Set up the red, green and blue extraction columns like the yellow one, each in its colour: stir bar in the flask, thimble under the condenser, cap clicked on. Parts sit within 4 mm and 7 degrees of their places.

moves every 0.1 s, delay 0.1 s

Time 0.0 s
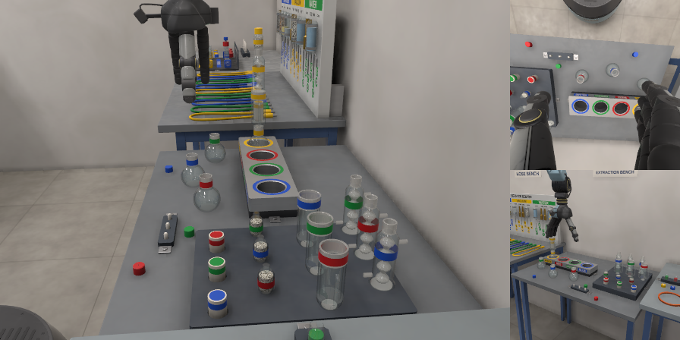C523 R464545480500600500488500599152t500408676i530590678m500590678r470590678e386397450

hold
Ri500503499r500503499
Ri500513494r500513494
Ri500520490r500520490
Ri500528482r500528482
Ri500522485r500522485
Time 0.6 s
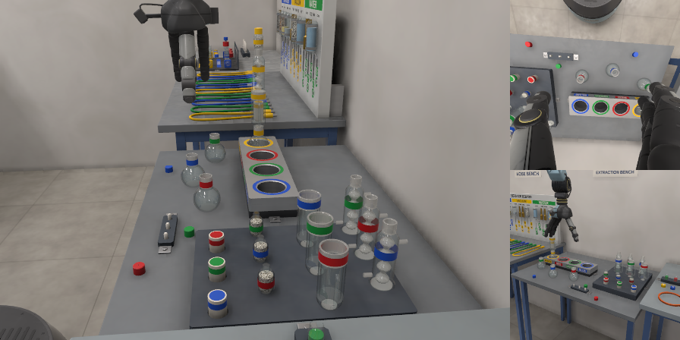C523 R464545480500600500488500599152t500408676i530605672m500590678r470605672e386397450

Ri500515489r500515489
Ri500508494r500508494
hold
hold
R499499500500499500500t500504500m500497500
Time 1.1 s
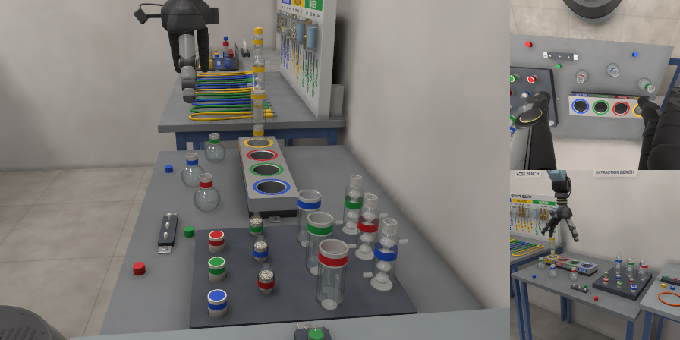C523 R464545480500600500488500599152t500407676i530624658m500590678r470624658e386397450

R498498500500497500500t500507500m500493500
R496499500500493500500t500510500m500490500
R494503500500490500500t500511500m500489500
R492510500500486500500t500510499m500490499
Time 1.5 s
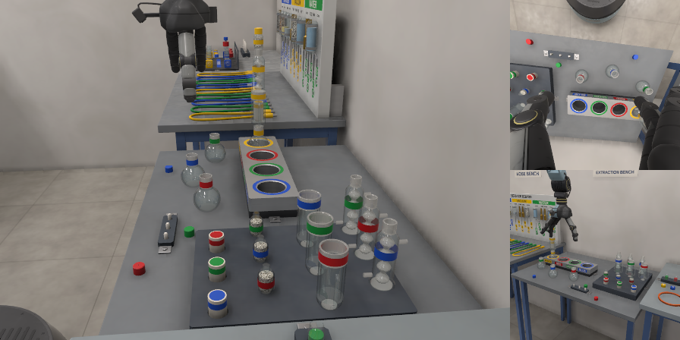C523 R463545480500600500481500598143t500416676i530624658m500581679r470624658e386397449

R490515501500483500500t500508499m500490499
R490519501500481500500t500507499m500489499
R489521500500480500500t500506500m500489500
R488524500500480500500t500507500m500489500
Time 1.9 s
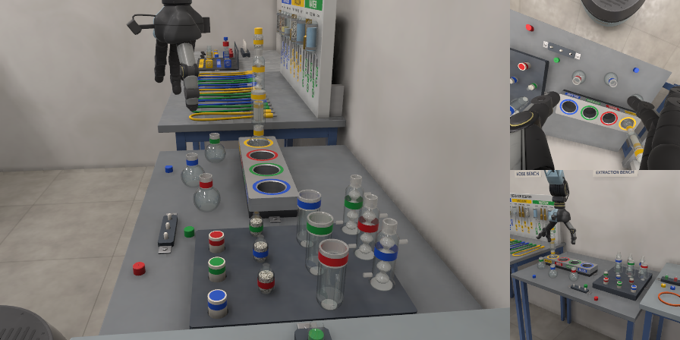C523 R460551480500600500458500591120t500425676i530624658m500568678r470624658e387398448

R488525501500480500500t500507500m500489500
R488526501500480500500t500508500m500488500
R488527501500479500500t500509500m500488500
R488528500500480500500t500509500m500488498
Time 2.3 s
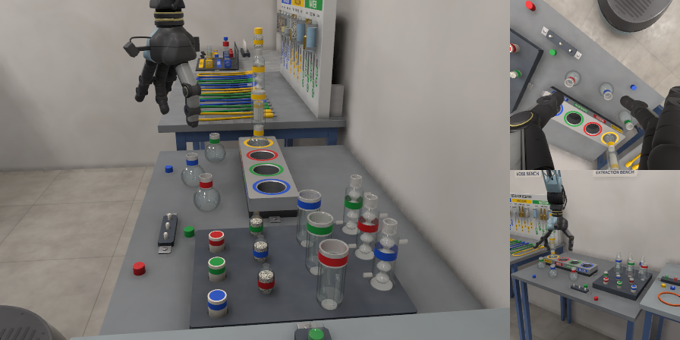C523 R454563480500600500431500573096t500434676i530624658m500553678r470624658e394403445

R489529500500481500500t500509500m500488492
R491529500500483500500t500509500m500488487
R491528500500486500500t500509500m500489485
R494524501501489500500t500509500m500490490
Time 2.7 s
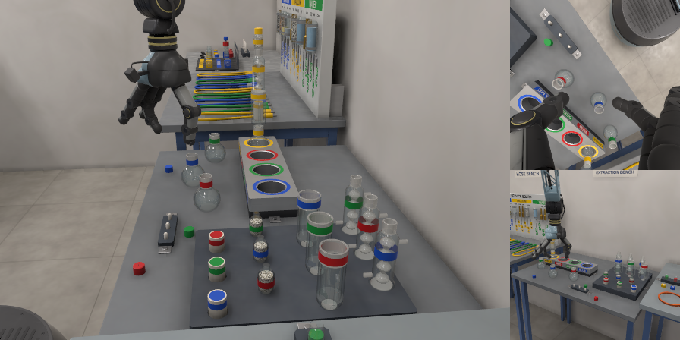C523 R451573480500600499417500556073t500442676i530624658m500539668r470624658e398407445

R495521500500493500500t500510497m500496495
R497515499500496500500t500511492m500497498
R498510500t500512487m500498499
R500504500t500511484
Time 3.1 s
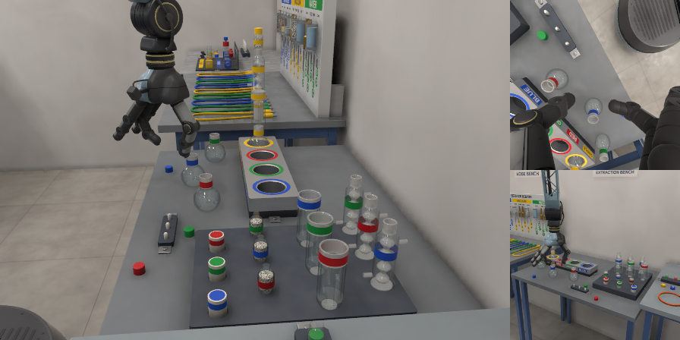C523 R449581480500600500412500548054t500455672i530624658m500532660r470624658e403412446

Rt500510488
Rt500505499i500500499m500495499r500500499
Rt500505503i500498502m500485494r500498502
Rt500496502i500502498m500501500r500502498
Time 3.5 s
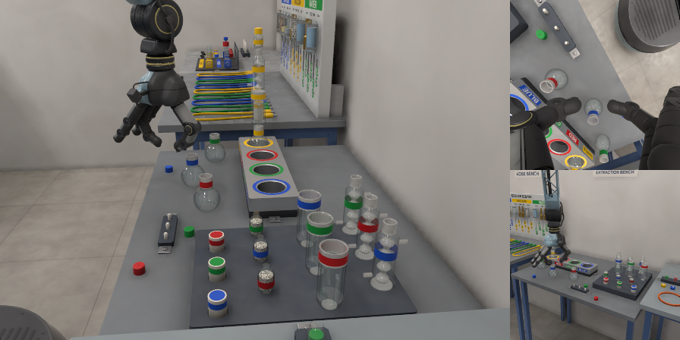C523 R449582480500600500412500548040t500466660i530622659m500529660r470622659e404413446

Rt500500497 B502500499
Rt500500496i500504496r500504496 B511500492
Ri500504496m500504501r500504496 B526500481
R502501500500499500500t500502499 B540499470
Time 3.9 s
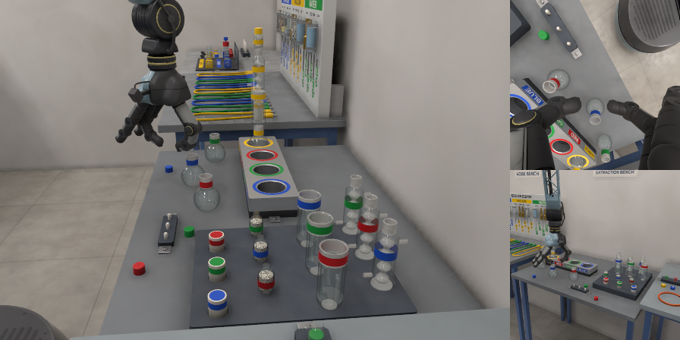C523 R452581478500600500413501549041t500466658i530622660m500530660r470622660e405413445

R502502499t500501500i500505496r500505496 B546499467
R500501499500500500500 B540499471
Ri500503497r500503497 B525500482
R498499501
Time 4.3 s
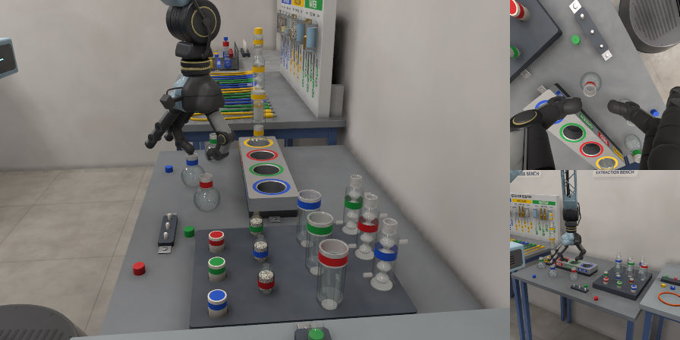C523 R472582466500600500417500556040t500467658i530625657m500531660r470625657e423413437

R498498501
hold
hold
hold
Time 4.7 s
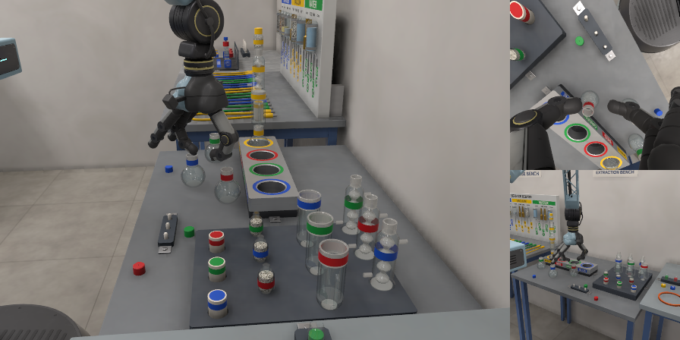C523 R472582466500600500417501556040t500467658i530625657m500531660r470625657e424413437

hold
R502498501500498500500
R504497503500496500500
R506498505500493500500
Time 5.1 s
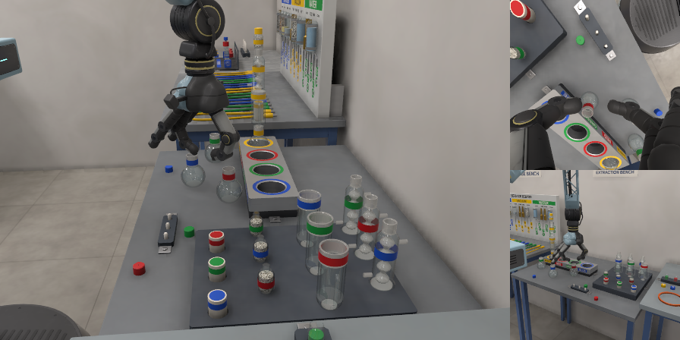C523 R473581466500600500416501554040t500467658i530625657m500531660r470625657e424413436

R508500507500491500500
R511503510500488500500
R513506511500485500500
R513508512500484500500
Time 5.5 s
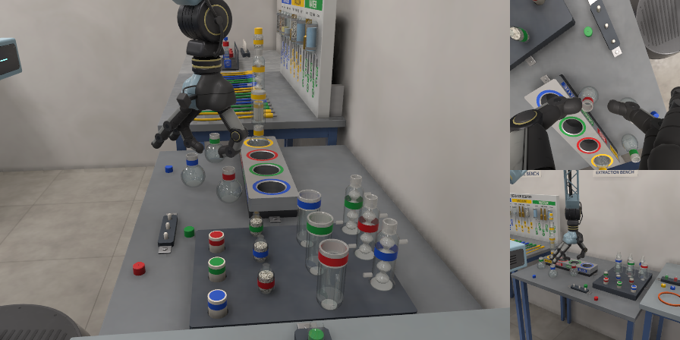C523 R476582470500600500409500542040t500467658i530625657m500531660r470625657e425414436

R514510512500485500500
R511511511500487500500
R510511509500489500500
R507511506500492499500
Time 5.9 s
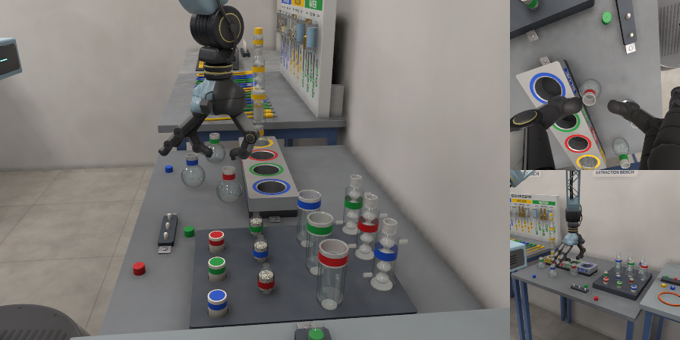C523 R481586474500600499403500523040t500467658i530625657m500531660r470625657e430420435

R505511504501494499500
R502509503
R502506501500499500500
hold
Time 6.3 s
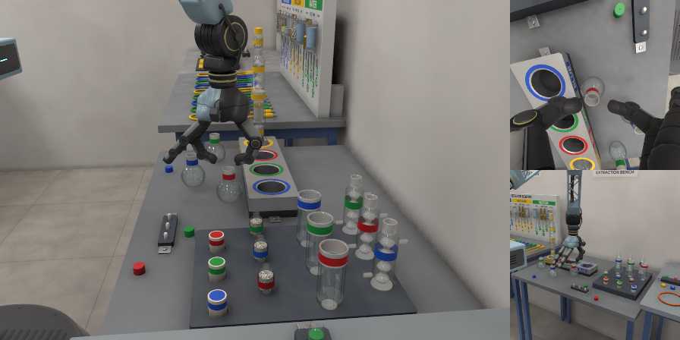C523 R483590476501600500401501516040t500467658i530625657m500531660r470625657e434425435

hold
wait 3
R500501500
R501503501
R502505501
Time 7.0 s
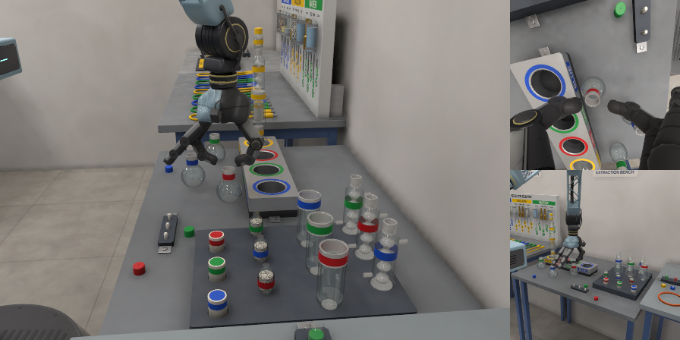C523 R483591476500600500401501516040t500467658i530625657m500531660r470625657e434426436

R502506501
R501505501
R500505501
R500505501
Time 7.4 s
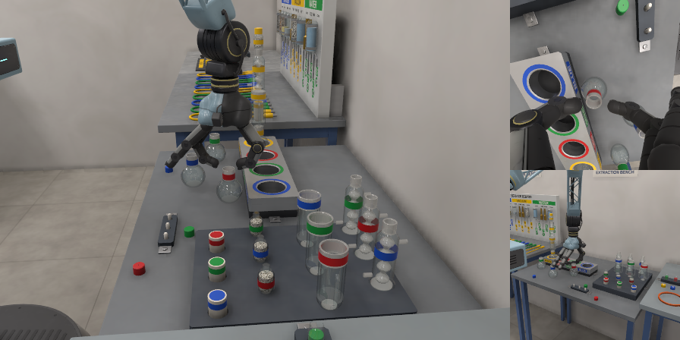C523 R484593476500600500401500516040t500467658i530625657m500531660r470625657e435427437

R500506500
R500506500t500504500m500497500
R500506500501500500500t500505500m500495500
R500505500t500505500
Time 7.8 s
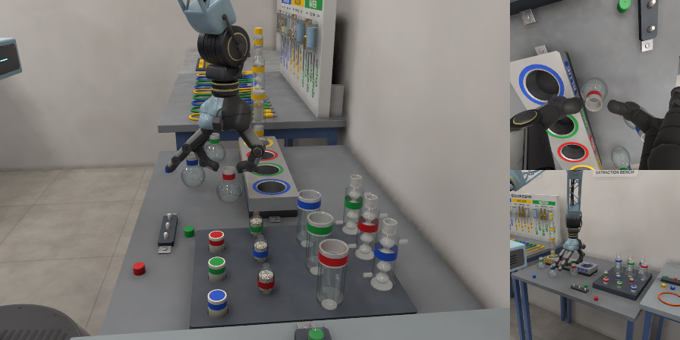C523 R484595477500600500401500516039t500468658i530625657m500530660r470625657e437429437

R500505499t500504500m500495500
R500505500t500503500m500495500
R500506500m500495500
R500505500t500503500m500495501
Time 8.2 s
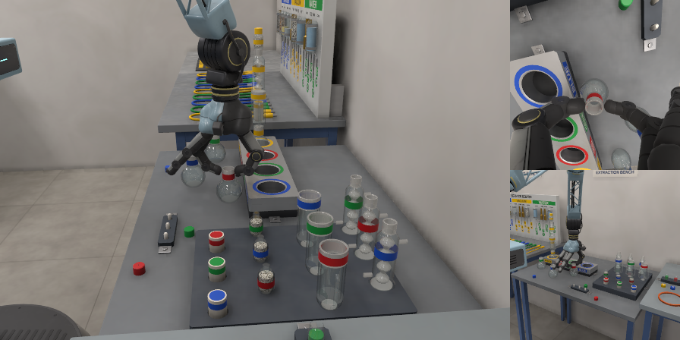C523 R484597477500600501401500516027t500473658i530625657m500523660r470625657e438431437

Rt500499500m500499500
Rt500501498i500496503m500496498r500496503
Rt500503498i500493506m500493496r500493506
Rt500505497i500493506m500492496r500493506
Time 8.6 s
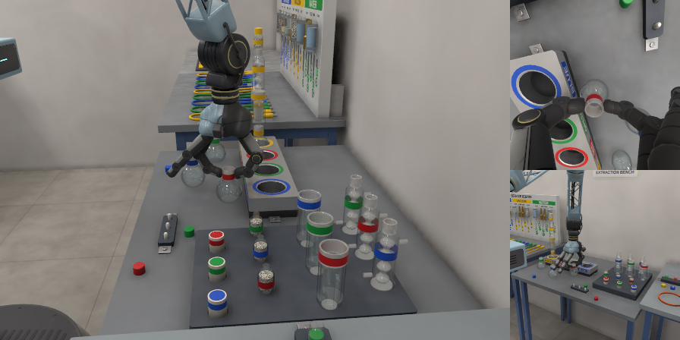C523 R484598477500600501401500516026t500473658i530624657m500522660r470624657e438431437

R500499500t500506498i500492506m500491497r500492506
R500494500t500506498i500492506r500492506
R500488499i500492506r500492506
R500478499t500506498i500492505m500491496r500492505
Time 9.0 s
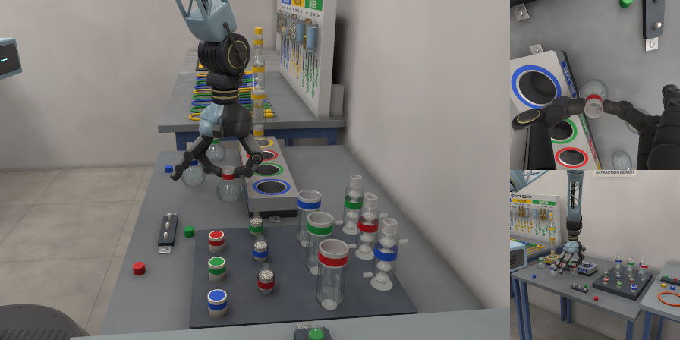C523 R484597477500600500401500516023t500474657i530614665m500521660r470614665e437430437

R500470500i500492505r500492505
R501465504i500492505r500492505
R503465507i500492505r500492505
R508470517i500492504r500492504
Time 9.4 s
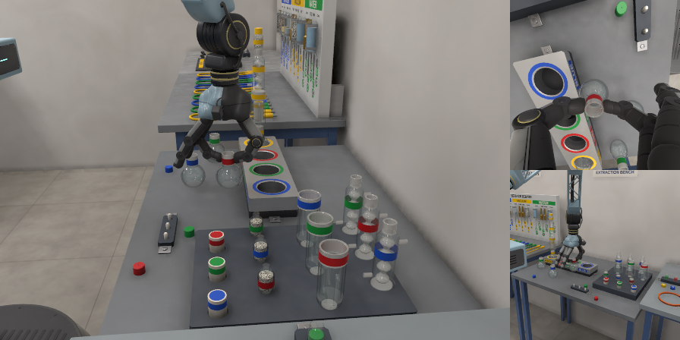C523 R484587477501600500401501516023t500474657i530606671m500521660r470606671e433424435

R514477527
R519484538i500495502r500495502
R522489545i500496502r500496502
R522493548
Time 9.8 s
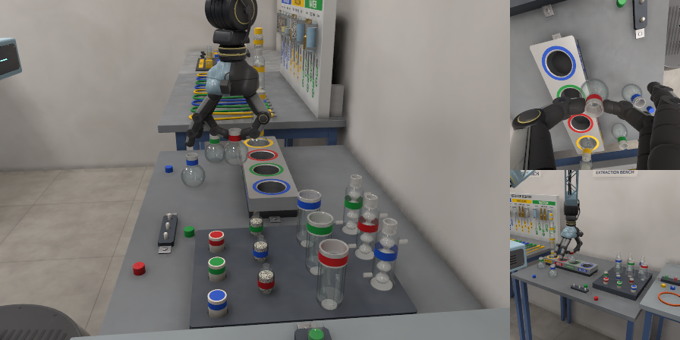C523 R488577487500600500401500516023t500474657i530597675m500521660r470598675e431421438

R523497549
R522502546
R519506541
R516509534
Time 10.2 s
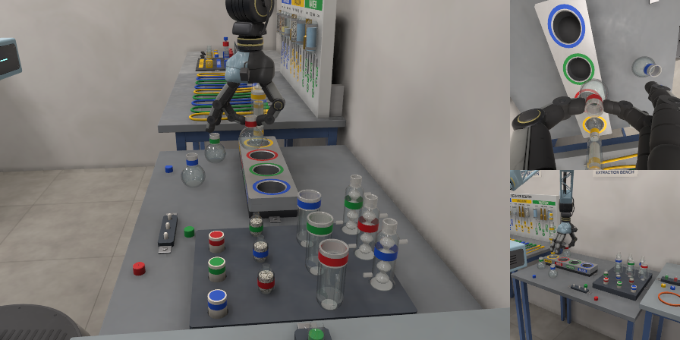C523 R498576508500600500401500516023t500474657i530595676m500521660r470595676e438430451

R513511527
R509512518
R505512511
R502509504
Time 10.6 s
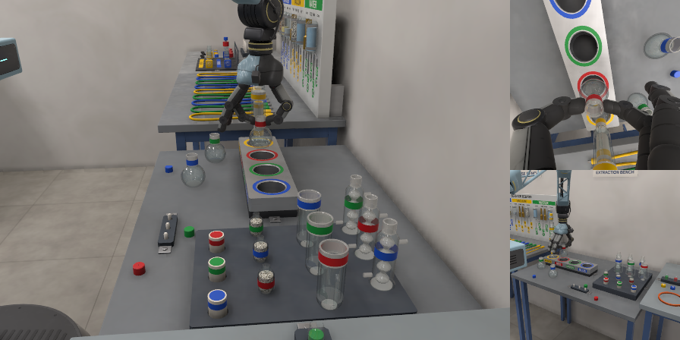C523 R502580518500600500401500516023t500474657i530595676m500521660r470595676e441435456

R501506502
hold
hold
hold
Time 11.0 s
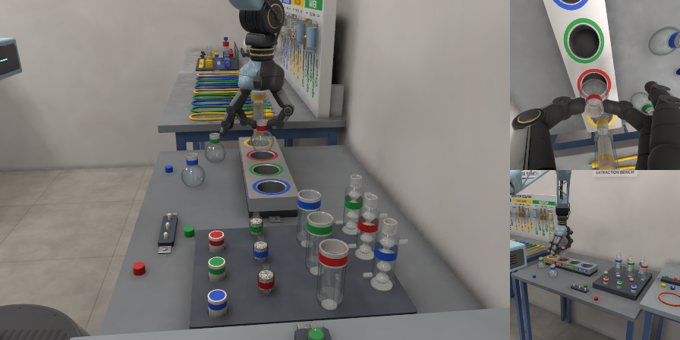C523 R503582519500600501401500516023t500474657i530595676m500521660r470595676e442438458

hold
hold
R500500499
hold
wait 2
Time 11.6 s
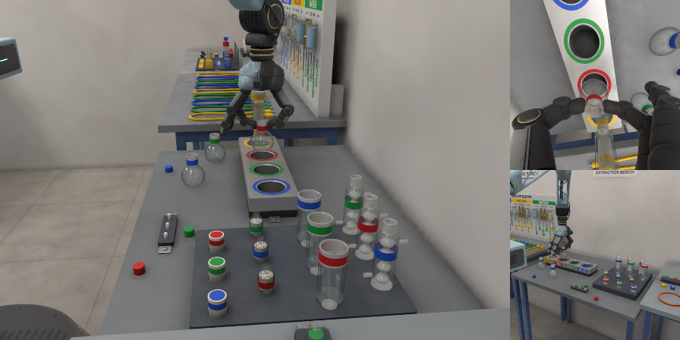C523 R503582519500600501401500516023t500474657i530595676m500521660r470595676e442437458

R499504499
R499508499500500501500
R499513499
R499515500
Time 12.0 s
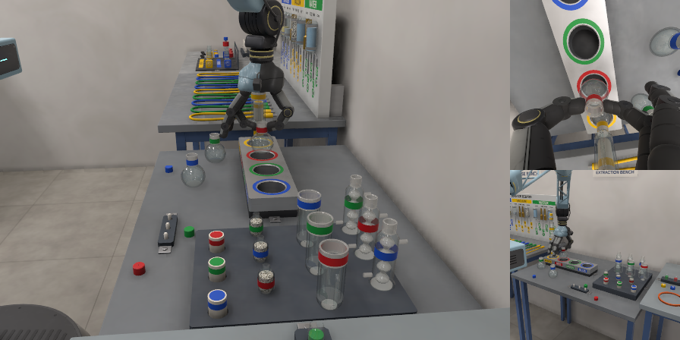C523 R503584519500600501401500516023t500474657i530595676m500521660r470595676e443438458

R499515500
R500514500
R500512499
R500510499
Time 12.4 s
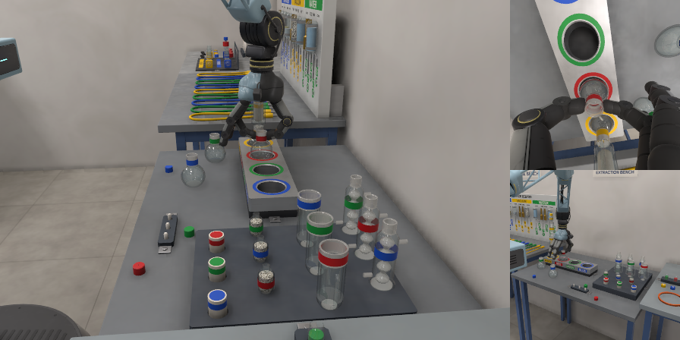C523 R503590519499600500401499516023t500474657i530595676m500521660r470595676e444442459

R500506500t500505498m500490495
R500504500
R500502500
hold
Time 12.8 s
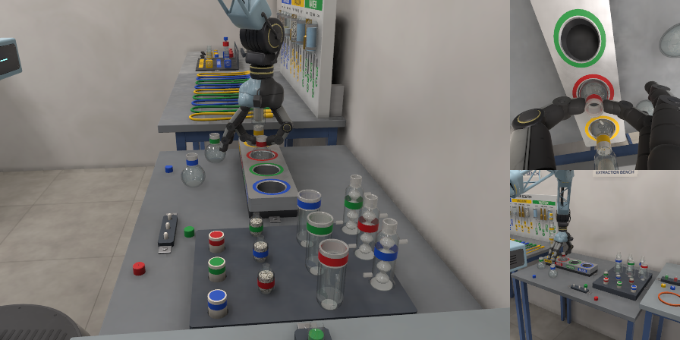C523 R503593519499600501401499516023t500474657i530594676m500521660r470595676e445444459

hold
R500501500t500504499m500492497
Rt500501500m500497499
Rt500499500m500501500
hold
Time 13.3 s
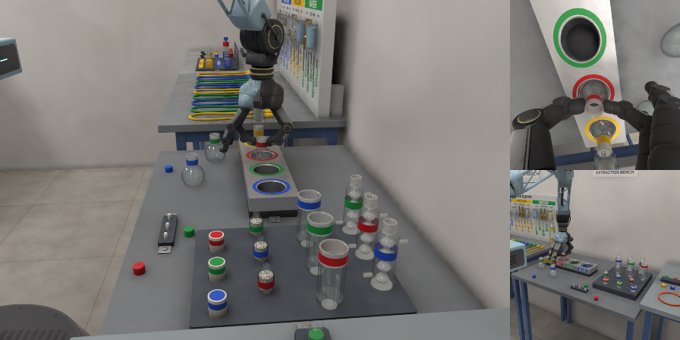C523 R503594519500600501401499516025t500473658i530595676m500522660r470595676e446445459

Rt500499500m500501500
Rt500499500m500501500
Rt500497500m500503500
Rt500493500i500510495m500508500r500510495
Rt500491500i500519490m500508500r500519490
Rt500495500i500523486r500523486
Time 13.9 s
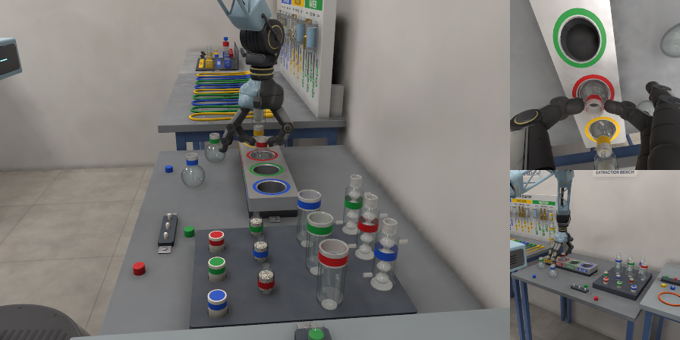C523 R503594519499600501401499516034t500469657i530599675m500527660r470599675e446445459

Rt500499500i500519487m500502500r500519487
Ri500511491r500511491
R500496500i500509492r500509492
R500489500i500505496r500505496
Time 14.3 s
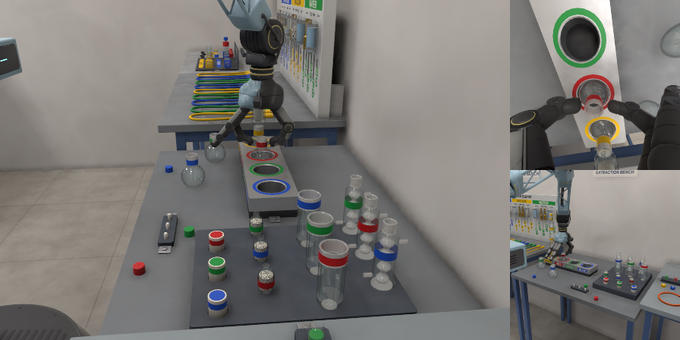C523 R503594519499600501401499516041t500466657i530620661m500530660r470620661e446445459

R498481499i500505496r500505496
R495475497
R485475494
R473479490
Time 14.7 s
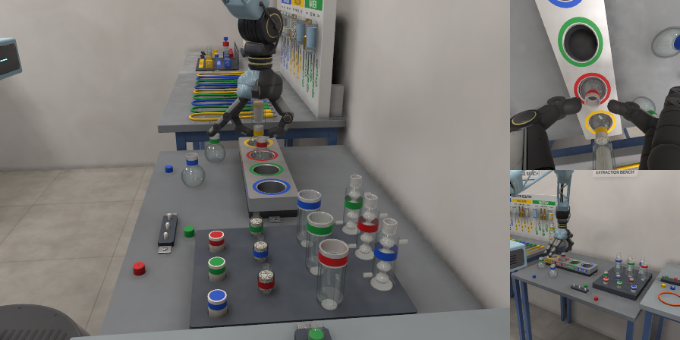C523 R502586518500600501401500516041t500467657i530623658m500530660r470623658e443440458

R460485490
R450489493
R449495505499499500500
R453500519
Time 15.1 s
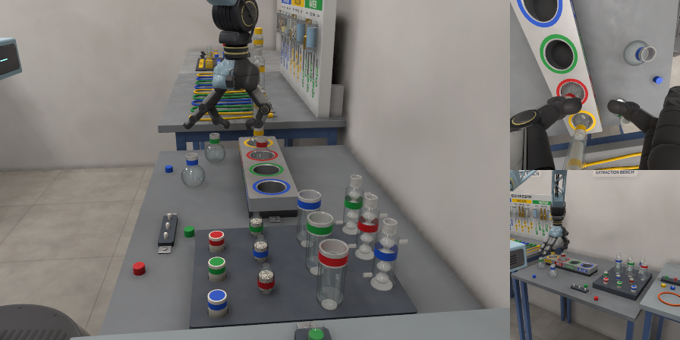C523 R485580514500600501401500516041t500467657i530623658m500530660r470623658e436427455

R463506534
R474510541
R484512541500500500500e500509535
R492513537e502512532
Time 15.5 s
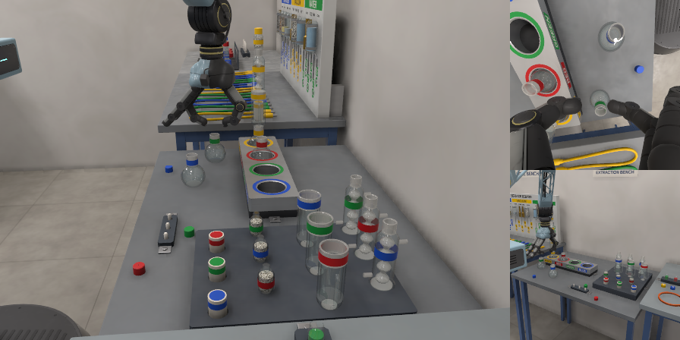C523 R471583527500600500401500515041t500467657i530623658m500530660r470623658e431424466

R496513528
R498514519
R500511510
R499507505
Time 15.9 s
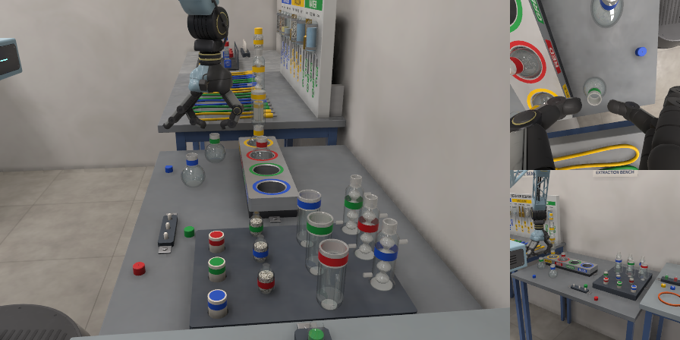C523 R469589538500600500401501515041t500467657i530623658m500530660r470623658e432428476

R500504501
hold
hold
hold
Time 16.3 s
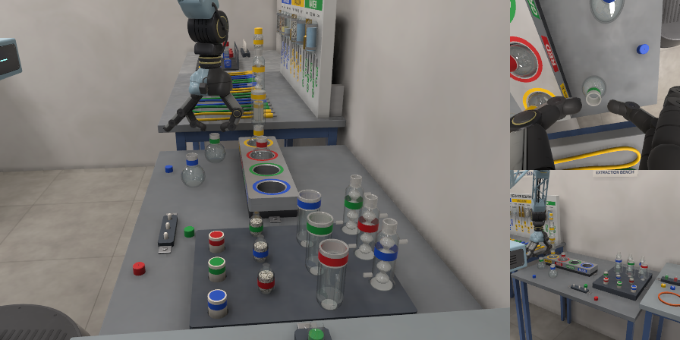C523 R469590539501600500401501515041t500467657i530623658m500530660r470623658e433430478

hold
R501502500
R501504500
R501506501
R501506501
R500506500
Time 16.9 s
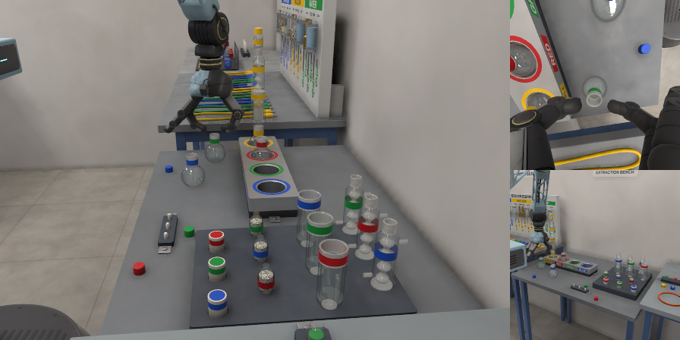C523 R469592539501600500401501515041t500467657i530623658m500530660r470623658e434431478

R500506499
R499505499
R500505500t500503500m500498500
R500505500t500506500m500495500
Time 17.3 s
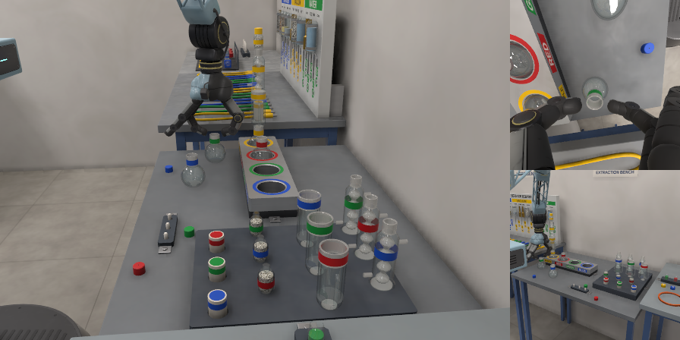C523 R470594539501600500401501515041t500467657i530623658m500530660r470623658e435433479

R500506500
R500506499m500495500
R500505500t500503500m500495500
R500505500m500495500
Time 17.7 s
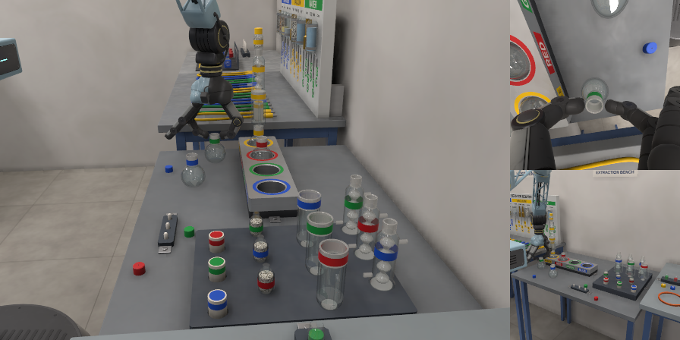C523 R470597539501600500401501515030t500472658i530623658m500525660r470623658e436435480

R499505500t500503500m500495500
Rt500500501m500501500
Rt500500499i500501499m500497498r500501499
Rt500503498i500497502m500494497r500497502
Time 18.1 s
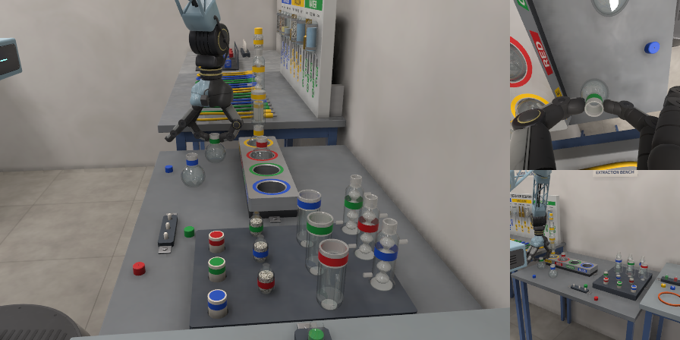C523 R469598539501600500401501515026t500473658i530623658m500522660r470623658e436435481

R500501500t500505497i500493506m500490496r500493506
Ri500491507m500492497r500491507
Rt500506498i500493505m500491497r500493505
R500498499i500494504r500494504
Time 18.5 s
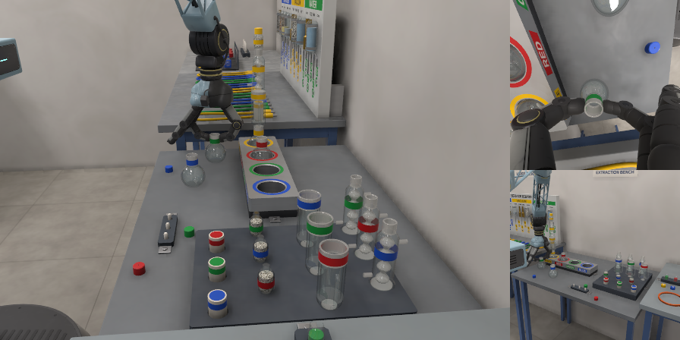C523 R469598539501600500401501515024t500474657i530616665m500520659r470616665e436436481

R500493498i500493504r500493504
R500487495i500493505r500493505
R499480487i500492505r500492505
R498475478
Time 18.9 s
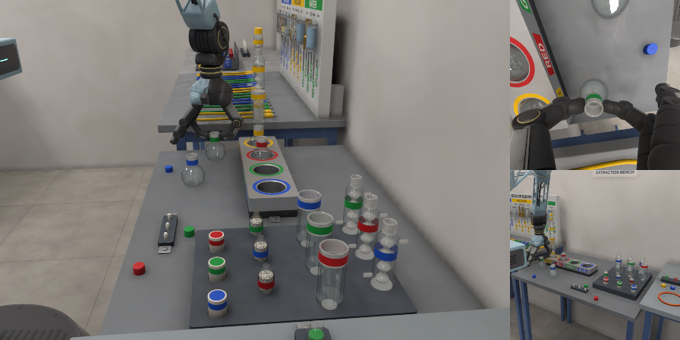C523 R469596538501600500401501515023t500474657i530607670m500520659r470607670e435434479

R499472465i500499500r500499500
R502473456i500500499r500499500
R507477450500501501500i500499500r500499500
R512480450i500496502r500496502
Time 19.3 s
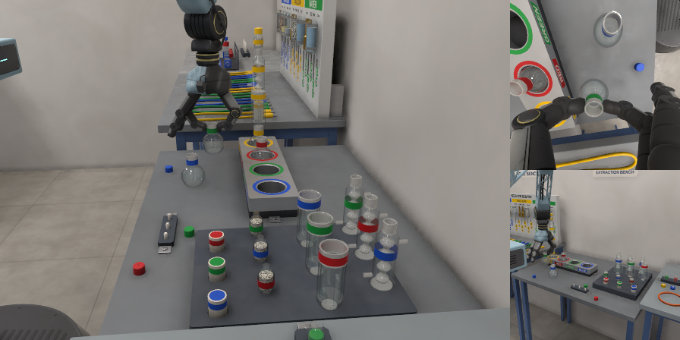C523 R470586525501600500401501515023t500474657i530603673m500520659r470603673e431424468

R520484451i500494503r500496502
R528486455
R538490461r500497501
R543494467i500497501r500497501
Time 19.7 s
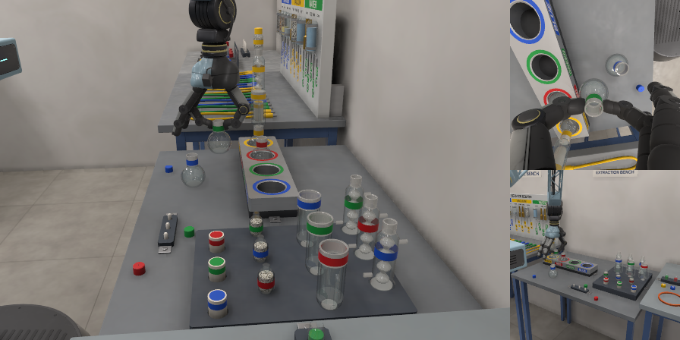C523 R477578506501600500401501515023t500474657i530598675m500520660r470599675e430419452

R545499476
R543502483r500498501
R538505489
R532507492
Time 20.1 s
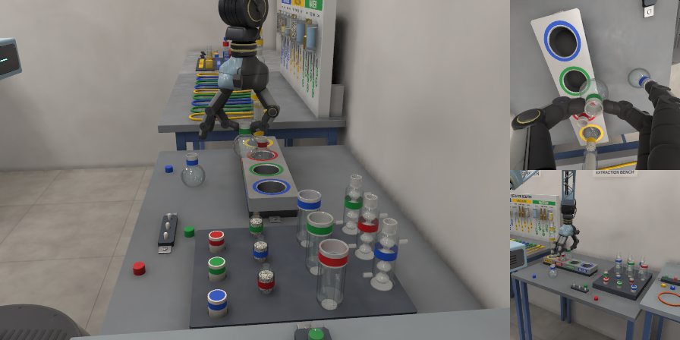C523 R495577496500600500401500515023t500474657i530595676m500520660r470596676e435426443

R523509496
R515509498
R507508500
R503504499
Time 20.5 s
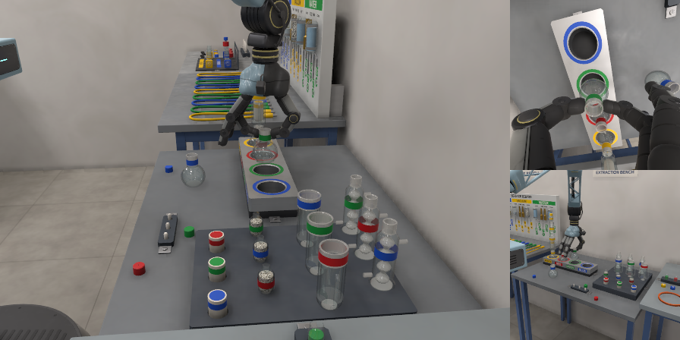C523 R505581494500600500401500515023t500474657i530595676m500520660r470595676e440433441

R500502500
hold
hold
hold
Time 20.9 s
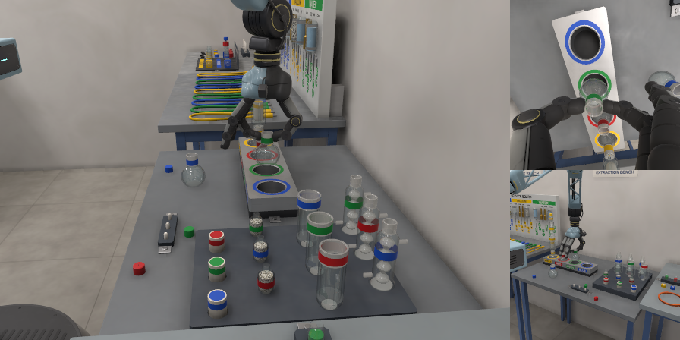C523 R506582494500600500401500516023t500474657i530595676m500520660r470595676e440434442

R499504500
R498509501
R498514501
R499515501
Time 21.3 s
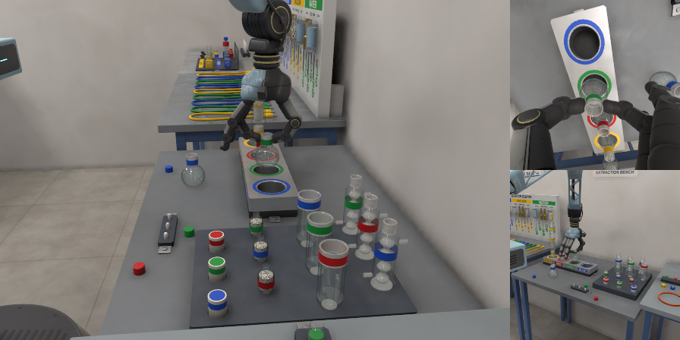C523 R506584494500600500401500516023t500474657i530595676m500520660r470595676e441435442

R499515500
R499514500
R499512500
R500510500
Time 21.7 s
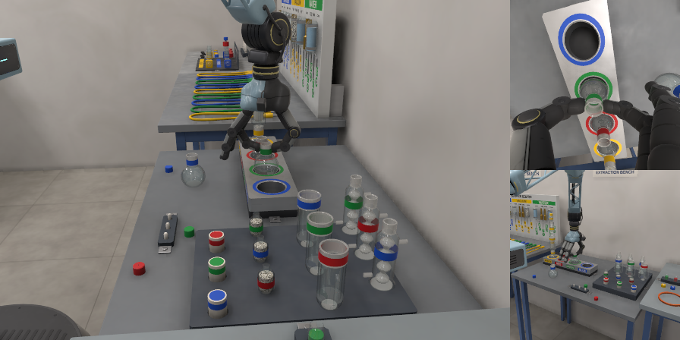C523 R505590494500600500401500516023t500474657i530595676m500520660r470595676e443438443

R500507500
R500505499
hold
R500501500
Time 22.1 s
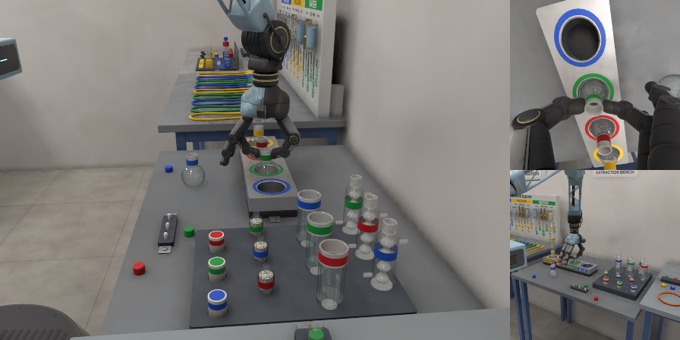C523 R505593494500600500401500516023t500474657i530595676m500520660r470595676e444441444

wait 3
Rt500503499m500495498
R500501500t500500499m500499500
Rt500499500m500501500
Rt500499500
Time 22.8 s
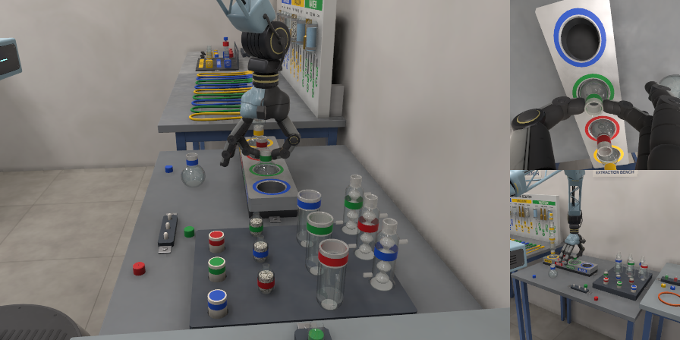C523 R505593494500600500401500516025t500473657i530595676m500521660r470595676e444441444

Rt500499500m500501500
Rt500499500m500501500
Rt500495501i500502499m500506500r500502499
Rt500491502i500515492m500510500r500515492
Rt500493500i500520489m500508500r500520488
Rt500497500i500520488m500504500r500520487
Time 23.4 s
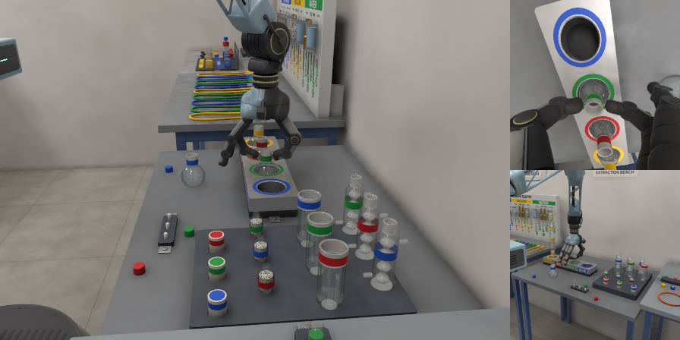C523 R505594494500600500401500516038t500467658i530602673m500528660r470602673e444441444

Rt500501499i500516489r500516489
R500496500t500502500i500511491r500511491
R500491500i500507494r500507494
R499483500i500503497r500504497
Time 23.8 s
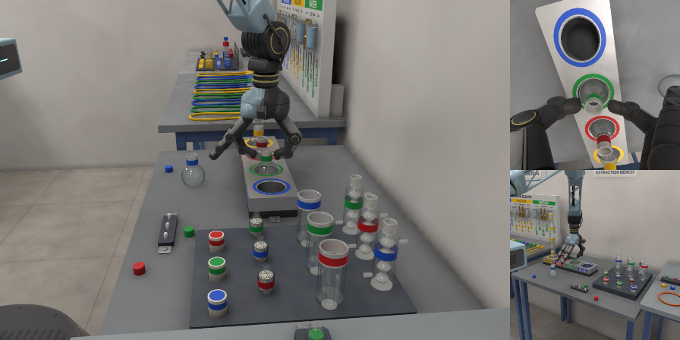C523 R505593494500600500401500516041t500467657i530621660m500531660r470621660e444441444

R497476500i500505496
R489473501500500501500
R478477502i500504496
R465484504i500501499
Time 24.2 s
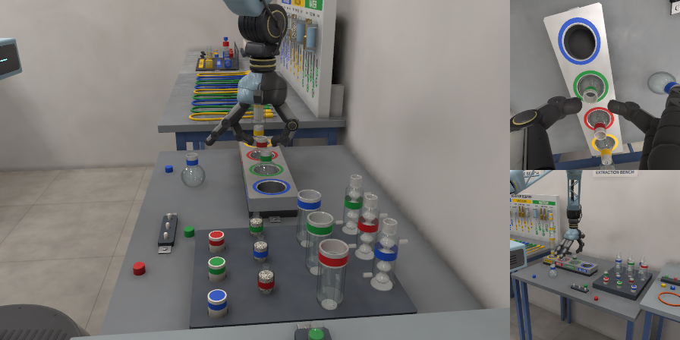C523 R503584494500600500401500516040t500467658i530624657m500531660r470625657e441435443

R455490505
R448495506500500500500
R445499506
R447504506
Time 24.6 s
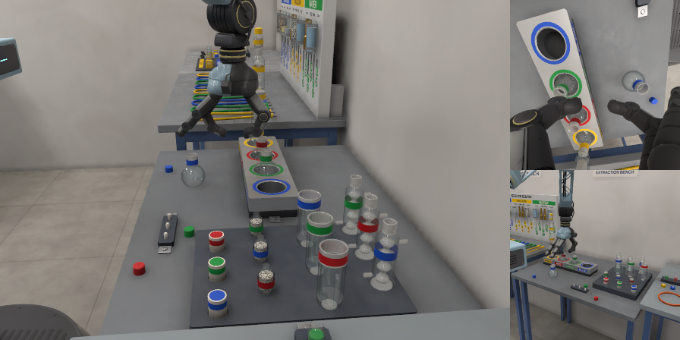C523 R484580496501600500401501516040t500467658i530625657m500531660r470625657e433423444

R451508505
R459512505
R467513504
R475514503
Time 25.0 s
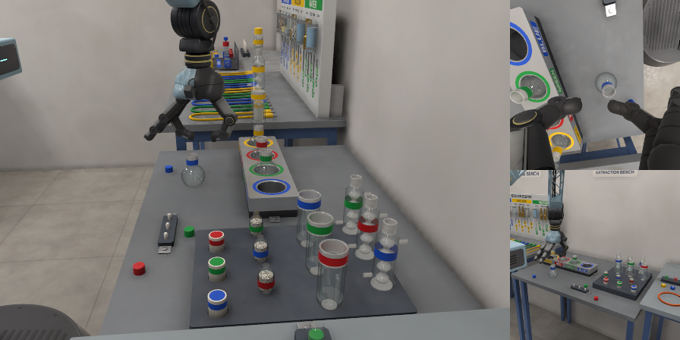C523 R464585498501600500401500516040t500467658i530625657m500531660r470625657e427416452

R484514501
R491512501
R497508500
R499504500
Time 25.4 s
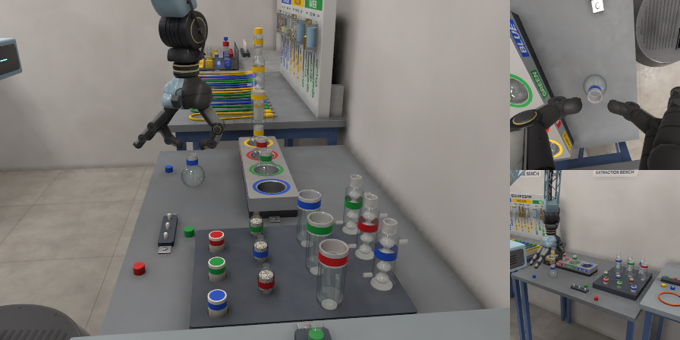C523 R459589498500600500401500516040t500467658i530625657m500531660r470625657e428418456

hold
hold
R500500500
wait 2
R500502500
R500504499
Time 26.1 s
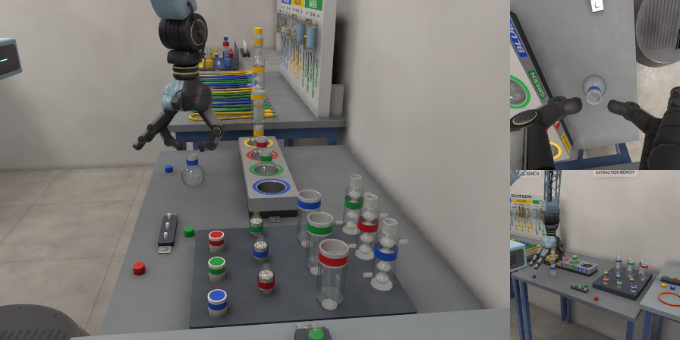C523 R459590498500600500401500516040t500467658i530625657m500531660r470625657e429418456

R500506499
R500506500500499499500
R500506500
R499506500500500500500
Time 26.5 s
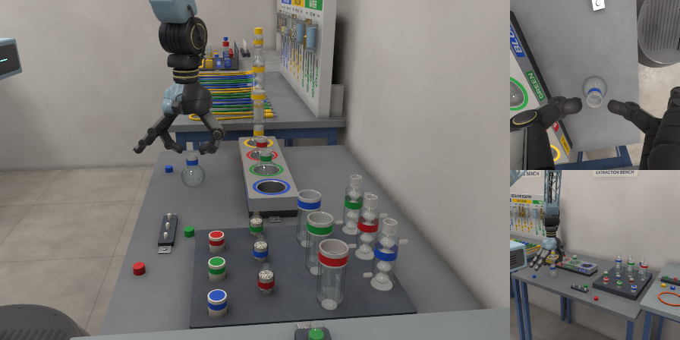C523 R459593498501600500401501515040t500467658i530625657m500531660r470625657e430420458

R500506499
R500506500t500502500m500499500
R500505500t500505500m500495500e501502508
R500505500t500505500e501502508
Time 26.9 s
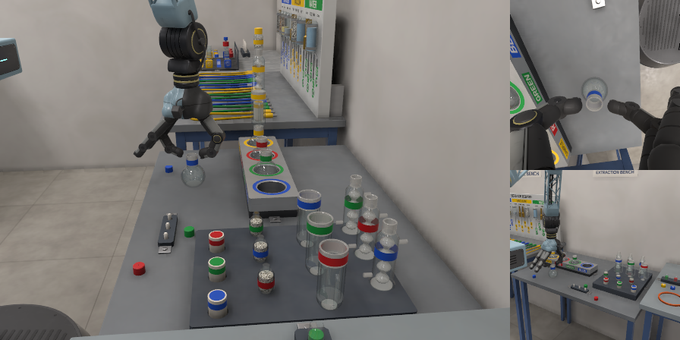C523 R459595498500600500401500515039t500468658i530625657m500530660r470625657e431421458

R500506500t500504500m500495500e502503506
R500506500t500503500m500495500e503504503
R500506500t500503500m500495500
R500505500m500495500
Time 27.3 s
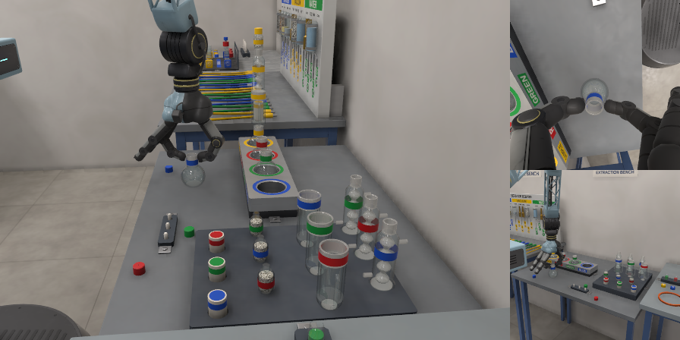C523 R459597498500600500401500515029t500472658i530625657m500524660r470625657e432423461

Rt500498500m500500501
Rt500500499i500498501m500497499r500499501
R500501500t500503498i500494505m500494497r500495504
Rt500505497i500493506m500491495r500492506
Rt500505498i500492506m500492496r500492506
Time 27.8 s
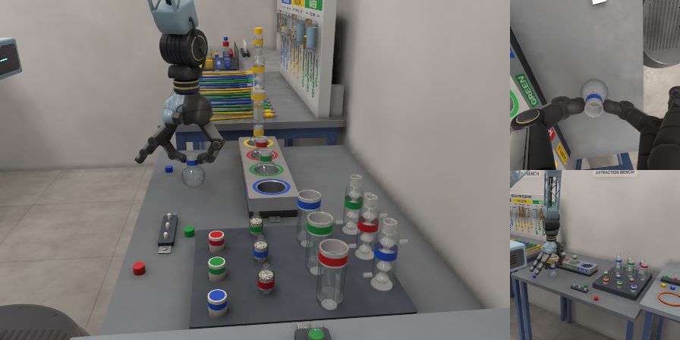C523 R459598498500600500401500515026t500473657i530622659m500522660r470623658e432424462

Rt500506498i500492506m500491497r500492506
R500498500i500492506m500492497r500492505
R501493499i500492505r500492505
R503487498i500492505r500492505
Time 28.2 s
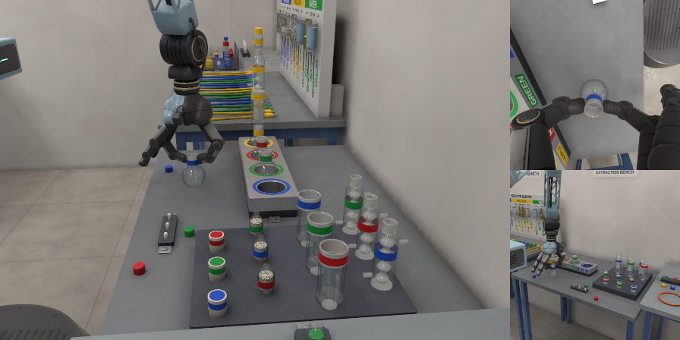C523 R459598498500600500401500515024t500474657i530613666m500521659r470613666e432424462

R509478494t500506498i500492505m500491497r500492505
R517472490i500492505r500492505
R528470482i500492505r500492504
R536472476i500493503m500491496r500491504
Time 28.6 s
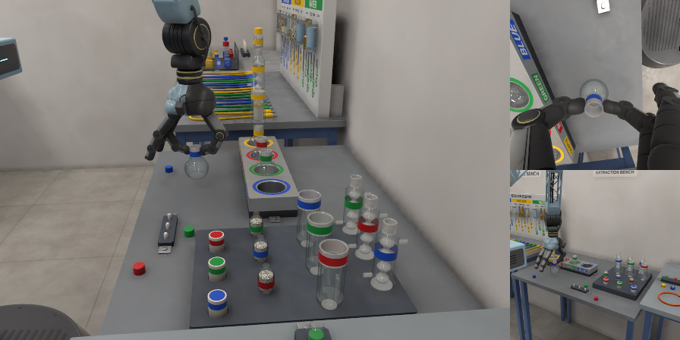C523 R463590496501600500401501515024t500474657i530604672m500521660r470604672e430419455

R543476472
R546480471
R548485470i500497501r500498501
R548489471
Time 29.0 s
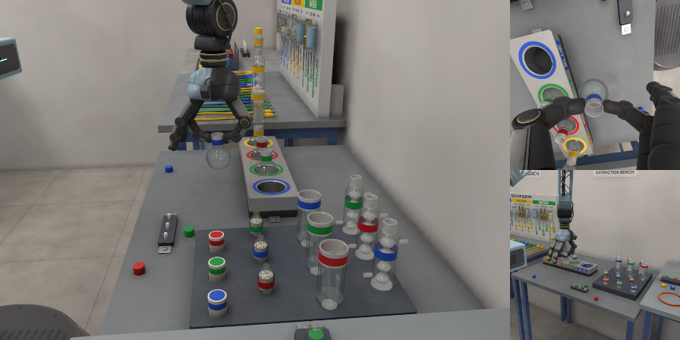C523 R482579485500600500401500515024t500474657i530597675m500521660r470595676e430420436

R546494471
R542498473
R536503477
R530506481
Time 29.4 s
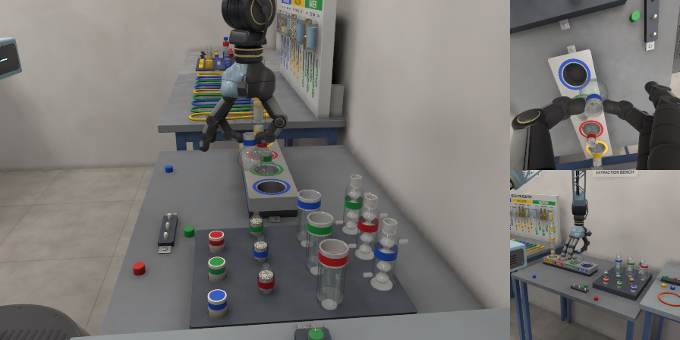C523 R498577475500600500401500515024t500474657i530594676m500521660r470594676e433425429

R521509487
R513510492
R507508496
R503506499
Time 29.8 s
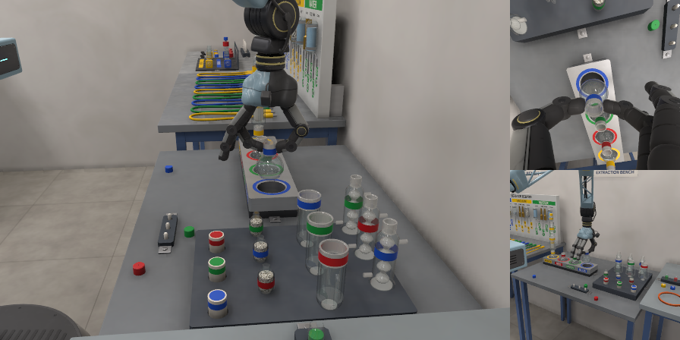C523 R508580469500600500401500515024t500474657i530594676m500521660r470594676e437432426

hold
hold
hold
hold
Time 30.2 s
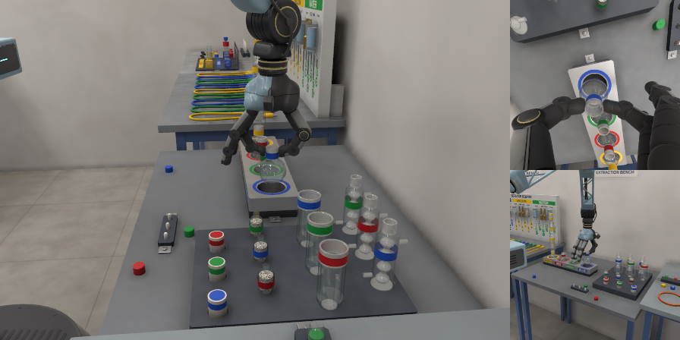C523 R508582469500600500401500515024t500474657i530594676m500521660r470594676e438433426

R499504499
R498509499499500501500
R499514500
R500516501
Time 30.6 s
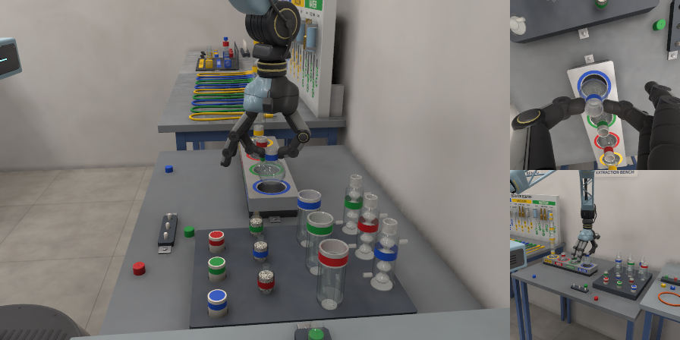C523 R508583469500600500401500515024t500474657i530594676m500521660r470594676e438434426

R499516500
R499514500
R500512500
R500510500
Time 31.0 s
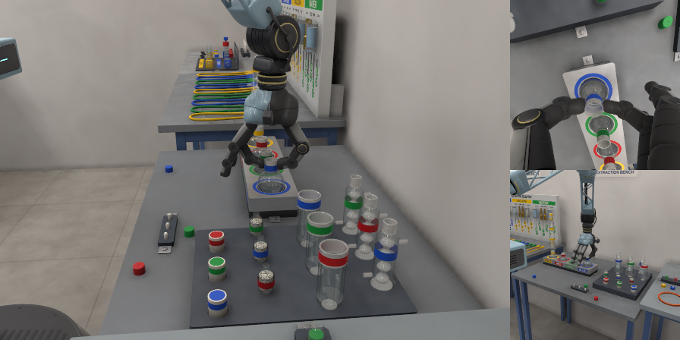C523 R508590469499600499401499515024t500474657i530594676m500521660r470594676e441439427

R500507499
R500504500
R500502500
hold
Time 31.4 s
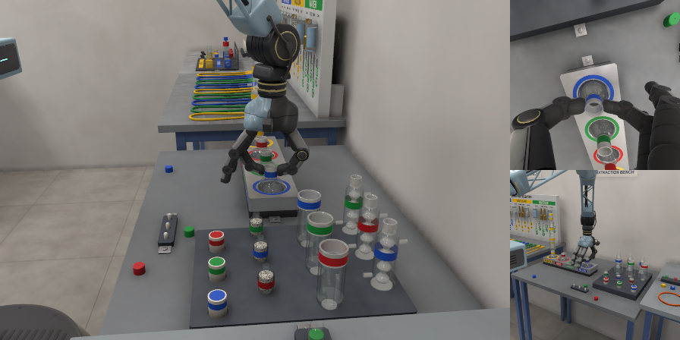C523 R508593469499600499401499515024t500474657i530594676m500521660r470594676e442440428

hold
R500500500t500504499m500493496
R500501500t500501500m500497499
Rt500499500m500500501
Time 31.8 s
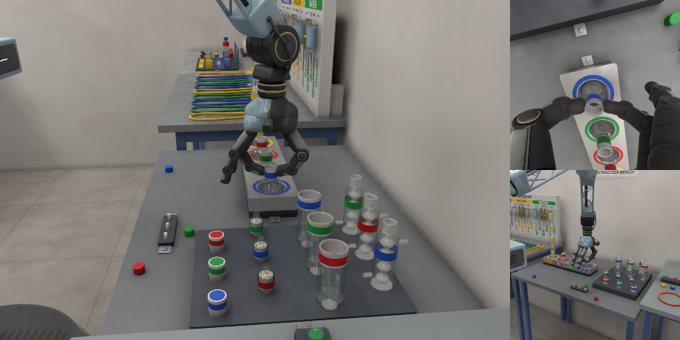C523 R508593469499600499401499515024t500474657i530594676m500521660r470594676e442440428

Rm500501500
Rt500499500
Rt500499500m500501500
Rt500497500i500502499m500503500r500502499
Rt500493500i500511494m500509500r500511495
R500499500t500492500i500520489m500509500r500517491
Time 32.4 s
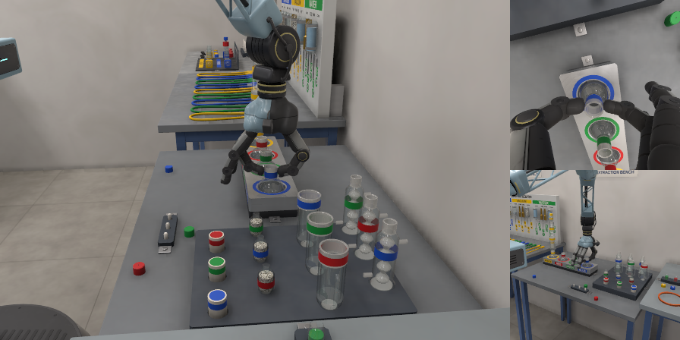C523 R508594469499600499401499515029t500471657i530595676m500524660r470595676e442440428

R500493500t500496500m500506500r500521488
R500487500t500499500i500514491m500502500r500518488
R498480499i500512491r500514490
R495478496500501500500t500498501i500511491m500498500r500509492
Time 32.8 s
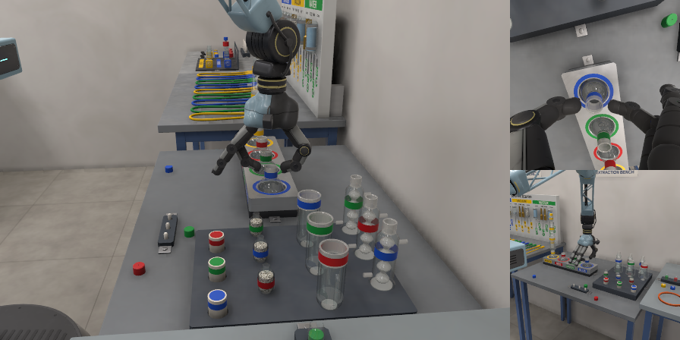C523 R508589469500600499401500515042t500466657i530617663m500531660r470620661e440437427

R487481491500503500500t500501501m500494500
R479488485500505500500t500505501m500491500
R469496478500508500500t500509500m500495500
R463502473501509500500t500511500m500495500
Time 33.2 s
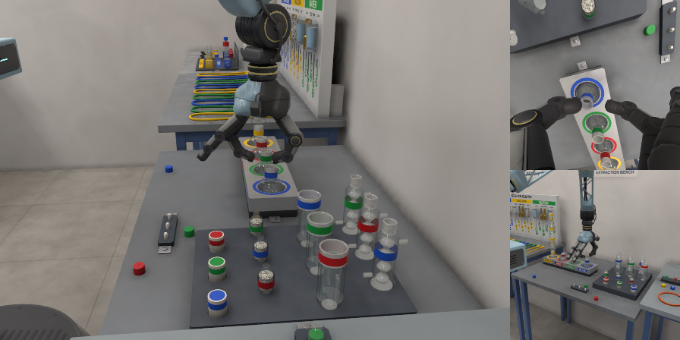C523 R502584464500600499402500520034t500468658i530624657m500525660r470624657e436431425

R457506469501510500500t500499500m500499500
R456509469500510500500t500499499i500498502m500496499r500498502
R455512469500510501500t500498500i500500501m500499500r500500501
R456514470500510501500t500504500m500497500
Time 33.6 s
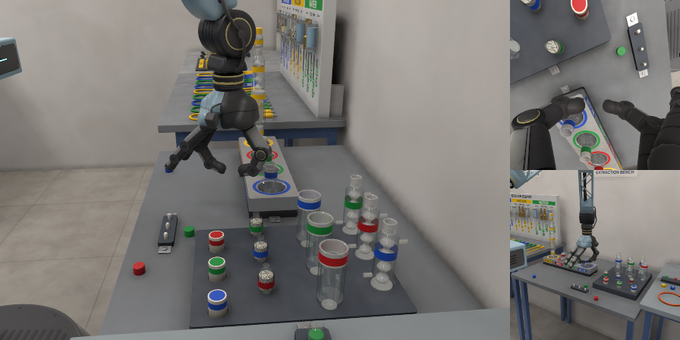C523 R485587452501600500406501534027t500472658i530624657m500522660r470624657e430423421

R457516468500510501500t500505500i500501499
R458517469500510500500t500503500m500500501
R461519472500509500500t500503499i500498501m500496499r500498501
R465520476500508500500t500501500i500501500m500499500r500500499
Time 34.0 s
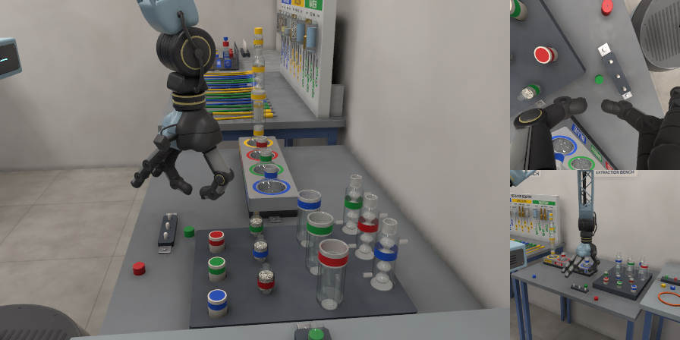C523 R468593439501600500412500547022t500475658i530624657m500520660r470624657e426419419

R472519480500507501500r500501499
R478518484499505501500t500503499i500499502m500496498r500499501
R485516489499504500500t500502500i500501500m500501500r500501500
R491513494
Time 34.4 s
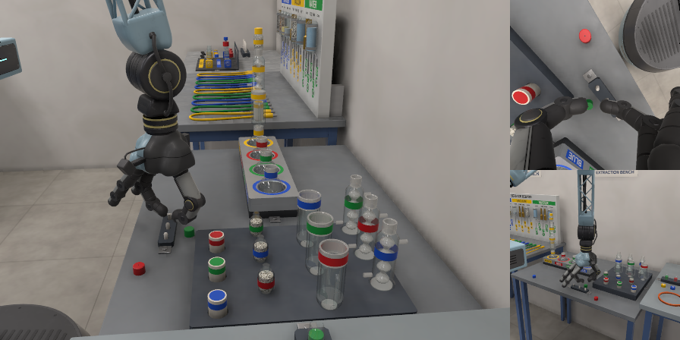C523 R458601431500600500416500554017t500477658i530624657m500517659r470624657e428421419

R495509497
R498506498
hold
hold
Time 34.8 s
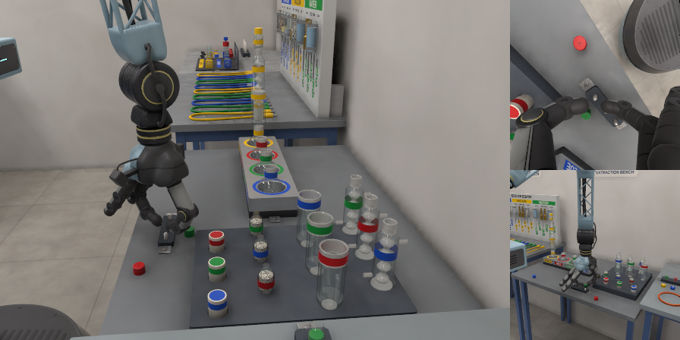C523 R456605430501600500417501555018t500478658i530624658m500519660r470625657e430424422

hold
hold
R500504501
R500508501t500502500i500501499m500499500
R500512501500500501500t500505500m500496500
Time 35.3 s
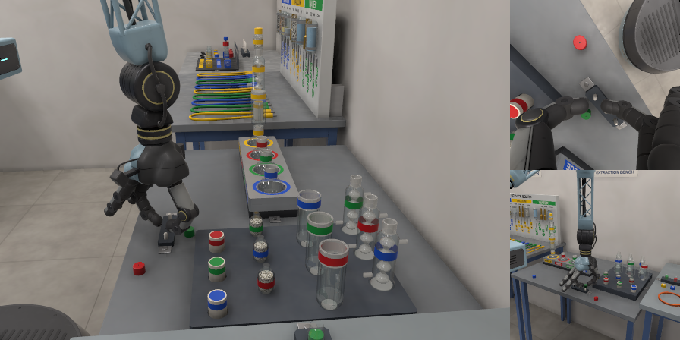C523 R456605430501600500417501555018t500478658i530624658m500519660r470625657e431424423

R500512500
R499510500t500504500m500496500
R500507500t500504500m500495500
R500504500
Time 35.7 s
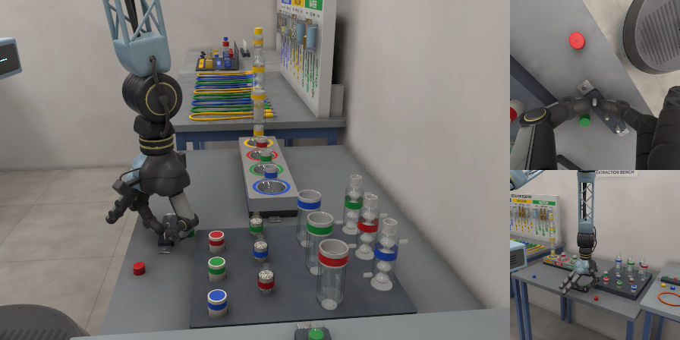C523 R456610430500600500417500555010t500482658i530623659m500516660r470625657e434428424

Rt500504500m500495501
Rt500499500m500500501
Rt500500499i500501499m500498498r500499501
Rt500501498i500497503m500496497r500495505
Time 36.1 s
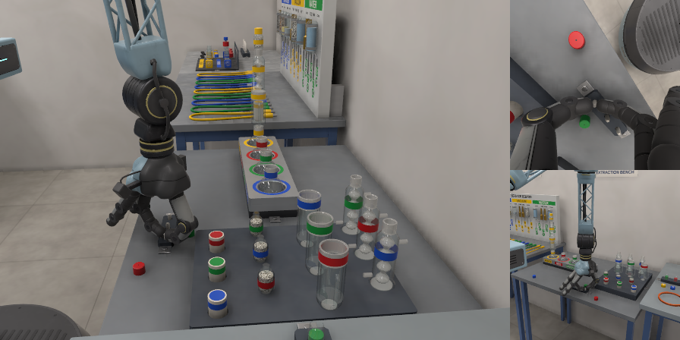C523 R456611430500600500417500555005t500485658i530623659m500512661r470625657e435429424

Ri500493505r500491507
Rt500503499i500492506r500491507
Ri500493506r500492506
Ri500492505r500492506
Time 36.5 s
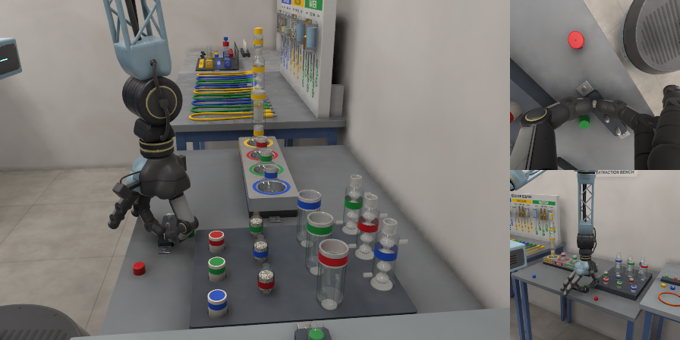C523 R456611430500600500417500555004t500484657i530616664m500511659r470617663e435429424

R500496500i500492505m500496499r500492505
R500492501i500494504r500492505
R500488501i500493504
R502485503t500503499i500493504r500494503
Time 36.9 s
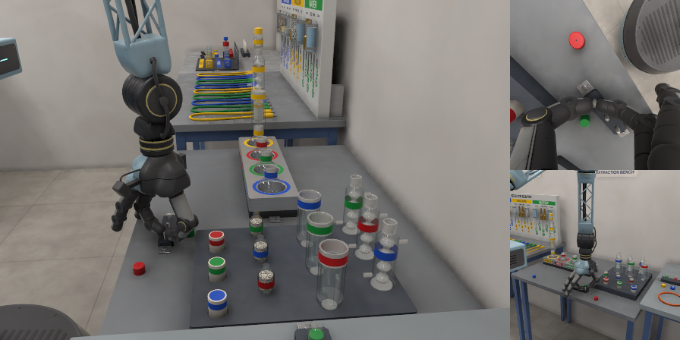C523 R456609430500600500417500555004t500484658i530608670m500511660r470608670e434428424

R507480508501499500500i500496502r500495503
R512475515501497500500i500496502r500495502e485483496
R521471523500494500500e486483501
R527470533500492500500e489486504
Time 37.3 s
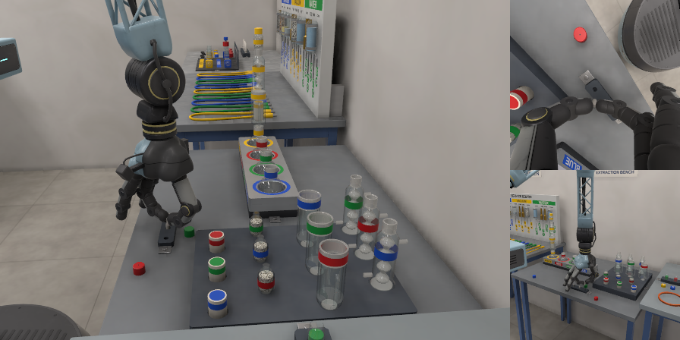C523 R458602433500600500416500554003t500485658i530602673m500511660r470602673e429422422

R532472539500491500500
R533476540500490500500
R535479543501490500500
R535481544501490500500
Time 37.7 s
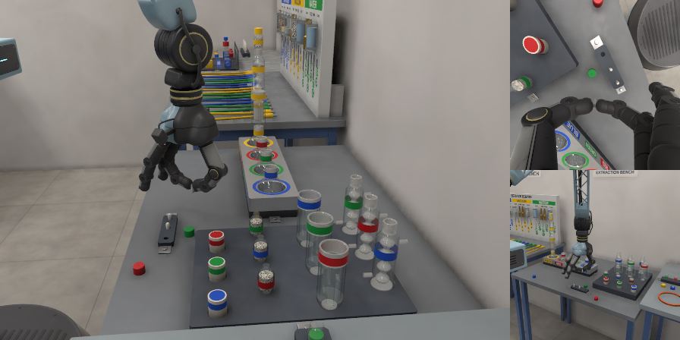C523 R471589450500600500409500541003t500485658i530600674m500511660r470600673e426418425

R536483544501490500500
R536485544500489499500
R536488544500489499500
R536489544500489499500
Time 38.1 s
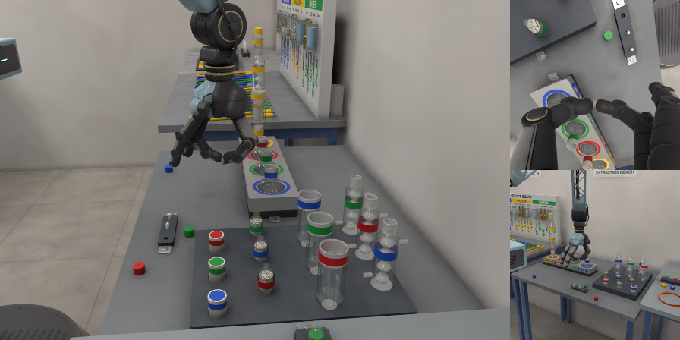C523 R484583466500600500404500530003t500485658i530600674m500511660r470600673e429420428

R535492543500490500500
R533495541500491500500
R528499535501492499500
R523502529501493499500m500495498
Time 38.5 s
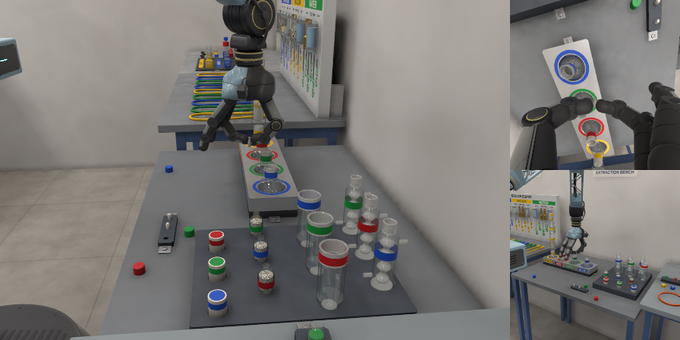C523 R497580484499600500401499515003t500485658i530600674m500511660r470600673e435427435

R517506521500495499500
R512508515500497499500
R506508507500498499500
R503505502
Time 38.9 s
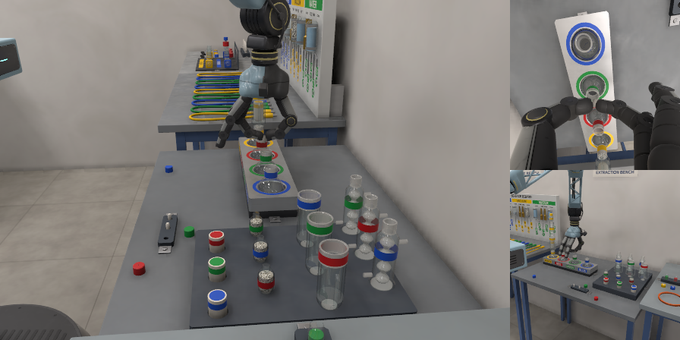C523 R505582493500600500400500508003t500485658i530600674m500511660r470600673e440434440

hold
R500501501
hold
hold
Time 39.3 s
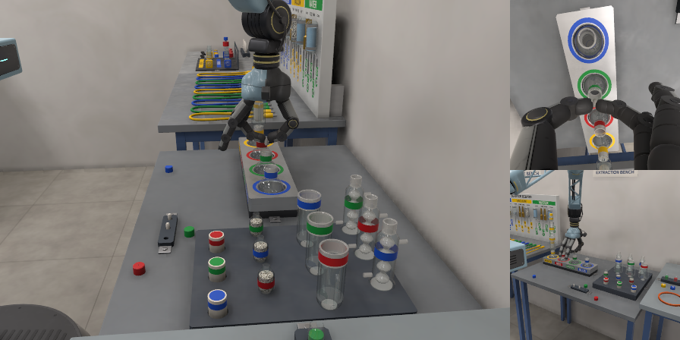C523 R506583494500600500400500507003t500485658i530600674m500511660r470600673e441435440

hold
R499503500
R499506499
R499508499
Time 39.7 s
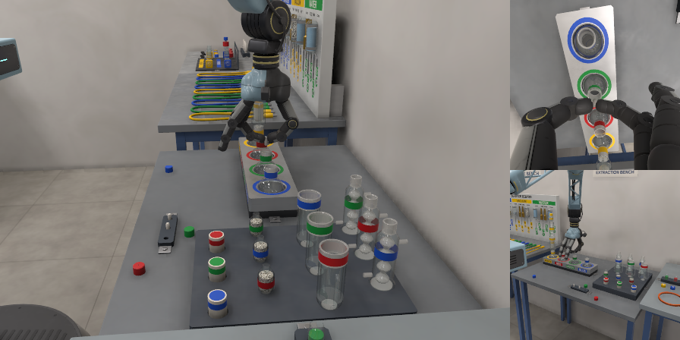C523 R505584494501600500400501507003t500485658i530600674m500511660r470600673e441435441

R500508499
R500507500
R500505500t500502499m500496498
Rt500501500m500499500
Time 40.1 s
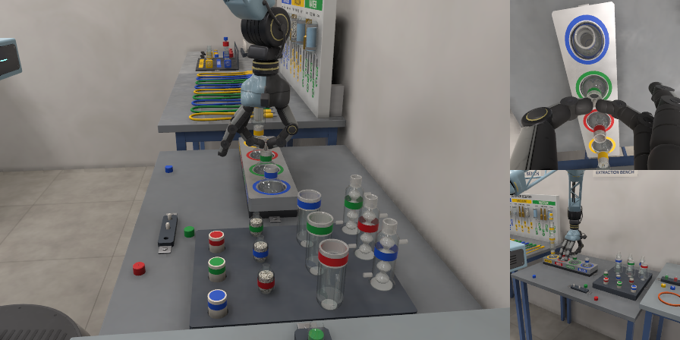C523 R505587494501600500400500507003t500485658i530600674m500511660r470600673e442437441

Rt500499500m500501500
hold
Rt500499500
Rt500499500m500501500
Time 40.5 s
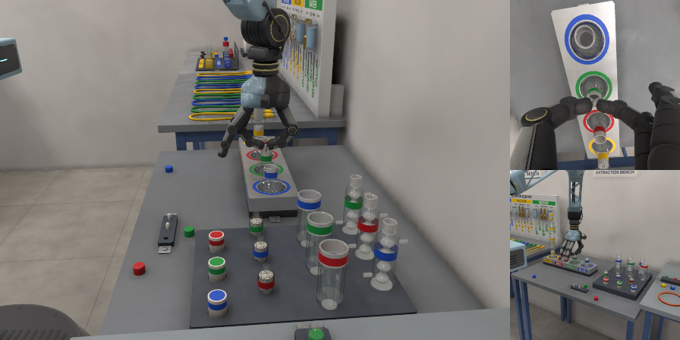C523 R505587494501600500400501507006t500484658i530600674m500512660r470600673e442437441

Rt500496500m500503500
Rt500492500i500508495m500508500r500508496
Rt500494500i500516490m500507500r500516491
Rt500497500i500516490r500519488
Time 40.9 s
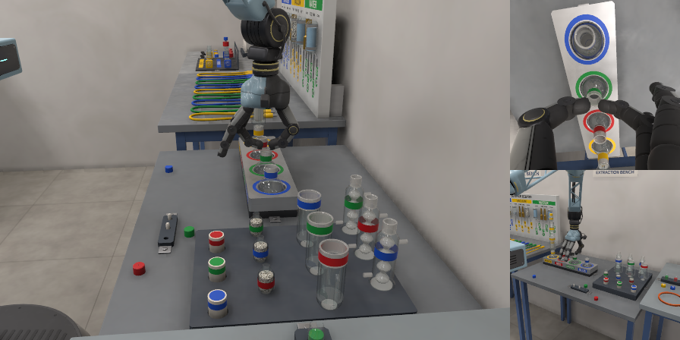C523 R505587494501600500400501507014t500479658i530603672m500517660r470604672e442437441

Ri500514490m500501500r500515490
Ri500511492r500510492
Rt500501500i500508494r500506495
Ri500505496
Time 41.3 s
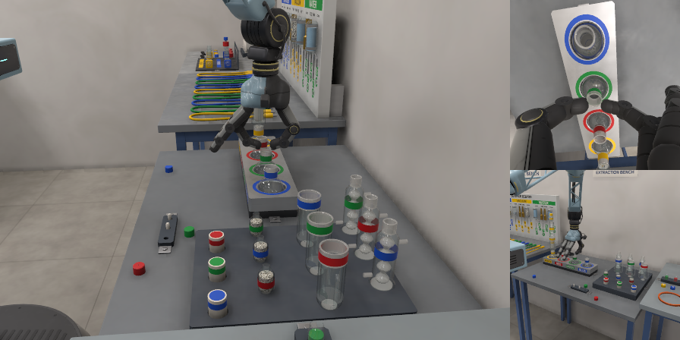C523 R505587494501600500400501507019t500478658i530623659m500520660r470622659e442437441

Rr500502498
Ri500501499
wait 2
R497496498
R494491494
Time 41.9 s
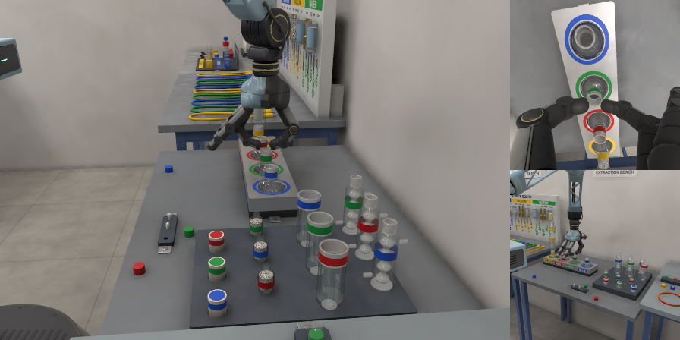C523 R505587494501600500400501507018t500478658i530625657m500519660r470624657e442437441

R486490487
R477492481
R467498474
R462501468
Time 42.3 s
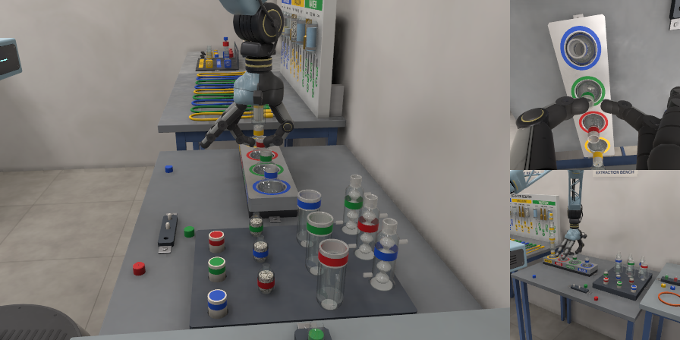C523 R500584489501600500400501507018t500478658i530625657m500519660r470624657e439432438

R458506465
R458509464
R458512465
R458514465
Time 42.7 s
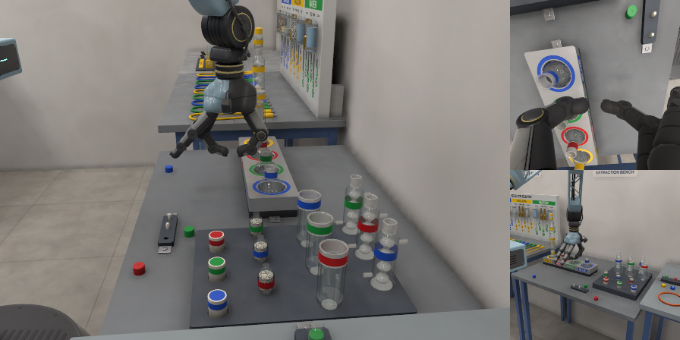C523 R482587474501600500400501507018t500478658i530625657m500519660r470624657e431422431

R459516466
R459517466
R463518468
R466519471
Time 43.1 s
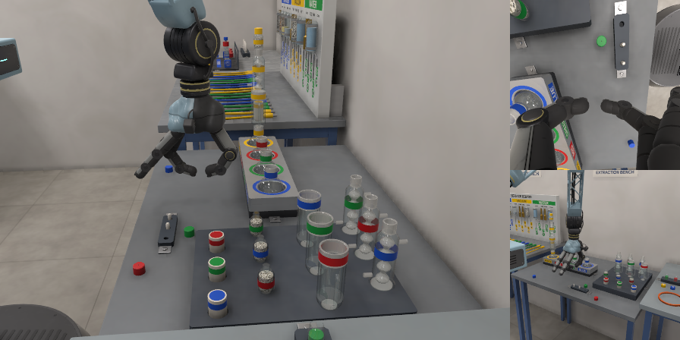C523 R468592461501600501400501507018t500478658i530625657m500519660r470624657e429420429

R472519477
R477518482
R485516488
R490514492
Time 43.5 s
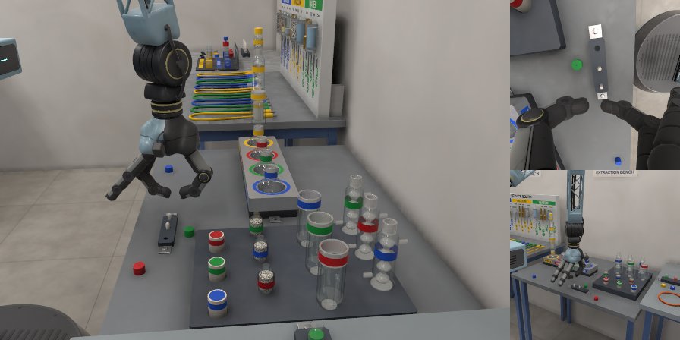C523 R456601451501600501400501507018t500478658i530625657m500519660r470624657e431422432

R496509496
R498506498
hold
hold
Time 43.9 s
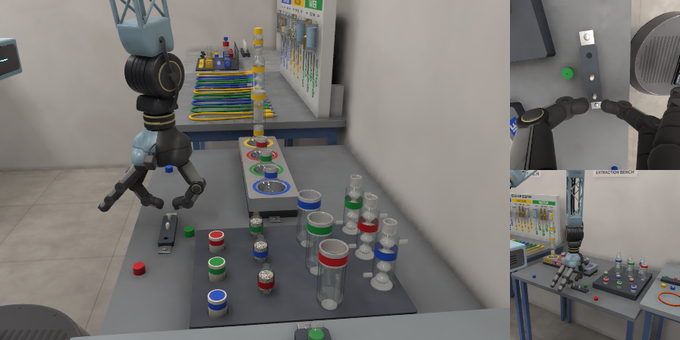C523 R454605449501600501400501507018t500478658i530625657m500519660r470624657e432424434

hold
R500500500500499500500
hold
hold
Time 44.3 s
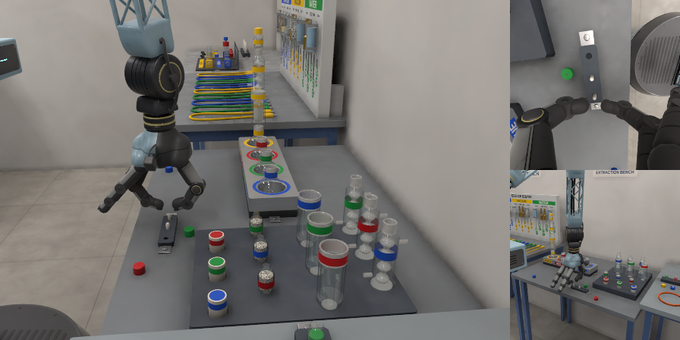C523 R454605449501600500400501506018t500478658i530625657m500519660r470624657e432424434

R500504500
R500508501499500501500t500502500m500498500
R500512501t500505500m500495500
R500512500m500495500
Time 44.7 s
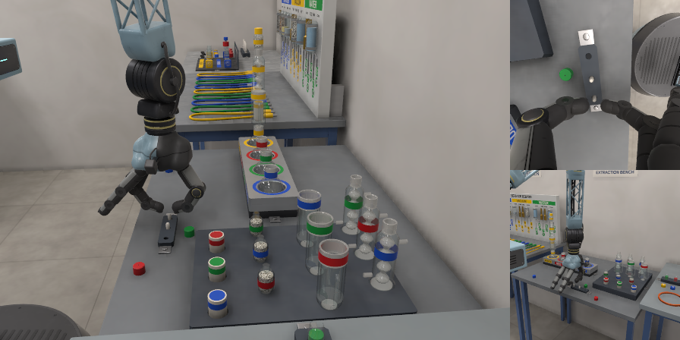C523 R454607449500600500400500506017t500479658i530625657m500519660r470624657e434425435

R499510499t500505500m500495500
R500507500t500504500m500495500
R500504501t500504500m500495500
R500502500t500504500m500495500
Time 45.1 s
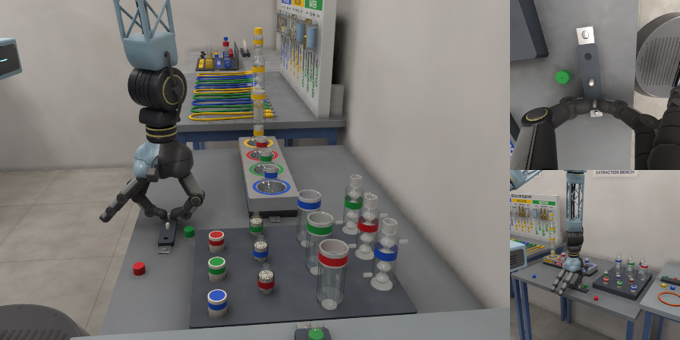C523 R454611449500600500400500506005t500484658i530625657m500513660r470624657e436428438

Rt500500499i500499500m500498499
Rt500501498i500496503m500495497r500494505
Ri500493506r500493506
Rt500503498i500492506m500494497r500492506
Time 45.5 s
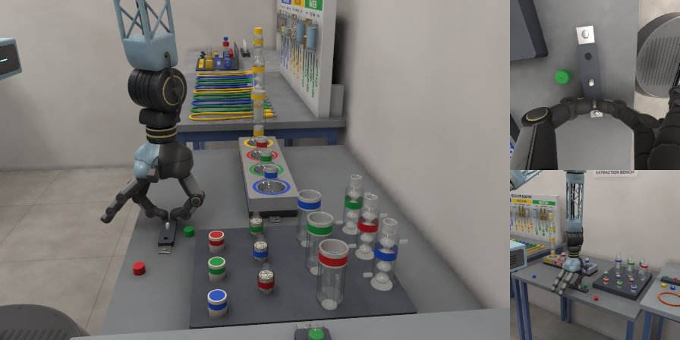C523 R454611449500600500400500506004t500484658i530622659m500511660r470622659e437429438

Ri500492506r500492506
R500498500i500492506m500495498r500492506
R500495500i500492505r500492505
R500491500i500492505r500492505
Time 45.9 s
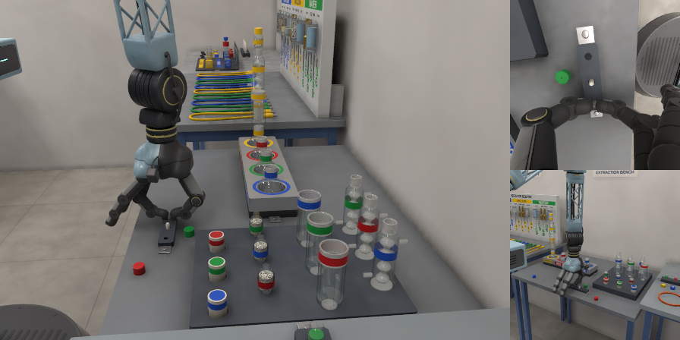C523 R454610449500600500400500506003t500485657i530613666m500510660r470613666e437429438

R500488501i500492505r500492505
R503484505i500493504r500493504e490488492
R507480510500501500500i500494504r500493504e488486490
R513475518501502500500e487485490
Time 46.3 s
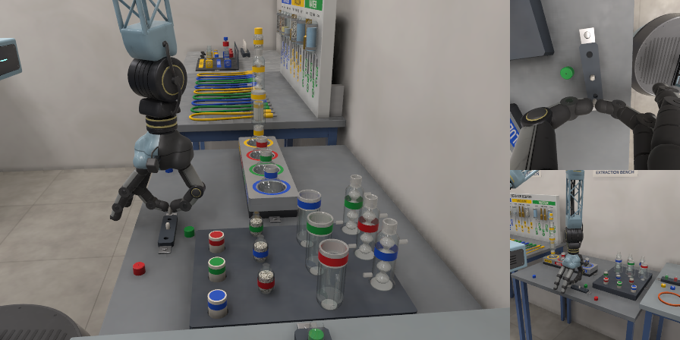C523 R455605450500600499400500506002t500485657i530604672m500510660r470603672e434425435

R520472526501503500500e488486492
R525473533500504500500e492490497
R529475539500505500500e496494503
R530478541500505500500e499498508
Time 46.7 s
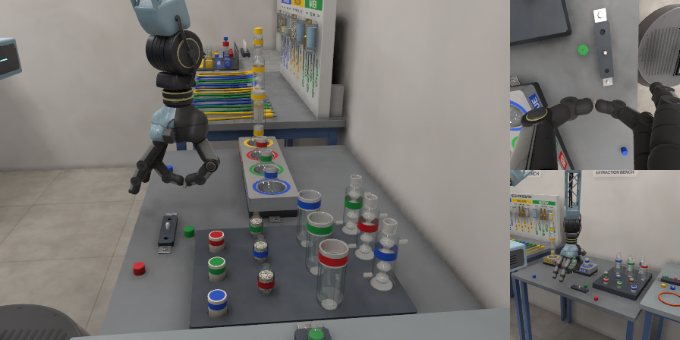C523 R463594461500600500401500511002t500485657i530601674m500510660r470600674e429419433

R531480542500504500500e502500512
R531482543500504500500
R532484543501505499500
R532486544501505499500
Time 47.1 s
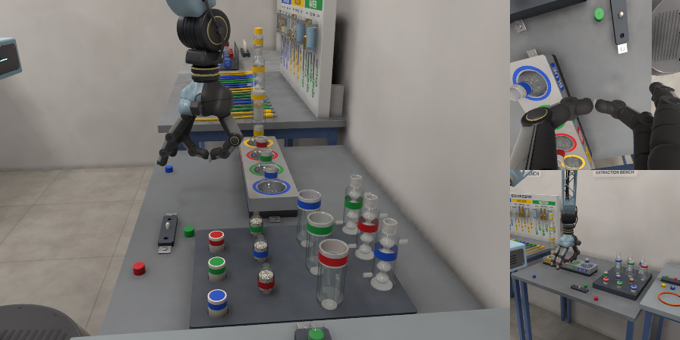C523 R475586479500600499402500517002t500485657i530601674m500510660r470600674e429419438

R532488544500505500500
R532489545500504500500
R532491544500505499500
R531493542501505499500
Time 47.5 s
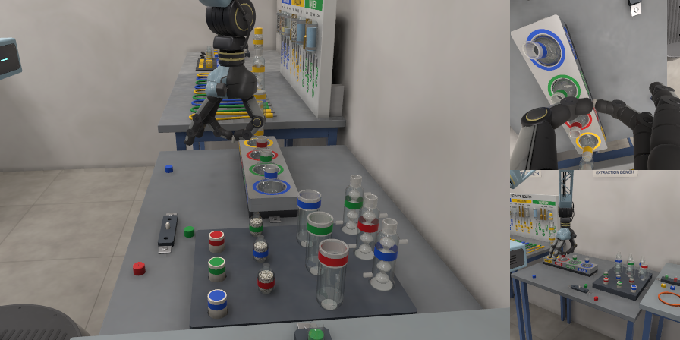C523 R487581497500600500403500524002t500485657i530601674m500510660r470600674e433423445

R530495540500504499500
R526499535500504499500
R522502530500503499500
R517504523500502499500
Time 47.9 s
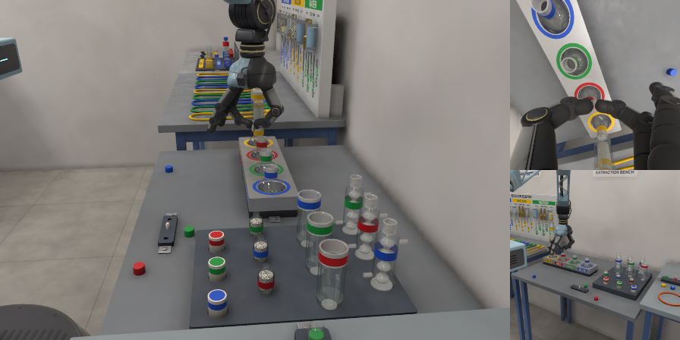C523 R498580513500600500405500530002t500485657i530601674m500510660r470600674e438430455

R512507516501502500500
R507507509
R503506504
R501504501500500499500
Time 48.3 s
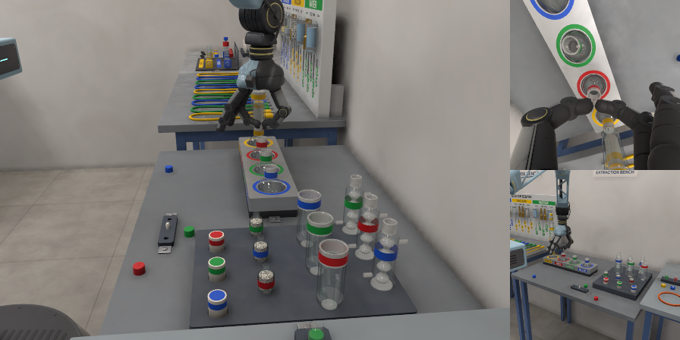C523 R503582519500600500405500532002t500485657i530601674m500510660r470600674e441436459

hold
hold
hold
R500502500
R500506500
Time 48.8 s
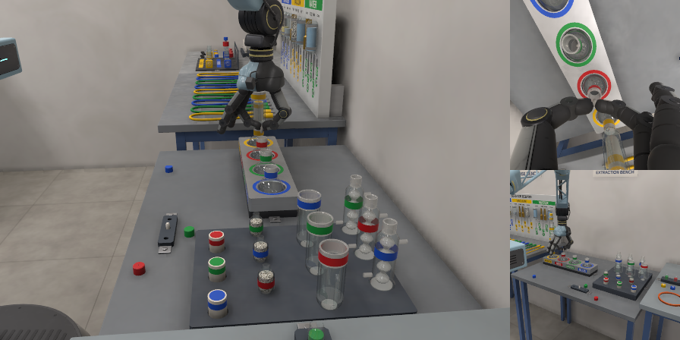C523 R503583519501600500405500532002t500485657i530601674m500510660r470600674e441436460

R499509499
R499509499
R500507499
R500505500t500502499i500499500m500496498
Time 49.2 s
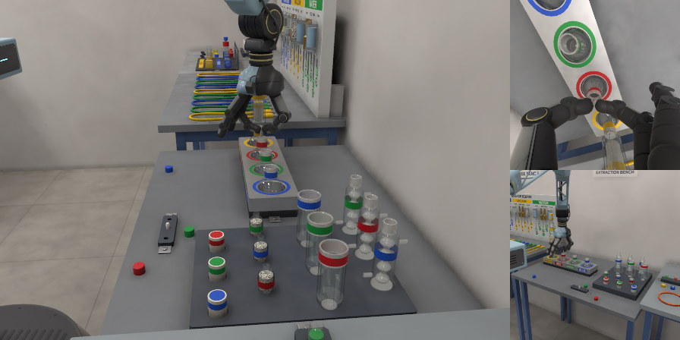C523 R503586519501600500405500532002t500485657i530601674m500510660r470600674e442438461

R500503500t500501500i500499500m500499500
Rt500499500i500501500m500501500
Ri500501500
Rt500499500
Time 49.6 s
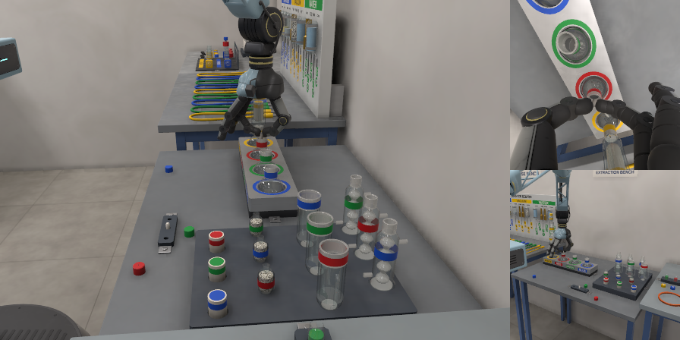C523 R503587519501600500405500532003t500484658i530600674m500511660r470600674e442439461

Rt500498500m500501500
Rt500496500m500503500
Rt500493500i500508495m500508500r500508496
Rt500495500i500514491r500515491
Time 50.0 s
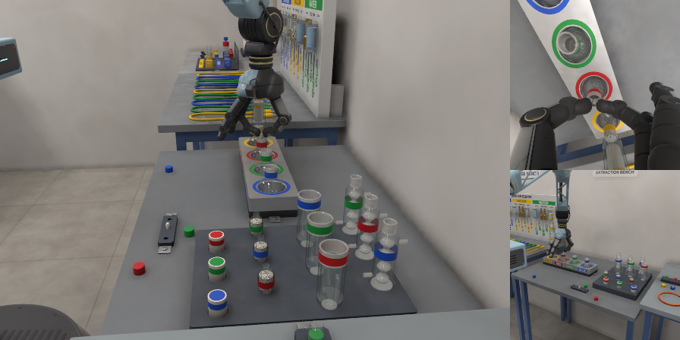C523 R503587519501600500405501532008t500482658i530601674m500513660r470600674e442439461

Rt500498500i500516490r500518488
Ri500515489r500515489
Ri500511491r500511491
Rr500507494
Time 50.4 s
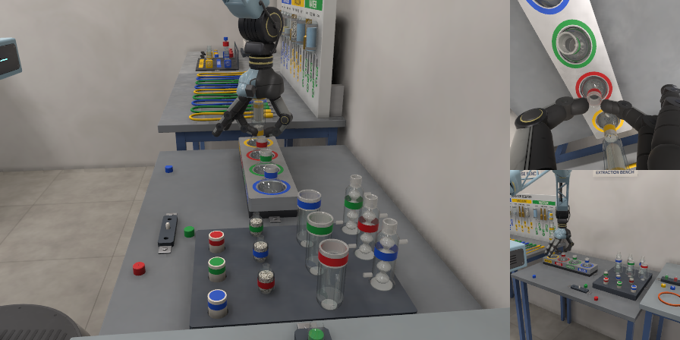C523 R503587519501600500405501532018t500478658i530617664m500519660r470617663e442439461

Ri500504496
Ri500502498r500502498
hold
Rr500501499
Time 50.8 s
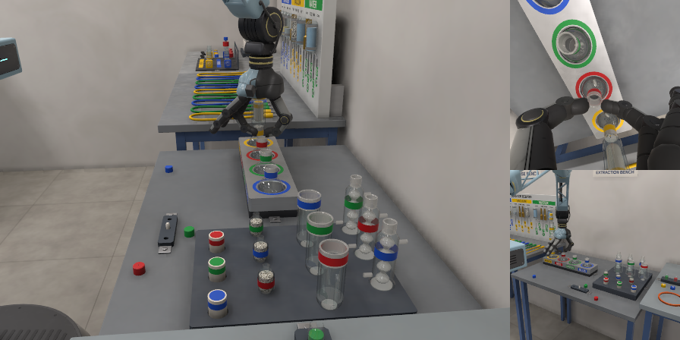C523 R503587519501600500405501532018t500479658i530624657m500520660r470624657e442439461

hold
R499498498
R497493495500501500500
R492490488500504500500
R487490479500507500500
R481494468500510500500
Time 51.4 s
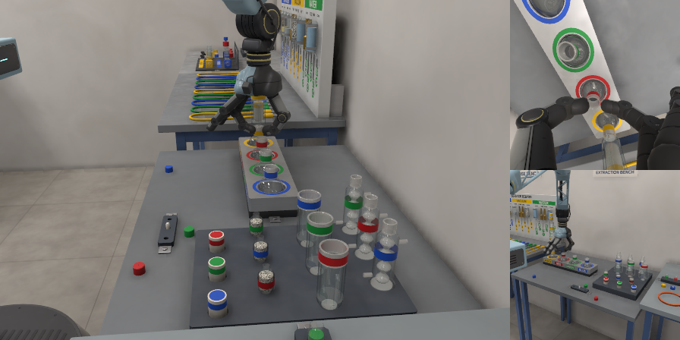C523 R501585516501600500407501536018t500479658i530624657m500520660r470624657e441436460

R475498460500513500500
R471501455500514500500
R470503453500515501500
R471505453500515501500
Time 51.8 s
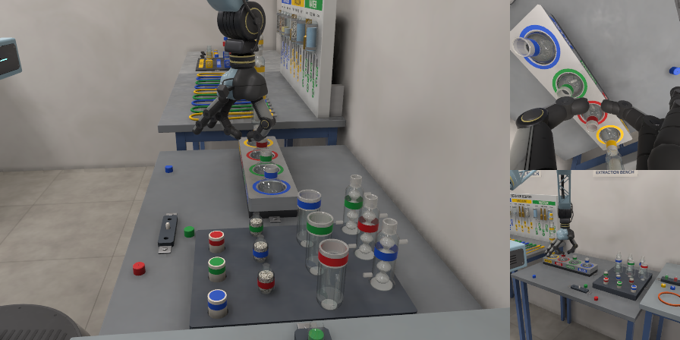C523 R491584499501600500414501552018t500479658i530624657m500520660r470624657e436427454

R471507453500515501500
R470508453500515500500
R470509453500515501500
R471510453500515501500
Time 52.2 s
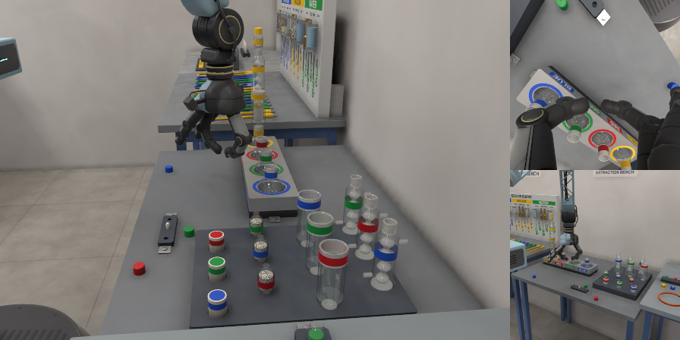C523 R478588478501600500429500571018t500479658i530624657m500520660r470624657e430419445

R471512454500514501500
R471513454499514500500
R471514454499514500500
R472515456500514500500
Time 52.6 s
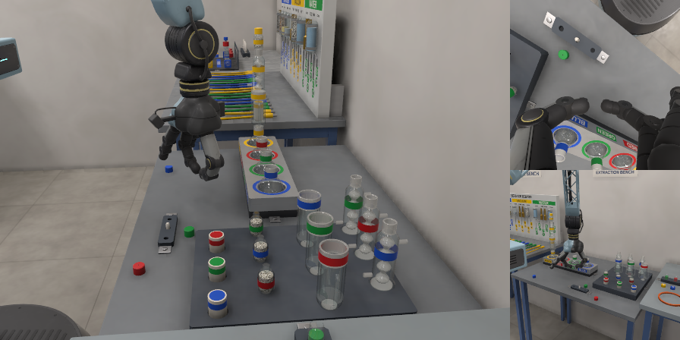C523 R467593459501600500445500583018t500479658i530624657m500520660r470624657e428417440

R474516459500513501500
R477516465500511501500
R482515472499509500500
R486514478499507500500
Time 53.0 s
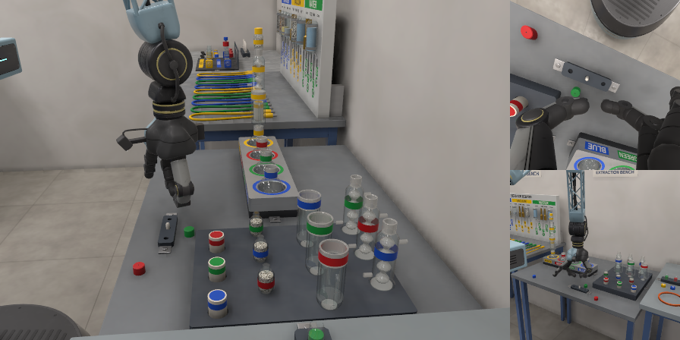C523 R458600444501600500459500591018t500479658i530624657m500520660r470624657e429419435

R491513486499504500500
R494511491500503501500
R498508496500501500500
R499504498
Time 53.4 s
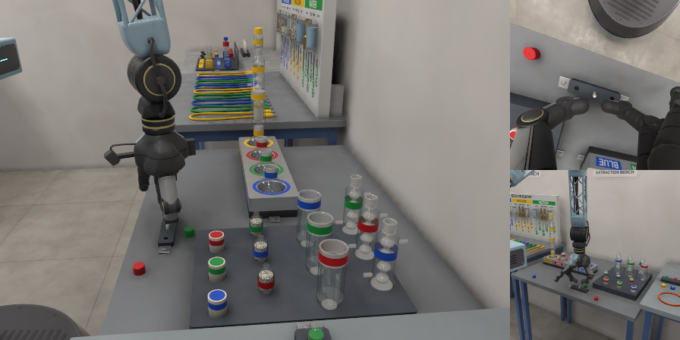C523 R455604440500600500464500593018t500479658i530624657m500520660r470624657e432423434

hold
hold
hold
R499504501
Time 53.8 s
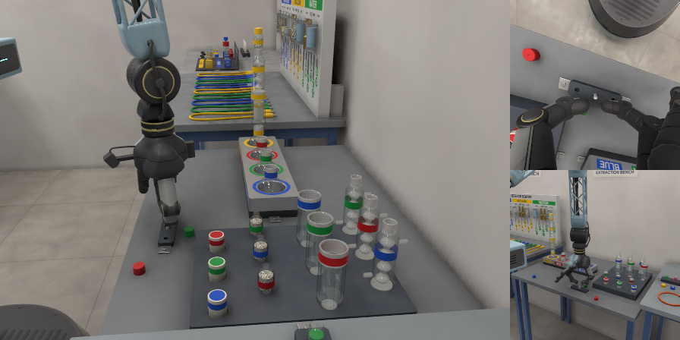C523 R455604440500600500463500593018t500479658i530624657m500520660r470624657e432423434

R499509502t500502500m500498500
R499513501t500505500m500495500
R500513500m500495500
R500510500t500504500m500495500
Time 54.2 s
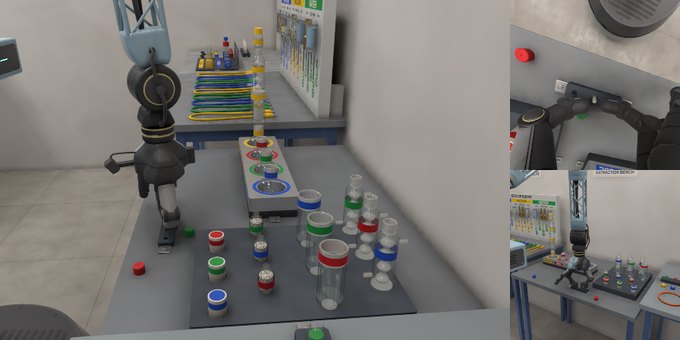C523 R455608440500600500463500593013t500481658i530624657m500517660r470624657e434425436

R500508500t500503500m500495500
Rt500503500m500495500
R500502500t500504500m500495500
Rt500500499m500499499r500500501
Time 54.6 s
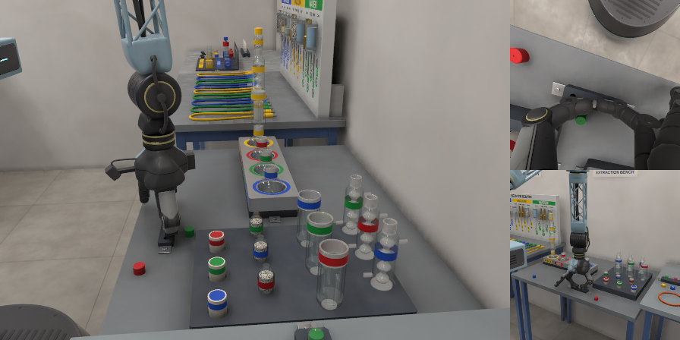C523 R455611440500600500463500593005t500484658i530624657m500512661r470624657e436428437

Rt500501498i500496504m500496497r500497503
Ri500493506r500493506
Rt500503499m500495498r500493506
Ri500492506r500492506
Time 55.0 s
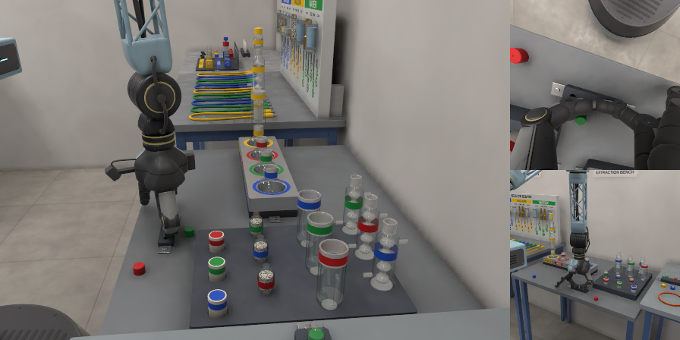C523 R455611440500600500463500593004t500484657i530620661m500511659r470620660e436429437

R500498500i500492506r500492506
R500495500i500492506r500492506
R501491500i500492505r500492505
R501489501i500492505r500492505
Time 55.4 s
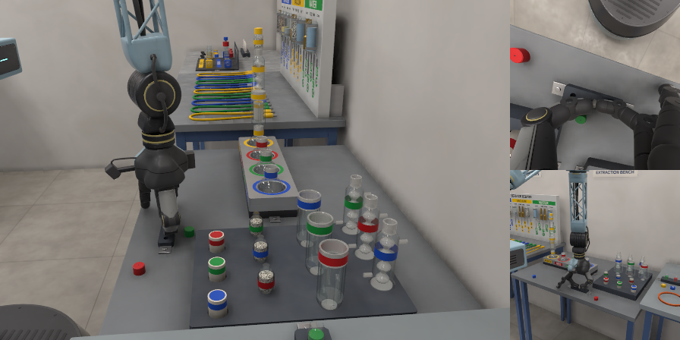C523 R455609440501600500463500593003t500485658i530610668m500511660r470611668e435427436

R505486503500499501500r500493504
R511482506500497501500i500493504r500493504
R521476510500495500500
R529473514500492500500e487486494
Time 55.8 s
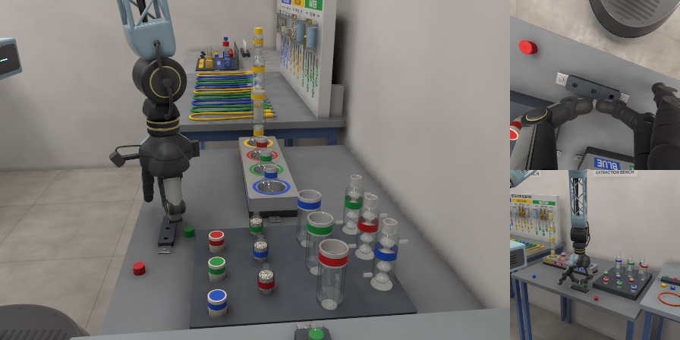C523 R458603442500600500461500592003t500484658i530603672m500511660r470603672e433424435

R536472519500490500500e490489495
R541473522500489500500e493493494
R543475523501489500500e497497494
R544477523501488500500e501502496
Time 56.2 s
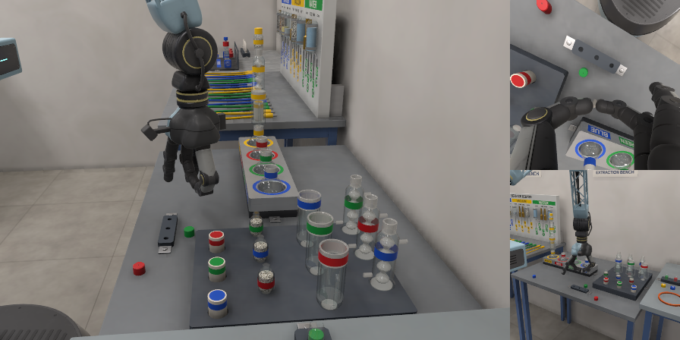C523 R472592450500600499448501586003t500484658i530601674m500511660r470601673e428419433

R545478523500487500500e504505497
R545480523500487500500e507508499
R544484523500488500500e509511500
R542487522500489500500
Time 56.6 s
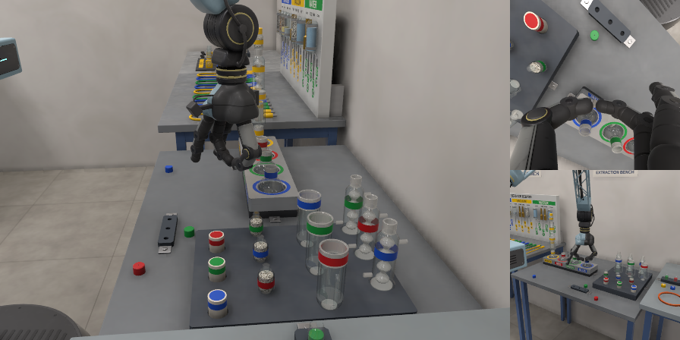C523 R490583459499600500434500575003t500484658i530601674m500511660r470601673e430420431

R537491519500490499500
R531496516500491499500
R524501513500493499500
R517505510500496500500
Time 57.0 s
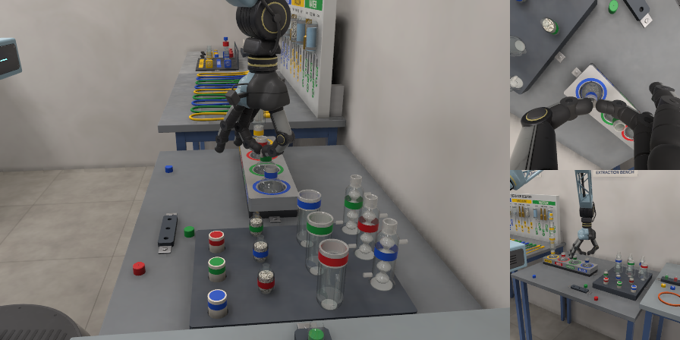C523 R504580467500600499424500565003t500484658i530601674m500511660r470601673e434426432

R511506506500498499500
R504506502
R501504500
hold
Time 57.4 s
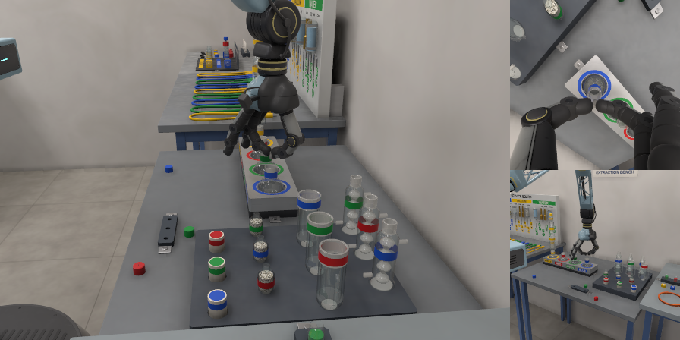C523 R508583469500600499422500563003t500484658i530601674m500511660r470601673e437430434

hold
hold
R500503500
R500506500
R499509500
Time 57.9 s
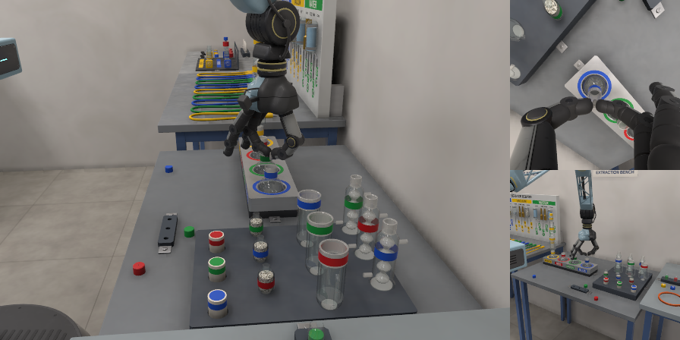C523 R508583469500600499422501563003t500484658i530601674m500511660r470601673e438431434

R499509499
R499507499
R500505500t500502499m500497499
Rt500501500m500499500
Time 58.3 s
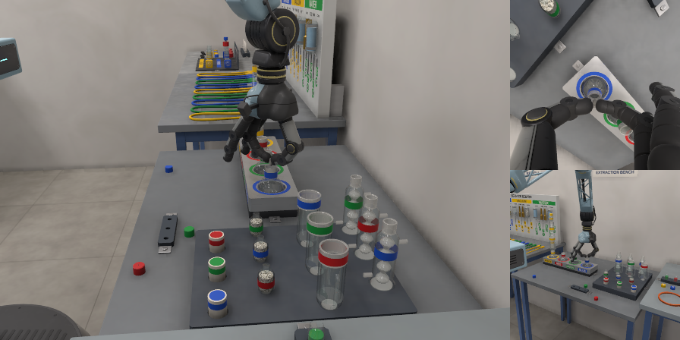C523 R508587469500600499422501563003t500484658i530601674m500511660r470601673e439433434

R500501500t500499500m500501500
hold
Rt500499500
Rt500498500m500501500
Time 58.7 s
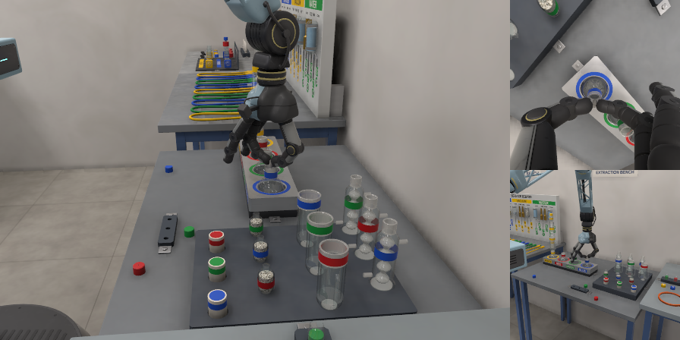C523 R508587469500600499422501563006t500484658i530601674m500512660r470601673e439433434

Rt500496500m500503500
Rt500494500i500508495m500508500r500508496
Ri500516490m500506500r500515491
Rt500498500i500516490r500516489
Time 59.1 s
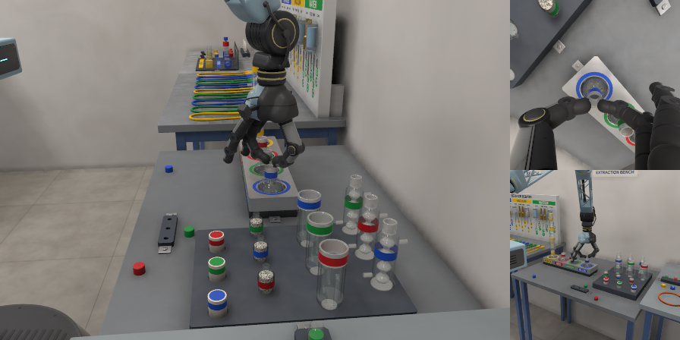C523 R508587469500600499422501563012t500480658i530602673m500515660r470602673e439433434

Ri500514490r500513491
Ri500510492r500510492
Ri500507494r500507494
Ri500505496r500504496
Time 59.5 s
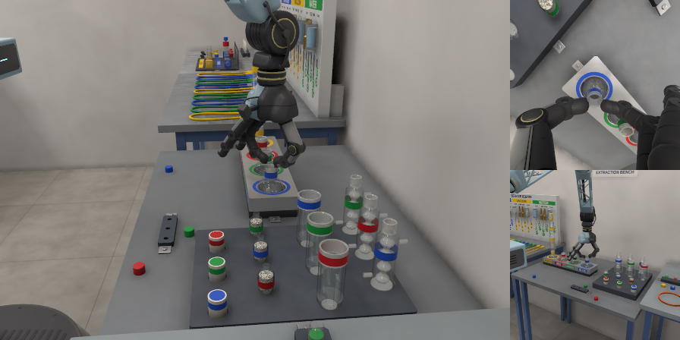C523 R508587469500600499422501563018t500478658i530620661m500519660r470620661e439433434

hold
hold
Rr500501499
hold
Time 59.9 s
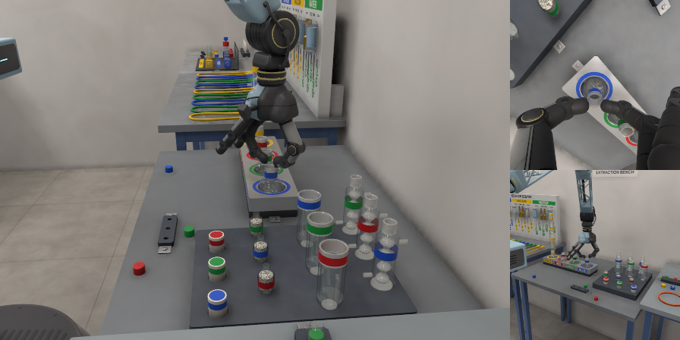C523 R508587469500600499422501563018t500478658i530625657m500519660r470624657e439433434

hold
hold
hold
R498495497t500497500m500503500
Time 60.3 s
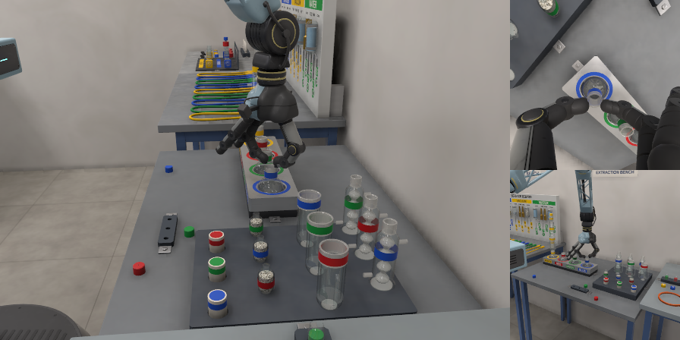C523 R508587469500600499422501563018t500478658i530625657m500519660r470624657e439433434

R496490493t500494500m500507500
R492486482501502500500t500490500m500510500
R487488472501504500500
R481492460500505500500
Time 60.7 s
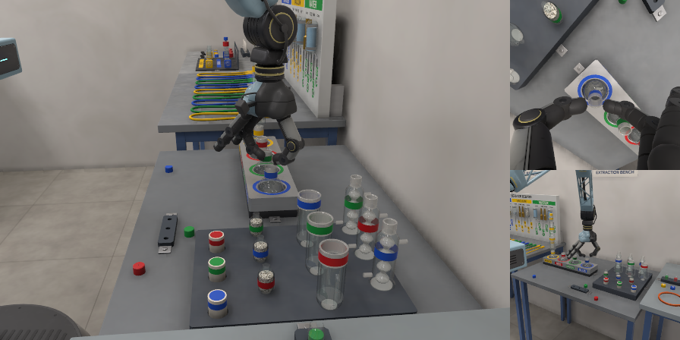C523 R506583464500600500424500565031t500472658i530625657m500526660r470624657e435428430

R477496454500506501500
R476501450500507501500
R475504448500507500500
R475508448500507500500
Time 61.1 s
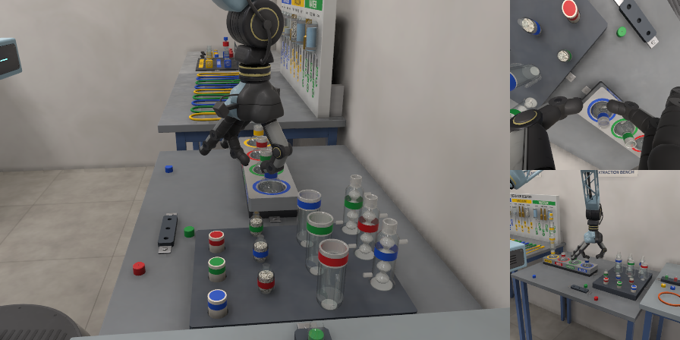C523 R499582448500600500429500570038t500468658i530625657m500529660r470624657e431424422

R475509450500506500500
R477513453500506501500
R479514457500506500500
R483515465500505500500
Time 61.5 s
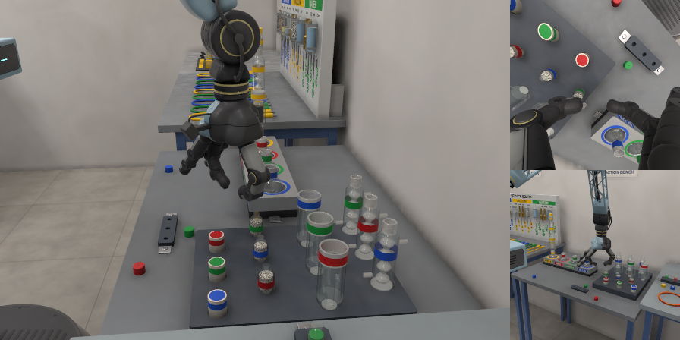C523 R489586428500600500435500576038t500468658i530625657m500529660r470624657e426422411

R486516472500504500500
R491515481
R494514488500502500500
R497509494500501500500
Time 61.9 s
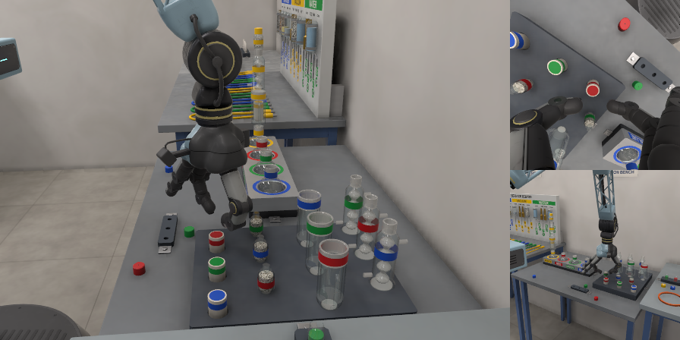C523 R484593415500600501440500580038t500468658i530625657m500529660r470624657e425426404

R498507497
hold
hold
hold
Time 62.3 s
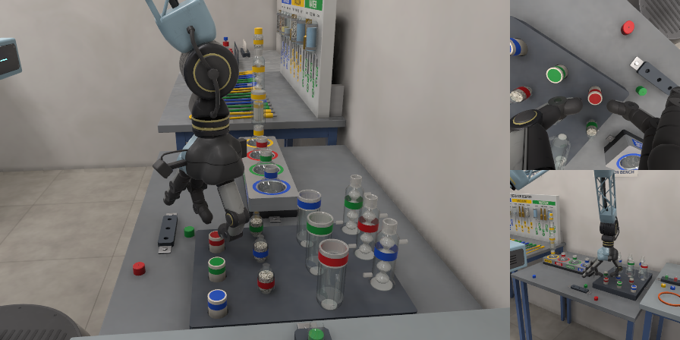C523 R483595414500600501441500580038t500468658i530625657m500529660r470624657e426427403

R500505501
R500511502499500500500t500504500m500498500
R500516502t500507500m500495500
R500517501
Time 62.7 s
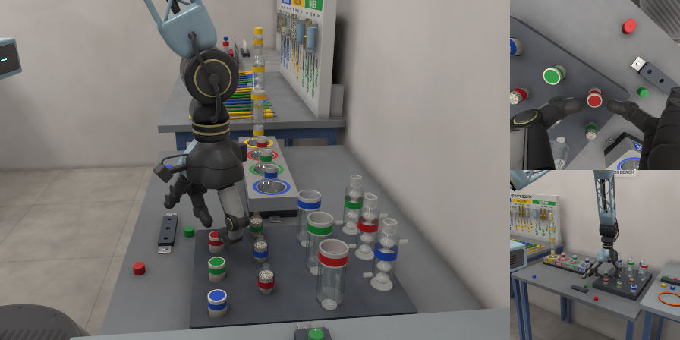C523 R483599415500600500440500580034t500471658i530625657m500528660r470624657e428429405

R500514500m500495500
R500510499m500495500
R500505500t500502500m500495500
Rt500502500m500495500
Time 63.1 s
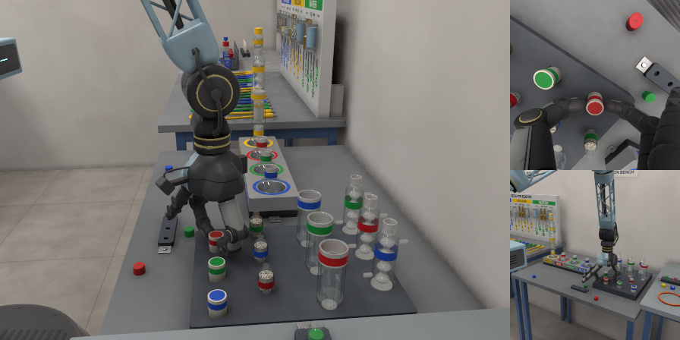C523 R483603414500600500441500580025t500474658i530625657m500523660r470624657e431432405

R500501500t500499499m500498499
Rt500501498i500497503m500496497r500497503
Rt500502498i500492507m500495497r500493506
Rt500504499i500491508m500494498r500493506
Ri500491507r500492506
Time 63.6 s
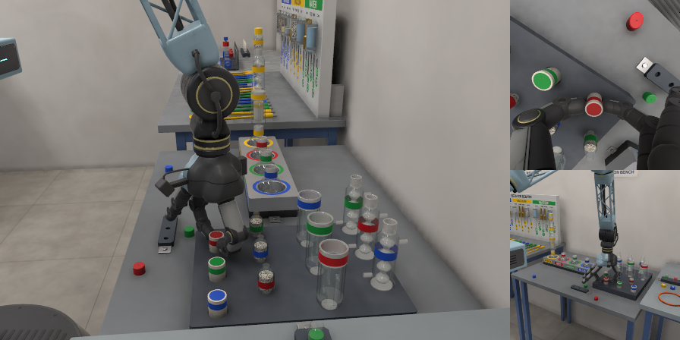C523 R483604414500600500441500580023t500474657i530622659m500521659r470622659e431433405

R500497500i500491507r500492506
R500491500i500492505r500492506
R501481500i500493505r500492505
R501470499r500492505
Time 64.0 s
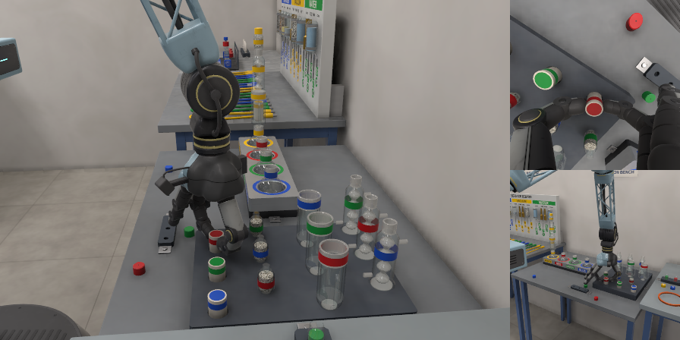C523 R483603414500600500441500580022t500475658i530611668m500521660r470612666e430432405

R507463493500497500500i500495503r500492505
R517461485500492501500i500498501r500492505e481485486
R528463476500488501500r500492504e484494480
R535466471500485500500i500498501r500494503e487501477
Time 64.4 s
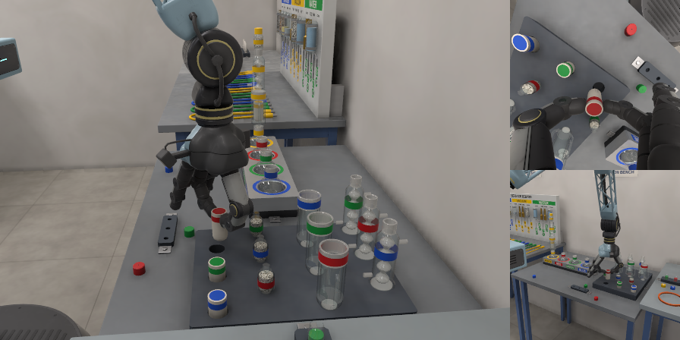C523 R486589412500600499437501577022t500475658i530605672m500521660r470603672e423424402

R537470468501484500500r500495502e491507475
R538472467501483500500i500497502r500496502e495511476
R539475466500483500500e499515478
R540477466499482500500
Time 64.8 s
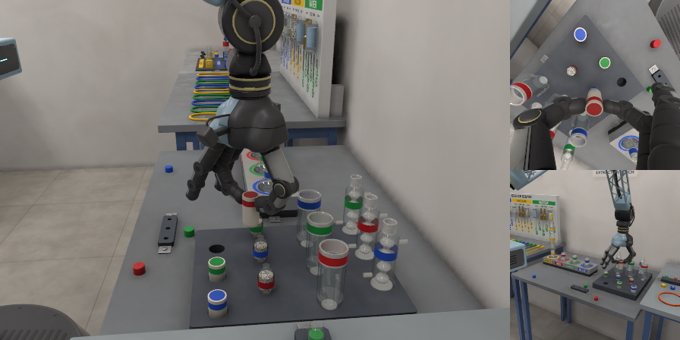C523 R503575398500600500419500559022t500475658i530603673m500521660r470596676e419428390

R539480467500483499500
R538484468500484499500i500501499
R533489470500485499500
R530493475499487499500
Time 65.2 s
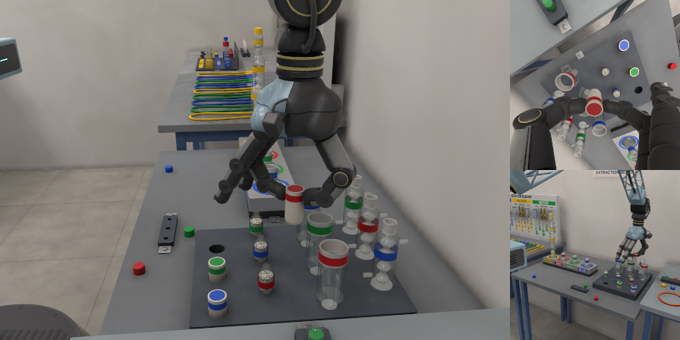C523 R518567385500600500408500538022t500475658i530602673m500521660r470595676e422437384

R523499481499490500500i500498501
R517504487499493500500
R510507492500495499500
R504506495i500497501
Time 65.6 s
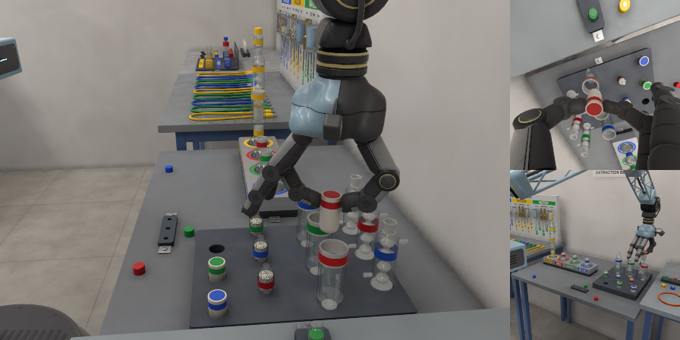C523 R527566379499600500403499526022t500475658i530602673m500521660r470595676e425444382

R500504498
hold
Ri500497501
Ri500496502
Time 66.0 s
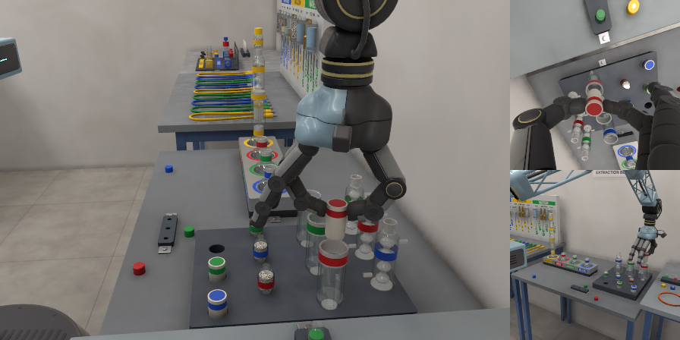C523 R528568377500600500403500524022t500475658i530599675m500521660r470595676e426446381

hold
hold
R501504501
R501508501
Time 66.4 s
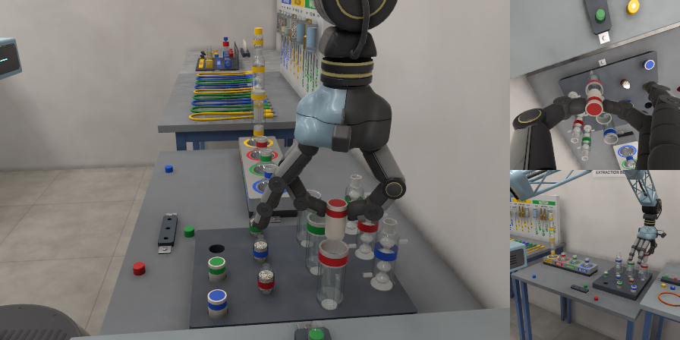C523 R528568377500600500403501524022t500475658i530595676m500521660r470595676e426446381

R501513501
R500514500
R500515500
R500516500
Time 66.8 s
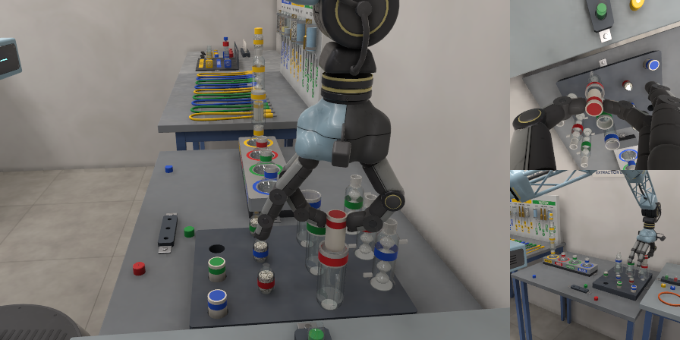C523 R528573377500600500403500524022t500475658i530595677m500521660r470595677e427448381

R500515500
R500511500
R500507500
R500504501t500502499m500496498
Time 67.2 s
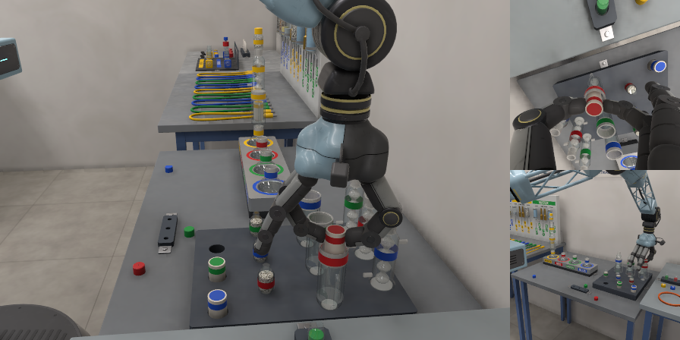C523 R528579377500600500403500524022t500475658i530595677m500521660r470595676e429451381

R500502501t500501500m500498500
Rt500499500m500501500
R500500500
Rt500499500
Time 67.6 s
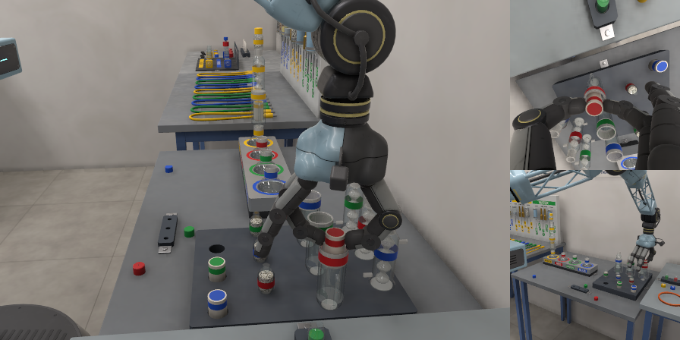C523 R528579378500600500403500524025t500474658i530595677m500522661r470595676e429452381

Rt500498500m500501500
Rt500496500m500503500
Rt500492501i500510495m500509500r500510495
Rt500491500i500517491m500510500r500517491
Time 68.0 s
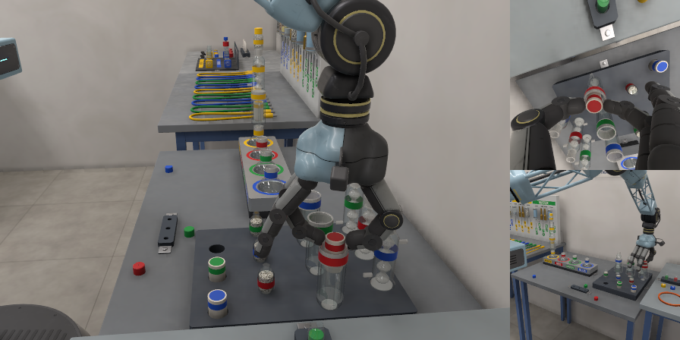C523 R528580378500600500403500524029t500472658i530595676m500524661r470595676e429452381

Rt500490503i500522486m500511502r500517490
Rt500494502i500519487r500516489
Rr500514490
Ri500508493r500512491
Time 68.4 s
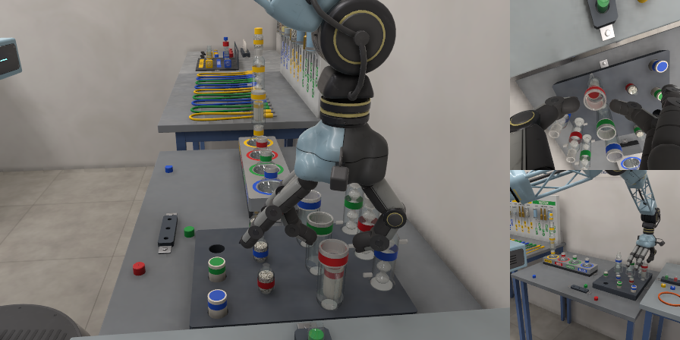C523 R528579378500600500403500524050t500462660i530620661m500535662r470617663e429452381

Ri500504496
Ri500503497r500503497
Ri500505496
Rr500501499
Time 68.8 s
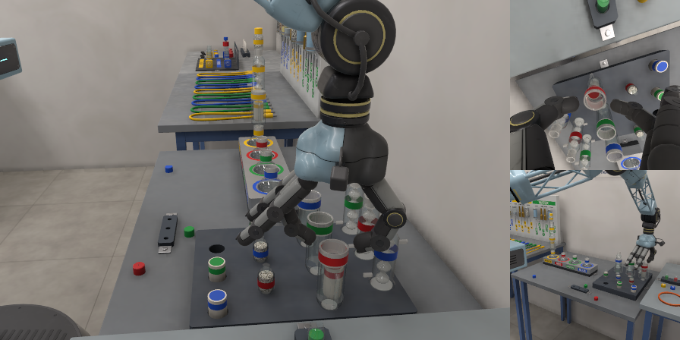C523 R528579378500600500403500524050t500462661i530620661m500536662r470623658e429452381

Rr500504496
R499502500i500501499
R499506500r500504496
R499510500t500503498m500497498r500502498
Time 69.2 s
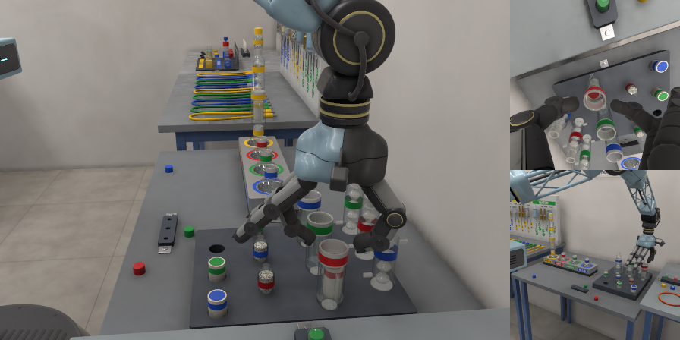C523 R528580378500600500403500524050t500462660i530625657m500536662r470622659e429452381

R500512500t500505498m500496498
R500511500t500505498m500496498
R500508500m500497499r500503497
R500505500499500500500m500495499
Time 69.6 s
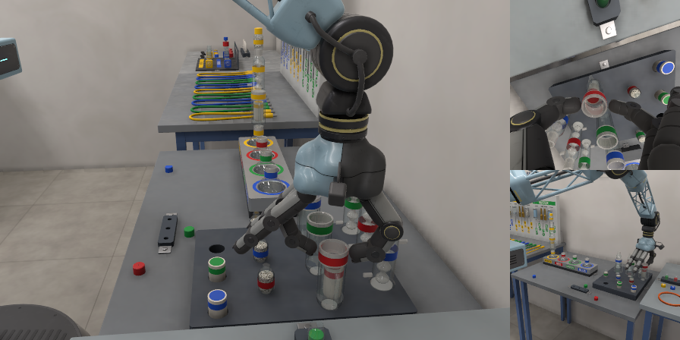C523 R528585378500600500403500524043t500466659i530625657m500532660r470621660e430455381

R500503500m500495500
Rt500504500m500495500
Rt500506500m500500501
Rt500502499m500498499
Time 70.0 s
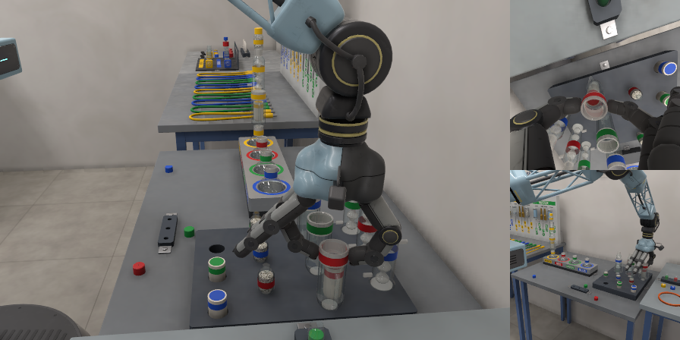C523 R528586377500600499403501524037t500469658i530625657m500528661r470621661e431455381

Rt500504498i500496503m500492496r500501499
Rt500506497i500493506m500485494r500497503
Rt500507497i500493506m500485494r500493505
Rt500508497i500492506r500492506
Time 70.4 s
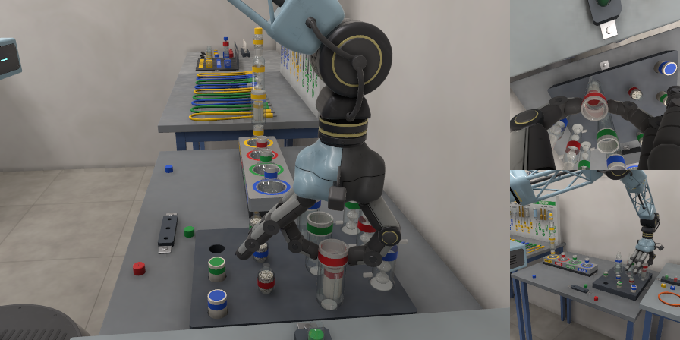C523 R528586377500600499403500524035t500469658i530620661m500527659r470618663e431455381

R500496500i500492506r500493505
R500490500i500492506r500492505
R500480500i500492505r500493505
R500469500i500492505r500493504
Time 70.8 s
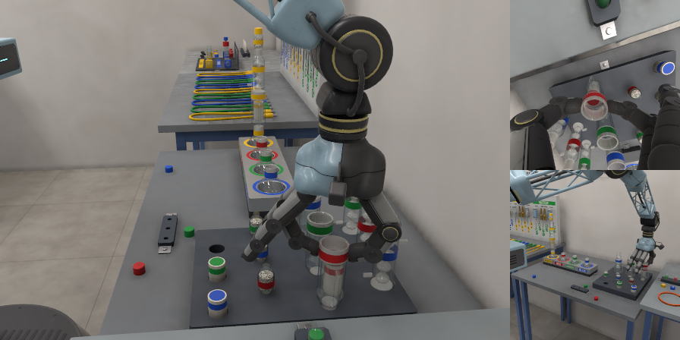C523 R528582378500600499403501524034t500469658i530610669m500527659r470608670e430453381

R500458500i500492505r500494503
R500451500i500492504r500499501
R500449501r500497501
R500453503
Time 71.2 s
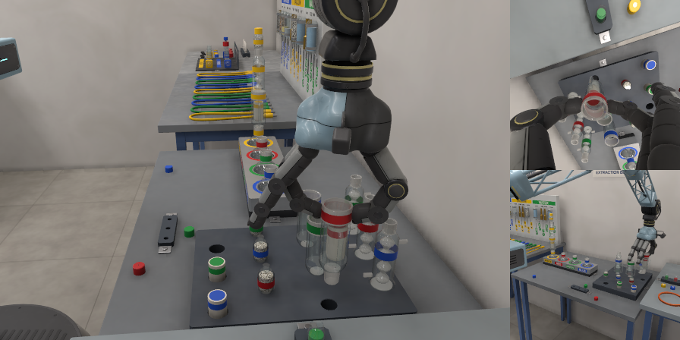C523 R528566378501600499403501524034t500469658i530601674m500527659r470605672e426446382

R498462512i500495502r500503498
R496471525
R494478540
R493482549
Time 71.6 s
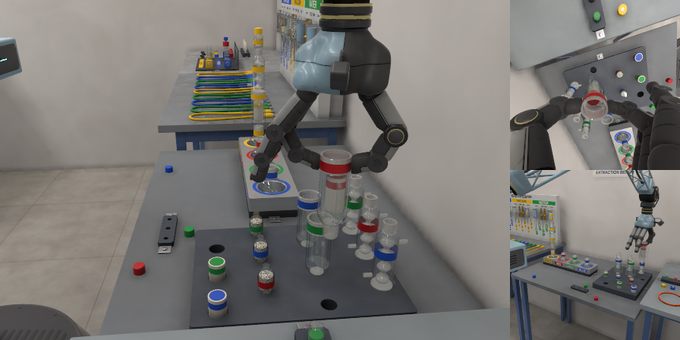C523 R527552384501600499403501524034t500469658i530596676m500527659r470604673e422436385

R492486555
R491488557501500501500
R491491557
R491493556
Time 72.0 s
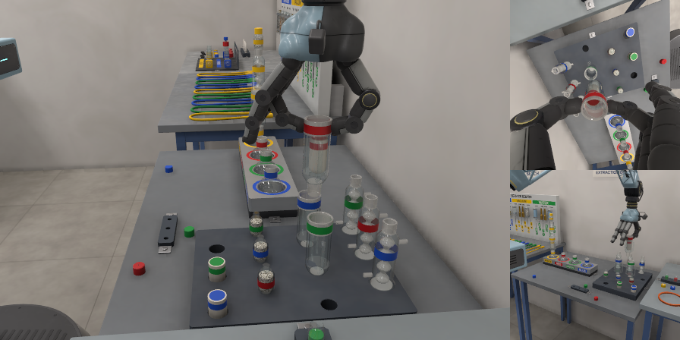C523 R523547406500600499403500524034t500469658i530595676m500527659r470606672e421426394

R491495557
R491495557
R491496558
R491497557
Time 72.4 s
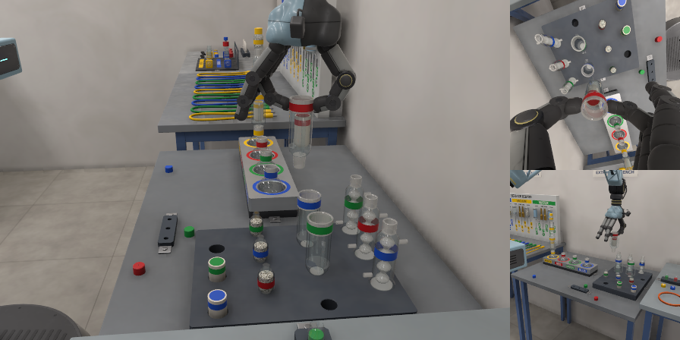C523 R519545429500600499403500524034t500469658i530595676m500527659r470606672e421420404

R491498557
R491499557
R491501558
R492501558501499500500e507499523
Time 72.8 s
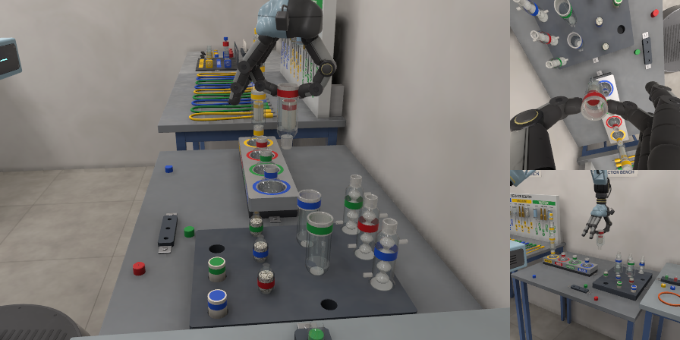C523 R514545455500600499403500524034t500469658i530595676m500527659r470606672e423417418

R491501558e507500523
R491503557
R491504557
R491505557
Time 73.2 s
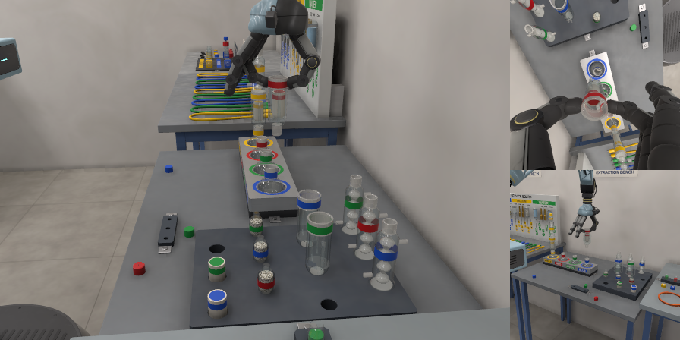C523 R510546478500600500403500524034t500469658i530595676m500527659r470606672e426417428

R491506556
R491508556
R491510555
R491512551
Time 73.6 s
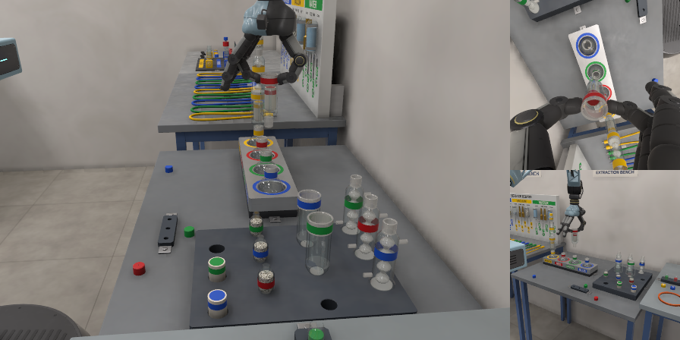C523 R507548498500600500403500524034t500469658i530595676m500527659r470606672e428418437

R492513544
R494514537
R496515527
R497515518
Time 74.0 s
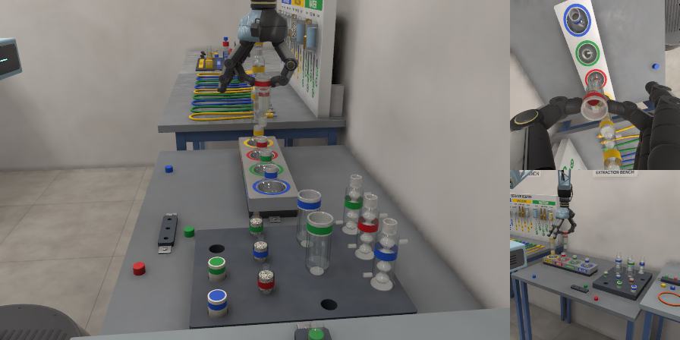C523 R503554515500600500403500524034t500469658i530595676m500527659r470606672e432422449

R498512509
R499508504
hold
R500501499
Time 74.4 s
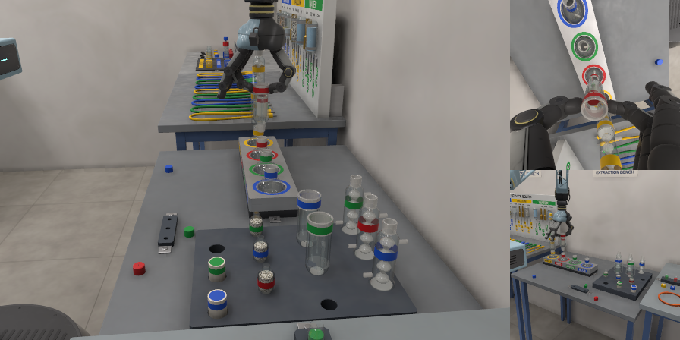C523 R503559519500600500403500524034t500469658i530595676m500527659r470606672e434425452

hold
hold
hold
R500501500
R500503500
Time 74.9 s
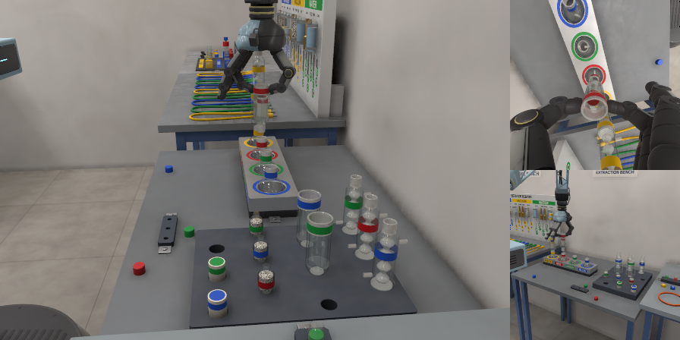C523 R503559519500600500403500524034t500469658i530595676m500527659r470606672e434425452

R501505500499500500500
R501505499
R500505500
R500505499
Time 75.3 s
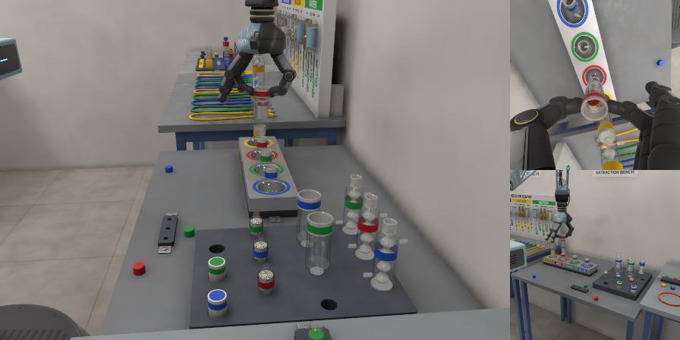C523 R503561519500600500403500524034t500469658i530595676m500527659r470606672e435427453

R500506500
R500506500
R499505500
R499505499
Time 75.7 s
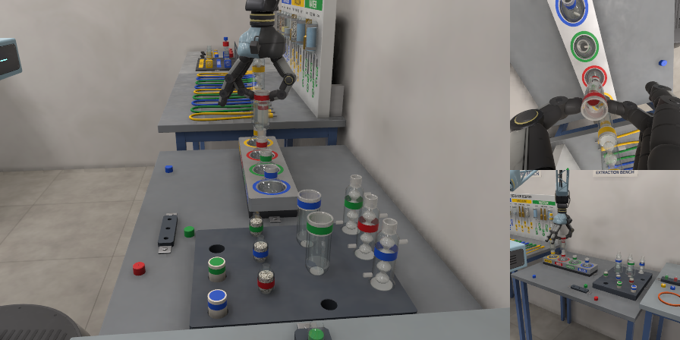C523 R503563519500600500403500524034t500469658i530595676m500527659r470606672e436428453

R500506499
R500506500
R500506500
R500505500
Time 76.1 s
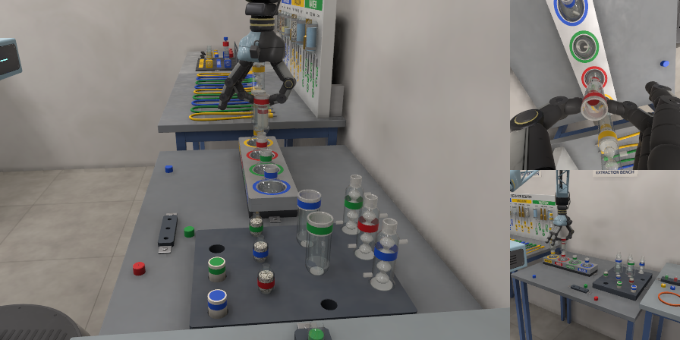C523 R503566519500600500403500524034t500469658i530595676m500527659r470606672e437429454

R500505500
R500505500
R499504500
hold
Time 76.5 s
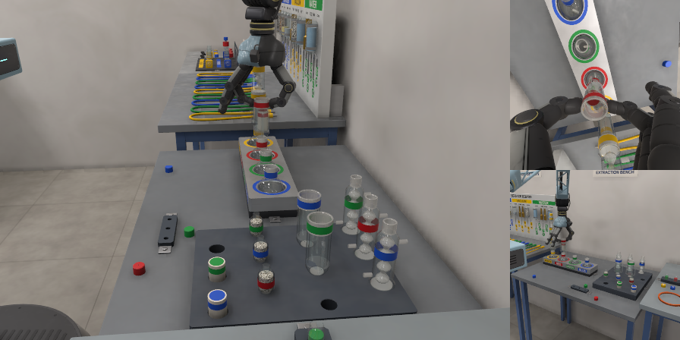C523 R503568518500600500403500524034t500469658i530595676m500527659r470606672e438430454

R500500500
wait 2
R500500500t500507497m500490496r500501499
Rt500502499m500496499r500501500
R500501500t500499500m500500501
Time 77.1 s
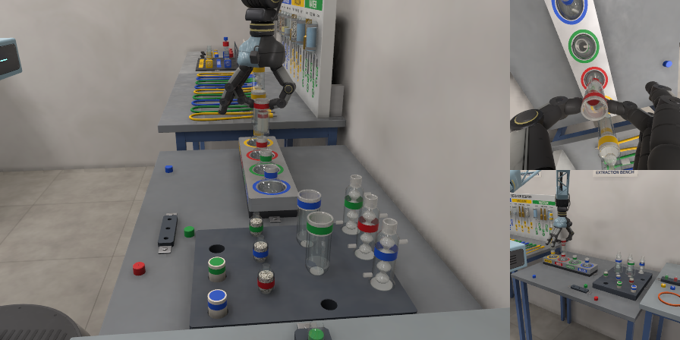C523 R503568519500600500403500524034t500469658i530595676m500527660r470606672e438430454

Rm500501500r500502499
Rt500499500
Rt500499500m500501499r500499501
Rt500497500m500502500r500499500
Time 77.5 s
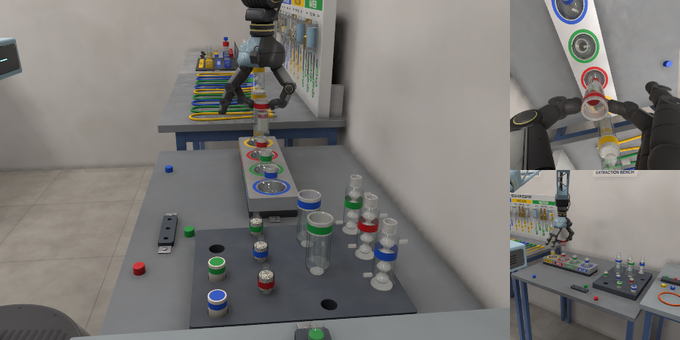C523 R503569519500600500403500524038t500468658i530595676m500529660r470607671e438430454

Rt500492503i500510495m500507502r500506496
R499498500i500519489m500508503r500507495
R500492500t500496502i500520488m500506502r500516489
R500484499i500518488m500502501r500510492
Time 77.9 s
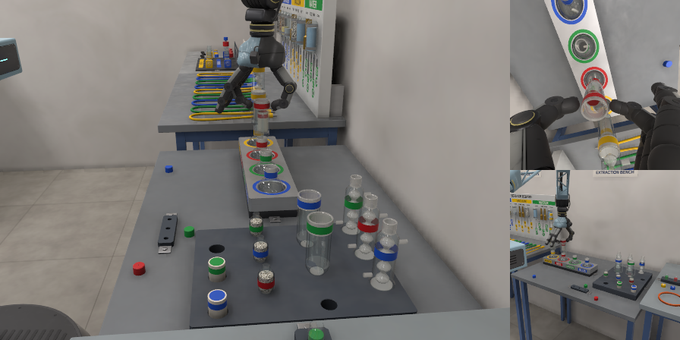C523 R503568519500600500403500524050t500462660i530607670m500535662r470609669e438430454

R500476497i500512491
R499474492t500504498i500509493m500497498r500510491
R497479482500499500500t500506498m500495498
R495487470500498501500t500505498m500495498
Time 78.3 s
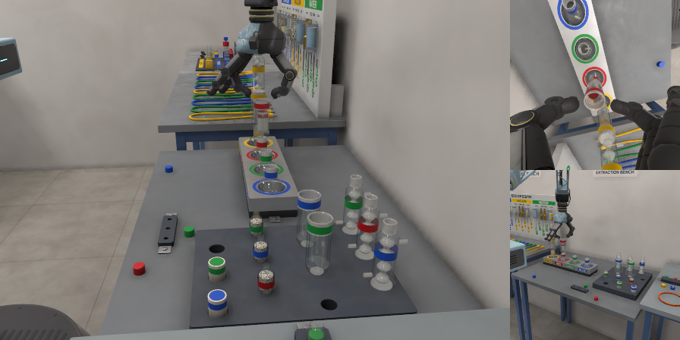C523 R503559517500600499403500523049t500463660i530623658m500535661r470616665e435426452

R493495458500497501500i500501499m500496499
R492500449500497500500r500506495
R491505444500497500500m500498500
R491507443500497500500t500501500r500503497
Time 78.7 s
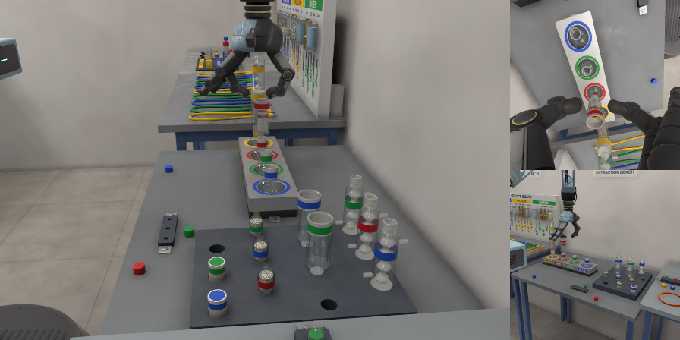C523 R500558496500600500402500519040t500467658i530625657m500530660r470622659e429419439

R491510443500497501500r500502498
R490511444500497501500t500501500r500502498
R490513444500497500500r500505496
R491514444500496500500
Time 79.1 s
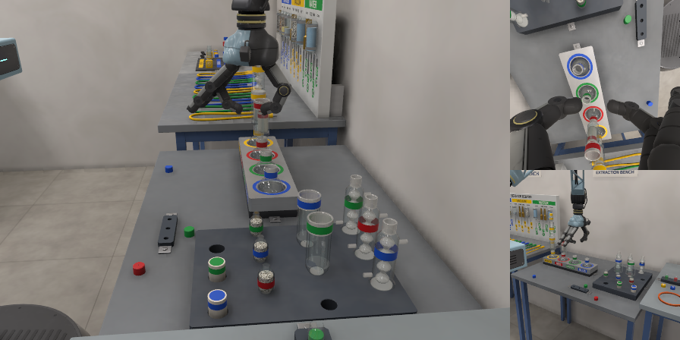C523 R497562476500600500401500515039t500468658i530625657m500530660r470622660e427417428

R491515444500496500500r500502498
R491515445500497500500
R490516445500497500500
R490517446499497500500
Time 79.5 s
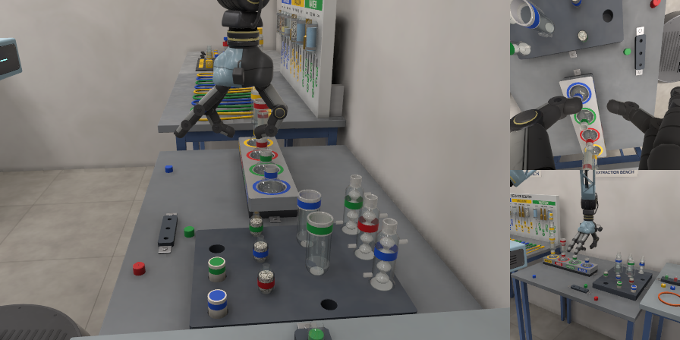C523 R494568454500600500401500510039t500468658i530625657m500530660r470625657e423418415

R491518445499497500500
R491518446500497500500
R490519446500497500500
R490520446500497500500
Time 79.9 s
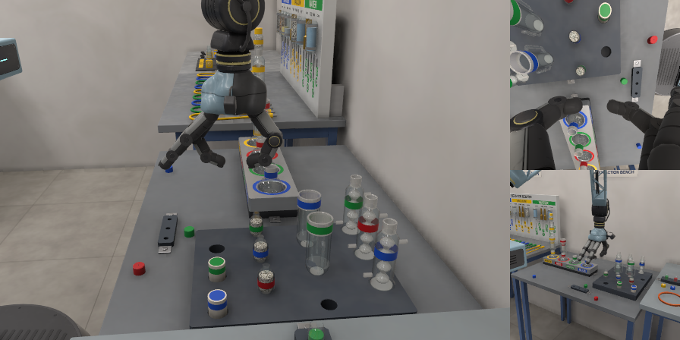C523 R490575432500600500400500505039t500468658i530625657m500530660r470625657e420420403

R491522447499497500500
R492522448500497500500
R492522451500497500500
R492522455
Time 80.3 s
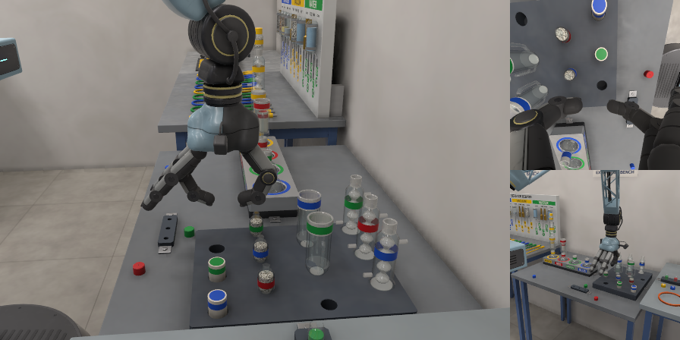C523 R487585408500600500400500500039t500468658i530625657m500530660r470625657e417428387

R493520463499498500500
R495518471
R497515480
R498513487
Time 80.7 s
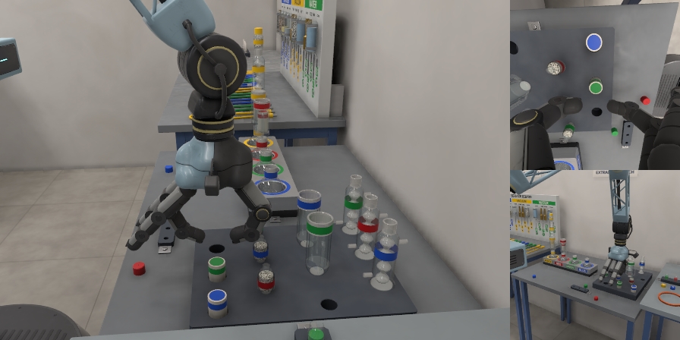C523 R485593395500600500400499498039t500468658i530625657m500530660r470625657e416433380

R499509493500499499500
R499505497
hold
hold
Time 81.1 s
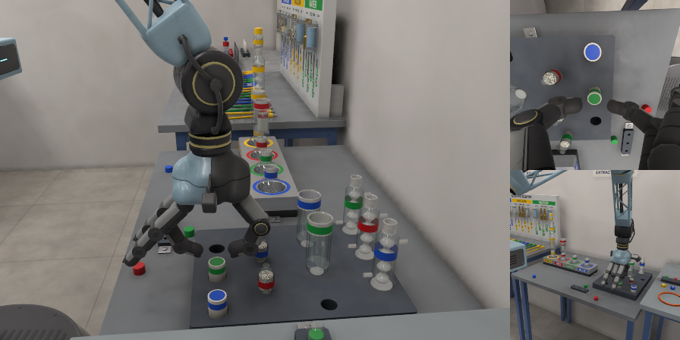C523 R485595393500600500400500498039t500468658i530625657m500530660r470625657e416435378

R500500501
hold
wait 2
R500505501
R500511501t500502500m500498500
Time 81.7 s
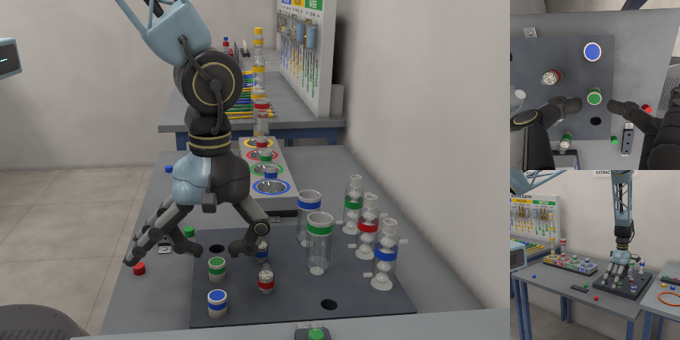C523 R485595393500600500400500498039t500468658i530625657m500530660r470625657e416435378

R500516501t500505500m500495500
R500516500t500505500
R499514500t500505500m500495500
R499510500m500495500
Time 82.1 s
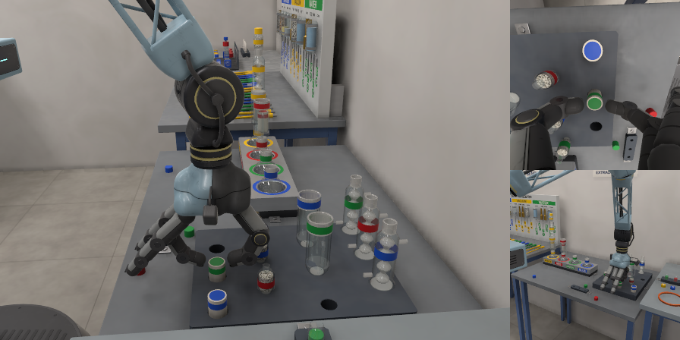C523 R485601394500600500400500498031t500472658i530625657m500525660r470625657e420440378

R500506500t500503500m500495500
Rt500503499m500495500
Rt500499499m500499500
Rt500500499i500499501m500498499r500498501
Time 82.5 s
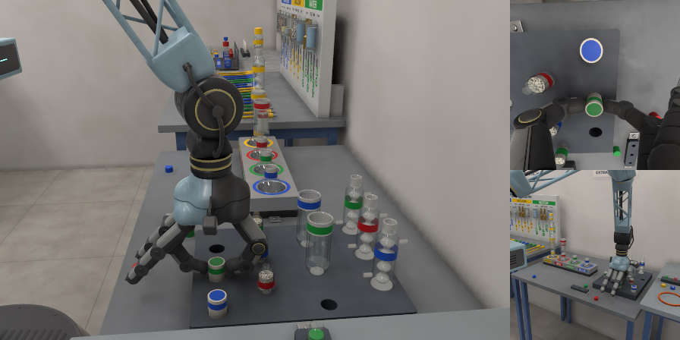C523 R485604394500600500400500498024t500474658i530625657m500521660r470625657e420441378

Rt500502498i500493506m500495497r500493506
Rr500493506
Rt500504499i500493506m500494498r500492506
R500497500i500492506r500492506
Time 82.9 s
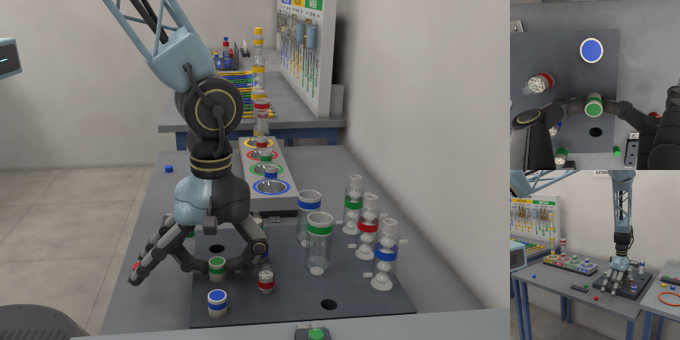C523 R485604394500600500400500498023t500474657i530620661m500520659r470620661e420441378

R500491500i500492506r500492506
R501481500i500492506r500492505
R501471500i500492505r500492505
R507463501i500492505r500492505
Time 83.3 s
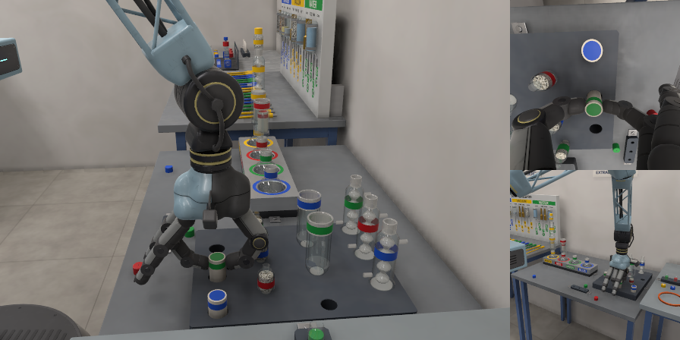C523 R485599394501600500400501498023t500474658i530611668m500520660r470609669e417436379

R519458502r500492505
R531458503500498501500i500494503r500492505e491497492
R539461503e496505491
R542465502500497500500i500495502r500496502
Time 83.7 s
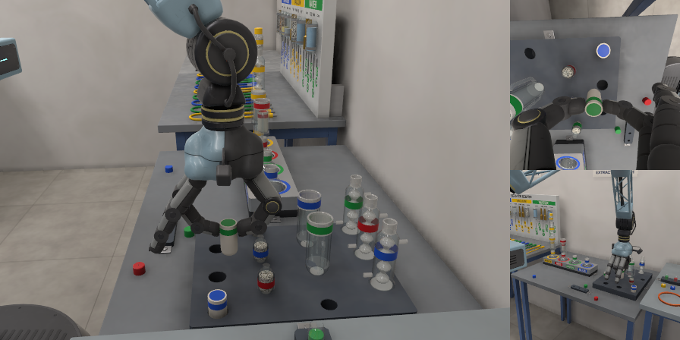C523 R492584395500600499400500497023t500474658i530604672m500520660r470601674e414432378

R546468504500497500500i500495502
R545472505500497500500i500495502
R543478503500498500500
R538483502500498499500i500497501r500499500
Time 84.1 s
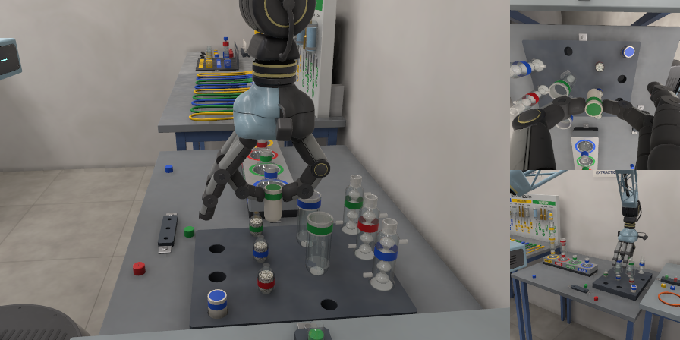C523 R509571396500600500400500493023t500474658i530597675m500520660r470597676e417435379

R533489503500498499500
R526497503
R519503502r500498500e511515502
R511507501e508513499
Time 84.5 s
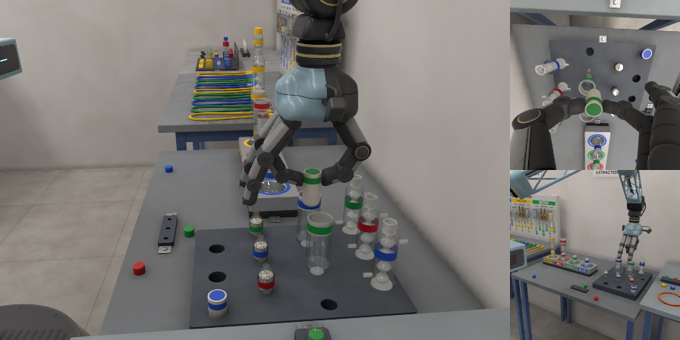C523 R524566398500600500400500490023t500474658i530594676m500520660r470596676e425443382

R505506500500499500500
R501504500
hold
R500500500499500499500
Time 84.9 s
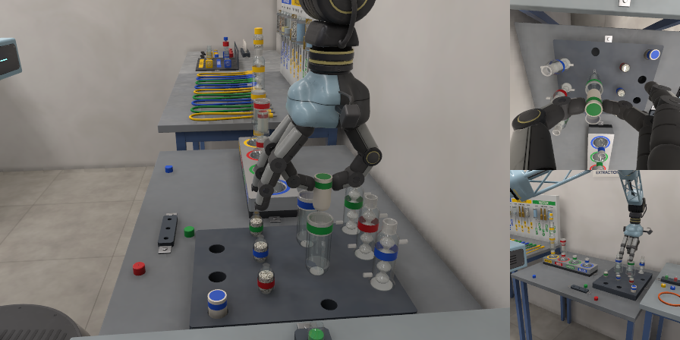C523 R526568398499600500401499490023t500474658i530594676m500520660r470594676e426445382

hold
hold
hold
hold
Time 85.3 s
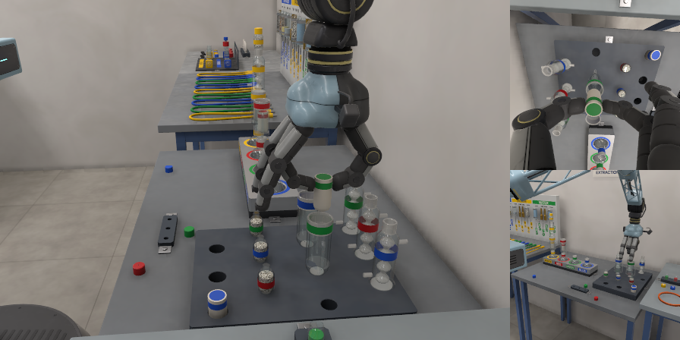C523 R526568398500600499401500489023t500474658i530594676m500520660r470594676e426445382

R500504500
R499508500501500500500
R499513500
R500514500
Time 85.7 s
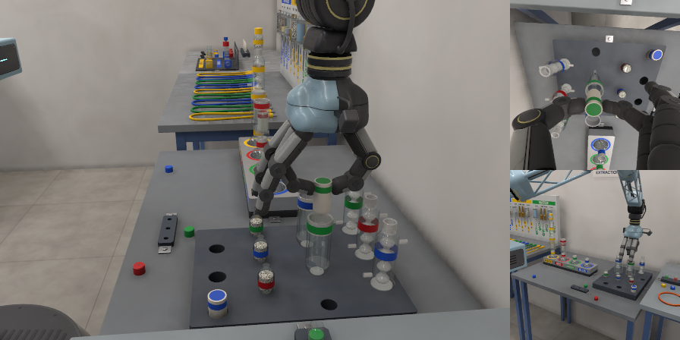C523 R526571398500600500401500490023t500474658i530594676m500520660r470594676e426446382

R500515500
R500516500
R499514500
R500512500
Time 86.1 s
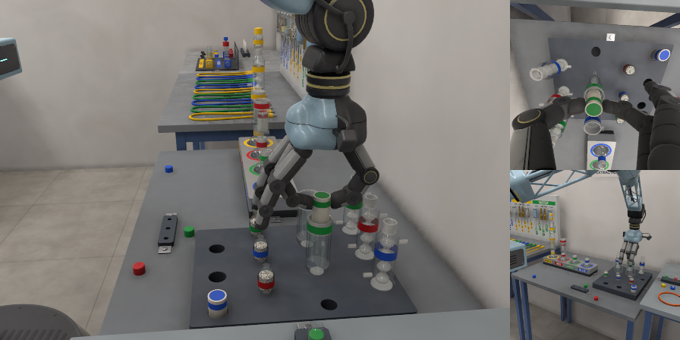C523 R526577398500600500401500489023t500474658i530594676m500520660r470594676e428449381

R500507500
R500505500t500503499m500496498
Rt500501500m500498500
Rt500499500m500501500
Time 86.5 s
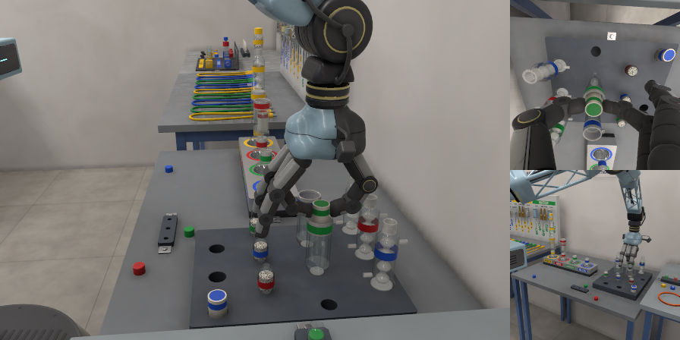C523 R526580398500600500401500489023t500474658i530594676m500520660r470594676e429451381

hold
Rt500499500
Rt500498500m500501500
Rt500496500i500504498m500504500r500504498
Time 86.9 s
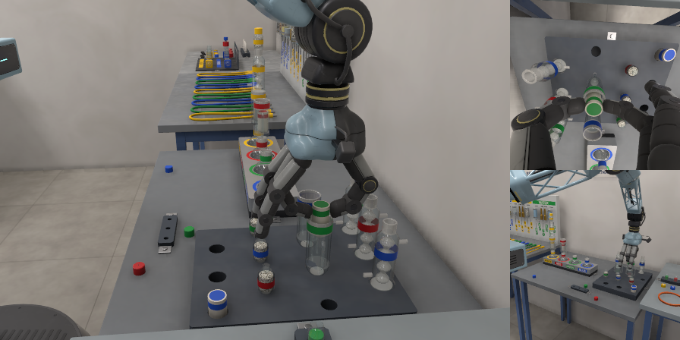C523 R526580398500600500401500490025t500473658i530594676m500521660r470594676e429451381

Rt500492501i500513494m500509500r500512494
Rt500491500i500520489m500511500r500516491
Rt500491503i500517490m500511502r500521488
Rt500494502i500516489
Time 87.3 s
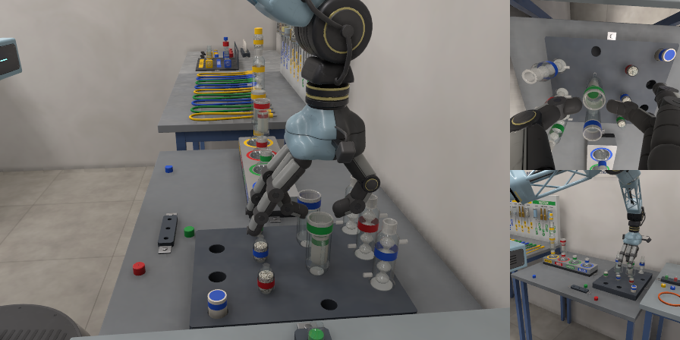C523 R526580398500600500401500490041t500466658i530609669m500530660r470606670e429451381

Rt500497502i500512491r500511493
Ri500509493r500508494
Ri500505496r500506495
hold
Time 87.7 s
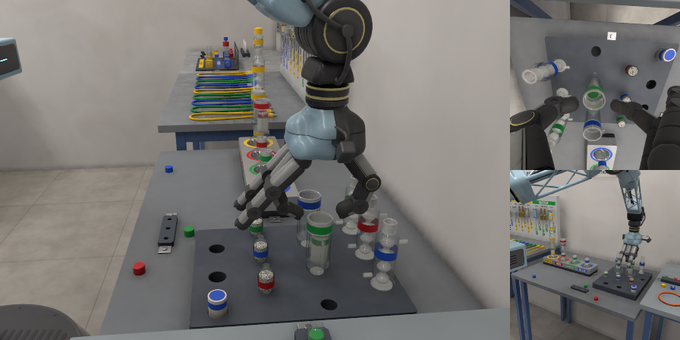C523 R526580398500600500401500490051t500462660i530623659m500535662r470622659e429451381

Ri500501499
hold
hold
R500504499i500503498
R500508499t500502497i500503497m500499498
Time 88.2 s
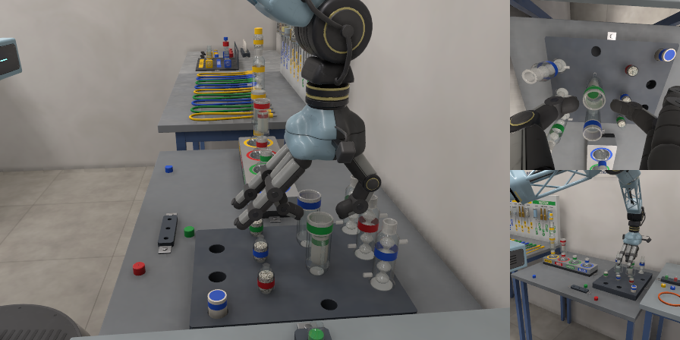C523 R526580398500600500401500490050t500462661i530622659m500535662r470624657e429451381

R500512499t500505497m500495498
R500512500i500501499
R500509500
R500506500m500495500
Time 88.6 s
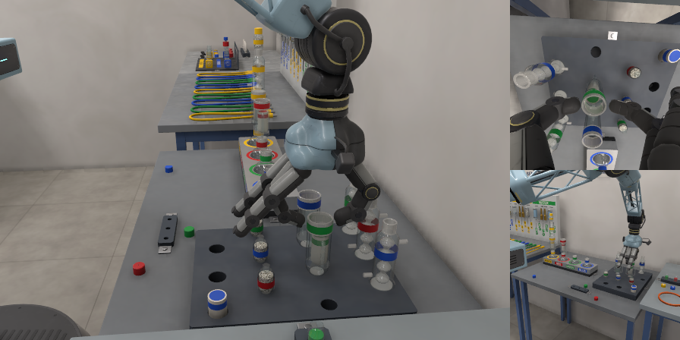C523 R526584398500600500401500490044t500465658i530625657m500532660r470624657e430453381

R500503500m500495500
R500502501t500496501m500495500
Rt500503500m500498499
Rt500507498i500495504m500494497r500498502
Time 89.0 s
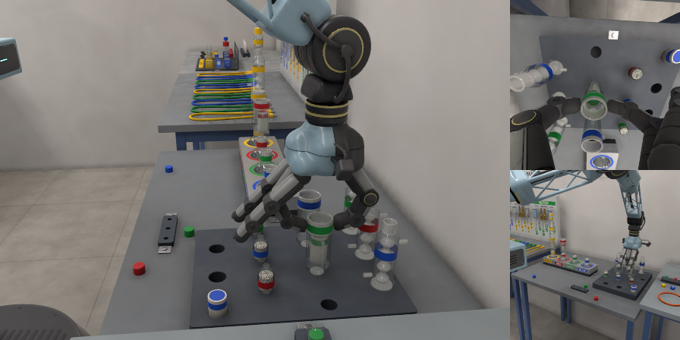C523 R526585398500600500401500490039t500466658i530625657m500528660r470624657e430454381

R500501500t500512496i500493506m500490495r500494505
Ri500493506m500488495r500490508
Rt500510497i500492506m500487495r500491507
R500496500i500492506r500492506
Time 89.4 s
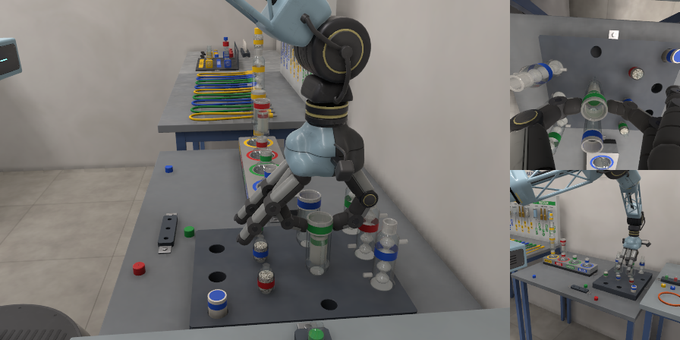C523 R526586398500600500401500490035t500469657i530619662m500527659r470619662e430455381

R500490500i500492506r500492505
R500480500i500492505r500492505
R500469500i500492505r500492505
R500458500i500492505r500492505
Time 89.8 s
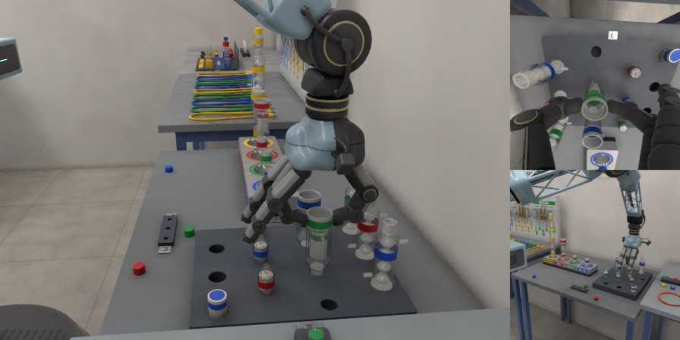C523 R526582398500600500401500490035t500469658i530610668m500528660r470609669e429452381

R500450500i500492505r500492505e486477499
R500448501i500492504r500493503e486479498
R500452503e487481499
R498461512e491481504
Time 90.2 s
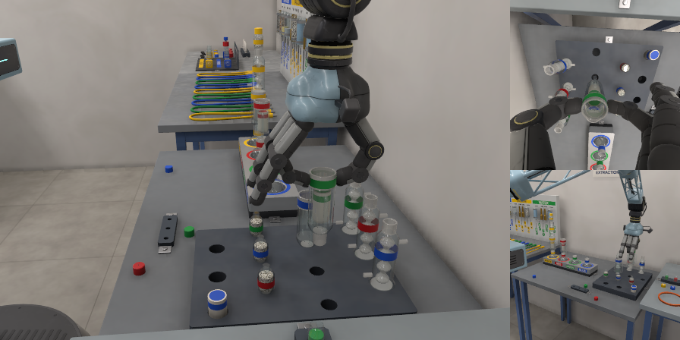C523 R526563398501600500401501490035t500469658i530600674m500528660r470600674e424443381

R496470525i500497501r500497501
R493478539
R491484549
R490489555
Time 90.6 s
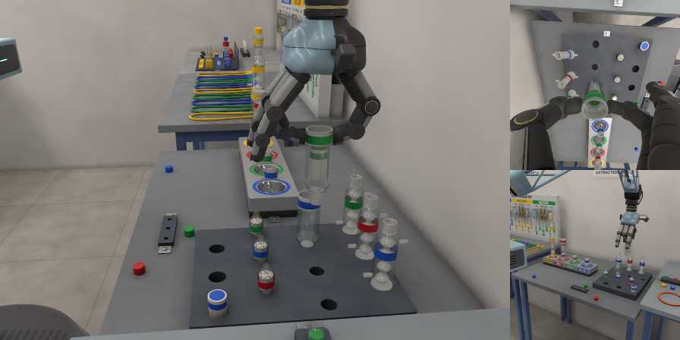C523 R524550407501600500401501489035t500469658i530596676m500528660r470596675e421435385

R489492557
R490495557
R489497557
R489499557e507493522
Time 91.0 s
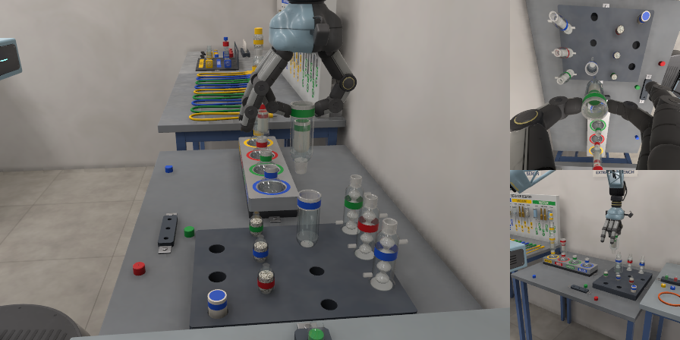C523 R519547429500600500401500490035t500469658i530595676m500528660r470595676e422428394

R489501557
R489503557
R489504557
R489505557
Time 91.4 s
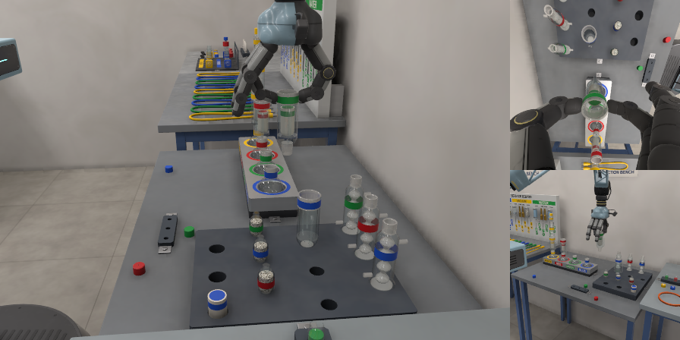C523 R514548455500600500401500490035t500469658i530595676m500528660r470595676e425424407

R489507556
R490509555
R490510552501499501500
R491511546
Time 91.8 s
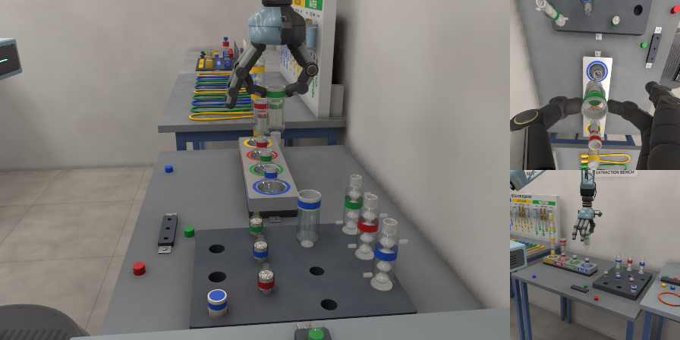C523 R510551475500600500401500490035t500469658i530595676m500528660r470595676e429424416

R492512537
R494512528
R496511520
R498510512
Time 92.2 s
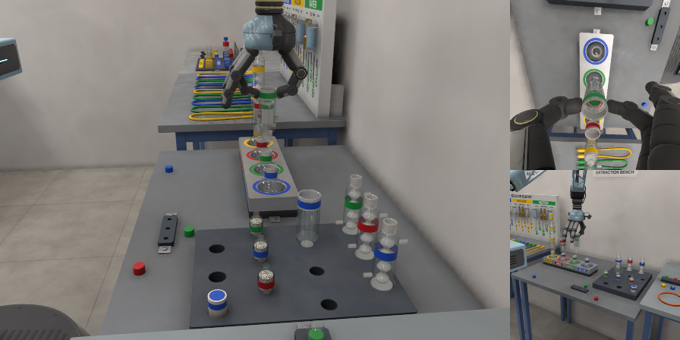C523 R506555490499600500401499489035t500469658i530595676m500528660r470595676e433427425

R499507505
R499504502
hold
hold
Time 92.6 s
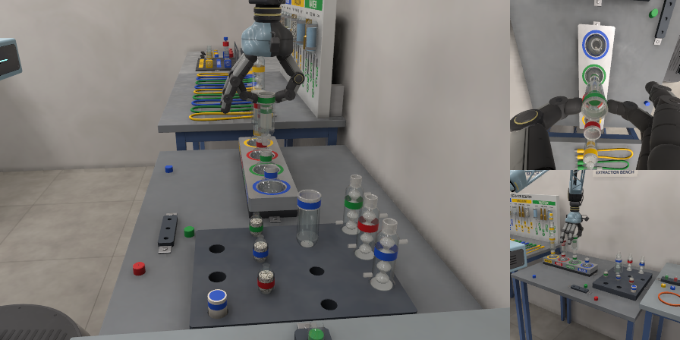C523 R505559494499600500401499489035t500469658i530595676m500528660r470595676e435428427

hold
hold
R500501499e502503497
R500504499
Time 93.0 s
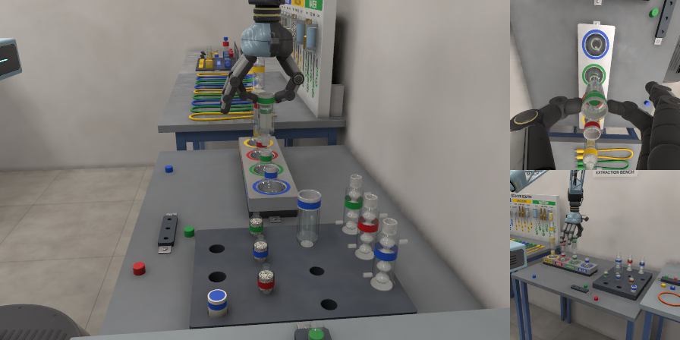C523 R505559494499600500401500489035t500469658i530595676m500528660r470595676e435428427

R500506498
R500506499
R500505500
R500505500
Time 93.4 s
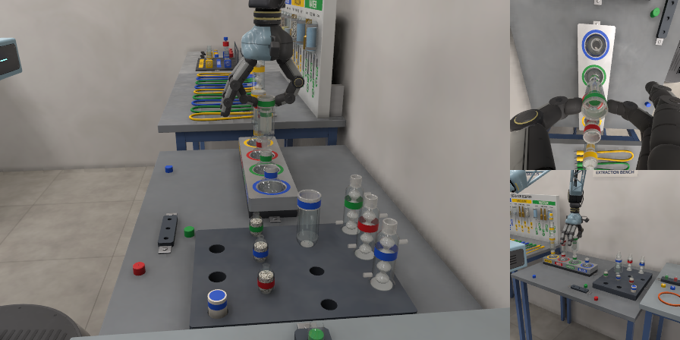C523 R506561493499600500401500489035t500469658i530595676m500528660r470595676e436430426

R500505500
R500505500
R500505500
R500506500
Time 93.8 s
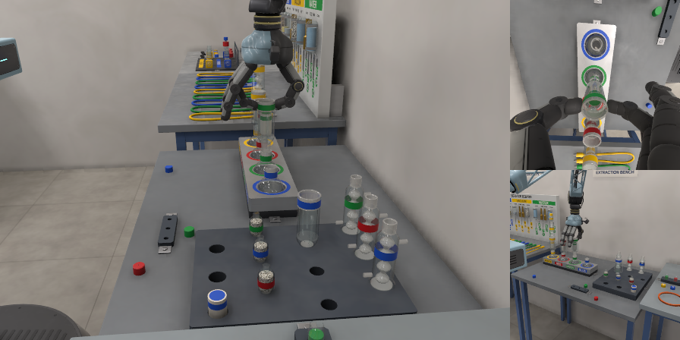C523 R506563493499600500401499489035t500469658i530595676m500528660r470595676e436431426

R500506500
R500505500
R500505499
R499505499
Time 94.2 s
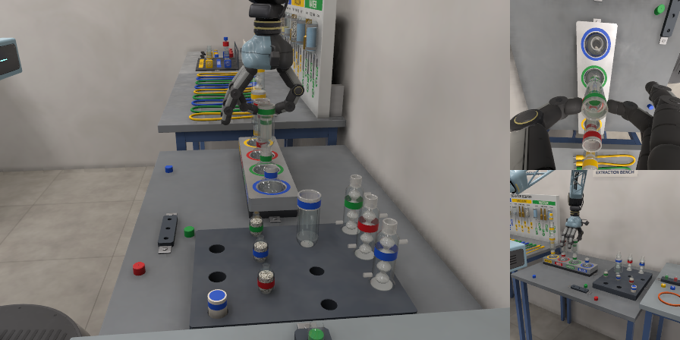C523 R506565494499600501401499489035t500469658i530595676m500528660r470595676e437432427

R499505499
R500505500
hold
hold
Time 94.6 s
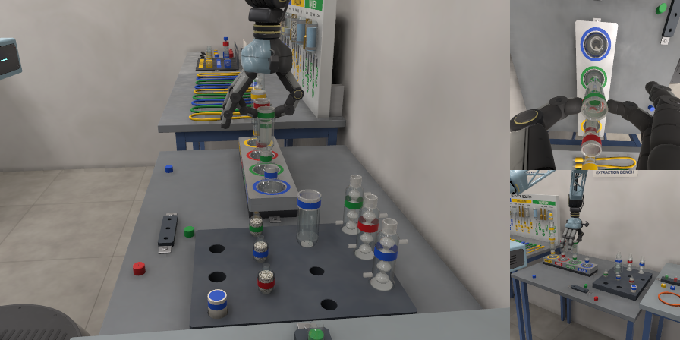C523 R505567493499600500401500489035t500469658i530595676m500528660r470595676e438433427

hold
hold
R500500500t500504498m500493498
R500501500t500499500m500499500
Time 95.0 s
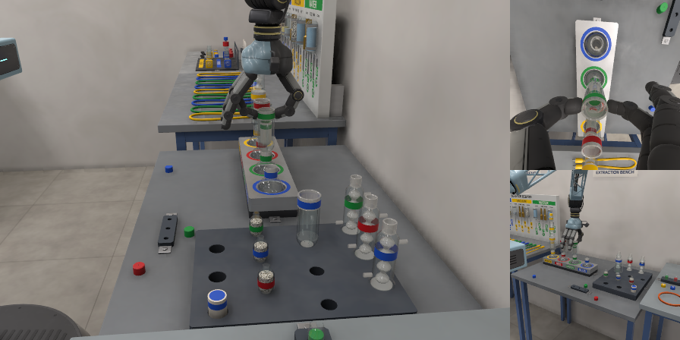C523 R506568493499600500401500489035t500469658i530595676m500528660r470595676e438433427

Rm500501500
Rt500499500
Rt500499500
Rt500499500m500501500
Rt500495500i500502499m500505499r500502499
Rt500493502i500515492m500508502r500514493
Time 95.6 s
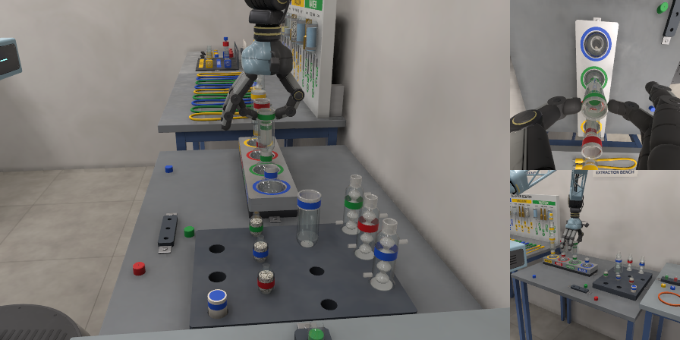C523 R506568493500600500401500489040t500467658i530595676m500530660r470595676e438434427

R500497500i500517491m500506502r500520489
R500491500t500497502i500516490m500503502r500517490
R500484499i500516489r500516489
R499477497i500513490r500511491
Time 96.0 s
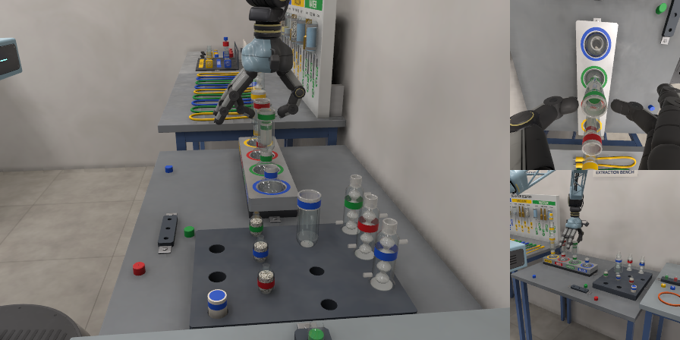C523 R506565493500600501401500489052t500461660i530614665m500536662r470616664e437432427

R498475491t500505498i500510492m500496498r500509492
R497480481500501500500t500506498i500504496m500494498
R495489469500502500500m500495498
R493496457500502500500m500497499
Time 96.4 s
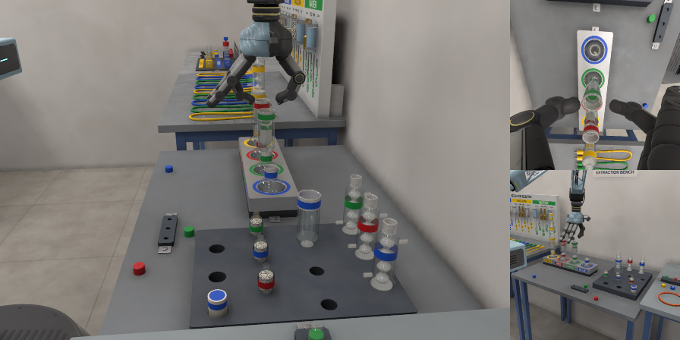C523 R505557488500600500401500490044t500465659i530621660m500533661r470619662e433427424

R491501450500502500500m500498500
R490505446500502501500
R490508445500502501500t500501500i500505496r500505496
R490511445500503500500
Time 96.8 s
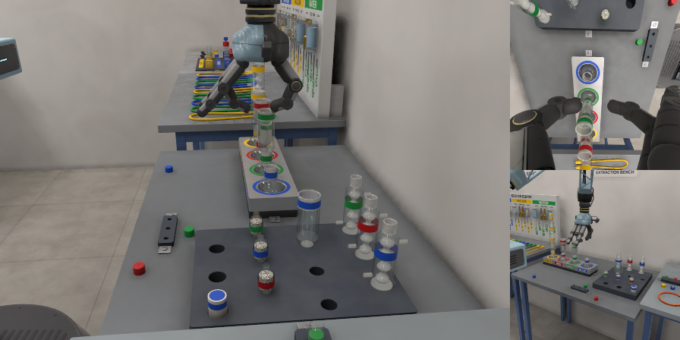C523 R501559465500600501400500493040t500467658i530621660m500530660r470620661e426423410

R490512445t500501500e486500469
R490513446500502500500r500504496e487503470
R491514446500502500500e487504471
R491515447499503500500e487504474
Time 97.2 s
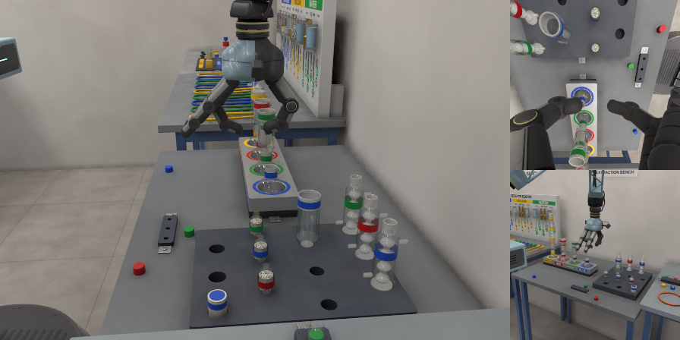C523 R498563446500600501400500495039t500468658i530625657m500530660r470623659e422423401

R490516446499503500500r500504496e488505474
R490517446
R490518447500502500500
R490518448500503500500
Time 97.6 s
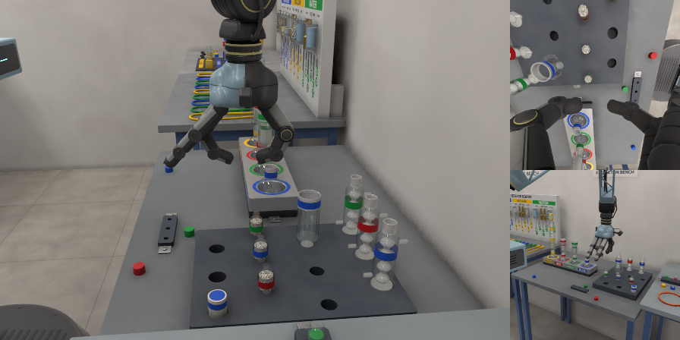C523 R495570424500600500400500499039t500468658i530625657m500530660r470622660e417425390

R490519447499503500500
R491519448499502500500
R491521449500502500500
R491521448500502500500
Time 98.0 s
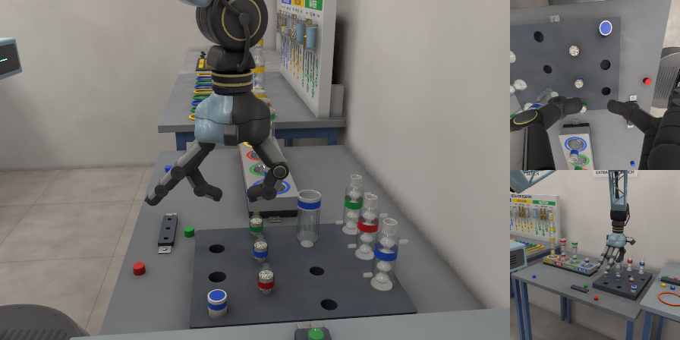C523 R492578403500600500400500502039t500468658i530625657m500530660r470622660e412429379

R491522450499502499500
R492522454499502499500
R492521461499502500500
R494519466500502500500
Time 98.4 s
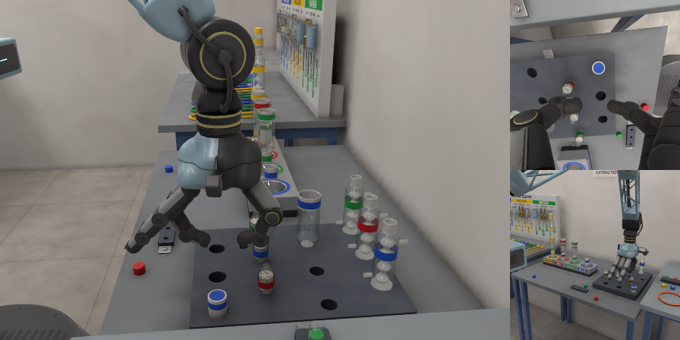C523 R489587384500600500400500505039t500468658i530625657m500530660r470622660e409436370

R495517475
R496515482
R498512490
R499508496
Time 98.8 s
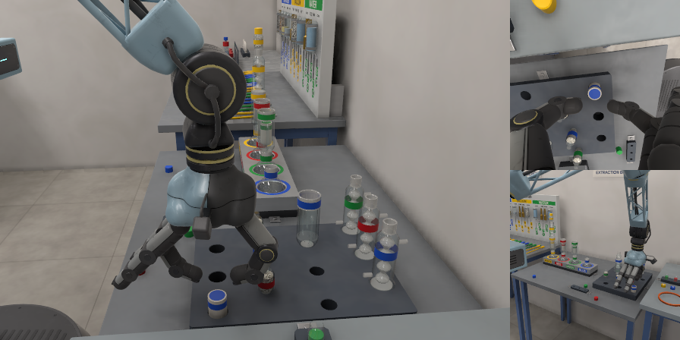C523 R487593374500600500400500506039t500468658i530625657m500530660r470622660e407442364

R500504499499501500500
hold
hold
hold
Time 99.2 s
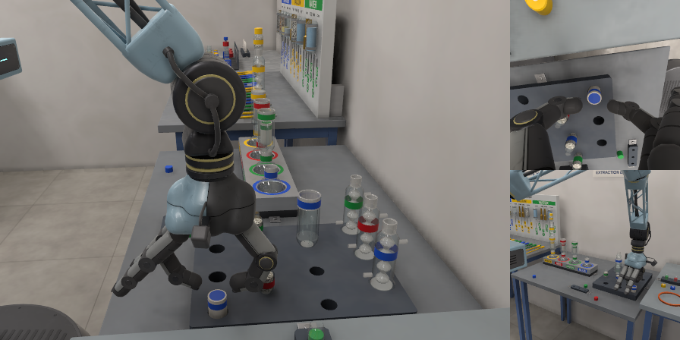C523 R487595373500600500400500507039t500468658i530625657m500530660r470622660e408443364

R500505500
R501511500500499500500t500502500m500498500r500503497
R500516500t500505500m500495500
R500517500t500505500m500495500
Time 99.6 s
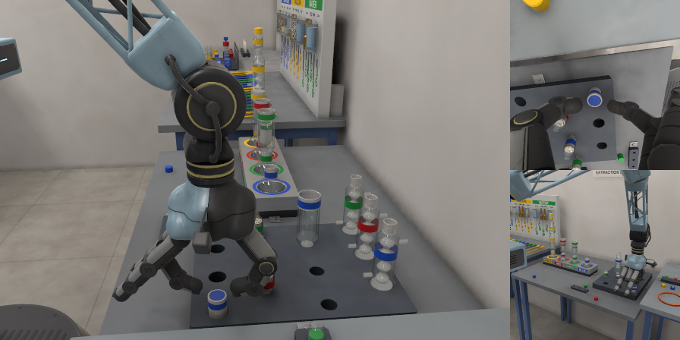C523 R487598373500600500400500506038t500468658i530625657m500529660r470622660e409444364

R500514501m500495500
R501510500t500503500m500495500
R500505500t500503500m500495500
R499503500t500503500m500495500
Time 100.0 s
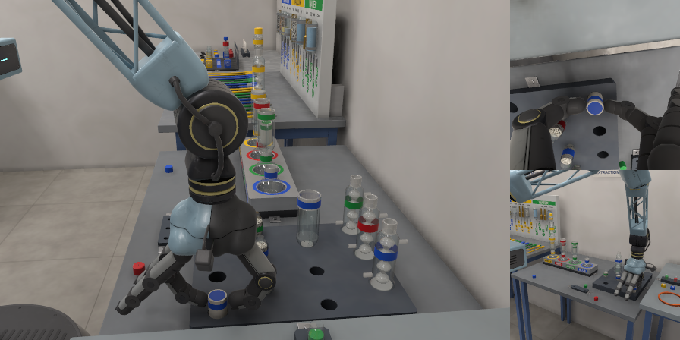C523 R487603373500600500400500506027t500473658i530625657m500523660r470621660e411448363

Rt500504500m500495500
Rt500500499i500499501m500498499
Rt500501498i500497503m500496497r500501499
Rt500502498i500493506m500494497r500496503
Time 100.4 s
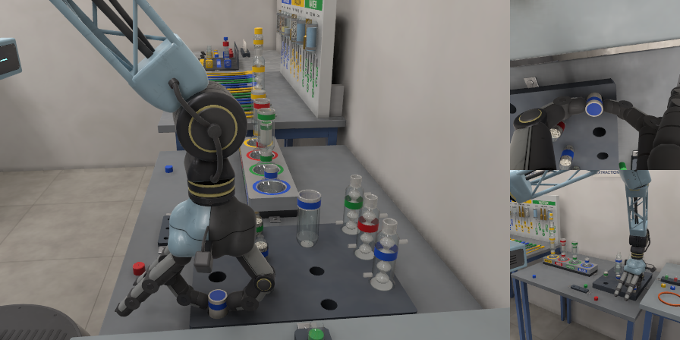C523 R487603373500600500400500506024t500474658i530624657m500521660r470621660e411448363

Ri500492507r500493506
Rt500504499i500492507r500492506
R500499500i500492506r500495504
R500494500i500492506r500496503
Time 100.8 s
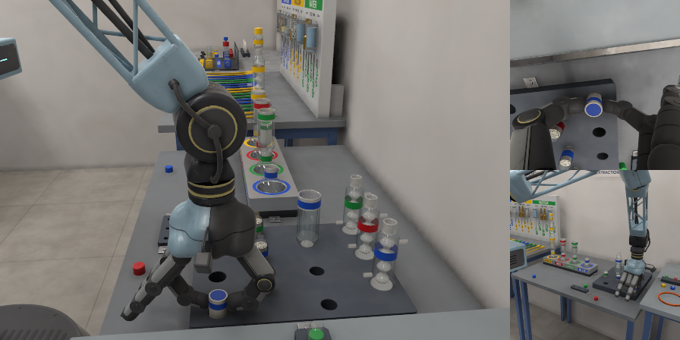C523 R487604373500600500400500506022t500474658i530616664m500520660r470612667e411449363

R500486500i500493505m500494498r500496503
R501475501i500493504r500497502e489486499
R503466503i500496502
R511461512500499500500i500497502
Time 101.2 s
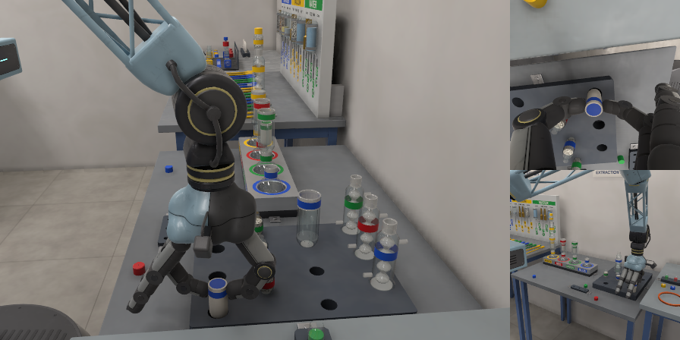C523 R487597373500600499400500506022t500474658i530607671m500520660r470608671e409445363

R520461523500498500500i500494503
R528465533501496500500
R530468535501496500500i500497502
R531471537500496500500i500496502
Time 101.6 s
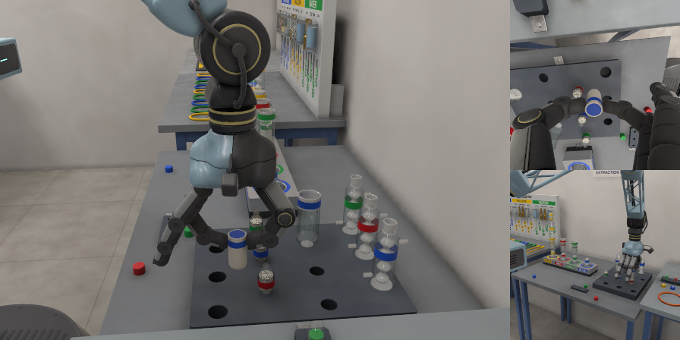C523 R495582383501600500400501503022t500474658i530601674m500520660r470605672e409438368

R533473539500496500500
R534475540500495500500i500499500
R534478539500495500500i500499500
R533481539500496500500i500498501
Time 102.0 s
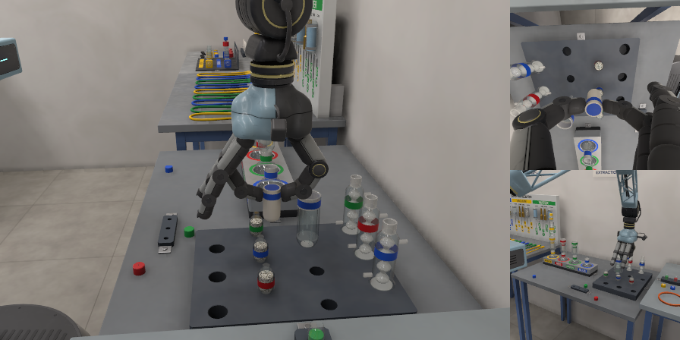C523 R510570401500600500400500495022t500474658i530599675m500520660r470605672e417436379

R531485537500496500500
R527491532500497499500
R522496526500497499500
R516502520
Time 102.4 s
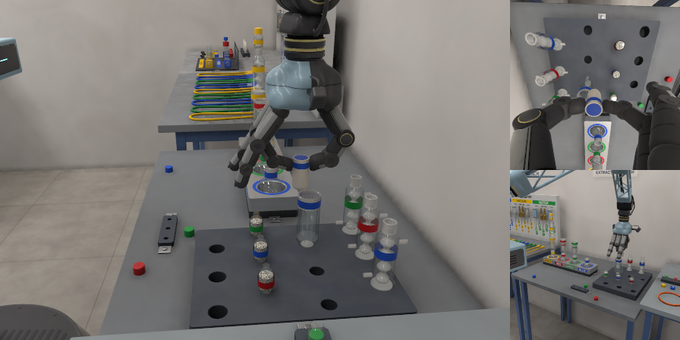C523 R520566413501600500400501492022t500474658i530597676m500520660r470605672e423438385

R511505513500498500500
R506506506
R502505502
R500503501
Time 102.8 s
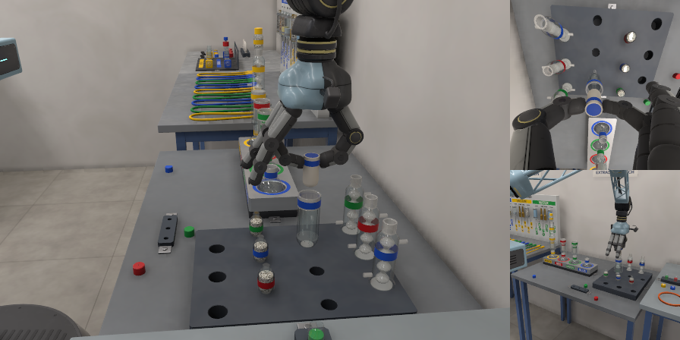C523 R524567418500600500401500489022t500474658i530596676m500520660r470605672e428441389

hold
hold
hold
R500504500
R500508500
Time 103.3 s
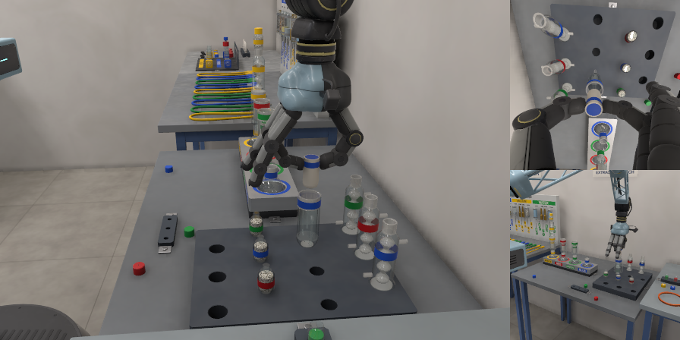C523 R524568418501600500401501489022t500474658i530596676m500520660r470605672e428441389

R500513500
R500514500
R499515500
R500516500
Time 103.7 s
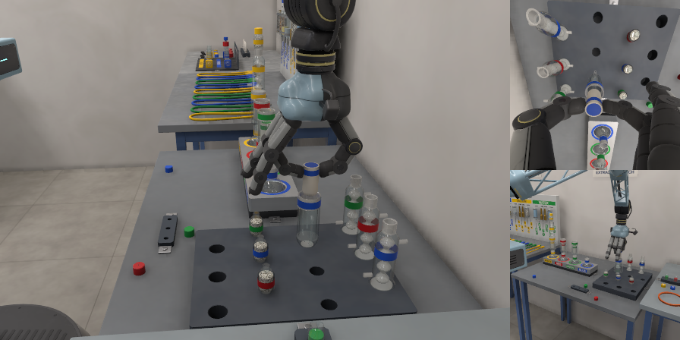C523 R524572418501600500401500489022t500474658i530596676m500520660r470605672e430444389

R499515500
R500512500
R500507500
R500504500t500502499m500495498r500502499
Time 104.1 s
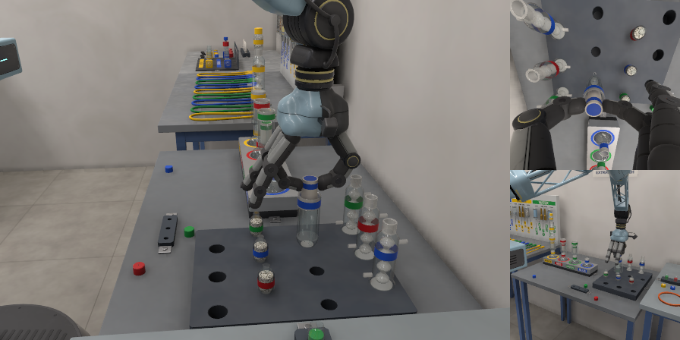C523 R524579418500600500401500489022t500474658i530596676m500520660r470605672e431447389

Rt500501500m500498500r500501500
Rt500499500m500501500
hold
Rt500499500
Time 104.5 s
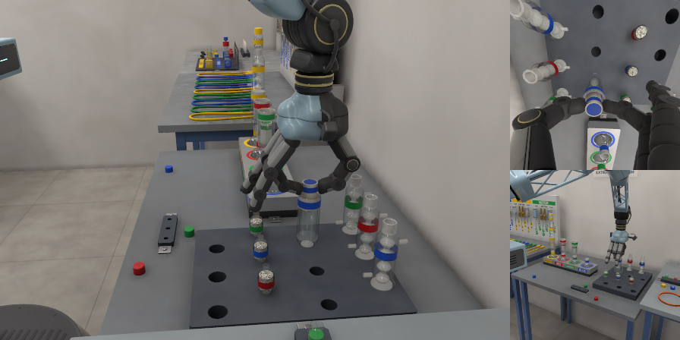C523 R524579418501600500401501489023t500474658i530596676m500521661r470606672e432447389

Rt500499500m500501500
Rt500496500m500503500
Rt500492501i500509495m500509500r500507495
Rt500490500i500516490m500511500
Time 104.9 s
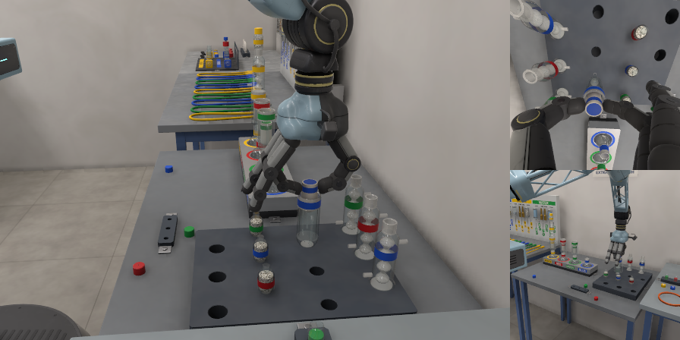C523 R524579418501600500401501489027t500472658i530596676m500522661r470605672e432447389

Rt500490503i500517490m500512502r500513490
Rt500494502i500516489r500511492
Ri500514490
Ri500510492r500514489
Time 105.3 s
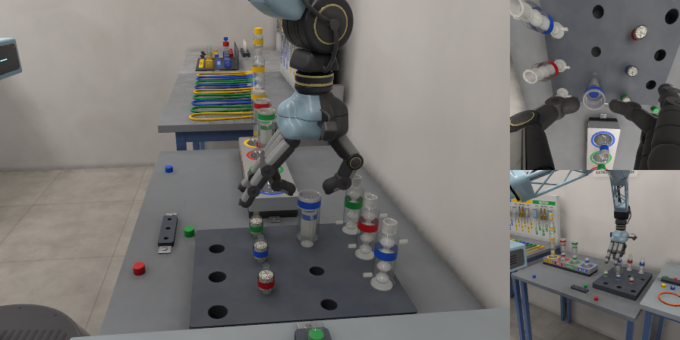C523 R524579418501600500401501489049t500463660i530614666m500535662r470611668e432447389

Rr500509492
Ri500502498r500505496
Ri500503497r500505496
hold
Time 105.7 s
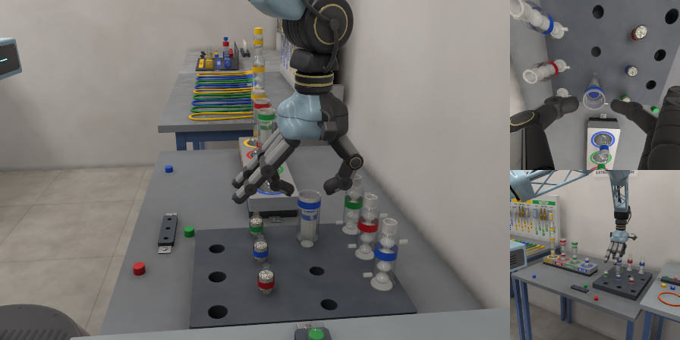C523 R524579418501600500401501489051t500461661i530622660m500536662r470620661e432447389

hold
R500504499
R501508499t500502497i500503497m500498497e502508496
R500512500t500505497m500495497
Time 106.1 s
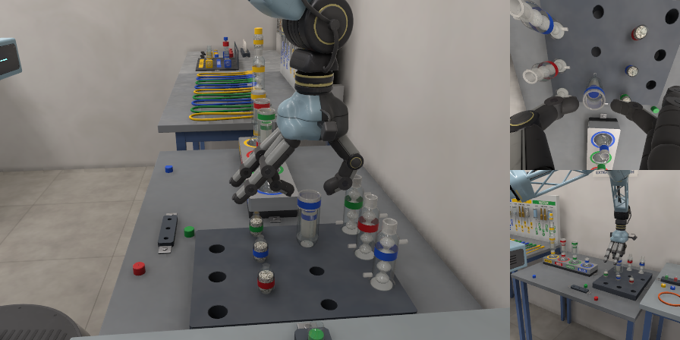C523 R524580418501600500401501489051t500462661i530622660m500536662r470625657e432448389

R500513500m500495498
R500510500i500503497m500495500
R500507500t500502500m500495500
R500504500m500495500
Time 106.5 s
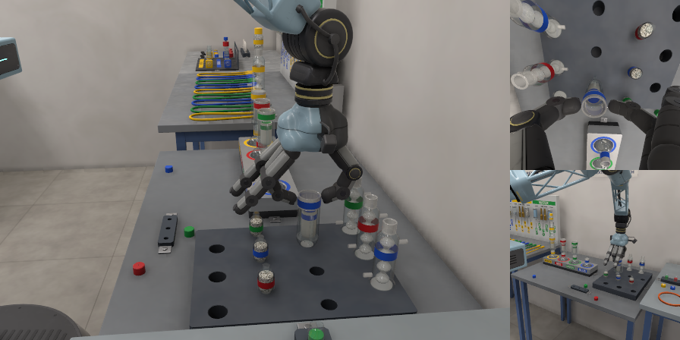C523 R524584418501600500401501489042t500466658i530621660m500531660r470625657e433451388

Rt500503500m500495500
Rm500498499r500499501
R500501500t500506498i500501499m500494497r500495504
Rt500509497i500497503m500489495r500493506
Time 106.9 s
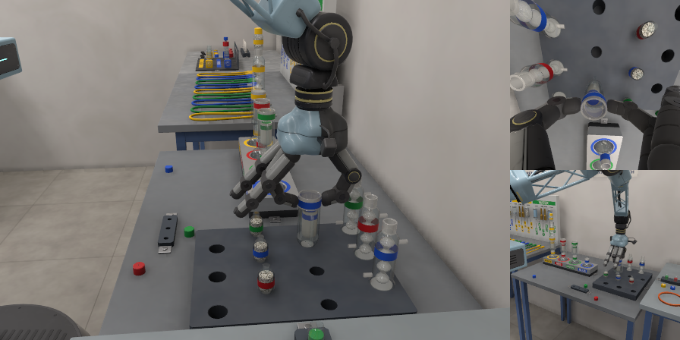C523 R524585418501600500401501489038t500467658i530621661m500528660r470625657e433452388

Rt500509497i500493505m500487495r500493506
Rt500509497i500492506r500492506
R500497500i500492506m500487495r500492506
R500491500i500492505r500492506
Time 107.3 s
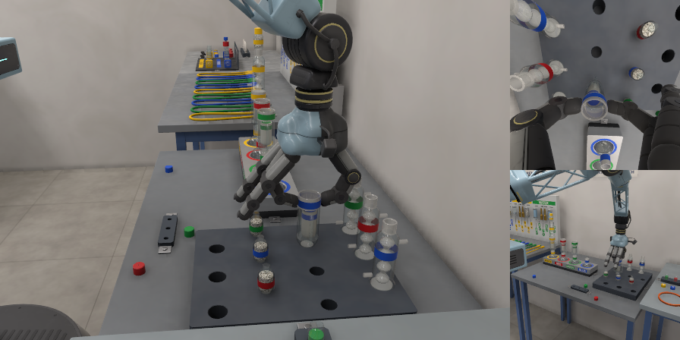C523 R524586418501600500401501489035t500469657i530614666m500527659r470617663e433452388

R500482500i500493505r500492505
R500473500i500496502r500492505
R498466507i500496502r500492505
R495464518i500499501r500492505
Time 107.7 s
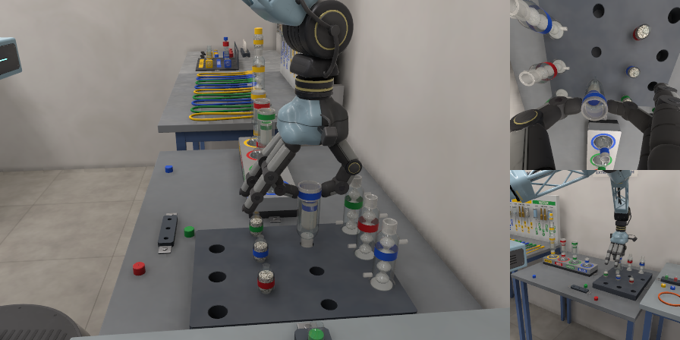C523 R524578418501600500401501489035t500469657i530606671m500527659r470606671e431446388

R491466530i500496502r500493504
R489470539
R488473545i500502499r500498501
R487477547
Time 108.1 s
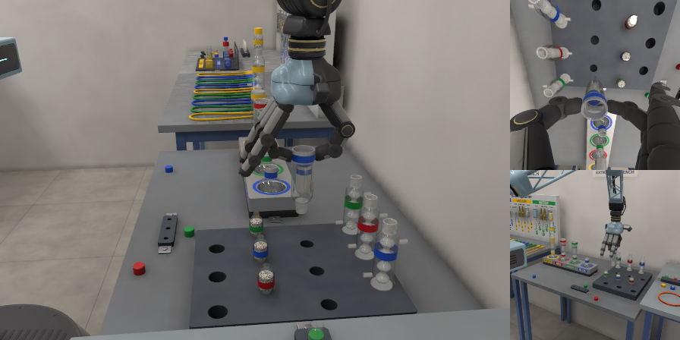C523 R520566428501600500401501489035t500469657i530600675m500527659r470599675e428437393

R486480548
R485483549
R486485548e500488519
R487489545e502492518
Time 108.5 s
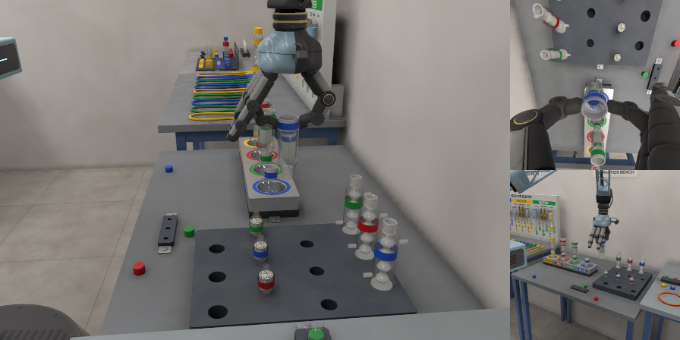C523 R515558447501600499401501489035t500469657i530606672m500527659r470599675e427429402

R489494538501500501500
R491499533
R493504526
R495507518
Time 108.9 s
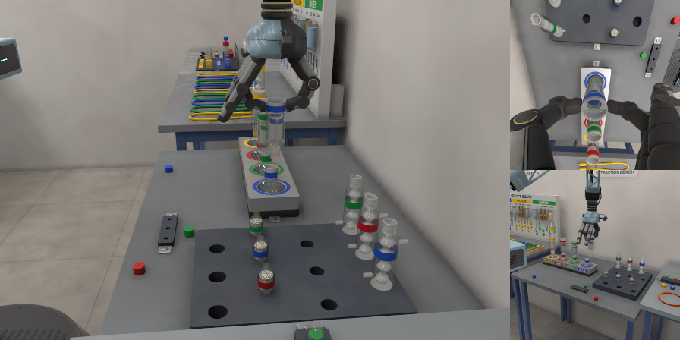C523 R509555464500600500401500489035t500469657i530606672m500527659r470599675e428426409

R497508509
R498506503
R499504501
hold
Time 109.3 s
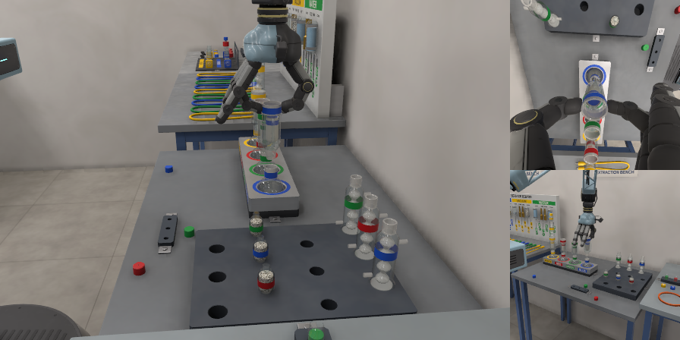C523 R508558469500600500401500489035t500469657i530606672m500527659r470599675e429427412

hold
hold
hold
R500502500
R501504499
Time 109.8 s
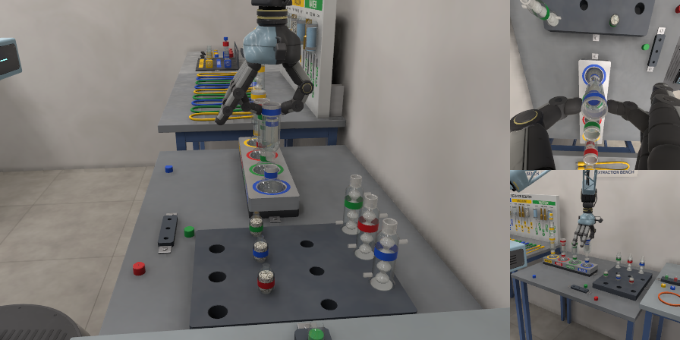C523 R508558469500600500401500489035t500469657i530606672m500527659r470599675e430427412

R501505499
R501505499
R500505500
R500505500
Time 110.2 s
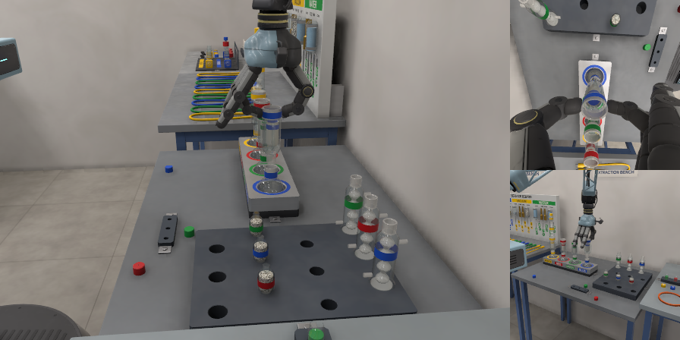C523 R508561468500600500401500489035t500469657i530606672m500527659r470599675e431428412

R500505500
R499506500
R499506500
R500505500
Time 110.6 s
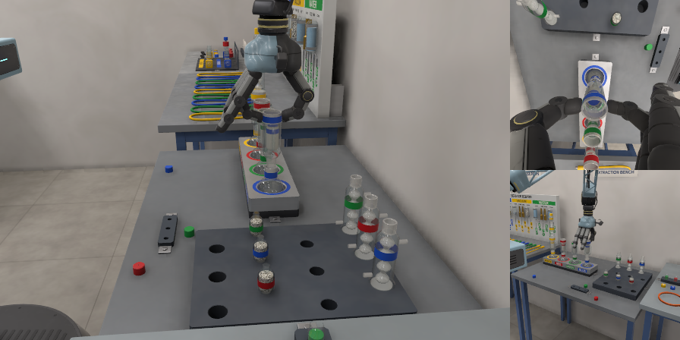C523 R508563468500600500401500489035t500469657i530606672m500527659r470599675e431429412

R500505500
R500506500
R500506500
R500505500
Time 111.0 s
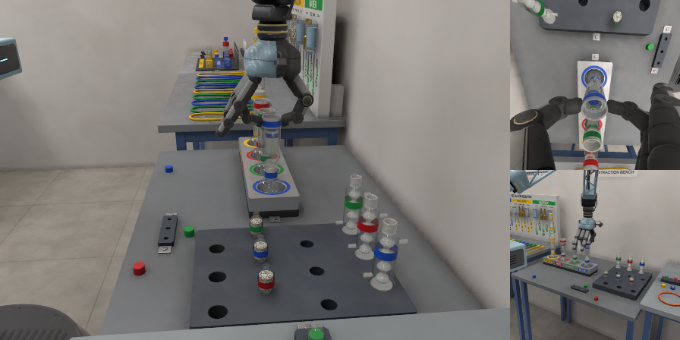C523 R508565469500600500401500489035t500469657i530606672m500527659r470599675e432430412

R500505500
R499505500
R500503499
hold
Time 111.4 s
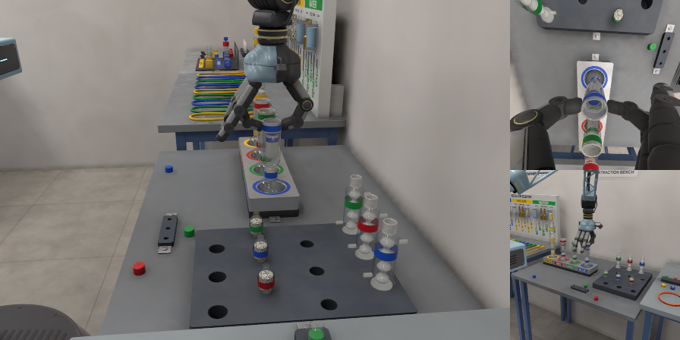C523 R508568469500600500401500489035t500469657i530606672m500527659r470599675e433432412

R500499500
hold
hold
hold
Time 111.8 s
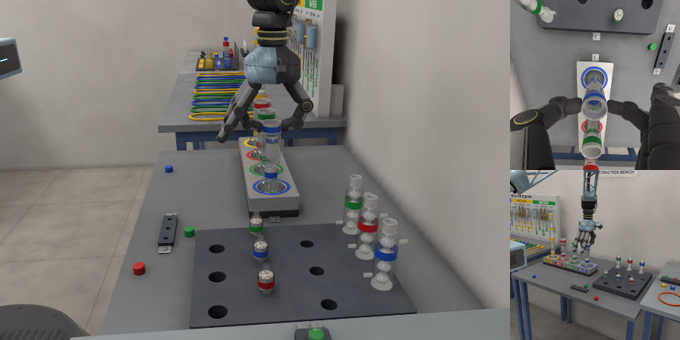C523 R508568469500600500401500489035t500469657i530606672m500527659r470599675e433432412

R500501500t500507497i500501499m500490497r500499500
Rt500502499i500501500m500497499r500499500
Rt500499500m500499500r500501500
Rm500500499r500501500
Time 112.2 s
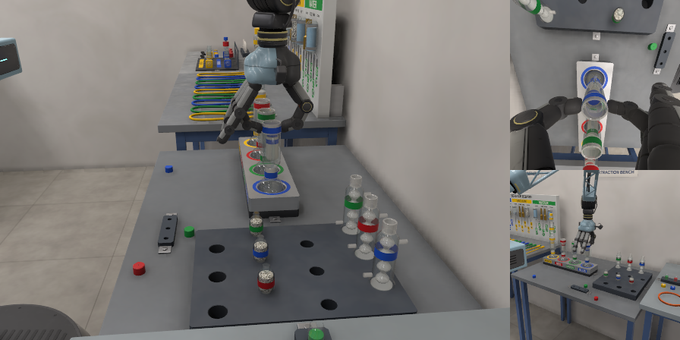C523 R508568469500600500401500489036t500469657i530605672m500528660r470598675e433432412

Rt500499500m500500499
Rt500499500m500501500
Rt500497500m500503500
Rt500494502i500505497m500507502r500508495
R500497500t500493503i500512492m500507503r500514492
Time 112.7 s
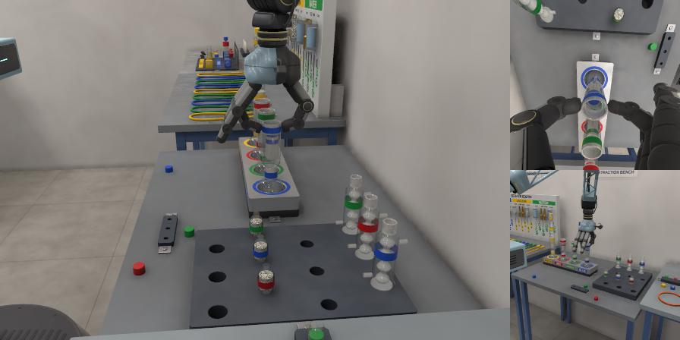C523 R508568469500600500401500489043t500465658i530608670m500532660r470600675e433432412

R500491500t500496502i500512491m500505502r500515491
R500483499t500499501i500507494m500501501r500514490
R501474497i500505496r500509493
R505472492500501500500t500504498i500509492m500496498r500510491
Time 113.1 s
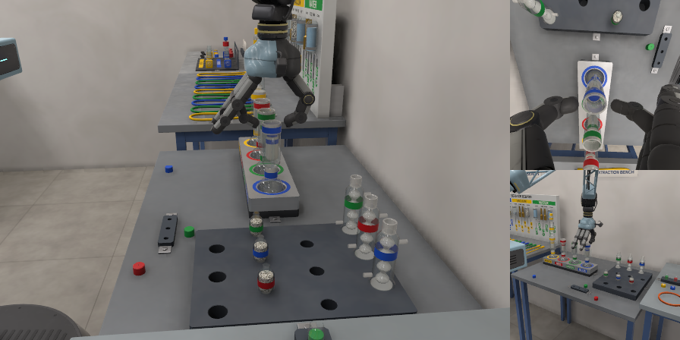C523 R508564468500600500401500489052t500461660i530615665m500536662r470615665e432430412

R512476483500502500500t500506498m500495498
R518486473500503501500
R524494463499505501500t500503499m500496499
R528501456499506500500m500495500
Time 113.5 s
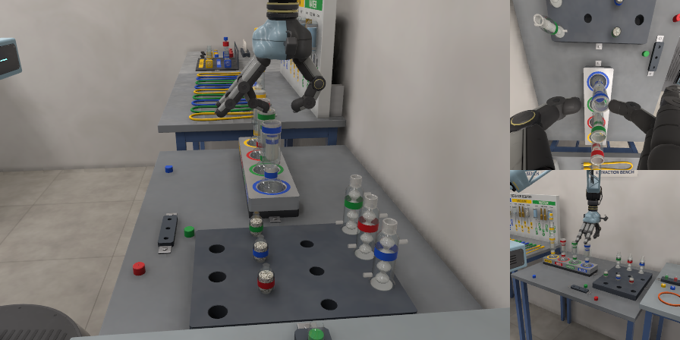C523 R514555461500600500400500492042t500466658i530620661m500532660r470619662e429427409

R531506454500506499500
R531510453500506499500t500503500
R531513452500506500500m500498499r500505496
R530515453499506500500t500501500m500499500r500505495
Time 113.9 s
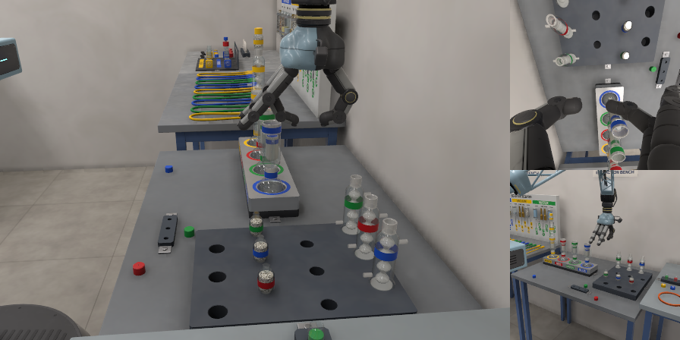C523 R526558442500600500400500501036t500468658i530620661m500527660r470620662e432435404

R530517454499506499500m500498500e512531487
R530519456499505499500t500503499i500503498m500494498r500502498
R527519458499505499500t500502500i500505496m500501500r500504496
R524519463499505499500m500502500r500503497
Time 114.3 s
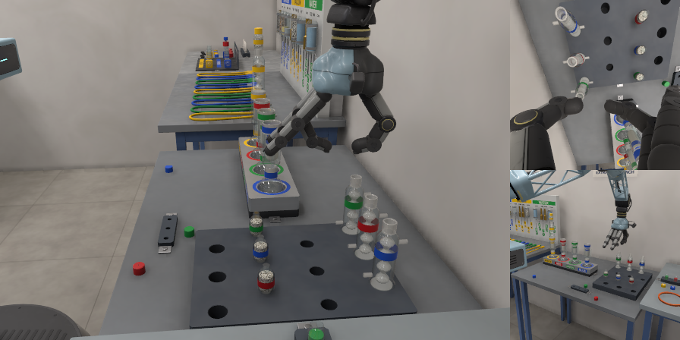C523 R539564424499600500400499509031t500469657i530621660m500524659r470620662e437447398

R520517470499504499500
R516515477500503499500r500503497
R512513483500502499500i500502498r500503497
R507511489499502499500r500503497
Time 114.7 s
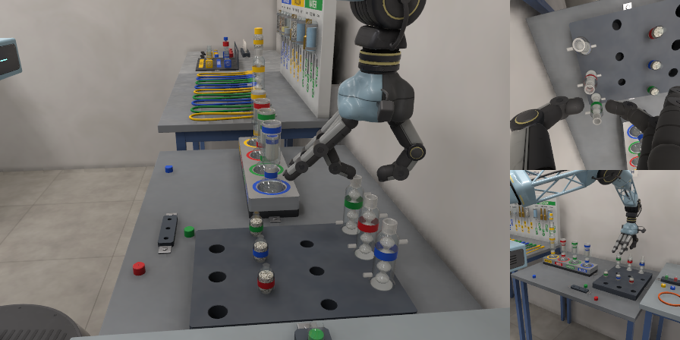C523 R547571413500600500401500514033t500470658i530623658m500527660r470618663e441459397

R503507494
R501504499
hold
Rr500506495
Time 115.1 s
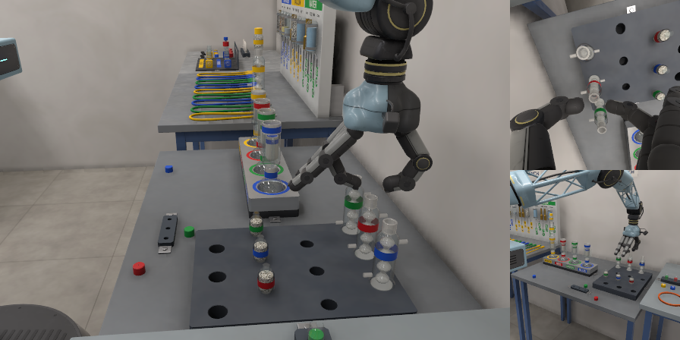C523 R548574410500600499401500515033t500470658i530623659m500527660r470616665e442462397

hold
hold
R501505500501500500500r500505496
R501510500t500502500i500502498m500499500r500507494
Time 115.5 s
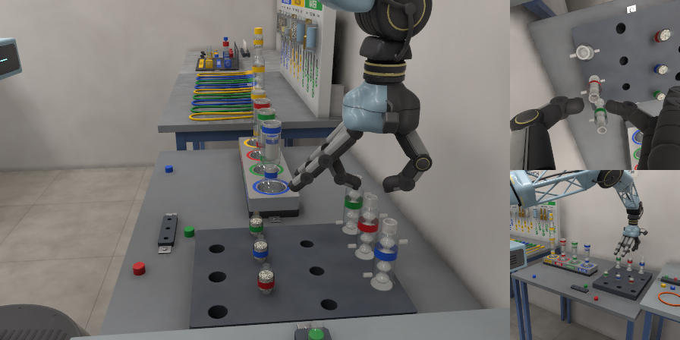C523 R548574410500600499401500515033t500470658i530623659m500527660r470618663e442462397

R500515500t500505500m500496500
R500515500
R500512500t500504500m500496500
R500509500t500503500m500496500
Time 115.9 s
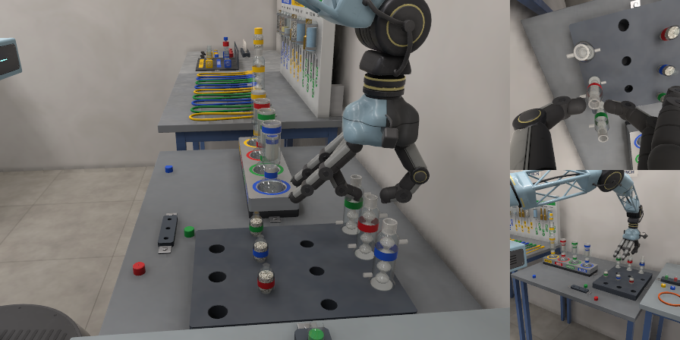C523 R549580410500600500401500515026t500475658i530622659m500523660r470625657e443466397

R499505500t500503500m500496500
Rt500503500m500496501
R500500500t500503500m500496501
Rt500504500m500495500
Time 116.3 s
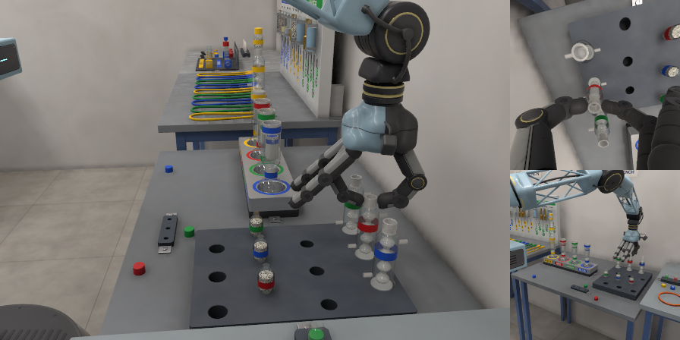C523 R549581410500600500401500515019t500477658i530622659m500520660r470625657e444467397

Rt500499499m500499499
Rt500502498i500501499m500495497r500498501
Rt500505496i500497502m500490494r500495505
R500497500t500508496i500493505m500486493r500492507
R500490500t500508496i500492506r500492506
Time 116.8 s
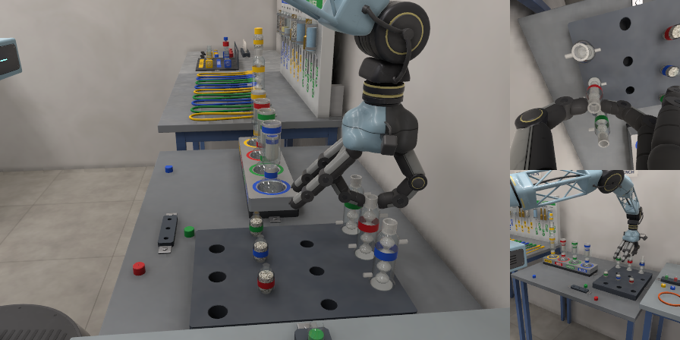C523 R549582410500600500401500515016t500478657i530618662m500517659r470622659e444467397

R500478500t500509496i500494504m500487494r500492506
R500467500i500498501r500492506
R500455500i500501500r500492505
R501447500i500503498r500492505
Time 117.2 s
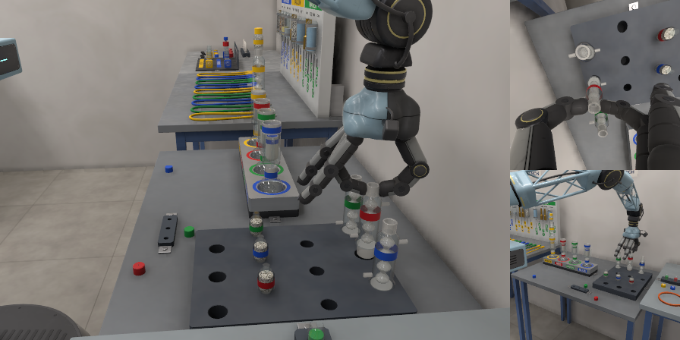C523 R549574410500600500401500515015t500479657i530606672m500517659r470613666e442463397

R499445502i500503498r500492505e490474501
R497450507r500492505
R493458518i500498501r500492504
R488464532r500496502
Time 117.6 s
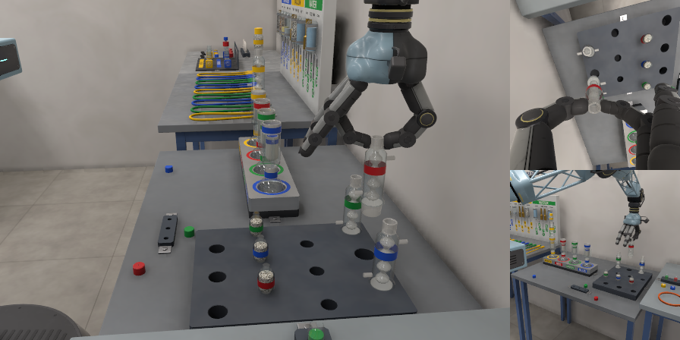C523 R548554411501600500401501515015t500479657i530608670m500517659r470604672e438452397

R483470545r500498501
R480475550i500497502r500497501
R479479553501500501500
R478482554
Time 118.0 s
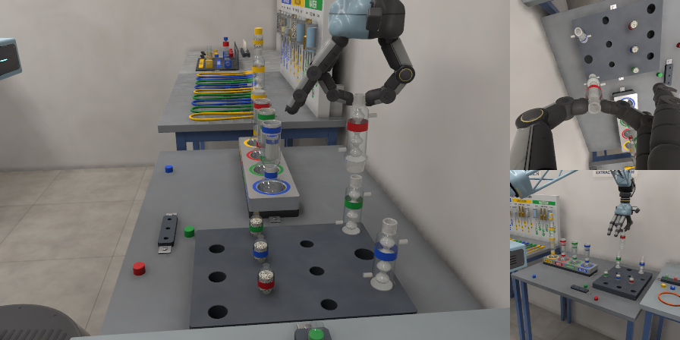C523 R540540430501600500401501515015t500479657i530605672m500517659r470598675e433436404

R478483553i500499500r500498501e493479516
R478484553e494481517
R479486554e495482519
R479488555i500497501
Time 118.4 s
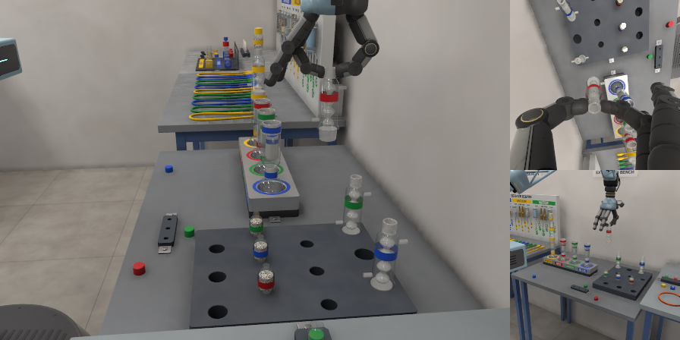C523 R531534451500600500401500515015t500479657i530603673m500517659r470595676e429427411

R478489555i500496502
R478489555i500495502
R478490555i500495502
R478491555500500501500
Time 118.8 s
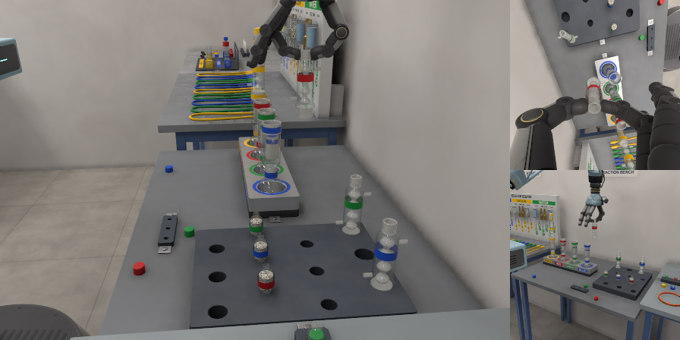C523 R523530470500600500401500515015t500479657i530600674m500517659r470595676e428422419

R477493556i500497501
R478494556501500501500
R478495555
R479497552
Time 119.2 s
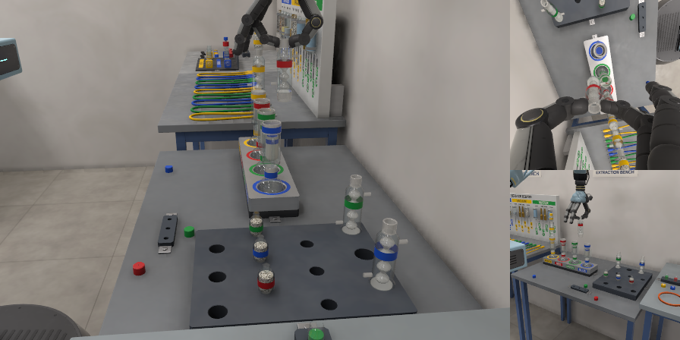C523 R513527493499600500401499515015t500479657i530595676m500517659r470595677e427417429

R481500547e503500521
R484502540
R487505530
R491506522
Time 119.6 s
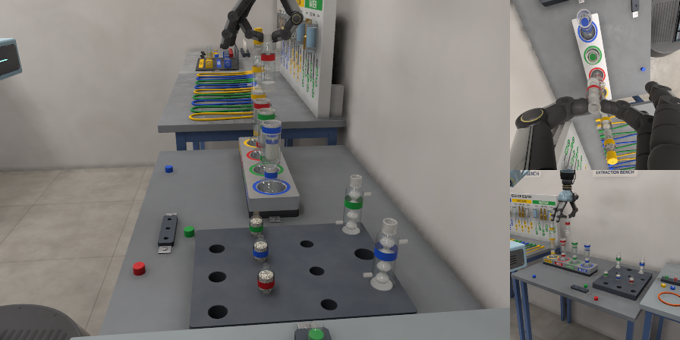C523 R505527512499600500401499515015t500479657i530595676m500517659r470595676e427417438

R494507514
R497506507
R499504502
hold
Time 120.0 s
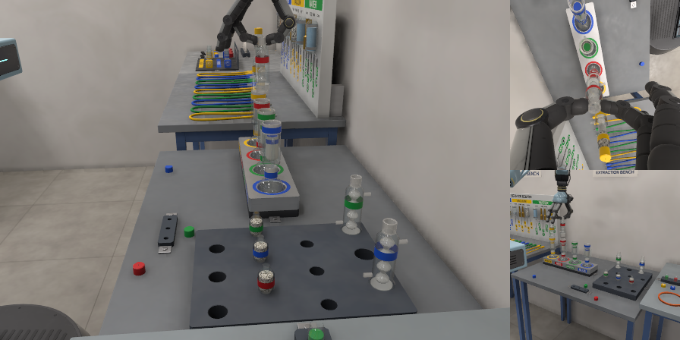C523 R502529518499600500401499515015t500479657i530595676m500517659r470595676e428417442

hold
hold
R500500500
R500502500500500501500
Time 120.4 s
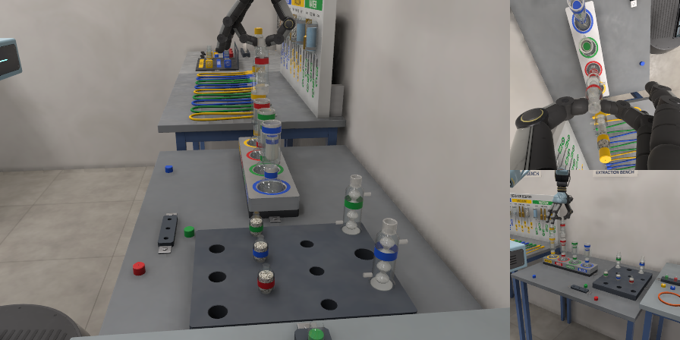C523 R502530519499600501401499515015t500479657i530595676m500517659r470595677e428418442

R500504500
R501505500
R501505500
R500505500
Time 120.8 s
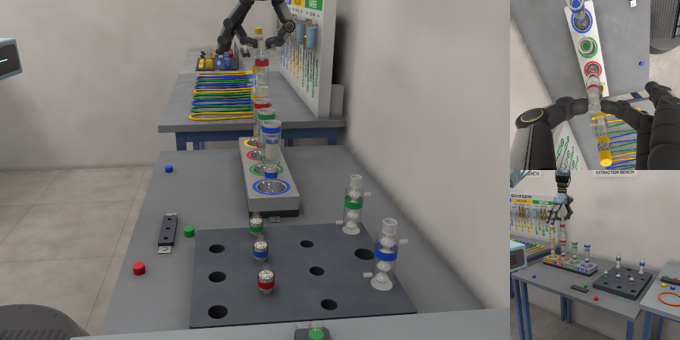C523 R503531519498600501401498515015t500479657i530595676m500517659r470595677e429419442

R500505500
R500505500
R500505500
R500505499
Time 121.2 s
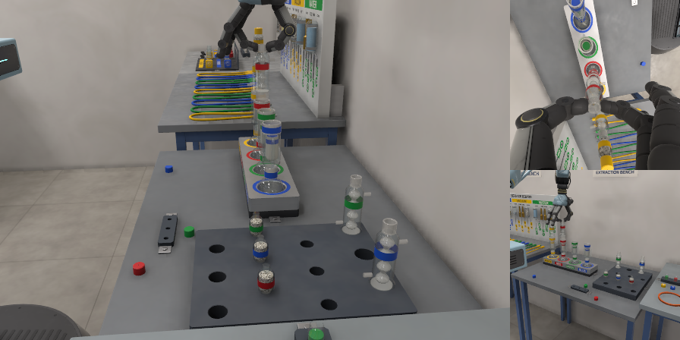C523 R503534519498600501401498515015t500479657i530595676m500517659r470595676e430420442

R499505499
R499505500
R500505500
R500505500
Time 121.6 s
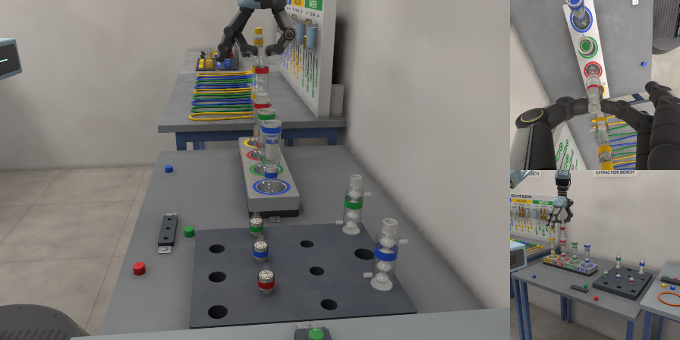C523 R503536519498600501401498515015t500479657i530595676m500517659r470595677e431420442

R500505500
R500505500
R500505500
hold
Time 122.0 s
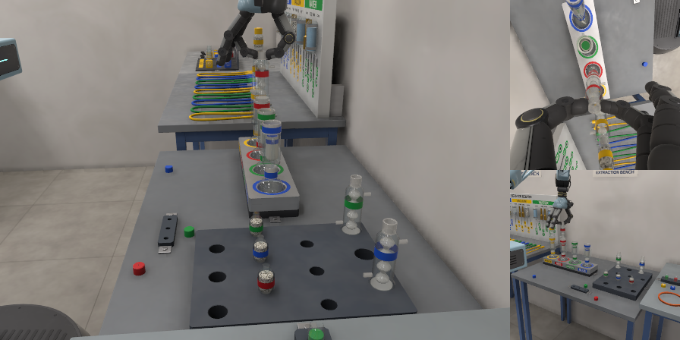C523 R503538519498600501401498515015t500479657i530595676m500517659r470595677e431421443

hold
hold
R500501500t500506498m500489495
Rt500502499m500496498
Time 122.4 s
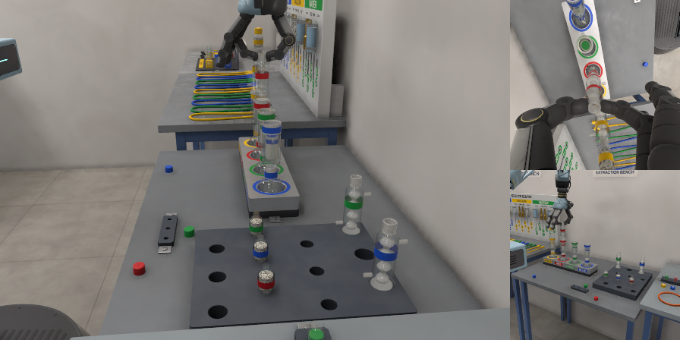C523 R503539519498600501401498515015t500479657i530595676m500517659r470595677e432422443

Rt500499500m500500501
Rm500501500
Rt500499500
Rm500501499
Rt500497499m500503499
Rt500492500i500510495m500508500r500510495
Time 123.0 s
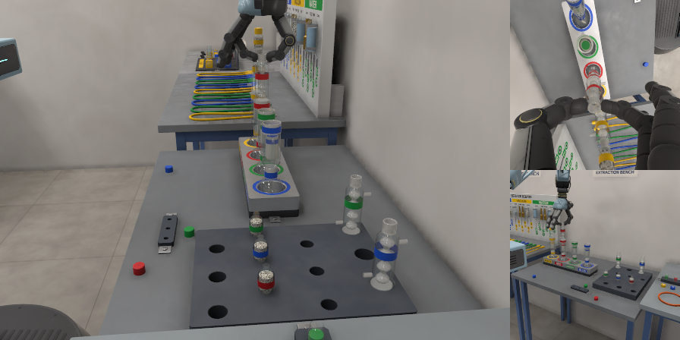C523 R503539519498600501401498515018t500477657i530595676m500519660r470595677e432422443

R500498499t500491500i500517491m500509500r500517491
R500493499t500495501i500517491m500506501r500519489
R500486499t500499501i500516489r500516489
R502481496i500514489r500513490
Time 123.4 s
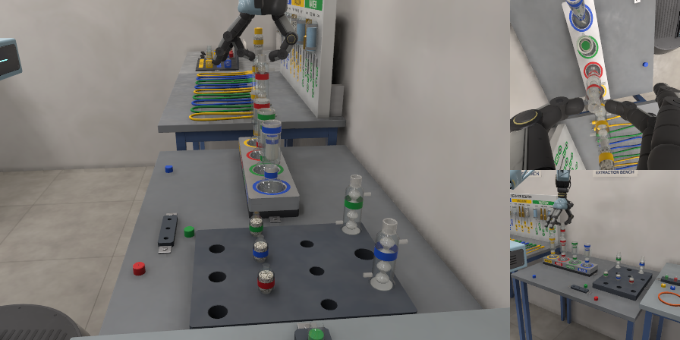C523 R503538519498600501401498515034t500470657i530609669m500527660r470609669e431421443

R505481490i500511491r500511491
R509488481
R513496471i500504497
R518504462
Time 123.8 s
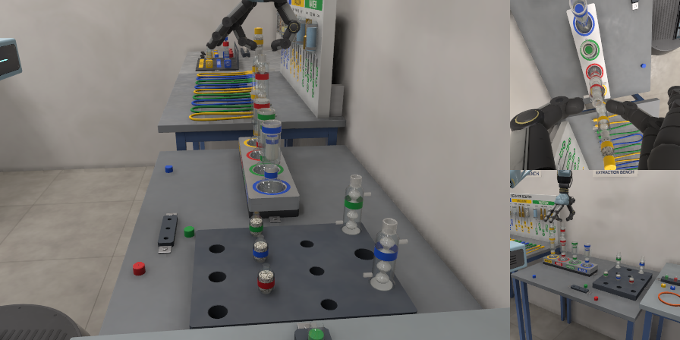C523 R505531513498600501401498515033t500471658i530623658m500527660r470623658e429419439

R521508454r500501499
R523512451
R523515450
R523517450
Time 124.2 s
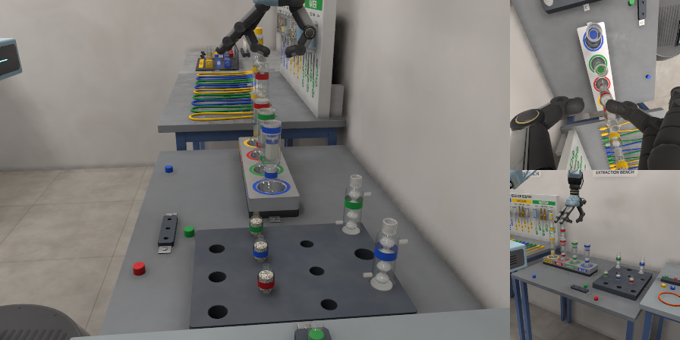C523 R513534498498600501401498515033t500471658i530625657m500527660r470624657e430422432

R523518450500500499500e506515475
R523518450e507517475
R523520450499500499500e507518477
R522521451
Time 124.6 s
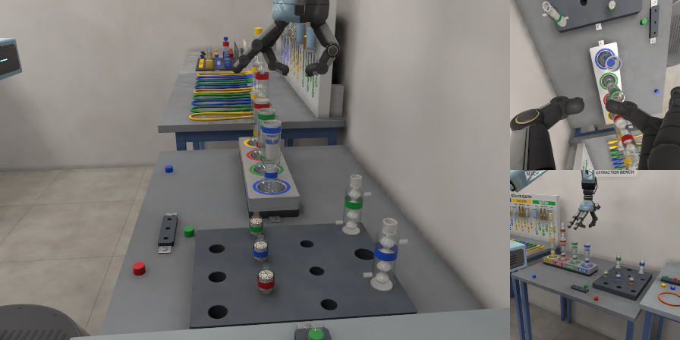C523 R524542475498600501401498515033t500471658i530625657m500527660r470625657e434430420

R522522453
R522523452
R522525453
R521526454
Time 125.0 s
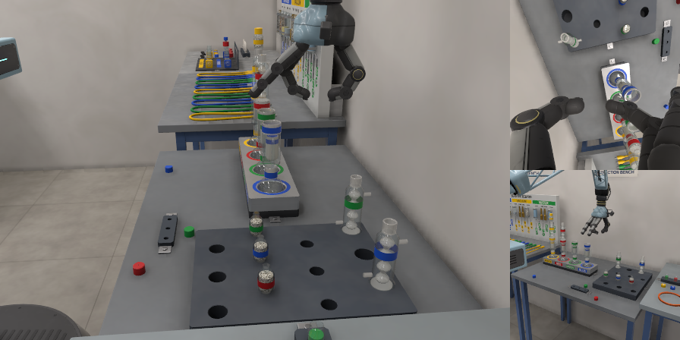C523 R532550459498600501401498515033t500471658i530625657m500527660r470625657e437437414

R521527455
R519529459499500498500
R516529464
R512527472
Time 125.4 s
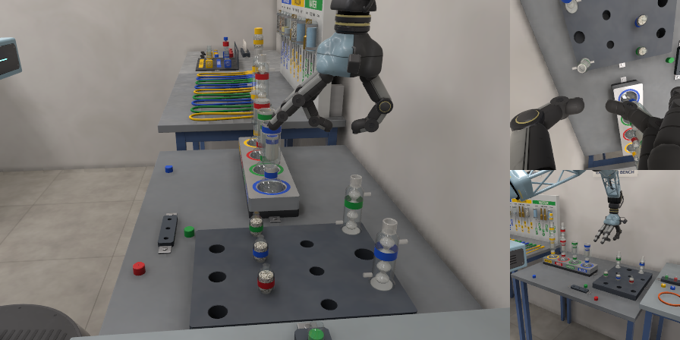C523 R541561441499600500401499515033t500471658i530625657m500527660r470625657e441448408

R509524479
R506521487
R504516492
R502510497
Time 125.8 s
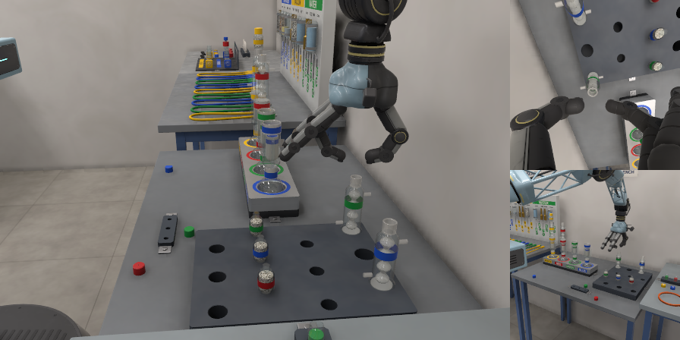C523 R546571432499600500401499515033t500471658i530625657m500527660r470625657e444457405

R500505499
hold
R500500500
hold
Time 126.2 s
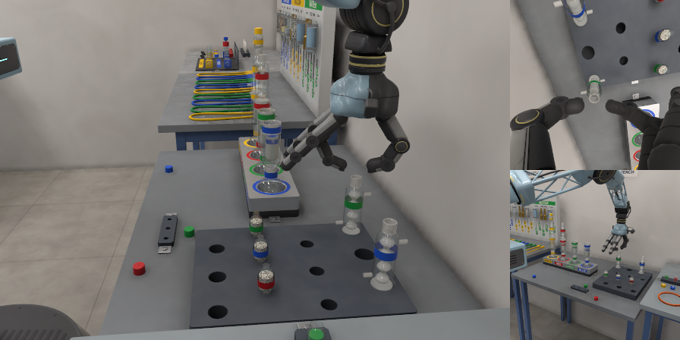C523 R546574431500600500401500515033t500471658i530625657m500527660r470625657e444458405

hold
hold
hold
R500505500
R499510501t500502500m500498500
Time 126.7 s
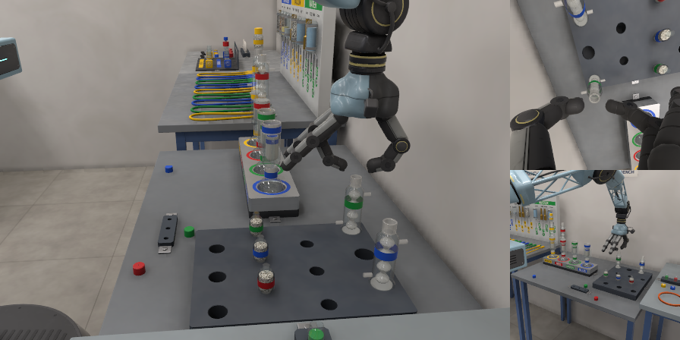C523 R546574431500600500401500515033t500471658i530625657m500527660r470625657e444458405

R499515501t500505500m500495500
R500515500m500495500
R500512499t500504500m500495500
R500508499t500503500m500495500e500506497
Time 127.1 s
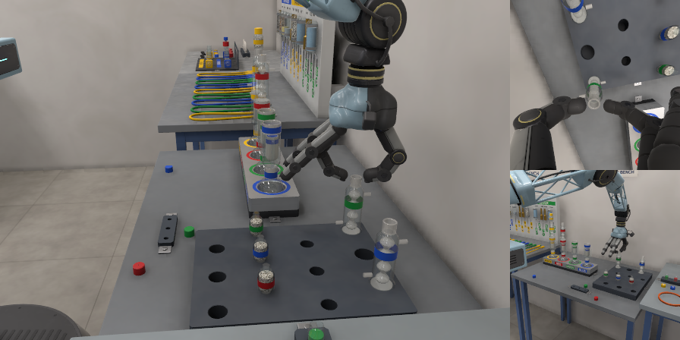C523 R546580431500600500401500515025t500475658i530625657m500523660r470625657e445461405

R499505500t500503500m500495500e499504496
Rt500503500m500495500
Rt500504500m500495500
Rt500499499m500499499
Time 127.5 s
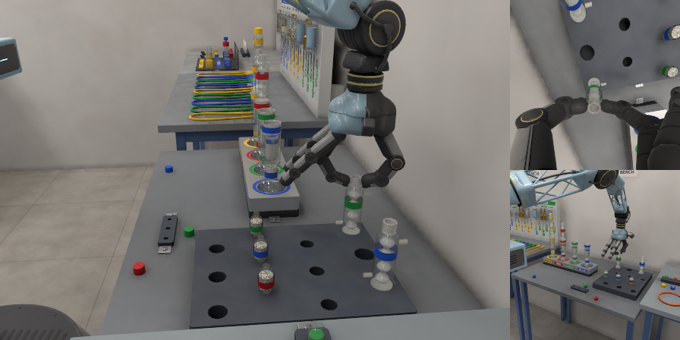C523 R546581431500600500401500515018t500477658i530625657m500518661r470625657e446463404

Rt500502498i500497503m500494497r500497503
Rt500506496i500493506m500489493r500493506
Rt500508495m500486492
R500496500t500508496i500492506m500488493r500492506
R501491500t500509496i500492506m500487494r500492506
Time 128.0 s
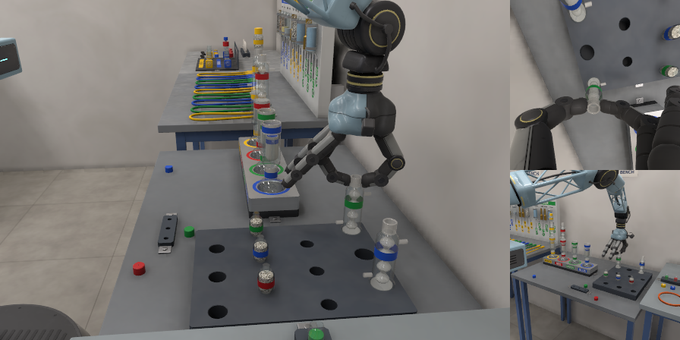C523 R546582431500600500401500515015t500478657i530619662m500516659r470619661e446463404

R501481500i500492506r500492506
R500471500i500492505r500492505
R499459501i500492505r500492505
R497451504i500492505r500492505
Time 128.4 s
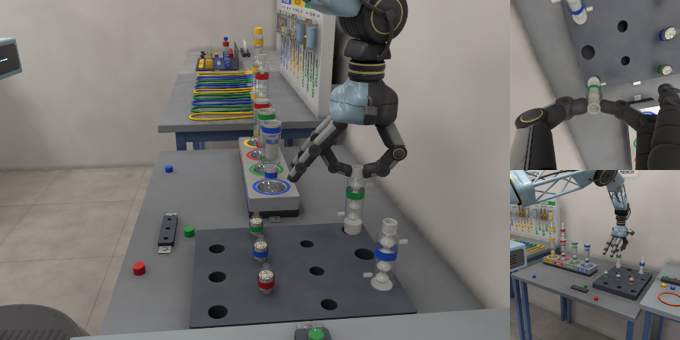C523 R546575431500600500401500515015t500478657i530611668m500516660r470611668e444459405

R494448511i500492505m500486493r500492505
R489449519i500492504r500492504
R484453527
R480458532
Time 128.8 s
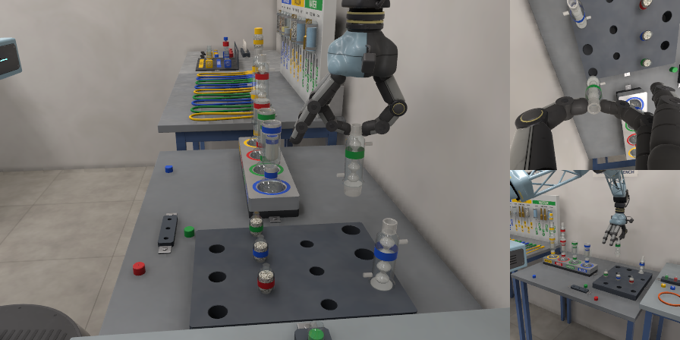C523 R544555435500600500401500515015t500478657i530601674m500516660r470601674e439446406

R478462535i500496502r500496502
R477466538501500501500e486472509
R476469541e486474510
R475472542e487475513
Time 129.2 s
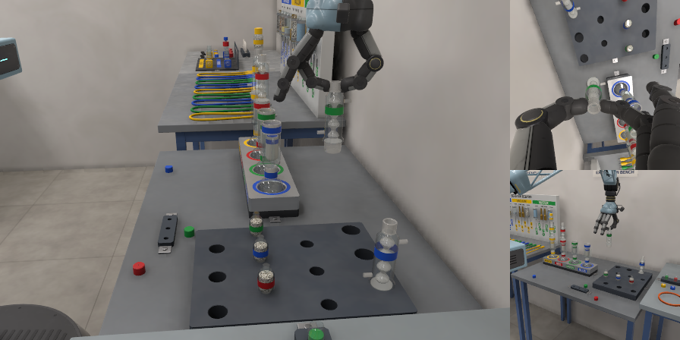C523 R535540448501600500401501515015t500478657i530596676m500516660r470596676e433432410

R474474544
R472476544
R472480544
R472483546
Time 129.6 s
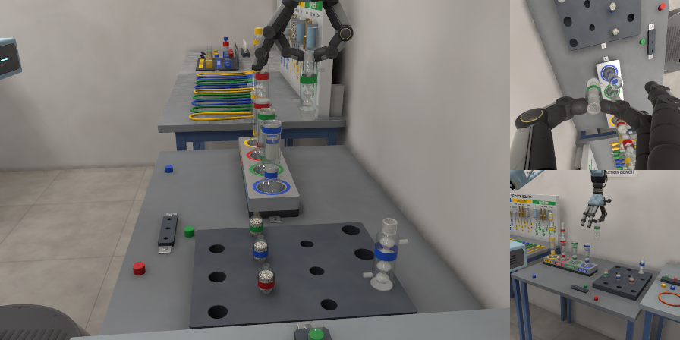C523 R522528467500600500401500515015t500478657i530595677m500516660r470595677e426419418

R472488546
R473492543
R476498537501500502500
R481505531
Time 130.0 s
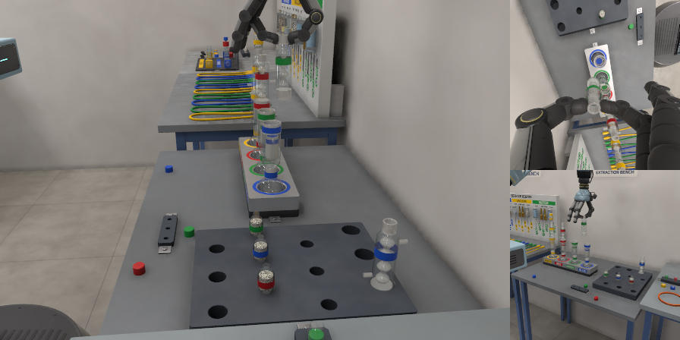C523 R511524485500600500401500515015t500478657i530595677m500516660r470595677e422413425

R486511523
R491513514500500500500
R495511507
R499508502
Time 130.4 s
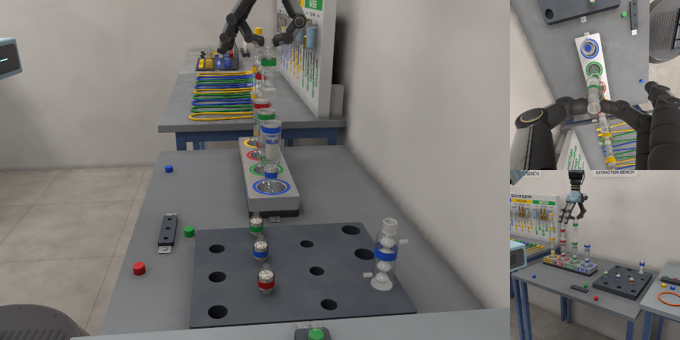C523 R506528493499600500401499515015t500478657i530595677m500516660r470595677e423413428

R500504500
hold
R500500500
hold
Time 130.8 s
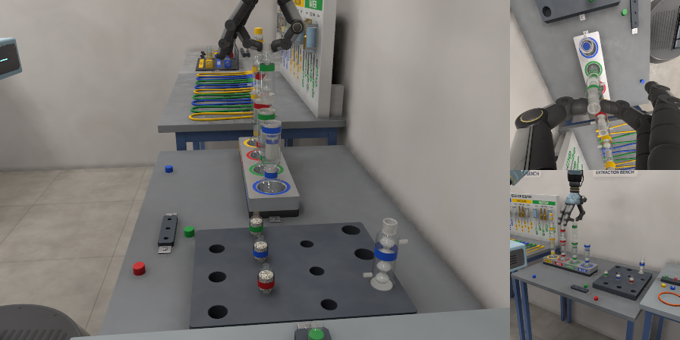C523 R505530494499600500401499515015t500478657i530595677m500516660r470595677e424414428

hold
hold
R500502499
R500504499
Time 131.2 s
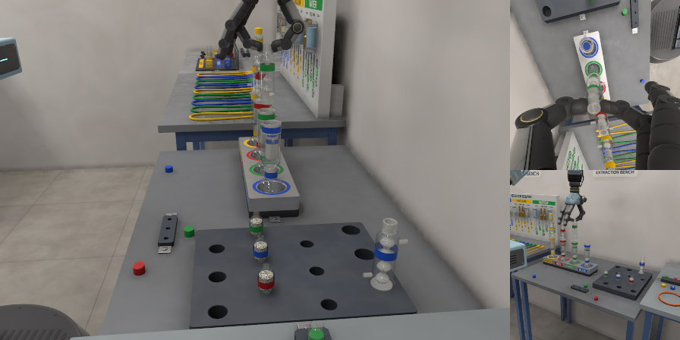C523 R505530494499600500401499515015t500478657i530595677m500516660r470595677e424414428

R499506499500500501500
R499505500
R499505500
R500505500
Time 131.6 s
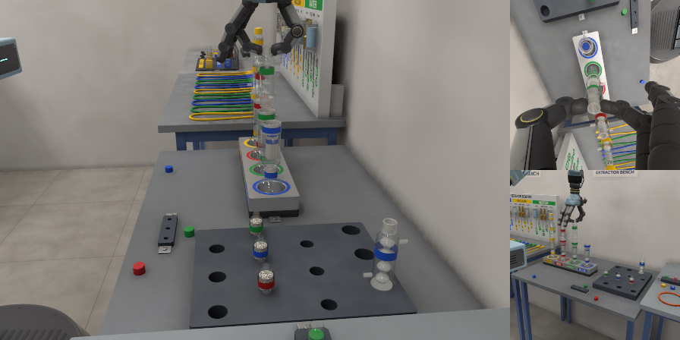C523 R505532494498600500401498515015t500478657i530595677m500516660r470595677e425415428

R500505500
R500505500
R500505500
R499505500
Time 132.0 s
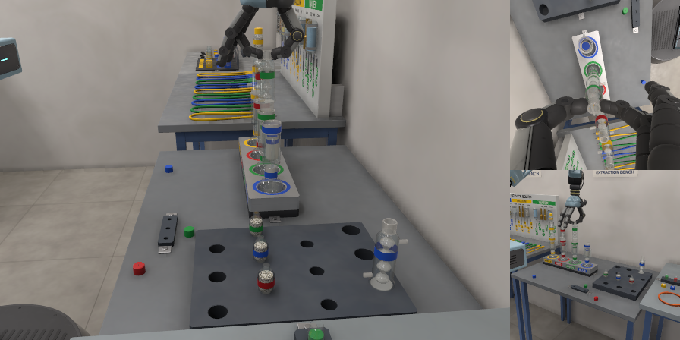C523 R505534494498600500401498515015t500478657i530595677m500516660r470595677e425416428

R499505500
R500505500
R500505500
R500506500
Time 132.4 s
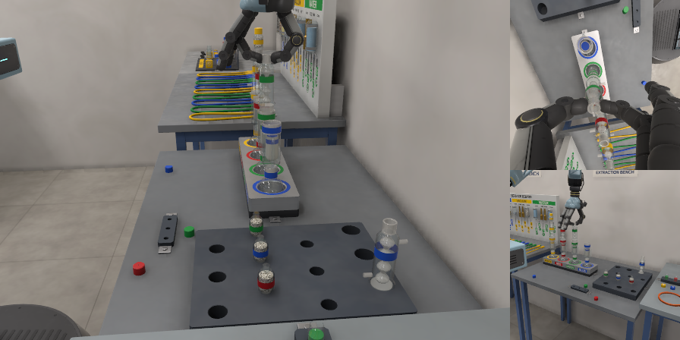C523 R505537494498600500401498515015t500478657i530595677m500516660r470595677e426417428

R499506500
R500505500
R500503500
hold
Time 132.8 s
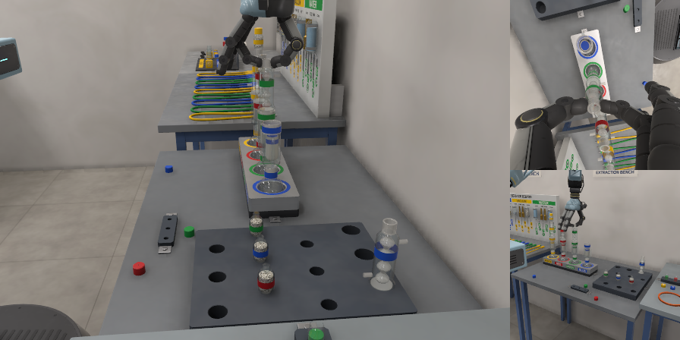C523 R505539494498600500401498515015t500478657i530595677m500516660r470595677e427418428

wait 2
R500500500t500504499m500493497
R500501500t500500499m500499500
Rt500499500m500501500
hold
Rt500499500
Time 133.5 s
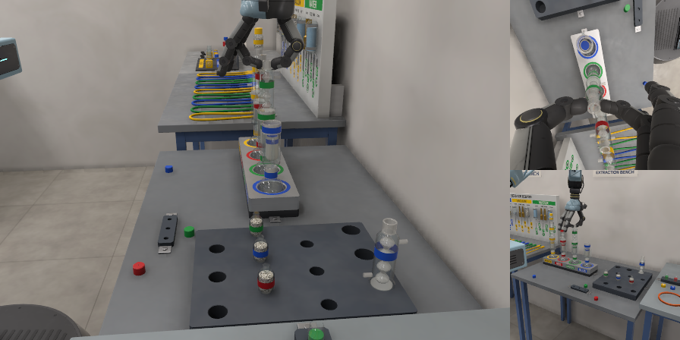C523 R505539494498600500401498515018t500477657i530595677m500518660r470595677e427418429

Rt500499500m500501500
Rt500495500i500502499m500505500r500502499
Rt500491500i500516491m500511499r500516491
Ri500519489m500510500r500517491
Rt500496500i500519488m500505500r500517490
R500499500t500500501i500516489r500516489
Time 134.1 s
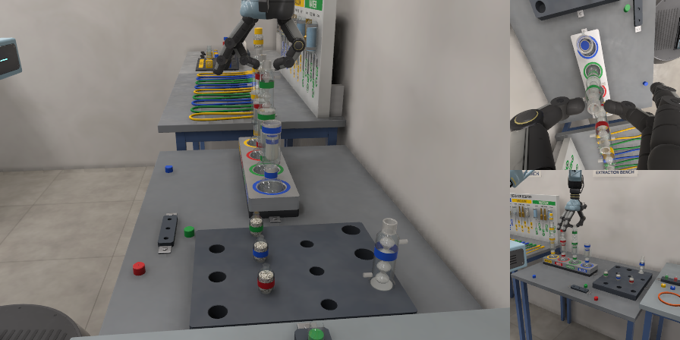C523 R505540494498600500401498515033t500470657i530606671m500526660r470606671e427418429

R500494500i500512491r500512490
R500487499i500508493r500510492
R501481496t500501500e494495494
R503479492i500503497
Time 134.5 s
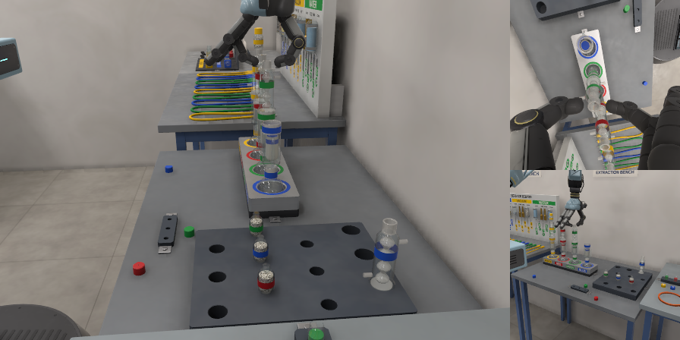C523 R505537494498600500401498515034t500470658i530622659m500527660r470620661e426417428

R507485483r500503497
R511493474i500505496
R516501462i500505496
R519506453r500503497
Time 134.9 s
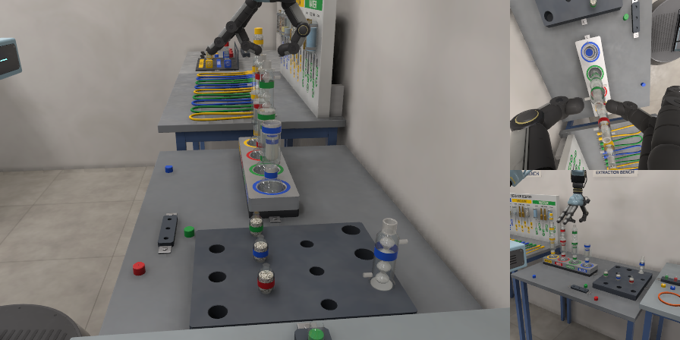C523 R508531488498600500401498515034t500470658i530622660m500527660r470623659e424416424

R520510448500500499500i500501499
R521512448i500501499
R522513447
R522514448
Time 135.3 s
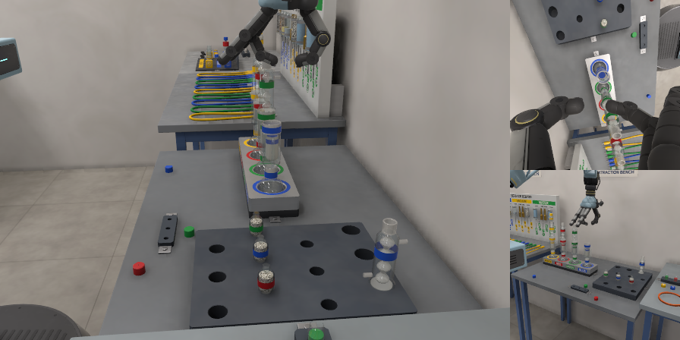C523 R517535466499600501401499515034t500470658i530623658m500527660r470622659e426422413

R521516447
R521516448
R521517449
R521519449
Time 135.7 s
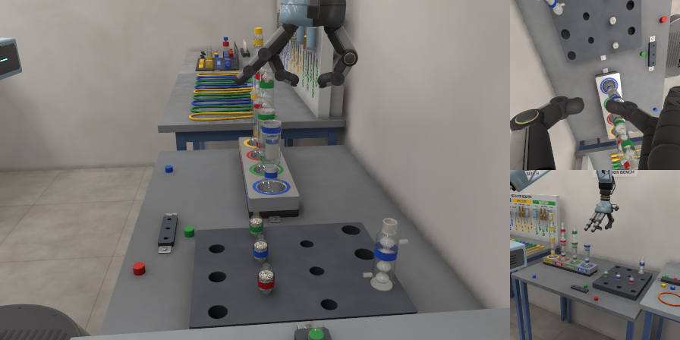C523 R525540447498600501401498515034t500470658i530623658m500527660r470622659e428427407

R520520449
R520520449499500498500e507526480
R520521450
R520522451
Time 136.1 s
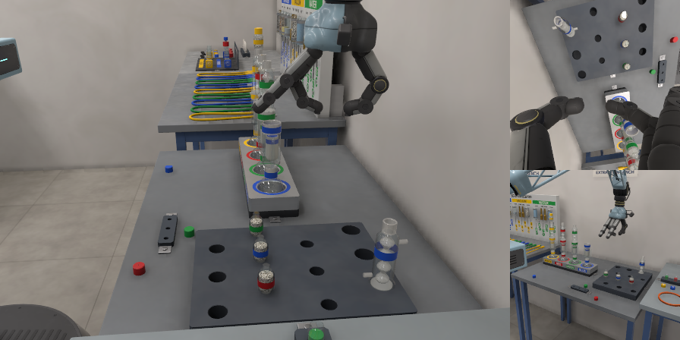C523 R534548427499600501401499515034t500470658i530623658m500527660r470622659e431438399

R520524451
R520526452
R518527455
R517527459
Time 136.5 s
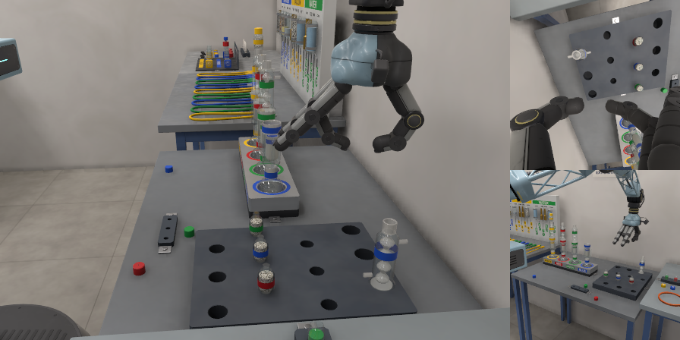C523 R544559405499600501401499515034t500470658i530623658m500527660r470622659e437455392

R514526467
R511524475
R507521484
R504517490
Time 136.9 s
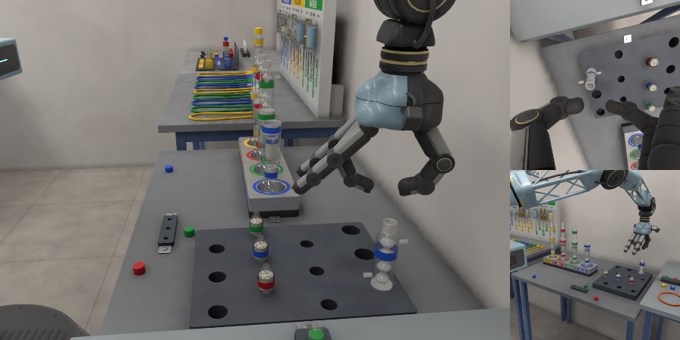C523 R549568393500600501401499515034t500470658i530623658m500527660r470622659e440464391

R502512495
R501507498
R500503500
hold
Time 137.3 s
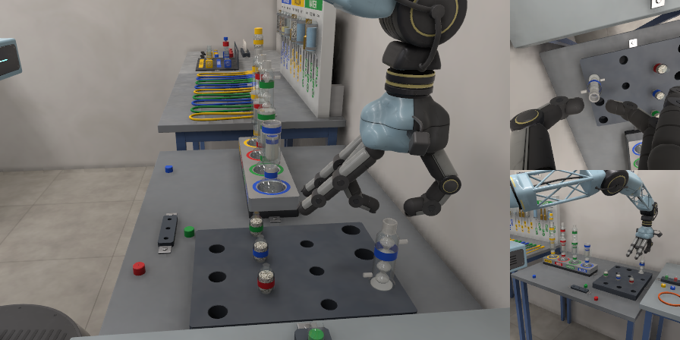C523 R551574390500600501401500515034t500470658i530623658m500527660r470622659e441469391

hold
hold
R500504500
R500509499499500499500t500502500m500499500r500503497
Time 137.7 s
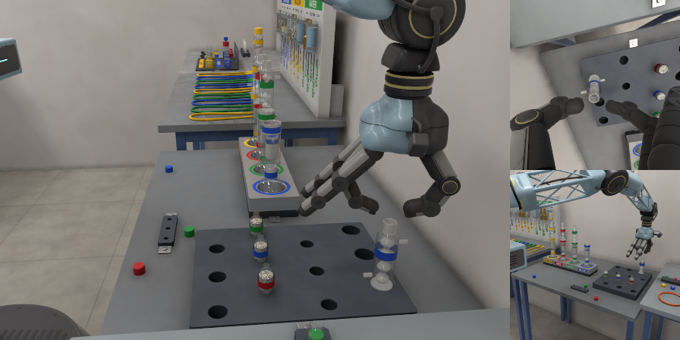C523 R551574390500600500401500515034t500470658i530623658m500527660r470622659e441469390

R500514499t500505500m500495500
R500515500
R500513501t500504500m500495500r500503497
R500509500t500503500m500495500
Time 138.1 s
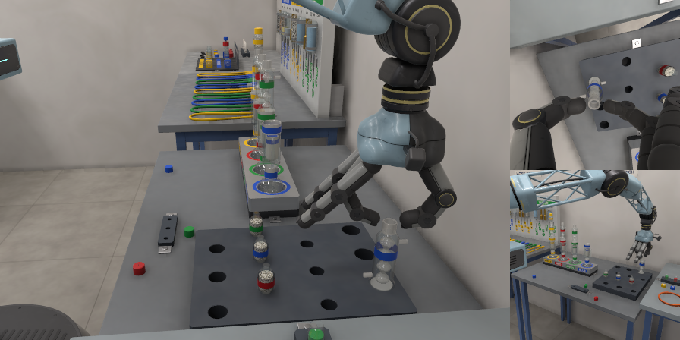C523 R551579390501600500401501515026t500474658i530623658m500523660r470621660e441471390

R500504500t500503500m500495500
R500502500t500503500m500495500
Rt500504500m500495500
Rt500501500m500501500
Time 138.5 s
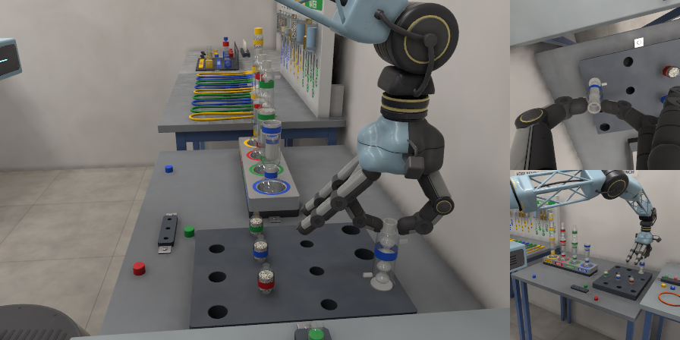C523 R551581390501600500401501515018t500477658i530623658m500518660r470621660e442472391

Rt500502498i500500499m500496498r500503498
Rt500505496i500496503m500490495r500499501
Rt500507495i500493506m500486492r500494504
R500496500t500507496i500493506m500487493r500492506
R500489500t500508497i500494504m500487494r500492506
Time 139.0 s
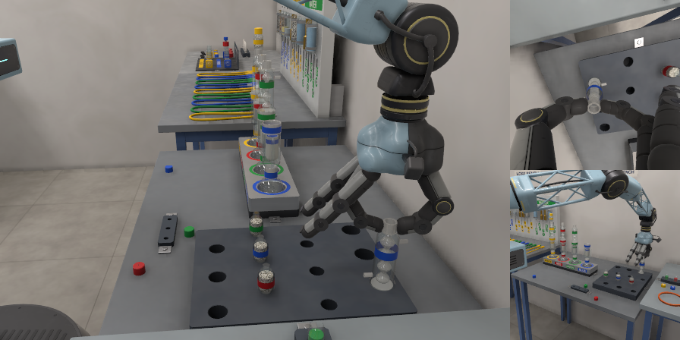C523 R551582390501600500401501515015t500478657i530616664m500516659r470620661e442472391

R499479501t500508497i500495504r500492505
R498469502i500495503r500492505
R496461508i500494504r500492505e492475498
R491455518r500492505
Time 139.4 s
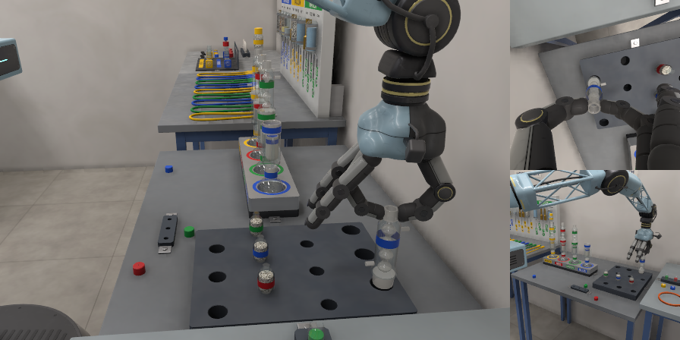C523 R550572390501600499401501515015t500478657i530609669m500516659r470608669e440465390

R486454528501500501500i500495503r500492505
R482456535r500492504
R480461539
R479466542i500498501r500496502
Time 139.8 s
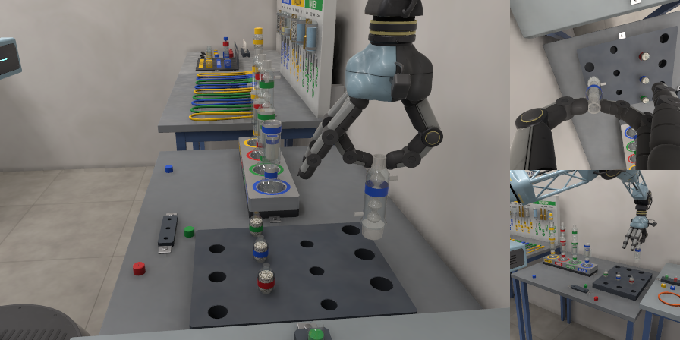C523 R545557400501600500401501515015t500478657i530604673m500516659r470601674e435452391

R478468544i500498501r500496502
R477471545
R476473546
R476475548501500502500i500498501r500499500e488473514
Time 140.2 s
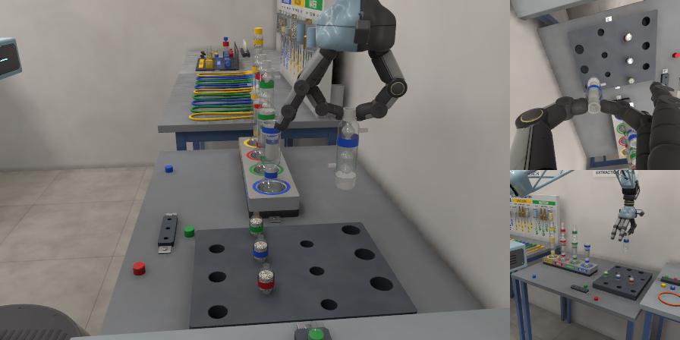C523 R536544417501600499401501515015t500478657i530602674m500516659r470595676e429436396

R476477549e489476514
R475479548
R475480549
R474481549
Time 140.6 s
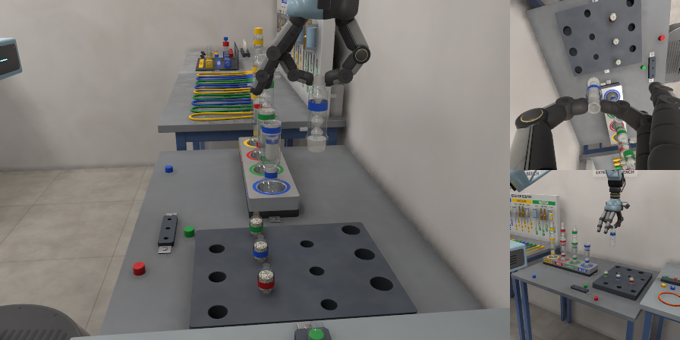C523 R525535436500600500401500515015t500478657i530600674m500516659r470594676e423425402

R475485549
R476488547
R479491542501500502500
R482495535
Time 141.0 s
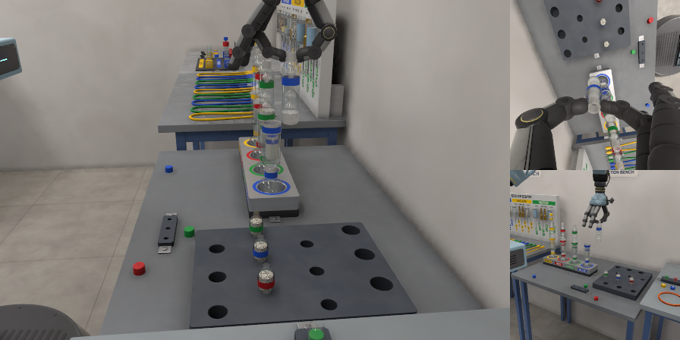C523 R515529455500600500401500515015t500478657i530600674m500516659r470594676e419416410

R486500528
R489504520
R493505513
R496506506500500500500
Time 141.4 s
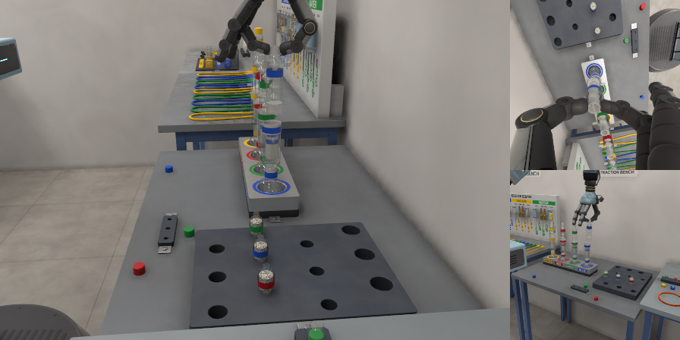C523 R508528467498600500401498515015t500478657i530600674m500516659r470594676e418413415

R499504502
hold
hold
hold
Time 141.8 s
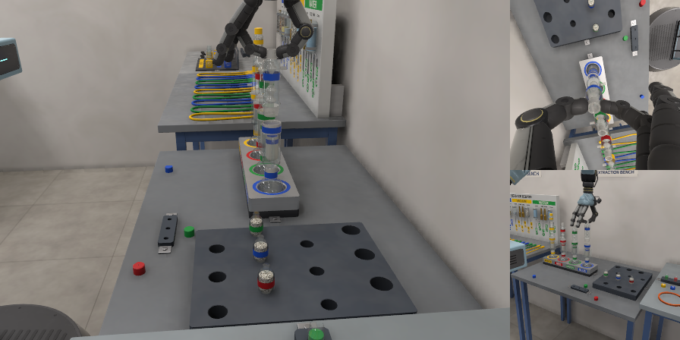C523 R507530469498600500401498515015t500478657i530600674m500516659r470594676e419413415

R501500499
R501503499
R502505499
R501506499
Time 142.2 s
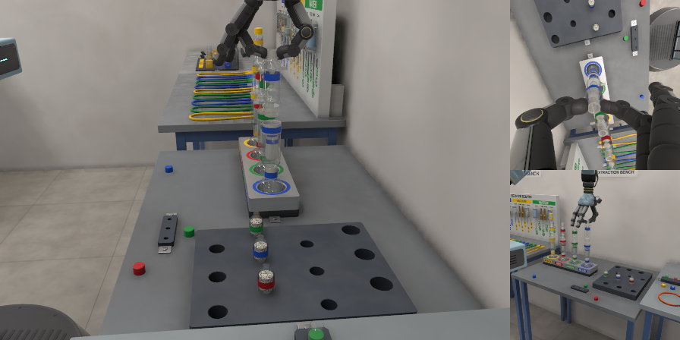C523 R508530469498600500401498515015t500478657i530600674m500516659r470594676e419413415

R501505499
R500505500
R500505500
R500505500
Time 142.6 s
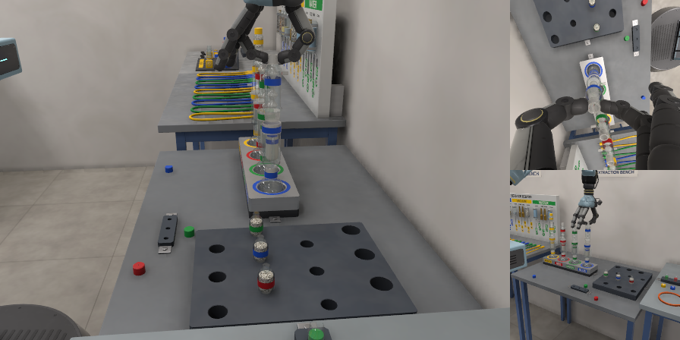C523 R508533468498600500401498515015t500478657i530600674m500516659r470594676e420414415

R500505500
R500505501
R500506501
R500505500
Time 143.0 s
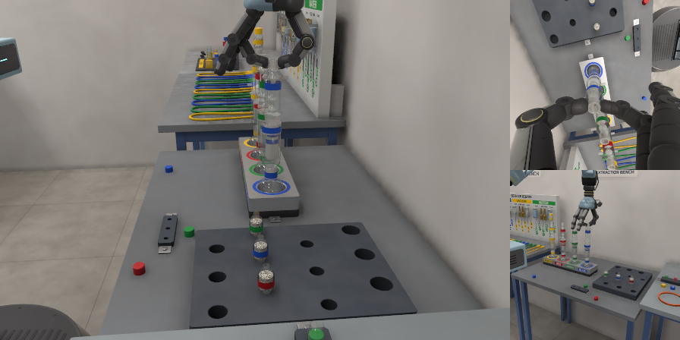C523 R508535468498600500401498516015t500478657i530600674m500516659r470594676e421415415

R499505500
R499505500
R499505500
R500505500i500498500m500486493
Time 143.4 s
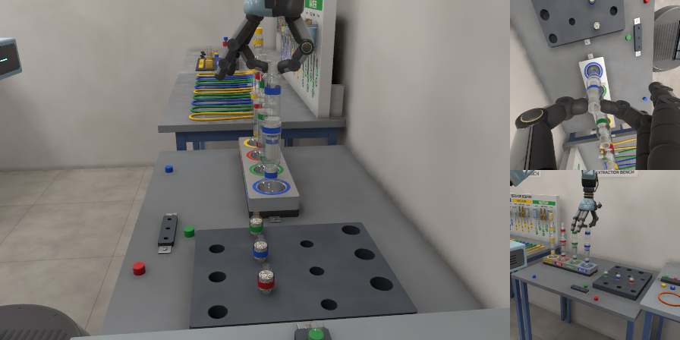C523 R508537469498600500401498516015t500478657i530600674m500516659r470594676e422416415

R500504500
hold
Ri500496501
hold
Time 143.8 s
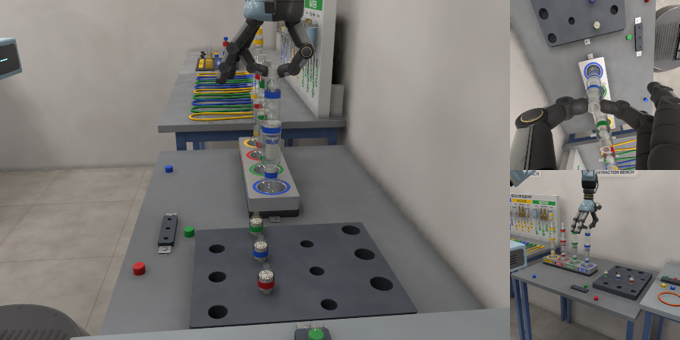C523 R508539469498600500401498516015t500478657i530595676m500516659r470594676e422417415

hold
R500501500t500504499i500501500m500493497
Rt500500499i500503499m500499500
Rt500499500m500501500
hold
Rt500499500
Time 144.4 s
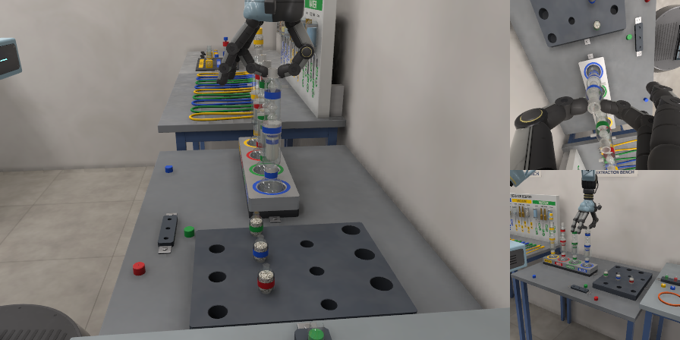C523 R508539469498600500401498515017t500477658i530597675m500517660r470594676e422417415

Rt500499500m500501500
Rt500495500i500502499m500505500r500502499
Rt500491500i500514493m500510500r500515492
Rt500492500i500517490r500517491
Rt500497500i500516490m500505500r500517490
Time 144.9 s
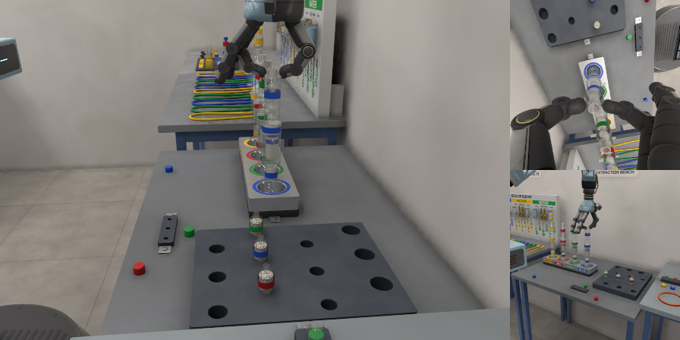C523 R508539469498600500401498516029t500472657i530604672m500524660r470602673e422417415

R500499500i500515489r500515490
R500494500i500511491r500513490
R500488500i500508493r500510492
R498481499i500504496r500506495
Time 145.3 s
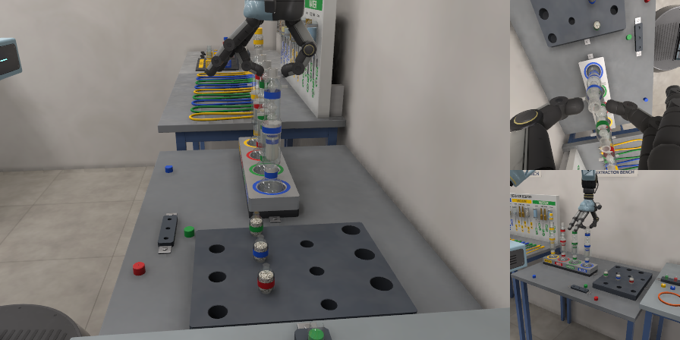C523 R508537469498600500401498515034t500470657i530622659m500527660r470621660e422416415

R496478496t500502500i500503498m500499500
R491483491i500501500m500497499r500501499
R485494484t500501500i500501500m500499500r500501499e486491488
R478506477t500501500i500498501m500498499r500499500
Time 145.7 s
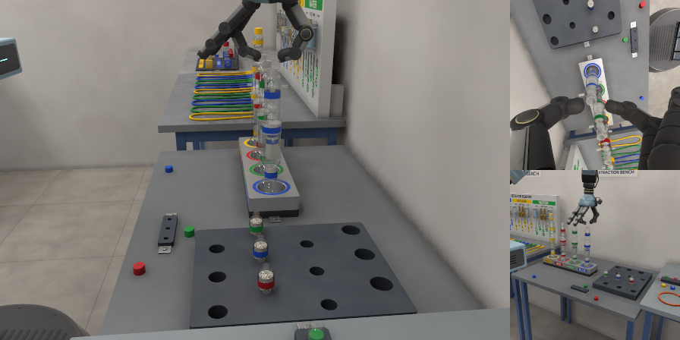C523 R506531466499600500401499515031t500471657i530625657m500526660r470624657e418412414

R474515473t500500501i500499500m500500501r500501499
R470523470500500500500i500501499
R467528468i500503497m500501501
R466531466500500500500i500503497
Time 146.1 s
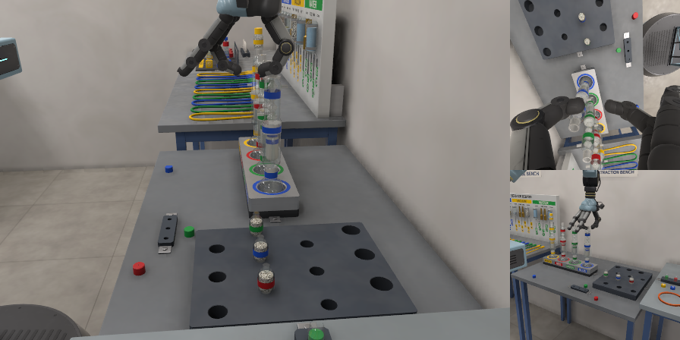C523 R495538455499600500401499515031t500471658i530621661m500526660r470625656e411409408

R467533466i500505496
R468534467
R468535469500500500500i500505496
R469536469i500504497
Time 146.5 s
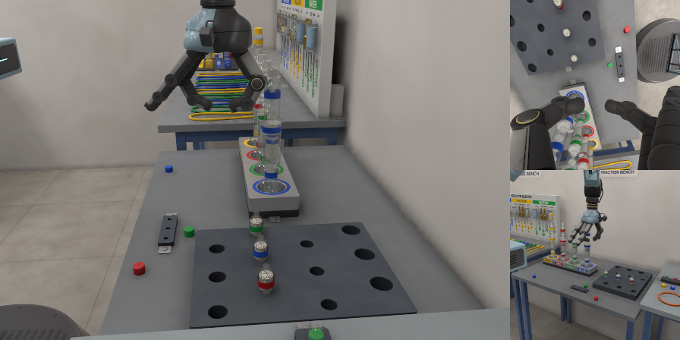C523 R482552441499600500401499515031t500471658i530623659m500526660r470625656e406408401

R469537469i500502498
R470538470
R470539471
R470539471
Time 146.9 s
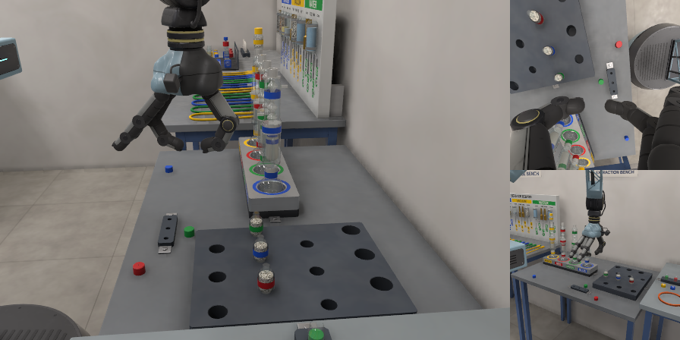C523 R470567429499600500401499515031t500471658i530623658m500526660r470625656e404410395

R471540471499500499500
R471541471
R472542473
R475541475
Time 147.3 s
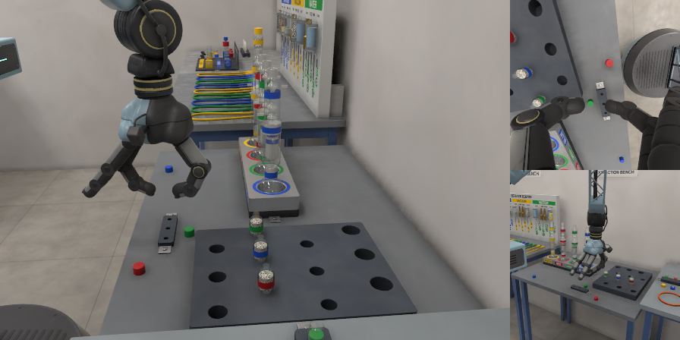C523 R458586415500600500401500515031t500471658i530623659m500526660r470625656e408416390

R478539478
R482535483
R486530487e517517500
R491524492e515515503
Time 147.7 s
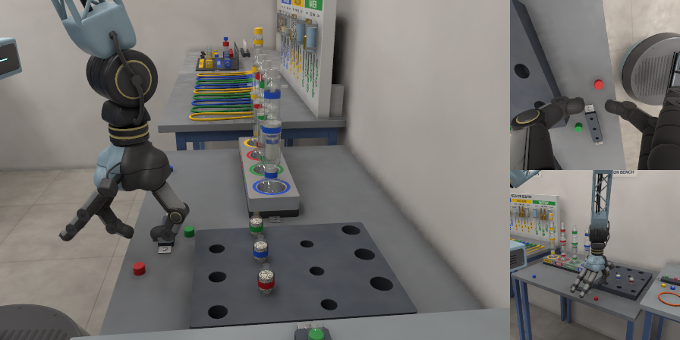C523 R451599408500600500401500515031t500471658i530623659m500526660r470625656e413422388

R495519495e514512505
R497512497e511507506
R499507499
hold
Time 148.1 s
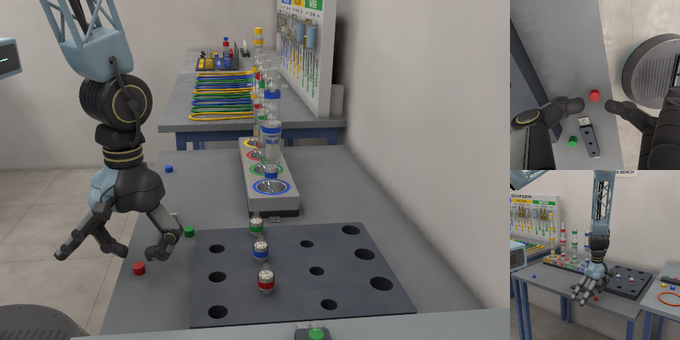C523 R449606406500600500401500515031t500471658i530623659m500526660r470625656e419427390

R500501500
hold
hold
hold
R500504500500499500500
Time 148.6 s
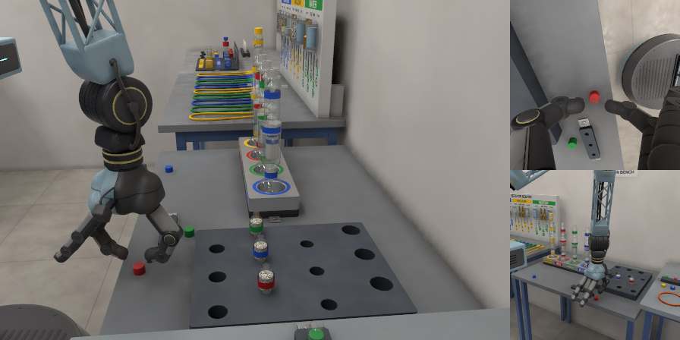C523 R449607406500600500401500516031t500471658i530623659m500526660r470625656e419428390

R500508500t500502500i500502498m500498500
R500512501t500505500m500495500
R500513501m500495500
R500511500t500504500m500495500
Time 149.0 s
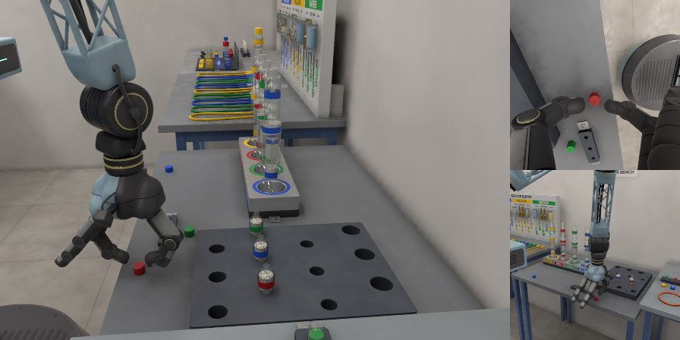C523 R449610406500600500401500515026t500474658i530622659m500523660r470625656e423431392

R500508499t500503500m500495500
Rt500503500m500495500
R500502500t500503500m500495500
R500501501t500500499m500498499r500499501
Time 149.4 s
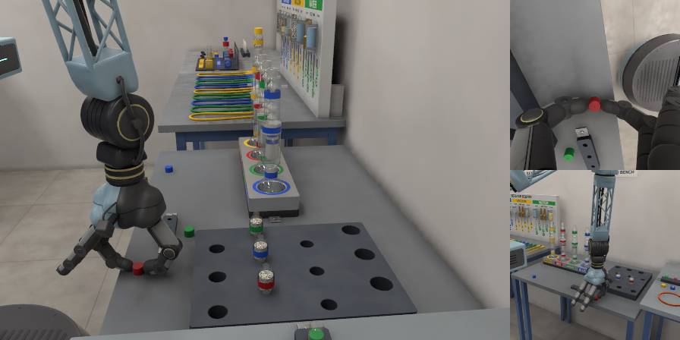C523 R449613406500600500401500515019t500477658i530622660m500519660r470625656e425432393

Rt500502498i500500499m500494497r500496504
Rt500505496i500496503m500490494r500493506
Rt500506496i500493506m500490494r500493506
Rt500507497i500493505m500489495r500492506
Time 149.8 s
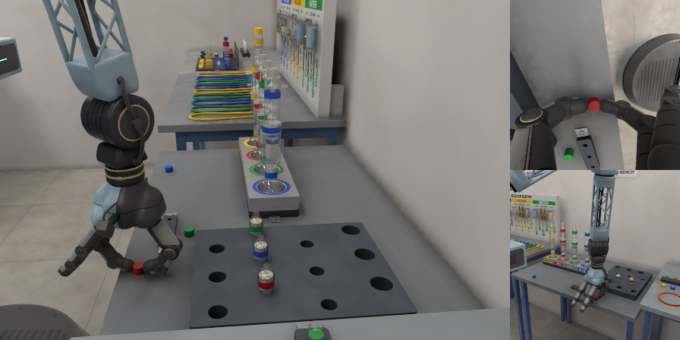C523 R449613406500600500401500515016t500477658i530618663m500517660r470622659e425432394

R500496500i500495504r500492506
R500490500i500496503r500492506
R502481499i500494504r500492505
R504473498i500497502r500492505
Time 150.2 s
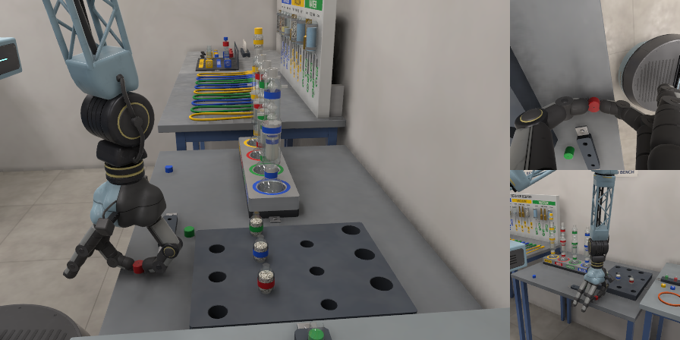C523 R449611406500600500401500515015t500478657i530611669m500516659r470612667e422430392

R513466495r500492505
R524464490i500499501r500492505
R536466485r500492504
R543471482
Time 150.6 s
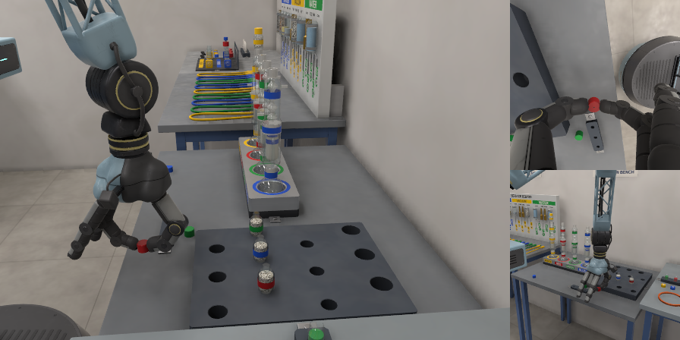C523 R454599405500600499401501515015t500478657i530608670m500516659r470604672e413424385

R548477481i500501500r500496502
R550482480r500496502
R551486479
R551488479500501499500
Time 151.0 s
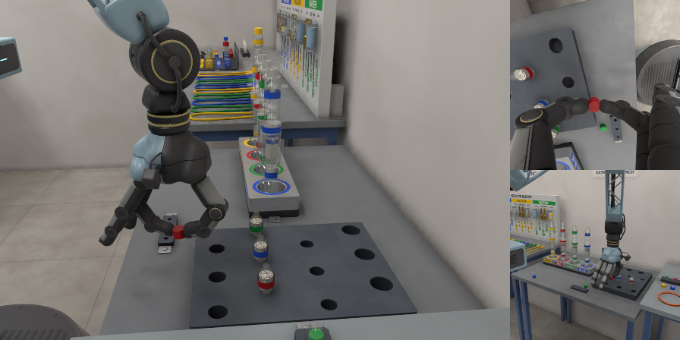C523 R472589398500600500401500514015t500478657i530607671m500516659r470597675e408427376

R549492480
R546496481
R541501483
R535504486
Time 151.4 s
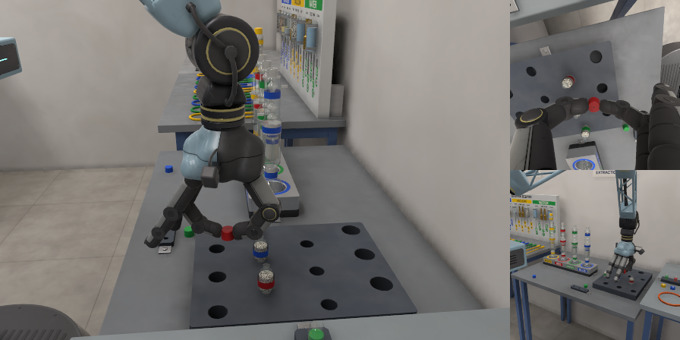C523 R492585390500600500401500515015t500478657i530607671m500516659r470595676e412436372

R526507490
R518509493
R510510496
R504507498
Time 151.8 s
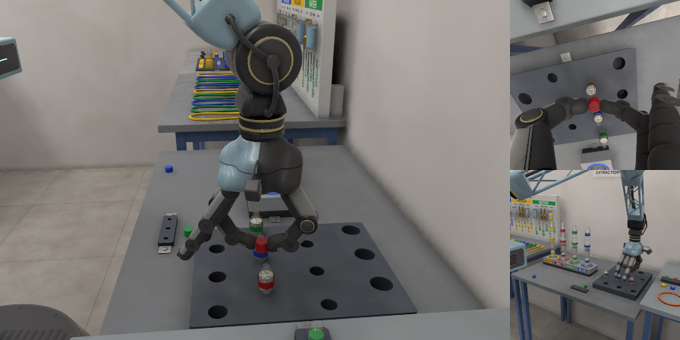C523 R504587385500600500401500515015t500478657i530607671m500516659r470595677e417444371

R501504499
R500501500
hold
hold
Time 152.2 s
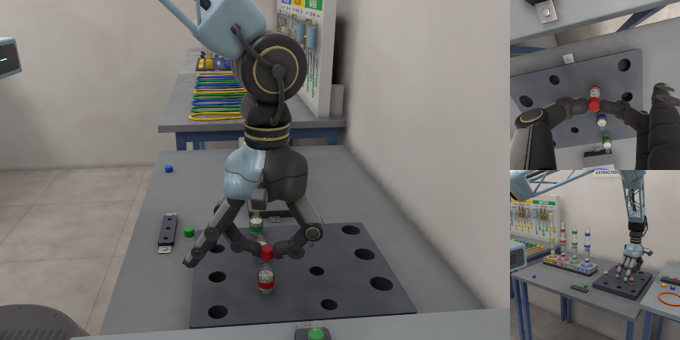C523 R505589385501600500401501515015t500478657i530607671m500516659r470595677e418446371

hold
R499501500t500511495i500503498m500482490r500503498
R499503500t500517491m500473483
R499505500t500518490i500502499m500472481r500502499
R499506500t500518490m500471481r500499500
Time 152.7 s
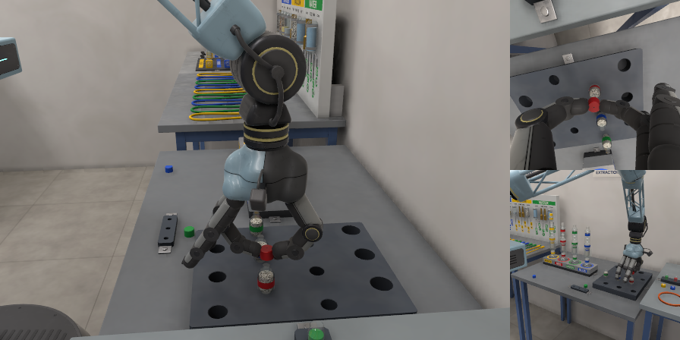C523 R505590385501600500401501515014t500479657i530608670m500516659r470596675e418446371

R499505500i500499500r500498501
R500505500
R500505500i500498501
R500506500i500495503
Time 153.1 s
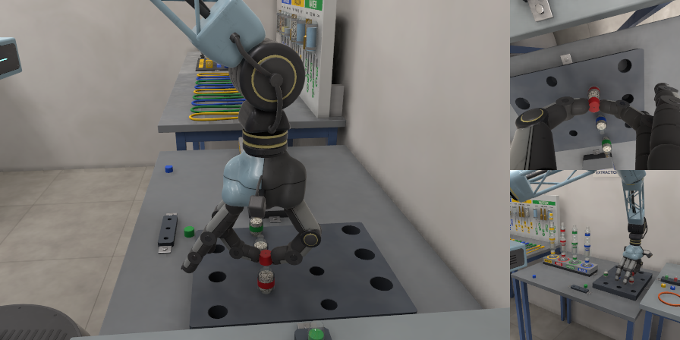C523 R504592385501600500401501515014t500479657i530607670m500516659r470595676e419447371

R500505500i500493504
R500505501
R500505501
R500506500i500497501r500499500
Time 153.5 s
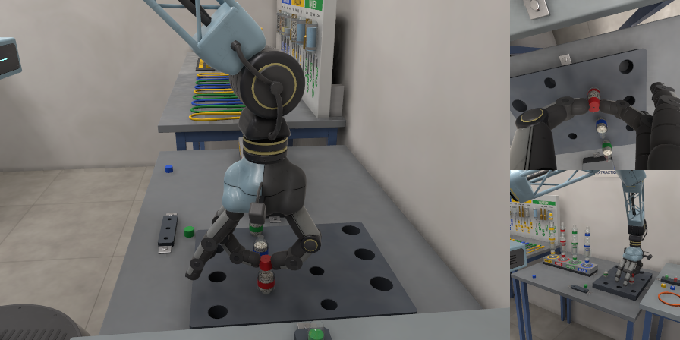C523 R504594385501600500401501515014t500479657i530602674m500516659r470595676e419448371

R500505500
R500505500i500497501
R500507500t500518491i500496501
R500509500
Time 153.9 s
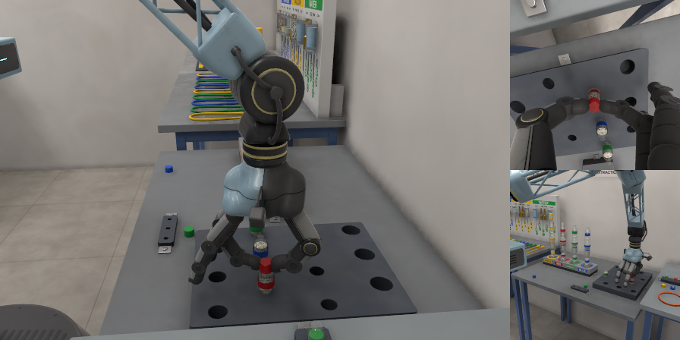C523 R504596385501600500401501515014t500479657i530598675m500516659r470594676e420449371

R499511500
R499512500
R499512500
hold
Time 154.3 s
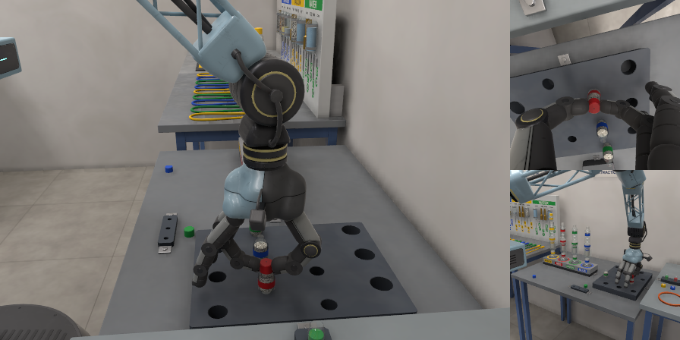C523 R505596385501600500401501515014t500479656i530595676m500516658r470594676e421450371

hold
hold
R499499500t500515493i500499501m500475486
R499486500t500513495m500477489
R499472503t500512495m500480490
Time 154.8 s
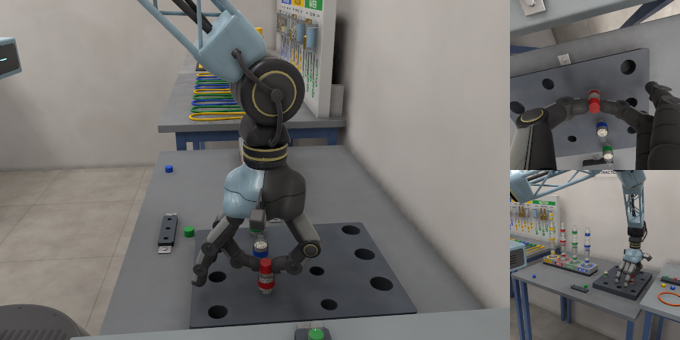C523 R505596385501600500401501515014t500479657i530595676m500516659r470594676e420450371

R497460508t500511495m500481490e486474503
R493455519t500510495m500482490
R488455528m500483491
R487456538
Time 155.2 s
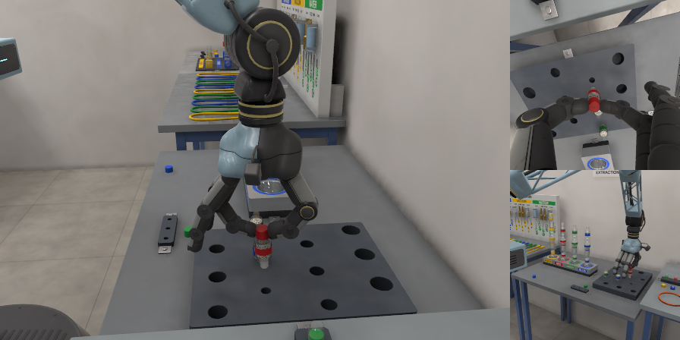C523 R502581390501600500401501515014t500479657i530594677m500516660r470594676e415440373

R485459542t500509496m500484492
R486463545
R486465546
R487466549
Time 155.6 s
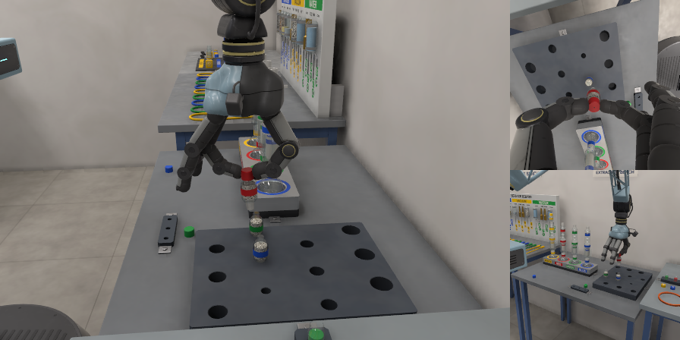C523 R496564406501600499401501515014t500479657i530594677m500516660r470594676e410425381

R488468550i500501500
R490469551m500485492
R492470551
R494471552
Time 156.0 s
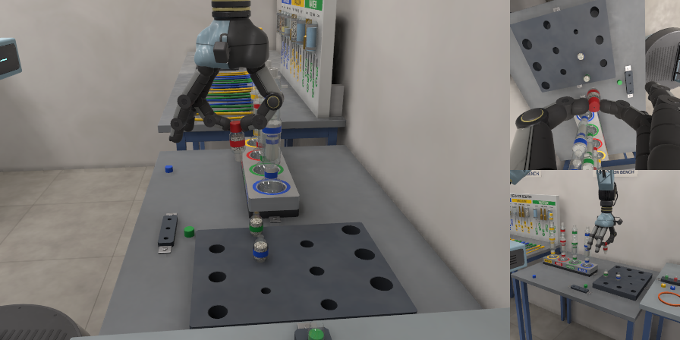C523 R491552426501600499401501515014t500479657i530595676m500516660r470594676e406413392

R495471553
R497472553
R499473554e501490522
R501475554
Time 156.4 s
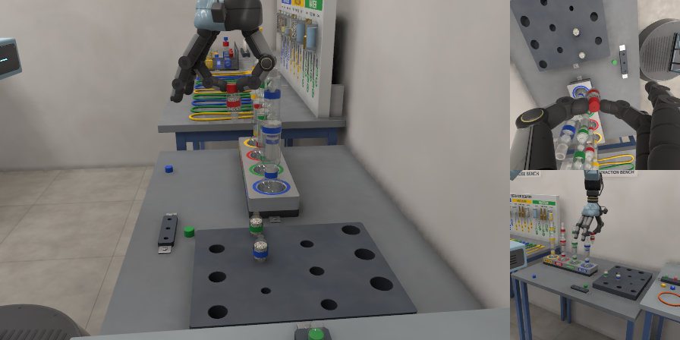C523 R489539450501600499401501515014t500479657i530595677m500516660r470594676e405405405

R503475554
R505475555
R507476555
R508478554
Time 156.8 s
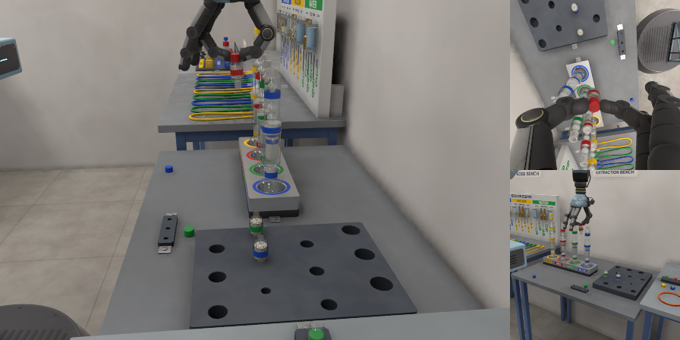C523 R489530470501600499401501515014t500479657i530595677m500516660r470594676e406403413

R511479554
R513480555
R515481555
R516483552
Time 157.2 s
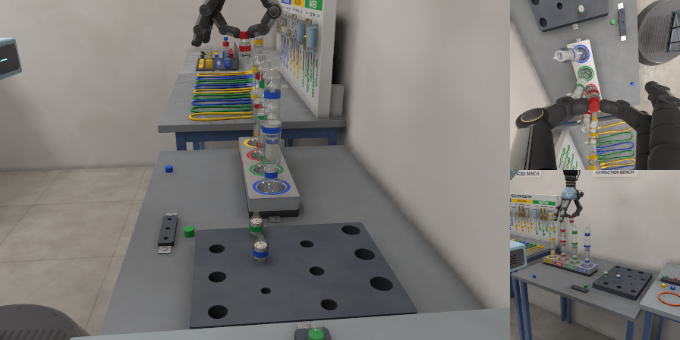C523 R494521492500600499401500515014t500479657i530595677m500516660r470594676e412404424

R516486549
R515490543
R514494536
R512498527
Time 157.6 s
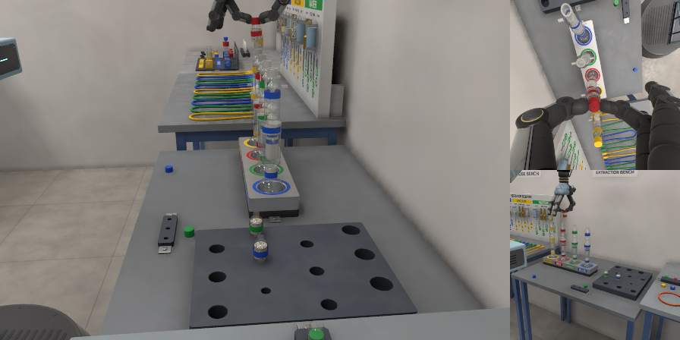C523 R499516511500600499401500515014t500479657i530595677m500516660r470594676e419408436

R509501519
R505503511
R502504505
hold
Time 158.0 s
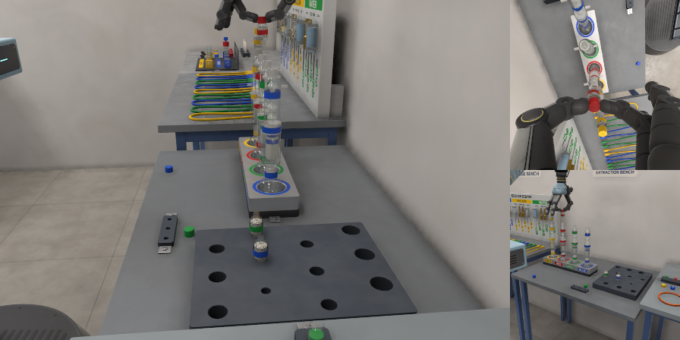C523 R502517518500600500401500515014t500479657i530595677m500516660r470594676e424412442

hold
hold
hold
R500502500501500502500
R500504500501500503500
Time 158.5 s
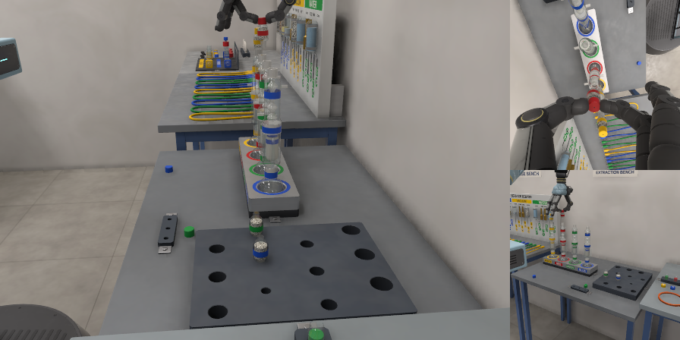C523 R503517518501600500401501515014t500479657i530595677m500516660r470594676e424413442

R500506499501500503500
R500506500501500503500
R499505500
R500505500
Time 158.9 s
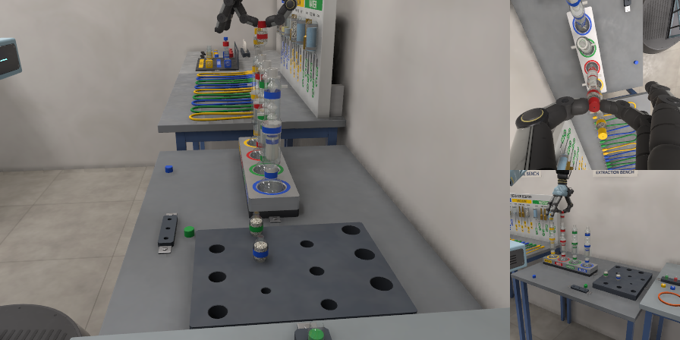C523 R502519518496600501401496515014t500479657i530595677m500516660r470594676e426415441

R500505499
R500505499
R500506499
R500505500
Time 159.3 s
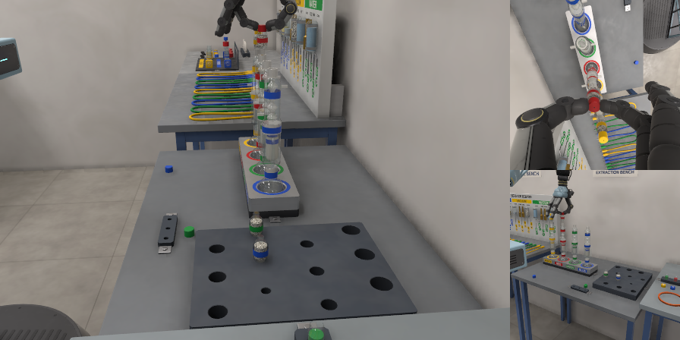C523 R503521518496600501401496515014t500479657i530595677m500516660r470594676e427416441

R499505501
R500505500
R500506500
R500505500
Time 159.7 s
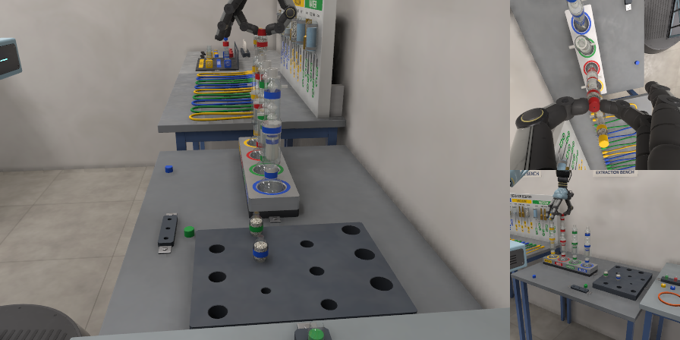C523 R503524518496600501401496515014t500479657i530595677m500516660r470594676e428417441

hold
hold
hold
R500501500t500506498m500488494
Rt500502499m500496498
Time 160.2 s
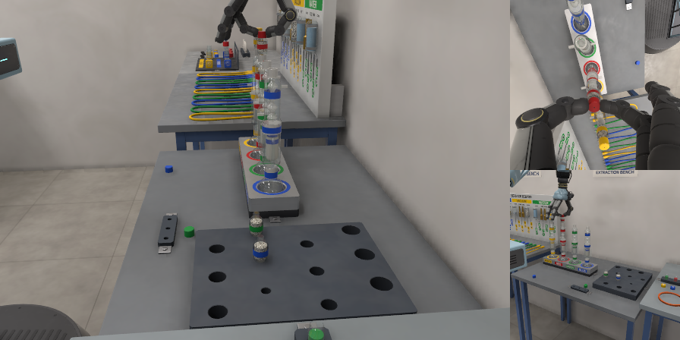C523 R503525518496600501401496515014t500479657i530595677m500516660r470594676e428417441

Rt500499500m500500501
Rm500501500
Rt500499500
Rm500501499
Rt500497500i500502499m500503500r500502499
Rt500493500i500511494m500508500r500511495
Rt500491500i500517491m500509500r500516491
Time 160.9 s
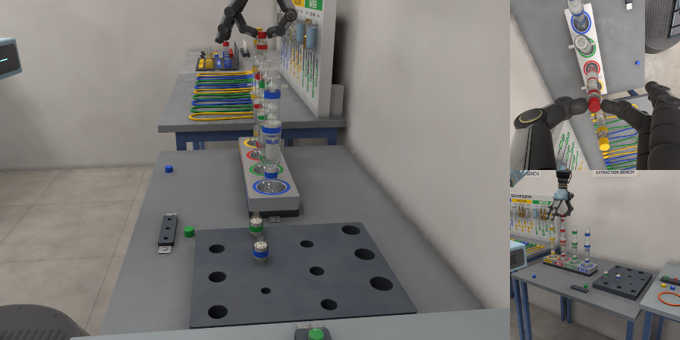C523 R503525518496600501401496515023t500475658i530597675m500521660r470597675e428417441

Rt500495500i500517490m500506499r500521488
Rt500499500i500515489m500502500r500519487
R500495500i500510492r500514490
R500489500i500511491r500508493
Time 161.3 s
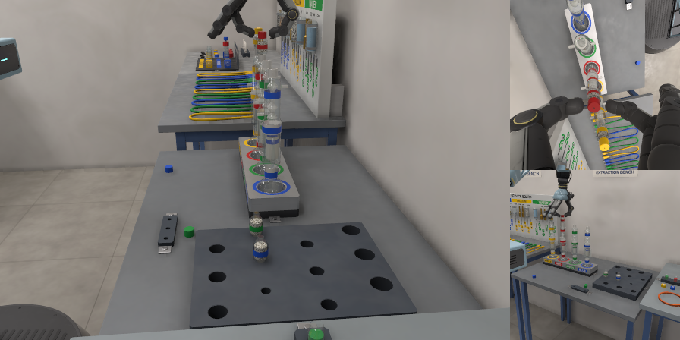C523 R503525518496600501401496515033t500470657i530615665m500527660r470618663e428417441

R499483497500501500500r500505496e495495496
R497481494499503500500i500505496e493493494
R495487487499506500500e490490493
R492497482500509500500
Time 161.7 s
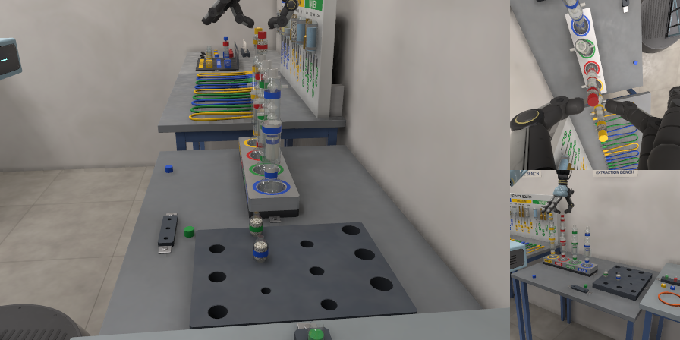C523 R502518517496600501402496518032t500471657i530624657m500527660r470625657e426415440

R488509476500513500500
R485517470499516500500
R483524465499518500500
R483528463499519500500
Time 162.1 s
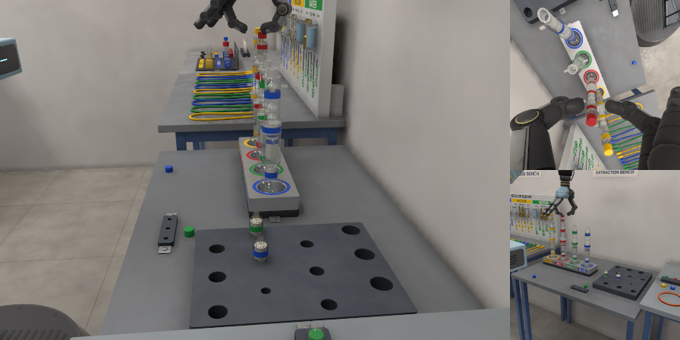C523 R497523507497600501407497536032t500471657i530625657m500527660r470625657e421410436

R483532462499520500500
R482533463499520500500
R481535463499519500500
R482536462499519500500
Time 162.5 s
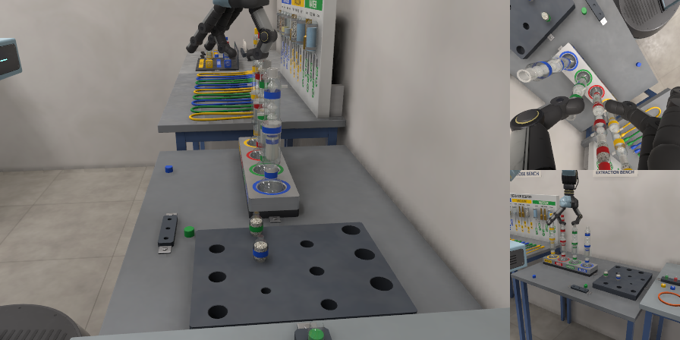C523 R490536491497600501421498561032t500471657i530625657m500527660r470625657e416406431

R482538462500520500500
R482539463500520500500
R482539463499519500500
R482540463499519500500
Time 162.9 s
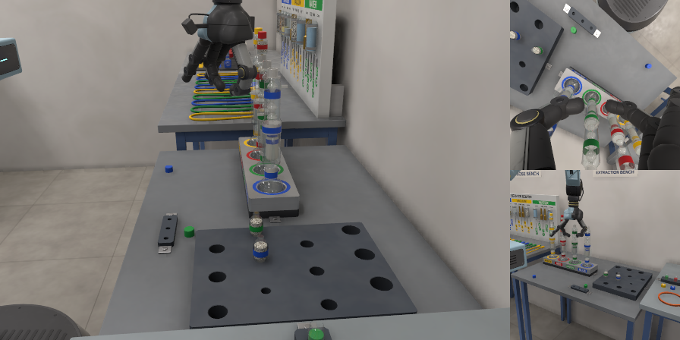C523 R484552476498600501440498580032t500471657i530625657m500527660r470625657e414406428

R482541464499519499500
R482542464499519499500
R483542465499518499500
R483543466499518500500
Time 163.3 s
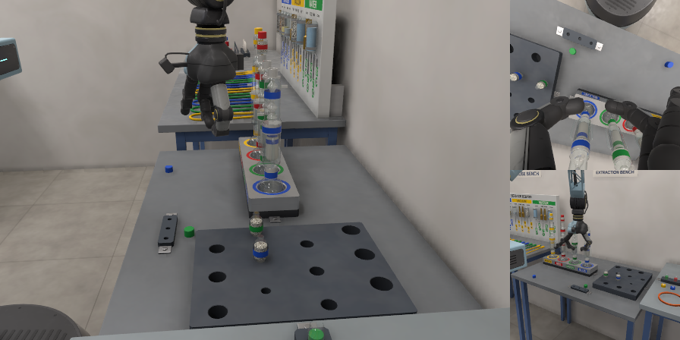C523 R477568461499600501464499593032t500471657i530625657m500527660r470625657e417408426

R484543466500517500500
R484544467500517500500
R486543469499516499500
R486542473499514499500
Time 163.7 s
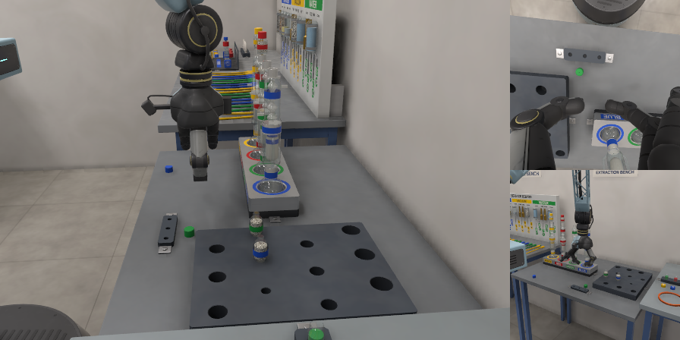C523 R471586448499600501488499599032t500471657i530625657m500527660r470625657e423414424

R489537478499511499500
R491533482499509499500
R494526488499506500500
R496520493500504500500
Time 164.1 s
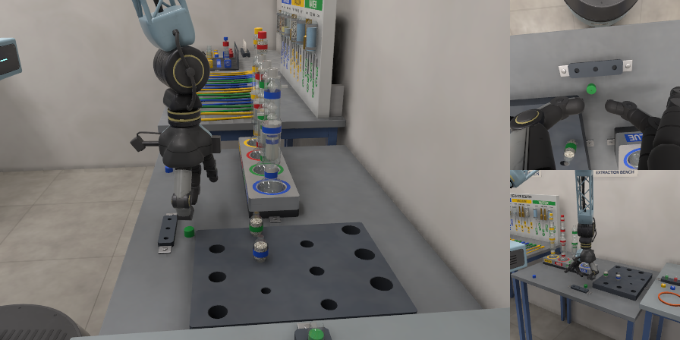C523 R467602439500600500504500600032t500471657i530625657m500527660r470625657e432425426

R498513496
R499509498
R500504500
hold
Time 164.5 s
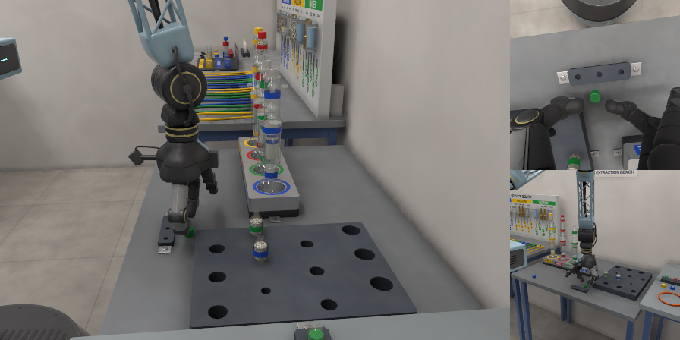C523 R466606438500600501506499600032t500471657i530625657m500527660r470625657e434428426

hold
hold
hold
R500504501499500500500
R500508501499501499500t500501501m500498500
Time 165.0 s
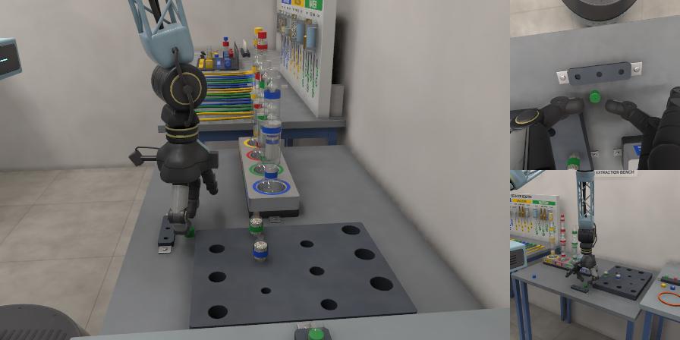C523 R466607438500600501506499600032t500471657i530625657m500527660r470625657e435428427

R500512501t500505501m500495500
R500513500t500505500m500495500
R500511500m500495500
R500508500t500503500m500495500
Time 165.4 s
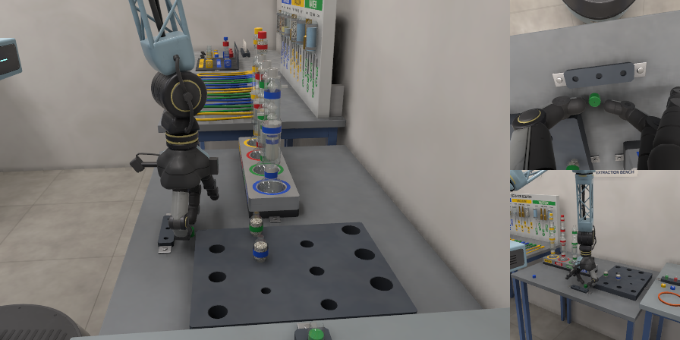C523 R467611438501600500507500600026t500474658i530625657m500523660r470625657e437431429

R499504500t500503500m500495500
R499502500t500503500m500495500
R500501500t500500499m500498500
Rt500501499i500499501m500496498r500498501
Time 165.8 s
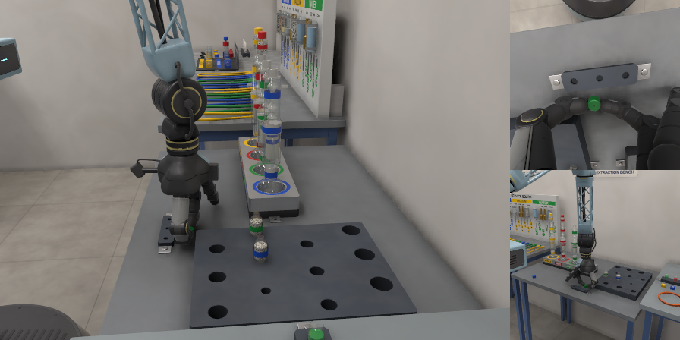C523 R466613438501600500507500600018t500477658i530625657m500518660r470625657e438433430

Rt500504497i500495504m500492495r500494505
Rt500506497i500492507m500489494r500493506
Ri500492506m500490495r500492506
R500497500t500507497i500492506m500490495r500492506
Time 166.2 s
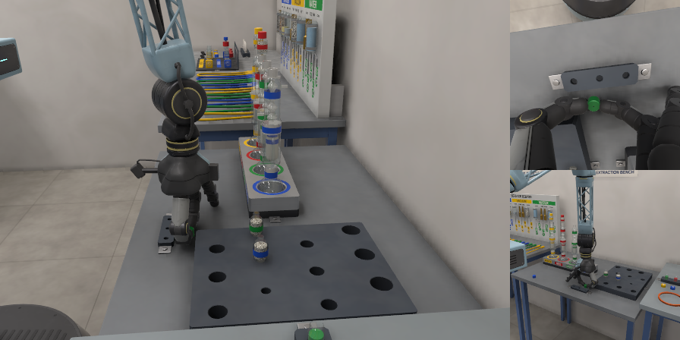C523 R467613438501600500507500600016t500477657i530621661m500516659r470620661e438433430

R500491500i500492506m500490496r500492506
R502483499499498500500i500492506r500492505
R505474499499496500500i500492505r500492505
R512468496500492500500i500492505m500489495r500492505
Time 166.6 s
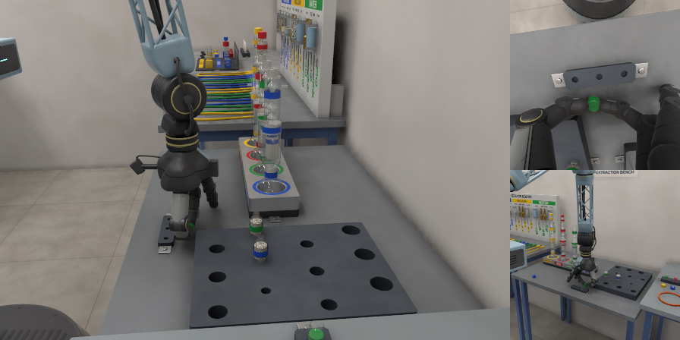C523 R467610438501600500506500600015t500478657i530612667m500516659r470611667e436430429

R520466493500488501500i500493504r500492505
R526470490500484501500i500493504r500492505
R528475490500482500500r500493504
R528481490501481500500i500495502
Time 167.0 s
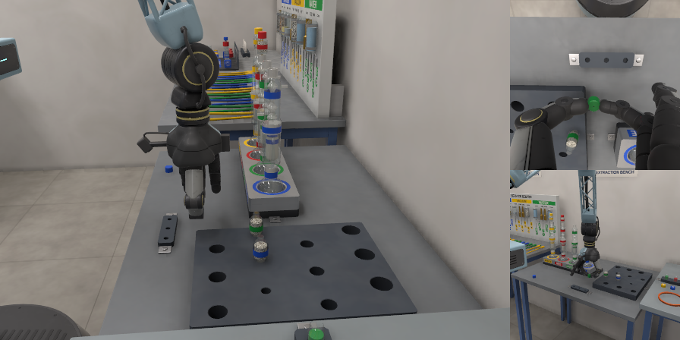C523 R474597436500600499490501600015t500478657i530603673m500516660r470602673e429423421

R529485489501481500500
R529488489500481500500i500497501
R528490490500482500500i500496502r500499500
R526492491500483500500
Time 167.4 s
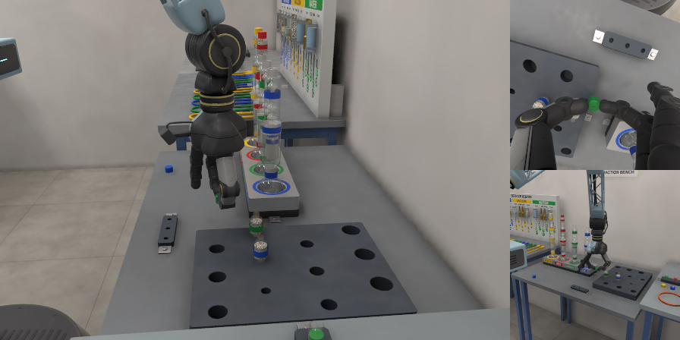C523 R487589431500600499461501592015t500478657i530598675m500516660r470598676e427426407

R525495491500484500500
R522498492500485500500r500498501
R518500494500488500500
R514502495500490499500
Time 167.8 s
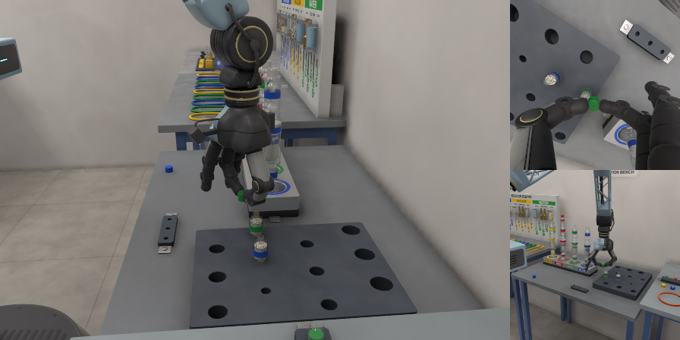C523 R495587428500600499443501582015t500478657i530595677m500516660r470596676e428430402

R511503496500493499500
R507504498500495499500
R504504498
R502503499
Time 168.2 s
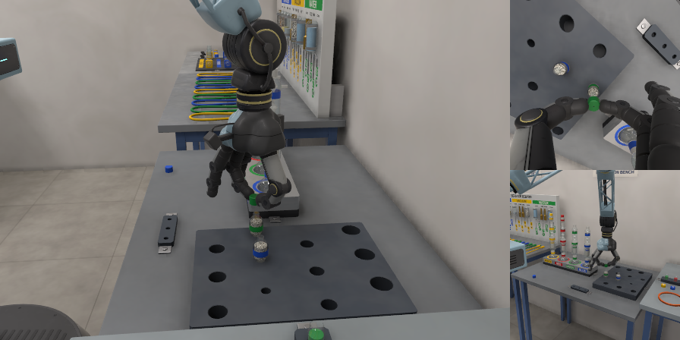C523 R500589426500600499434501576015t500478657i530594677m500516660r470595677e429433400

R500502500500500500500
hold
hold
hold
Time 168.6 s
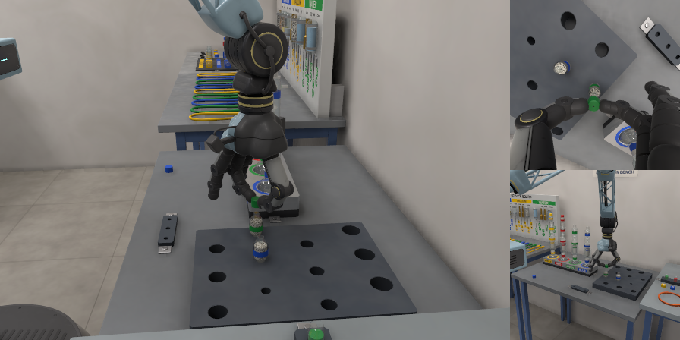C523 R501590426501600499434501575015t500478657i530594677m500516660r470595677e429434400

R500501500t500511495i500503498m500482490r500503498
R499503500t500517491m500473482
R499505500t500518490i500502499m500472481r500502499
R498506500t500519490i500499500m500472481r500499500
R499506501r500498501
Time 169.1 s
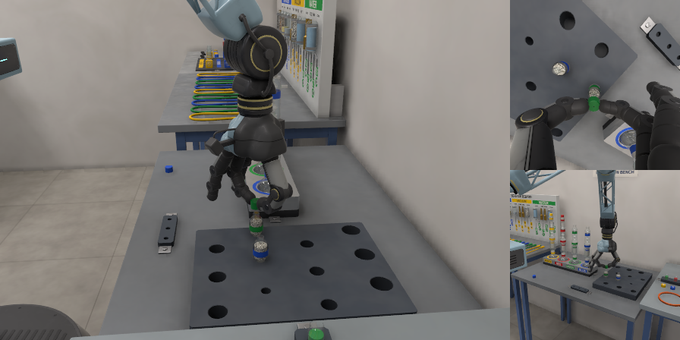C523 R500591426501600499434501575014t500479657i530597675m500516659r470597675e430435400

R499506501i500498501m500471481
R500506500
R500506500
R500506500
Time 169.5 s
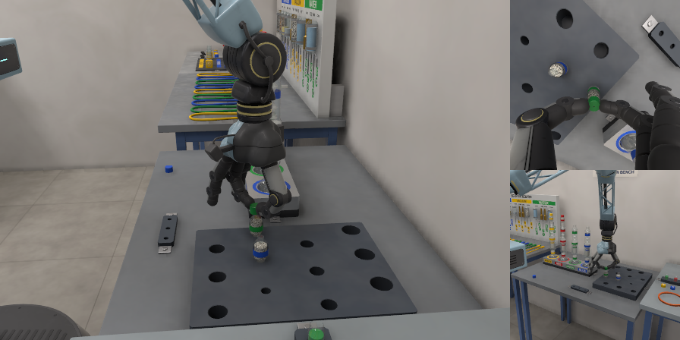C523 R500594426501600499434501575014t500479657i530595676m500516659r470595676e431436400

R500506500
R500506500
R500506500
R500507500
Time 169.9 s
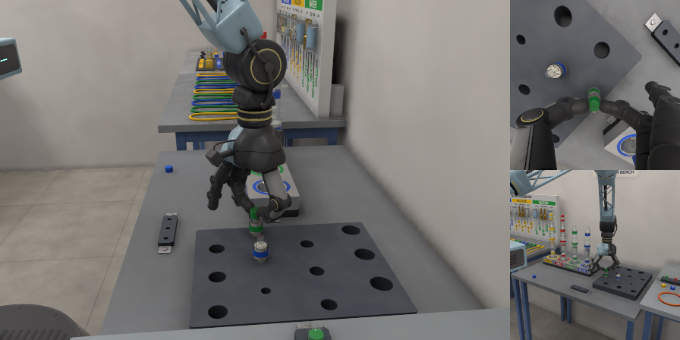C523 R500596426501600499434501575014t500479657i530595676m500516659r470595676e432438400

R500509500
R499510500
R499512500
R499513500
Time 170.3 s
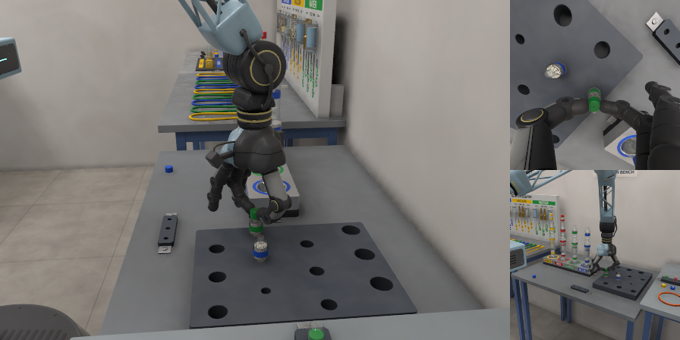C523 R500596426501600499434501575014t500479656i530595676m500516659r470595676e432438400

hold
Rt500517492m500472484r500499500
hold
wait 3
R499498500
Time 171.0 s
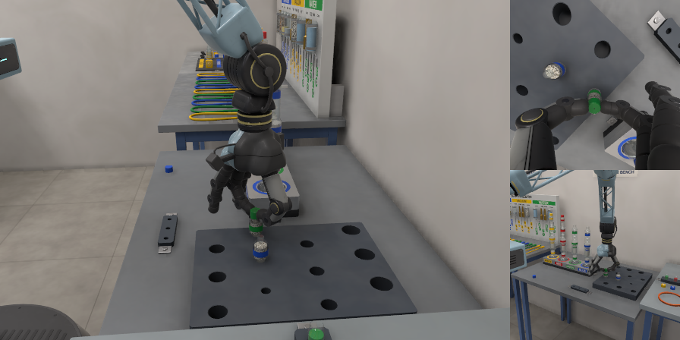C523 R501597426501600500434501575013t500480655i530595676m500516658r470594676e433439400

R499486501500500500500t500514494i500499500m500475487
R498473503500499500500t500513495m500478488
R495462507500498500500t500511495m500479489
R491455514500495500500t500511495m500481490
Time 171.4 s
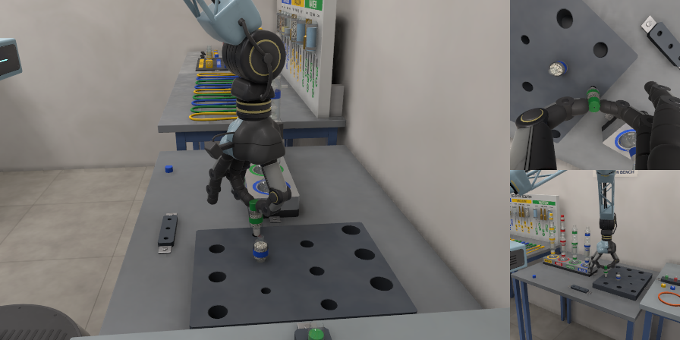C523 R500590427501600500433501574014t500479657i530594676m500516659r470594676e430435400

R488452520500494500500t500510495m500482490
R485450527500492500500m500483491
R484452530500491500500
R486454533500490501500t500509496m500484492
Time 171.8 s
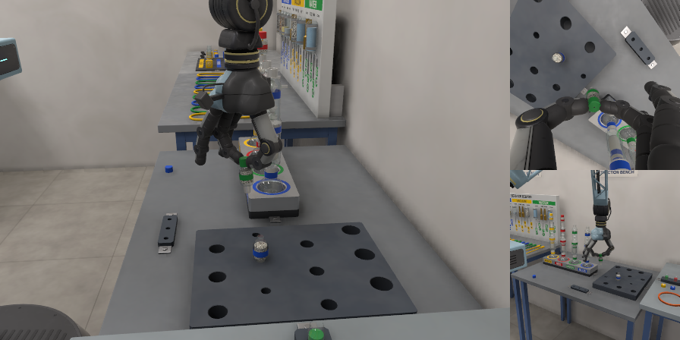C523 R493569437502600499425502567014t500479657i530594676m500516660r470594676e419418404

R487455535500489501500e479476508
R490455537501488501500e481479508
R492456538501488501500e483480510
R496457540500487501500e487483513
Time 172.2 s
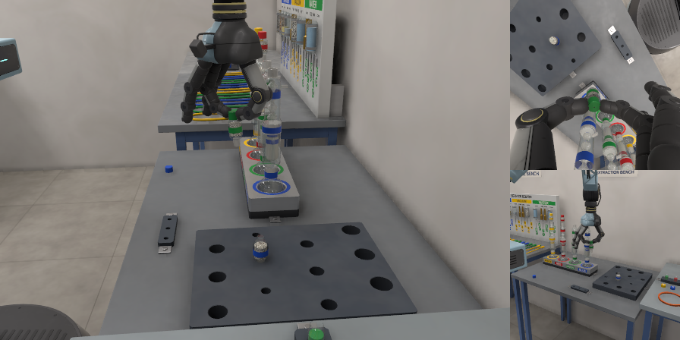C523 R489553450502600499417502555014t500479657i530594676m500516660r470594676e412410407

R499458541500487501500m500485492
R504459541500486501500
R509460541500486501500t500509496
R514462542500486500500
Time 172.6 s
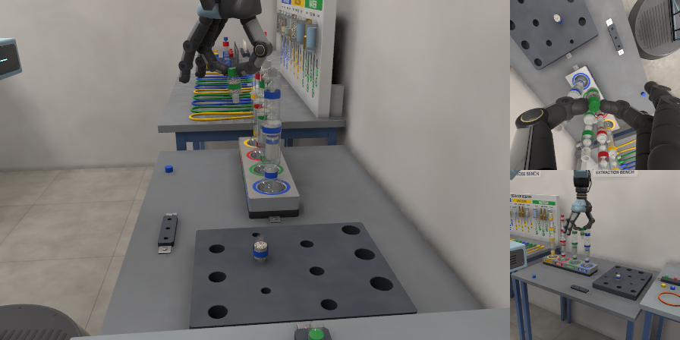C523 R489536466501600499408501539014t500479657i530594676m500516660r470594676e408404413

R518465542501486500500
R522468539501486500500
R524473536500487501500
R524479532500489500500
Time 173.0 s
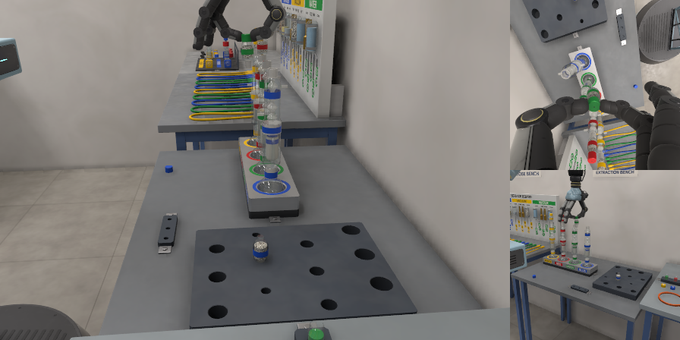C523 R496522483501600500402501520014t500479657i530594676m500516660r470594676e411405419

R522486526500491500500
R518493519500494499500
R514499514500495500500
R508503508
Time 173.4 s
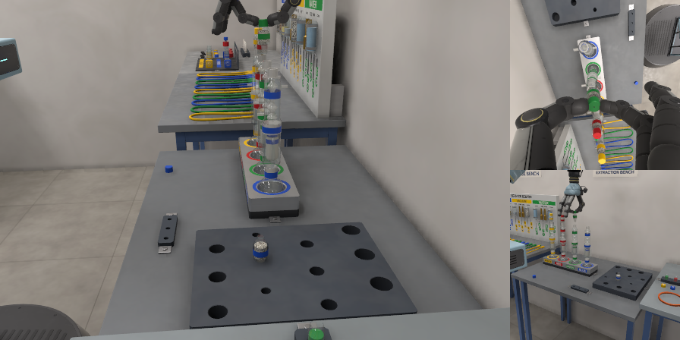C523 R504517493500600499400500507014t500479657i530594676m500516660r470594676e419411425

R504504503
hold
hold
hold
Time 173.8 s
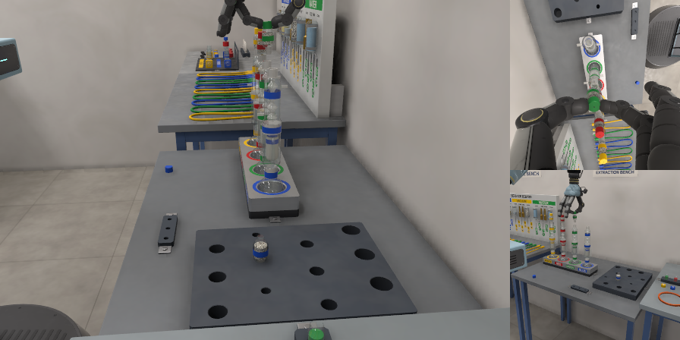C523 R505518494500600499400500507014t500479657i530594676m500516660r470594676e421412425

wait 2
R499502500500500501500
R499505499500500502500
R499506499501500503500
R500506500501500503500
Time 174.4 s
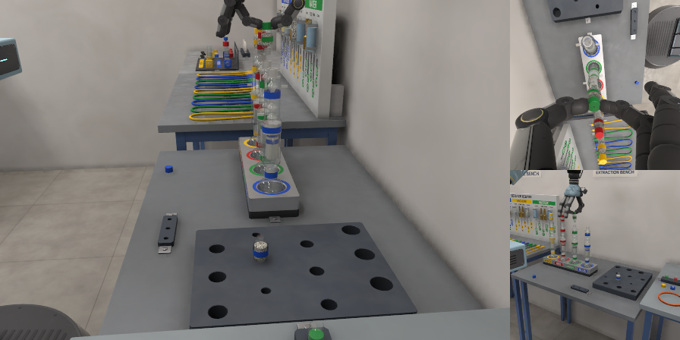C523 R505519494499600499400499507014t500479657i530594676m500516660r470594676e421413425

R500506500
R500507500
R499506500
R499506500
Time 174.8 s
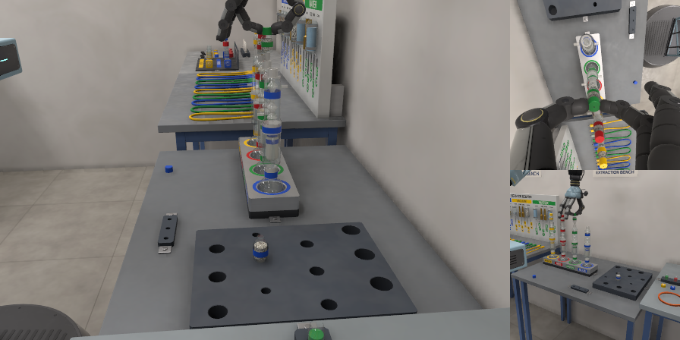C523 R505521494496600500400496507014t500479657i530594676m500516660r470594676e423415425

R500506500
R500506500
R500505500
R500505500
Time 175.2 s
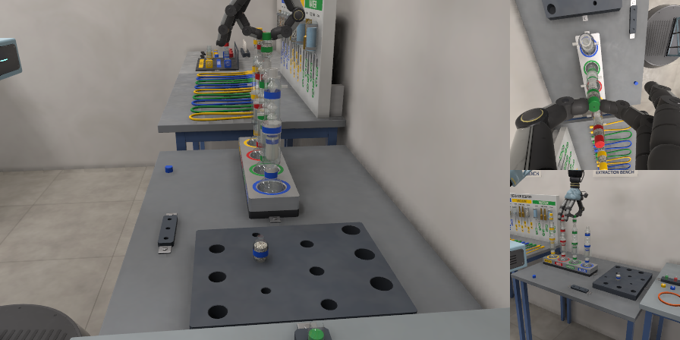C523 R505524494496600500400496507014t500479657i530594676m500516660r470594676e424416425

hold
hold
hold
hold
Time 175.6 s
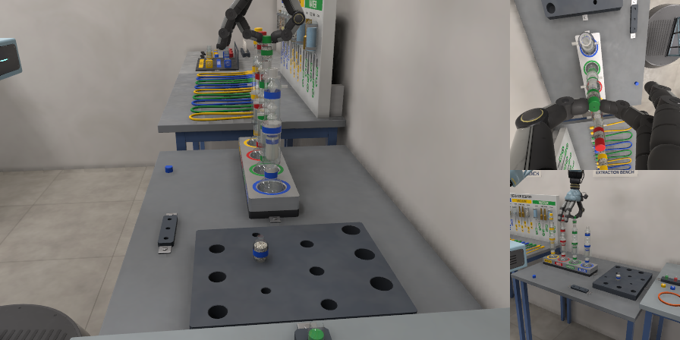C523 R505525494496600500400496507014t500479657i530594676m500516660r470594676e424416425

R500501500t500506497m500488494
Rt500502499m500496498
Rt500499500m500500501
Rm500501500
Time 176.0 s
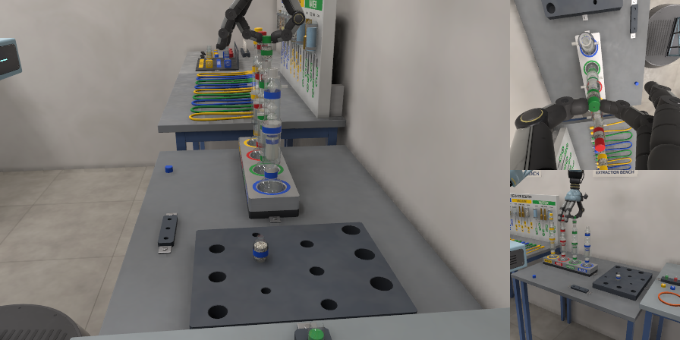C523 R505525494496600500400496507016t500478657i530594676m500517660r470594676e425416425

Rt500499500
Rt500499500m500501500
Rt500497500i500502499m500503500r500502499
Rt500493500i500512494m500508499r500511494
Rt500491500i500517491m500510499r500517491
Rt500495501i500521488m500506500r500522487
Rt500499500i500518488
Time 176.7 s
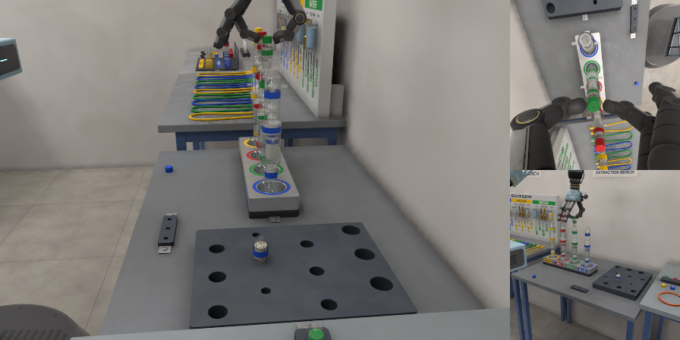C523 R505525494496600500400496507032t500471657i530606670m500526660r470606670e425416425

R500495500i500514490r500512492
R500489500t500502500i500509493m500499500r500509493
R499480500
R497474501
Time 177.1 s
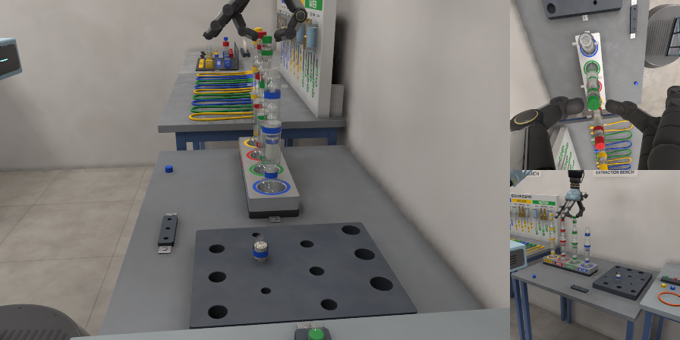C523 R505524494496600500400496507033t500471657i530623659m500527660r470622660e424415425

R492475503r500503497
R485483506
R479494509
R473504511
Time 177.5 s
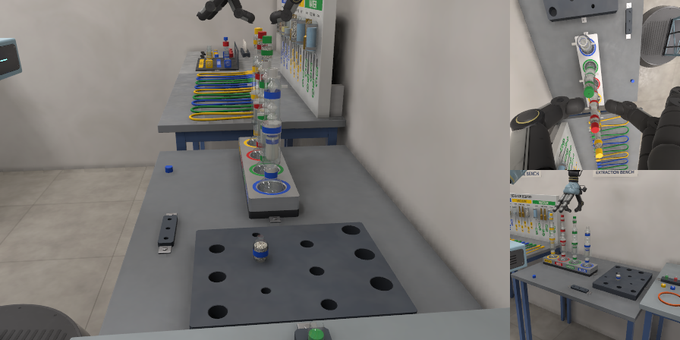C523 R502515495497600500400497507032t500471658i530624657m500526660r470622659e419411425

R467516513500500499500e490490500
R463525515
R461532516
R461536517
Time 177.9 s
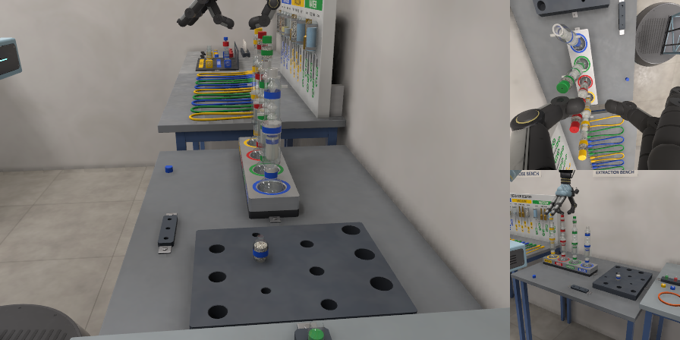C523 R489520500498600500400498507032t500471658i530624657m500526660r470622659e415406426

R462539516500500500500
R463541514
R464541514
R465542514500500499500
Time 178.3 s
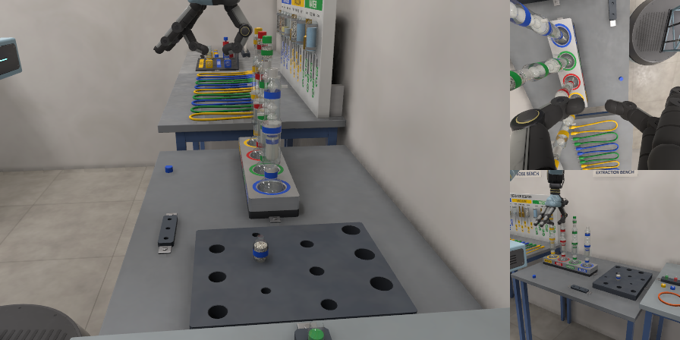C523 R474536506498600500400498507032t500471658i530624657m500526660r470622659e415405430

R466543514
R467544514i500500499
R469545513
R470546512i500501499
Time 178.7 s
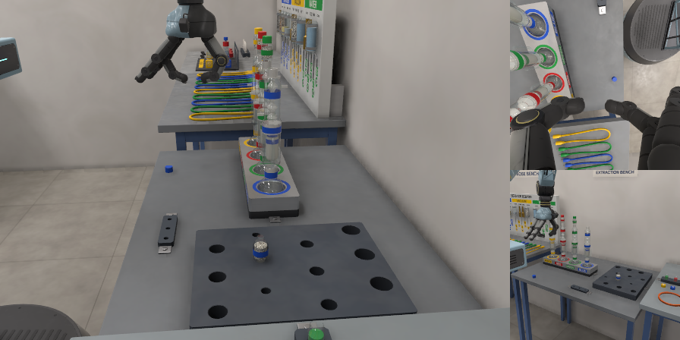C523 R460553511499600500400499507032t500471658i530624658m500526660r470622659e418407437

R471547511
R472548511500499499500
R474549510e517520534
R476550510
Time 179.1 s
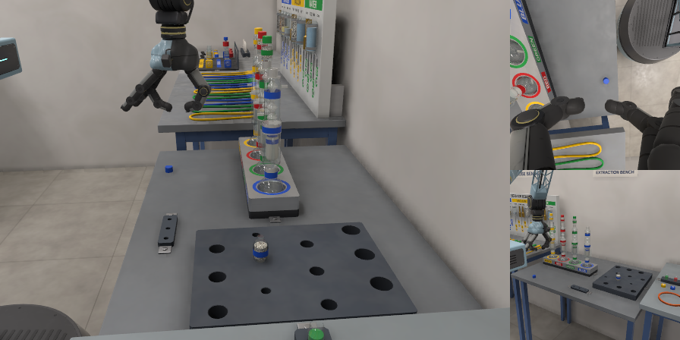C523 R449573516500600500400500507031t500472658i530625656m500526660r470622659e425413449

R480549507
R485546505
R490541503
R495535501
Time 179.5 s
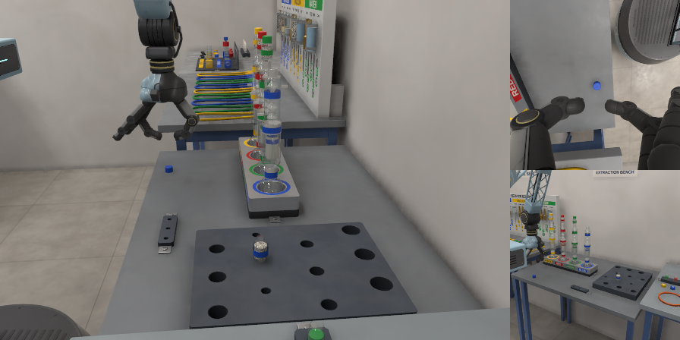C523 R440592519500600500400500506031t500472658i530625657m500526660r470622659e431423464

R499527500
R500520500
R500513500
R500507500
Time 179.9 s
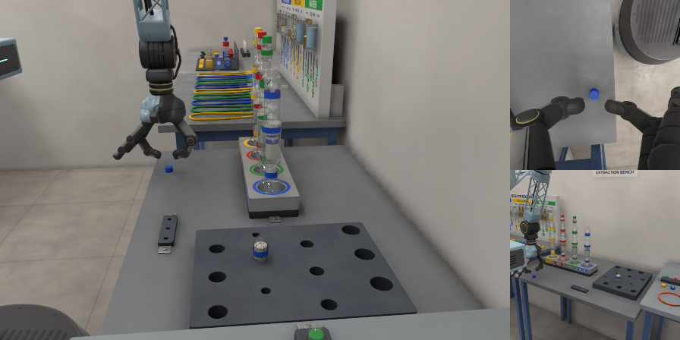C523 R439605520500600500400500506031t500472658i530625657m500526660r470622659e435431474

R500503499
hold
hold
hold
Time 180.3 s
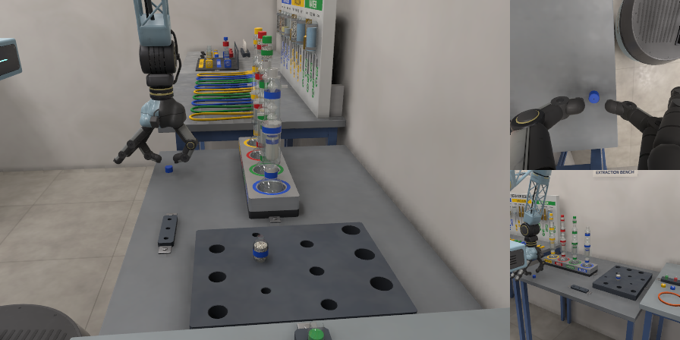C523 R439607519500600500400500506031t500472658i530625657m500526660r470622659e435432475

R500504500
R501508500500500499500t500501500m500498500r500503497
R500512500t500505500m500495500
R500513500
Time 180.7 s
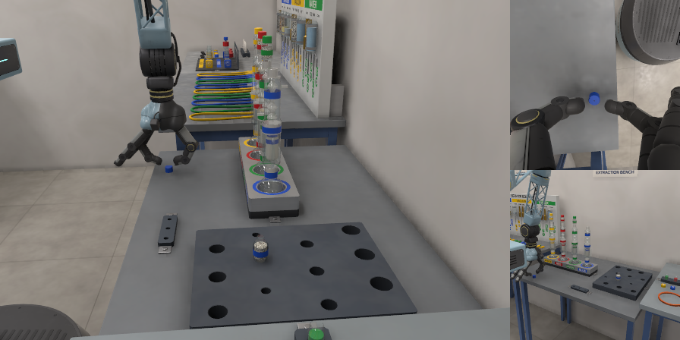C523 R440609520501600500400501506030t500472658i530625657m500525660r470622660e435433476

R500511500m500495500r500503497
R501507500t500503500m500495500
R500503500t500503500m500495500
R500502499t500503500m500495500
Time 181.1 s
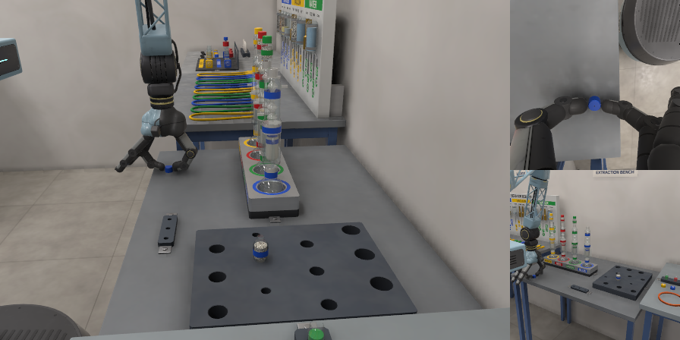C523 R440613520501600500400501506020t500476658i530625657m500519660r470621660e436435480

Rt500499499m500498499
Rt500502498i500496503m500495497r500501499
Rt500504497i500493506m500491495r500497502
Rt500506497i500493506m500490495r500494505
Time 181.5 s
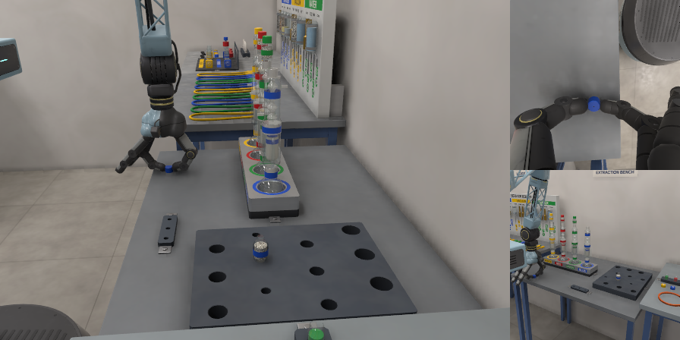C523 R440613519501600500400501506017t500477657i530623658m500517659r470620661e436436481

Rt500507497i500492506m500489495r500493505
R500496500t500507498i500492506m500490496r500495504
R500491500i500492506r500495503
R501481499i500492505r500494504
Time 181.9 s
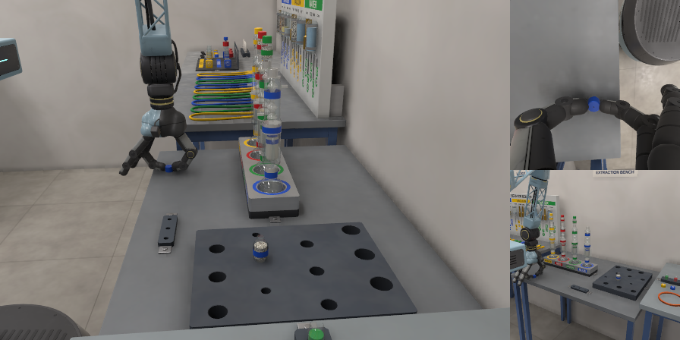C523 R440612519501600500400501506015t500478657i530614666m500516659r470612668e436435481

R502472497i500492505m500489495
R506465489i500492505r500495503
R512463476i500492505
R519466465i500492504
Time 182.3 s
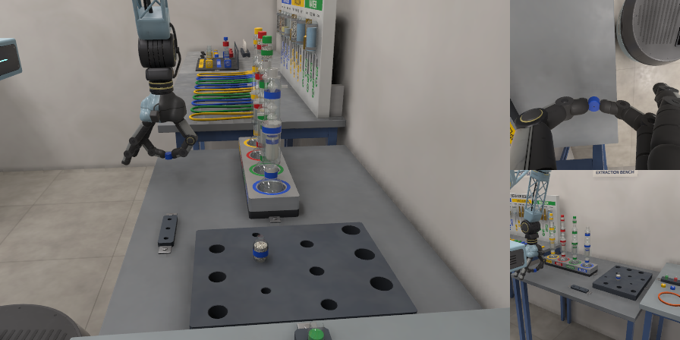C523 R441601517501600500400501506015t500478657i530605672m500517660r470605672e433428473

R523472457i500495503r500497502
R524478454
R525483452501501501500i500497501e496494441
R526486451i500499500r500500499e495497444
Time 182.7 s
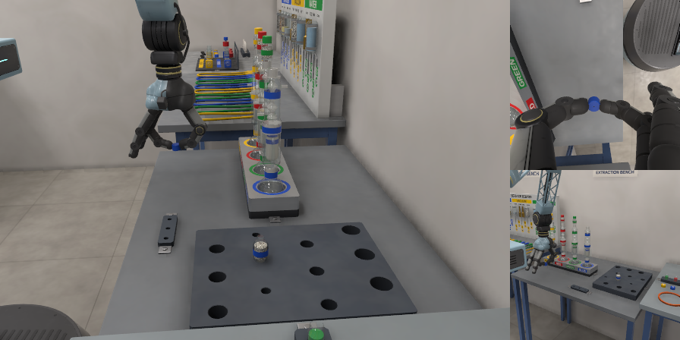C523 R450590500501600500400501506015t500478657i530599675m500516660r470602674e430420451

R527488450e494499448
R526490451i500498501r500500499e492499454
R526492451r500496502e491501456
R527494450r500494503e491504458
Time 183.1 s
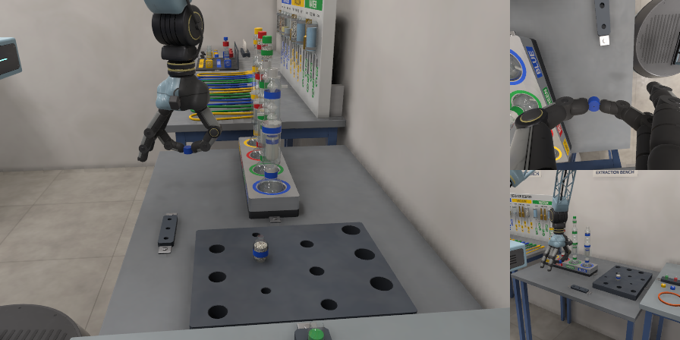C523 R463585478500600501400500507015t500478657i530596676m500516660r470601673e427419425

R527494450e491505459
R526495450e492506461
R526497450r500497501
R526499449
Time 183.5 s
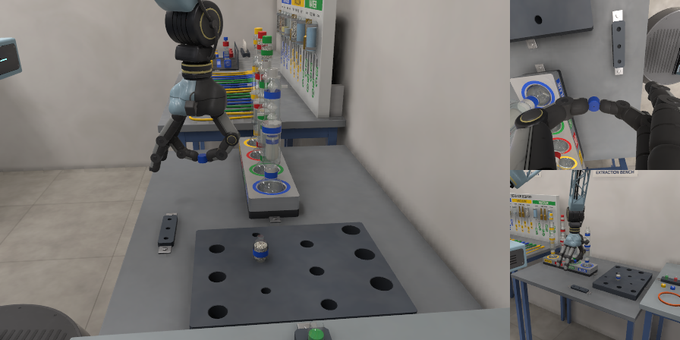C523 R472583460500600500400500507015t500478657i530595677m500516660r470596676e425421412

R527499449
R527499450
R526501450
R526502450
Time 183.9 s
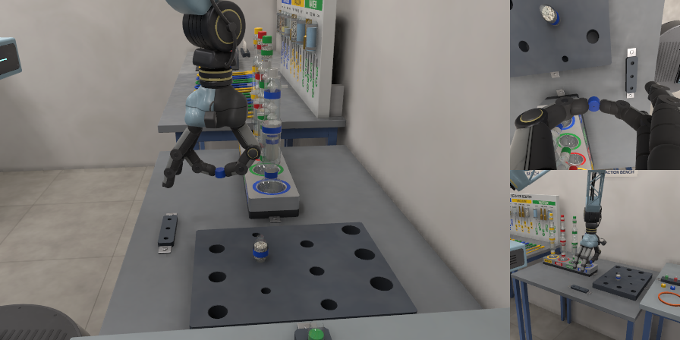C523 R484582440500600501400500507015t500478657i530595677m500516660r470594676e422426398

R526503450
R525505452
R523507455
R521507460
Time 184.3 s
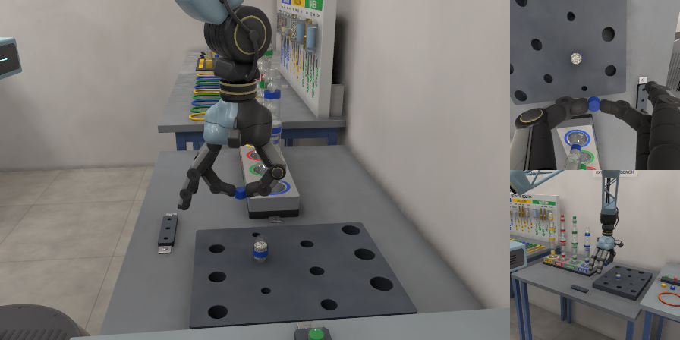C523 R496584418500600501400500507015t500478657i530595677m500516660r470594676e421435384

R518508467
R514509474
R509510482
R506508489
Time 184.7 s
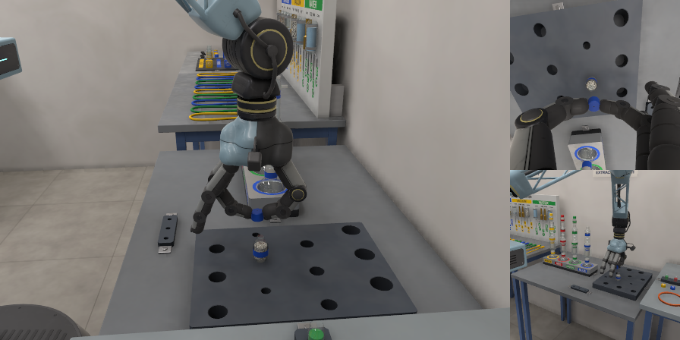C523 R501587408500600501400500507015t500478657i530595677m500516660r470594676e421440380

R503506495
R501503498
hold
hold
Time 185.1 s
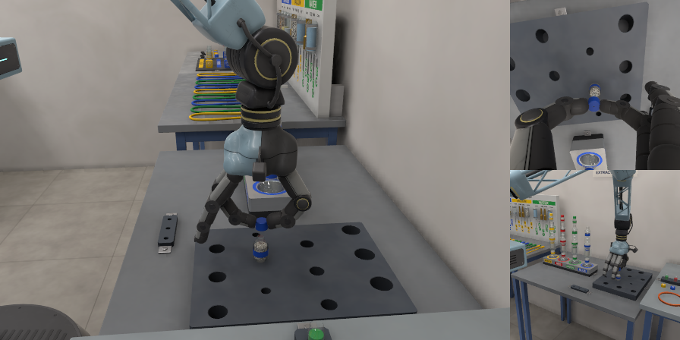C523 R503589406500600501400500507015t500478657i530595677m500516660r470594676e422443378

hold
R500501500t500511495i500503498m500482490r500504498
R499504500t500517491m500473482
R499506500i500502499m500472481r500502499
R499506500t500518490i500499500m500471481r500499501
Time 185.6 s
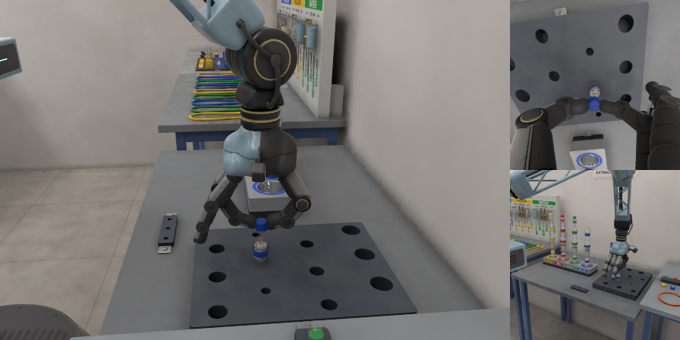C523 R502590405500600500400500507014t500479657i530597675m500516659r470597675e422443378

R500505500i500498501
R500506500r500498501
R500506500
R499506500
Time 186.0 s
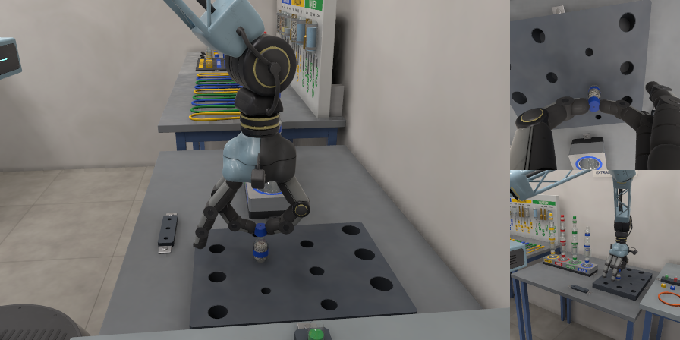C523 R502592405500600500400500507014t500479657i530596676m500516659r470596676e423444378

R499506500
R500506501
R500506500
R500506500e502506498
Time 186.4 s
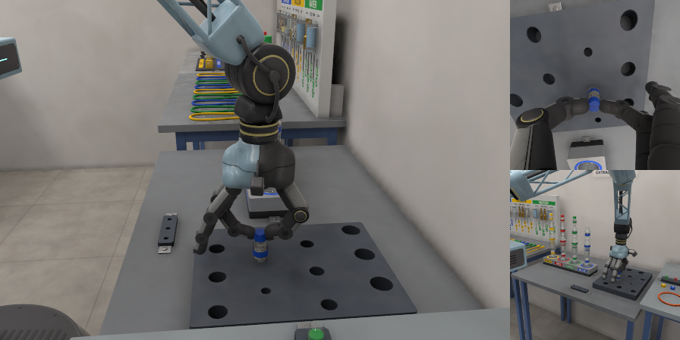C523 R502595405500600501400500507014t500479657i530595676m500516659r470595676e424446378

R499506500e502506498
R500509500e503507499
R499511500e503507500
R499512500e504507500
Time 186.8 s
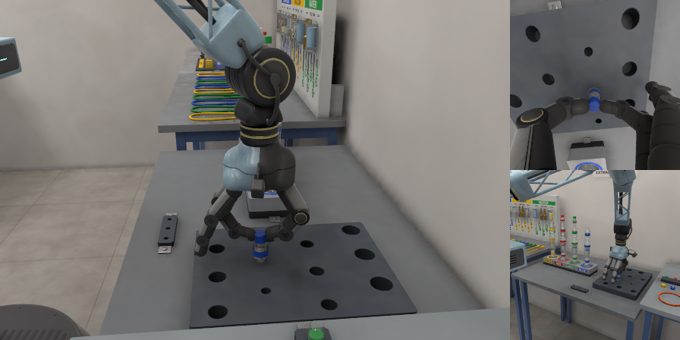C523 R502596405501600500400501507014t500479656i530595676m500516659r470595676e424447378

R499512499e504507500
Re504507500
hold
R500501500
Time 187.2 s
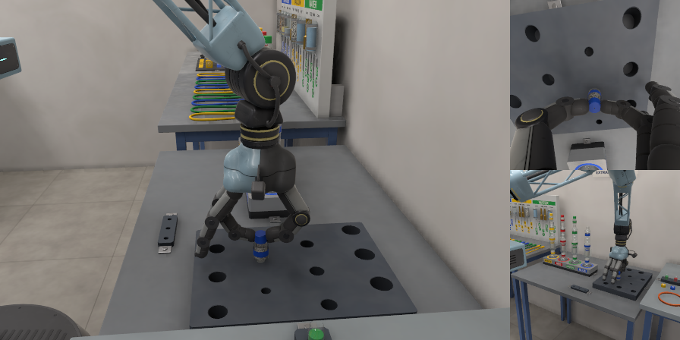C523 R503596405501600500400501507014t500480655i530595676m500517658r470595676e425448378

hold
R500502500
hold
hold
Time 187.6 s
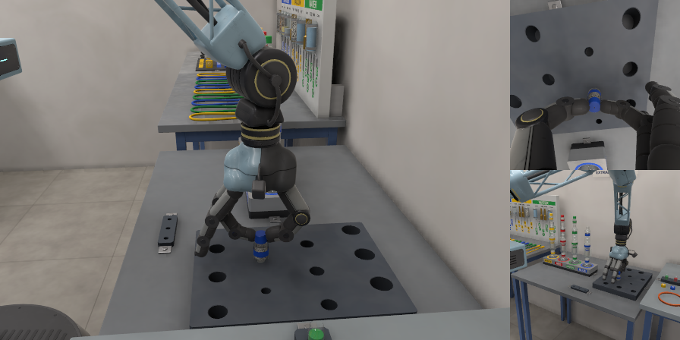C523 R503596405500600500400500507014t500480656i530595676m500517659r470595676e424447378

hold
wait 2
R498495499t500516492i500499500m500472483
R498487500t500514494m500476487r500499500
R500475502t500512494m500478488
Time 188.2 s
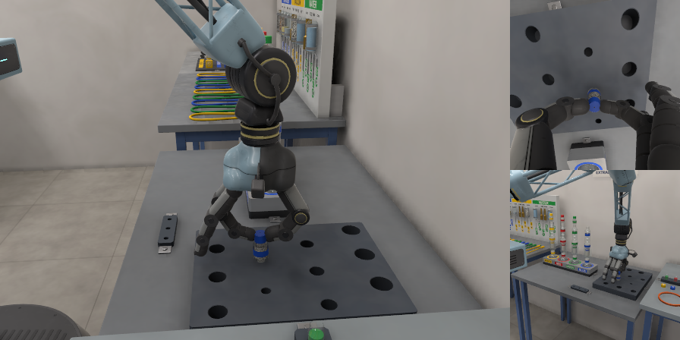C523 R502595405500600500400500507014t500479656i530595676m500516659r470595676e424447378

R501466506t500511495m500480489
R502459511m500481490
R502454516t500510496m500482491r500501500
R503451523m500483491
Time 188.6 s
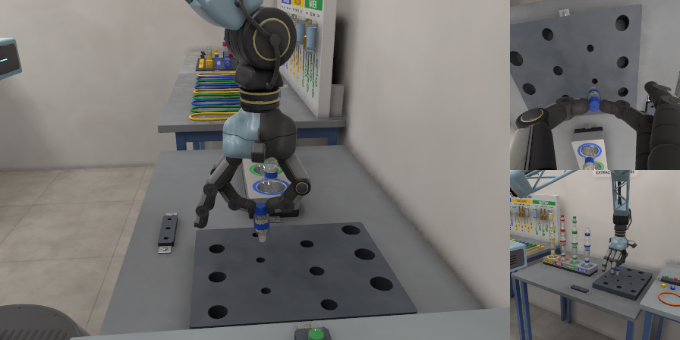C523 R503578409501600500400501507014t500479657i530594676m500516660r470594676e419436381

R503451526t500509496
R503453530m500484491
R503454531
R504456534
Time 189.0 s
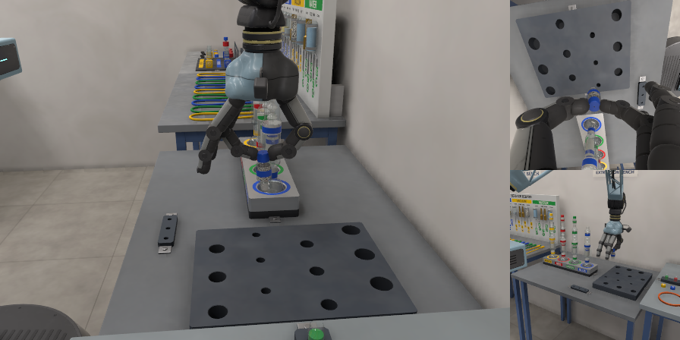C523 R503561419501600500400501507014t500479657i530594676m500516660r470595676e415427386

R504457534m500484492
R504458536e496483517
R504458536
R505459538
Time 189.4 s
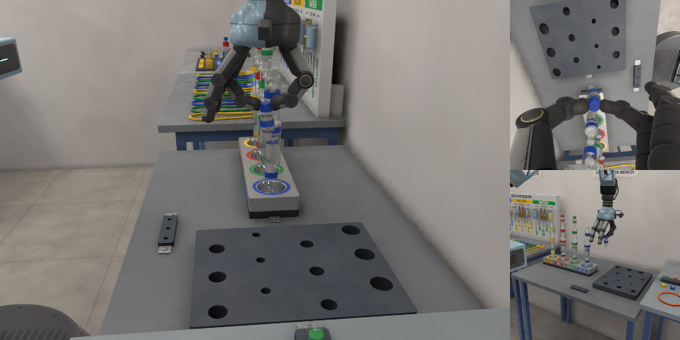C523 R504544433501600500400501507014t500479657i530594676m500517660r470595676e413418394

R505461539
R505462540
R504464540
R504467538
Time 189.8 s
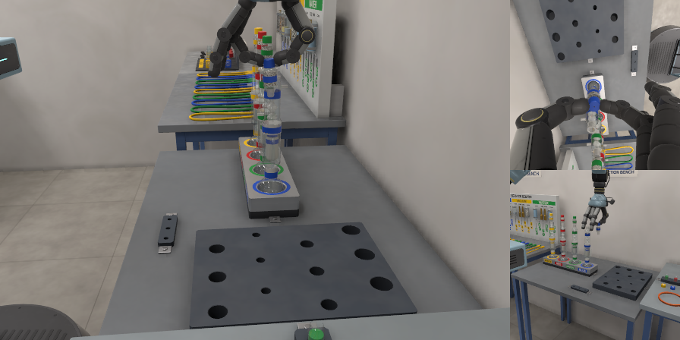C523 R506528449501600500400501507014t500479657i530594676m500517660r470595676e412412402

R503473536
R504478532
R503484527
R503492521
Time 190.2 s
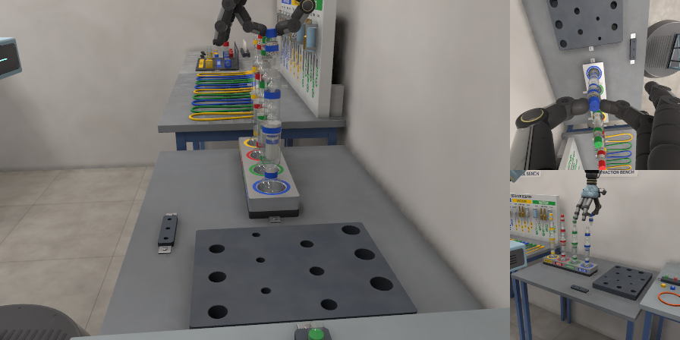C523 R507518463500600500400500507014t500479657i530594676m500517660r470595676e412409410

R502498516
R501503509
R500503504
hold
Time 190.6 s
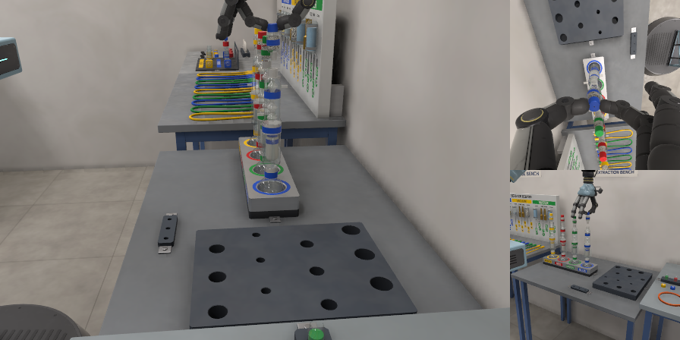C523 R507517469500600500400500507014t500479657i530594676m500517660r470595676e414409414

R500501500
hold
hold
hold
R500501500499500501500
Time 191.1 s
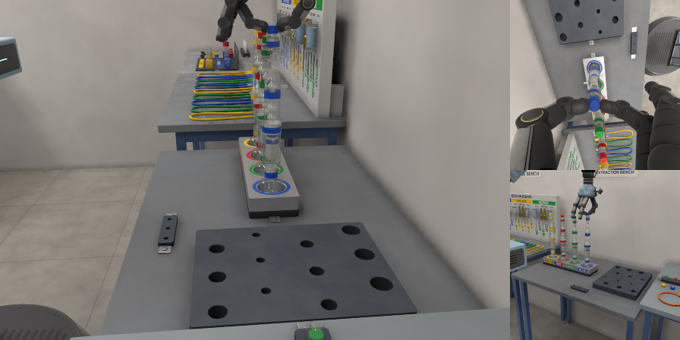C523 R507517469500600500400500507014t500479657i530594676m500517660r470595676e414409413

R501503500499500502500
R501505500500499503500
R501506499500500503500
R500506499500500503500
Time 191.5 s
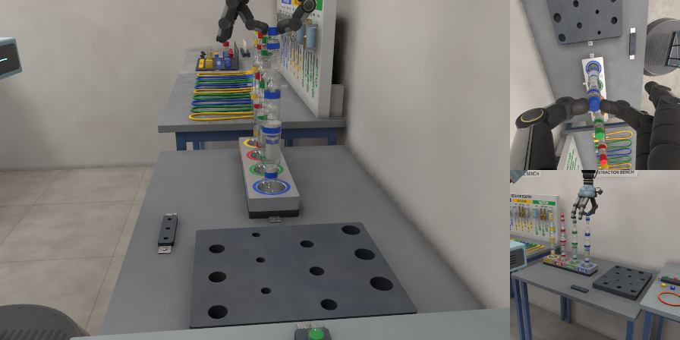C523 R508518469498600500400498506014t500479657i530594676m500517660r470595676e416411414

R500506500
R500506500
R500505499
R500505500
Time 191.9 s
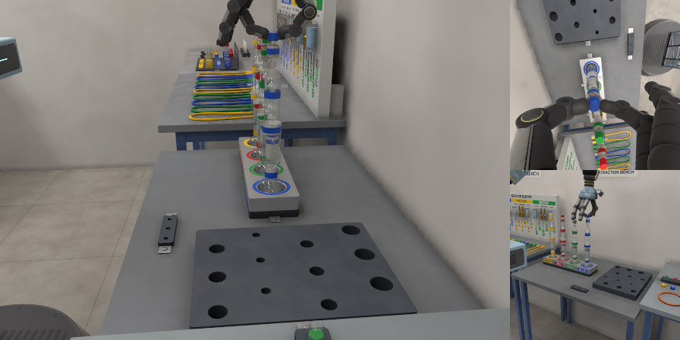C523 R508521469495600500400495506014t500479657i530594676m500517660r470595676e418413414

R500506500
R500506500
R500506500
R500505500
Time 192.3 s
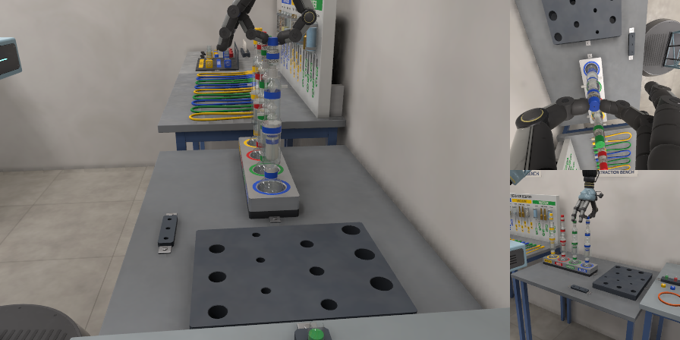C523 R508523469495600500400495506014t500479657i530594676m500517660r470595676e419414414

hold
R499500500
hold
hold
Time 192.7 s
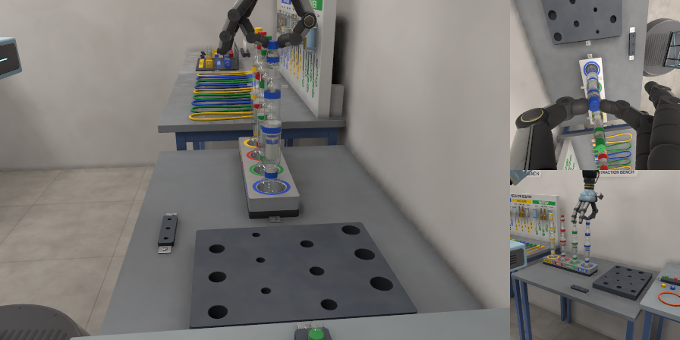C523 R508524469495600500400495506014t500479657i530594676m500517660r470595676e419414414

hold
hold
hold
R500500501
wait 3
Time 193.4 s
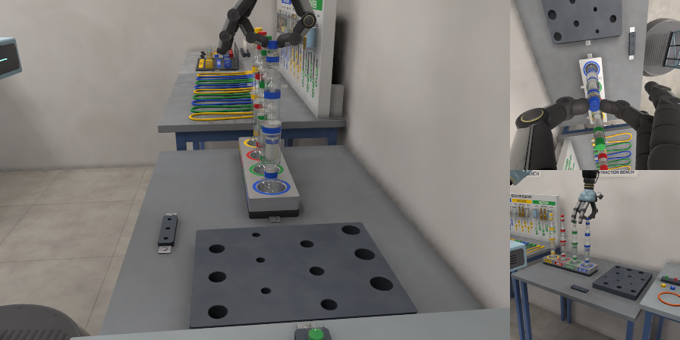C523 R508525469495600500400495506014t500479657i530594676m500517660r470595676e419414414

Rt500506498m500488494
R500501500t500502499m500496498
Rt500499500m500499500
Rm500501500
Rt500499500
Rt500499500m500501500
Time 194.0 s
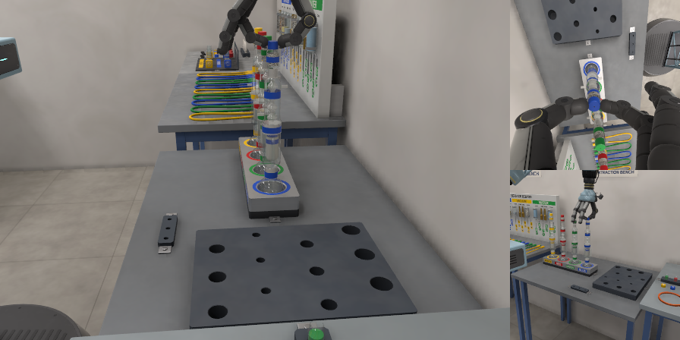C523 R508525469495600500400495506018t500477657i530594676m500519661r470595676e419414414

Rt500497500i500502499m500503500r500502499
Rt500493500i500511494m500508499r500511494
R500499500t500497500i500514493m500504499r500515492
R500494500t500496500i500515491m500504499r500519489
R498488500t500495500i500514492m500505500r500517489
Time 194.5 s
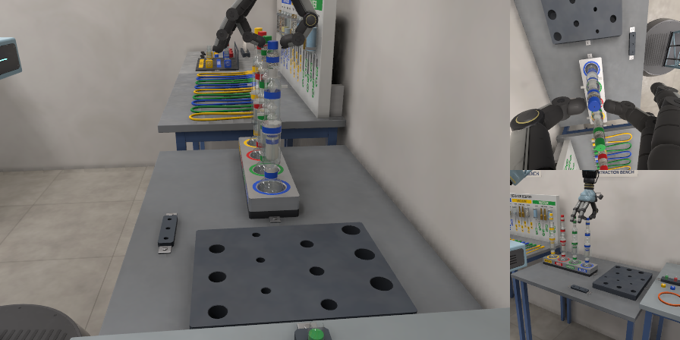C523 R508525469495600500400495506028t500473657i530605671m500524660r470606671e419414414

R493481499t500491501i500512492m500508500r500513490
R485477498500500499500i500510493m500508500r500509493e482484496
R473477498500500498500t500496501i500509493m500505500r500506495
R463480497500500498500r500504497
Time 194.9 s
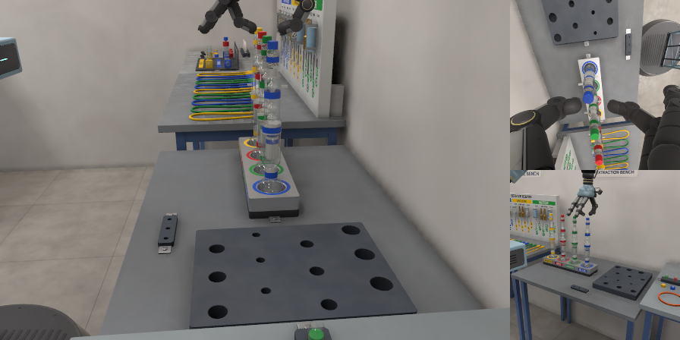C523 R504517468496600499400496506042t500466658i530618662m500531660r470622659e415410413

R459485497500500498500
R461489497i500502498r500501499
R466494497500500499500
R472498497
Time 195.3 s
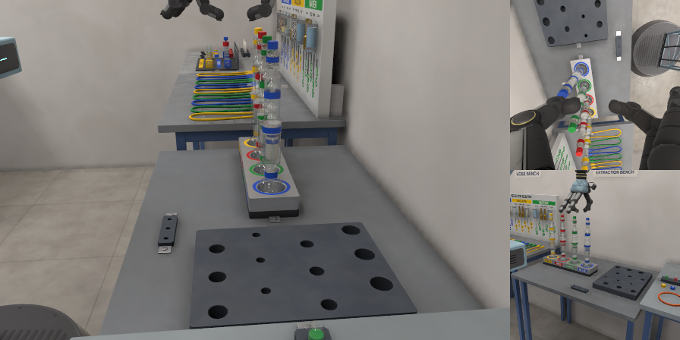C523 R488512467499600499400499506044t500465658i530624657m500532660r470624658e400398412

R480502499r500502498
R487505499500500500500
R494506499
R497504499
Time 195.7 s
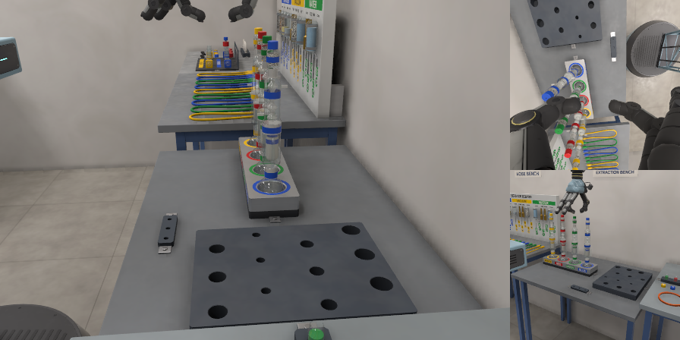C523 R481513466501600499400501506044t500465658i530625657m500532660r470622659e392393413

hold
R500501500
hold
hold
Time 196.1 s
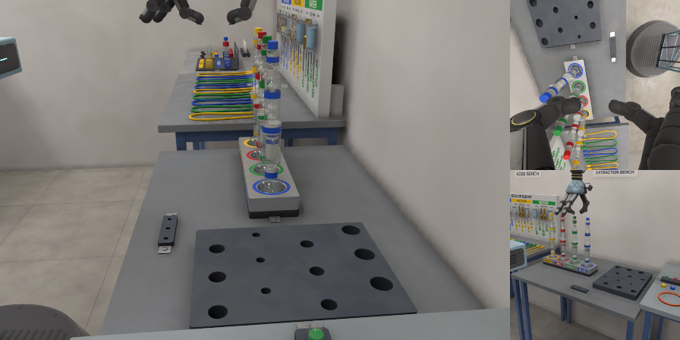C523 R480514466500600499400501506044t500465658i530625657m500532660r470622659e392393413

hold
hold
hold
hold
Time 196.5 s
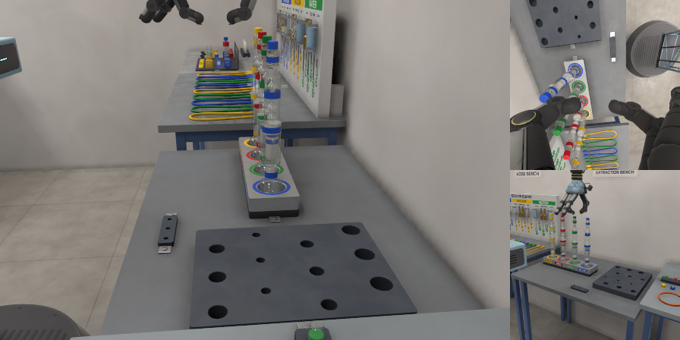C523 R480514466500600499400500506044t500465658i530625657m500532660r470622659e392393413

hold
hold
hold
hold
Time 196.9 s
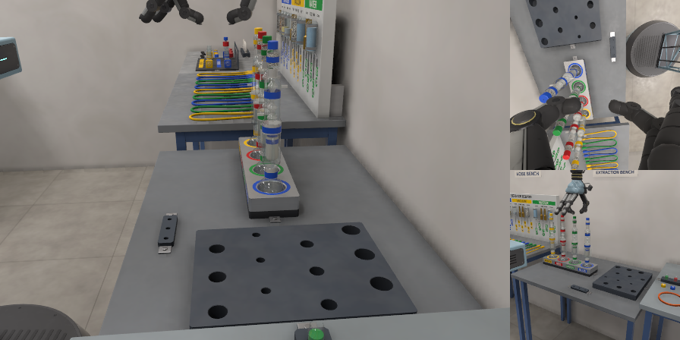C523 R480514466500600499400500506044t500465658i530625657m500532660r470622659e392393413

done
